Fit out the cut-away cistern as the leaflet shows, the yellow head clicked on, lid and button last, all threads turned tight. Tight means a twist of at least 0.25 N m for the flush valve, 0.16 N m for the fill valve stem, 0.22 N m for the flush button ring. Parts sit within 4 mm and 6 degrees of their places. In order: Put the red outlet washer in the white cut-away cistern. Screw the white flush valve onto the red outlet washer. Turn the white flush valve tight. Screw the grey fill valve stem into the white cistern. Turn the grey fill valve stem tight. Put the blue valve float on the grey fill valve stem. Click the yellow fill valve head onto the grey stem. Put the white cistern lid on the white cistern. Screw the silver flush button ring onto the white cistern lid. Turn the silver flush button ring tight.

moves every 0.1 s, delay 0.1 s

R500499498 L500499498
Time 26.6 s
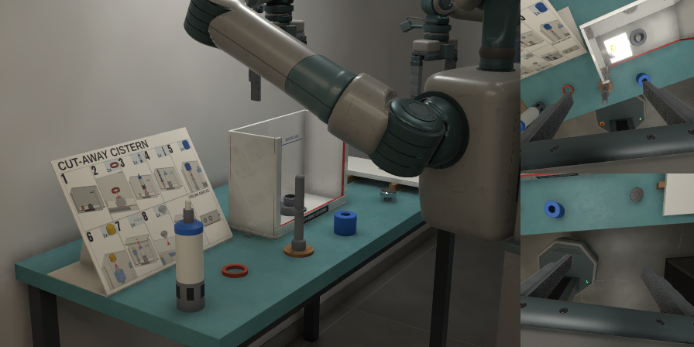C516 R608585700500600500574500567128e691531715 L510572670500600500574500567128e479520592

B501496504
B505486514
B511473527
B516460539
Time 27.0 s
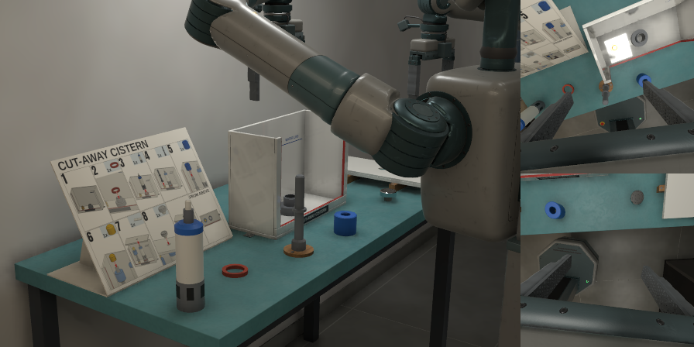C516 R606584702500600500572500569128e689531718 L509572669500600500572500569128e480520592

B520451548
B523446553
B524445555
B522448553
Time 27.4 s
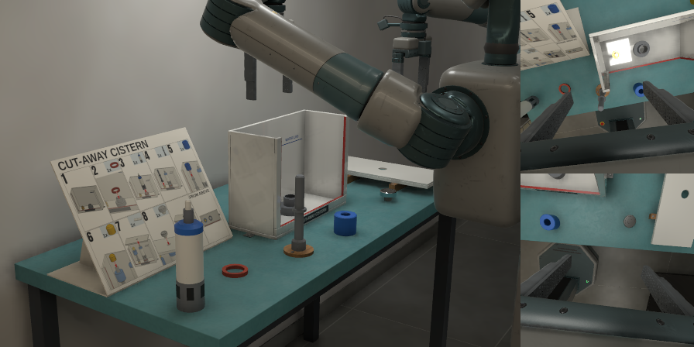C516 R597585721500600499562501579128e677531746 L505572675500600500561500579128e486520593

B519455547
B515464537
B510476525
B504489511
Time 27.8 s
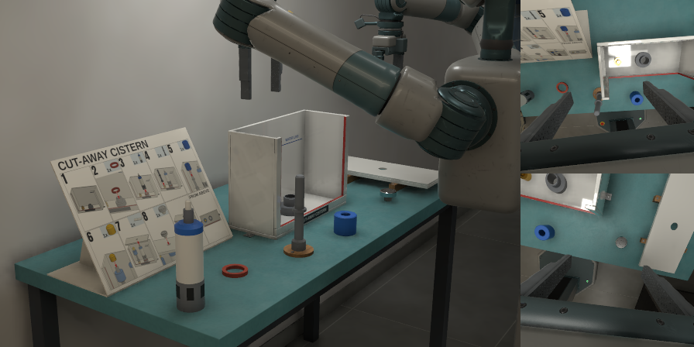C516 R585585736500600499551501586128e660531773 L500572678500600500551500586128e493520593

hold
hold
hold
hold
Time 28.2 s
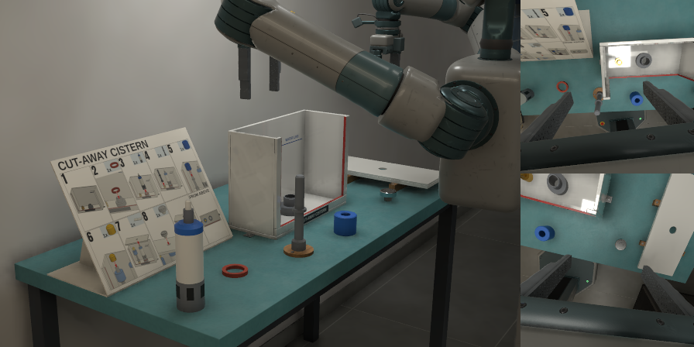C516 R584584735500600500550500587128e658531776 L500572677500600500550500587128e494519593

hold
hold
hold
hold
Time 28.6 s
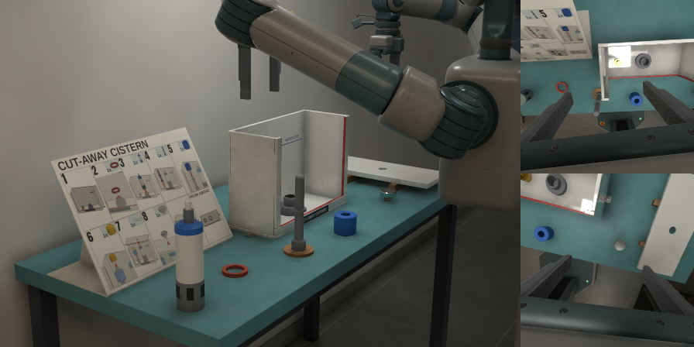C516 R584585737500600499550501586128e658531776 L500572678500600500550500587128e494520594

hold
hold
L498508488500500500491
L495517477500501500475
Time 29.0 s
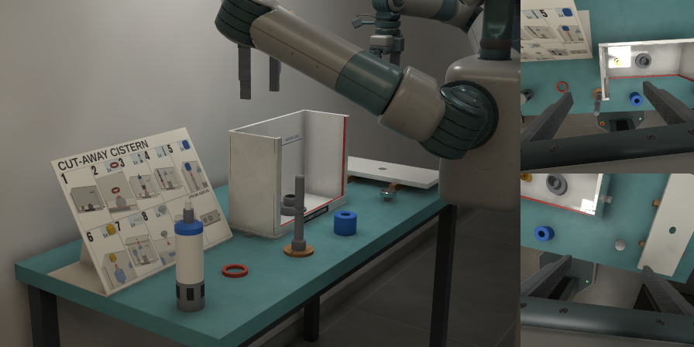C516 R584585736500600500550500587128e658531776 L500572678500600500550500587128e494520594

L491528462
L489536454500502500483
L488542449
L489546449500502500496e486527450
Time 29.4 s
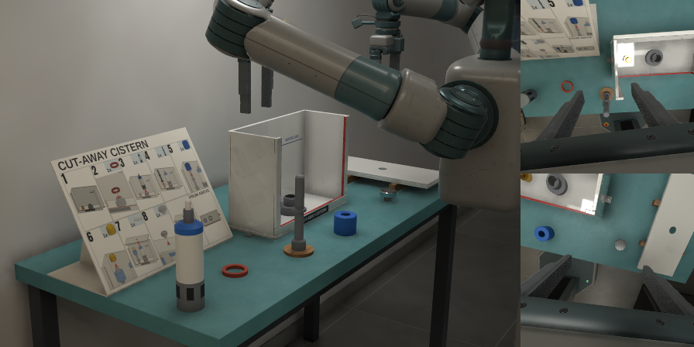C516 R584585736500600499550501587128e658531776 L497581667500600500551500586086e490524585

L489549451
L490551453500502500500
L491554455500502499500
L491556458500502499500
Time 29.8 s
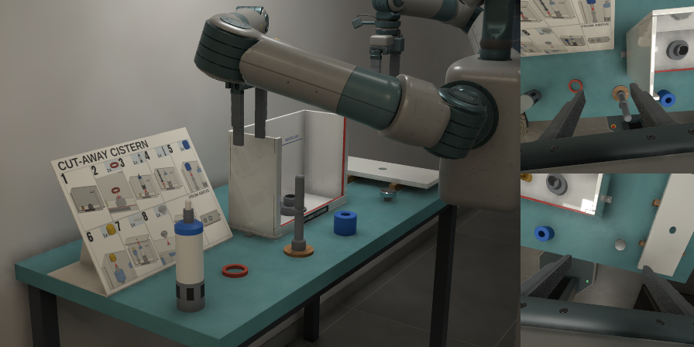C516 R584585736500600499550501587128e658531776 L493597651499600500553500585082e486533568

L492558460500502500500e495535462
L493559462500502500500e497534464
L494559462e499533465
L494559462500502500500e501533466
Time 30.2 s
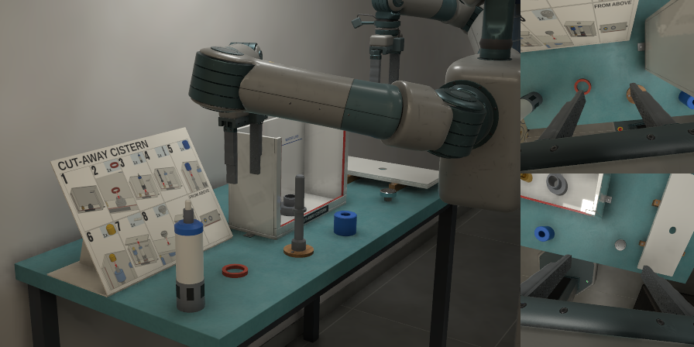C516 R584585736500600500550501587128e658531776 L490616639500600500554500584082e484545555

L494559463500502500500
L494559464500502500500
L494560464500502500500
L494559464
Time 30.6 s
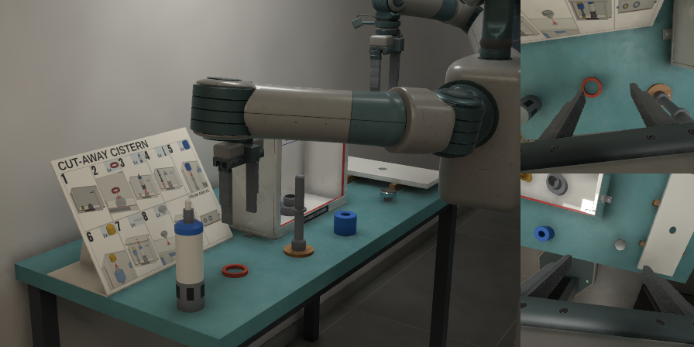C516 R584585736500600500550500587128e658531776 L488635627500600500556500583082e484555544

L495553467
L496544473500501501500e506520481
L497528482
hold
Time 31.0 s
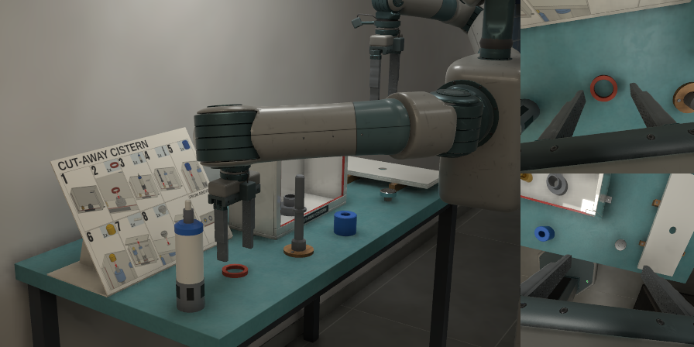C516 R584585736500600500550500587128e658531776 L486652617500600500557500582082e487565535

hold
hold
L501500499
hold
L501503500
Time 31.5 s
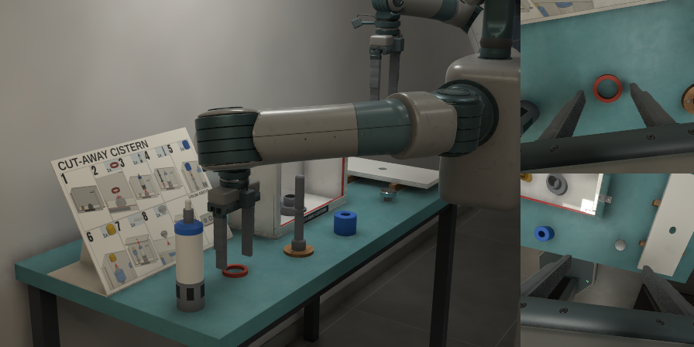C516 R584585736500600500550500587128e658531776 L486654616500600500558500582082e487566533

L501509500
L501515500
L501517500500500499500
L501513499
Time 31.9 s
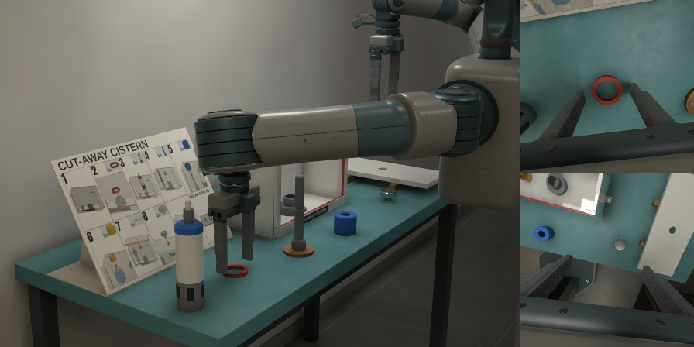C516 R584585736500600500550500587128e658531776 L486658616500600500558500582082e487567534

hold
L501503499
hold
hold
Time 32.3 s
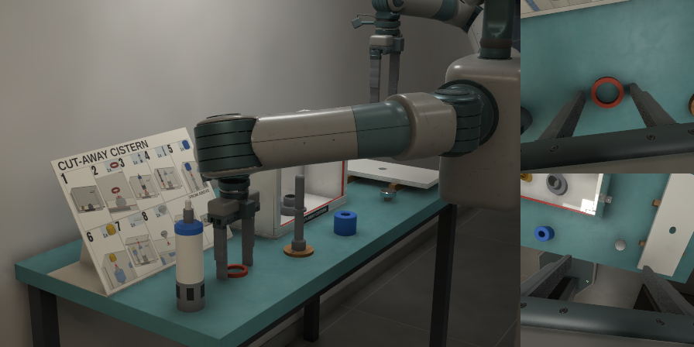C516 R584585736500600500550500587128e658531776 L486660616501600500558500582082e487569534

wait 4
L501498500
hold
hold
hold
L501499499500500500460
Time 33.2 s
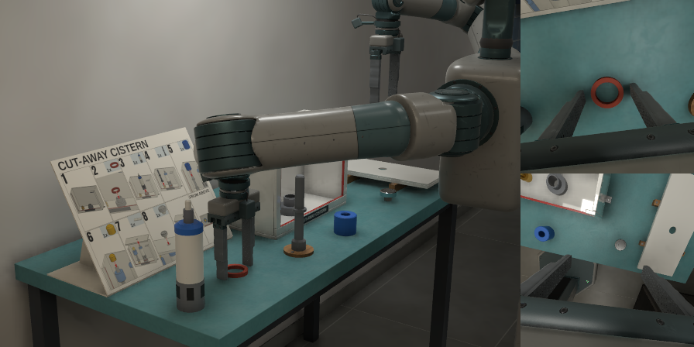C516 R584585736500600500550500587128e658531776 L486660616501600500558500582082e487569534

L501499499500500500460
L501499499500500500460
L500499499500500501490
L501497500500500501490
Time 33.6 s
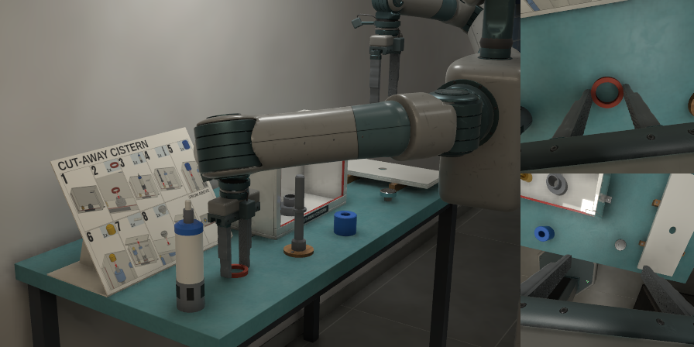C516 R584585736500600500550500587128e658531776 L486660616501600500558500582057e487569534

L502488502500500500490
L504476505
L508461510
L513449516e496474513
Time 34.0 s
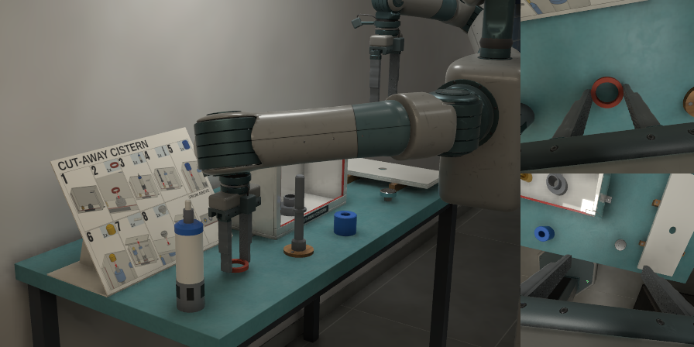C516 R584585736500600500550500587128e658531776 L486656617500600500558500582057e487568534

L518441522
L521438526
L523438528
L525439530
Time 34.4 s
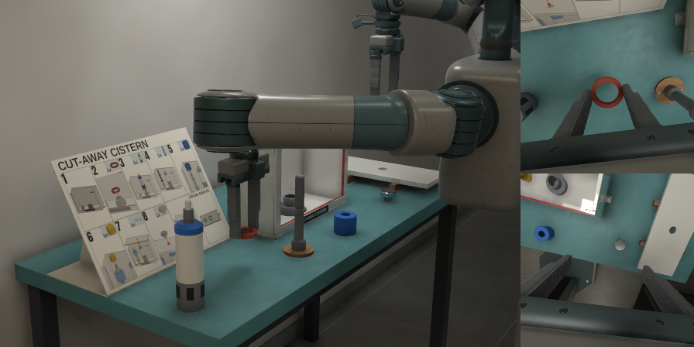C516 R584585736500600500550500587128e658531776 L492638624500600500557500582057e486559539

L527440531e496465535
L530442533e498462539
L533446535500501500500
L537452538
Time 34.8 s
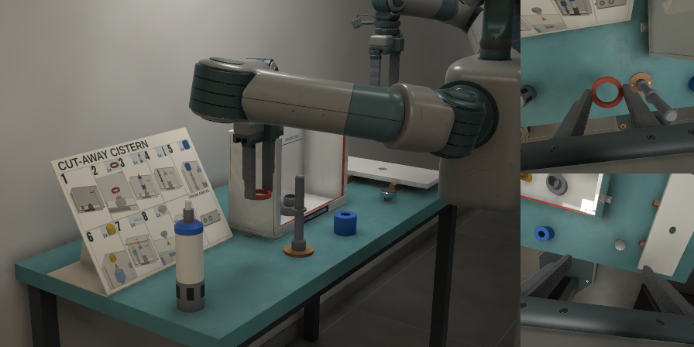C516 R584585736500600500550500587128e658531776 L500619634500600500558500582057e484548549

L542461542
L545472546e502474560
L546486550e504481567
L544498553e505488569
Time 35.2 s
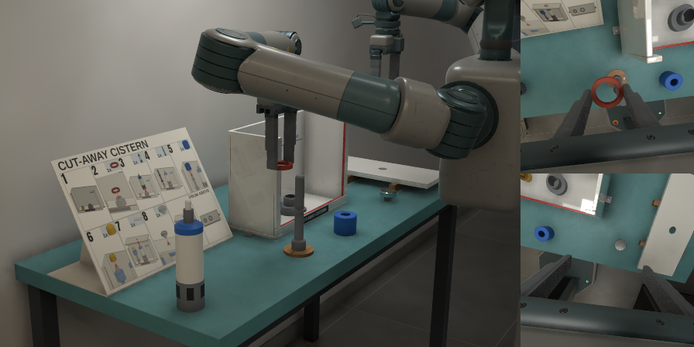C516 R584585736500600500550500587128e658531776 L513607648500600499558501581057e484538566

L539512555e506499570
L533522557e507508569
L524530558
L516535558
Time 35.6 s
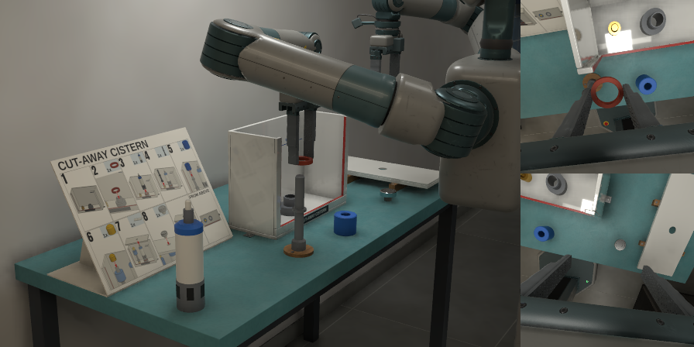C516 R584585736500600500550500587128e658531776 L525611666500600499558501581057e486535589

L507538558
L501540558
L495541558
L491542557
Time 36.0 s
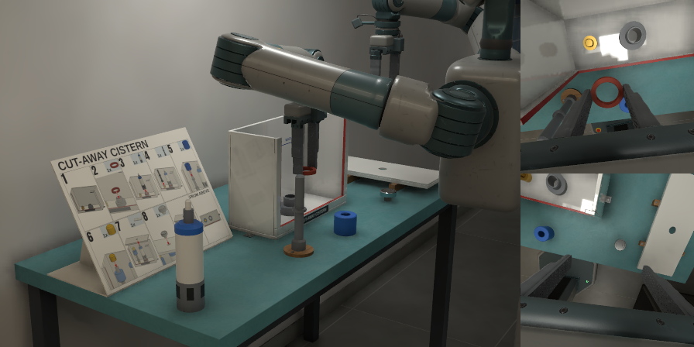C516 R584585736500600500550500587128e658531776 L528623685501600499558501581057e489543608

L487542557e517532547
L485541555e518531543
L484536549
L486530541
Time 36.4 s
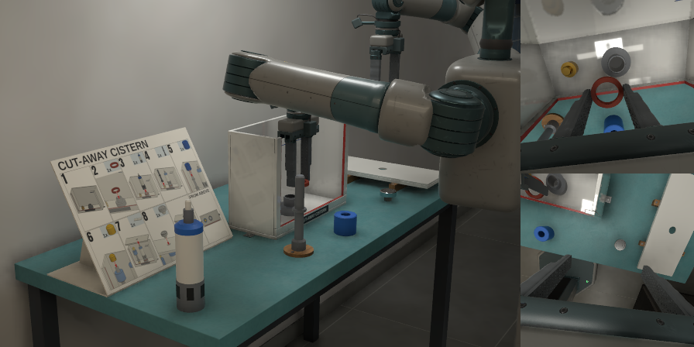C516 R584585736500600500550500587128e658531776 L524636704501600499558500581057e495553624

L489520526
L493511513
hold
hold
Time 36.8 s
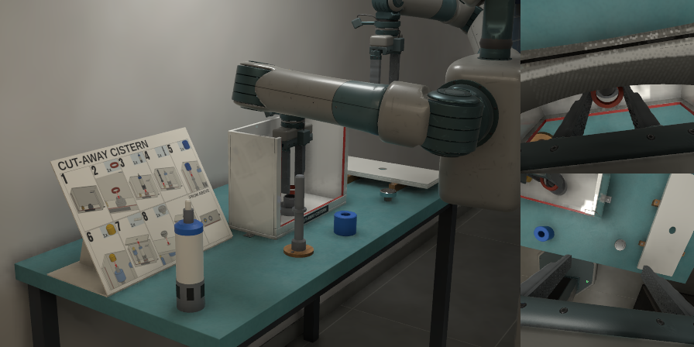C516 R584585736500600500550500587128e658531776 L521643713500600499558500581057e499559632

hold
L500499499
L500501499
L499505499
L498510499
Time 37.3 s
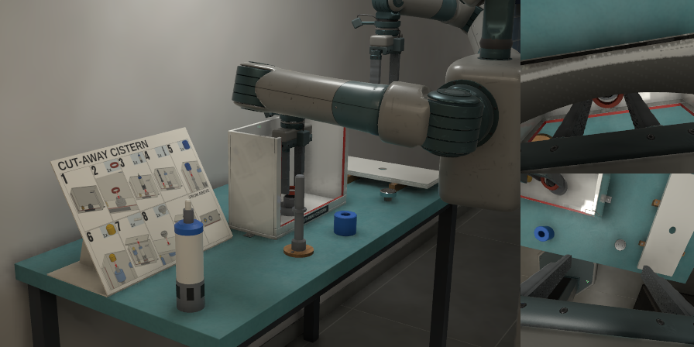C516 R584585736500600500550500587128e658531776 L521643713500600500558500581057e499560632

L499514499
L500518499
L501521499
L500519499
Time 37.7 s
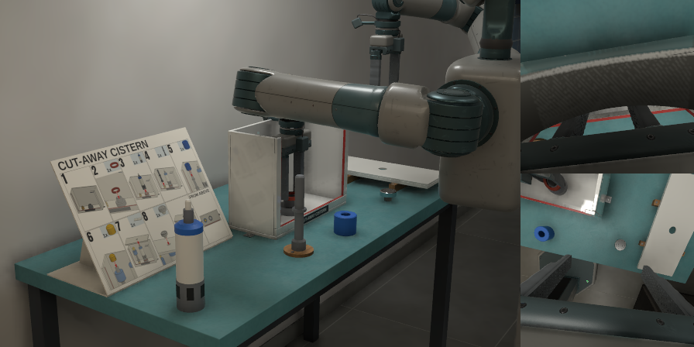C516 R584585736500600500550500587128e658531776 L520648713500600500558500581057e499562632

L500513499
hold
hold
hold
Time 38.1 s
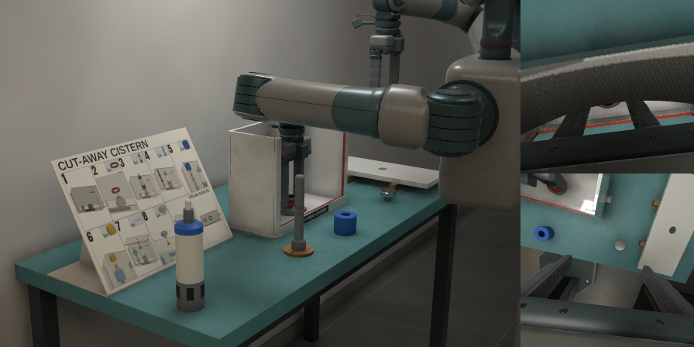C516 R584585736500600500550500587128e658531776 L520652713500600500558500581057e499565633

L500500499500500500512
hold
hold
hold
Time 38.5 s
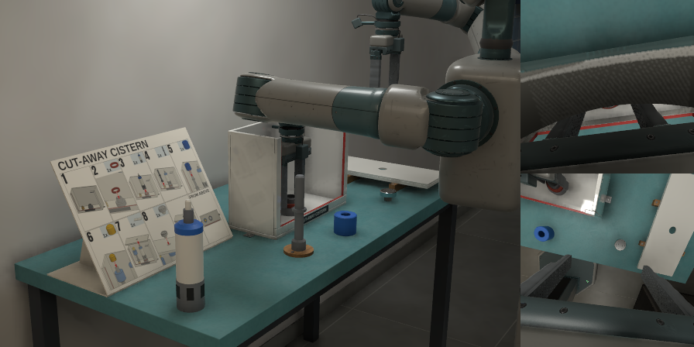C516 R584585736500600500550500587128e658531776 L520653713500600500558500581069e499565633

hold
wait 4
L500499498
hold
hold
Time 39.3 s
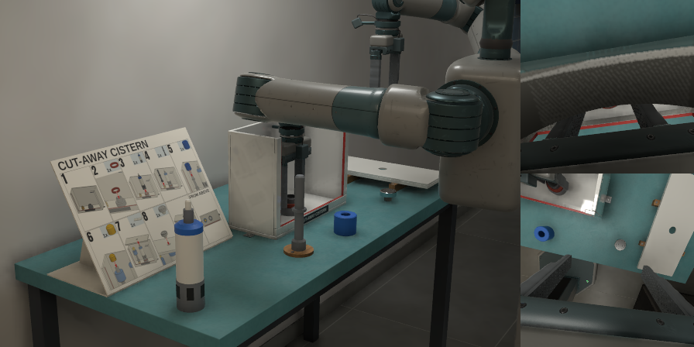C516 R584585736500600500550500587128e658531776 L520652713500600500558500581069e499565633

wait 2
L500500499
Re499498501 Le501499502
R500500498e499496502 Le501497502
Re499493503 Le502495502
Re499491503 Le502494503
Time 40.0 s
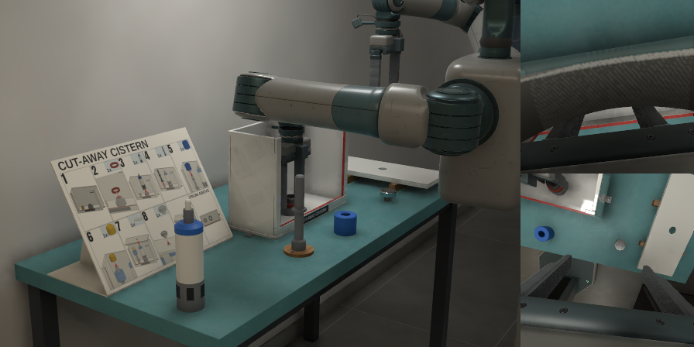C516 R584585736500600500550500587128e658530776 L520653713500600500558500581069e499565633

Re500489503 Le502494503
Re500488503 Le502494503
Re500488504 Le502494503
R501499499e499487504 Le503493503
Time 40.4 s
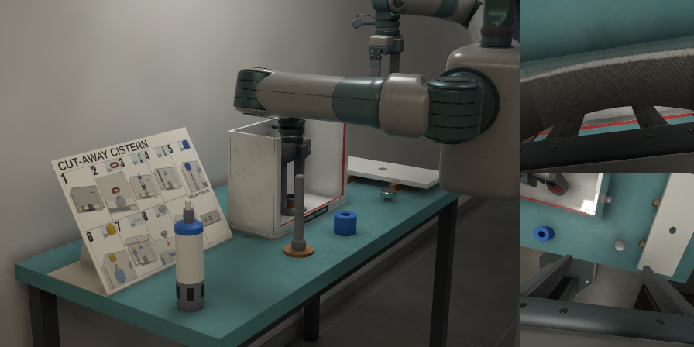C516 R584585736500600500550500586128e658527777 L520653713500600500558500581069e499562633

Re499486504 Le503491503
Re499485504 Le504491503
Re498484504 Le504491503
Re498485503 Le504492503
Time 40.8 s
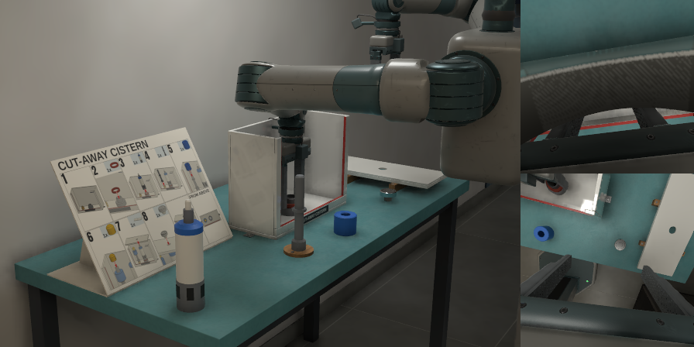C516 R584585736500600500550500587128e658522778 L520653713500600500558500581069e500559634

R500498498e499488502 L501499498e504494503
Re499492502 Le503496502
L501498499
hold
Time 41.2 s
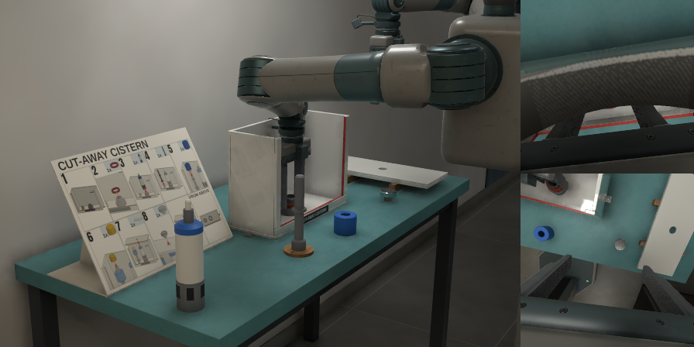C516 R584585736500600500550500587128e657518779 L520653713500600500558500581069e501557635

hold
hold
L501488496
L503477492
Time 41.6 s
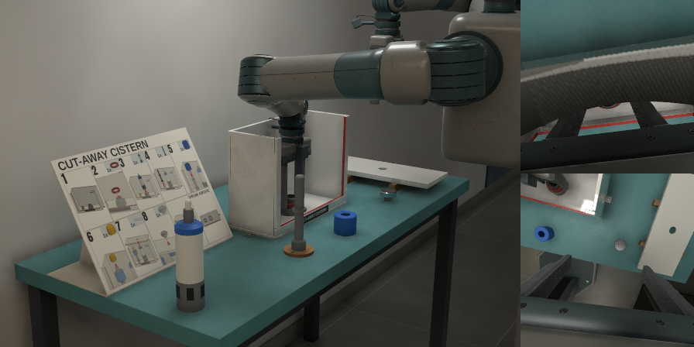C516 R584585736500600500550500587128e657517779 L520653713500600500558500581069e501556635

L506467485
L510463476
L512457466
L513453457
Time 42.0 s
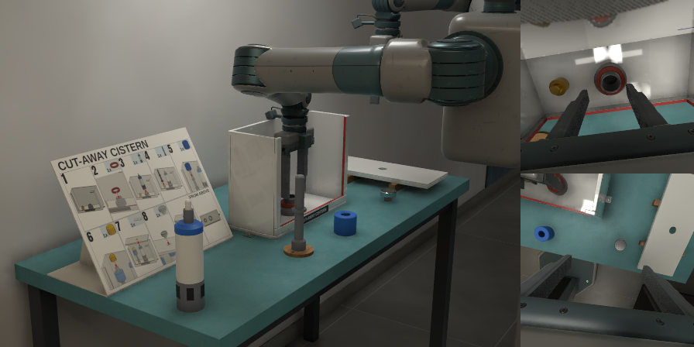C516 R584585736500600499550501587128e657517779 L522643708500600500558500581069e498551631

L512450451500499500500
L511450446500497500504
L508451442499492499500
L504453440499486499500
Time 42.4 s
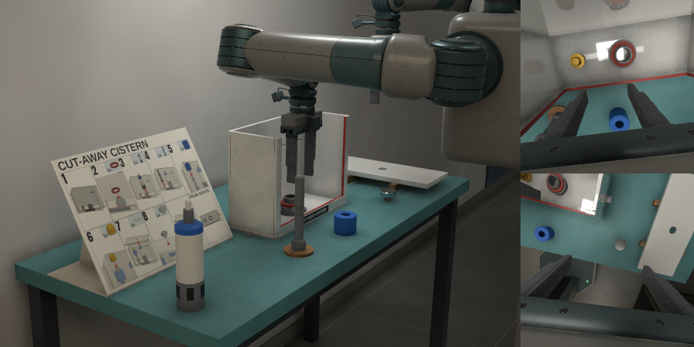C516 R584585736500600499550501587128e657517779 L526628693499600501557500582073e492539620

L499456437499480499500e484467448
L494459435499477499505e485469442
L489463434499476499500e487471437
L484466433499476499500e489476432
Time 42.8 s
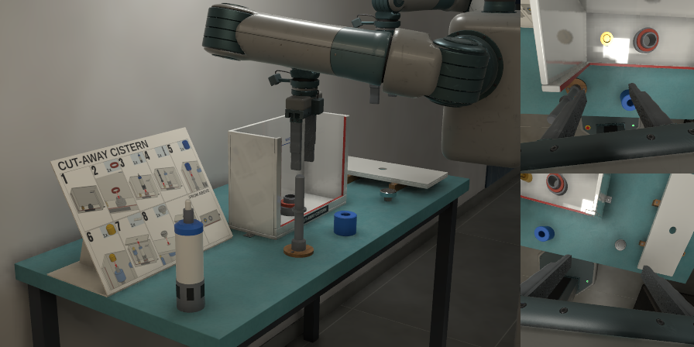C516 R584585736500600499550501587128e657517779 L525614674499600501538499592078e486528603

L479471433499476499500e492480428
L474474433499475499500
L471479433499475499500
L467481433499475500503
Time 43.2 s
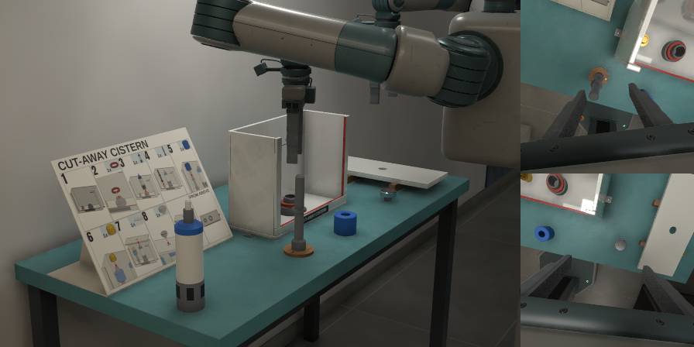C516 R584585736500600499550501587128e657517779 L518605653500600501513499599078e483521580

L465484434499475500500e507496420
L463486435499476500500e511499420
L462489436500476500500e515504421
R501499499 L461491436500476500500e519507425
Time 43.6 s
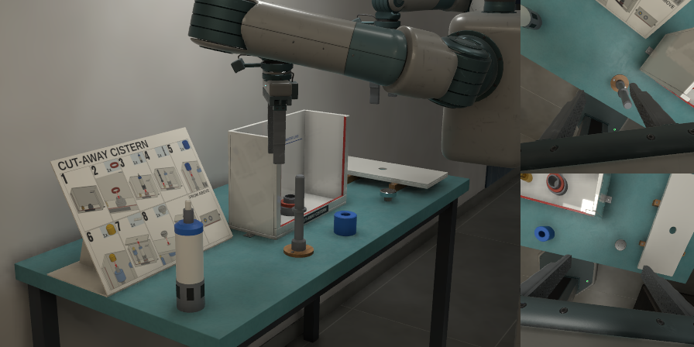C516 R584585736500600499550501587128e658517779 L507600632500600501485499599081e484519554

L460494437499475500500e521510429
L458495438499475500500e523513435
L458497438499476500500e525514440
L457498438499476500500e526514445
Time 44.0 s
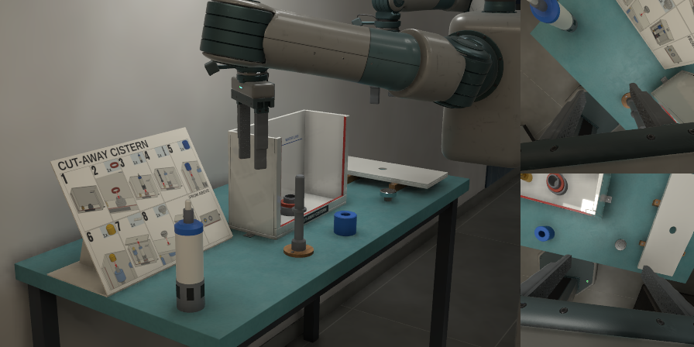C516 R584585736500600500550500587128e658517779 L494598612500600501459499591081e491522530

L457500439499476500500e526516450
L456501440500476501500e526515456
L456504440499476501500
L456506441499476501500
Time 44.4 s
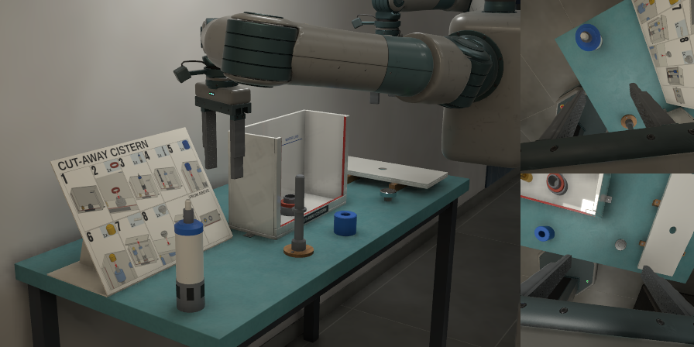C516 R584585736500600500550500587128e658517779 L479598593501600501437500577081e500527512

L460507447499478501500
L467508456499482501500
L479506471500488501500
L489503485
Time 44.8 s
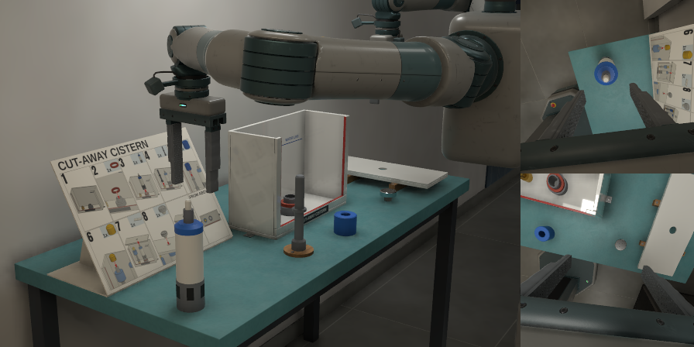C516 R584585736500600500550500587128e658517779 L467601577500600501420500561081e507532502

hold
hold
hold
hold
hold
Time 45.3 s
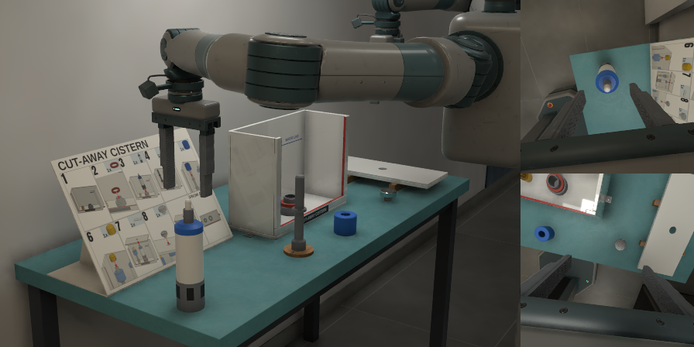C516 R584585736500600500550500587128e657517779 L465601574500600501418499558081e508534500

L502499501
hold
hold
L501498501
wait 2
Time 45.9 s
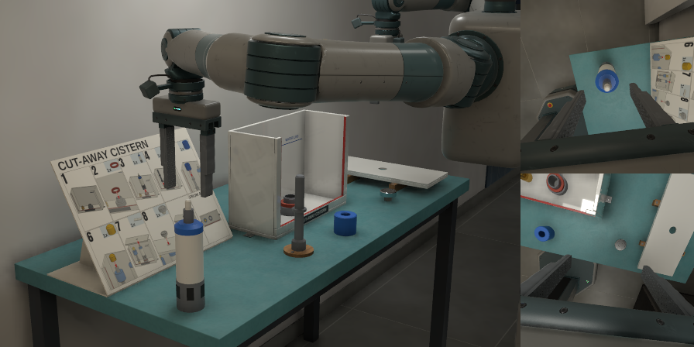C516 R584585736500600500550500587128e657517779 L465601575500600501418499558081e508533500

L501499500
L501501500
L501512499
L501527499499500500500
L501543499e495508505
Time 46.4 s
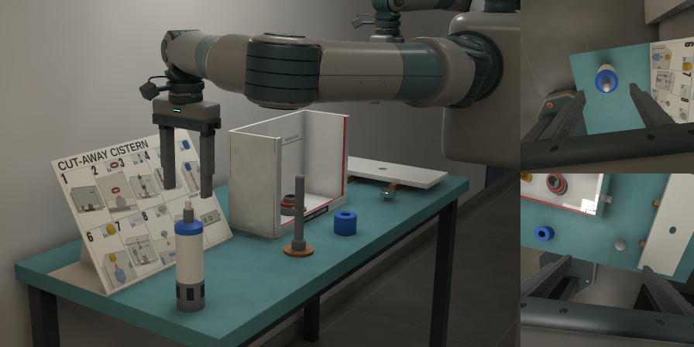C516 R584585736500600500550500587128e657517779 L465603575500600501418499558081e508534500

L501553499e494510506
L501551499e495509505
L501541499
L501525499
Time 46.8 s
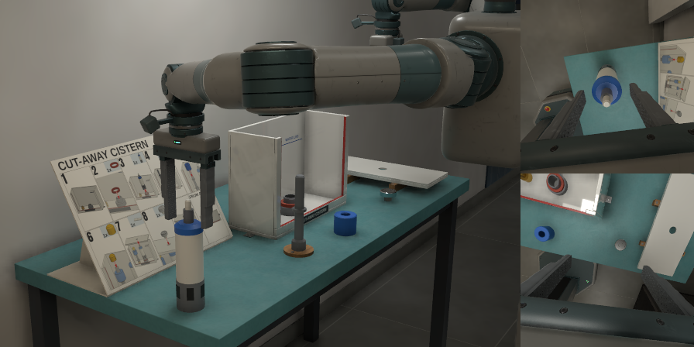C516 R584585736500600500550500587128e657517779 L465619575500600500418500558081e507537502

L502512500501500500500
hold
hold
L501499500
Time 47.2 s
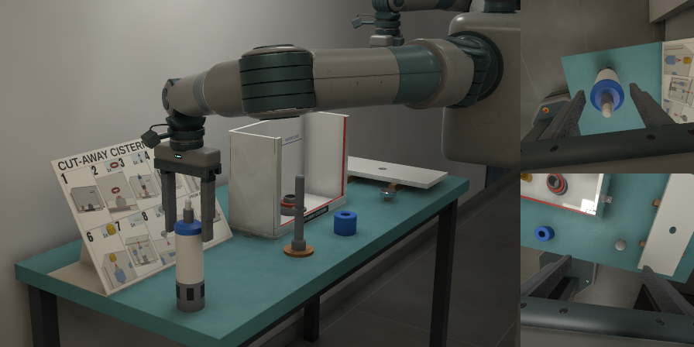C516 R584585736500600500550500587128e657517779 L465624575500600500418500558081e506538502

hold
L501499500500500500460
L501499500500500500460
L501499500500500500460
L501499500500500500460
L501499500500500500490
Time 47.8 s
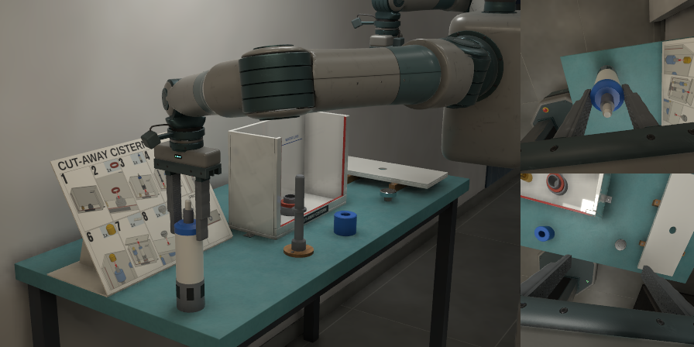C516 R584585736500600500550500587128e657517779 L465624575500600500418500558054e506538502

L501499499500500500490
L503494501500499500490
L506485504500496500500
L513473512500491500500
L522465521500485500500
L530459529500481500500
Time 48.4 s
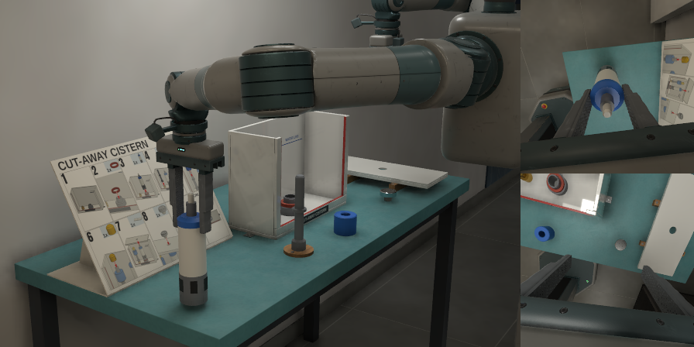C516 R584585736500600500550500587128e657517779 L467619577500600500415500553054e506537502

L536457535500478500500
L539457538500476500500
L540458539500475500500e485477524
L540458539500475500500e484473528
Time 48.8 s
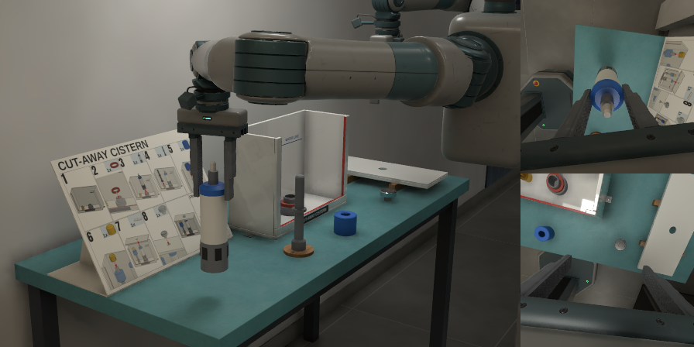C516 R584585736500600500550500587128e657517779 L478606588500600500405500531054e504533505

L540459540500475500500e484470530
L540460540500476500500
L540460542500476500500
L540461543500475500500
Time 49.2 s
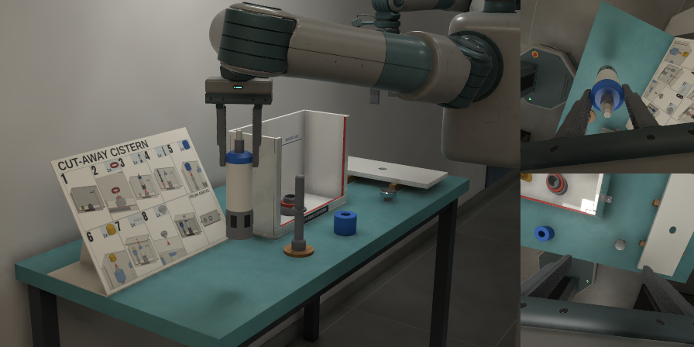C516 R584585736500600500550500587128e657517779 L491593601500600500400500504054e499524514

L540462544500475500500e486463546
L539463544500475500500e488462549
L539465546501475500500e491460552
L538467548501475500500e494459555
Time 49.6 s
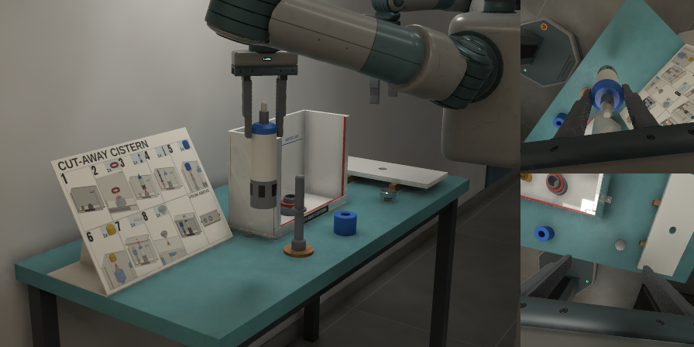C516 R584585736500600500550500587128e657517779 L503582615499600499403499476054e494513529

L537469550501475500500e497459558
L535472552500475499500e500461562
L534476555500475500500e503462564
L531482557500475500500e505467567
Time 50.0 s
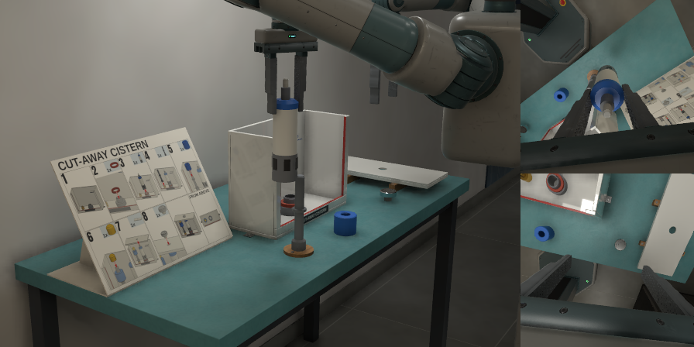C516 R584585736500600500550500587128e657517779 L514572631500600500413500450054e493500547

L528487560501475500500e507472569
L524495562501475500500e508479570
L519503563501475500500e509485570
L514512563501476500500e509492569
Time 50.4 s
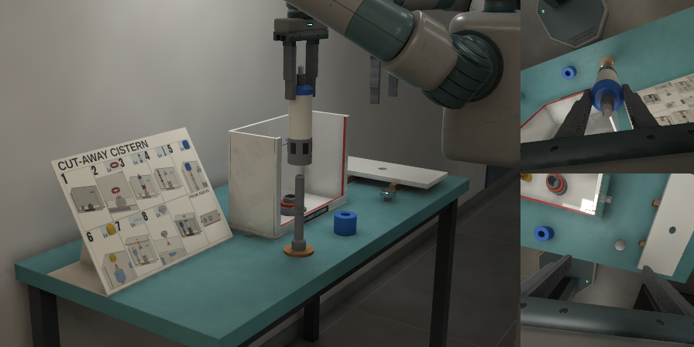C516 R584585736500600500550500587128e657517779 L523569651500600499430500428054e495490569

L508519563501476500500
L504526561501475500500
L500530560501475500500
L497534557501475501500
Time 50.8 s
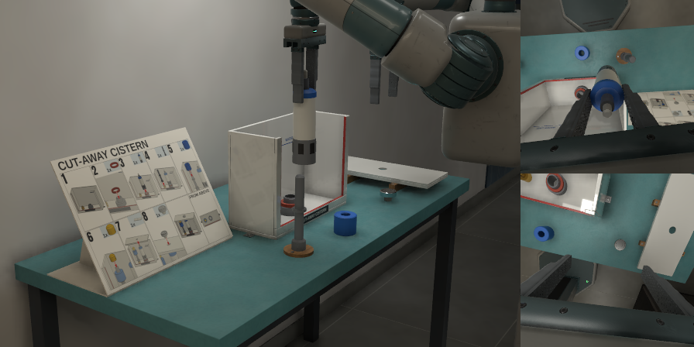C516 R584585736500600500550500587128e657517779 L526575671501600499453500412054e498488591

L495536556501475501500
L494538554501475501500
L493540553500475501500
L491541553501476501500
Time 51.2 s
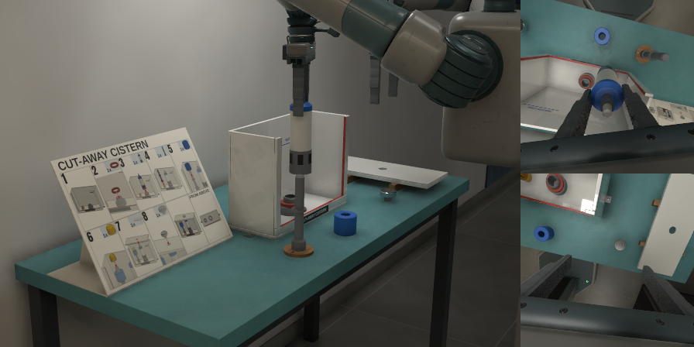C516 R584585736500600500550500587128e657517779 L524587690500600499479500402054e500493610

L490542552501476501500
L490540548501477500500
L491536542501479500500
L492527531501484501500
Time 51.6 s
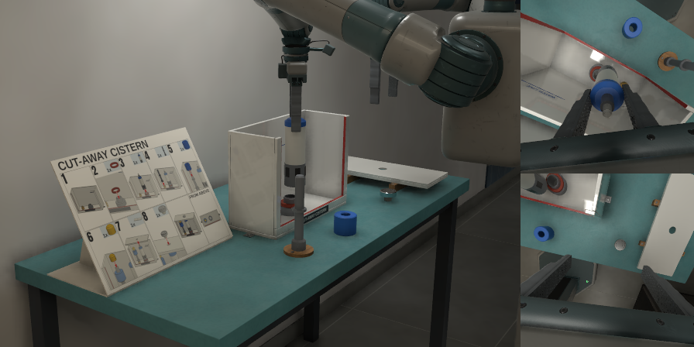C516 R584585736500600500550500587128e657517779 L522600707501600499505499400054e504503626

L495516518501490501500
L497507507
hold
hold
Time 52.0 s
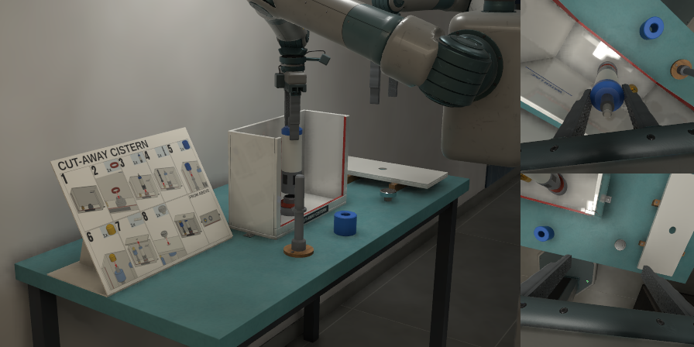C516 R584585736500600500550500587128e657517779 L520606713500600500516500401054e507509634

hold
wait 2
L500498498
L500498497
hold
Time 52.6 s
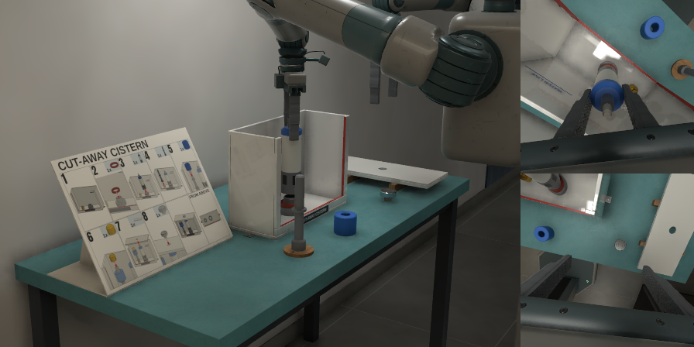C516 R584585736500600500550500587128e657517779 L520606713500600500517500401054e507509634

hold
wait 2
L501503498
L501508498
L501513498
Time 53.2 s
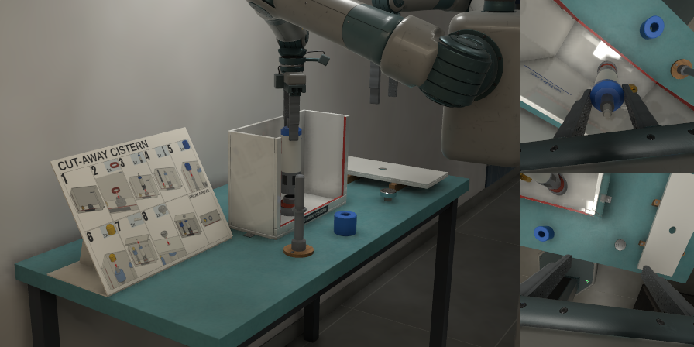C516 R584585736500600500550500587128e657517779 L520606713500600500517500401054e507509634

L501514498499504500500
L501510498499523500500
L501505499500544500500e496514502
L500501499500561500500
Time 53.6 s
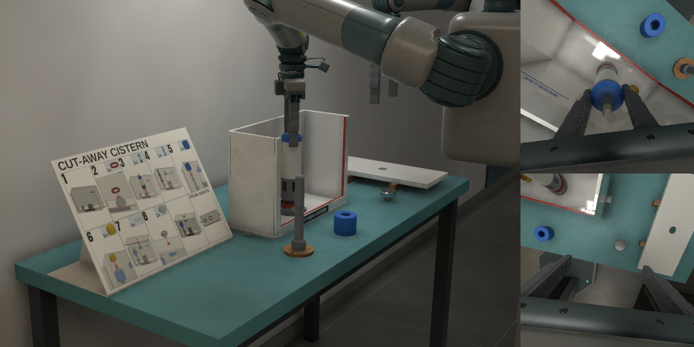C516 R584585736500600500550500587128e657517779 L520611713500600499510499401054e506512635

L500500499500569500500
L500500499500572500500
L500500499500573500500
L500501499500574500500
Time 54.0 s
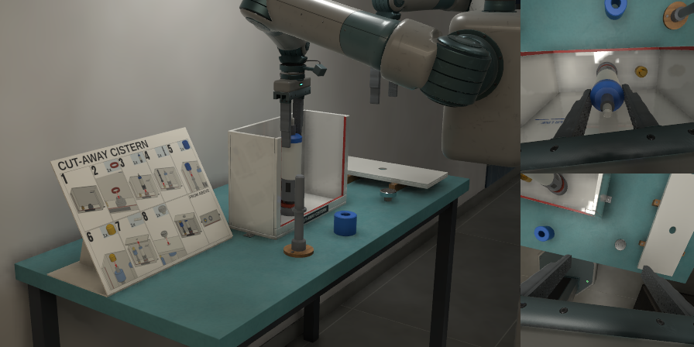C516 R584585736500600500550500587128e657517779 L520611713500600500443499418054e504516634

L500501499500574500500
L500501498500574500500
L500501498500574499500e496514499
L500501498500574499500
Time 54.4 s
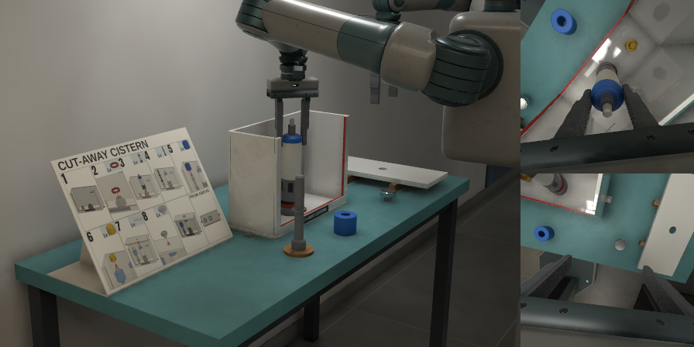C516 R584585736500600500550500587128e657517779 L520611713499600500401499485054e502522633

L501501498500574499500
L501501498500574499500
L501501498500574499500
L501501498500574499500
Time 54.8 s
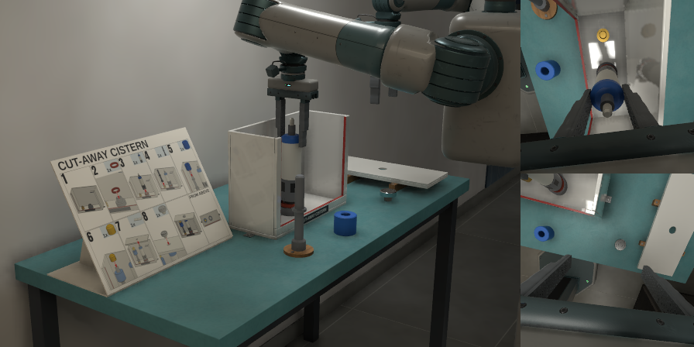C516 R584585736500600500550500587128e657517779 L520611713500600500422500562054e500525632

L500501498500574499500
L500501498500574500500
L500501498499574500500e500510502
L500501498499573500500
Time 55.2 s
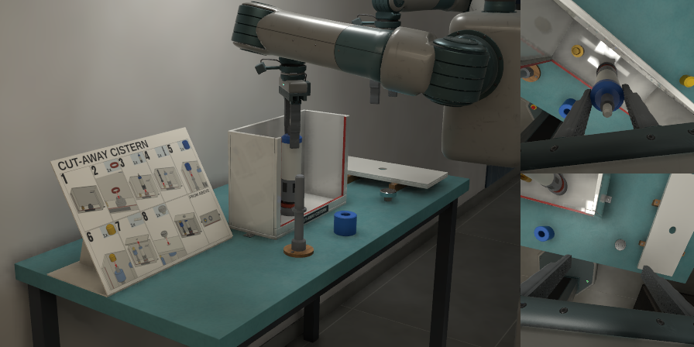C516 R584585736500600500550500587128e657517779 L520611713500600501492499600054e499529631

L500501498499573500500
L500501498499574500500
L500501498499574500500
L500501498499574500500
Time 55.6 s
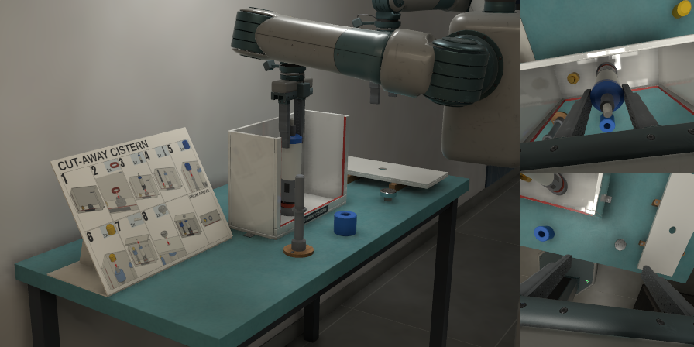C516 R584585736500600500550500587128e657517779 L520612713500600500567500574054e499532631

L500501498499570500500
L500500498500551500500
L500500498500529500500
hold
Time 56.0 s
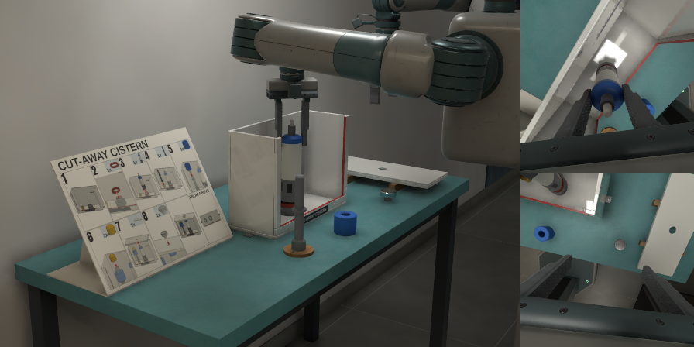C516 R584585736500600500550500587128e657517779 L520612713501600500600499508054e498534631

hold
hold
hold
L500501498500489500516e502497503
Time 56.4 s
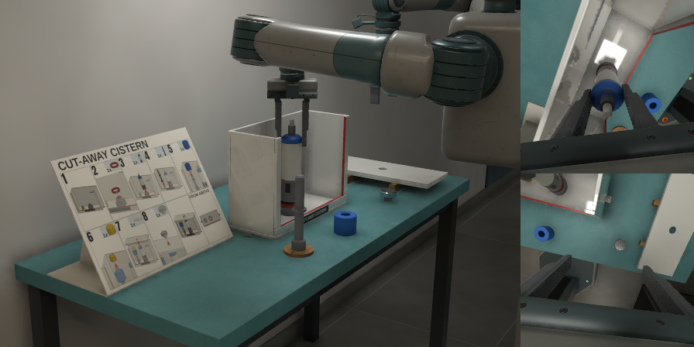C516 R584585736500600500550500586128e657517779 L520612713501600500600499498054e498535631

L500501498500476500500
L501500499500458500500
L501498499500443500500
L501498499500433500500
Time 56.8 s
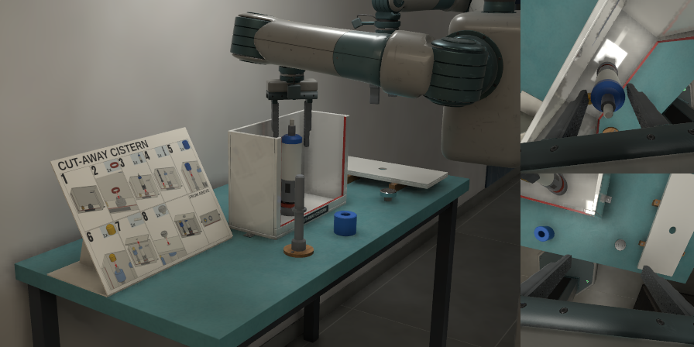C516 R584585736500600500550500587128e657517779 L520612713500600500598500519070e498533631

L501498499500429500500
L501499499500427500500
L501499499500427500500
L501499499500427500500e503491502
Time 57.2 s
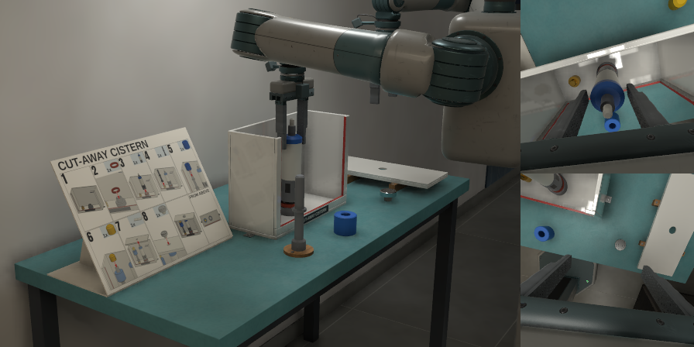C516 R584585736500600500550500587128e657517779 L520612713500600500558500581070e499532631

L501499499500427500500
L500498499500427500500
L500498499500427500500
L500498499500427500500
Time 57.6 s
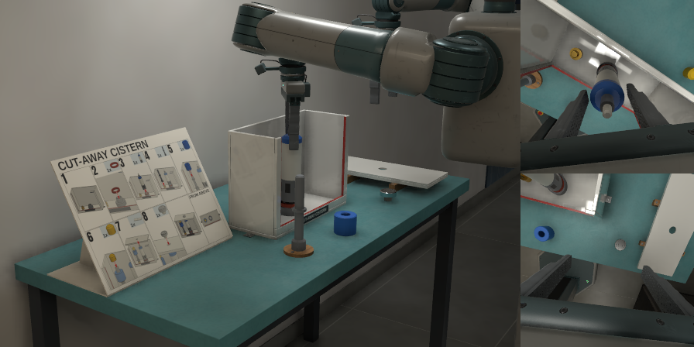C516 R584585736500600500550500587128e657517779 L520612713500600500481500598070e500529632

L501499498500427500500
L500499498500427500500
L500499498500426500500e505488504
L500498499500426500500
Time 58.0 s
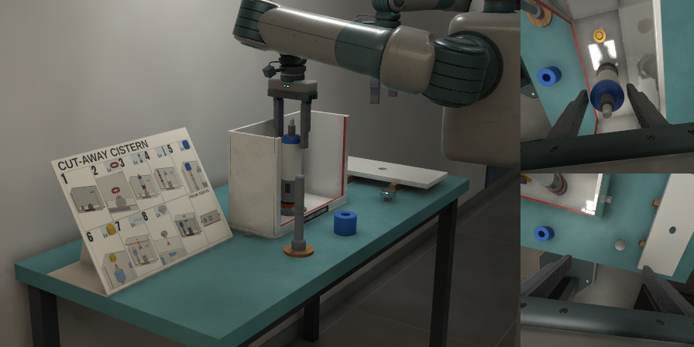C516 R584585736500600500550500587128e657517779 L520612713500600500416500554070e500526632

L500498499500427501500
L500498499500427501500
L500499498500427501500
L501499498500427500500
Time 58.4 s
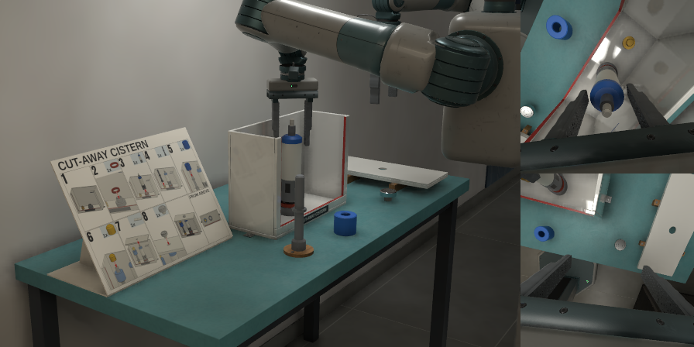C516 R584585736500600500550500587128e657517779 L520612713500600500403500476070e502521633

L500499498501427500500
L501498499501427500500e508485505
L500498499500427500500
L501498499500427500500
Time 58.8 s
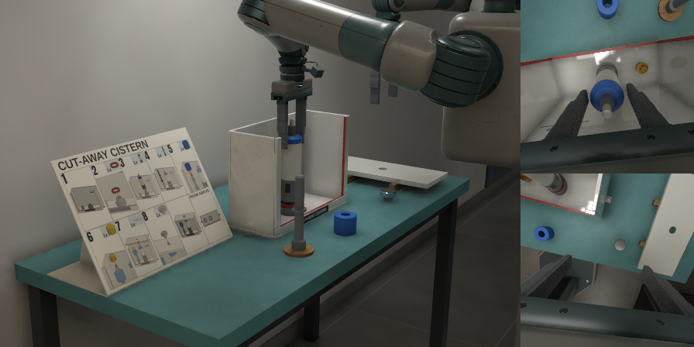C516 R584585736500600500550500587128e657517779 L520612713500600500450500413070e504517633

L500499498500430500500
L500499498500449500500
L501499498500473500480
L501498499500499500500
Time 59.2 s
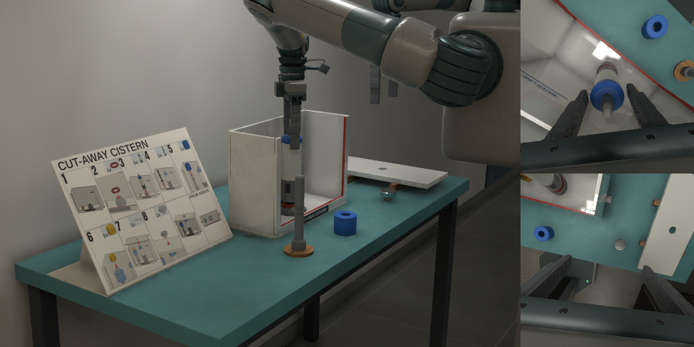C516 R584585736500600500550500587128e657517779 L520612713500600500523500403070e507512635

L500499499500520500500
L500499498500541500500
L500499498500557500500
L500499498500567500500
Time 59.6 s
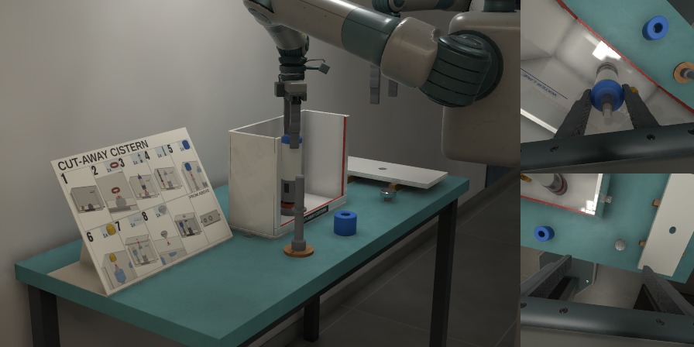C516 R584585736500600500550500587128e657517779 L520612713500600500512500401055e506512634

L500499498500571500500
L500499498500573500500e494517499
L500499498500573500500
L500499498500573500500
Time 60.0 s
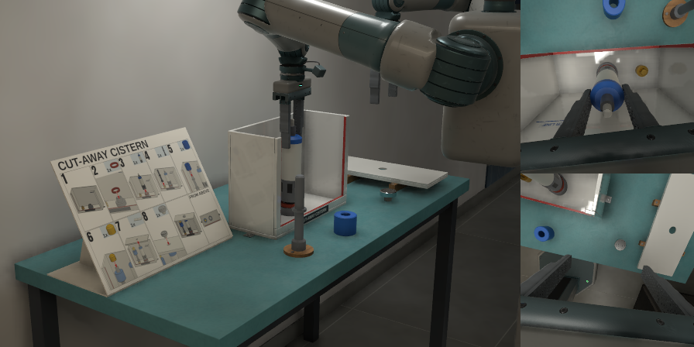C516 R584585736500600500550500587128e657517779 L520612713500600500441500419055e503518633

L500499498500573500500
L500499498500573500500
L500499498500573500500
L500499498500574500500
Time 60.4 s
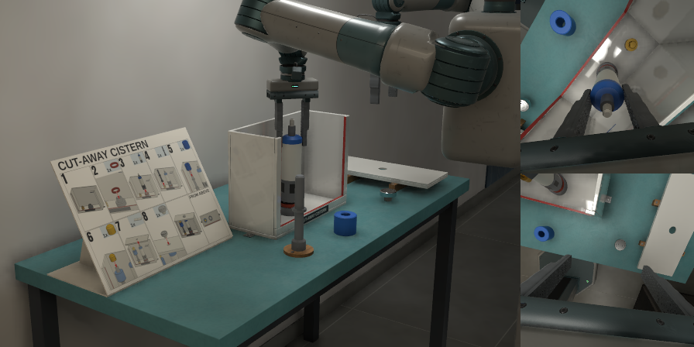C516 R584585736500600500550501587128e657517779 L520612713500600500401500488055e501522632

L500499498500574500500e498512501
L500499498500574500500
L500499498500573500500
L500499498500573500500
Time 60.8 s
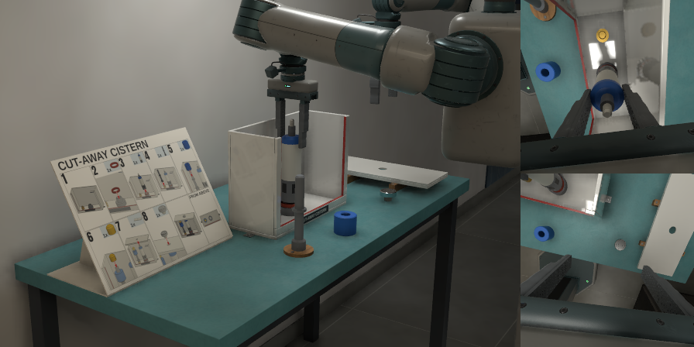C516 R584585736500600500550501587128e657517779 L520612713500600500423500564055e500526632

L500499498500573500500
L500499498500573500500
L500499498500573500500e500509503
L500499498500574500500
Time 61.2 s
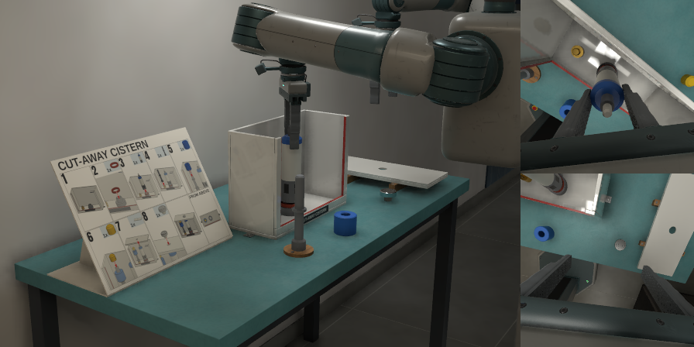C516 R584585736500600500550500587128e657517779 L520612713500600500493500600055e499530631

L500499498500574500500
L500499498500574500500
L500499498500573500500
L500499498500573500500
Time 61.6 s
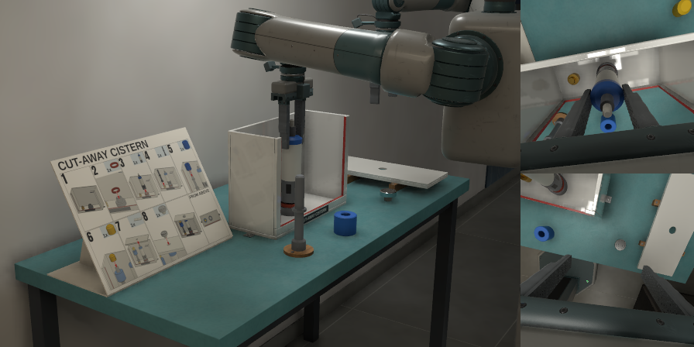C516 R584585736500600500550500587128e657517779 L520612713500600500568500573055e499532631

L500499499500569500500
L500499499500551500500
L500499499500529500500
hold
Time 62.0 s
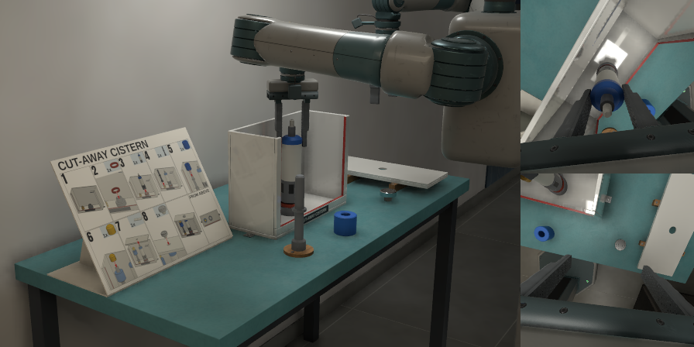C516 R584585736500600500550500587128e657517779 L520612713500600500600500507055e498535631

hold
hold
hold
L500499498500489500515e502496503
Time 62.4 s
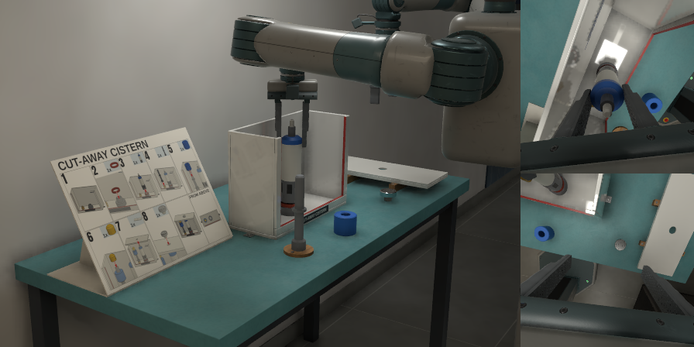C516 R584585736500600500550500587128e657517779 L520612713500600500600500497055e498535631

L500499498500476500500
L501499498500457500500
L501499499500443500500
L501499499500433500500
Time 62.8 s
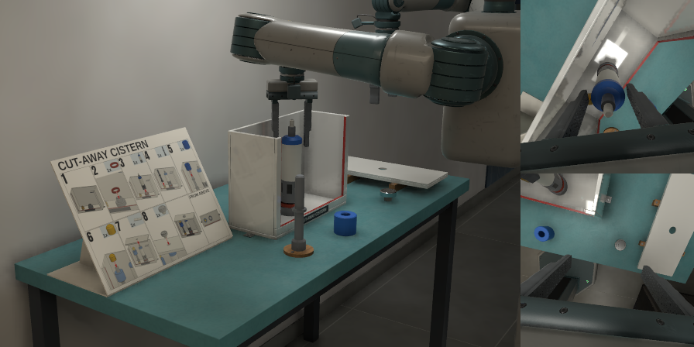C516 R584585736500600500550500587128e657517779 L520612713500600500598500518070e498534631

L501499499500429500500
L501499499500427500500
L501498499500427500500
L500498498500427500500e503491503
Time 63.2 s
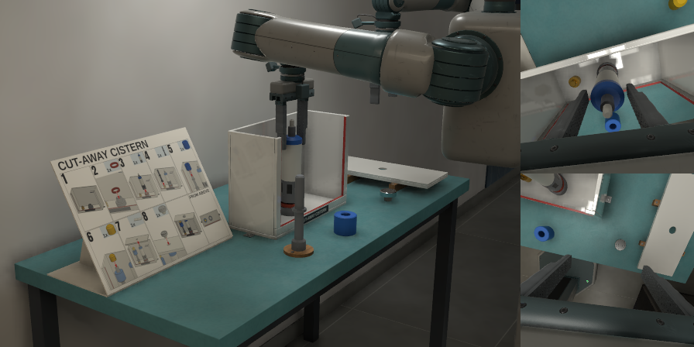C516 R584585736500600500550500587128e657517779 L520612713500600500559500581070e499532631

L500499498500427500500
L501499498500427500500
L501499499501427500500
L500499499500427500500
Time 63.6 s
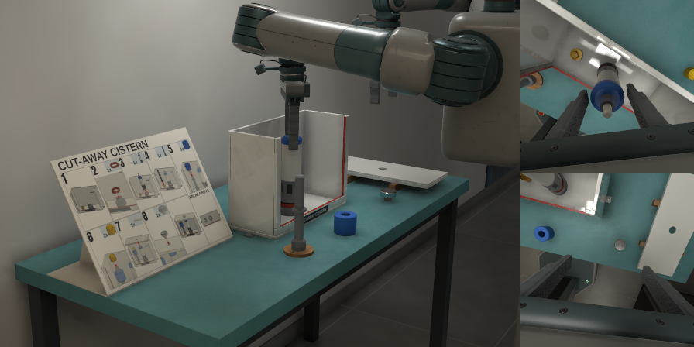C516 R584585736500600500550500587128e657517779 L520612713500600499482501598070e499529632

L500499499500426500500
L501499499500426500500
L500499498500427501500e505488503
L500499498500427501500
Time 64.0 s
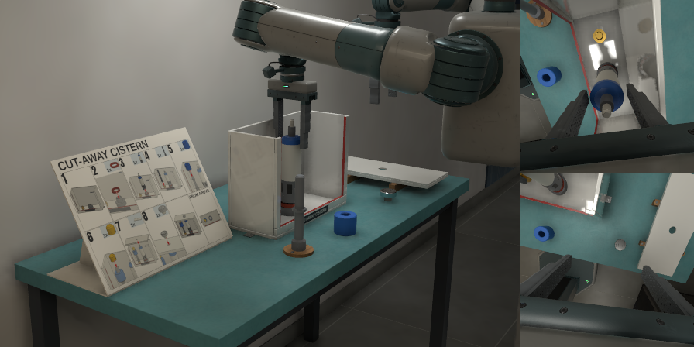C516 R584585736500600500550500587128e657517779 L520612713500600499416501554070e500527632

L501498499501427500500
L501499498501427500500
L500498499500427500500
L500499498500426500500
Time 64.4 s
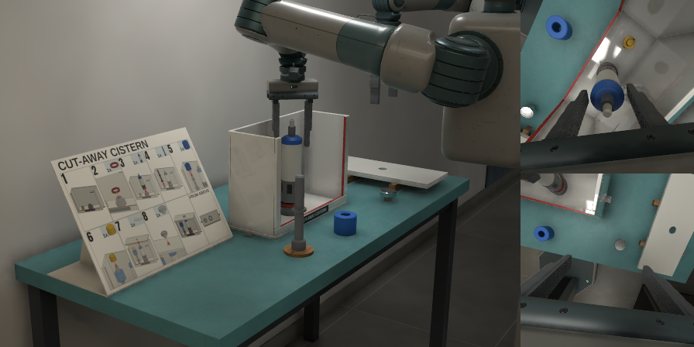C516 R584585736500600500550500587128e657517779 L520612713500600500403500477070e502522632

L501499499500426500500e508486506
L500499499500427501500
L501499499500427500500
L500498498500427500500
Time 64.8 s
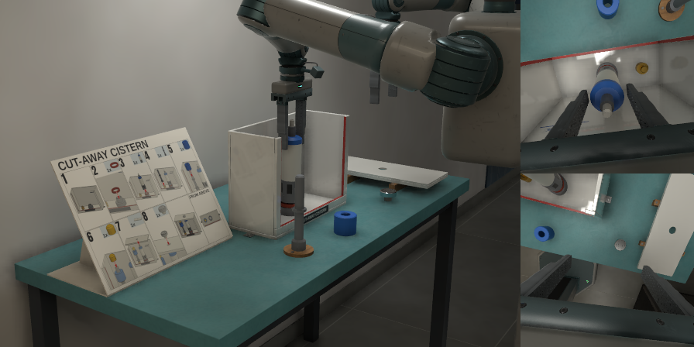C516 R584585736500600500550500587128e657517779 L520612713500600500450500413070e504518634

L500499498500430500500
L500499498500449500500
L501499499500473500480
L501499499500500500500
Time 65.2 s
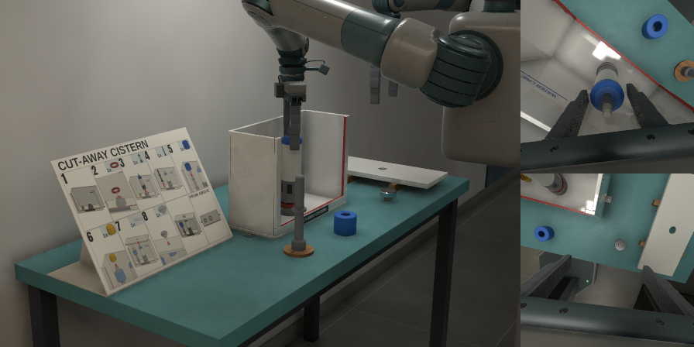C516 R584585736500600500550500587128e657517779 L520612713500600500523500403070e506513635

L500499499500520500500
L501499498500541500500
L501499498500557500500
L501499498500567500500
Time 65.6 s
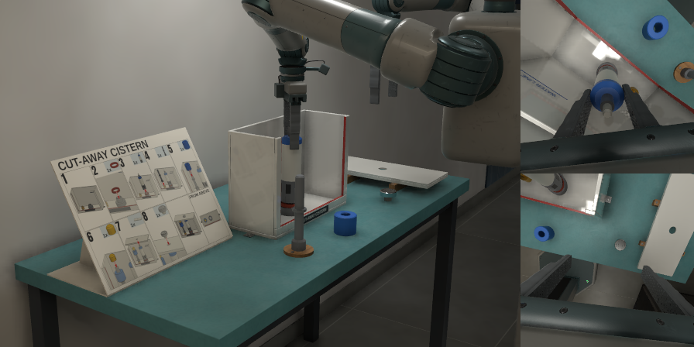C516 R584585736500600500550500587128e657517779 L520612713500600500512500401055e506514634

L501499498500571500500
L501499498500572500500e494516498
L501499498500573500500
L501499498500573500500
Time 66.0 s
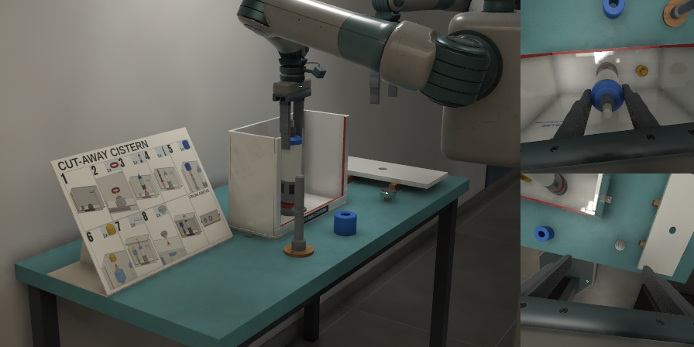C516 R584585736500600500550500587128e657517779 L520612713500600500441500419055e503519633

L500499498500574500500
L500499498500574500500
L500499498500574500500
L500499498500573500500e497512499
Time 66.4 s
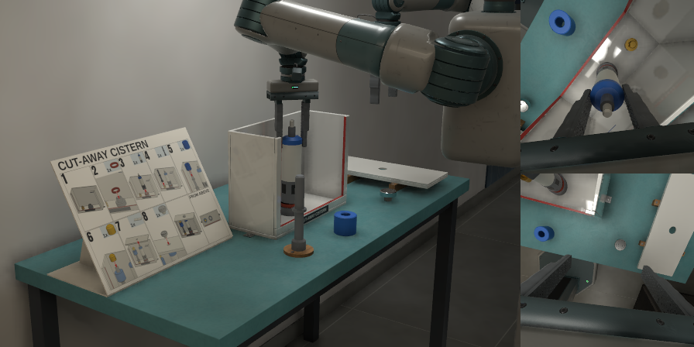C516 R584585736500600500550500587128e657517779 L520612713500600500401500488055e501523632

L500499498500573500500
L500499498500573500500
L500499498500573500500
L500499498500573500500
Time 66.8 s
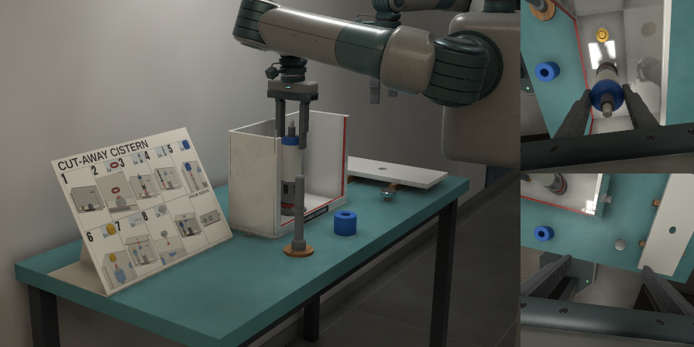C516 R584585736500600500550501587128e657517779 L520613713500600500423500564055e500527632

L500499498500574500500
L500499498500574500500
L500499498500574500500e500507502
L500499498500573500500
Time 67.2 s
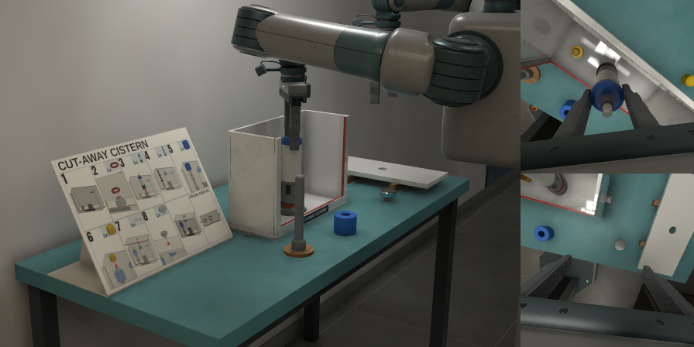C516 R584585736500600500550500587128e657517779 L520613713500600500494500600055e499531631

L500499498500573500500
L500499498500573500500
L500499499500573500500
L500499499500573500500
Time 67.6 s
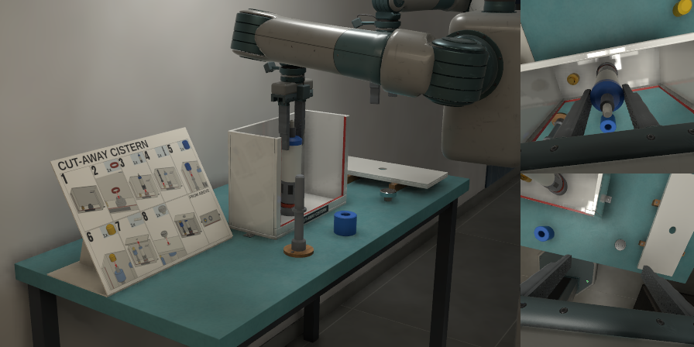C516 R584585736500600500550500587128e657517779 L520613713500600500568500573055e498532631

L500499499500570500500
L500499499500551500500
L500499499500529500500
hold
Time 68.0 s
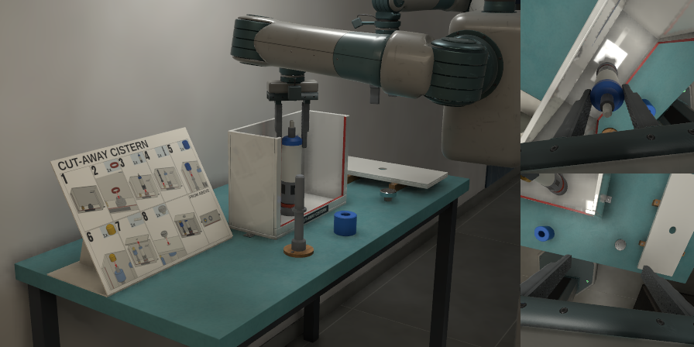C516 R584585736500600500550500587128e657517779 L520613713500600500600500507055e498535631

hold
hold
hold
L500499499500489500515
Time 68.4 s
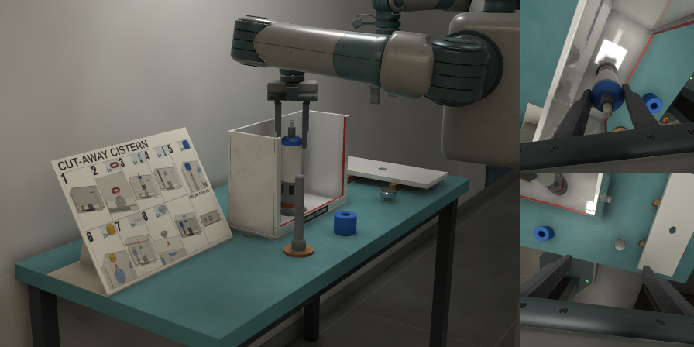C516 R584585736500600500550500587128e657517779 L520613713500600500600500497055e498535631

L500499499500476500500
L500499499500457500500
L501498498500443500500e502493502
L501498498500433500500
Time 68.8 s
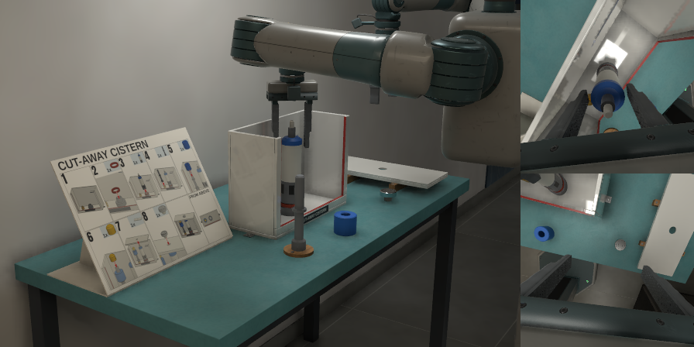C516 R584585736500600500550500587128e657517779 L520613713500600500598500518070e498535631

L501498498500429500500
L501500498500427500500
L501499499500427500500
L501499499500427500500
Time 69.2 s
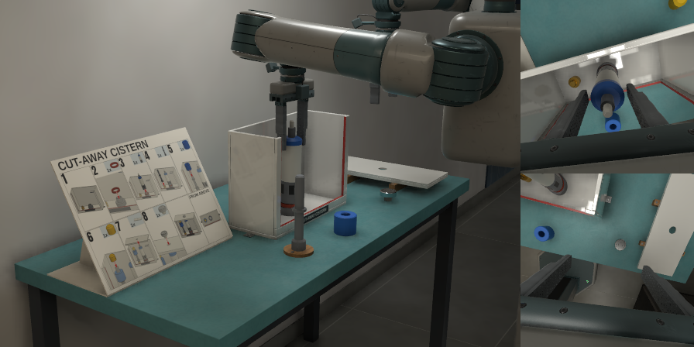C516 R584585736500600500550500587128e657517779 L520613713500600500559500581070e499532631

L500499499500427500500e503493503
L500499498500427500500
L500499498500426500500
L501499499500426500500
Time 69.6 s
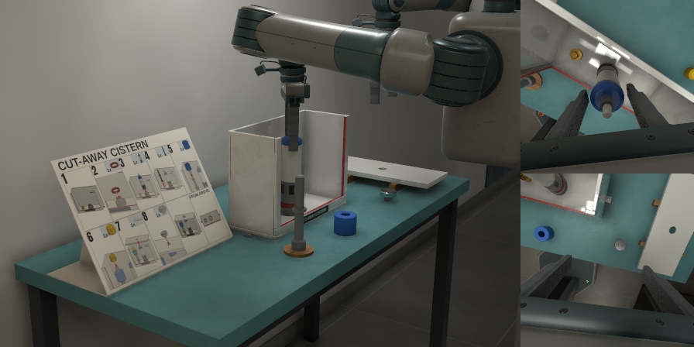C516 R584585736500600500550500587128e657517779 L520613713500600500482500598070e499530632

L501499499500426500500
L501499499500427500500e504490503
L500499498500427500500
L500499498500427501500
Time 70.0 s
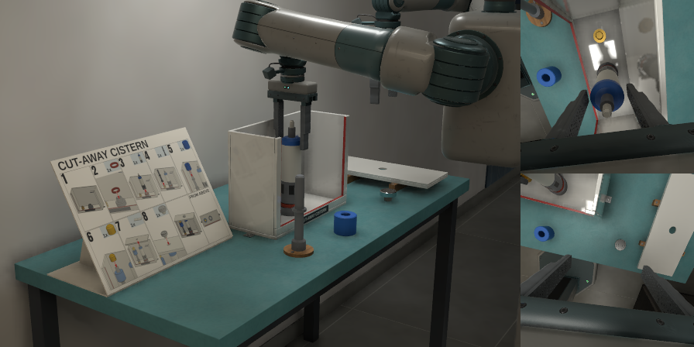C516 R584585736500600500550500587128e657517779 L520613713500600499416501554070e500527632

L500498499500427501500
L500499499500427501500
L500498499501427500500
L500499498501426500500e505487502
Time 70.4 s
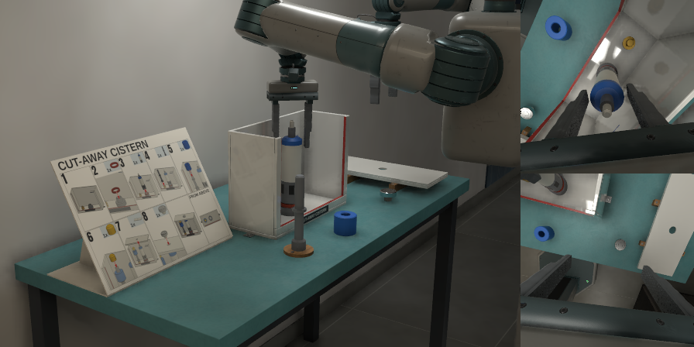C516 R584585736500600500550500587128e657517779 L520613713500600499403500477070e501523633

L501499498500426500500
L501499498500427500500
L501498499500427500500
L500499499500427500500
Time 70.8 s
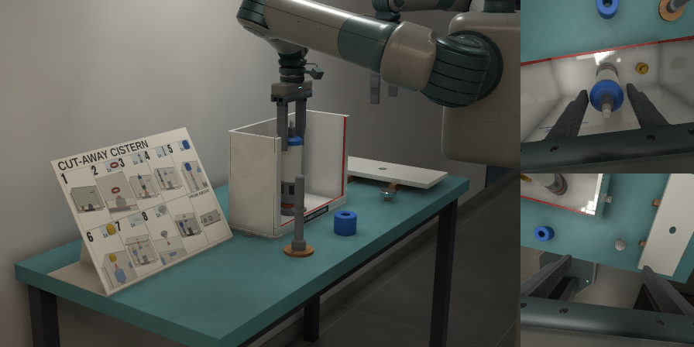C516 R584585736500600500550500587128e657517779 L520613713500600500451500413070e503519633

L500498499500430500500
L500499498500449500500
L500499498500473500480
L501499498500500500500
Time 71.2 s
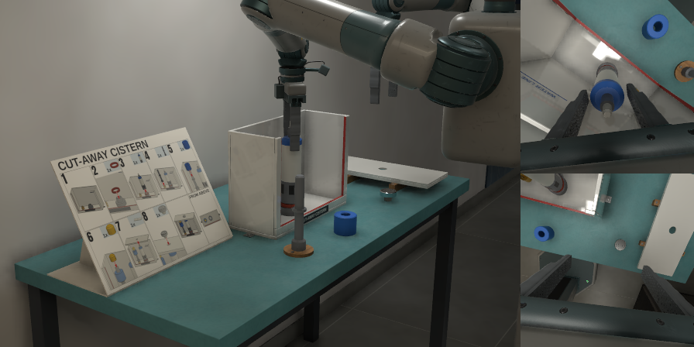C516 R584585736500600500550500587128e657517779 L520613713500600500523500403070e505514634

L501499499500520500500
L501499499500541500500
L501499499500557500500e496512500
L501499498500567500500
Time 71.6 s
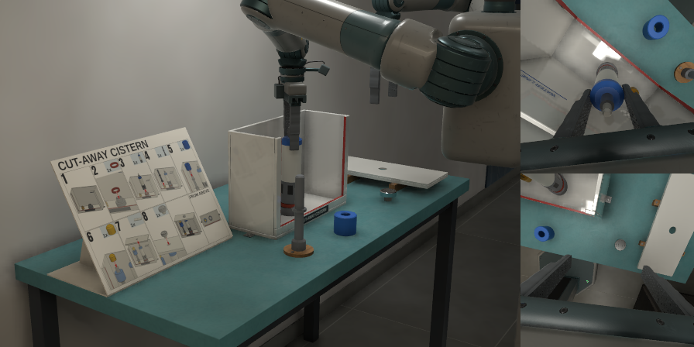C516 R584585736500600500550500587128e657517779 L520613713500600500512500401055e505515634

L501499498500571500500
L501499498500573500500
L501499498500573500500
L501499498500573500500
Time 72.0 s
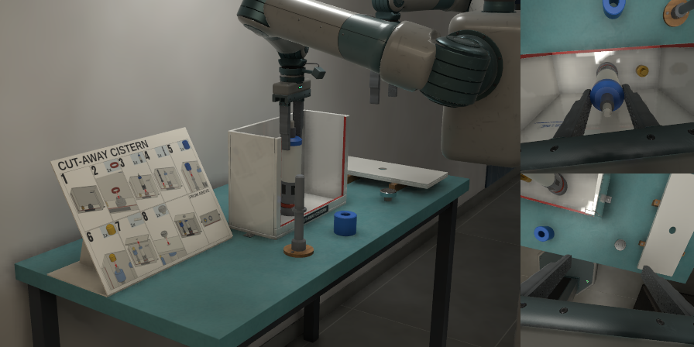C516 R584585736500600500550501587128e657517779 L520613713500600500441500420055e503519633

L501499498500573500500
L501499498500573500500
L500499498500574500500
L500499498500574500500
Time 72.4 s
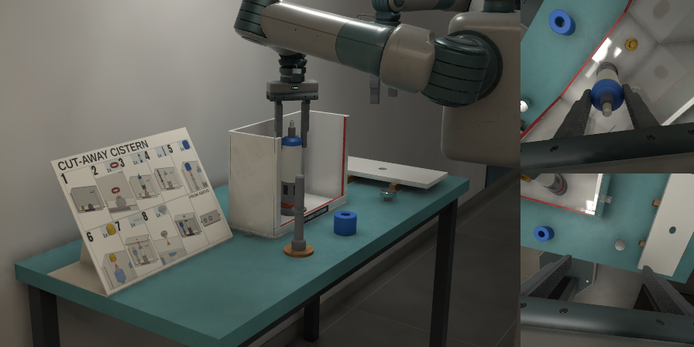C516 R584585736500600500550500587128e657517779 L520613713500600500401500488055e501524632

L500499498500574500500e498511500
L500499498500573500500
L500499498500573500500
L500499498500573500500
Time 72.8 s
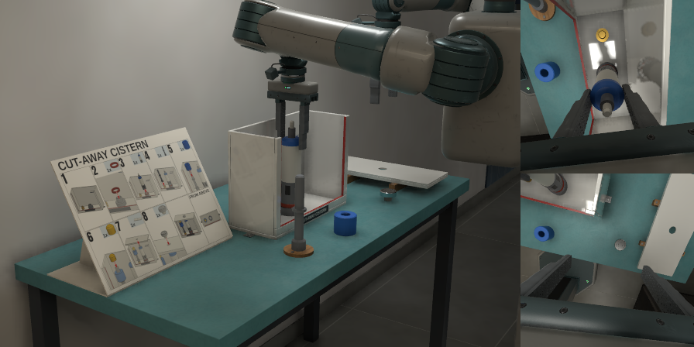C516 R584585736500600500550500587128e657517779 L521613713500600500423500564055e500528632

L500499498500573500500
L500499498500573500500
L499499498500573500500
L499499498500574500500
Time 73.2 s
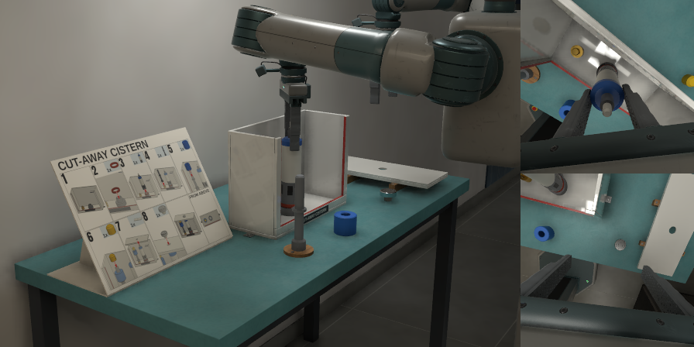C516 R584585736500600500550500587128e657517779 L521613713500600500493500600055e499531631

L499499498500574500500e500507502
L499499499500574500500
L500499499500573500500
L500499499500573500500
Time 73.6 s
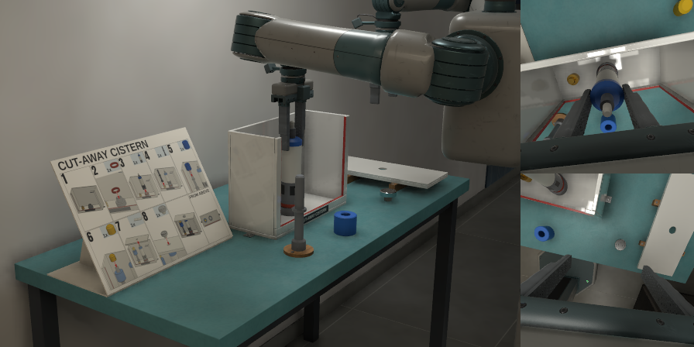C516 R584585736500600500550500587128e657517779 L521613713500600500568500573055e498533631

L500499498500571500504
L500499498500553500500
L500499498500532500500
L500499498
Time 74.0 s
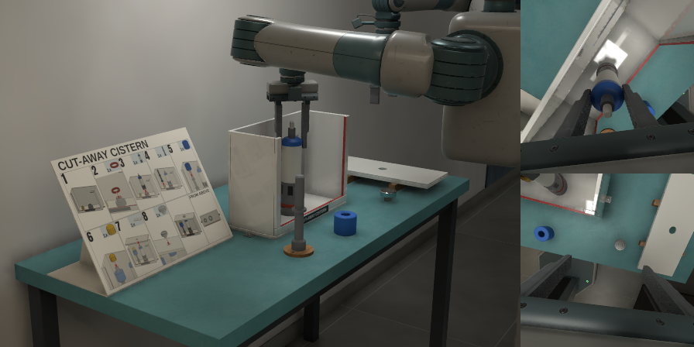C516 R584585736500600500550501587128e657517779 L520613713501600500600499509055e498535631

hold
hold
hold
hold
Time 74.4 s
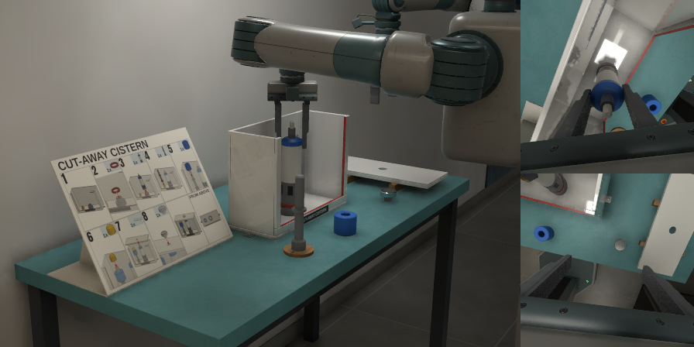C516 R584585736500600500550500587128e657517779 L520613713500600500600500500055e498536631

hold
L500499498500503500512
hold
hold
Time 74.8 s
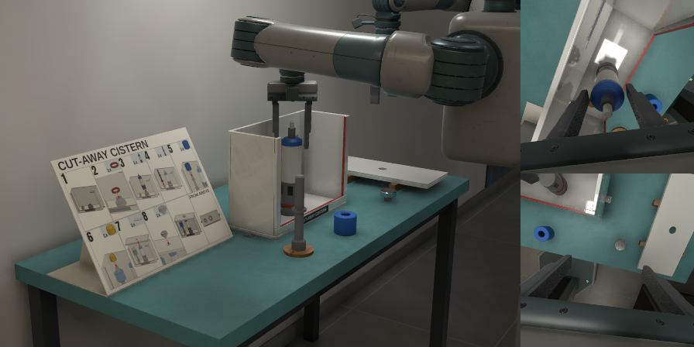C516 R584585736500600500550500587128e657517779 L520613713500600500600500498067e498536631

hold
L501493499
L501482499
L501471498500498500500
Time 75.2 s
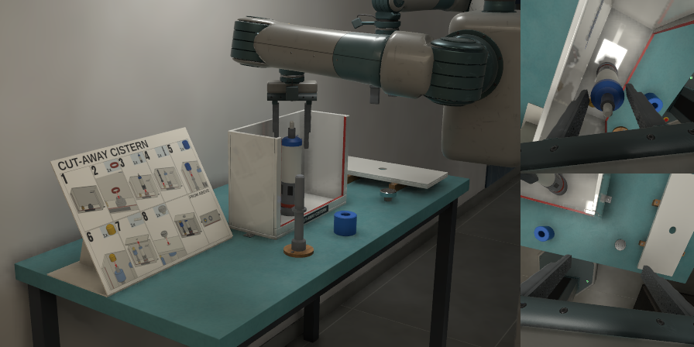C516 R584585736500600500550500587128e657517779 L520613713500600500600500497067e498536631

L501464497500495500500
L501460492500490500500
L502457485500484500500e498471489
L502458475500479500496
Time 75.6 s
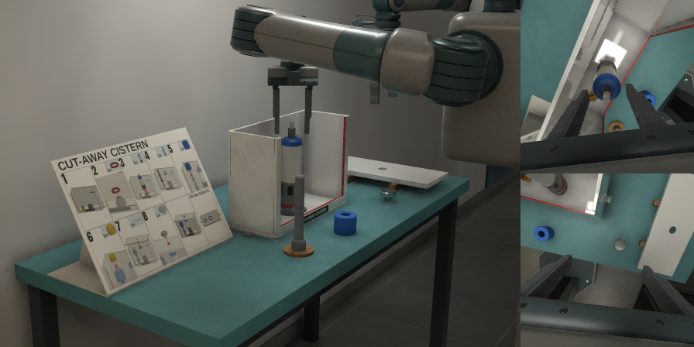C516 R584585736500600500550500587128e657517779 L520601712500600500600500503067e498530630

L504461465500477500500
L505469456500476500492
L506478450500476500500
L505486446500476500493
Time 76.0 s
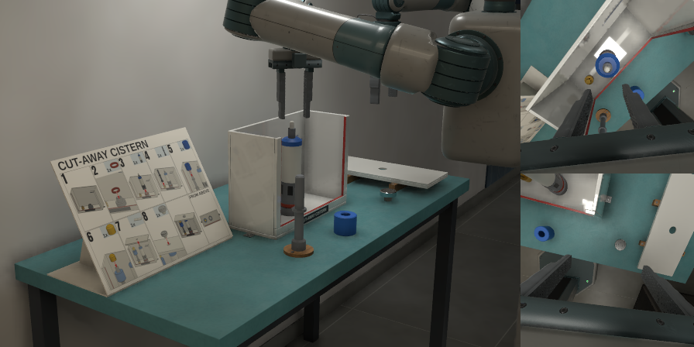C516 R584585736500600499550501587128e657517779 L521590701500600500596500528055e495520622

L505494444499476499500
L504500443499476499500
L504507443499476499500e487495457
L503512445499476500500
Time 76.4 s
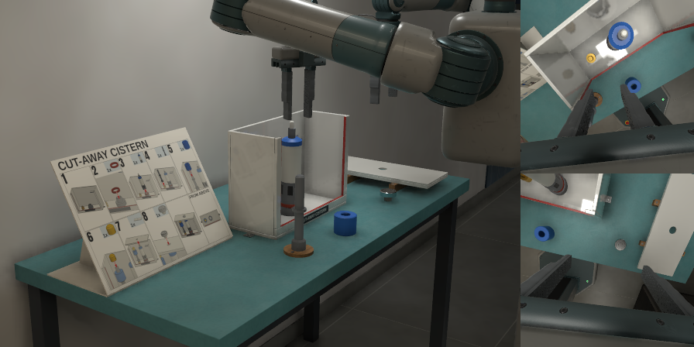C516 R584585736500600499550501587128e657517779 L523588684500600500585500553048e490516607

L503518446499475500500
L501523448499475499497
L500527451500476499500
L499531452500476499500
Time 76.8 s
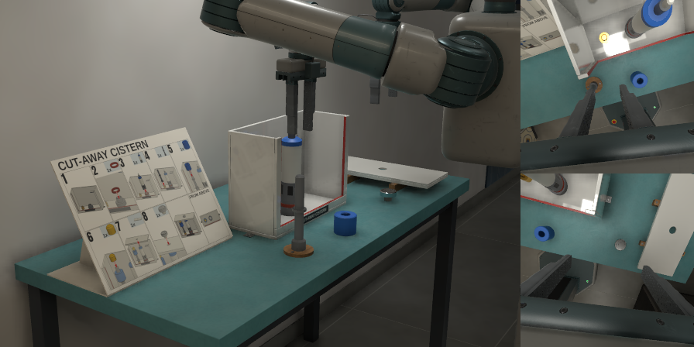C516 R584585736500600499550501587128e658517779 L523594667500600500567500574045e486516594

L499532454500476500500
L499531456500477500500e493515465
L499528459500479500500
L500522467499483500500
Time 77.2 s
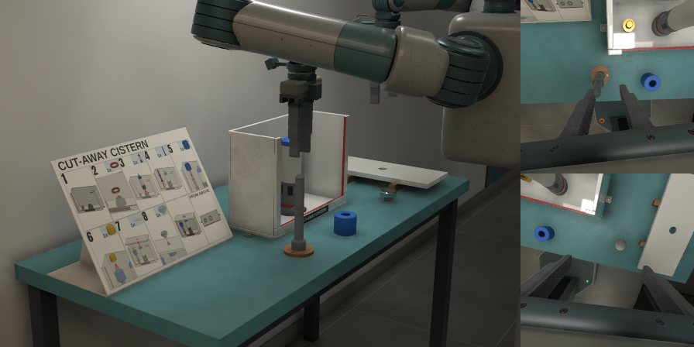C516 R584585736500600499550501587128e658517779 L523604653500600500546500589045e483521581

L500513479
hold
hold
hold
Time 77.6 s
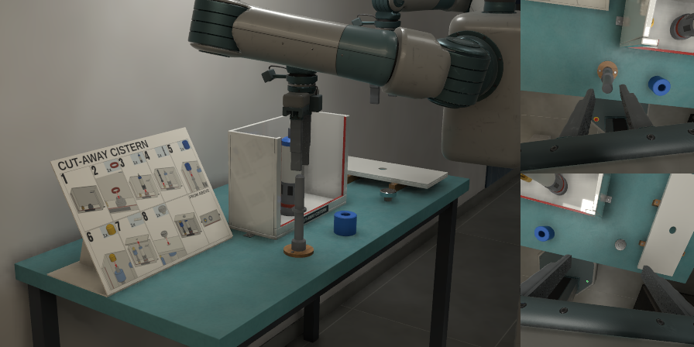C516 R584585736500600500550500587128e658517779 L522609647500600500535500594045e482523575

hold
L501508499501500500500
L501518499
L501529499
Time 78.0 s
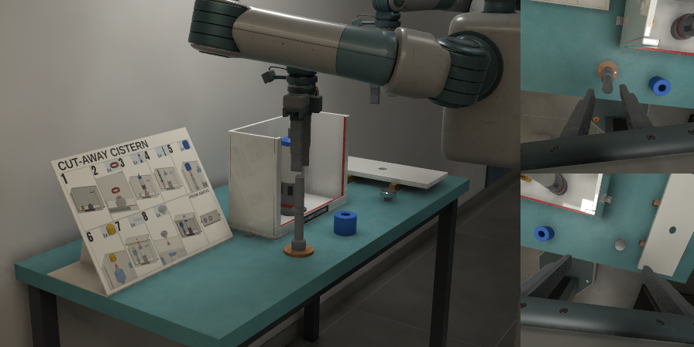C516 R584585736500600500550500587128e658517779 L523610647500600500535500594045e482524575

L500535499
L500533499e497522505
L501526499e498517504
L501516499e499510503
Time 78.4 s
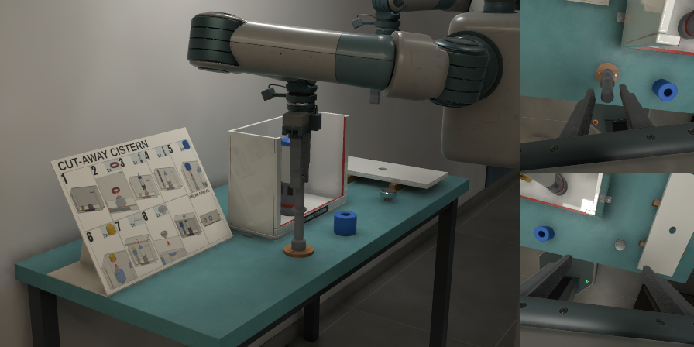C516 R584585736500600500550500587128e658517779 L522620647500600500535500594045e481531576

hold
hold
hold
hold
L500500498500500500460
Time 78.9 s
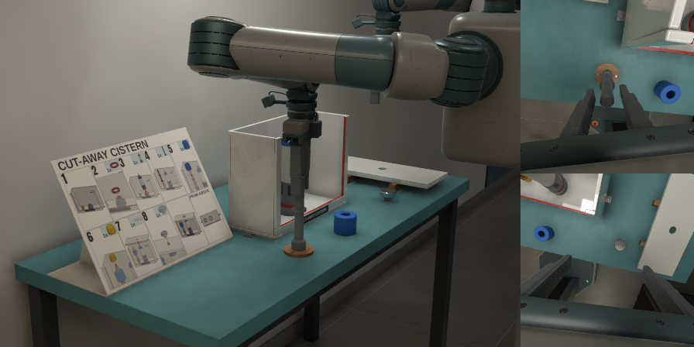C516 R584585736500600500550500587128e658517779 L523623647500600500535500594045e481533577

L501500498500500500460
L501499498500500500466
L501499499
L500498499
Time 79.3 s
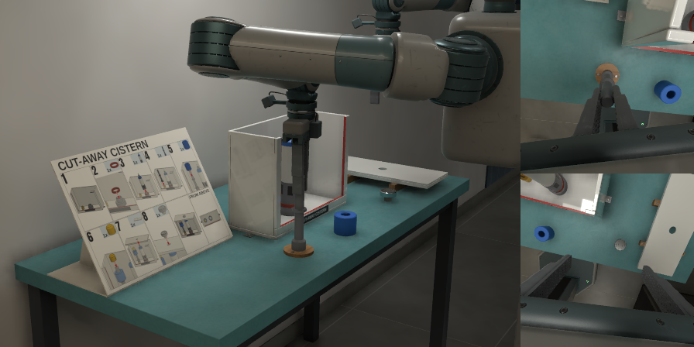C516 R584585736500600500550500587128e658517779 L523624647500600500535500594021e481533577

L500488499
L500478499500499500500
L501471501500494500500
L502469503500488500500
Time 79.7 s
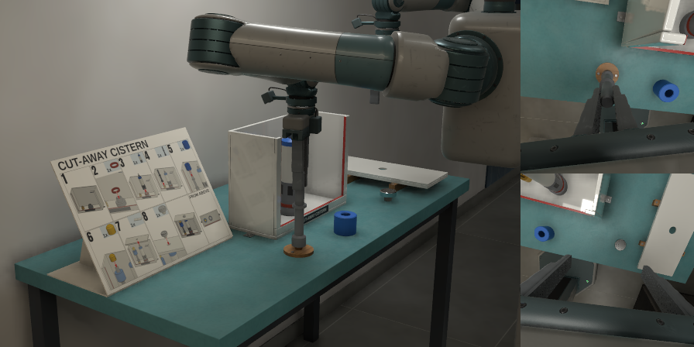C516 R584585736500600500550500587128e658517779 L523620647500600500534500594021e481532576

L503471507500481500500
L503473511500478500500e504481511
L503475515500475500500e504481514
L503478518500475500500e504482516
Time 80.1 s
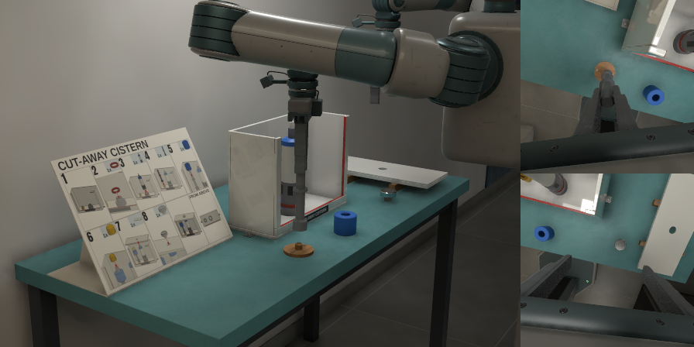C516 R584585736500600500550500587128e658517779 L523611650500600500515500599021e482526577

L504481521500474500500
L503484523501475500500
L503487525501475500500
L501490526501474500500
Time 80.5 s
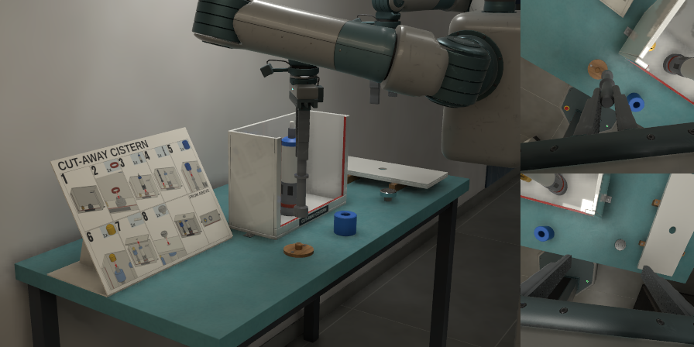C516 R584585736500600500550500587128e658517779 L524605657500600500487500599021e483520583

L500493526501474500500
L498495527501474500500
L497497527501474500500e506496524
L495499527500475500500
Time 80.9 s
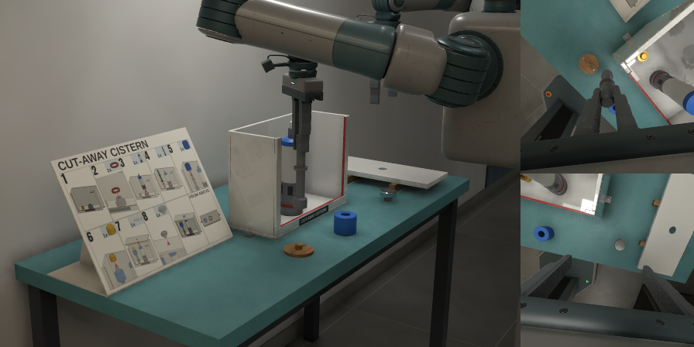C516 R584585736500600500550500587128e657517779 L524603666500600500459500591021e485519591

L493500526500475500500
L490502526500475500500
L488503524501474500500
L486505523501474500500
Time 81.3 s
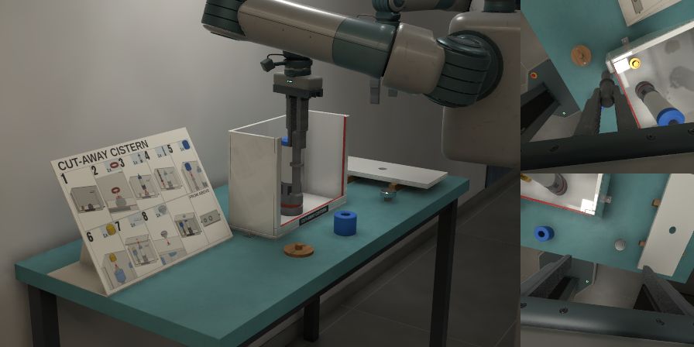C516 R584585736500600500550500587128e657517779 L521603674500600500435501576021e487518598

L484505521501474500500
L482506519500474501500
L480507518500474501500
L479507517500475501500e503504512
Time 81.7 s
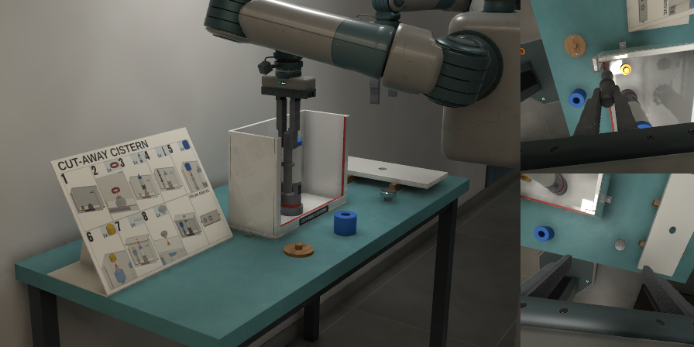C516 R584585736500600500550500587128e657517779 L516605682501600500416501554021e488519603

L479508516501475500500e503504511
L478508514501475500500
L478508513501474500500
L478507511500476501500
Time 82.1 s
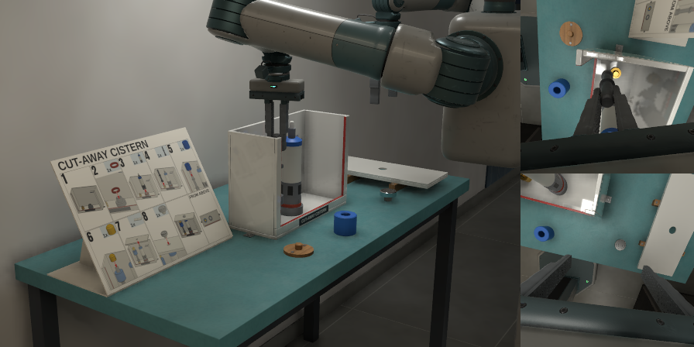C516 R584585736500600500550500587128e657517779 L509608687501600500404501528021e488521606

L484505508500483501500
hold
L497500501501496500500
hold
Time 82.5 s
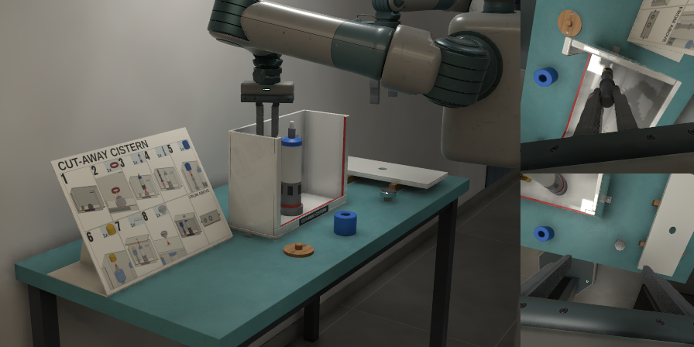C516 R584585736500600500550500587128e657517779 L504610690500600500401500510021e489522608

hold
L500499498500500500500
L501501499
L501505499499500501500
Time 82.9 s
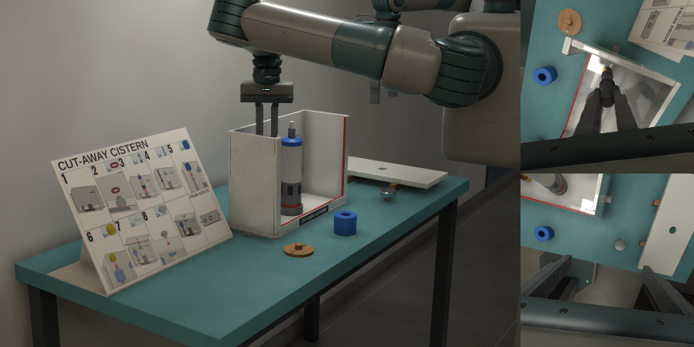C516 R584585736500600500550500587128e658517779 L504610690500600500400500509021e489522608

L502508499
L501511499
L501512499
L501512499
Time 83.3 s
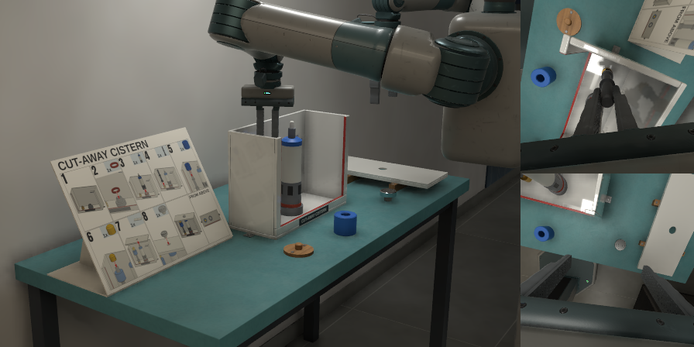C516 R584585736500600500550500587128e658517779 L504613690500600499400500509021e489523609

L501510499500511500500
L501506499500531500500
L500502499500550500500
L501501499500562500500
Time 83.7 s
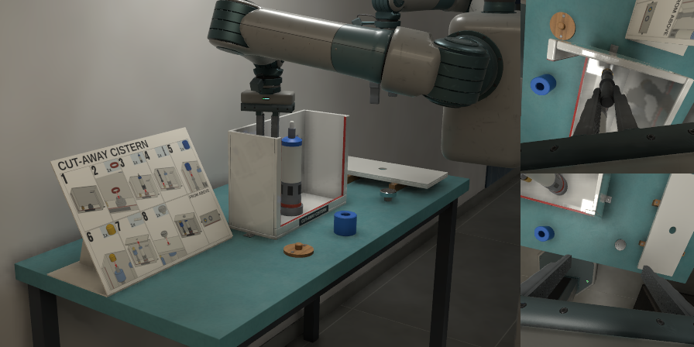C516 R584585736500600500550500587128e657517779 L504616690500600499404500527021e489526610

L500501499500566500500e498510499
L501501499500568500500
L501501499500568500500
L501501499500569500500e499507500
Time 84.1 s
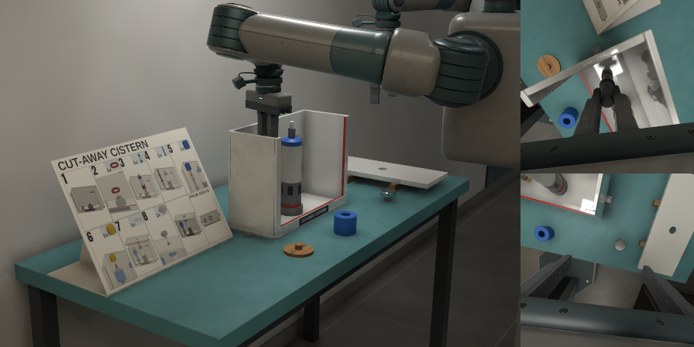C516 R584585736500600500550500587128e657517779 L504616690499600500445500584021e488529609

L501501499500569500500
L501501499500569500500
L501501499500569500500
L501501499500569500500
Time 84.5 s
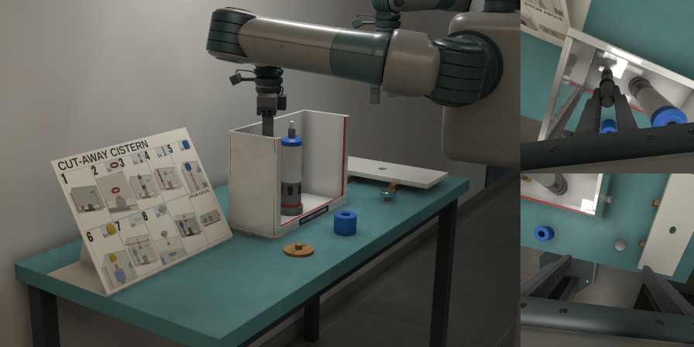C516 R584585736500600500550500587128e657517779 L504616690499600500518500598021e487530608

L501501499500569500500
L501501499500568500500e499507499
L501501499500568500500
L501501499500569500500
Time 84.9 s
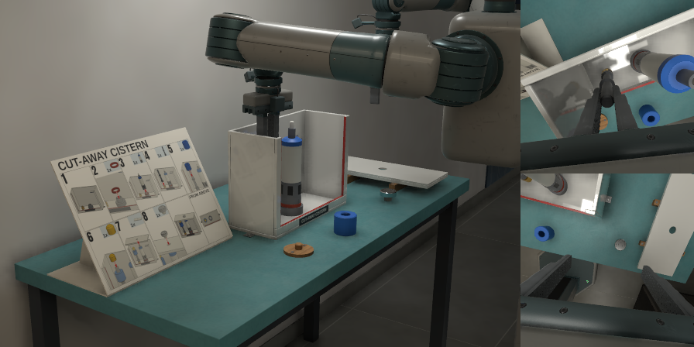C516 R584585736500600500550500587128e658517779 L504616690500600501580500560021e487533608

L501501499500558500500
L501501499500538500500
hold
hold
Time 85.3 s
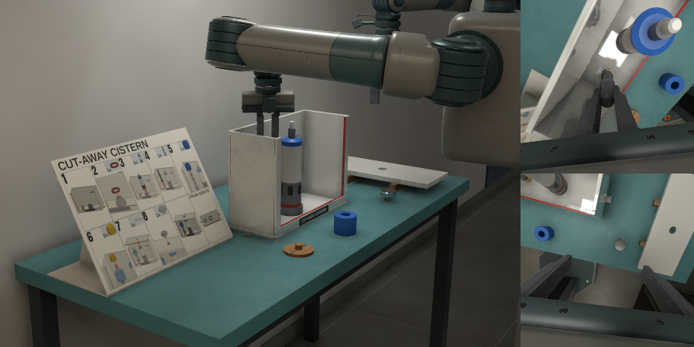C516 R584585736500600500550500587128e658517779 L504616690500600501600500506021e487534608

hold
hold
L501501499500488500515
L500501499500475500500e501497502
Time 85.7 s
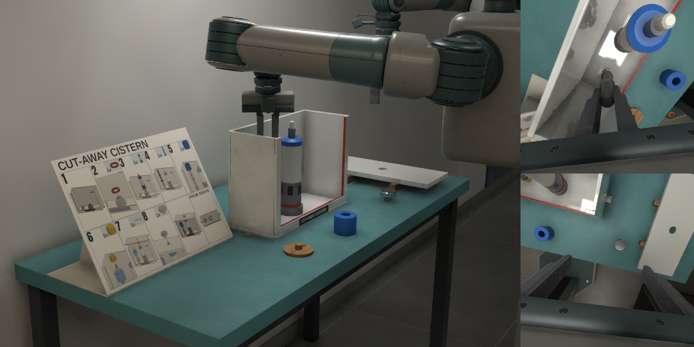C516 R584585736500600500550500587128e658517779 L504616690500600501600500503023e487535607

L500500499500456500500
L500498498500442500500
L501498498500432500500
L501498498500428500500
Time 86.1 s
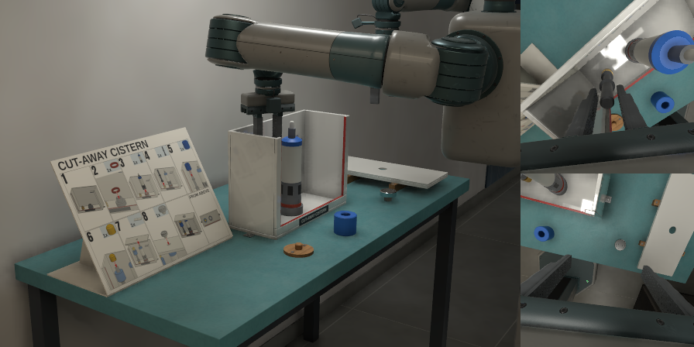C516 R584585736500600500550500586128e658517779 L504617690500600500587500549036e487533608

L501499499500426500500e502494503
L500499499500425500500
L500499499500425500500
L500499498500425500500
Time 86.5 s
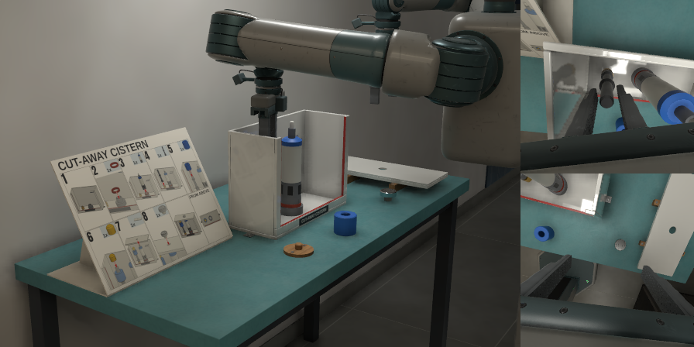C516 R584585736500600500550500587128e658517779 L504617690500600500524500597036e487532608

L500499498501425500500e502492503
L500499498501425500500
L501498499501425500500
L501499499500425500500
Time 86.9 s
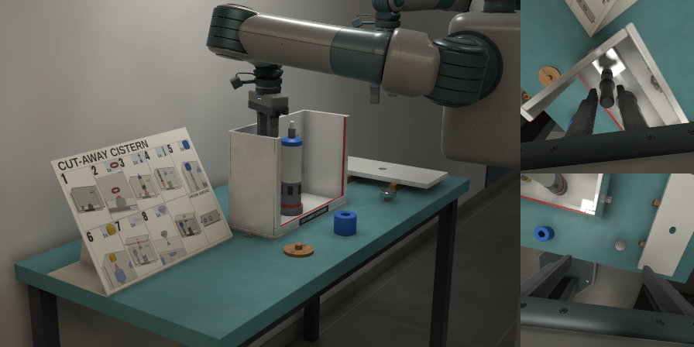C516 R584585736500600500550500587128e657517779 L504617690500600500445500583036e488529609

L501499498500425500500
L500499499500425500500
L500498499501425500500e503491504
L500498499501426500500
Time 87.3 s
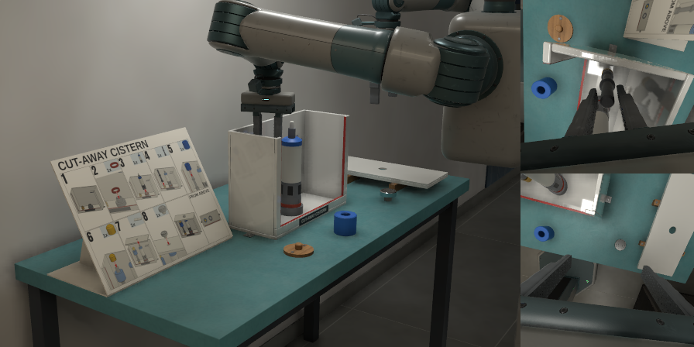C516 R584585736500600500550500587128e657517779 L504617690500600499401500515036e488527609

L500498498500426500500
L501499499500425500500
L501499499500425500500e504490505
L501499499500425500500
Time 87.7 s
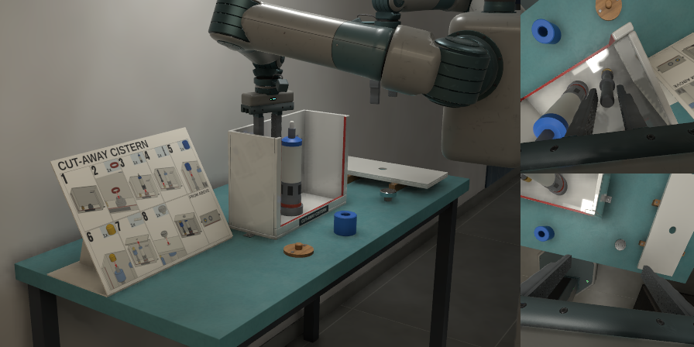C516 R584585736500600500550500587128e657517779 L504616690500600500422500438036e489524610

L500499498500425500500
L500499498500425500500
L500498498500425501500e506486506
L501499499500425500500
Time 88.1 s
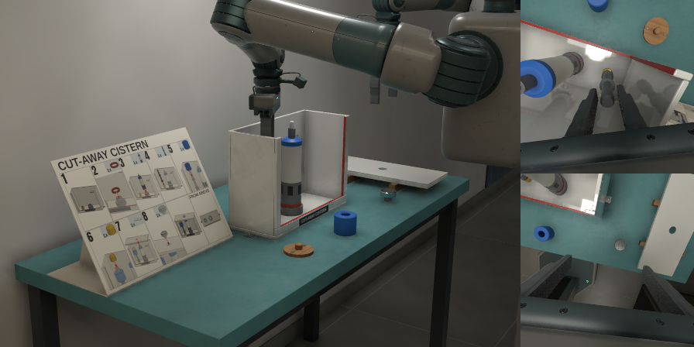C516 R584585736500600500550500587128e657517779 L504616690500600500493500400036e490520611

L501498499500425500500
L500499499500429500500
L500499498500449500500
L500499498500473500477
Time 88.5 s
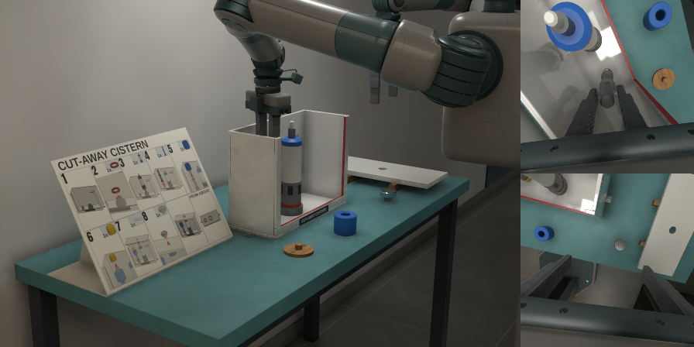C516 R584585736500600500550500587128e657517779 L504616690500600500567500426036e492515612

L500499498500499500500
L501499499500520500500e500503502
L501499499500542500500
L501499499500558500500
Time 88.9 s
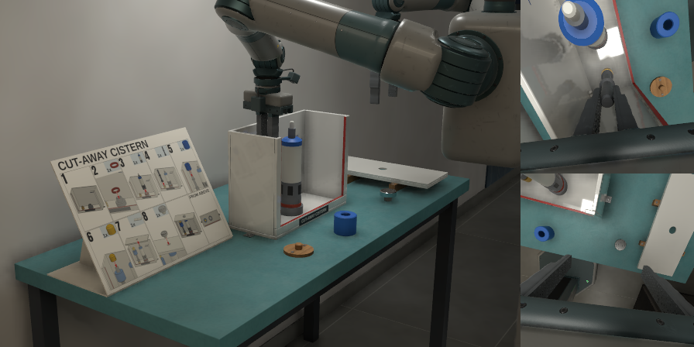C516 R584585736500600500550500587128e657517779 L504616690500600500569500427021e493514613

L501499499500568500500
L501499499500573500500
L501499499500574500500
L501499499500575500500
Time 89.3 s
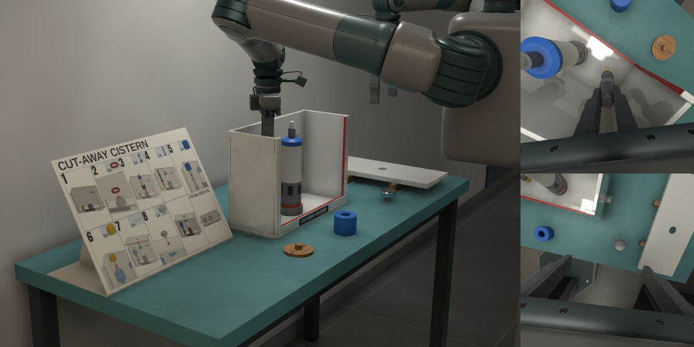C516 R584585736500600500550500587128e657517779 L504616690500600500502500400021e491518612

L500499499500575500500e496514498
L500499499500575500500
L501499499500575500500
L501499499500575500500
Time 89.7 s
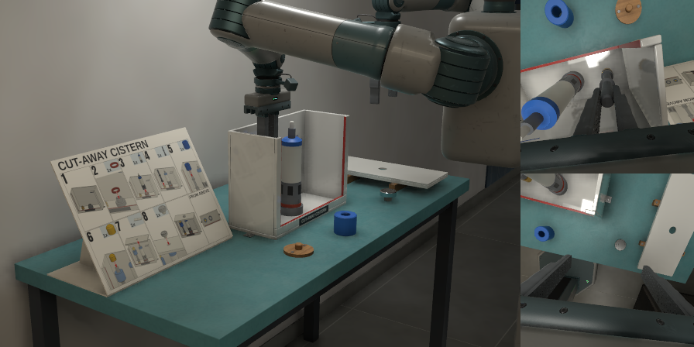C516 R584585736500600500550500587128e658517779 L504616690500600500428500431021e490522610

L501499499500575500500e497512498
L501499499500575500500
L501499499500575500500
L500499499500575500500e498510499
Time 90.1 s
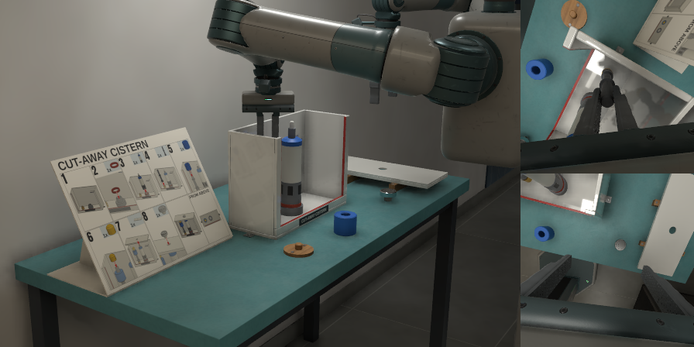C516 R584585736500600500550500587128e658517779 L504616690500600500400500507021e489526610

L500499499500575500500
L500499499500575500500
L500499499500575500500
L500499499500575500500e499508500
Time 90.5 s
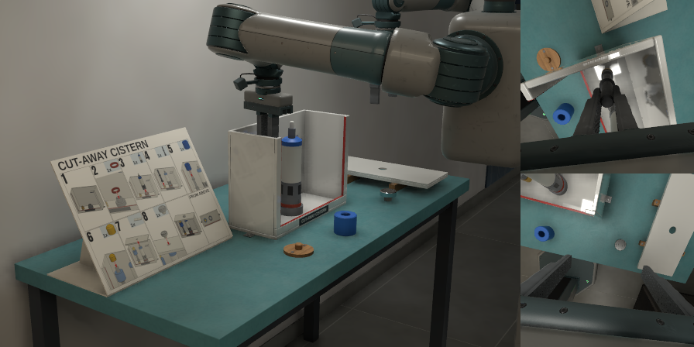C516 R584585736500600500550500587128e658517779 L504617690500600500438500578021e488529609

L501499499500575500500
L501499499500575500500
L501499499500575500500
L500499499500575500500e499506499
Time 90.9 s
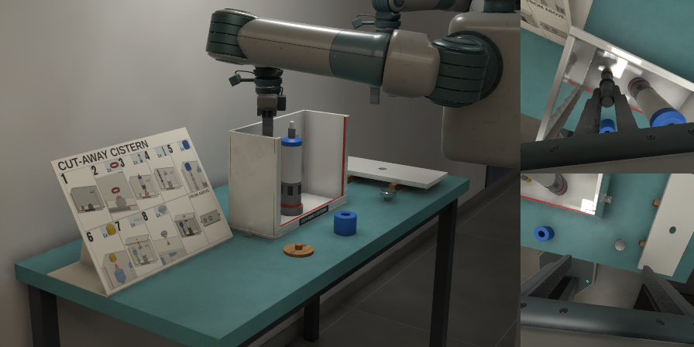C516 R584585736500600500550500587128e658517779 L504617690500600500516500599021e487531608

L500499499500575500500
L501499499500575500500
L501499499500575500500
L501499499500571500500
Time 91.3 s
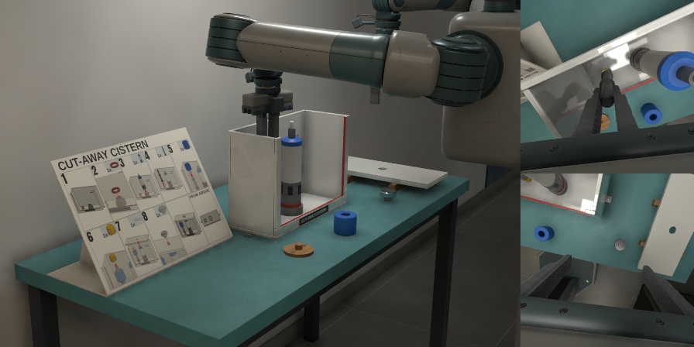C516 R584585736500600500550500587128e658517779 L504617690500600500583500555021e487533608

L501499499500552500500
L501499499500530500500
hold
hold
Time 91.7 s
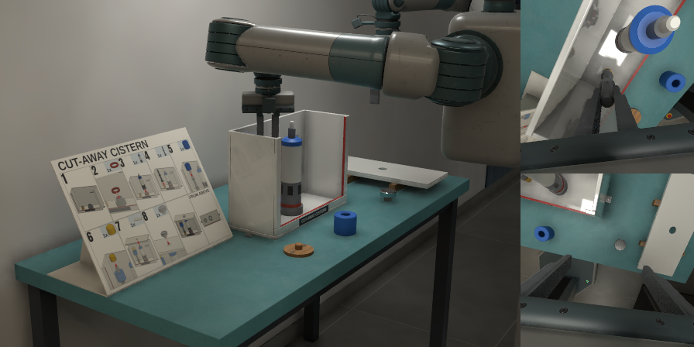C516 R584585736500600500550500587128e658517779 L504617690500600500600500504021e487535608

hold
hold
hold
L500499499500489500515
L500499499500475500500e501497502
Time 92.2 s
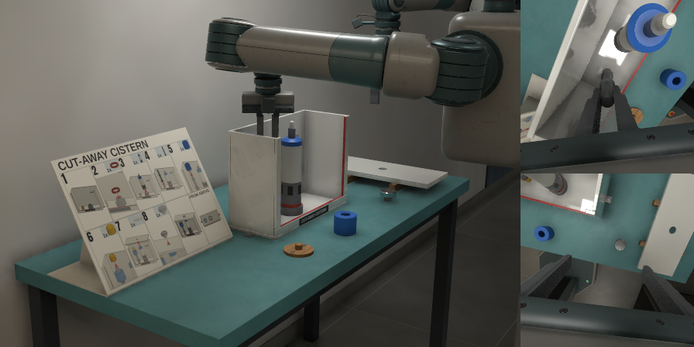C516 R584585736500600500550500587128e658517779 L504617690500600500600500502021e487535608

L500499499500456500500
L500499498500441500500
L501499498500432500500
L501499498500428500500e501496501
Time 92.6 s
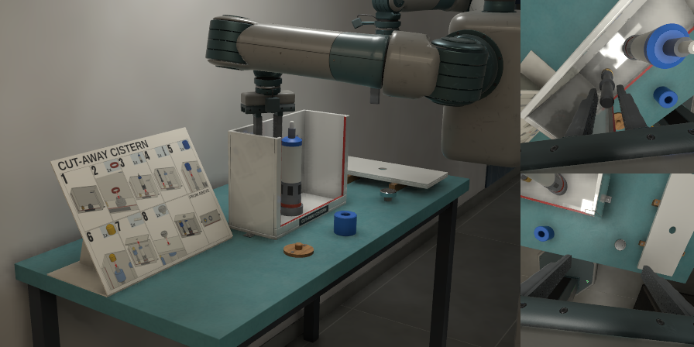C516 R584585736500600500550500586128e658517779 L504617690500600500592500540036e487534608

L501499498500426500500
L500499499500425500500
L500499499500425500500e502493503
L500499499500425500500
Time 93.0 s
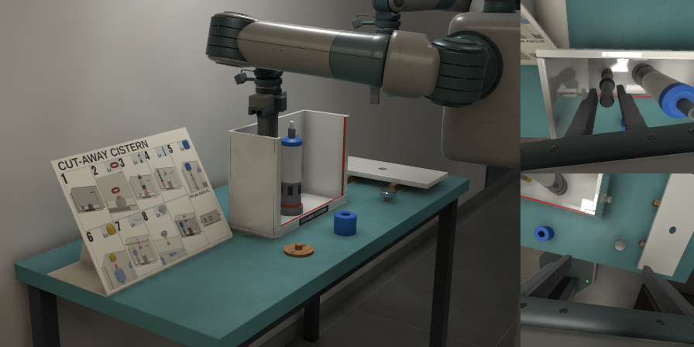C516 R584585736500600500550500587128e658517779 L504617690500600500534500594036e487532608

L500499499501425500500
L500499498501425500500
L500499498500425500500e502493503
L501499498500425500500
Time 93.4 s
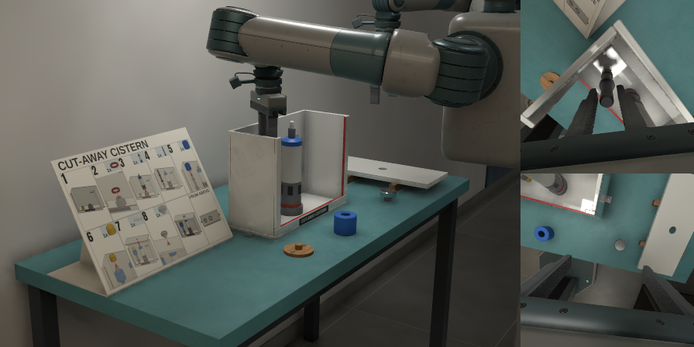C516 R584585736500600500550500587128e657517779 L504617690500600500454500589036e488530609

L501499499500425500500
L501499499500425500500
L500499499500425500500e503490503
L500499499500425500500
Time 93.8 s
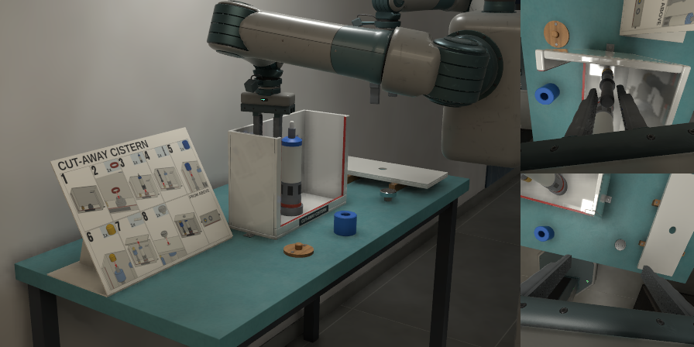C516 R584585736500600500550500587128e657517779 L504617690500600500403500526036e488527609

L500499498500425501500
L501499499500425501500
L501499498500426500500
L501498499501426500500
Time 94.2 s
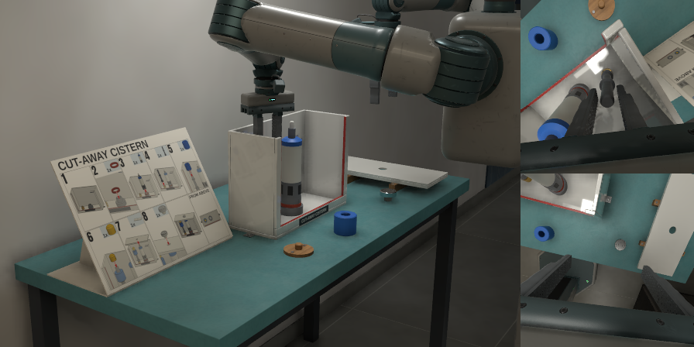C516 R584585736500600500550500587128e657517779 L504617690500600500416500446036e489524610

L500499499501425500500
L500499498500425500500e505488506
L500499498500425500500
L500499499500425500500
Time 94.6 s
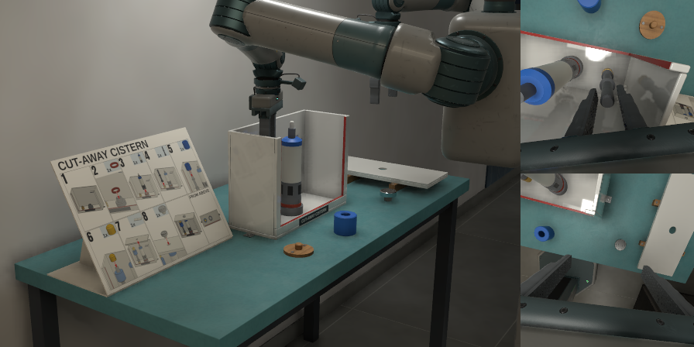C516 R584585736500600500550500587128e657517779 L504617690500600500483500401036e490520611

L501499499500425500500
L501499499500429500500
L501499499500448500500
L501499498500472500477
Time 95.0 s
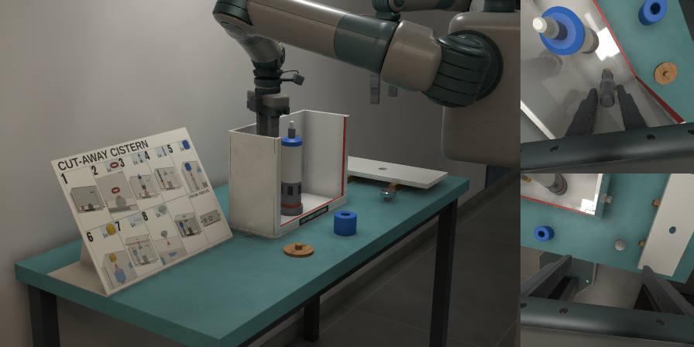C516 R584585736500600500550500587128e657517779 L504617690500600500561500420036e492516612

L500499498500499500500
L500499498500521500500
L500499498500542500500
L500499498500558500500e496512499
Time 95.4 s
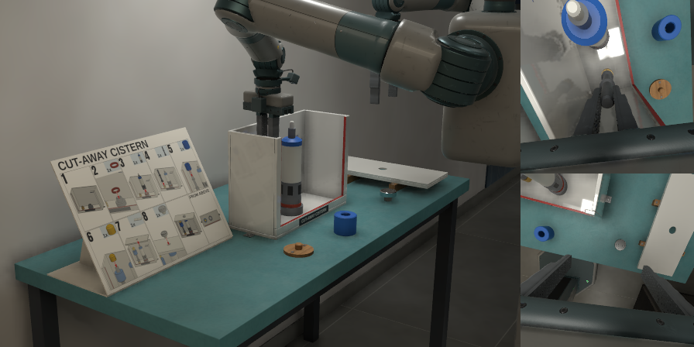C516 R584585736500600500550500587128e657517779 L504617690500600500572500431021e492515613

L500499498500568500500
L500499498500573500500
L500499499500574500500
L500499499500575500500
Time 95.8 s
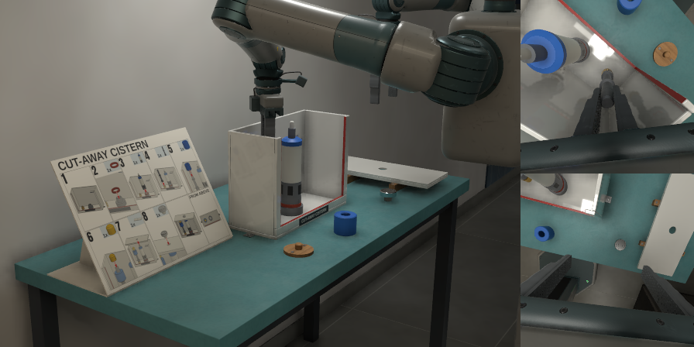C516 R584585736500600500550500587128e657517779 L504617690500600500512500401021e491519611

L500499499500575500500
L500499499500575500500e497512498
L500499499500575500500
L500499499500575500500
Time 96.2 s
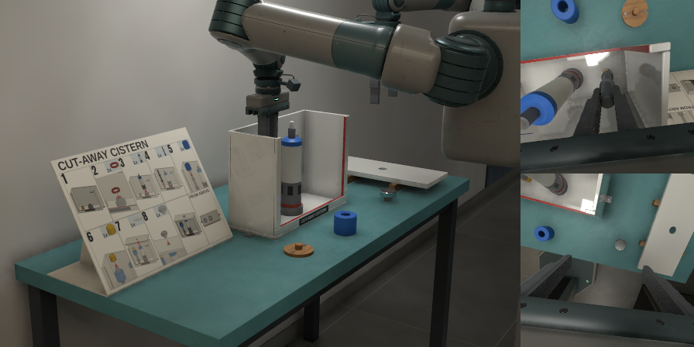C516 R584585736500600500550500587128e657517779 L504617690500600500435500424021e489523610

L500499499500575500500
L500499499500575500500e498511500
L500499500500575500500
L501499500500575500500
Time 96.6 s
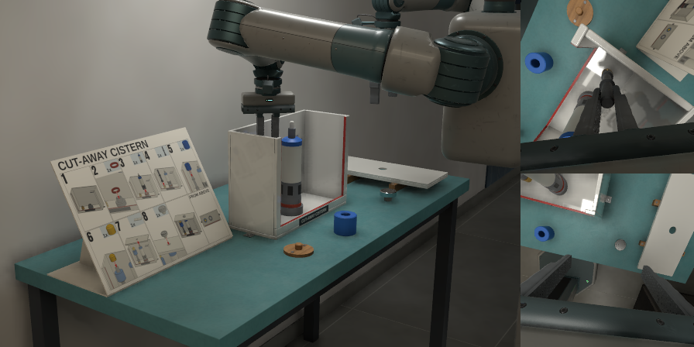C516 R584585736500600500550500587128e657517779 L504617690500600500400500496021e488527609

L501499500500575500500
L501499500500575500500e499508500
L501499499500575500500
L501499499500575500500
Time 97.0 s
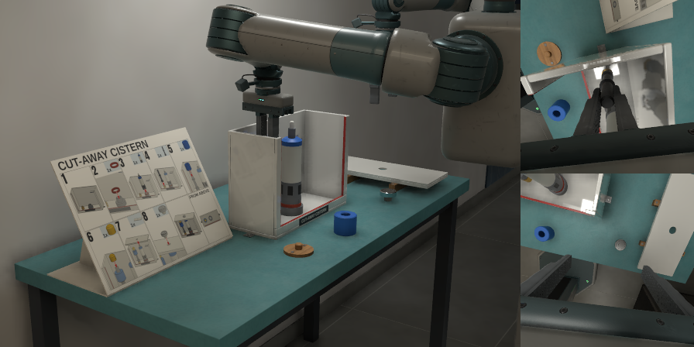C516 R584585736500600500550500587128e658517779 L504617690500600500430500571021e488530609

L501499499500575500500
L501499499500575500500e499508500
L501499499500575500500
L502499499500575500500
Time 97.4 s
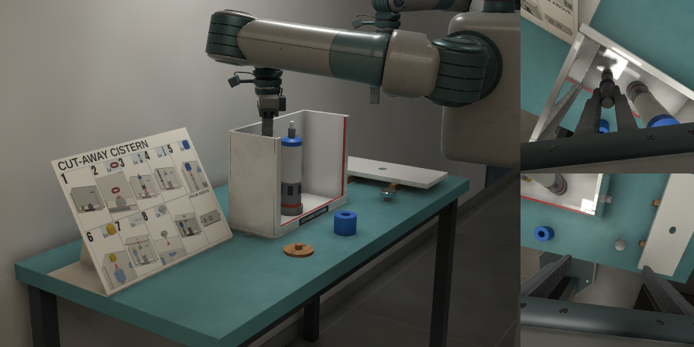C516 R584585736500600500550500586128e658517779 L504617690500600500505500600021e487532608

L501499499500575500500
L501499498500575500500e500504501
L501499498500575500500
L501499498500571500500
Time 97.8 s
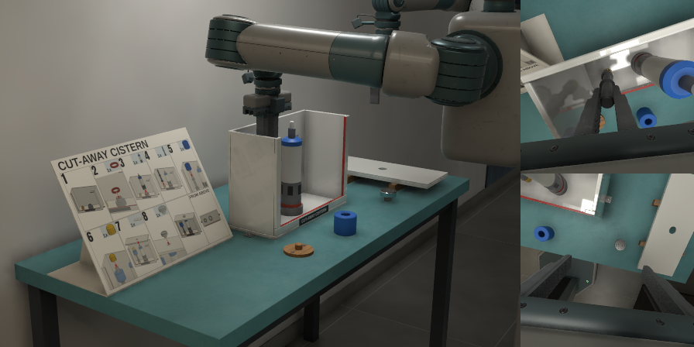C516 R584585736500600500550500587128e658517779 L504617690500600500577500564021e487534608

L501499498500552500500
L501499498500530500500
hold
hold
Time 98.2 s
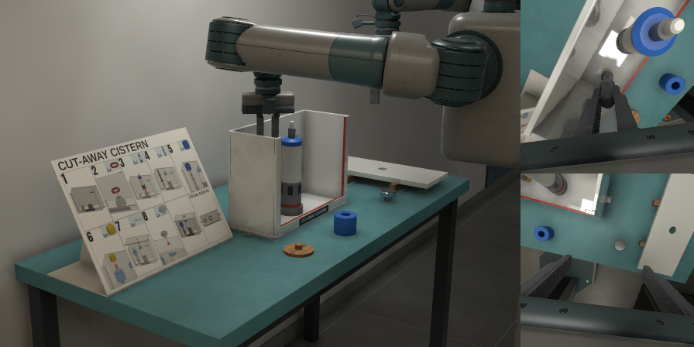C516 R584585736500600500550500587128e658517779 L504617690500600500600500506021e487535608

hold
hold
hold
L501499498500488500515
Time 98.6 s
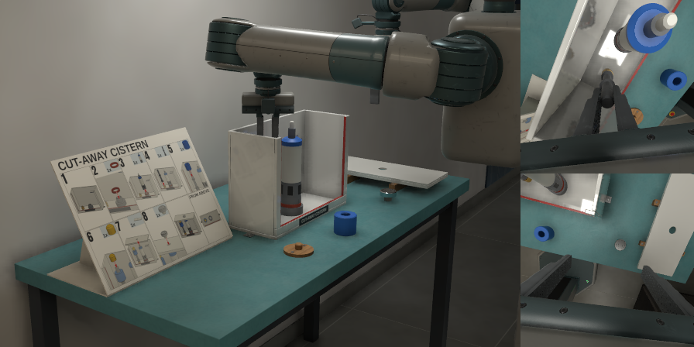C516 R584585736500600500550500587128e658517779 L504617690500600500600500502021e487535608

L501499498500475500500
L500499498500456500500
L500499499500441500500e501497502
L500499499500432500500
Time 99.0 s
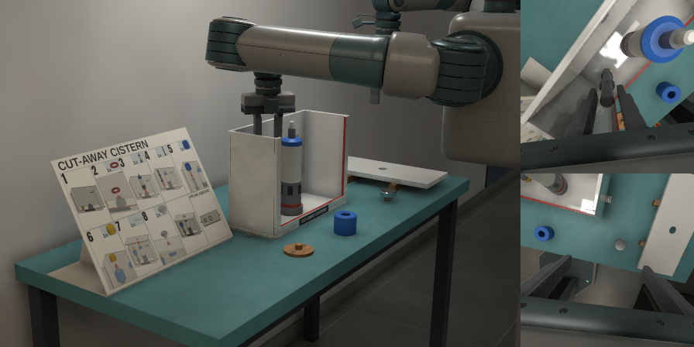C516 R584585736500600500550500587128e657517779 L504617690500600500595500531036e487535608

L500499499500427500500
L501499499500426500500e502493503
L501499499500425500500
L501499499500425500500
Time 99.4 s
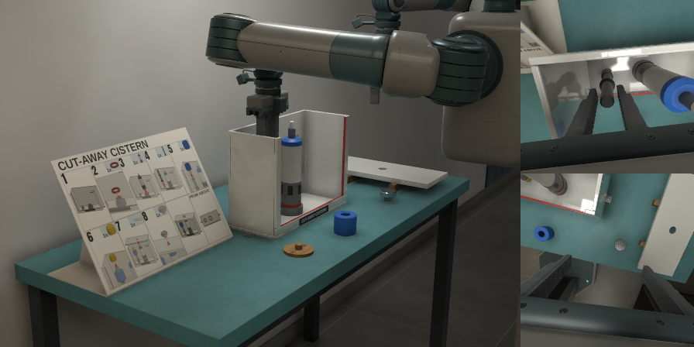C516 R584585736500600500550500587128e657517779 L504617690500600500544500590036e487533608

L500499499501425500500
L500499498501425500500
L500499498500425500500e501495501
L500499498500425500500
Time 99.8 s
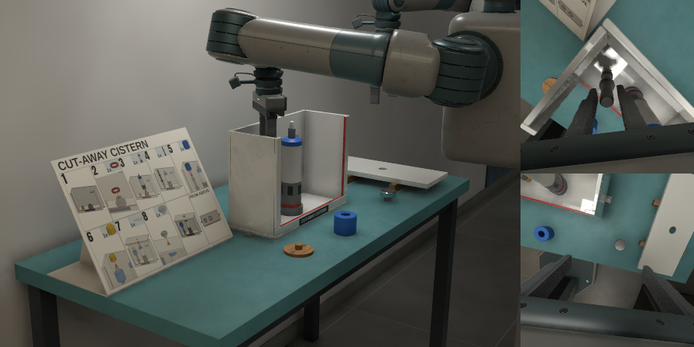C516 R584585736500600500550500587128e657517779 L504617690500600500463500593036e487531609

L501499499500425500500
L501499499500425500500e503491504
L500499499500425500500
L500499498500425500500
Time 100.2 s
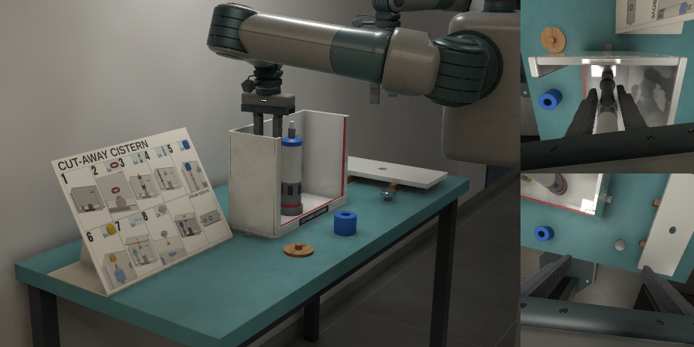C516 R584585736500600500550500587128e657517779 L504617690500600499407500536036e488529609

L500498499501425500500
L500498498501425501500
L500499499500426501500e503491503
L501499499500426500500
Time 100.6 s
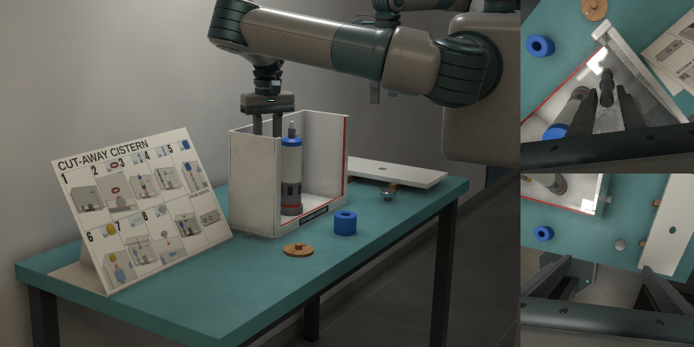C516 R584585736500600500550500587128e657517779 L504617690500600500411500455036e489525609

L501499499500425500500
L501499499500425500500e504489504
L501499499500425500500
L500499498500425500500
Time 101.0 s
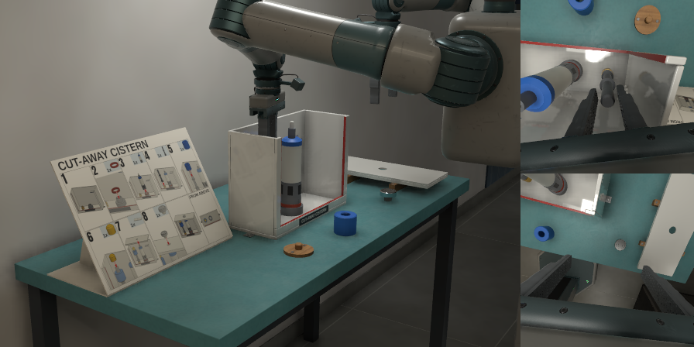C516 R584585736500600500550500587128e657517779 L504617690500600500473500404036e490522611

L500499499500425500500
L500499498500425500500e506486506
L501499498500429500500
L500498499500448500500
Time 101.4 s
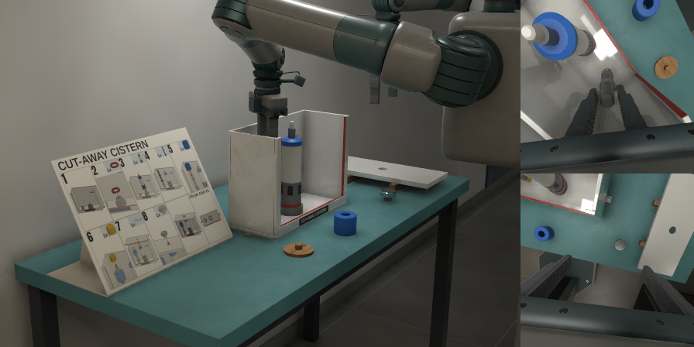C516 R584585736500600500550500587128e657517779 L504617690500600500553500415036e491518612

L501499499500472500477
L500499499500499500500
L500499498500521500500
L500499498500542500500
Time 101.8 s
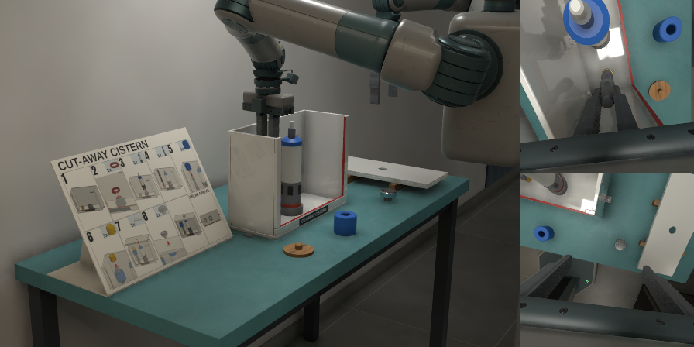C516 R584585736500600500550500587128e657517779 L504617690500600500575500434021e492515613

L500499498500558500500
L500499498500568500500
L500499498500573500500
L500499499500574500500e496514498
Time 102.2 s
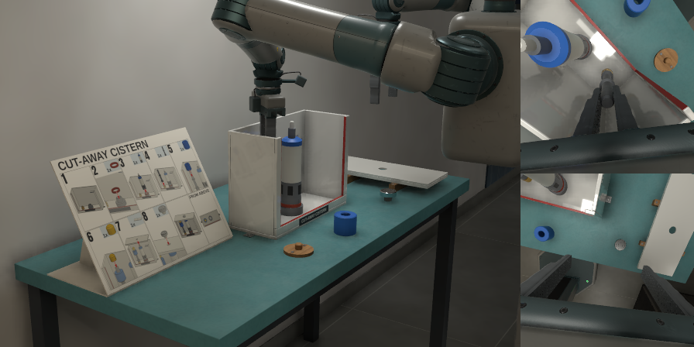C516 R584585736500600500550500587128e657517779 L504617690500600500522500403021e491519612

L500499499500575500500
L500499499500575500500
L500499499500575500500
L500499499500575500500e497511497
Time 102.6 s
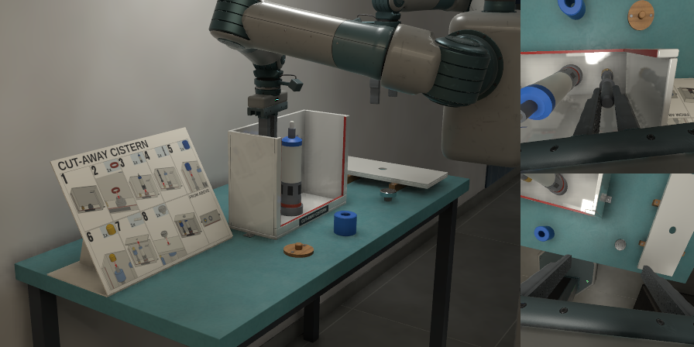C516 R584585736500600500550500587128e657517779 L504617690500600500443500418021e489523610

L500499499500575500500
L500499499500575500500
L500499499500575500500
L500499499500575500500e498510499
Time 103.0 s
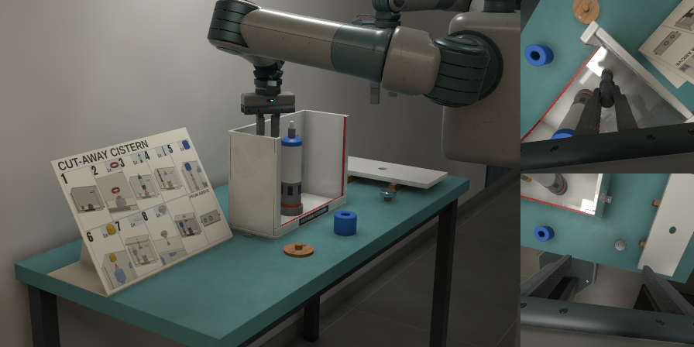C516 R584585736500600500550500587128e657517779 L504617690500600500401500486021e488526609

L501499499500575500500
L501499499500575500500
L501499499500575500500
L501499499500575500500e499508500
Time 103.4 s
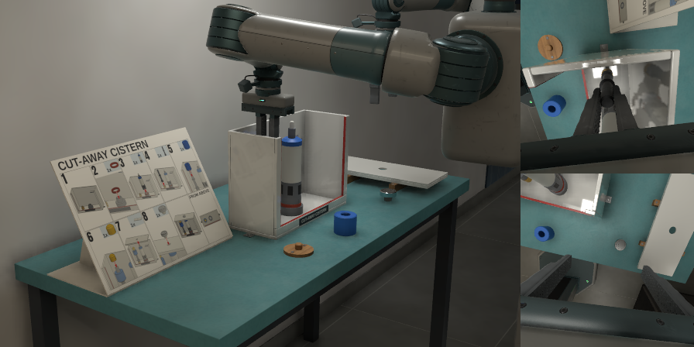C516 R584585736500600500550500587128e657517779 L504617690500600500423500564021e488529609

L501499499500575500500
L501499499500575500500
L501499499500575500500
L501499499500575500500
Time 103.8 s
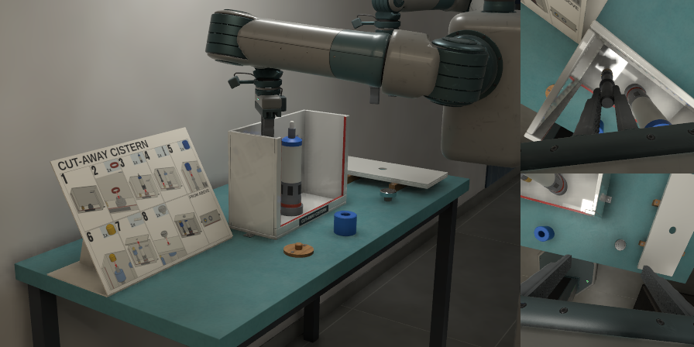C516 R584585736500600500550500587128e658517779 L504617690500600500495500600021e487531608

L501499499500575500500e500506502
L501499499500575500500
L501499498500575500500
L501499498500576500500
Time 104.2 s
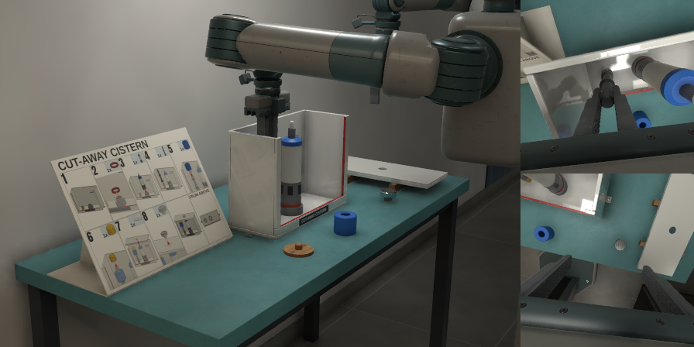C516 R584585736500600500550500587128e658517779 L504617690500600500570500572021e487533608

L501499499500573500500
L501499499500554500500
hold
L501499499500514500500
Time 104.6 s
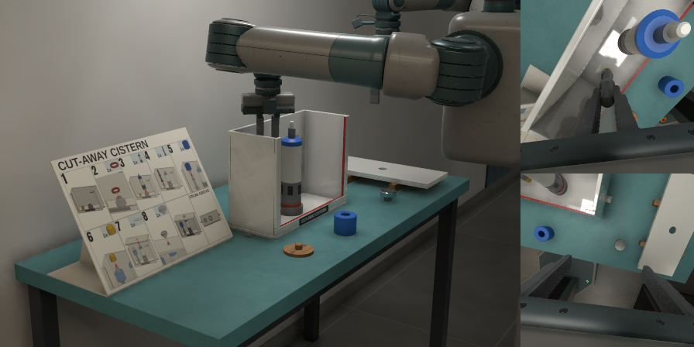C516 R584585736500600500550500587128e658517779 L504617690500600500600500510021e487535608

hold
hold
hold
hold
L500499499501501500512
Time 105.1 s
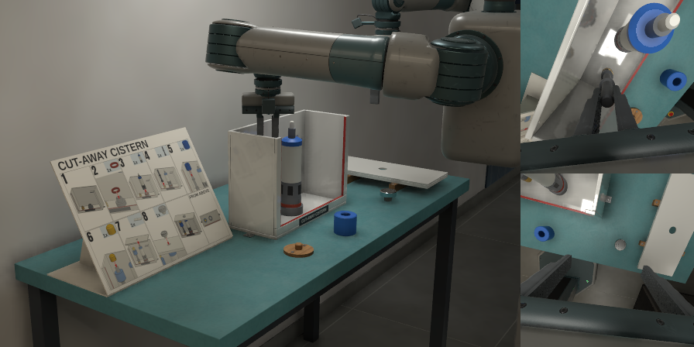C516 R584585736500600500550500587128e657517779 L504617690500600499600500503021e487536608

hold
hold
L500499498500501500500
L501494498
L501484498e501490500
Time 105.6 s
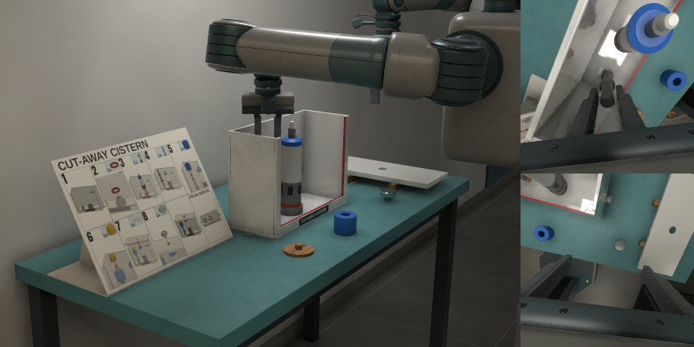C516 R584585736500600500550500586128e658517779 L504617690500600500600500502033e487536608

L501474499e502483501
L502469498500499500500
L508470497500496500500
L517473495500493500500
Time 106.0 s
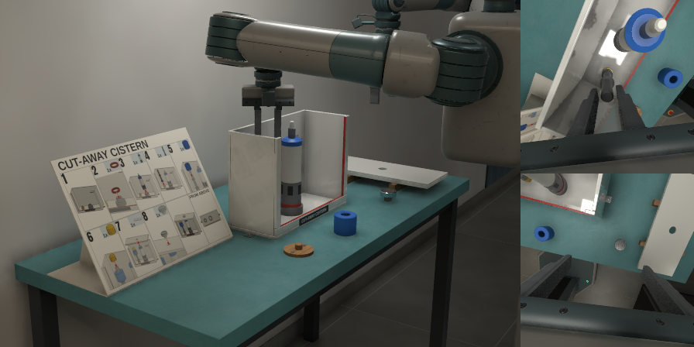C516 R584585736500600500550500587128e658517779 L504611690500600500600500502033e487531607

L528481493500491500500
L538490491500489500500
L546505489500486500524
L552519488500484500500
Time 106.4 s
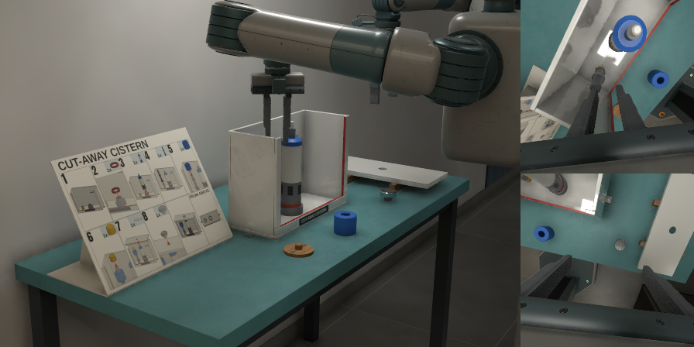C516 R584585736500600500550500587128e657517779 L512605689500600500599500511033e488527607

L554533488500482499528e504511515
L554542487500481499500e505519519
L552548488500480499500e506525522
L550552488500480499500
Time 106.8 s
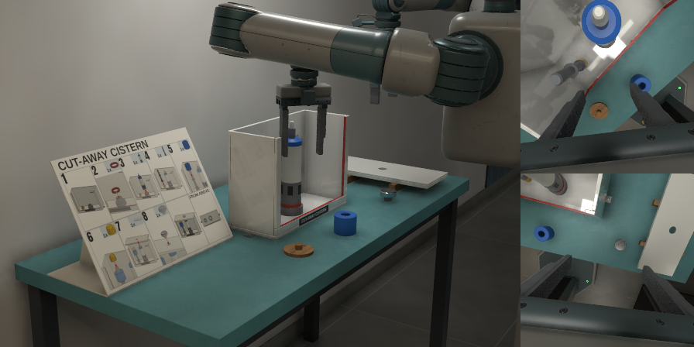C516 R584585736500600500550500587128e657517779 L528613685499600500596500530081e489529612

L548554488500479499500
L547555489500479500500
L543553490500481500500
L538547492501484500500
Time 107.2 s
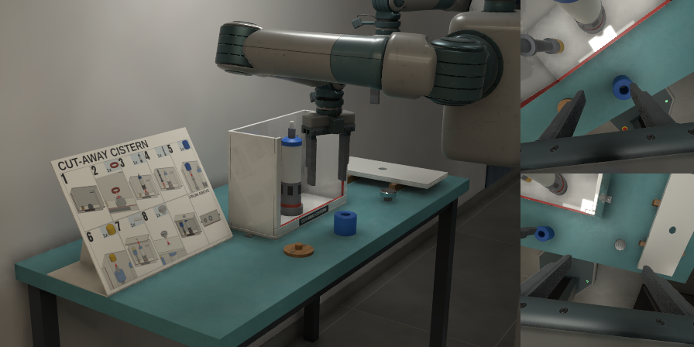C516 R584585736500600500550500587128e657517779 L543630682500600500586500551081e491539620

L528535494501488499500
L516520495
L507508497
L502502498500499500500
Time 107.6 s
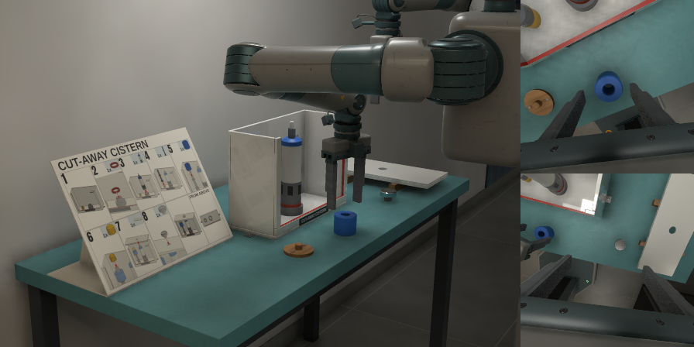C516 R584585736500600500550500587128e657517779 L553643680500600500578500563081e494550625

L501500499
hold
L501501499
L500512499
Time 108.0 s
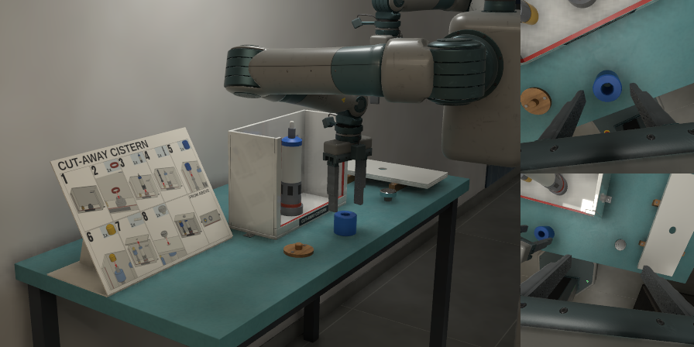C516 R584585736500600500550500587128e657517779 L554644680500600500577500564081e495551625

L500525499
L500532499
L501532499
L501521500
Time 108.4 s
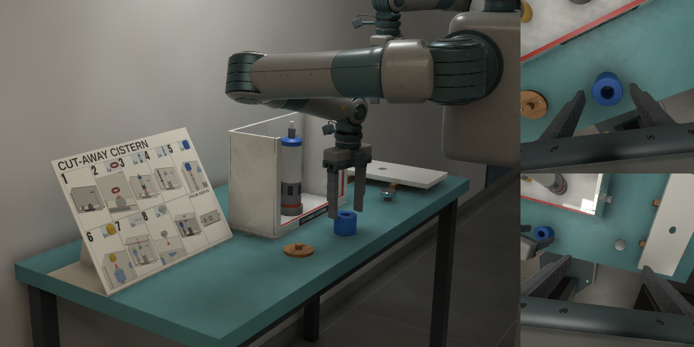C516 R584585736500600500550500587128e657517779 L554650680500600499577500564081e495555626

L501512499
hold
hold
hold
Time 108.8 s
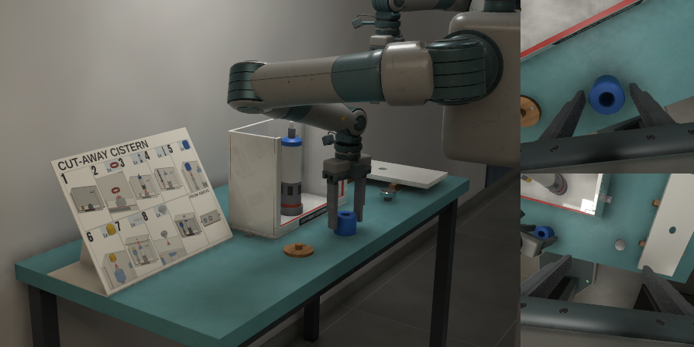C516 R584585736500600500550500587128e657517779 L554656680500600500577500564081e496559626

hold
L500499498500500500460
L500499498500500500460
L500499499500500500460
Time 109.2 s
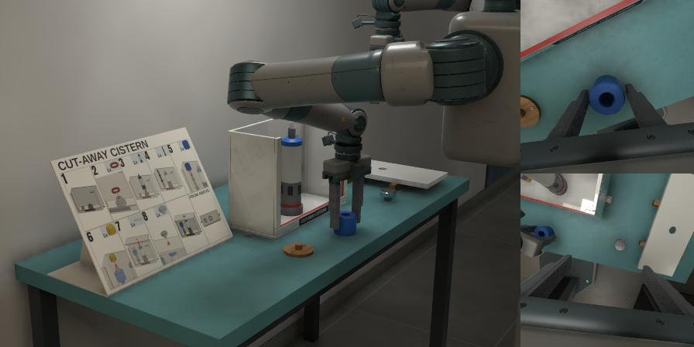C516 R584585736500600500550500587128e657517779 L554656680500600500577500564057e496559626

L500499499500500500490
L500493500500498500490
L499482500501496500490
L496468501501491500500
L492455503500485500500e494469496
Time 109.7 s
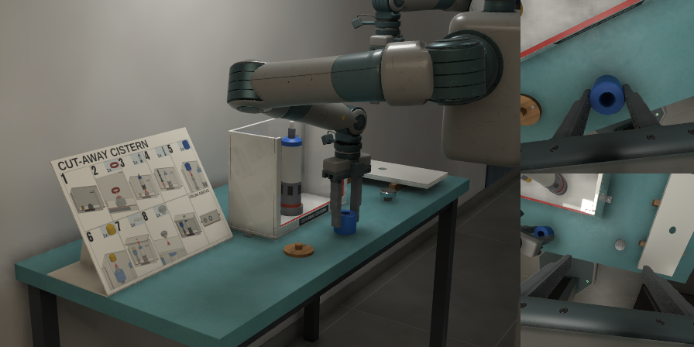C516 R584585736500600500550500587128e657517779 L554654680500600500576500565056e496558626

L489446505500480500500
L486441506500477500500
L484439506500476500500
L483439506500476500500
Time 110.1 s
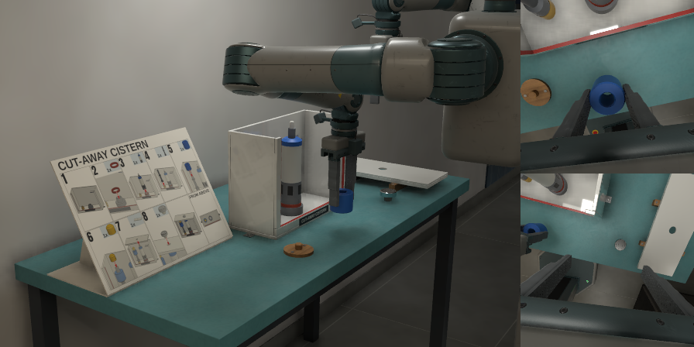C516 R584585736500600500550500587128e657517779 L551639682500600500562500578056e494548624

L481439506500476500500
L479440507500476500500
L475441507500476500500
L473443507500476500500
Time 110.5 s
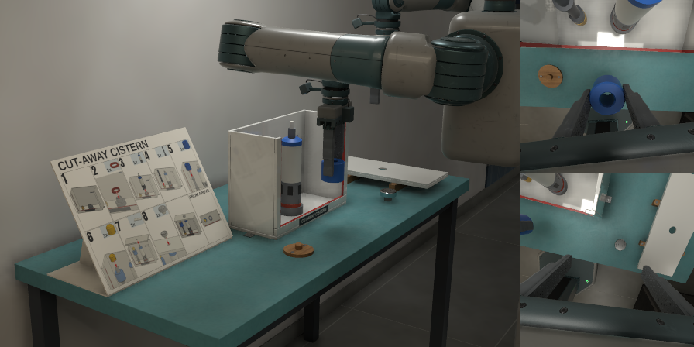C516 R584585736500600500550500587128e657517779 L544620684500600500539500592056e492536620

L468446507500476500500e499466486
L463450507500476500500
L456457507500476500500
L449465506500476500500
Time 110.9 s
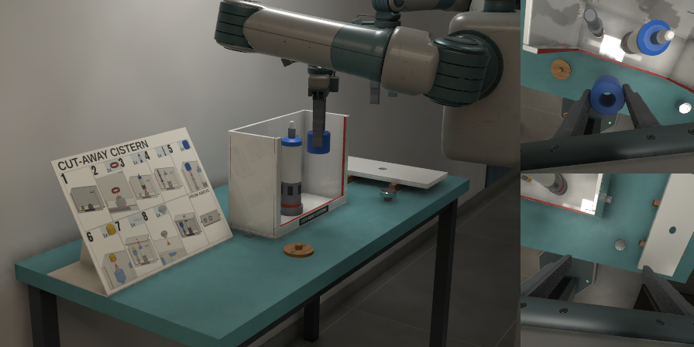C516 R584585736500600500550500587128e657517779 L535602687500600500513500599056e491524615

L445478505500476500500
L442492503500476500500
L445505502500477501500
L452515501500479501500
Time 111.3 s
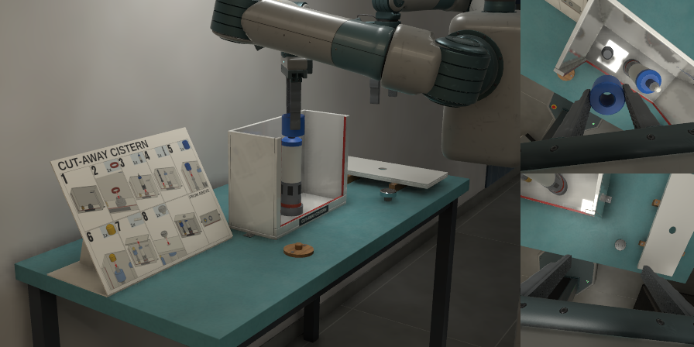C516 R584585736500600500550500587128e657517779 L518594689501600500486500599056e489521609

L465516500501484501500
L480511499
hold
hold
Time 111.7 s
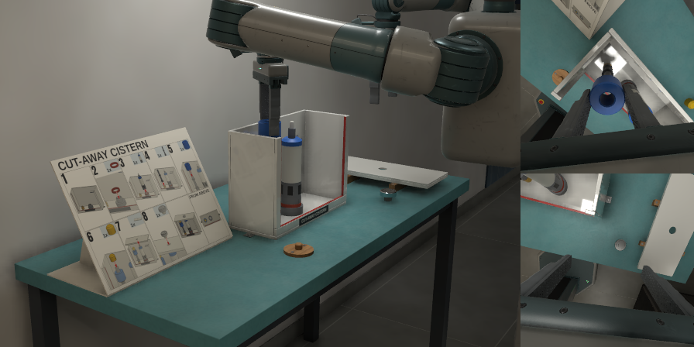C516 R584585736500600500550500587128e658517779 L505598690501600500467500595056e488524607

hold
hold
L500504499
L500509499
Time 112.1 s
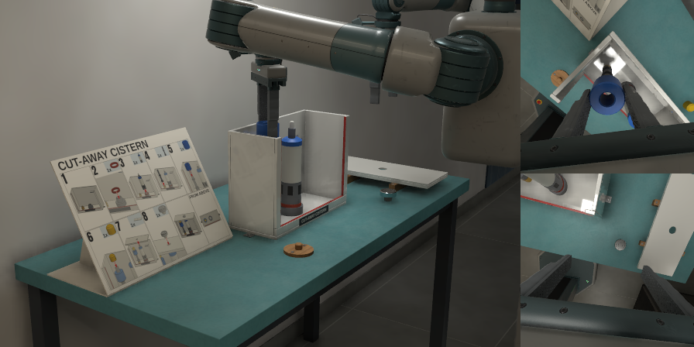C516 R584585736500600500550500587128e658517779 L504599690500600500466500594056e488525606

L500513499
L500516499e500507504
L500523499
L501532499
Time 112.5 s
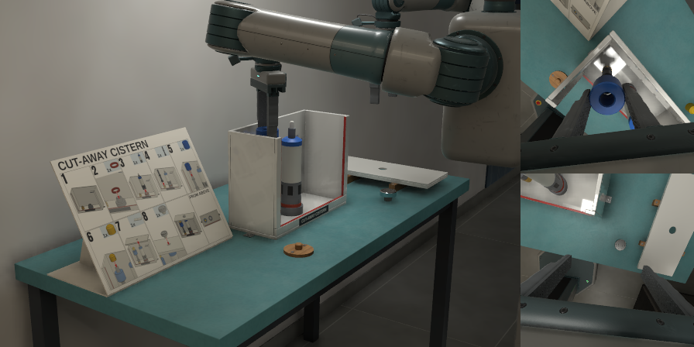C516 R584585736500600500550500587128e657517779 L504603690500600500466500594056e487527607

L501539498
L500542498
L500538498
L500532499
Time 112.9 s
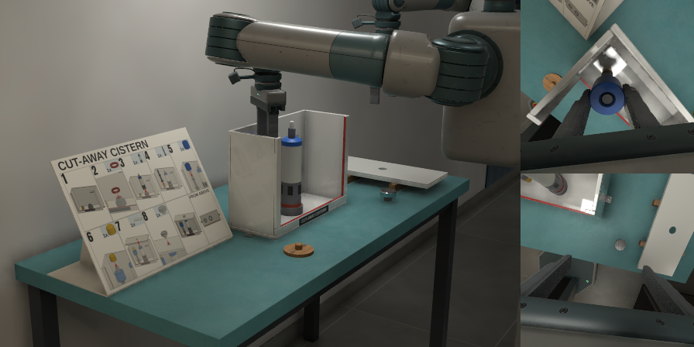C516 R584585736500600500550500587128e657517779 L504616690500600500467500594056e487533607

L501520499
L501510499
hold
hold
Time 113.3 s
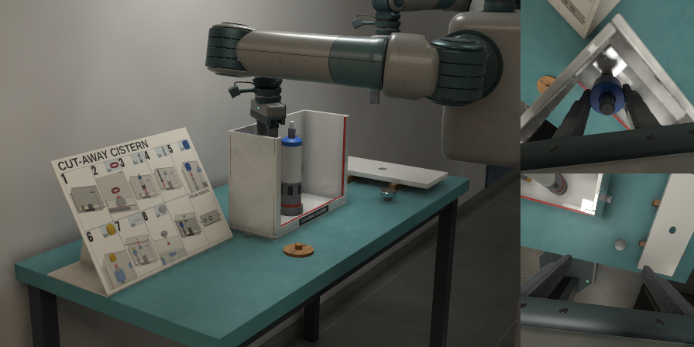C516 R584585736500600500550500587128e658517779 L504622690500600500466500594056e487538608

L500501498500500500512
hold
hold
L500499499
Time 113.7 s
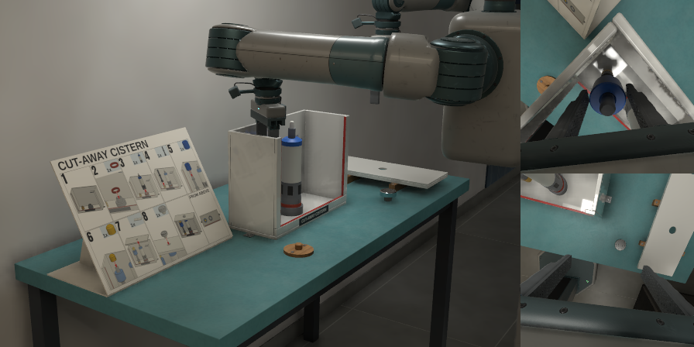C516 R584585736500600500550500587128e658517779 L504623690500600500466500594068e487538608

R499499500500500500485 L501497499
R492502509 L501488499
R483506521500500500476 L501477499
R472512534 L501468499
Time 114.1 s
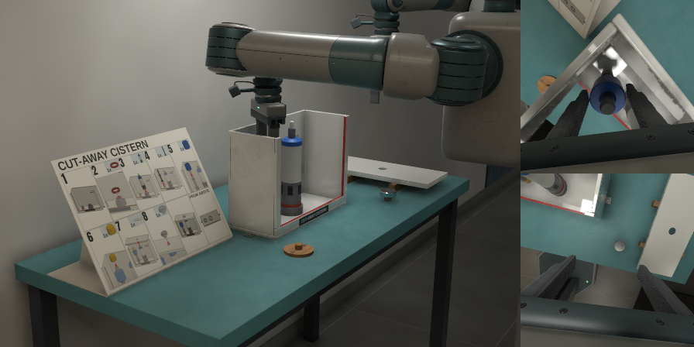C516 R583585738500600499550501587099e657517779 L504621690500600500466500594068e487538608

R465517543500500500477 L502461499
R460520548501499500500e477507503 L504452496500499500500
R457522549501499501496e472506502 L506445492500498500500
R455524548501498501500e467504501 L505441485500494500500
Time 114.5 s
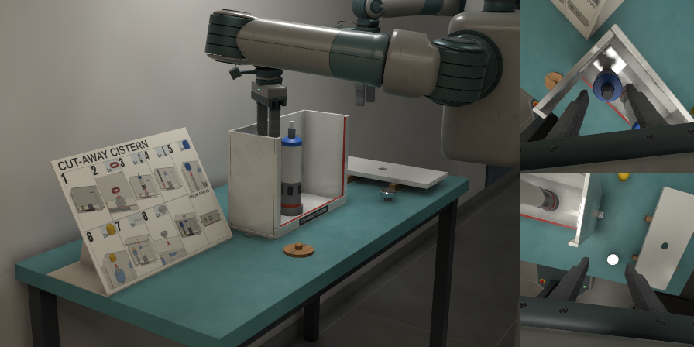C516 R572591751501600499550501587062e653520780 L505609690500600500466500594068e487531607

R454527546 L502443476500490500510
R453530543501498501500 L497450464500487500500e498467468
R452534540502498501500 L491457454499486500509
R451537535502498501500 L486465444499485500500
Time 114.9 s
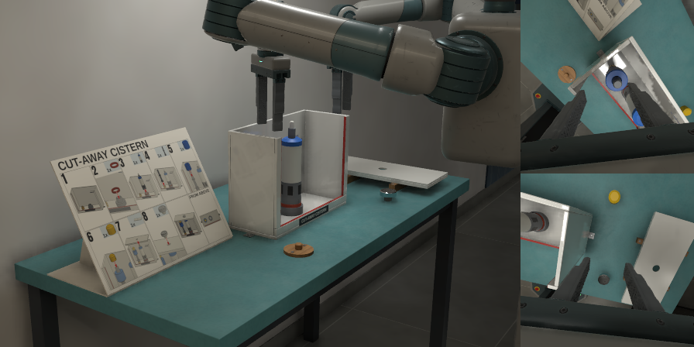C516 R557600766501600498548501588062e642522781 L505591682499600501456499590088e487520600

R451541531 L483473438500484499500
R451544526501498501500 L481481433500483499500
R451546522e445523491 L481487431500483499500
R454550518501498501500e446525489 L480493431499483500500
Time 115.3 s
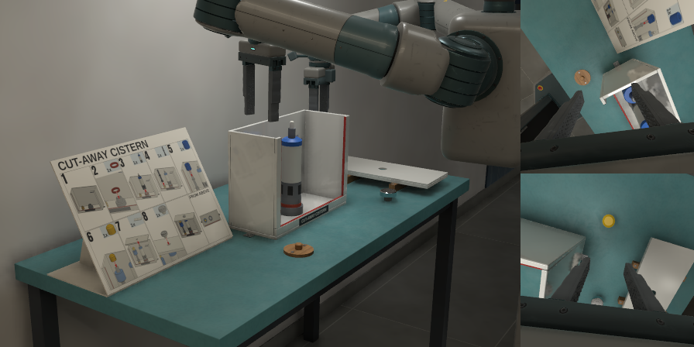C516 R541613776501600499546501589062e627527780 L499583663500600501441499581087e485514581

R458554515502498501500 L481498430499484500503
R466560511502498501500 L481504430499484500500e505506432
R474563507 L482507431499484500500
R484561504501498501500 L485510439499485499500
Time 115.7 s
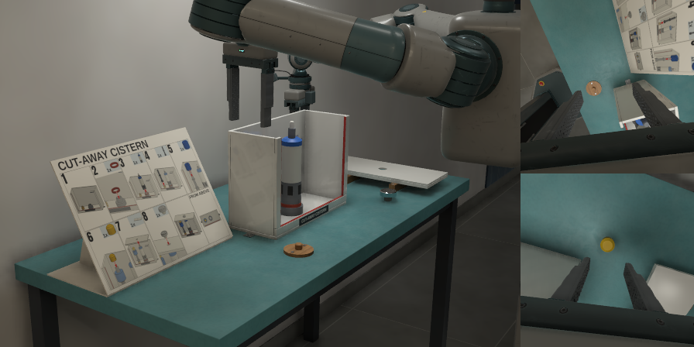C516 R528631781501600499544500590062e611536776 L493583641499600501427499569090e485515559

R491554501 L488509449499488499500
R497537500 L493507467499492500500
R499520500 L497504482
L500501493
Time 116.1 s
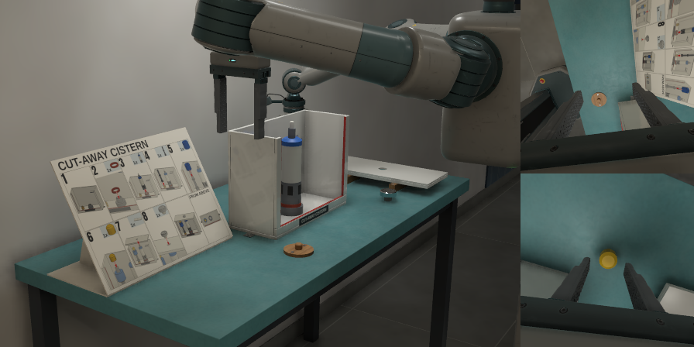C516 R525647782501600500543500590062e604547774 L489586626500600500419500559090e488518541

L501499498500499500500
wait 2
R501499499
hold
R502498499
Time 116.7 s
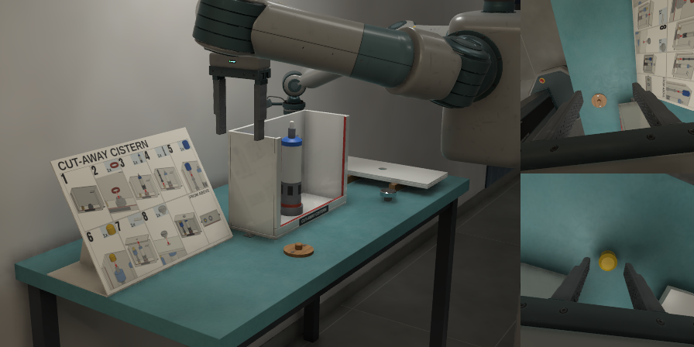C516 R525648782500600500543500590062e604548774 L489586625500600500418500558090e488519540

Re497496498
L501499500
hold
hold
R501499499
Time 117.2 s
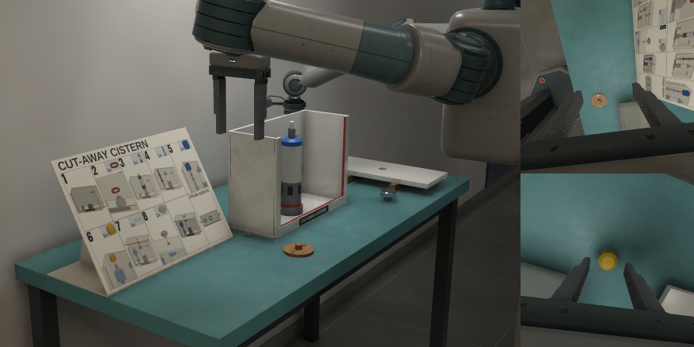C516 R525648782500600500543500590062e603546774 L489586625500600500418500558090e488518540

hold
R501505499
R502518500
R502528500
R502532500
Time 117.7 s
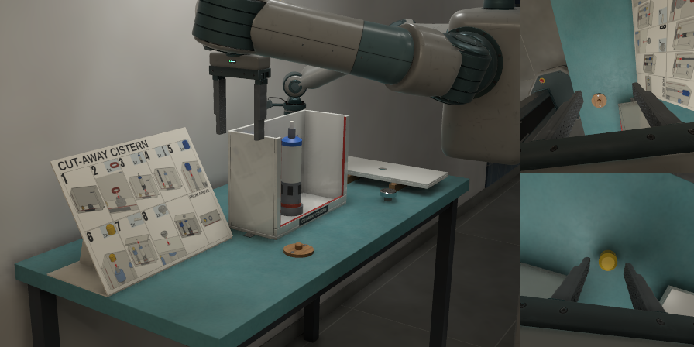C516 R525650782500600500543500590062e603547773 L489586625500600500418500558090e488518540

R501526500
R501516500
hold
hold
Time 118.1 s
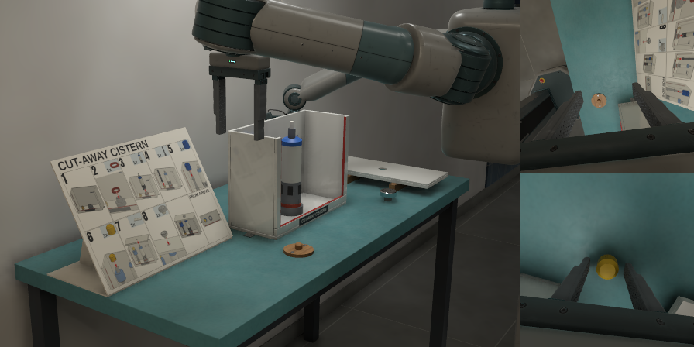C516 R526659782500600500543500590062e602553772 L488586625500600500418500558090e488518540

hold
hold
R501499499500500500460
R501499499500500500460
R501499499500500500460
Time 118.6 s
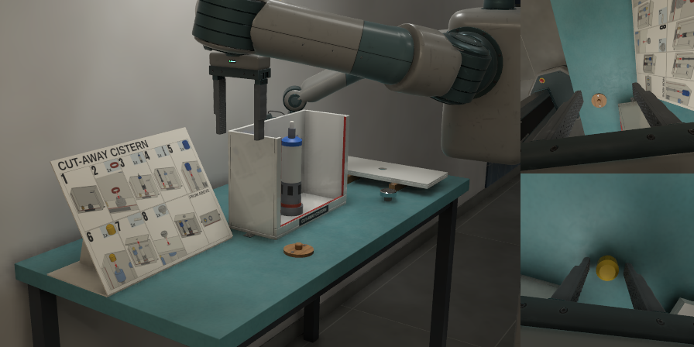C516 R526659782500600500543500590054e601554772 L489586625500600500418500558090e488518540

R501498499500500500490
R500492498500498500490
R497482496500496501490
R492468492500492501500e496482500
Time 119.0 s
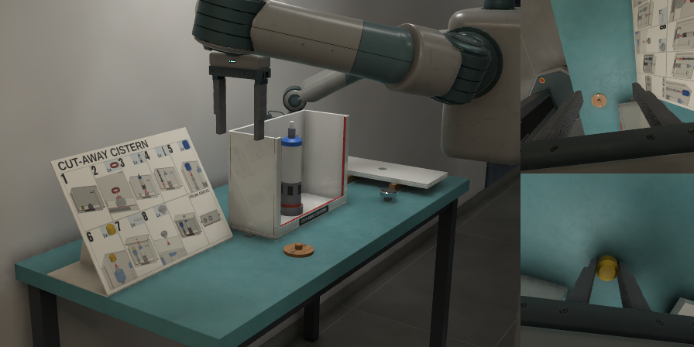C516 R526659782500600500543500590037e601554772 L489586625500600500418500558090e488518540

R485456485500488500500
R479446479500484500500
R475441473500481499500
R474439471500480499500e480470490 Le499501501
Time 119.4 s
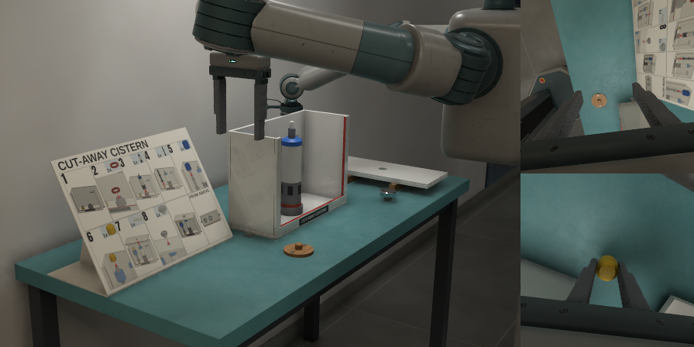C516 R521647779499600500532500595037e600547772 L489586625500600500418500558090e488518540

R475439468500479499500e479470488
R475439467500479500500e479469487
R476439465500479500500
R477440463500479500500
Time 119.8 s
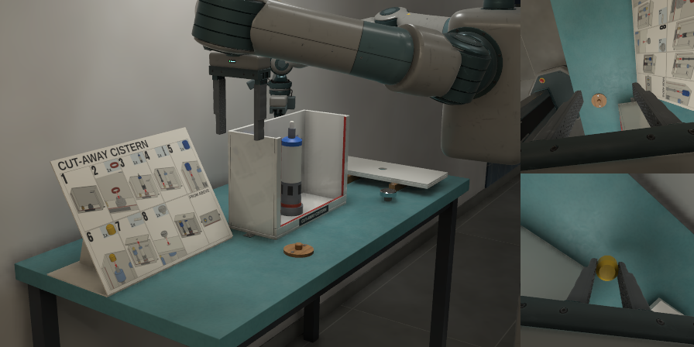C516 R513628769500600500510500600037e595537769 L488586625500600500418500558090e488518540

R479441461500479500500
R481443458500479500500
R484445455500479500500e480473482
R488448450500479500500e480472481
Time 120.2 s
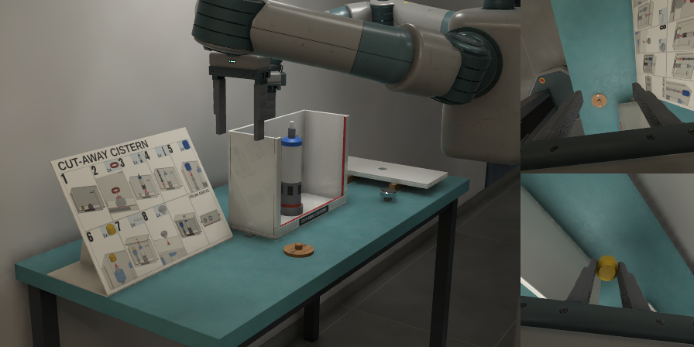C516 R505610757500600500486500599037e590527765 L488586625500600500418500558090e488518540

R492452445500479500500e482472481
R497457441500479500500
R502464437500479500500
R508474434499479499500
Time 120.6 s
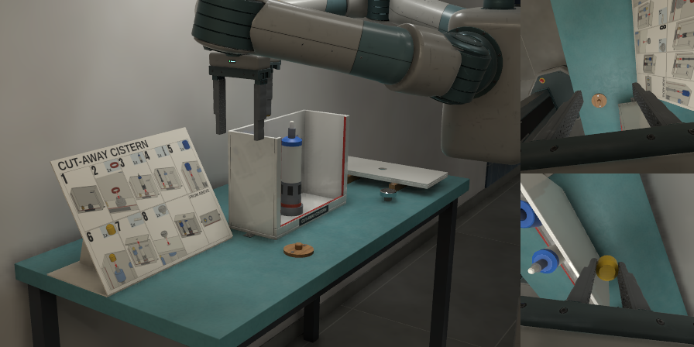C516 R502594740499600501464499593037e585518760 L488586625500600500418500558090e488518540

R512483432499479499500e486487484
R513494431499479499500
R512505430500479500500
R510517432500479500500
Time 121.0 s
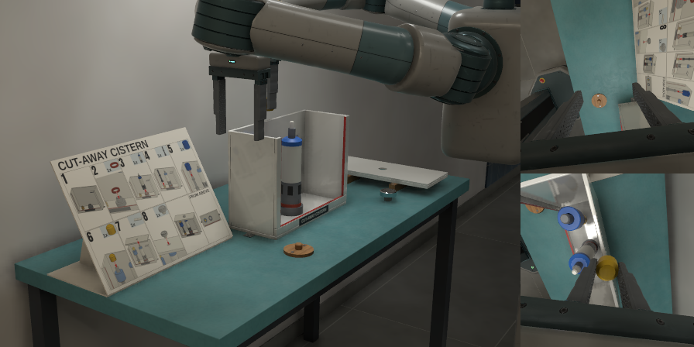C516 R504587719500600501443499582037e581513755 L489586625500600500418500558090e488518540

R505529435499479500500
R500535444499480500500e470518477
R496536454499483500500
R496529468499487500500
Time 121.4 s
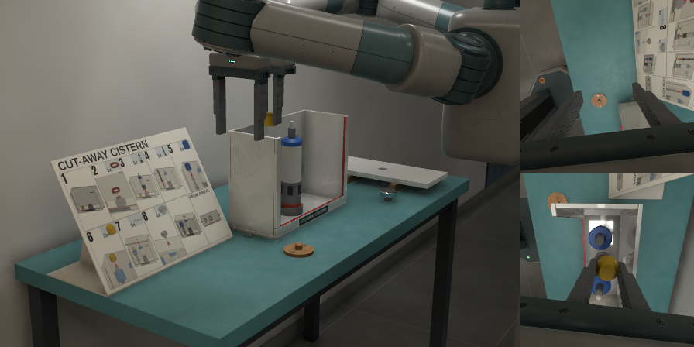C516 R506595698500600501426500567037e573516748 L488586625500600500418500558090e488518540

R498517482
R500507492
L502499501
hold
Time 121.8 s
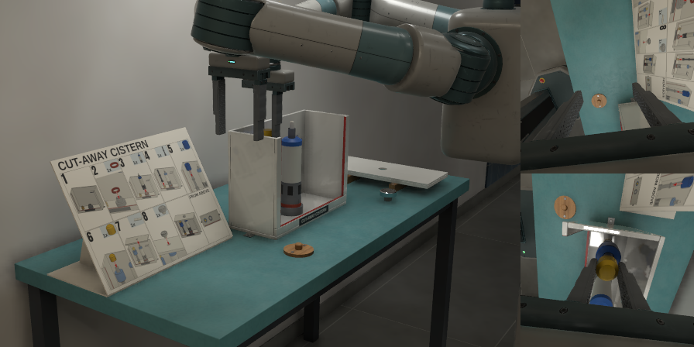C516 R504602690500600500419500558037e568520744 L488586625500600500418500558090e488518540

hold
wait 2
R502499501
R502499502
hold
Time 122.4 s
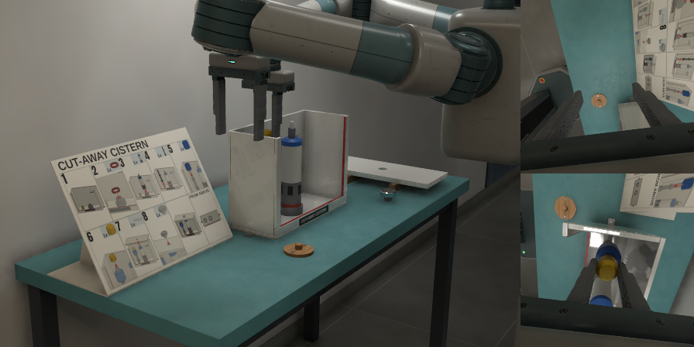C516 R504603689500600500418500558037e568520744 L488586625500600500418500558090e488518540

hold
hold
R500503501
R499508502
R500512502
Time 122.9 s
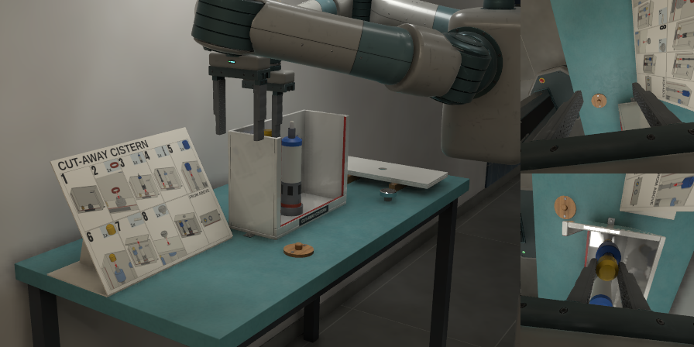C516 R504603690500600500419500558037e568520745 L488586625500600500418500558090e488518540

R500513501
R501514501
R501514500
R502514500
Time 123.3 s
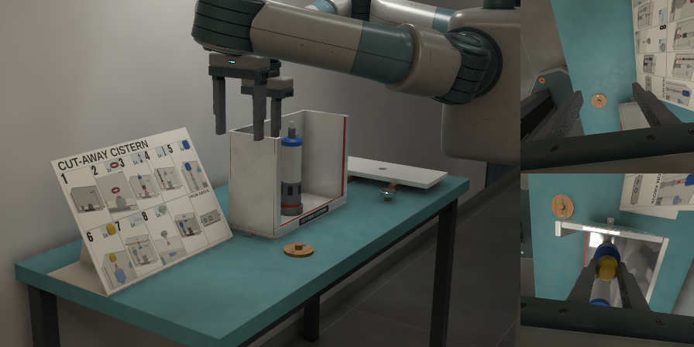C516 R504607690500600500419500558037e567523745 L488586625500600500418500558090e488518540

R501516501501500501500
R501513501
R501512501
hold
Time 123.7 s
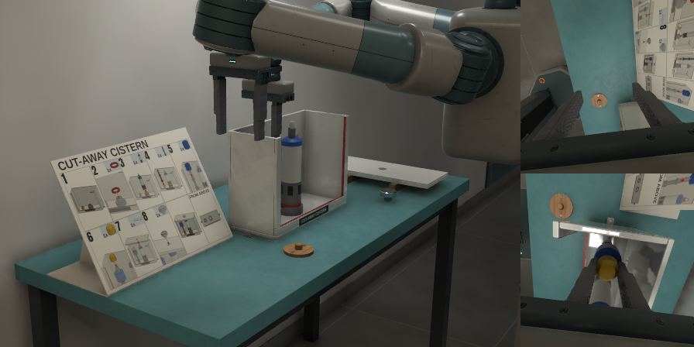C516 R504609690500600500419500558037e567524744 L489586625500600500418500558090e488518540

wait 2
R501502501
R501497501
R501495501
hold
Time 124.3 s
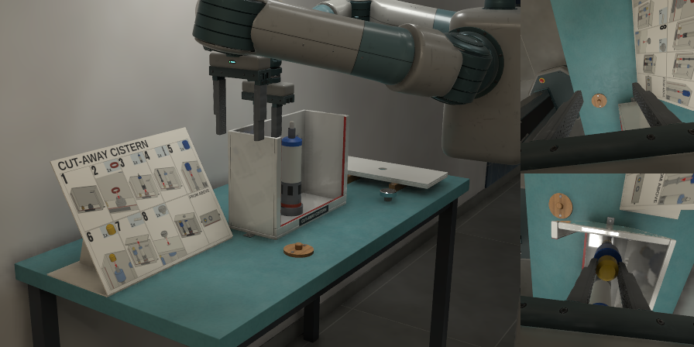C516 R504610690500600500419500558037e567525745 L488586625500600500418500558090e488518540

hold
hold
R500496501500500501512
hold
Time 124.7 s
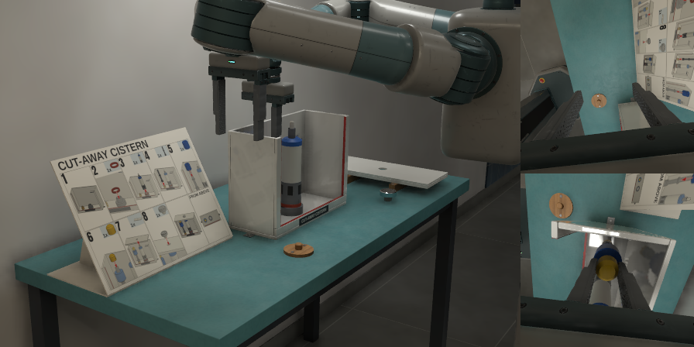C516 R504610690500600500418500558037e567525745 L488586625500600500418500558090e488518540

hold
R502499500
R502494500e499496498
R502484500e501490498
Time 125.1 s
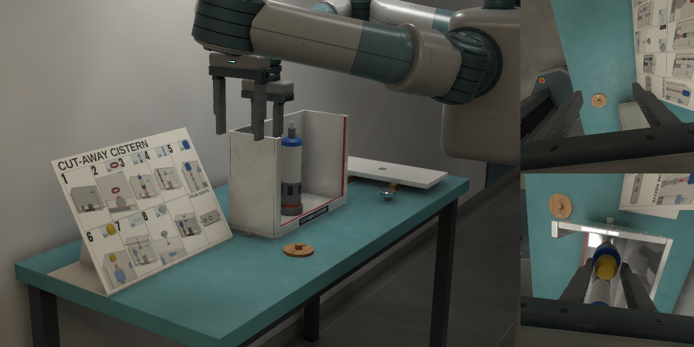C516 R504609690500600500418499558049e567524745 L488586625500600500418500558090e488518540

R503474501500499500500e503485499 L504499506
R504468504500498500500e506485502 L509498517500499500500
R510464512500495500500e512483508 L514498532500496500500
R518461525500492500500e523481518 L520498546500492500500
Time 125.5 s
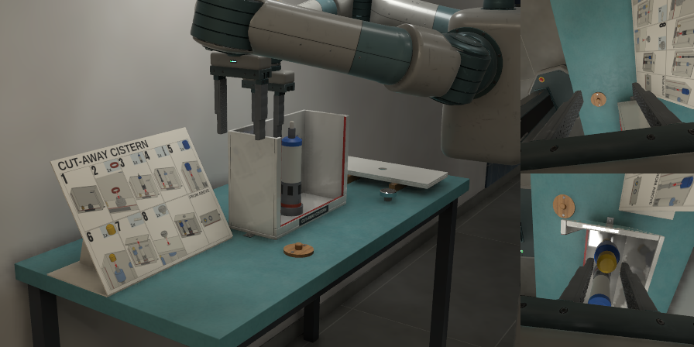C516 R504601691500600500418499557049e568520745 L490586628500600500418500557090e487518542

R527462538500489500500e534483528 L523498556500489500500
R535467549500487500500e543486535 L526498561500487500500
R539476556500486500500e548494539 L526499563500486500500
R542484560500485499500e552500540 L527500562500486500500
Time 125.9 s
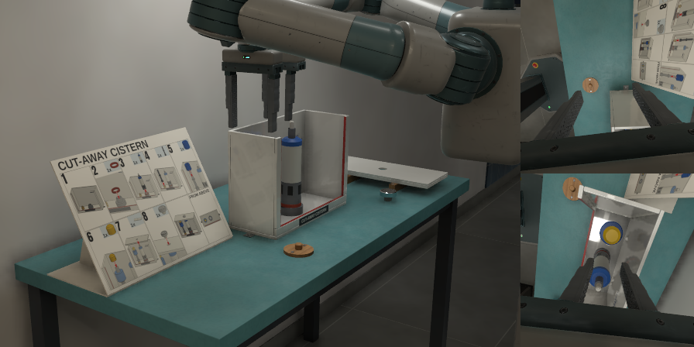C516 R512590703499600500412499547049e578514753 L496586645500600500412500547090e485514558

R540491557500486499500e550504536 L524500557500487501500
R536495551500489499500 L521500550501489501500
R527497538500493499500 L516500537501492501500
R516498522 L510500521501495500500
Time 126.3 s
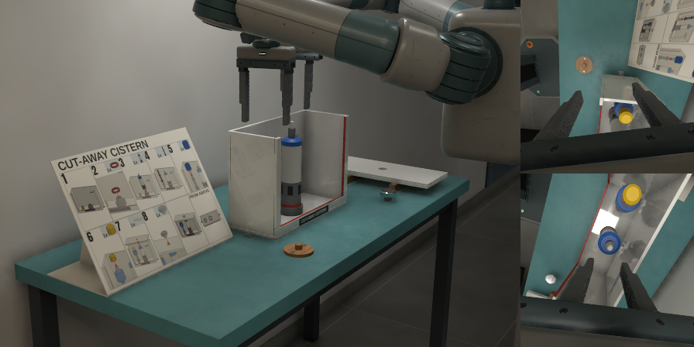C516 R524587721499600500406499533049e595514765 L503586663500600499406500534090e485511579

hold
hold
hold
hold
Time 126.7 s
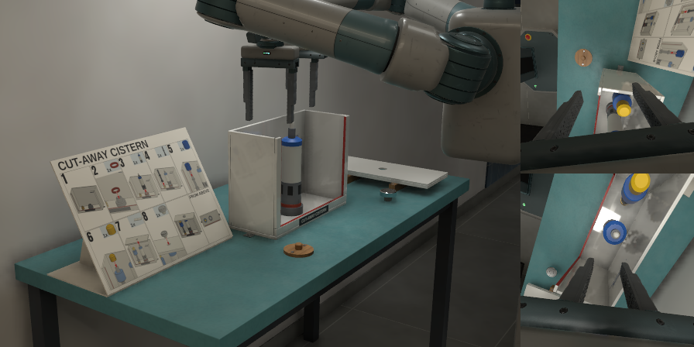C516 R527587725500600500405500531049e600515768 L505586667500600500405500531090e485511585

hold
hold
hold
R500499498
hold
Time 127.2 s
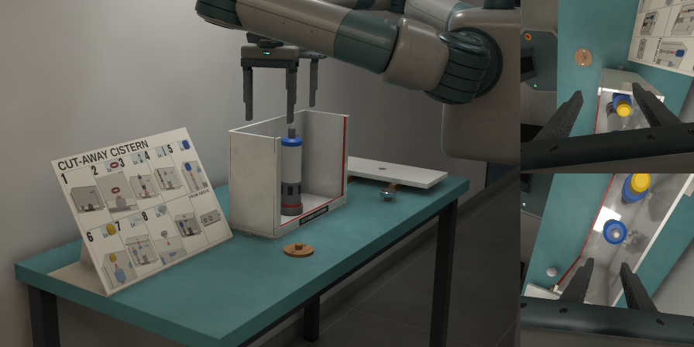C516 R527587725500600500405500532049e600515768 L505586667500600500405500531090e485511585

hold
hold
hold
B499496496
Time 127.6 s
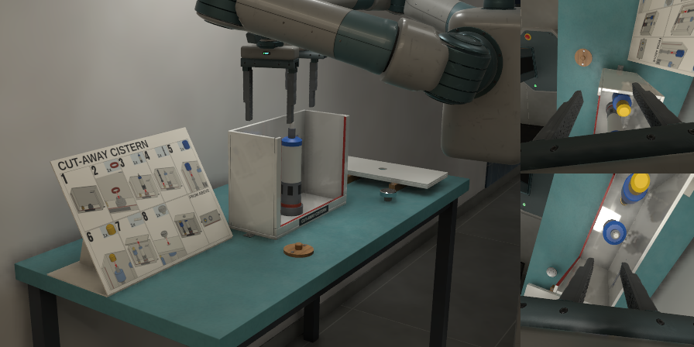C516 R527587725500600500405500532049e600515768 L505586667500600500405500531090e485511584

B498486483
B495472465
B491460450
B489451440
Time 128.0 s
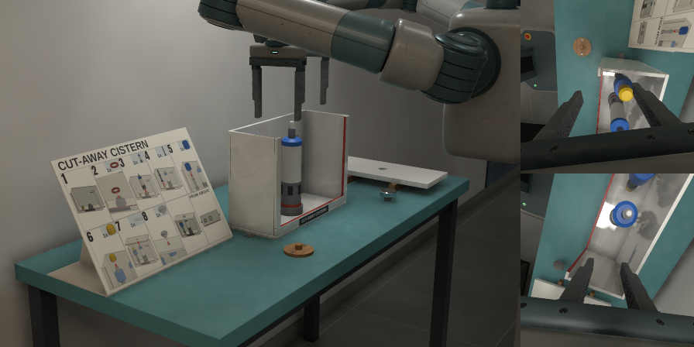C516 R539587737501600501408500538049e612515774 L513586681501600501408500538090e488511597

B489448437
R502498498500499501500 B489451440
R498498495 B491460449
B494472463
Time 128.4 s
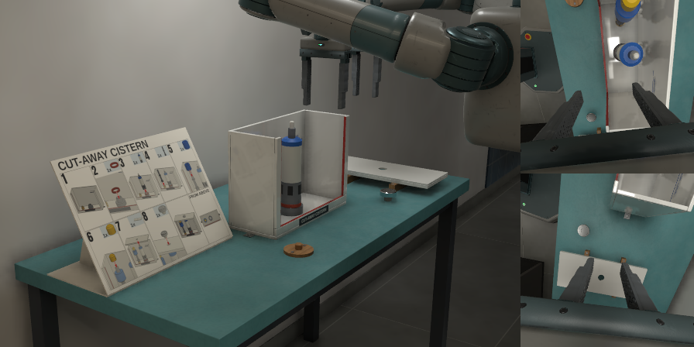C516 R581587770499600500416500554049e656515791 L545586719500600499416500554090e502511639

B497486481
hold
hold
hold
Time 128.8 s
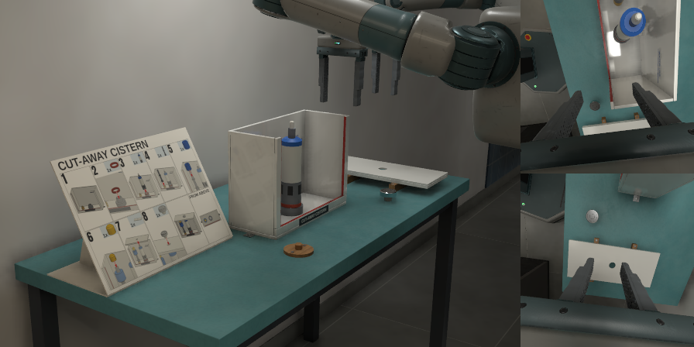C516 R591587775499600500418499558049e673515794 L553586726500600500419500558090e509511653

hold
hold
hold
hold
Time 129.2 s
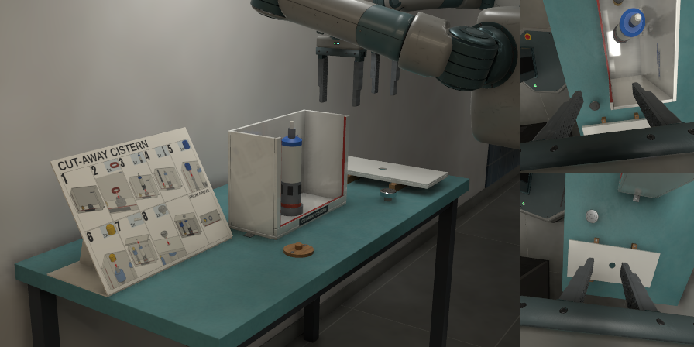C516 R591587775500600500418500558049e674515795 L553586727500600500419500558090e509511654

hold
R503509505 L505501510
R508520514500500500506 L512503523
R513533525 L521507539
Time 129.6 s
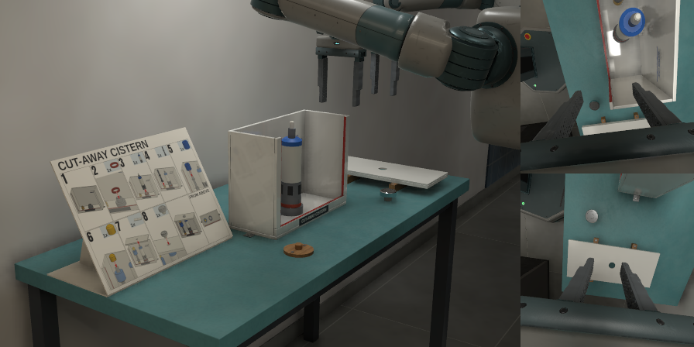C516 R591588776500600500418500558049e674515795 L553586728500600500419500558090e510511654

R517542532500500500525 L526512549
R518548536e519529508 L528519554
R519550537500500500516e518529507 L528526553
R519550537e517529506 L527536548
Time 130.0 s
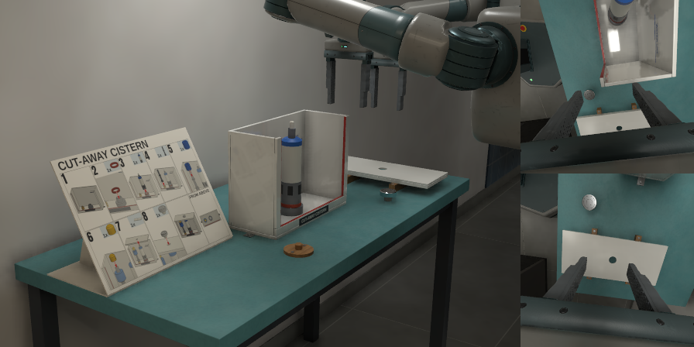C516 R596602786500600500418500558088e679523797 L561591743500600499419501558090e517514668

R518550537e516530505 L525543543
R518550538e513530504 L522550538
R518550538e511528503 L520554534
R518550539e509527502 L519557530
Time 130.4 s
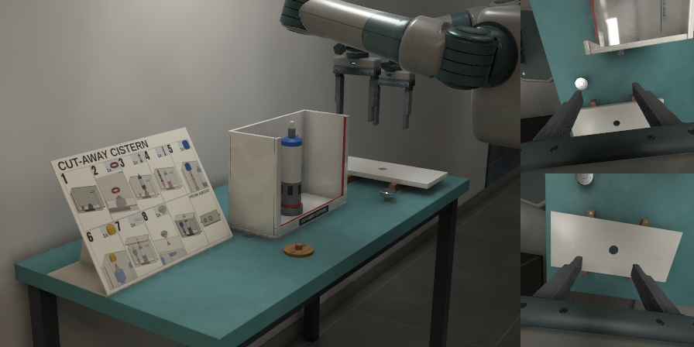C516 R602618798500600499418500558090e684532799 L569604757500600499419501558090e526522683

R518550538 L519558528
R519549538 L519559527
R518548537 L519558527
R516543533 L519558527
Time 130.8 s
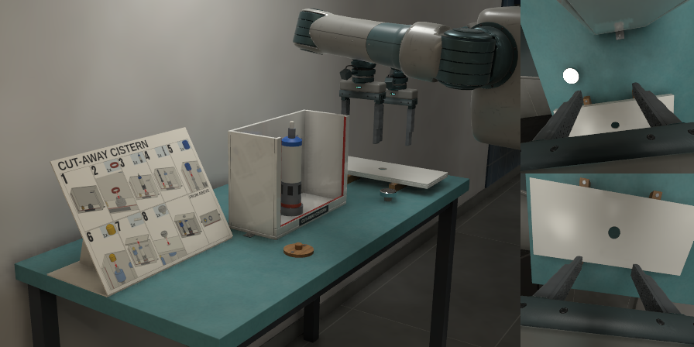C516 R607635811500600499418500558090e688541799 L575623767500600499419501558090e534535693

R514536527 L518557527
R509523517 L516552524
L513543519
R502503502 L508528512
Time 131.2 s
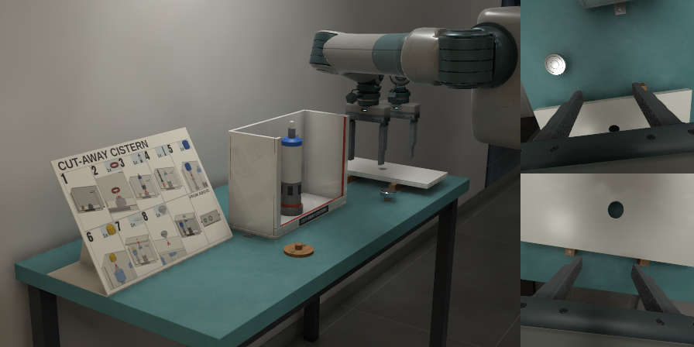C516 R612646820500600500418500558090e689548799 L580641776500600499419501558090e545548701

hold
hold
hold
hold
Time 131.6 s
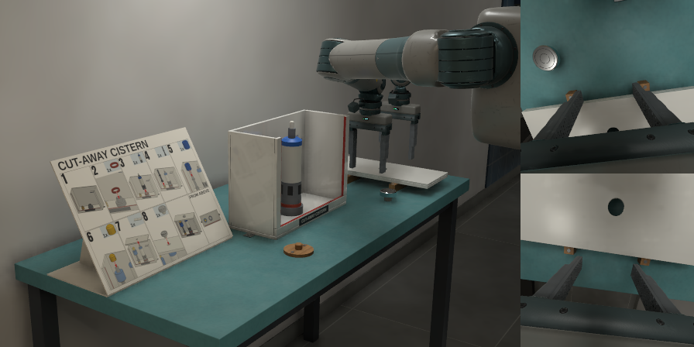C516 R612647820500600500418500558090e689549799 L582646778500600500419500558090e550553703

L501499499
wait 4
R500504499 L502505498
R500511500e493506499 L502512498
R500523500e489511499 L502523498
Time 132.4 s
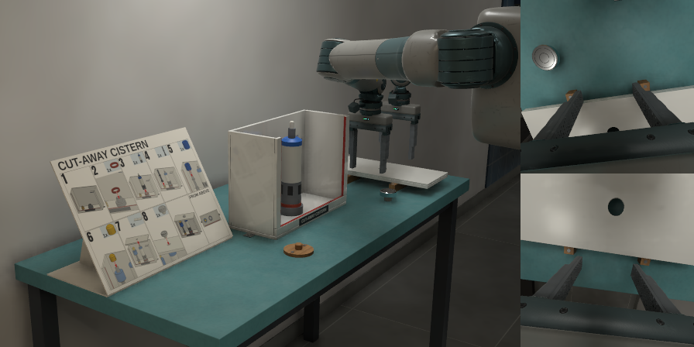C516 R612647820500600500418500558090e689549799 L582647779500600500419500558090e550554703

R500531500 L501531498
R500531499 L500531498
R499524498 L501525499
R498514495 L503514503
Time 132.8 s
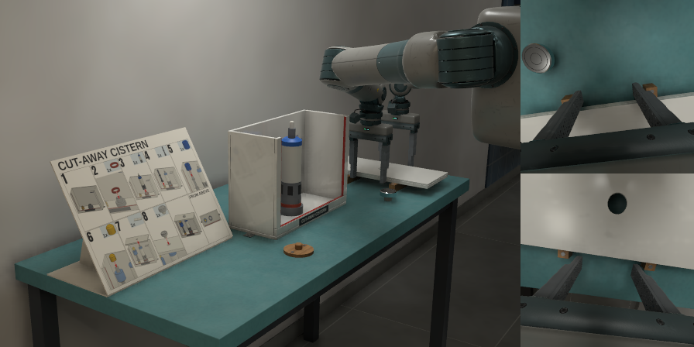C516 R612655821500600500418500558090e687552799 L583656778500600499419500558090e552560704

R496506491 L505507505
R494501490 L506501507
R495500491 L505499506
hold
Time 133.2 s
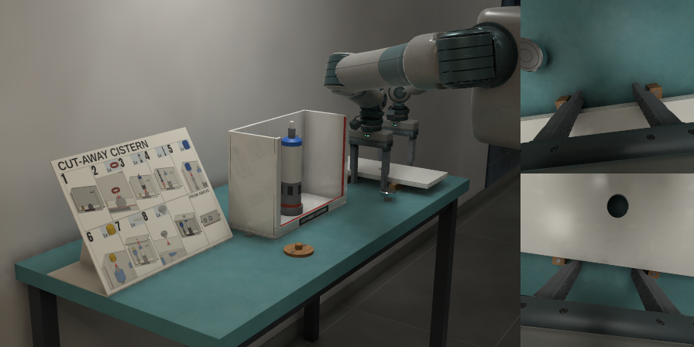C516 R611659819500600500418500558090e685555799 L584659780500600500419500558090e555563705

R497499495 L502499502
hold
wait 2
R498487493499502500500 L501487502501502500500
R498474490499505500500 L498474501501505500500
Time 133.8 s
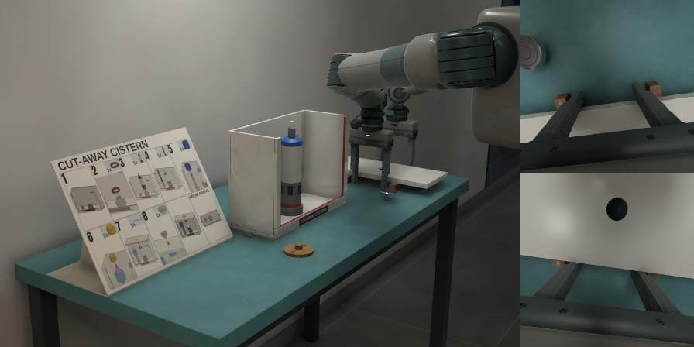C516 R611659819500600501419500558090e685555799 L584659781500600499419500558090e556563705

R497460483500509500500 L491459499501509499500
R495451476500513500500e506474502 L486450495501513499500
R493447469500515500500e502472502 L481447491501515499500
R490446465500516500500 L478447489501516499500e475464489
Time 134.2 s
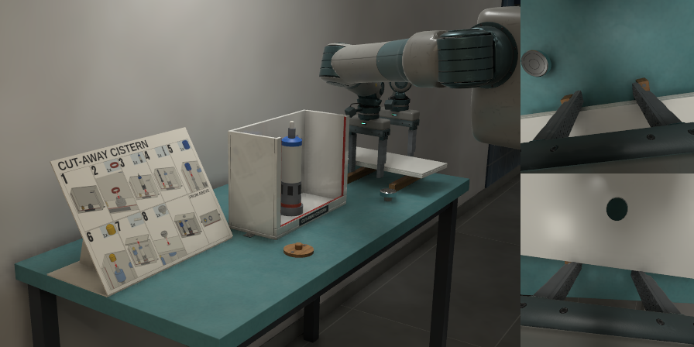C516 R611648815501600501426500567090e688550799 L580648780500600500425500567090e551556704

R490447463499517501500 L479447489500517499500e478465489
R490447463499517501500 L480446489500517499500e480466489
R491447463499517501500 L482446489500517499500
R491445463500517501500 L484445490500517499500
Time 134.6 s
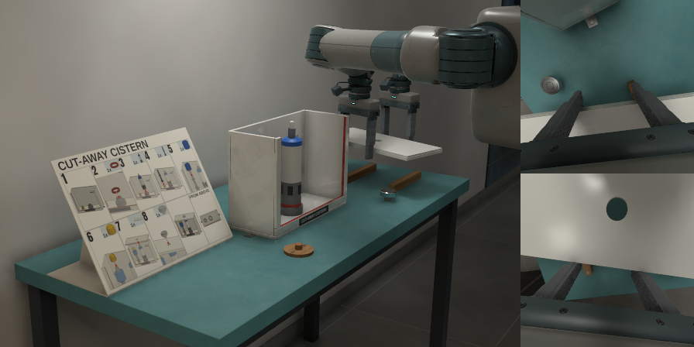C516 R608632805501600500440500580090e689540800 L572633776499600500439500579091e542545699

R491444463500517500500 L485445490500517499500
R491444463500517500500 L486445491500517499500
R489445462500517501500 L486445490500517499500
R487446461500517501500 L486447489500517499500
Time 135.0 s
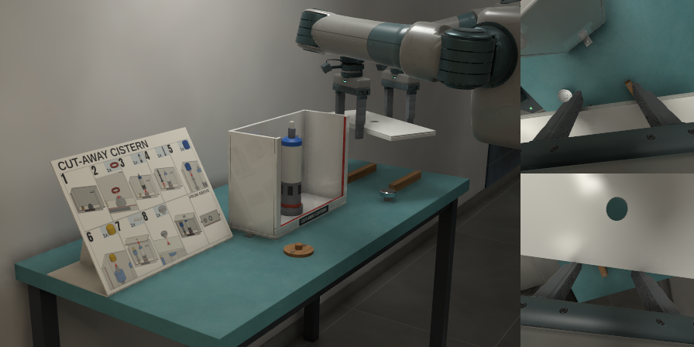C516 R607616794501600500456500590090e689532799 L565616773499600500456499590091e536535694

R484449458500517501500e482471495 L484449487500517499500
R481451456500517501500 L482451484499517499500
R476455453500517501500 L479456481499517499500
R472459451500517501500 L477460479499517499500
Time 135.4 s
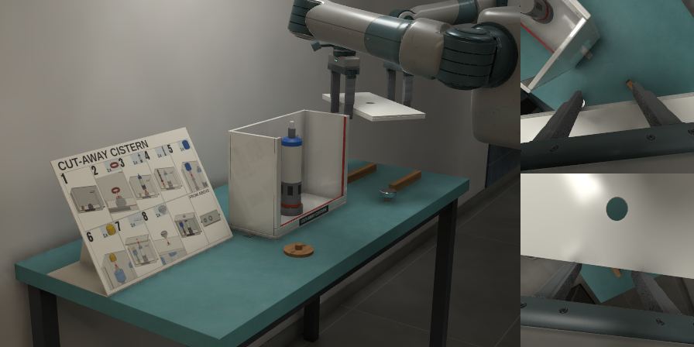C516 R603601782501600500474500597090e686523798 L558601769499600501474499596091e531526689

R468465448500517501500 L474466476500517499500
R464470446500517501500e452476487 L472471474500517499500
R461476445500517501500e447477484 L470477473499517499500
R459481444500517501500 L469482472499518499500
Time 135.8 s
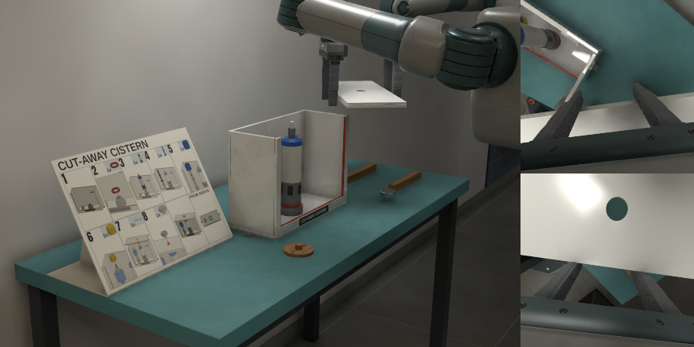C516 R594591766501600500493500600090e675516795 L548591762499600501492499600091e524521681

R457486444501518501500 L468487471499518499500
R455489444501518501500 L468490471499518499500
R454493444501517501500e438488472 L468494470499517500500
R453495445501517501500e439489469 L469496470499517500500
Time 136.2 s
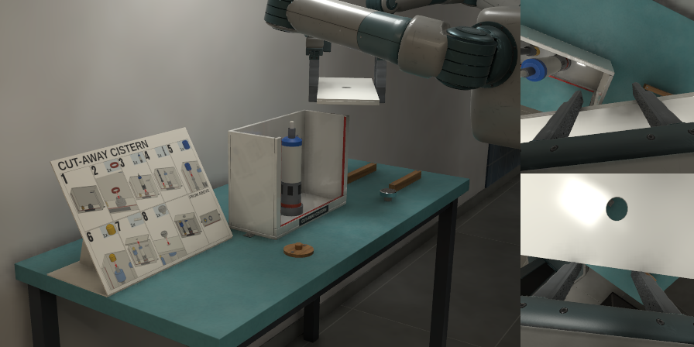C516 R582587749501600500512500599091e658510789 L536587754500600501512499599091e517520671

R453498445501517501500e439491466 L470499470499517500500
R452499446501517501500e440494463 L470500470499518499500
R451501447501518502500e441497461 L471502470498518499500
R450503448501517502500e443499458 L471503470498518500500
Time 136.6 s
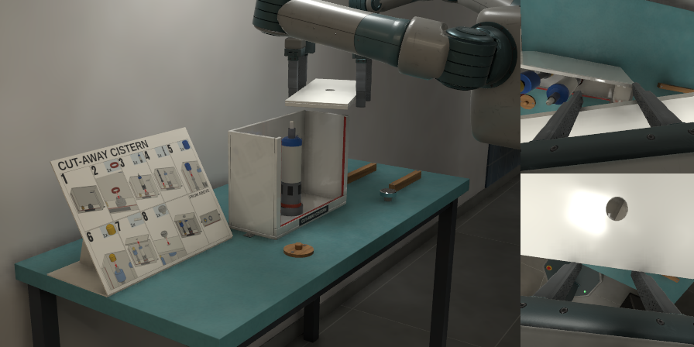C516 R568587731502600500531500595090e639506779 L524587745500600502530498595091e510521661

R450504449501517502500e444502456 L472505470498517500500
R450506449501517501500e446504453 L472507470498517500500
R449507451501516501500e448507451 L473508469498516500500
R451508453501515501500e451510451 L473510468498515500500
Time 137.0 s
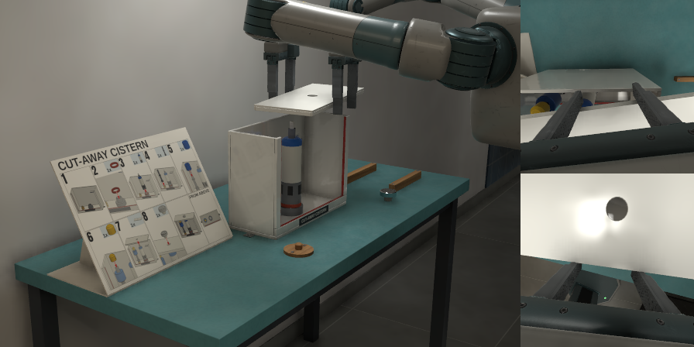C516 R553589714501600499549500587090e622506766 L513589736500600502548498588091e505523651

R456510460e458513456 L475511469498510500500
R464511469e467514464 L479513471
R475515482e477515476 L488516479
R485516492 L496518487
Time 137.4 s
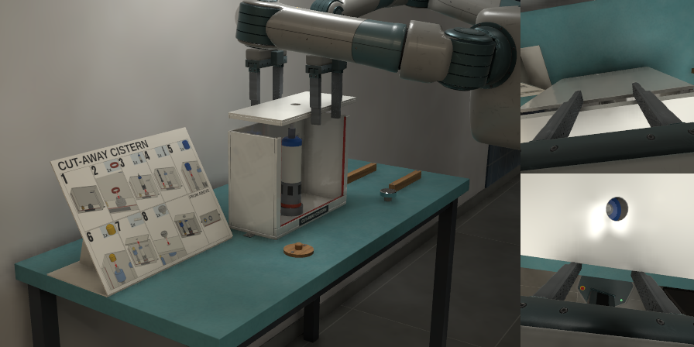C516 R541593701501600499558500581090e608509752 L503593727500600502558499582091e501526642

R492513499 L502514493
R495506502501500501500
R496501503
hold
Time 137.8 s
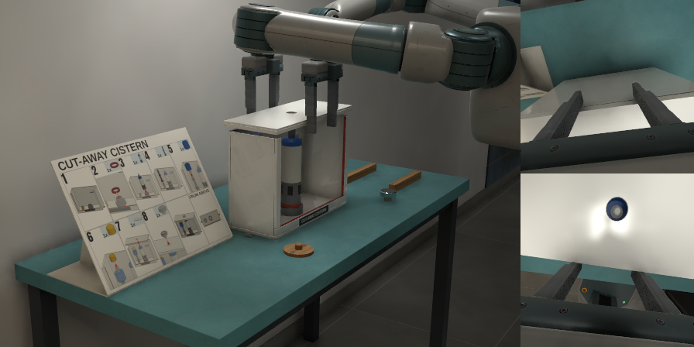C516 R539598699501600499558500581090e605512749 L501598726500600501558499581091e500529639

hold
hold
hold
R498499506 L508499500
R499500507501499501500 L509501501
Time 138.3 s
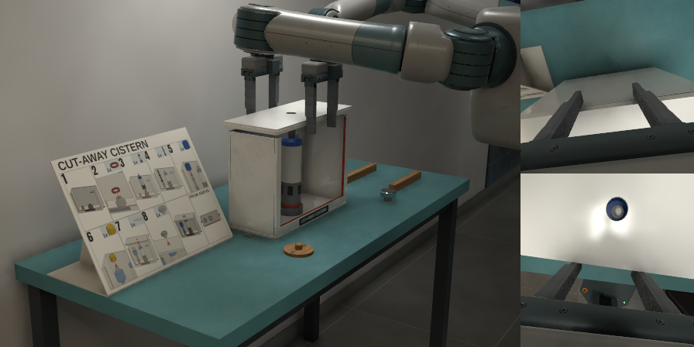C516 R539598699501600499558500581090e605512749 L501598725500600501558499581091e500529639

R499503507 L509504501
R499506506 L508507500
R498508505 L507509499
R497508504 L507509498
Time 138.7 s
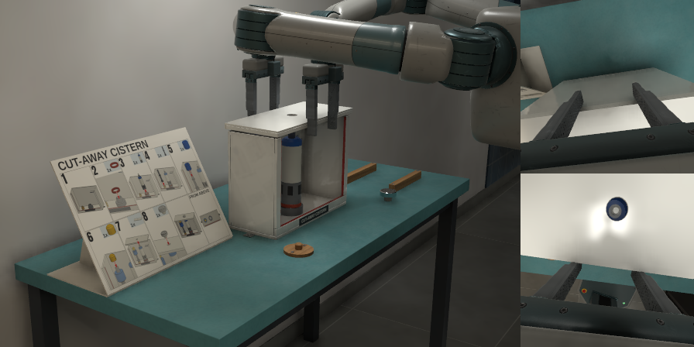C516 R539600700501600499558500581090e605513750 L501600726500600501558499581091e500530640

R497505503 L507507497
L507503497
hold
L507499498
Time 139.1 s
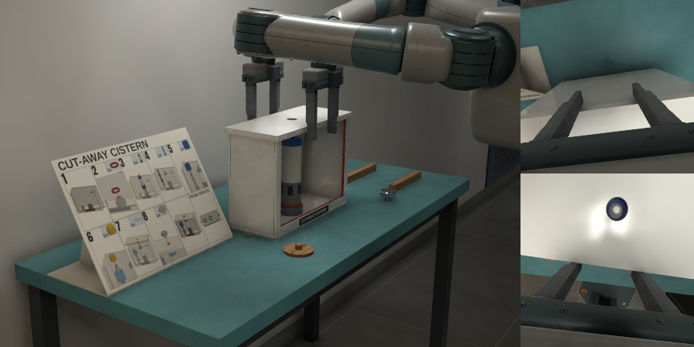C516 R539602700500600499558500581090e605515750 L501602726500600501558499581091e500531640

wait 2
R497501504 L507502498
R497503504 L507504498
R497504504 L507505498
R498502504 L506503498
R500500502 L504500500
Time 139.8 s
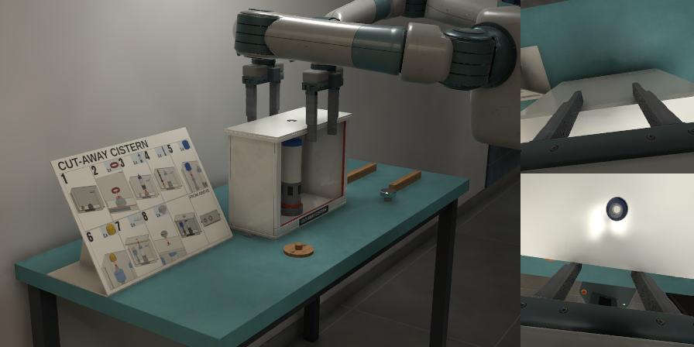C516 R539603700500600499558501581090e605515750 L501603726500600501558500581091e500532640

R503498500 L501498502
R506497498 L498497504
R508494496 L496494505
R508485496 L496485504
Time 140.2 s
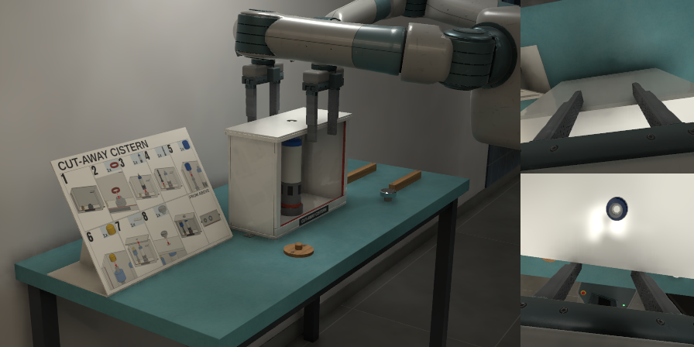C516 R540603700500600500558500581090e605515750 L501603727500600500558500581090e501532641

R506476498500499500496e504486499 L498476501e502487503
R510471502500494500500 L496469495
R517470508500489500494 L491467488500499500500
R528472516500483500500 L482466476500497500500
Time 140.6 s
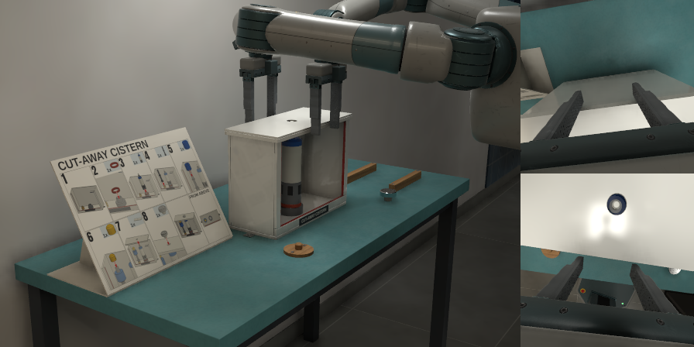C516 R541597699500600500556500583086e606511751 L500598727500600500558500582090e501529642

R537477524500479500495 L474468464500495500500
R544487530500477499500 L468473453500493500500
R546500533500475499497e536503540 L465480445500493500500
R545514534500475499500e535511539 L464488440500493500500
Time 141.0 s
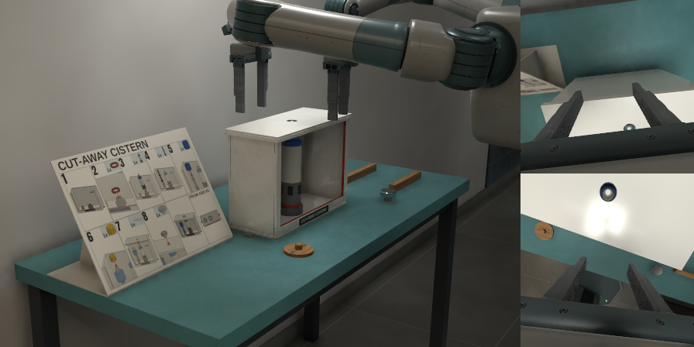C516 R551590706500600500538500592075e615507760 L492588718500600500554499584090e499524632

R542525534500475499500e533519538 L464493438500493500500
R538533533500475499500e530524535 L465498436499493500500
R536538532500475499500 L465500436499493500500
R533541531500474499500 L465502436499493500500
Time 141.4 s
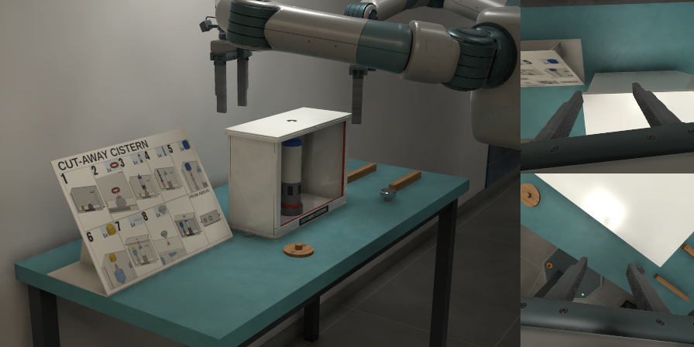C516 R564596716500600500511500599072e626511772 L480585698500600501547499588090e497525614

R531543529500474500500 L465502436500493500500e502505453
R530545529500474500500 L465502436500493500500
R529546528500475500500 L464501436500493501500
R528547528500475500500e523531519 L464500436499493501500
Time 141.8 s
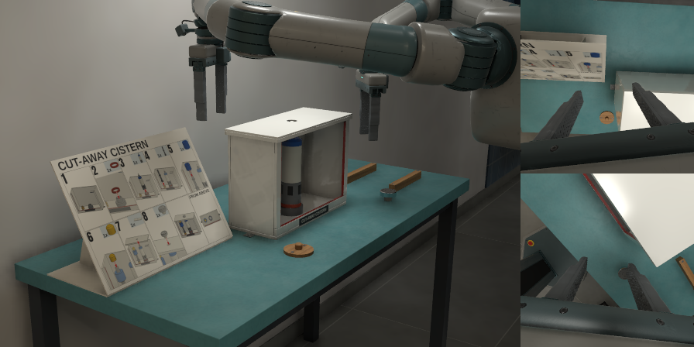C516 R574610726500600500482500598072e635521781 L468586678501600501540499592090e498527598

R526548527500475500500 L465499438499493500500
R525548527500475500500 L468499444499493500500
R525549527500475500500 L473499454499494500500
R524549527500475500500 L483499469
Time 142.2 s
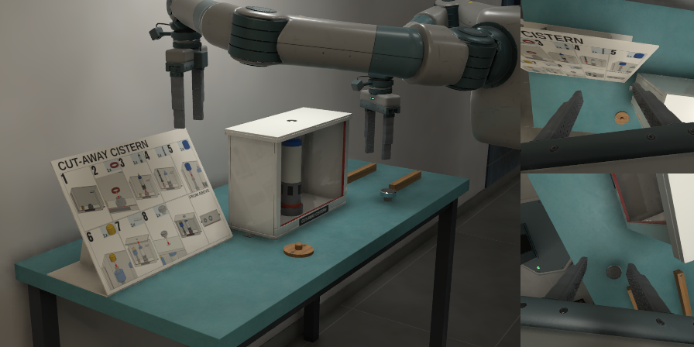C516 R582626735500600500456500590072e643531788 L457586658501600501533499594090e500529585

R524549526500475500500
R521546524500476500500e517525508 L498498494
R518541521500479500500 L500498498500500501500
R512528514501486501500
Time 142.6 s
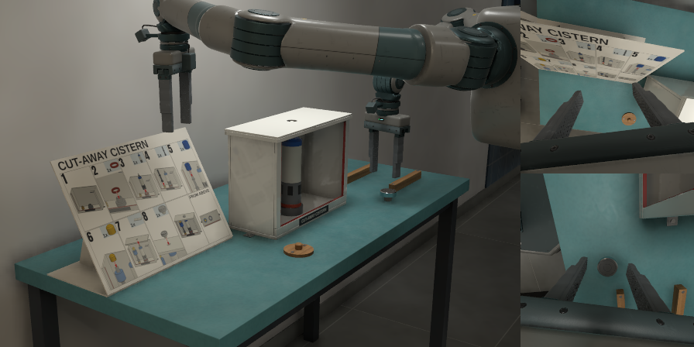C516 R589642743501600500433501574072e651540792 L452586651501600500530500595090e501530581

R507515507
hold
R502500501500499500500
hold
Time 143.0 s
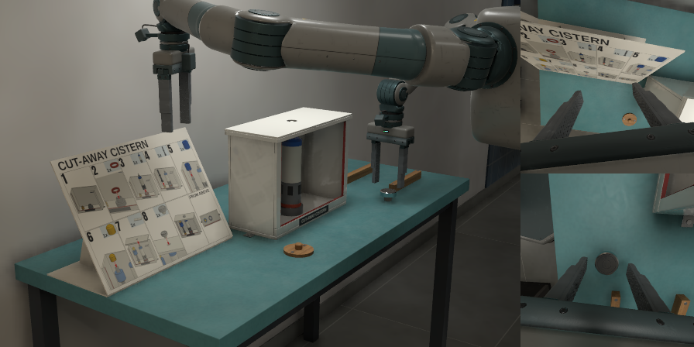C516 R592649747500600500424500565072e653544793 L452586650500600500530500595090e501530581

hold
hold
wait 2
R502499501 L502498502
hold
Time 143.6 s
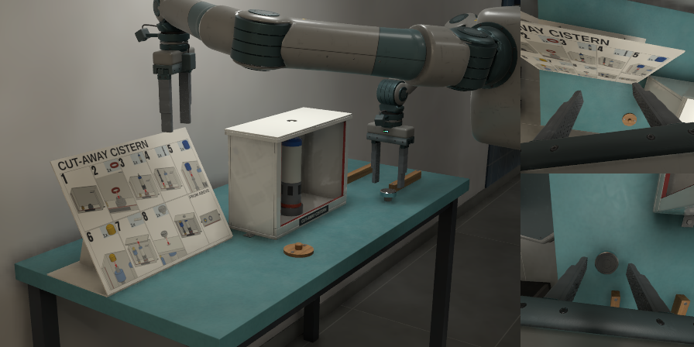C516 R592649747500600500424500565072e653544793 L452586650500600500530500595090e501530581

hold
hold
hold
R502508500
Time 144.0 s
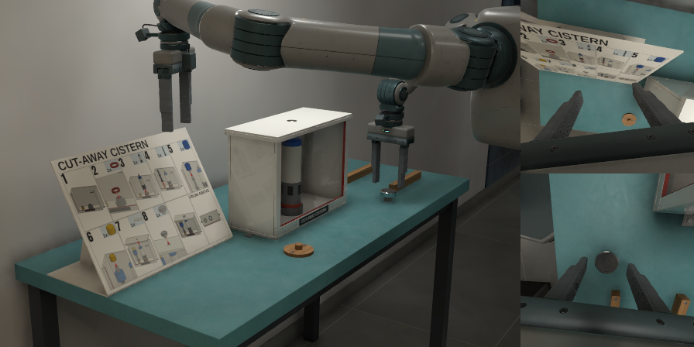C516 R592649747500600500424500565072e653544793 L452586651500600500530500595090e501530581

R503515500
R503520500
R502519500
R502513499
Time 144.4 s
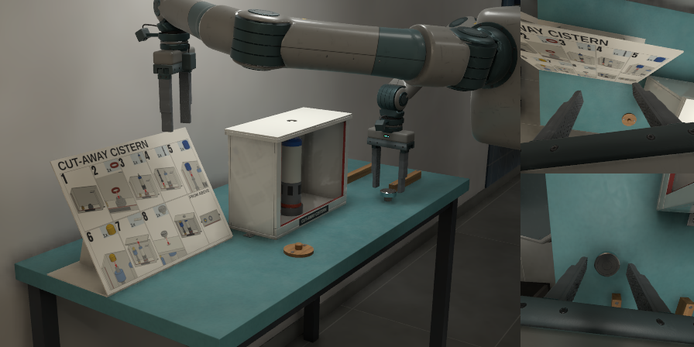C516 R593653747501600500424500565072e653546793 L452586651500600500530500595090e501530581

R501507500
hold
hold
hold
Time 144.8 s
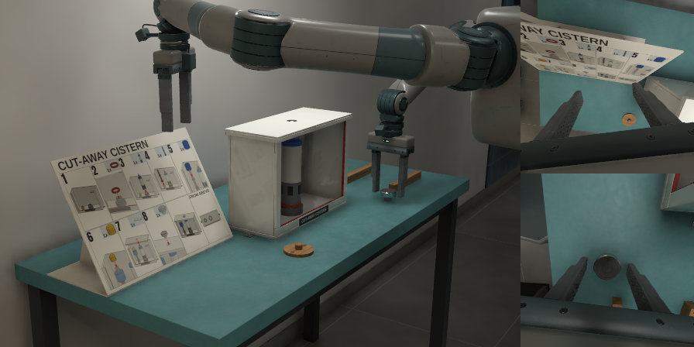C516 R593656747500600500424500565072e653549792 L452586651500600500530500595090e501530581

hold
R501499499500500500460
R501499499500500500460
R501499499500500500460
R502499500500500501490
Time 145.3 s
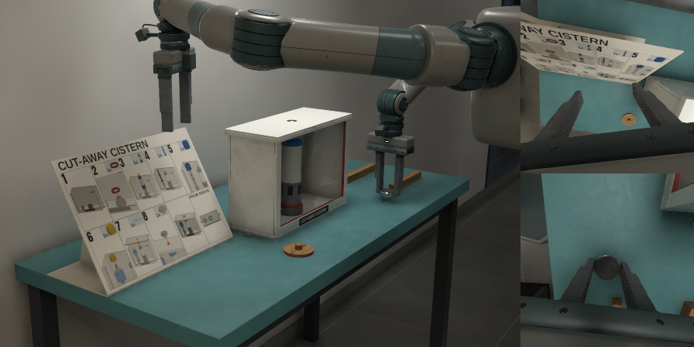C516 R593656747501600500424500565047e653549792 L452586651500600500530500595090e501530581

R502493499500498501490
R502481497500495500490
R501466493500490500500
R501452488500484500500e497465499
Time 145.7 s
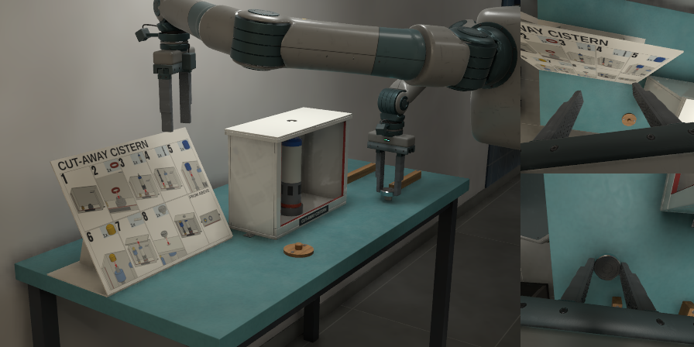C516 R593654747500600500423500563047e653548793 L452586651500600500530500595090e501530581

R500443484500479500500e494457497
R499439481500476500500
R496439479500474499500
R493439478500474499500
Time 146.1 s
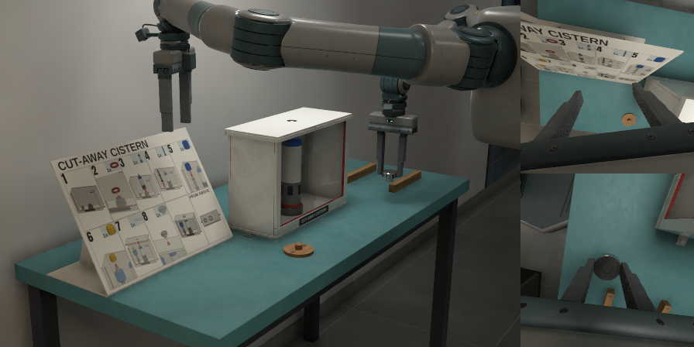C516 R593638743500600500411499546047e652536792 L452586651500600500530500595090e501530581

R489440478500474499500
R485441477500474500500
R480442477499474500500
R475444477499474500500e479467482
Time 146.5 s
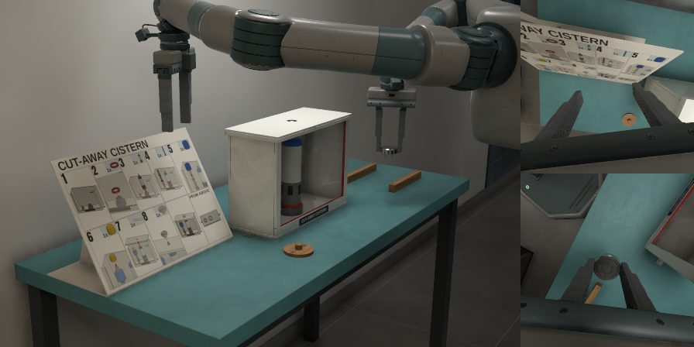C516 R589619736500600501402500519047e648523789 L452586651500600500530500595090e501530581

R470447477500475500500
R466450477500475500500
R462453478500475500500
R458456478500474500500
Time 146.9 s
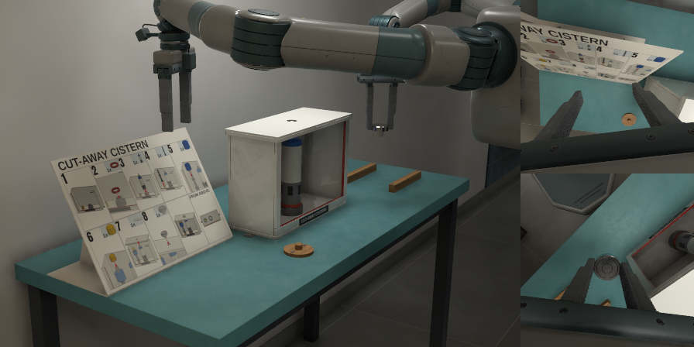C516 R580602729500600500400500491047e641513783 L452586651500600500530500595090e501530581

R454461479499474500500
R450465480500474501500e462493470
R447471481500474501500e461496468
R444476482500474501500e459500465
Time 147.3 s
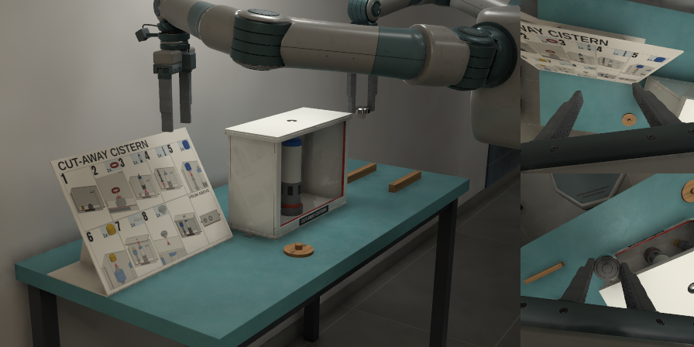C516 R565589722501600500407501463047e630509774 L452586651500600500530500595090e501530581

R441483483500475501500e457507463
R439490485500475501500e456513461
R438497488500475501500e456517459
R438504490500474501500e456521456
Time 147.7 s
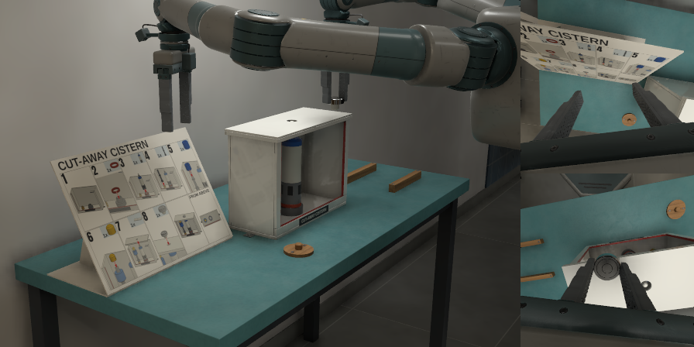C516 R546583716501600500422501438047e617509763 L452586651500600500530500595090e501530581

R442509492500475501500e459524456
R447512493500477502500e463524457
R460511496500483502500
R476507498501490502500
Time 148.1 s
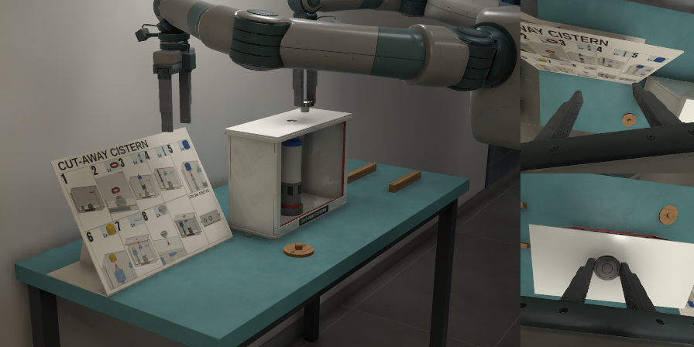C516 R527585713501600499442500419047e604516749 L452586651500600500530500595090e501530581

hold
hold
hold
hold
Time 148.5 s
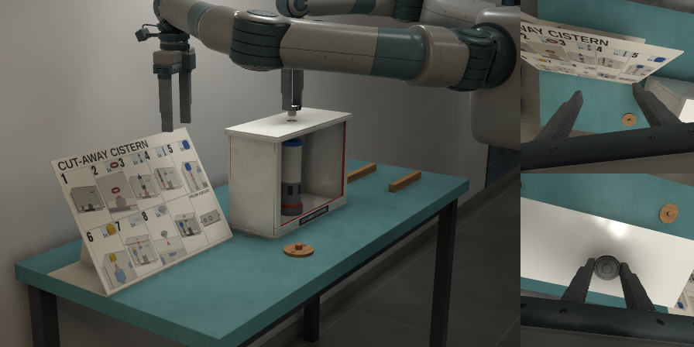C516 R520586713500600500449500414047e600518744 L452586651500600500530500595090e501530581

R501504500
R501508501
R501511501
R502512501
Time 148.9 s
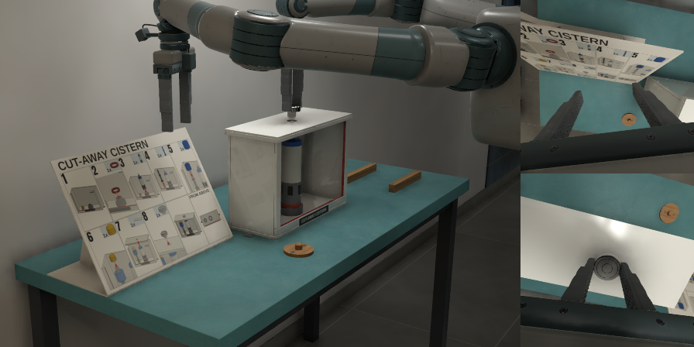C516 R520588713500600500449500414047e600519744 L452586651500600500530500595090e501530581

R502513500
R502512500500503500500
R502508500500521500500
R502504500500542500500e498499496
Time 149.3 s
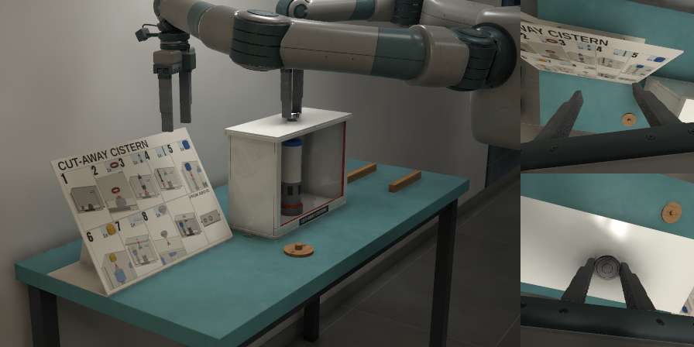C516 R520592713500600500449500414047e600522745 L452586651500600500530500595090e501530581

R501502500500558500500e499495495
R501502500500566500500
R501502500500569500500
R501502500500570500500e498494494
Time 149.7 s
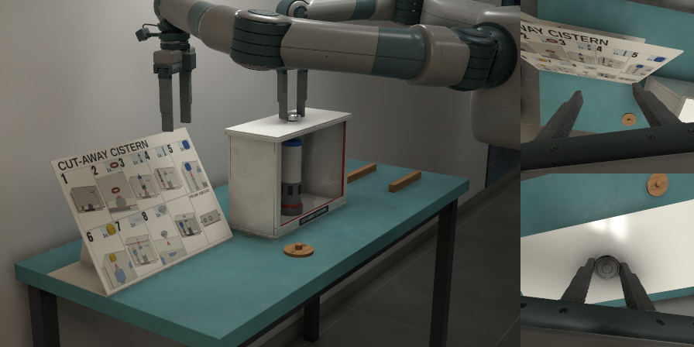C516 R520593713500600500412500452047e600520744 L452586651500600500530500595090e501530581

R501502500500570500500
R501502500501571500500
R501502500501571500500e499493493
R501502500500571500500
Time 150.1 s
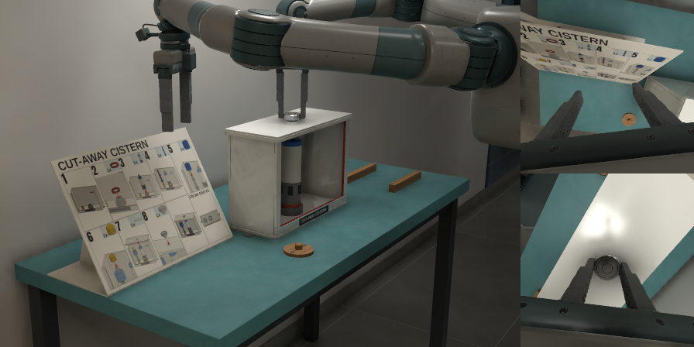C516 R520593713500600500403500526047e600518743 L452586651500600500530500595090e501530581

R501502500500570500500e498491492
R501502500501570500500
R501502500501570500500
R501502499501570500500e499492491
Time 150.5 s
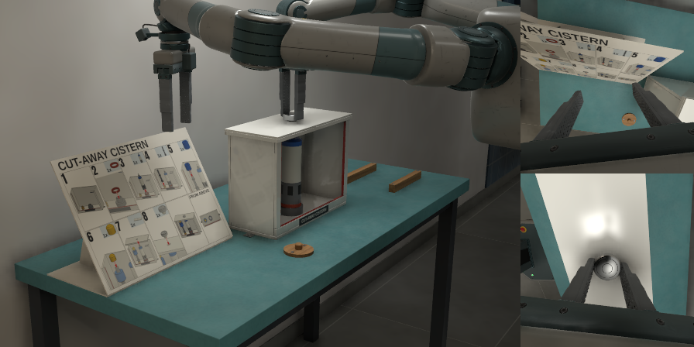C516 R520593713500600500449500586047e600514742 L452586651500600500530500595090e501530581

R501502499501571500500
R501502499501571500500e498489488
R501502499501571500500
R501502499501570500500e498489487
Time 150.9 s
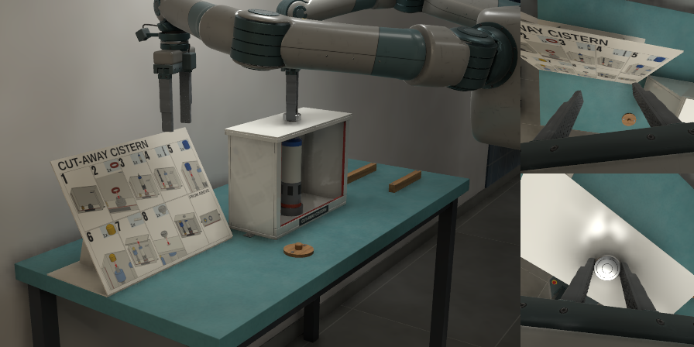C516 R520593713500600499524501597047e600511740 L452586651500600500530500595090e501530581

R501502500501570500500
R501502500500570500500e496489485
R501502500500570500500
R501502500500570500500
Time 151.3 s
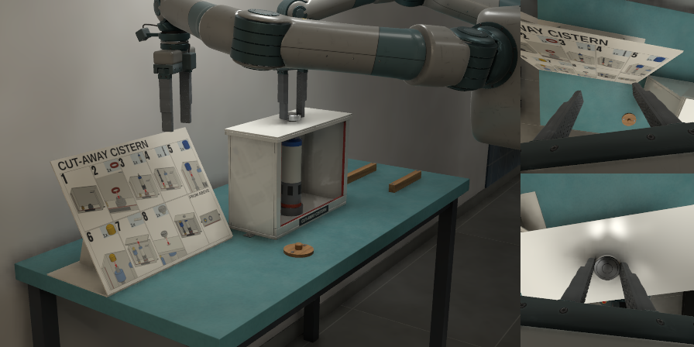C516 R520593713500600499585501553047e600506737 L452586651500600500530500595090e501530581

R501502500500569500500
R501502500500566500500e496499491
R501502500500549500500
R501502500500529500500
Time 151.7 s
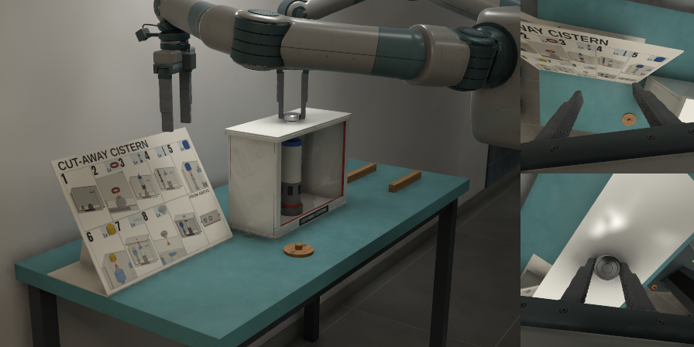C516 R520593713499600500598501480047e600502734 L452586651500600500530500595090e501530581

hold
hold
hold
hold
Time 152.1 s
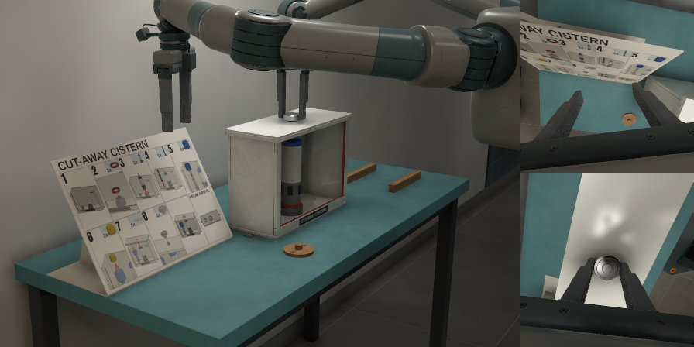C516 R520593713499600500590501457047e601502733 L452586651500600500530500595090e501530581

R501502500500489499516e496515505
R501502500500476499500
R501501500500458500500
R502498500500443500500
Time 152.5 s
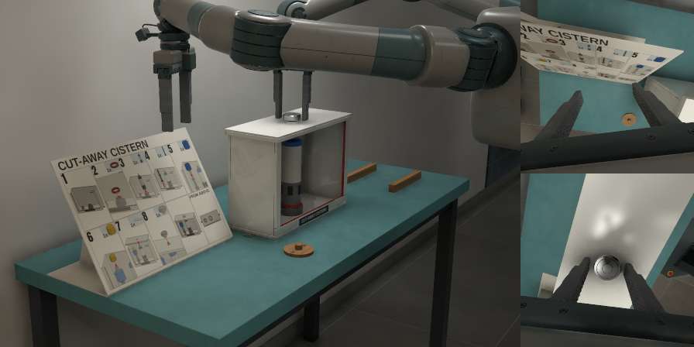C516 R520594713500600500594500465063e600504735 L452586651500600500530500595090e501530581

R503498499500433500500
R503498499500429500500e497518508
R502499500500428500500
R501499500500427500500e497516505
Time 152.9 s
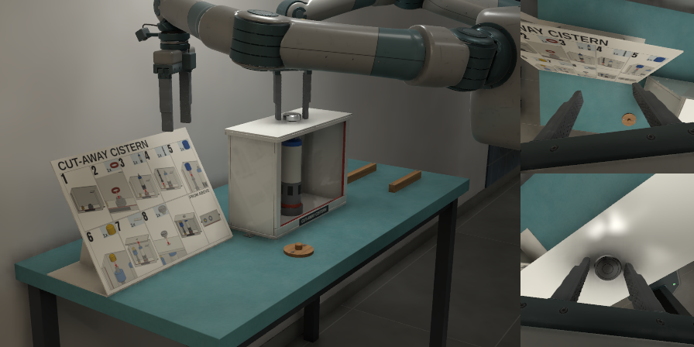C516 R520594713500600500595500531063e600509739 L452586651500600500530500595090e501530581

R502499500500427500500
R502499500500426500500e498515504 L502499500
R503499500500426500500
R502499500500427500500e497514502
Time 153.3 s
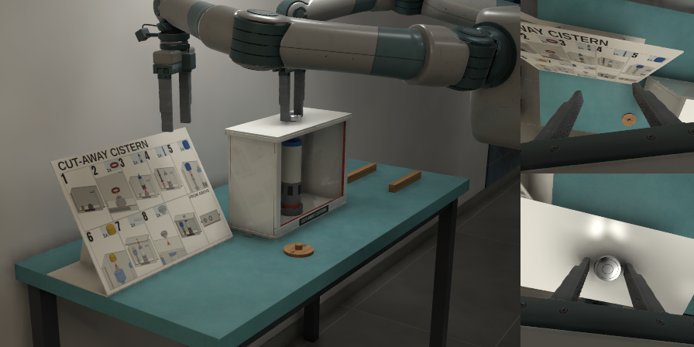C516 R520594713500600500543500590063e600513742 L452586651500600500530500595090e501530581

R502498501500427500500
R501499501500427500500e497514501
R501498500500426500500
R502499500500426500500e497512500
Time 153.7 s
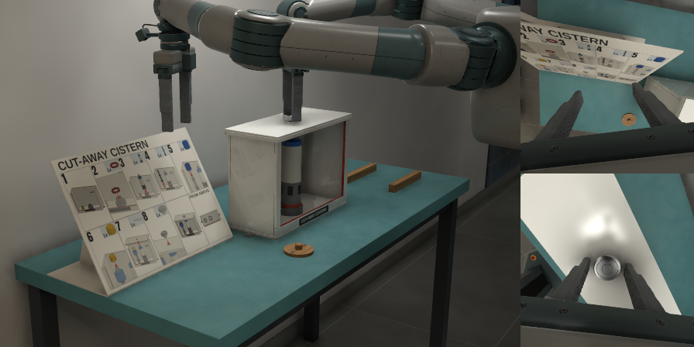C516 R520593713500600500464500593063e600517744 L452586651500600500530500595090e501530581

R502499500500427500500
R502499500500427500500
R501499500500427500500e498511499
R501499500500426500500
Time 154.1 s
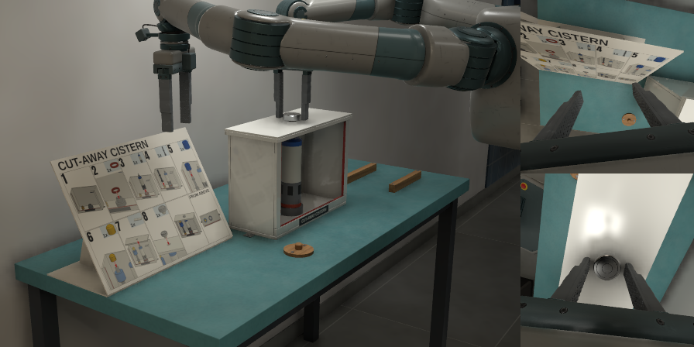C516 R520593713500600500407500538063e600520745 L452586651500600500530500595090e501530581

R501498500500426500500e498508498
R502498499500426500500
R502498499500427500500e499507499
R502499500500427500500
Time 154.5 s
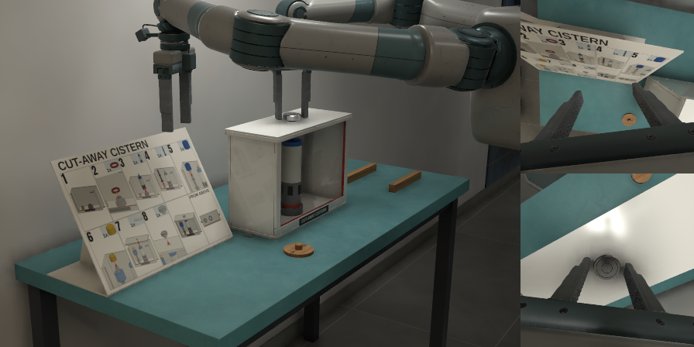C516 R520593713500600500409500458063e599523745 L452586651500600500530500595090e501530581

R502499500499427500500
R501499500499430500500e499508499
R502499500500449500500
R502499500500473500479
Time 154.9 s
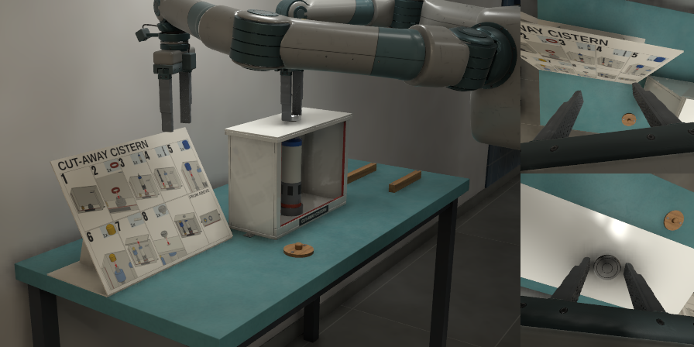C516 R520593713500600500467500405063e599525746 L452586651500600500530500595090e501530581

R502499500500499500500
R502499500500520500500
R502499500500541501500
R502499500500557501500e499495497
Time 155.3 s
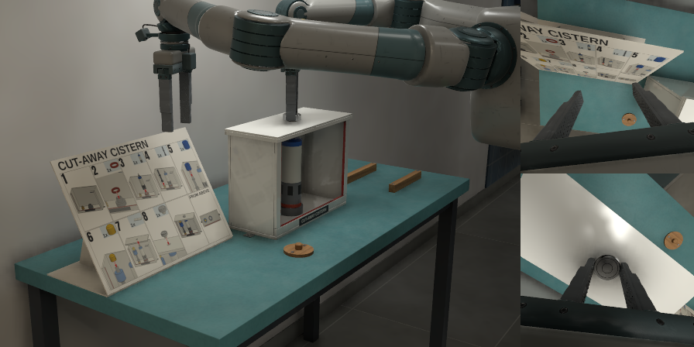C516 R520593713500600500482500402047e599526745 L452586651500600500530500595090e501530581

R502499500500567500500
R502499500500571500500
R502499500500573500500e498495495
R501499500500573500500
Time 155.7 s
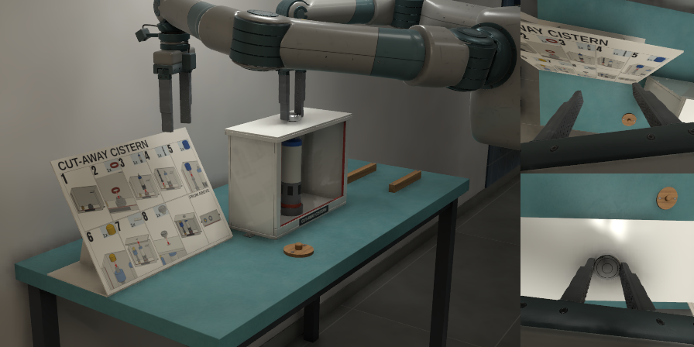C516 R520593713500600500425500434047e600524745 L452586651500600500530500595090e501530581

R501499500500574500500
R501499500501574500500e498493493
R501499500501574500500
R501499500501573500500
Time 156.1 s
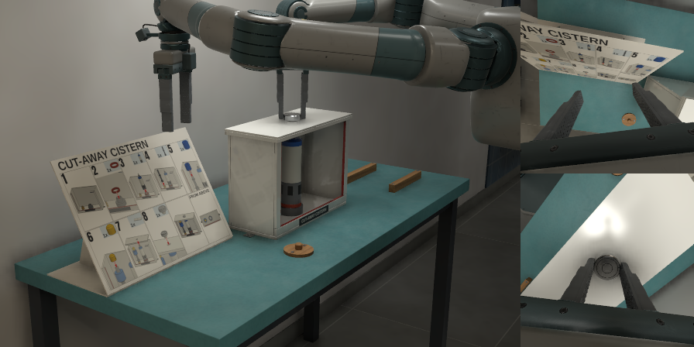C516 R520593713500600500400500509047e600522745 L452586651500600500530500595090e501530581

R501499500500573500500e498493494
R501499500500573500500
R501499500500574500500e498490492
R501499500501574500500
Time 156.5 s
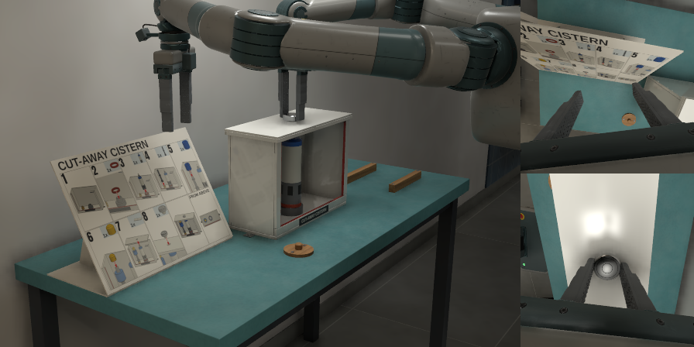C516 R520593713500600500438500578047e600519744 L452586651500600500530500595090e501530581

R501499500501574500500
R501499500501573500500e498491491
R501499500501573501500
R501499500501573501500e498489491
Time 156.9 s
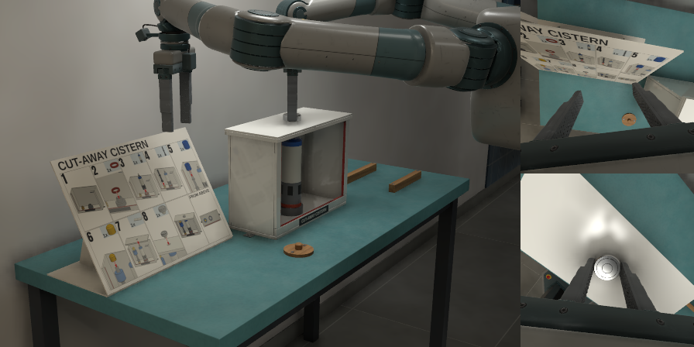C516 R520593713500600500515500599047e600515742 L452586651500600500530500595090e501530581

R501499501501574500500
R501499501501574500500e498488488
R501499501501574500500
R501499501501573500500e497487486
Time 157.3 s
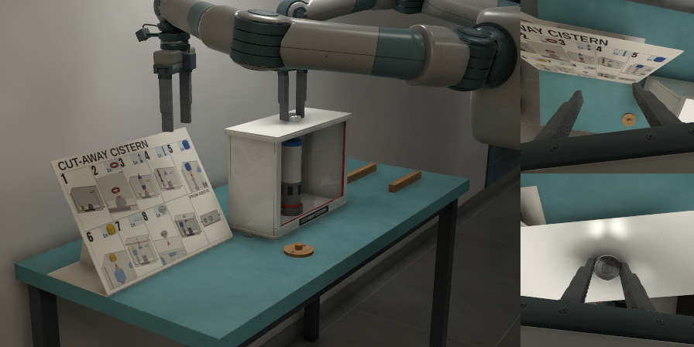C516 R520593713500600499582500557047e600511741 L452586651500600500530500595090e501530581

R501499501501573500500
R501499501501570500500
R501499501501551500500
R501499501500529500500
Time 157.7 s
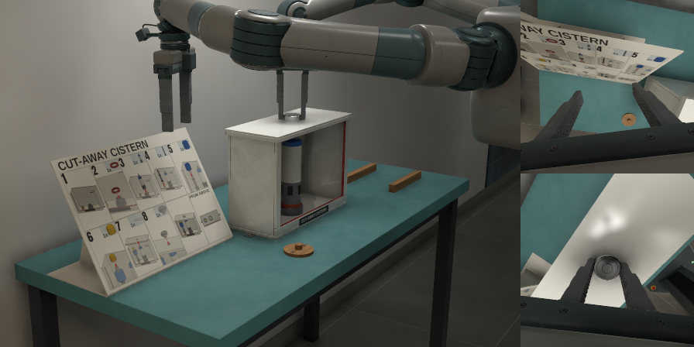C516 R520593713500600500598500481047e600506738 L452586651500600500530500595090e501530581

Re497500494
R501499501500504500500
hold
hold
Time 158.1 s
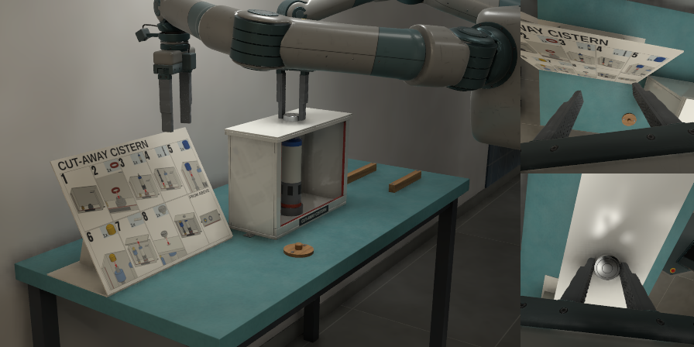C516 R520593713500600500590500457047e600505736 L452586651500600500530500595090e501530581

hold
R501499501500488500515
R501499501500475500500
R502499500500457500500
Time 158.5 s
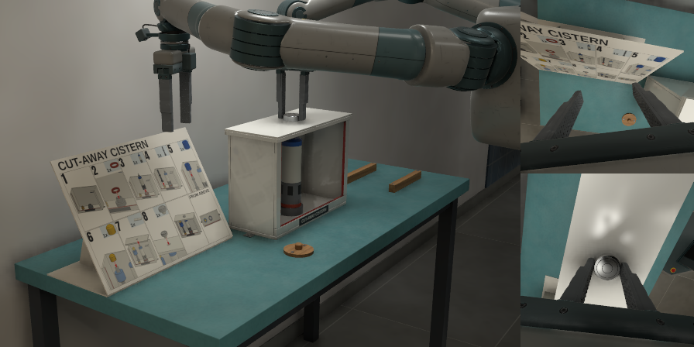C516 R520593713500600500591500458061e600505736 L452586651500600500530500595090e501530581

R503499499500443500500e497515506
R503499500500433500500
R502499500500429500500e497516505
R502499500500427500500
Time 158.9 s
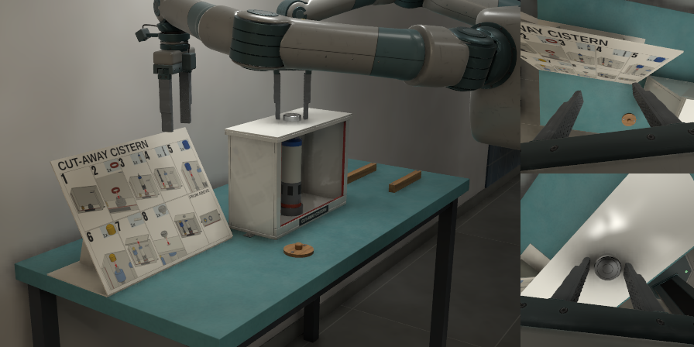C516 R520593713500600500599500512062e600508739 L452586651500600500530500595090e501530581

R501499500500427500500
R502499500500427500500e496516503
R502499500500427500500
R502499500500427500500
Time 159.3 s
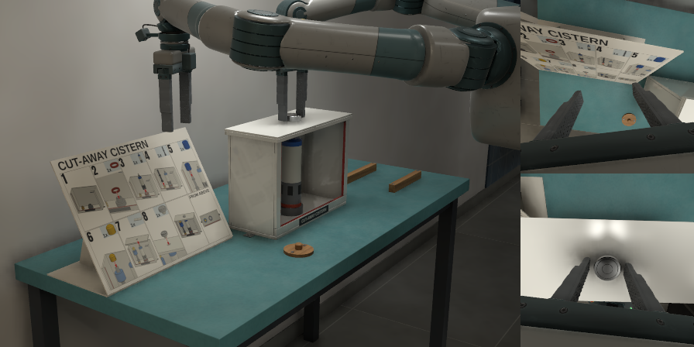C516 R520593713500600500560500580062e600513742 L452586651500600500530500595090e501530581

R502499500500426500500e497514502
R502499500500426500500
R502499500500426500500
R502499500500427500500e497512500
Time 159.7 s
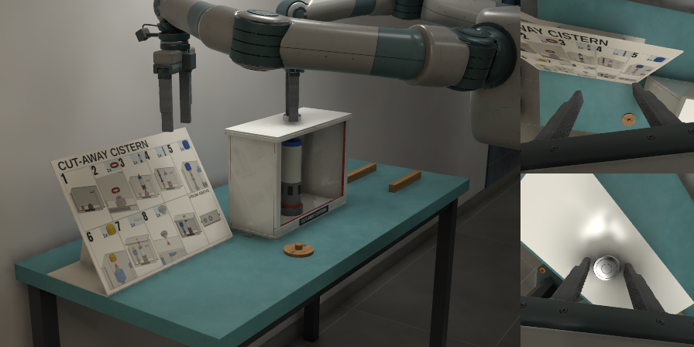C516 R520593713500600500483500598062e600517743 L452586651500600500530500595090e501530581

R501499499500427500500
R501499500500427501500
R502499499500427501500e498511501
R502500500500427500500
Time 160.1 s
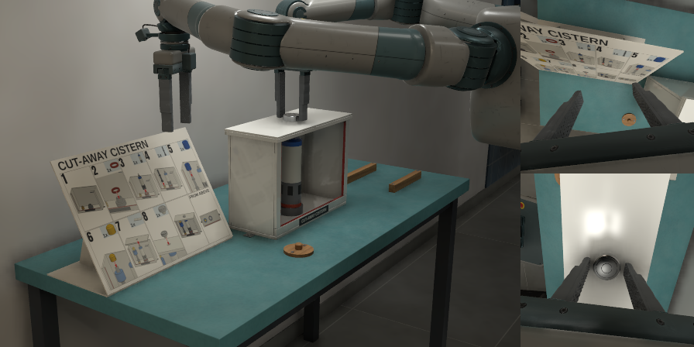C516 R520593713500600500417500555062e600520744 L452586651500600500530500595090e501530581

R502499500500427500500e497509498
R502499500500426500500
R501499500500426500500e499508499
R502499500500426500500
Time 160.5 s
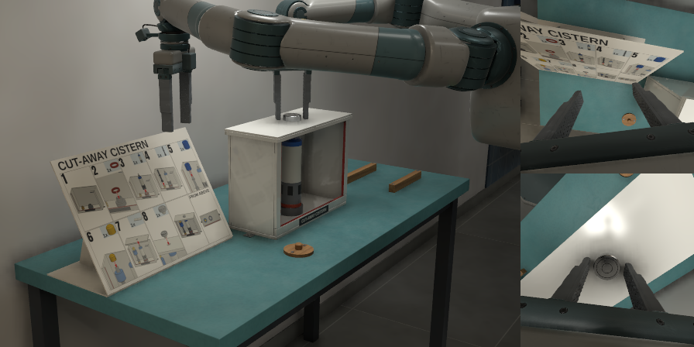C516 R520593713500600500403500477062e600523745 L452586651500600500530500595090e501530581

R502499500500427500500
R502499499499427500500e497509498
R501499500499431500500
R502499500500449500500
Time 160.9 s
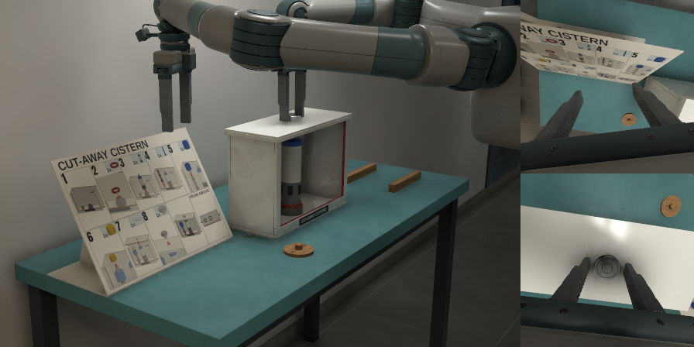C516 R520593713500600500450500414062e599525746 L452586651500600500530500595090e501530581

R502499500500473500479
R502499500500499501500
R502499500500520501500e499498498
R502499500500541500500
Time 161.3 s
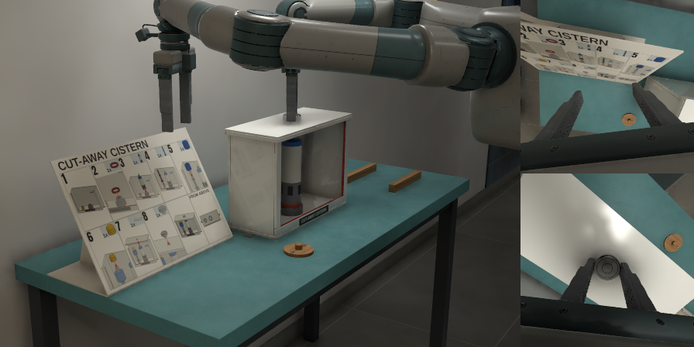C516 R520594713500600500488500401047e599527746 L452586651500600500530500595090e501530581

R502499500500557500500
R502499500500567500500e498495495
R502499500500571500500
R502499500500573500500
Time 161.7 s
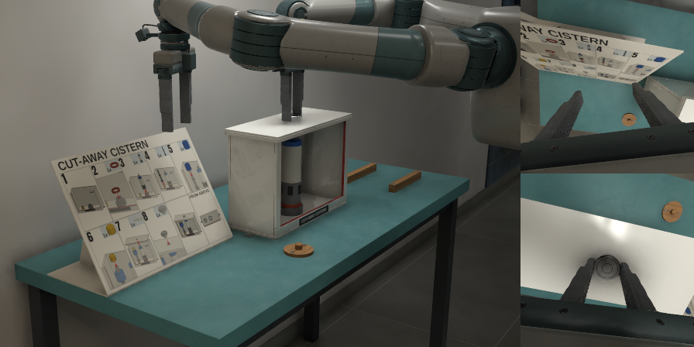C516 R520594713500600500440500420047e599525746 L452586651500600500530500595090e501530581

R501499500500573500500e499493495
R501499500501574500500
R501499500501574500500
R501499500501574500500e499494494
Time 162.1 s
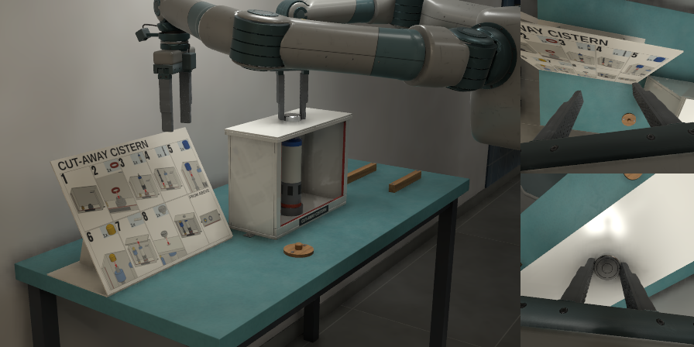C516 R520594713500600500401500488047e600522745 L452586651500600500530500595090e501530581

R501499500501573500500
R501499500501573500500e498493493
R501499500500573500500
R501499500500573500500e498492493
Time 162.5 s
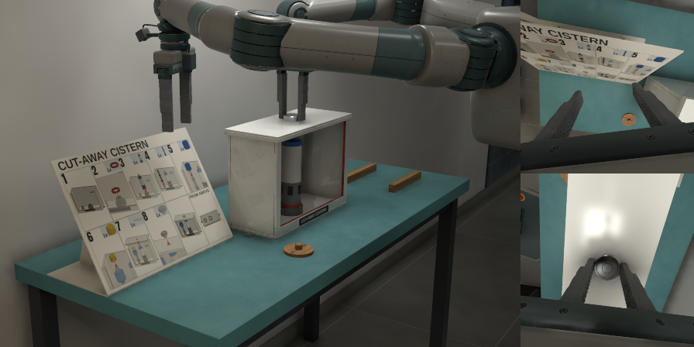C516 R520594713500600500423500564047e600520744 L452586651500600500530500595090e501530581

R501499500500574500500
R501499500501574500500e498490491
R501499500500574500500
R501499500501573500500e499490491
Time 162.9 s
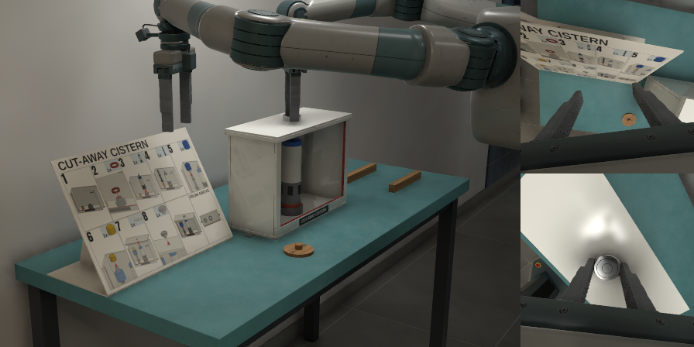C516 R520594713500600500494500600047e600517743 L452586651500600500530500595090e501530581

R501499500501573500500
R501499500501573500500e498488489
R501499501501574500500
R501499501501574500500e498488488
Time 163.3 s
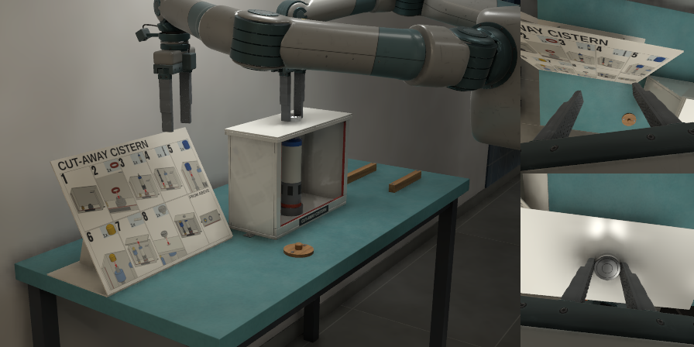C516 R520594713500600499568500573047e600513741 L452586651500600500530500595090e501530581

R501499501501574500500
R501499501501573500500e497488486
R501499501501570500500
R501499501501551499500
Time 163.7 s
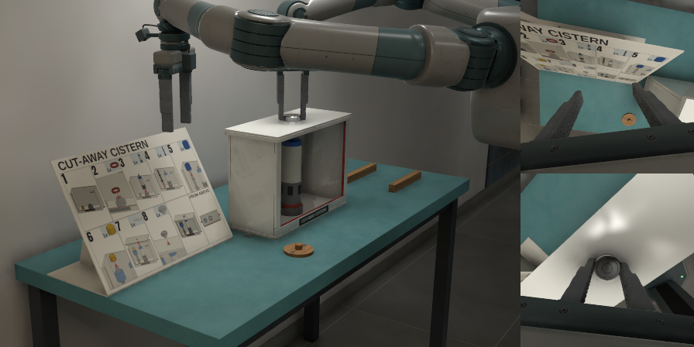C516 R520594713500600499600500500047e600508739 L452586651500600500530500595090e501530581

hold
hold
R501499501500504500500
hold
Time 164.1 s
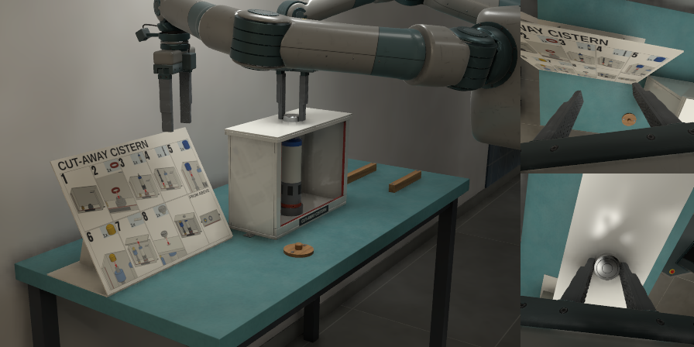C516 R520594713500600500591500458047e600506737 L452586651500600500530500595090e501530581

hold
hold
R501499501500488500515
R501499501500475500500e497508500
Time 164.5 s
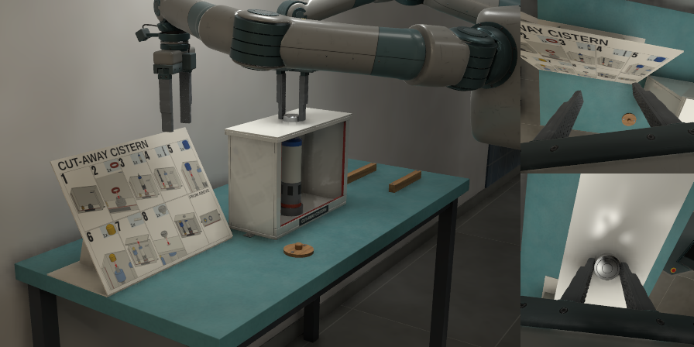C516 R520594713500600500590500456047e600506737 L452586651500600500530500595090e501530581

R502499500500457500500
R503499500500443500500
R503499499500433500500e497516506
R502499500500429500500
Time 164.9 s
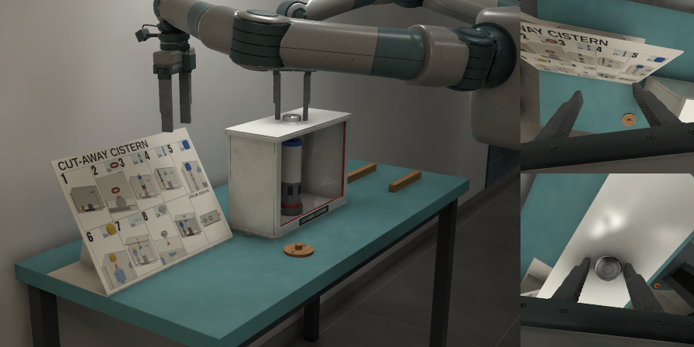C516 R520594713500600500600500493062e600508739 L452586651500600500530500595090e501530581

R501499500500427500500
R501499500500427500500e495517503
R502499500500427500500
R502499500500427500500e497514502
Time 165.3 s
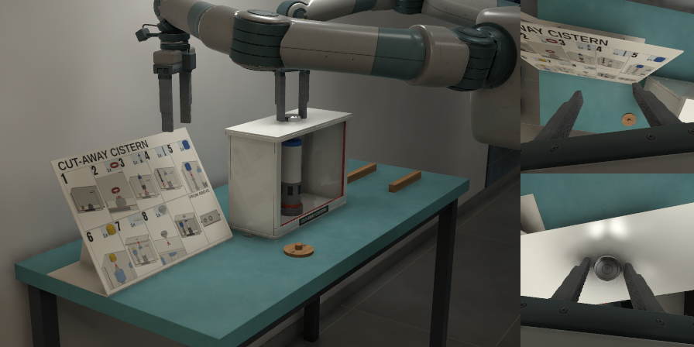C516 R520594713500600500575500566062e600513741 L452586651500600500530500595090e501530581

R502499499500426500500
R502499500500426500500e497513501
R502499500500426500500
R502499500500427500500
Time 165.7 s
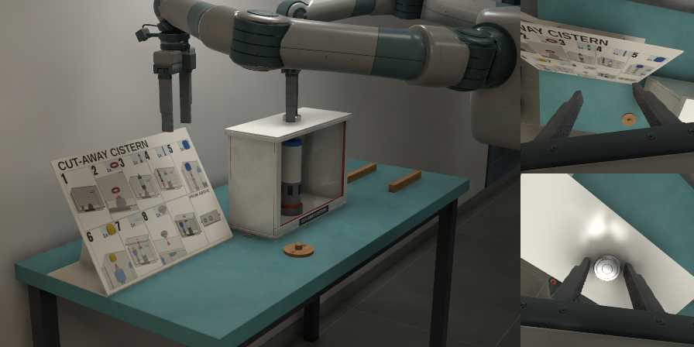C516 R520594713500600500503500600062e600516743 L452586651500600500530500595090e501530581

R502499500500427500500e497512500
R502499500500427500500
R502499500500427500500
R502499500500427500500e497512499
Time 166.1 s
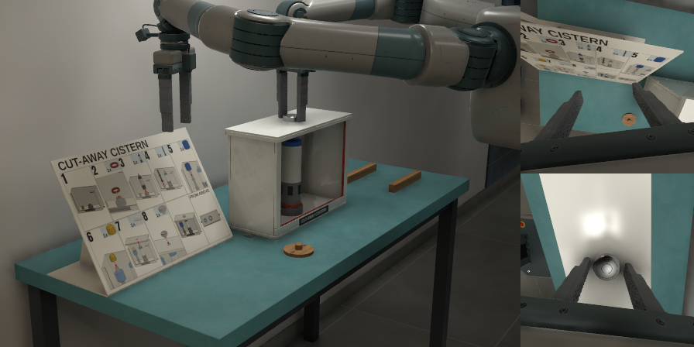C516 R520594713500600500429500571062e600520744 L452586651500600500530500595090e501530581

R501499500500427501500
R501499500500426501500e498507499
R502499500500426500500
R502499499500426500500
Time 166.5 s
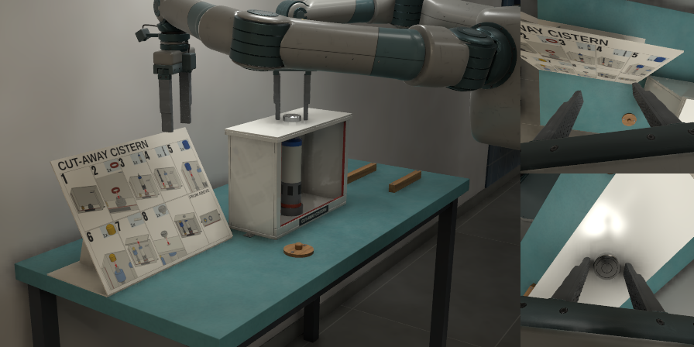C516 R520594713500600500400500498062e600523745 L452586651500600500530500595090e501530581

R502499499500427500500e497510498
R502499500500427500500
R501499500500427500500e497507497
R501499500499430500500
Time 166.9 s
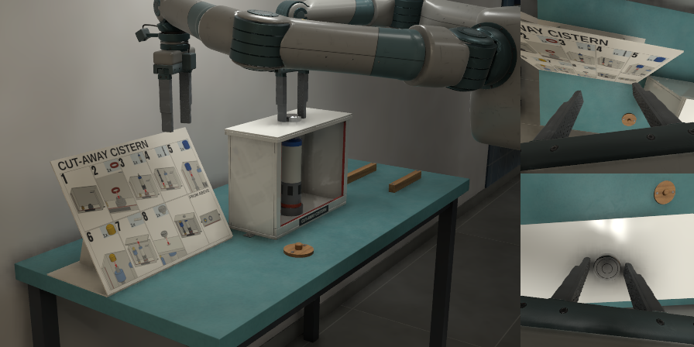C516 R520594713500600500433500425062e599525745 L452586651500600500530500595090e501530581

R502499500499449500500
R502499500500473500480
R502499500500499501500
R502499500500520500500
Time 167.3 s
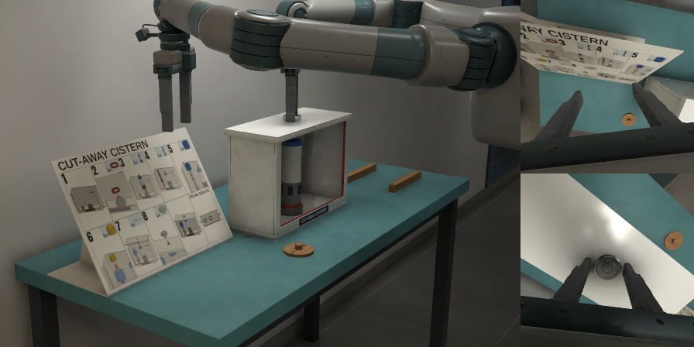C516 R520594713500600500489500401047e599527746 L452586651500600500530500595090e501530581

R502499500500541500500e498497496
R502499500500557500500
R502499500501567500500e499493495
R502499500501571500500
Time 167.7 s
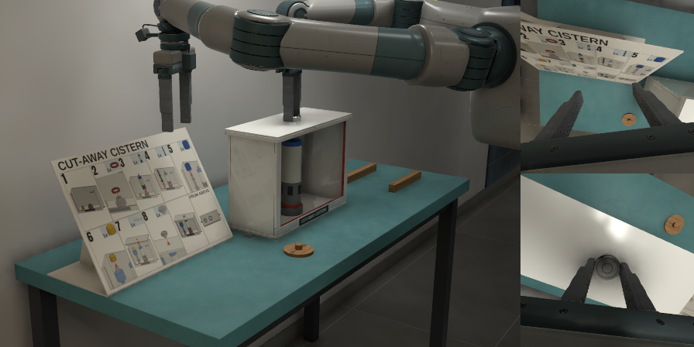C516 R520594713500600500456500410047e599526746 L452586651500600500530500595090e501530581

R502499500501573500500
R502499500501573500500e498493494
R502499500501574500500
R501499500501574500500
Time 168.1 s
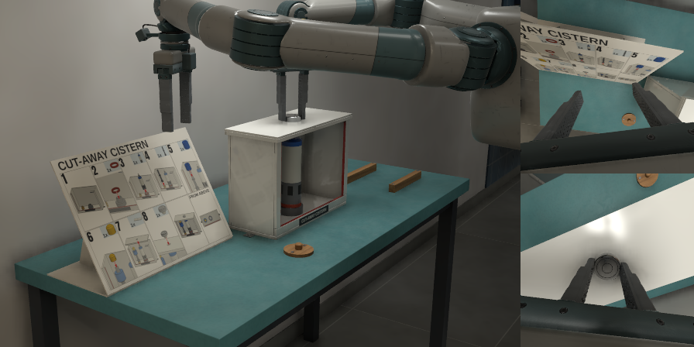C516 R520594713500600500405500469047e600524746 L452586651500600500530500595090e501530581

R501499500500574500500e497493493
R501499500500573500500
R501499500500573500500
R501499500500573500500e497493493
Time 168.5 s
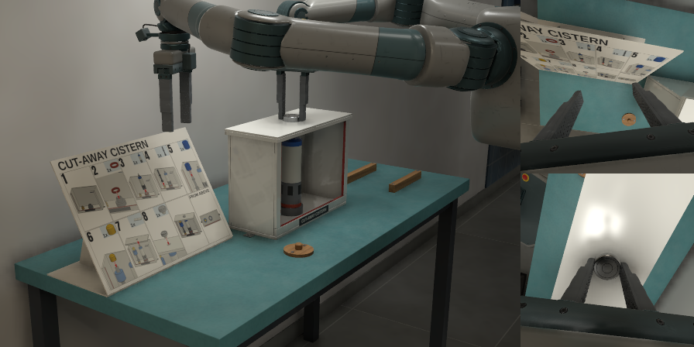C516 R520594713500600500412500548047e600521745 L452586651500600500530500595090e501530581

R501499500500574500500
R501499500500574500500e497492492
R501499500500574500500
R501499500500573500500e498490491
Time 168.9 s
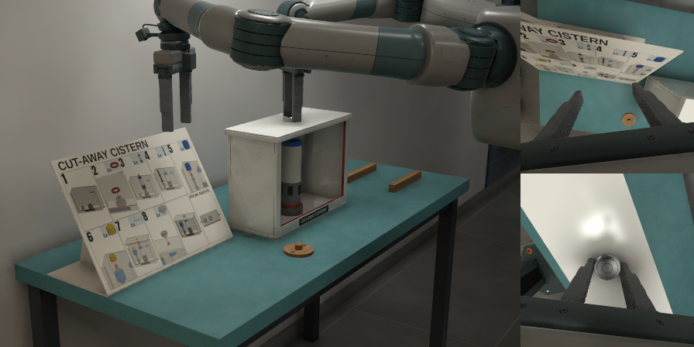C516 R520594713500600500474500597047e600518744 L452586651500600500530500595090e501530581

R501499500500573500500
R501499500500574500500
R501499500500574500500e498490490
R501499501500574500500
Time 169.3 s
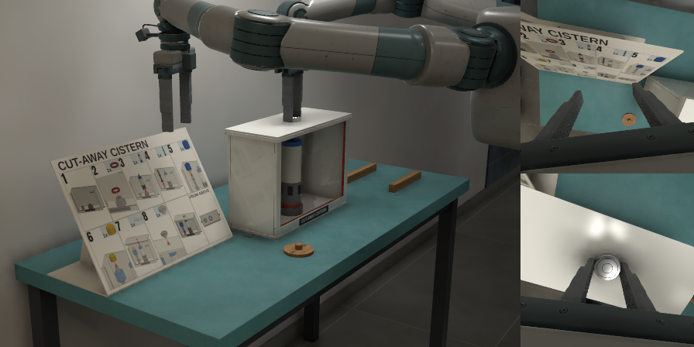C516 R520594713500600500552500585047e600514742 L452586651500600500530500595090e501530581

R501499501501573500500
R501499501501574500500e499489489
R501499500501575500500
R501498499500572500500e497488486
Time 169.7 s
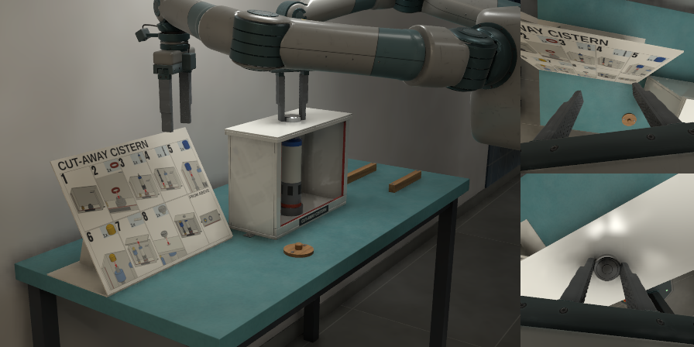C516 R520594713500600500597500522048e600510740 L452586651500600500530500595090e501530581

R501498499500553500500
hold
hold
R501498500500506501500
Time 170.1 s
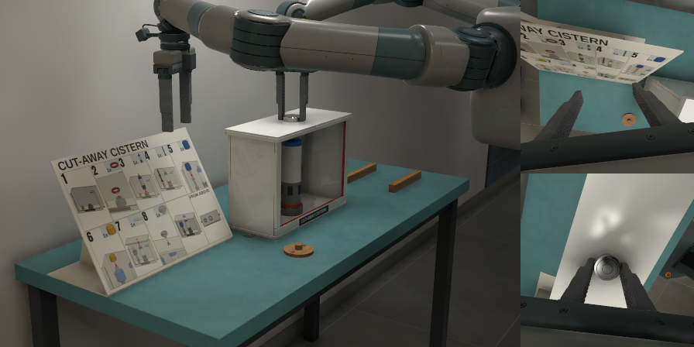C516 R520594713501600500592499461047e600507737 L452586651500600500530500595090e501530581

hold
hold
hold
R501498500500502501513
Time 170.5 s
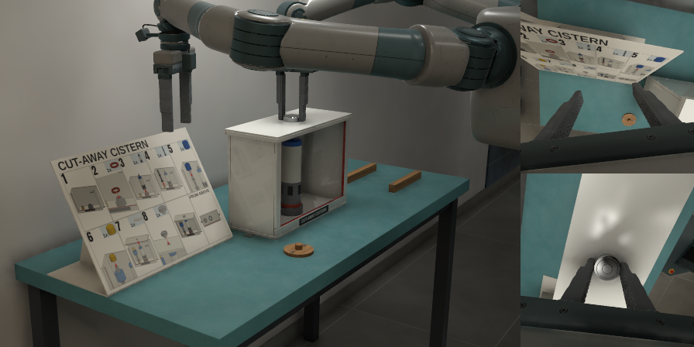C516 R520594713500600500591500458047e600506737 L452586651500600500530500595090e501530581

hold
hold
hold
R502494501500500500500
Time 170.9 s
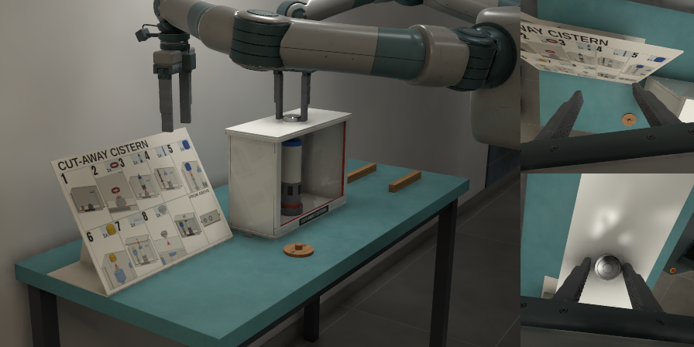C516 R520594713500600500590500457060e600506737 L452586651500600500530500595090e501530581

R502484501500498500500
R503471507500494500510
R505460516500488500500
R507455529500483500526
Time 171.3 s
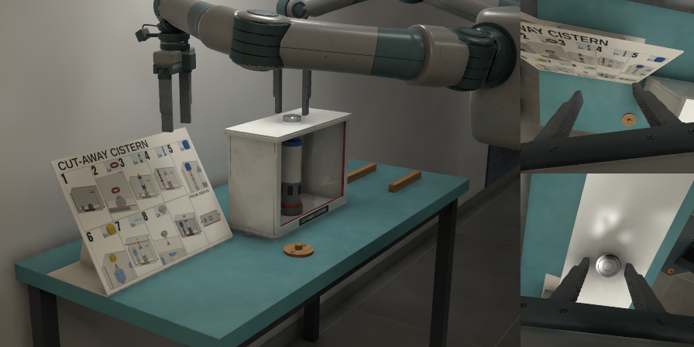C516 R520589714500600500592500460070e601504737 L452586651500600500530500595090e501530581

R509455542500479500500
R511462553500477500500e514494520
R512471561500476500500e514499523
R512481562500477500500
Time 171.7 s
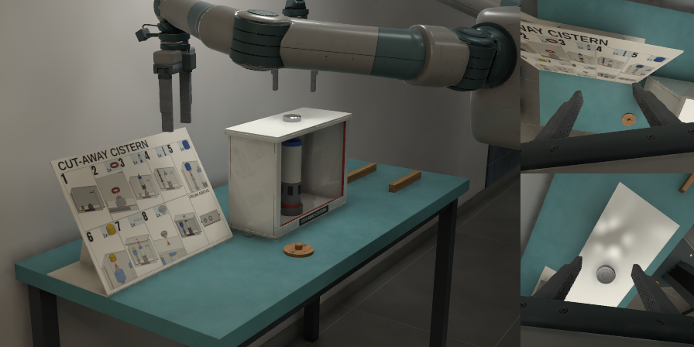C516 R522575728500600500598500482091e606500743 L452586651500600500530500595090e501530581

R511490556500480500500
R509495542500485500500
R506498525
R503498511501496500500
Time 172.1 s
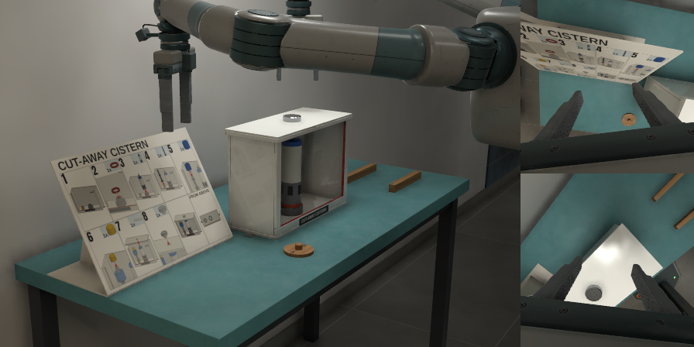C516 R525572744500600499600500503091e611501751 L452586651500600500530500595090e501530581

R502499503
hold
hold
hold
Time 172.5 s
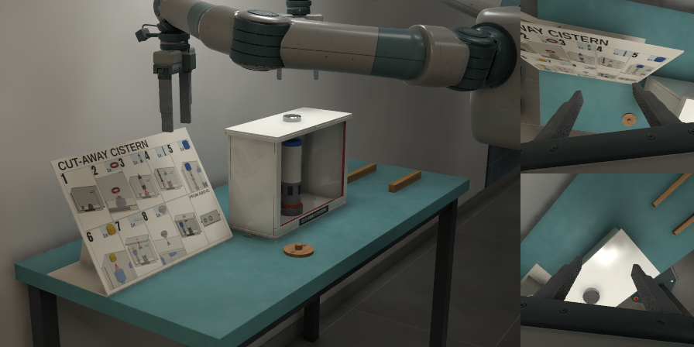C516 R525572746500600500600500505091e611502752 L452586651500600500530500595090e501530581

hold
R503499500
hold
R503499500
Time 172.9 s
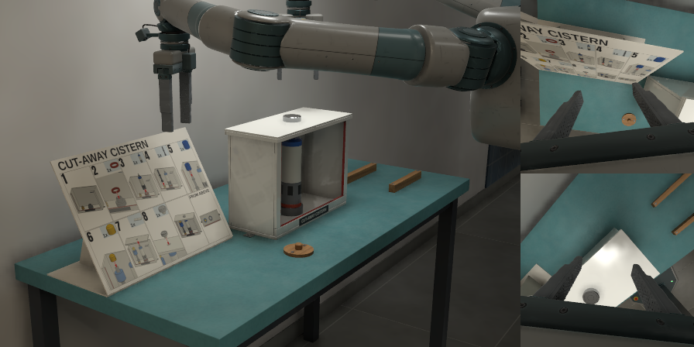C516 R525572746500600500600500505091e611502752 L452586651500600500530500595090e501530581

hold
hold
hold
hold
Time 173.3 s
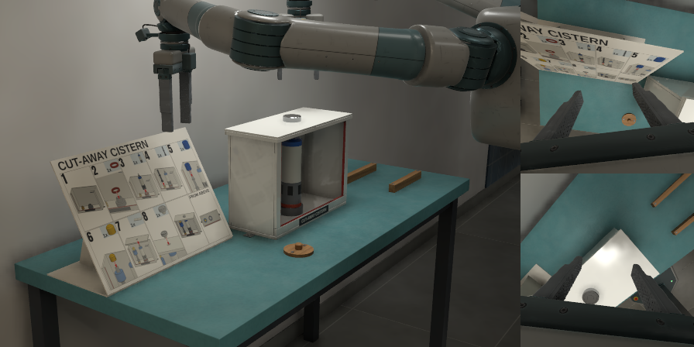C516 R526572746500600500600500505091e611502752 L452586651500600500530500595090e501530581

done
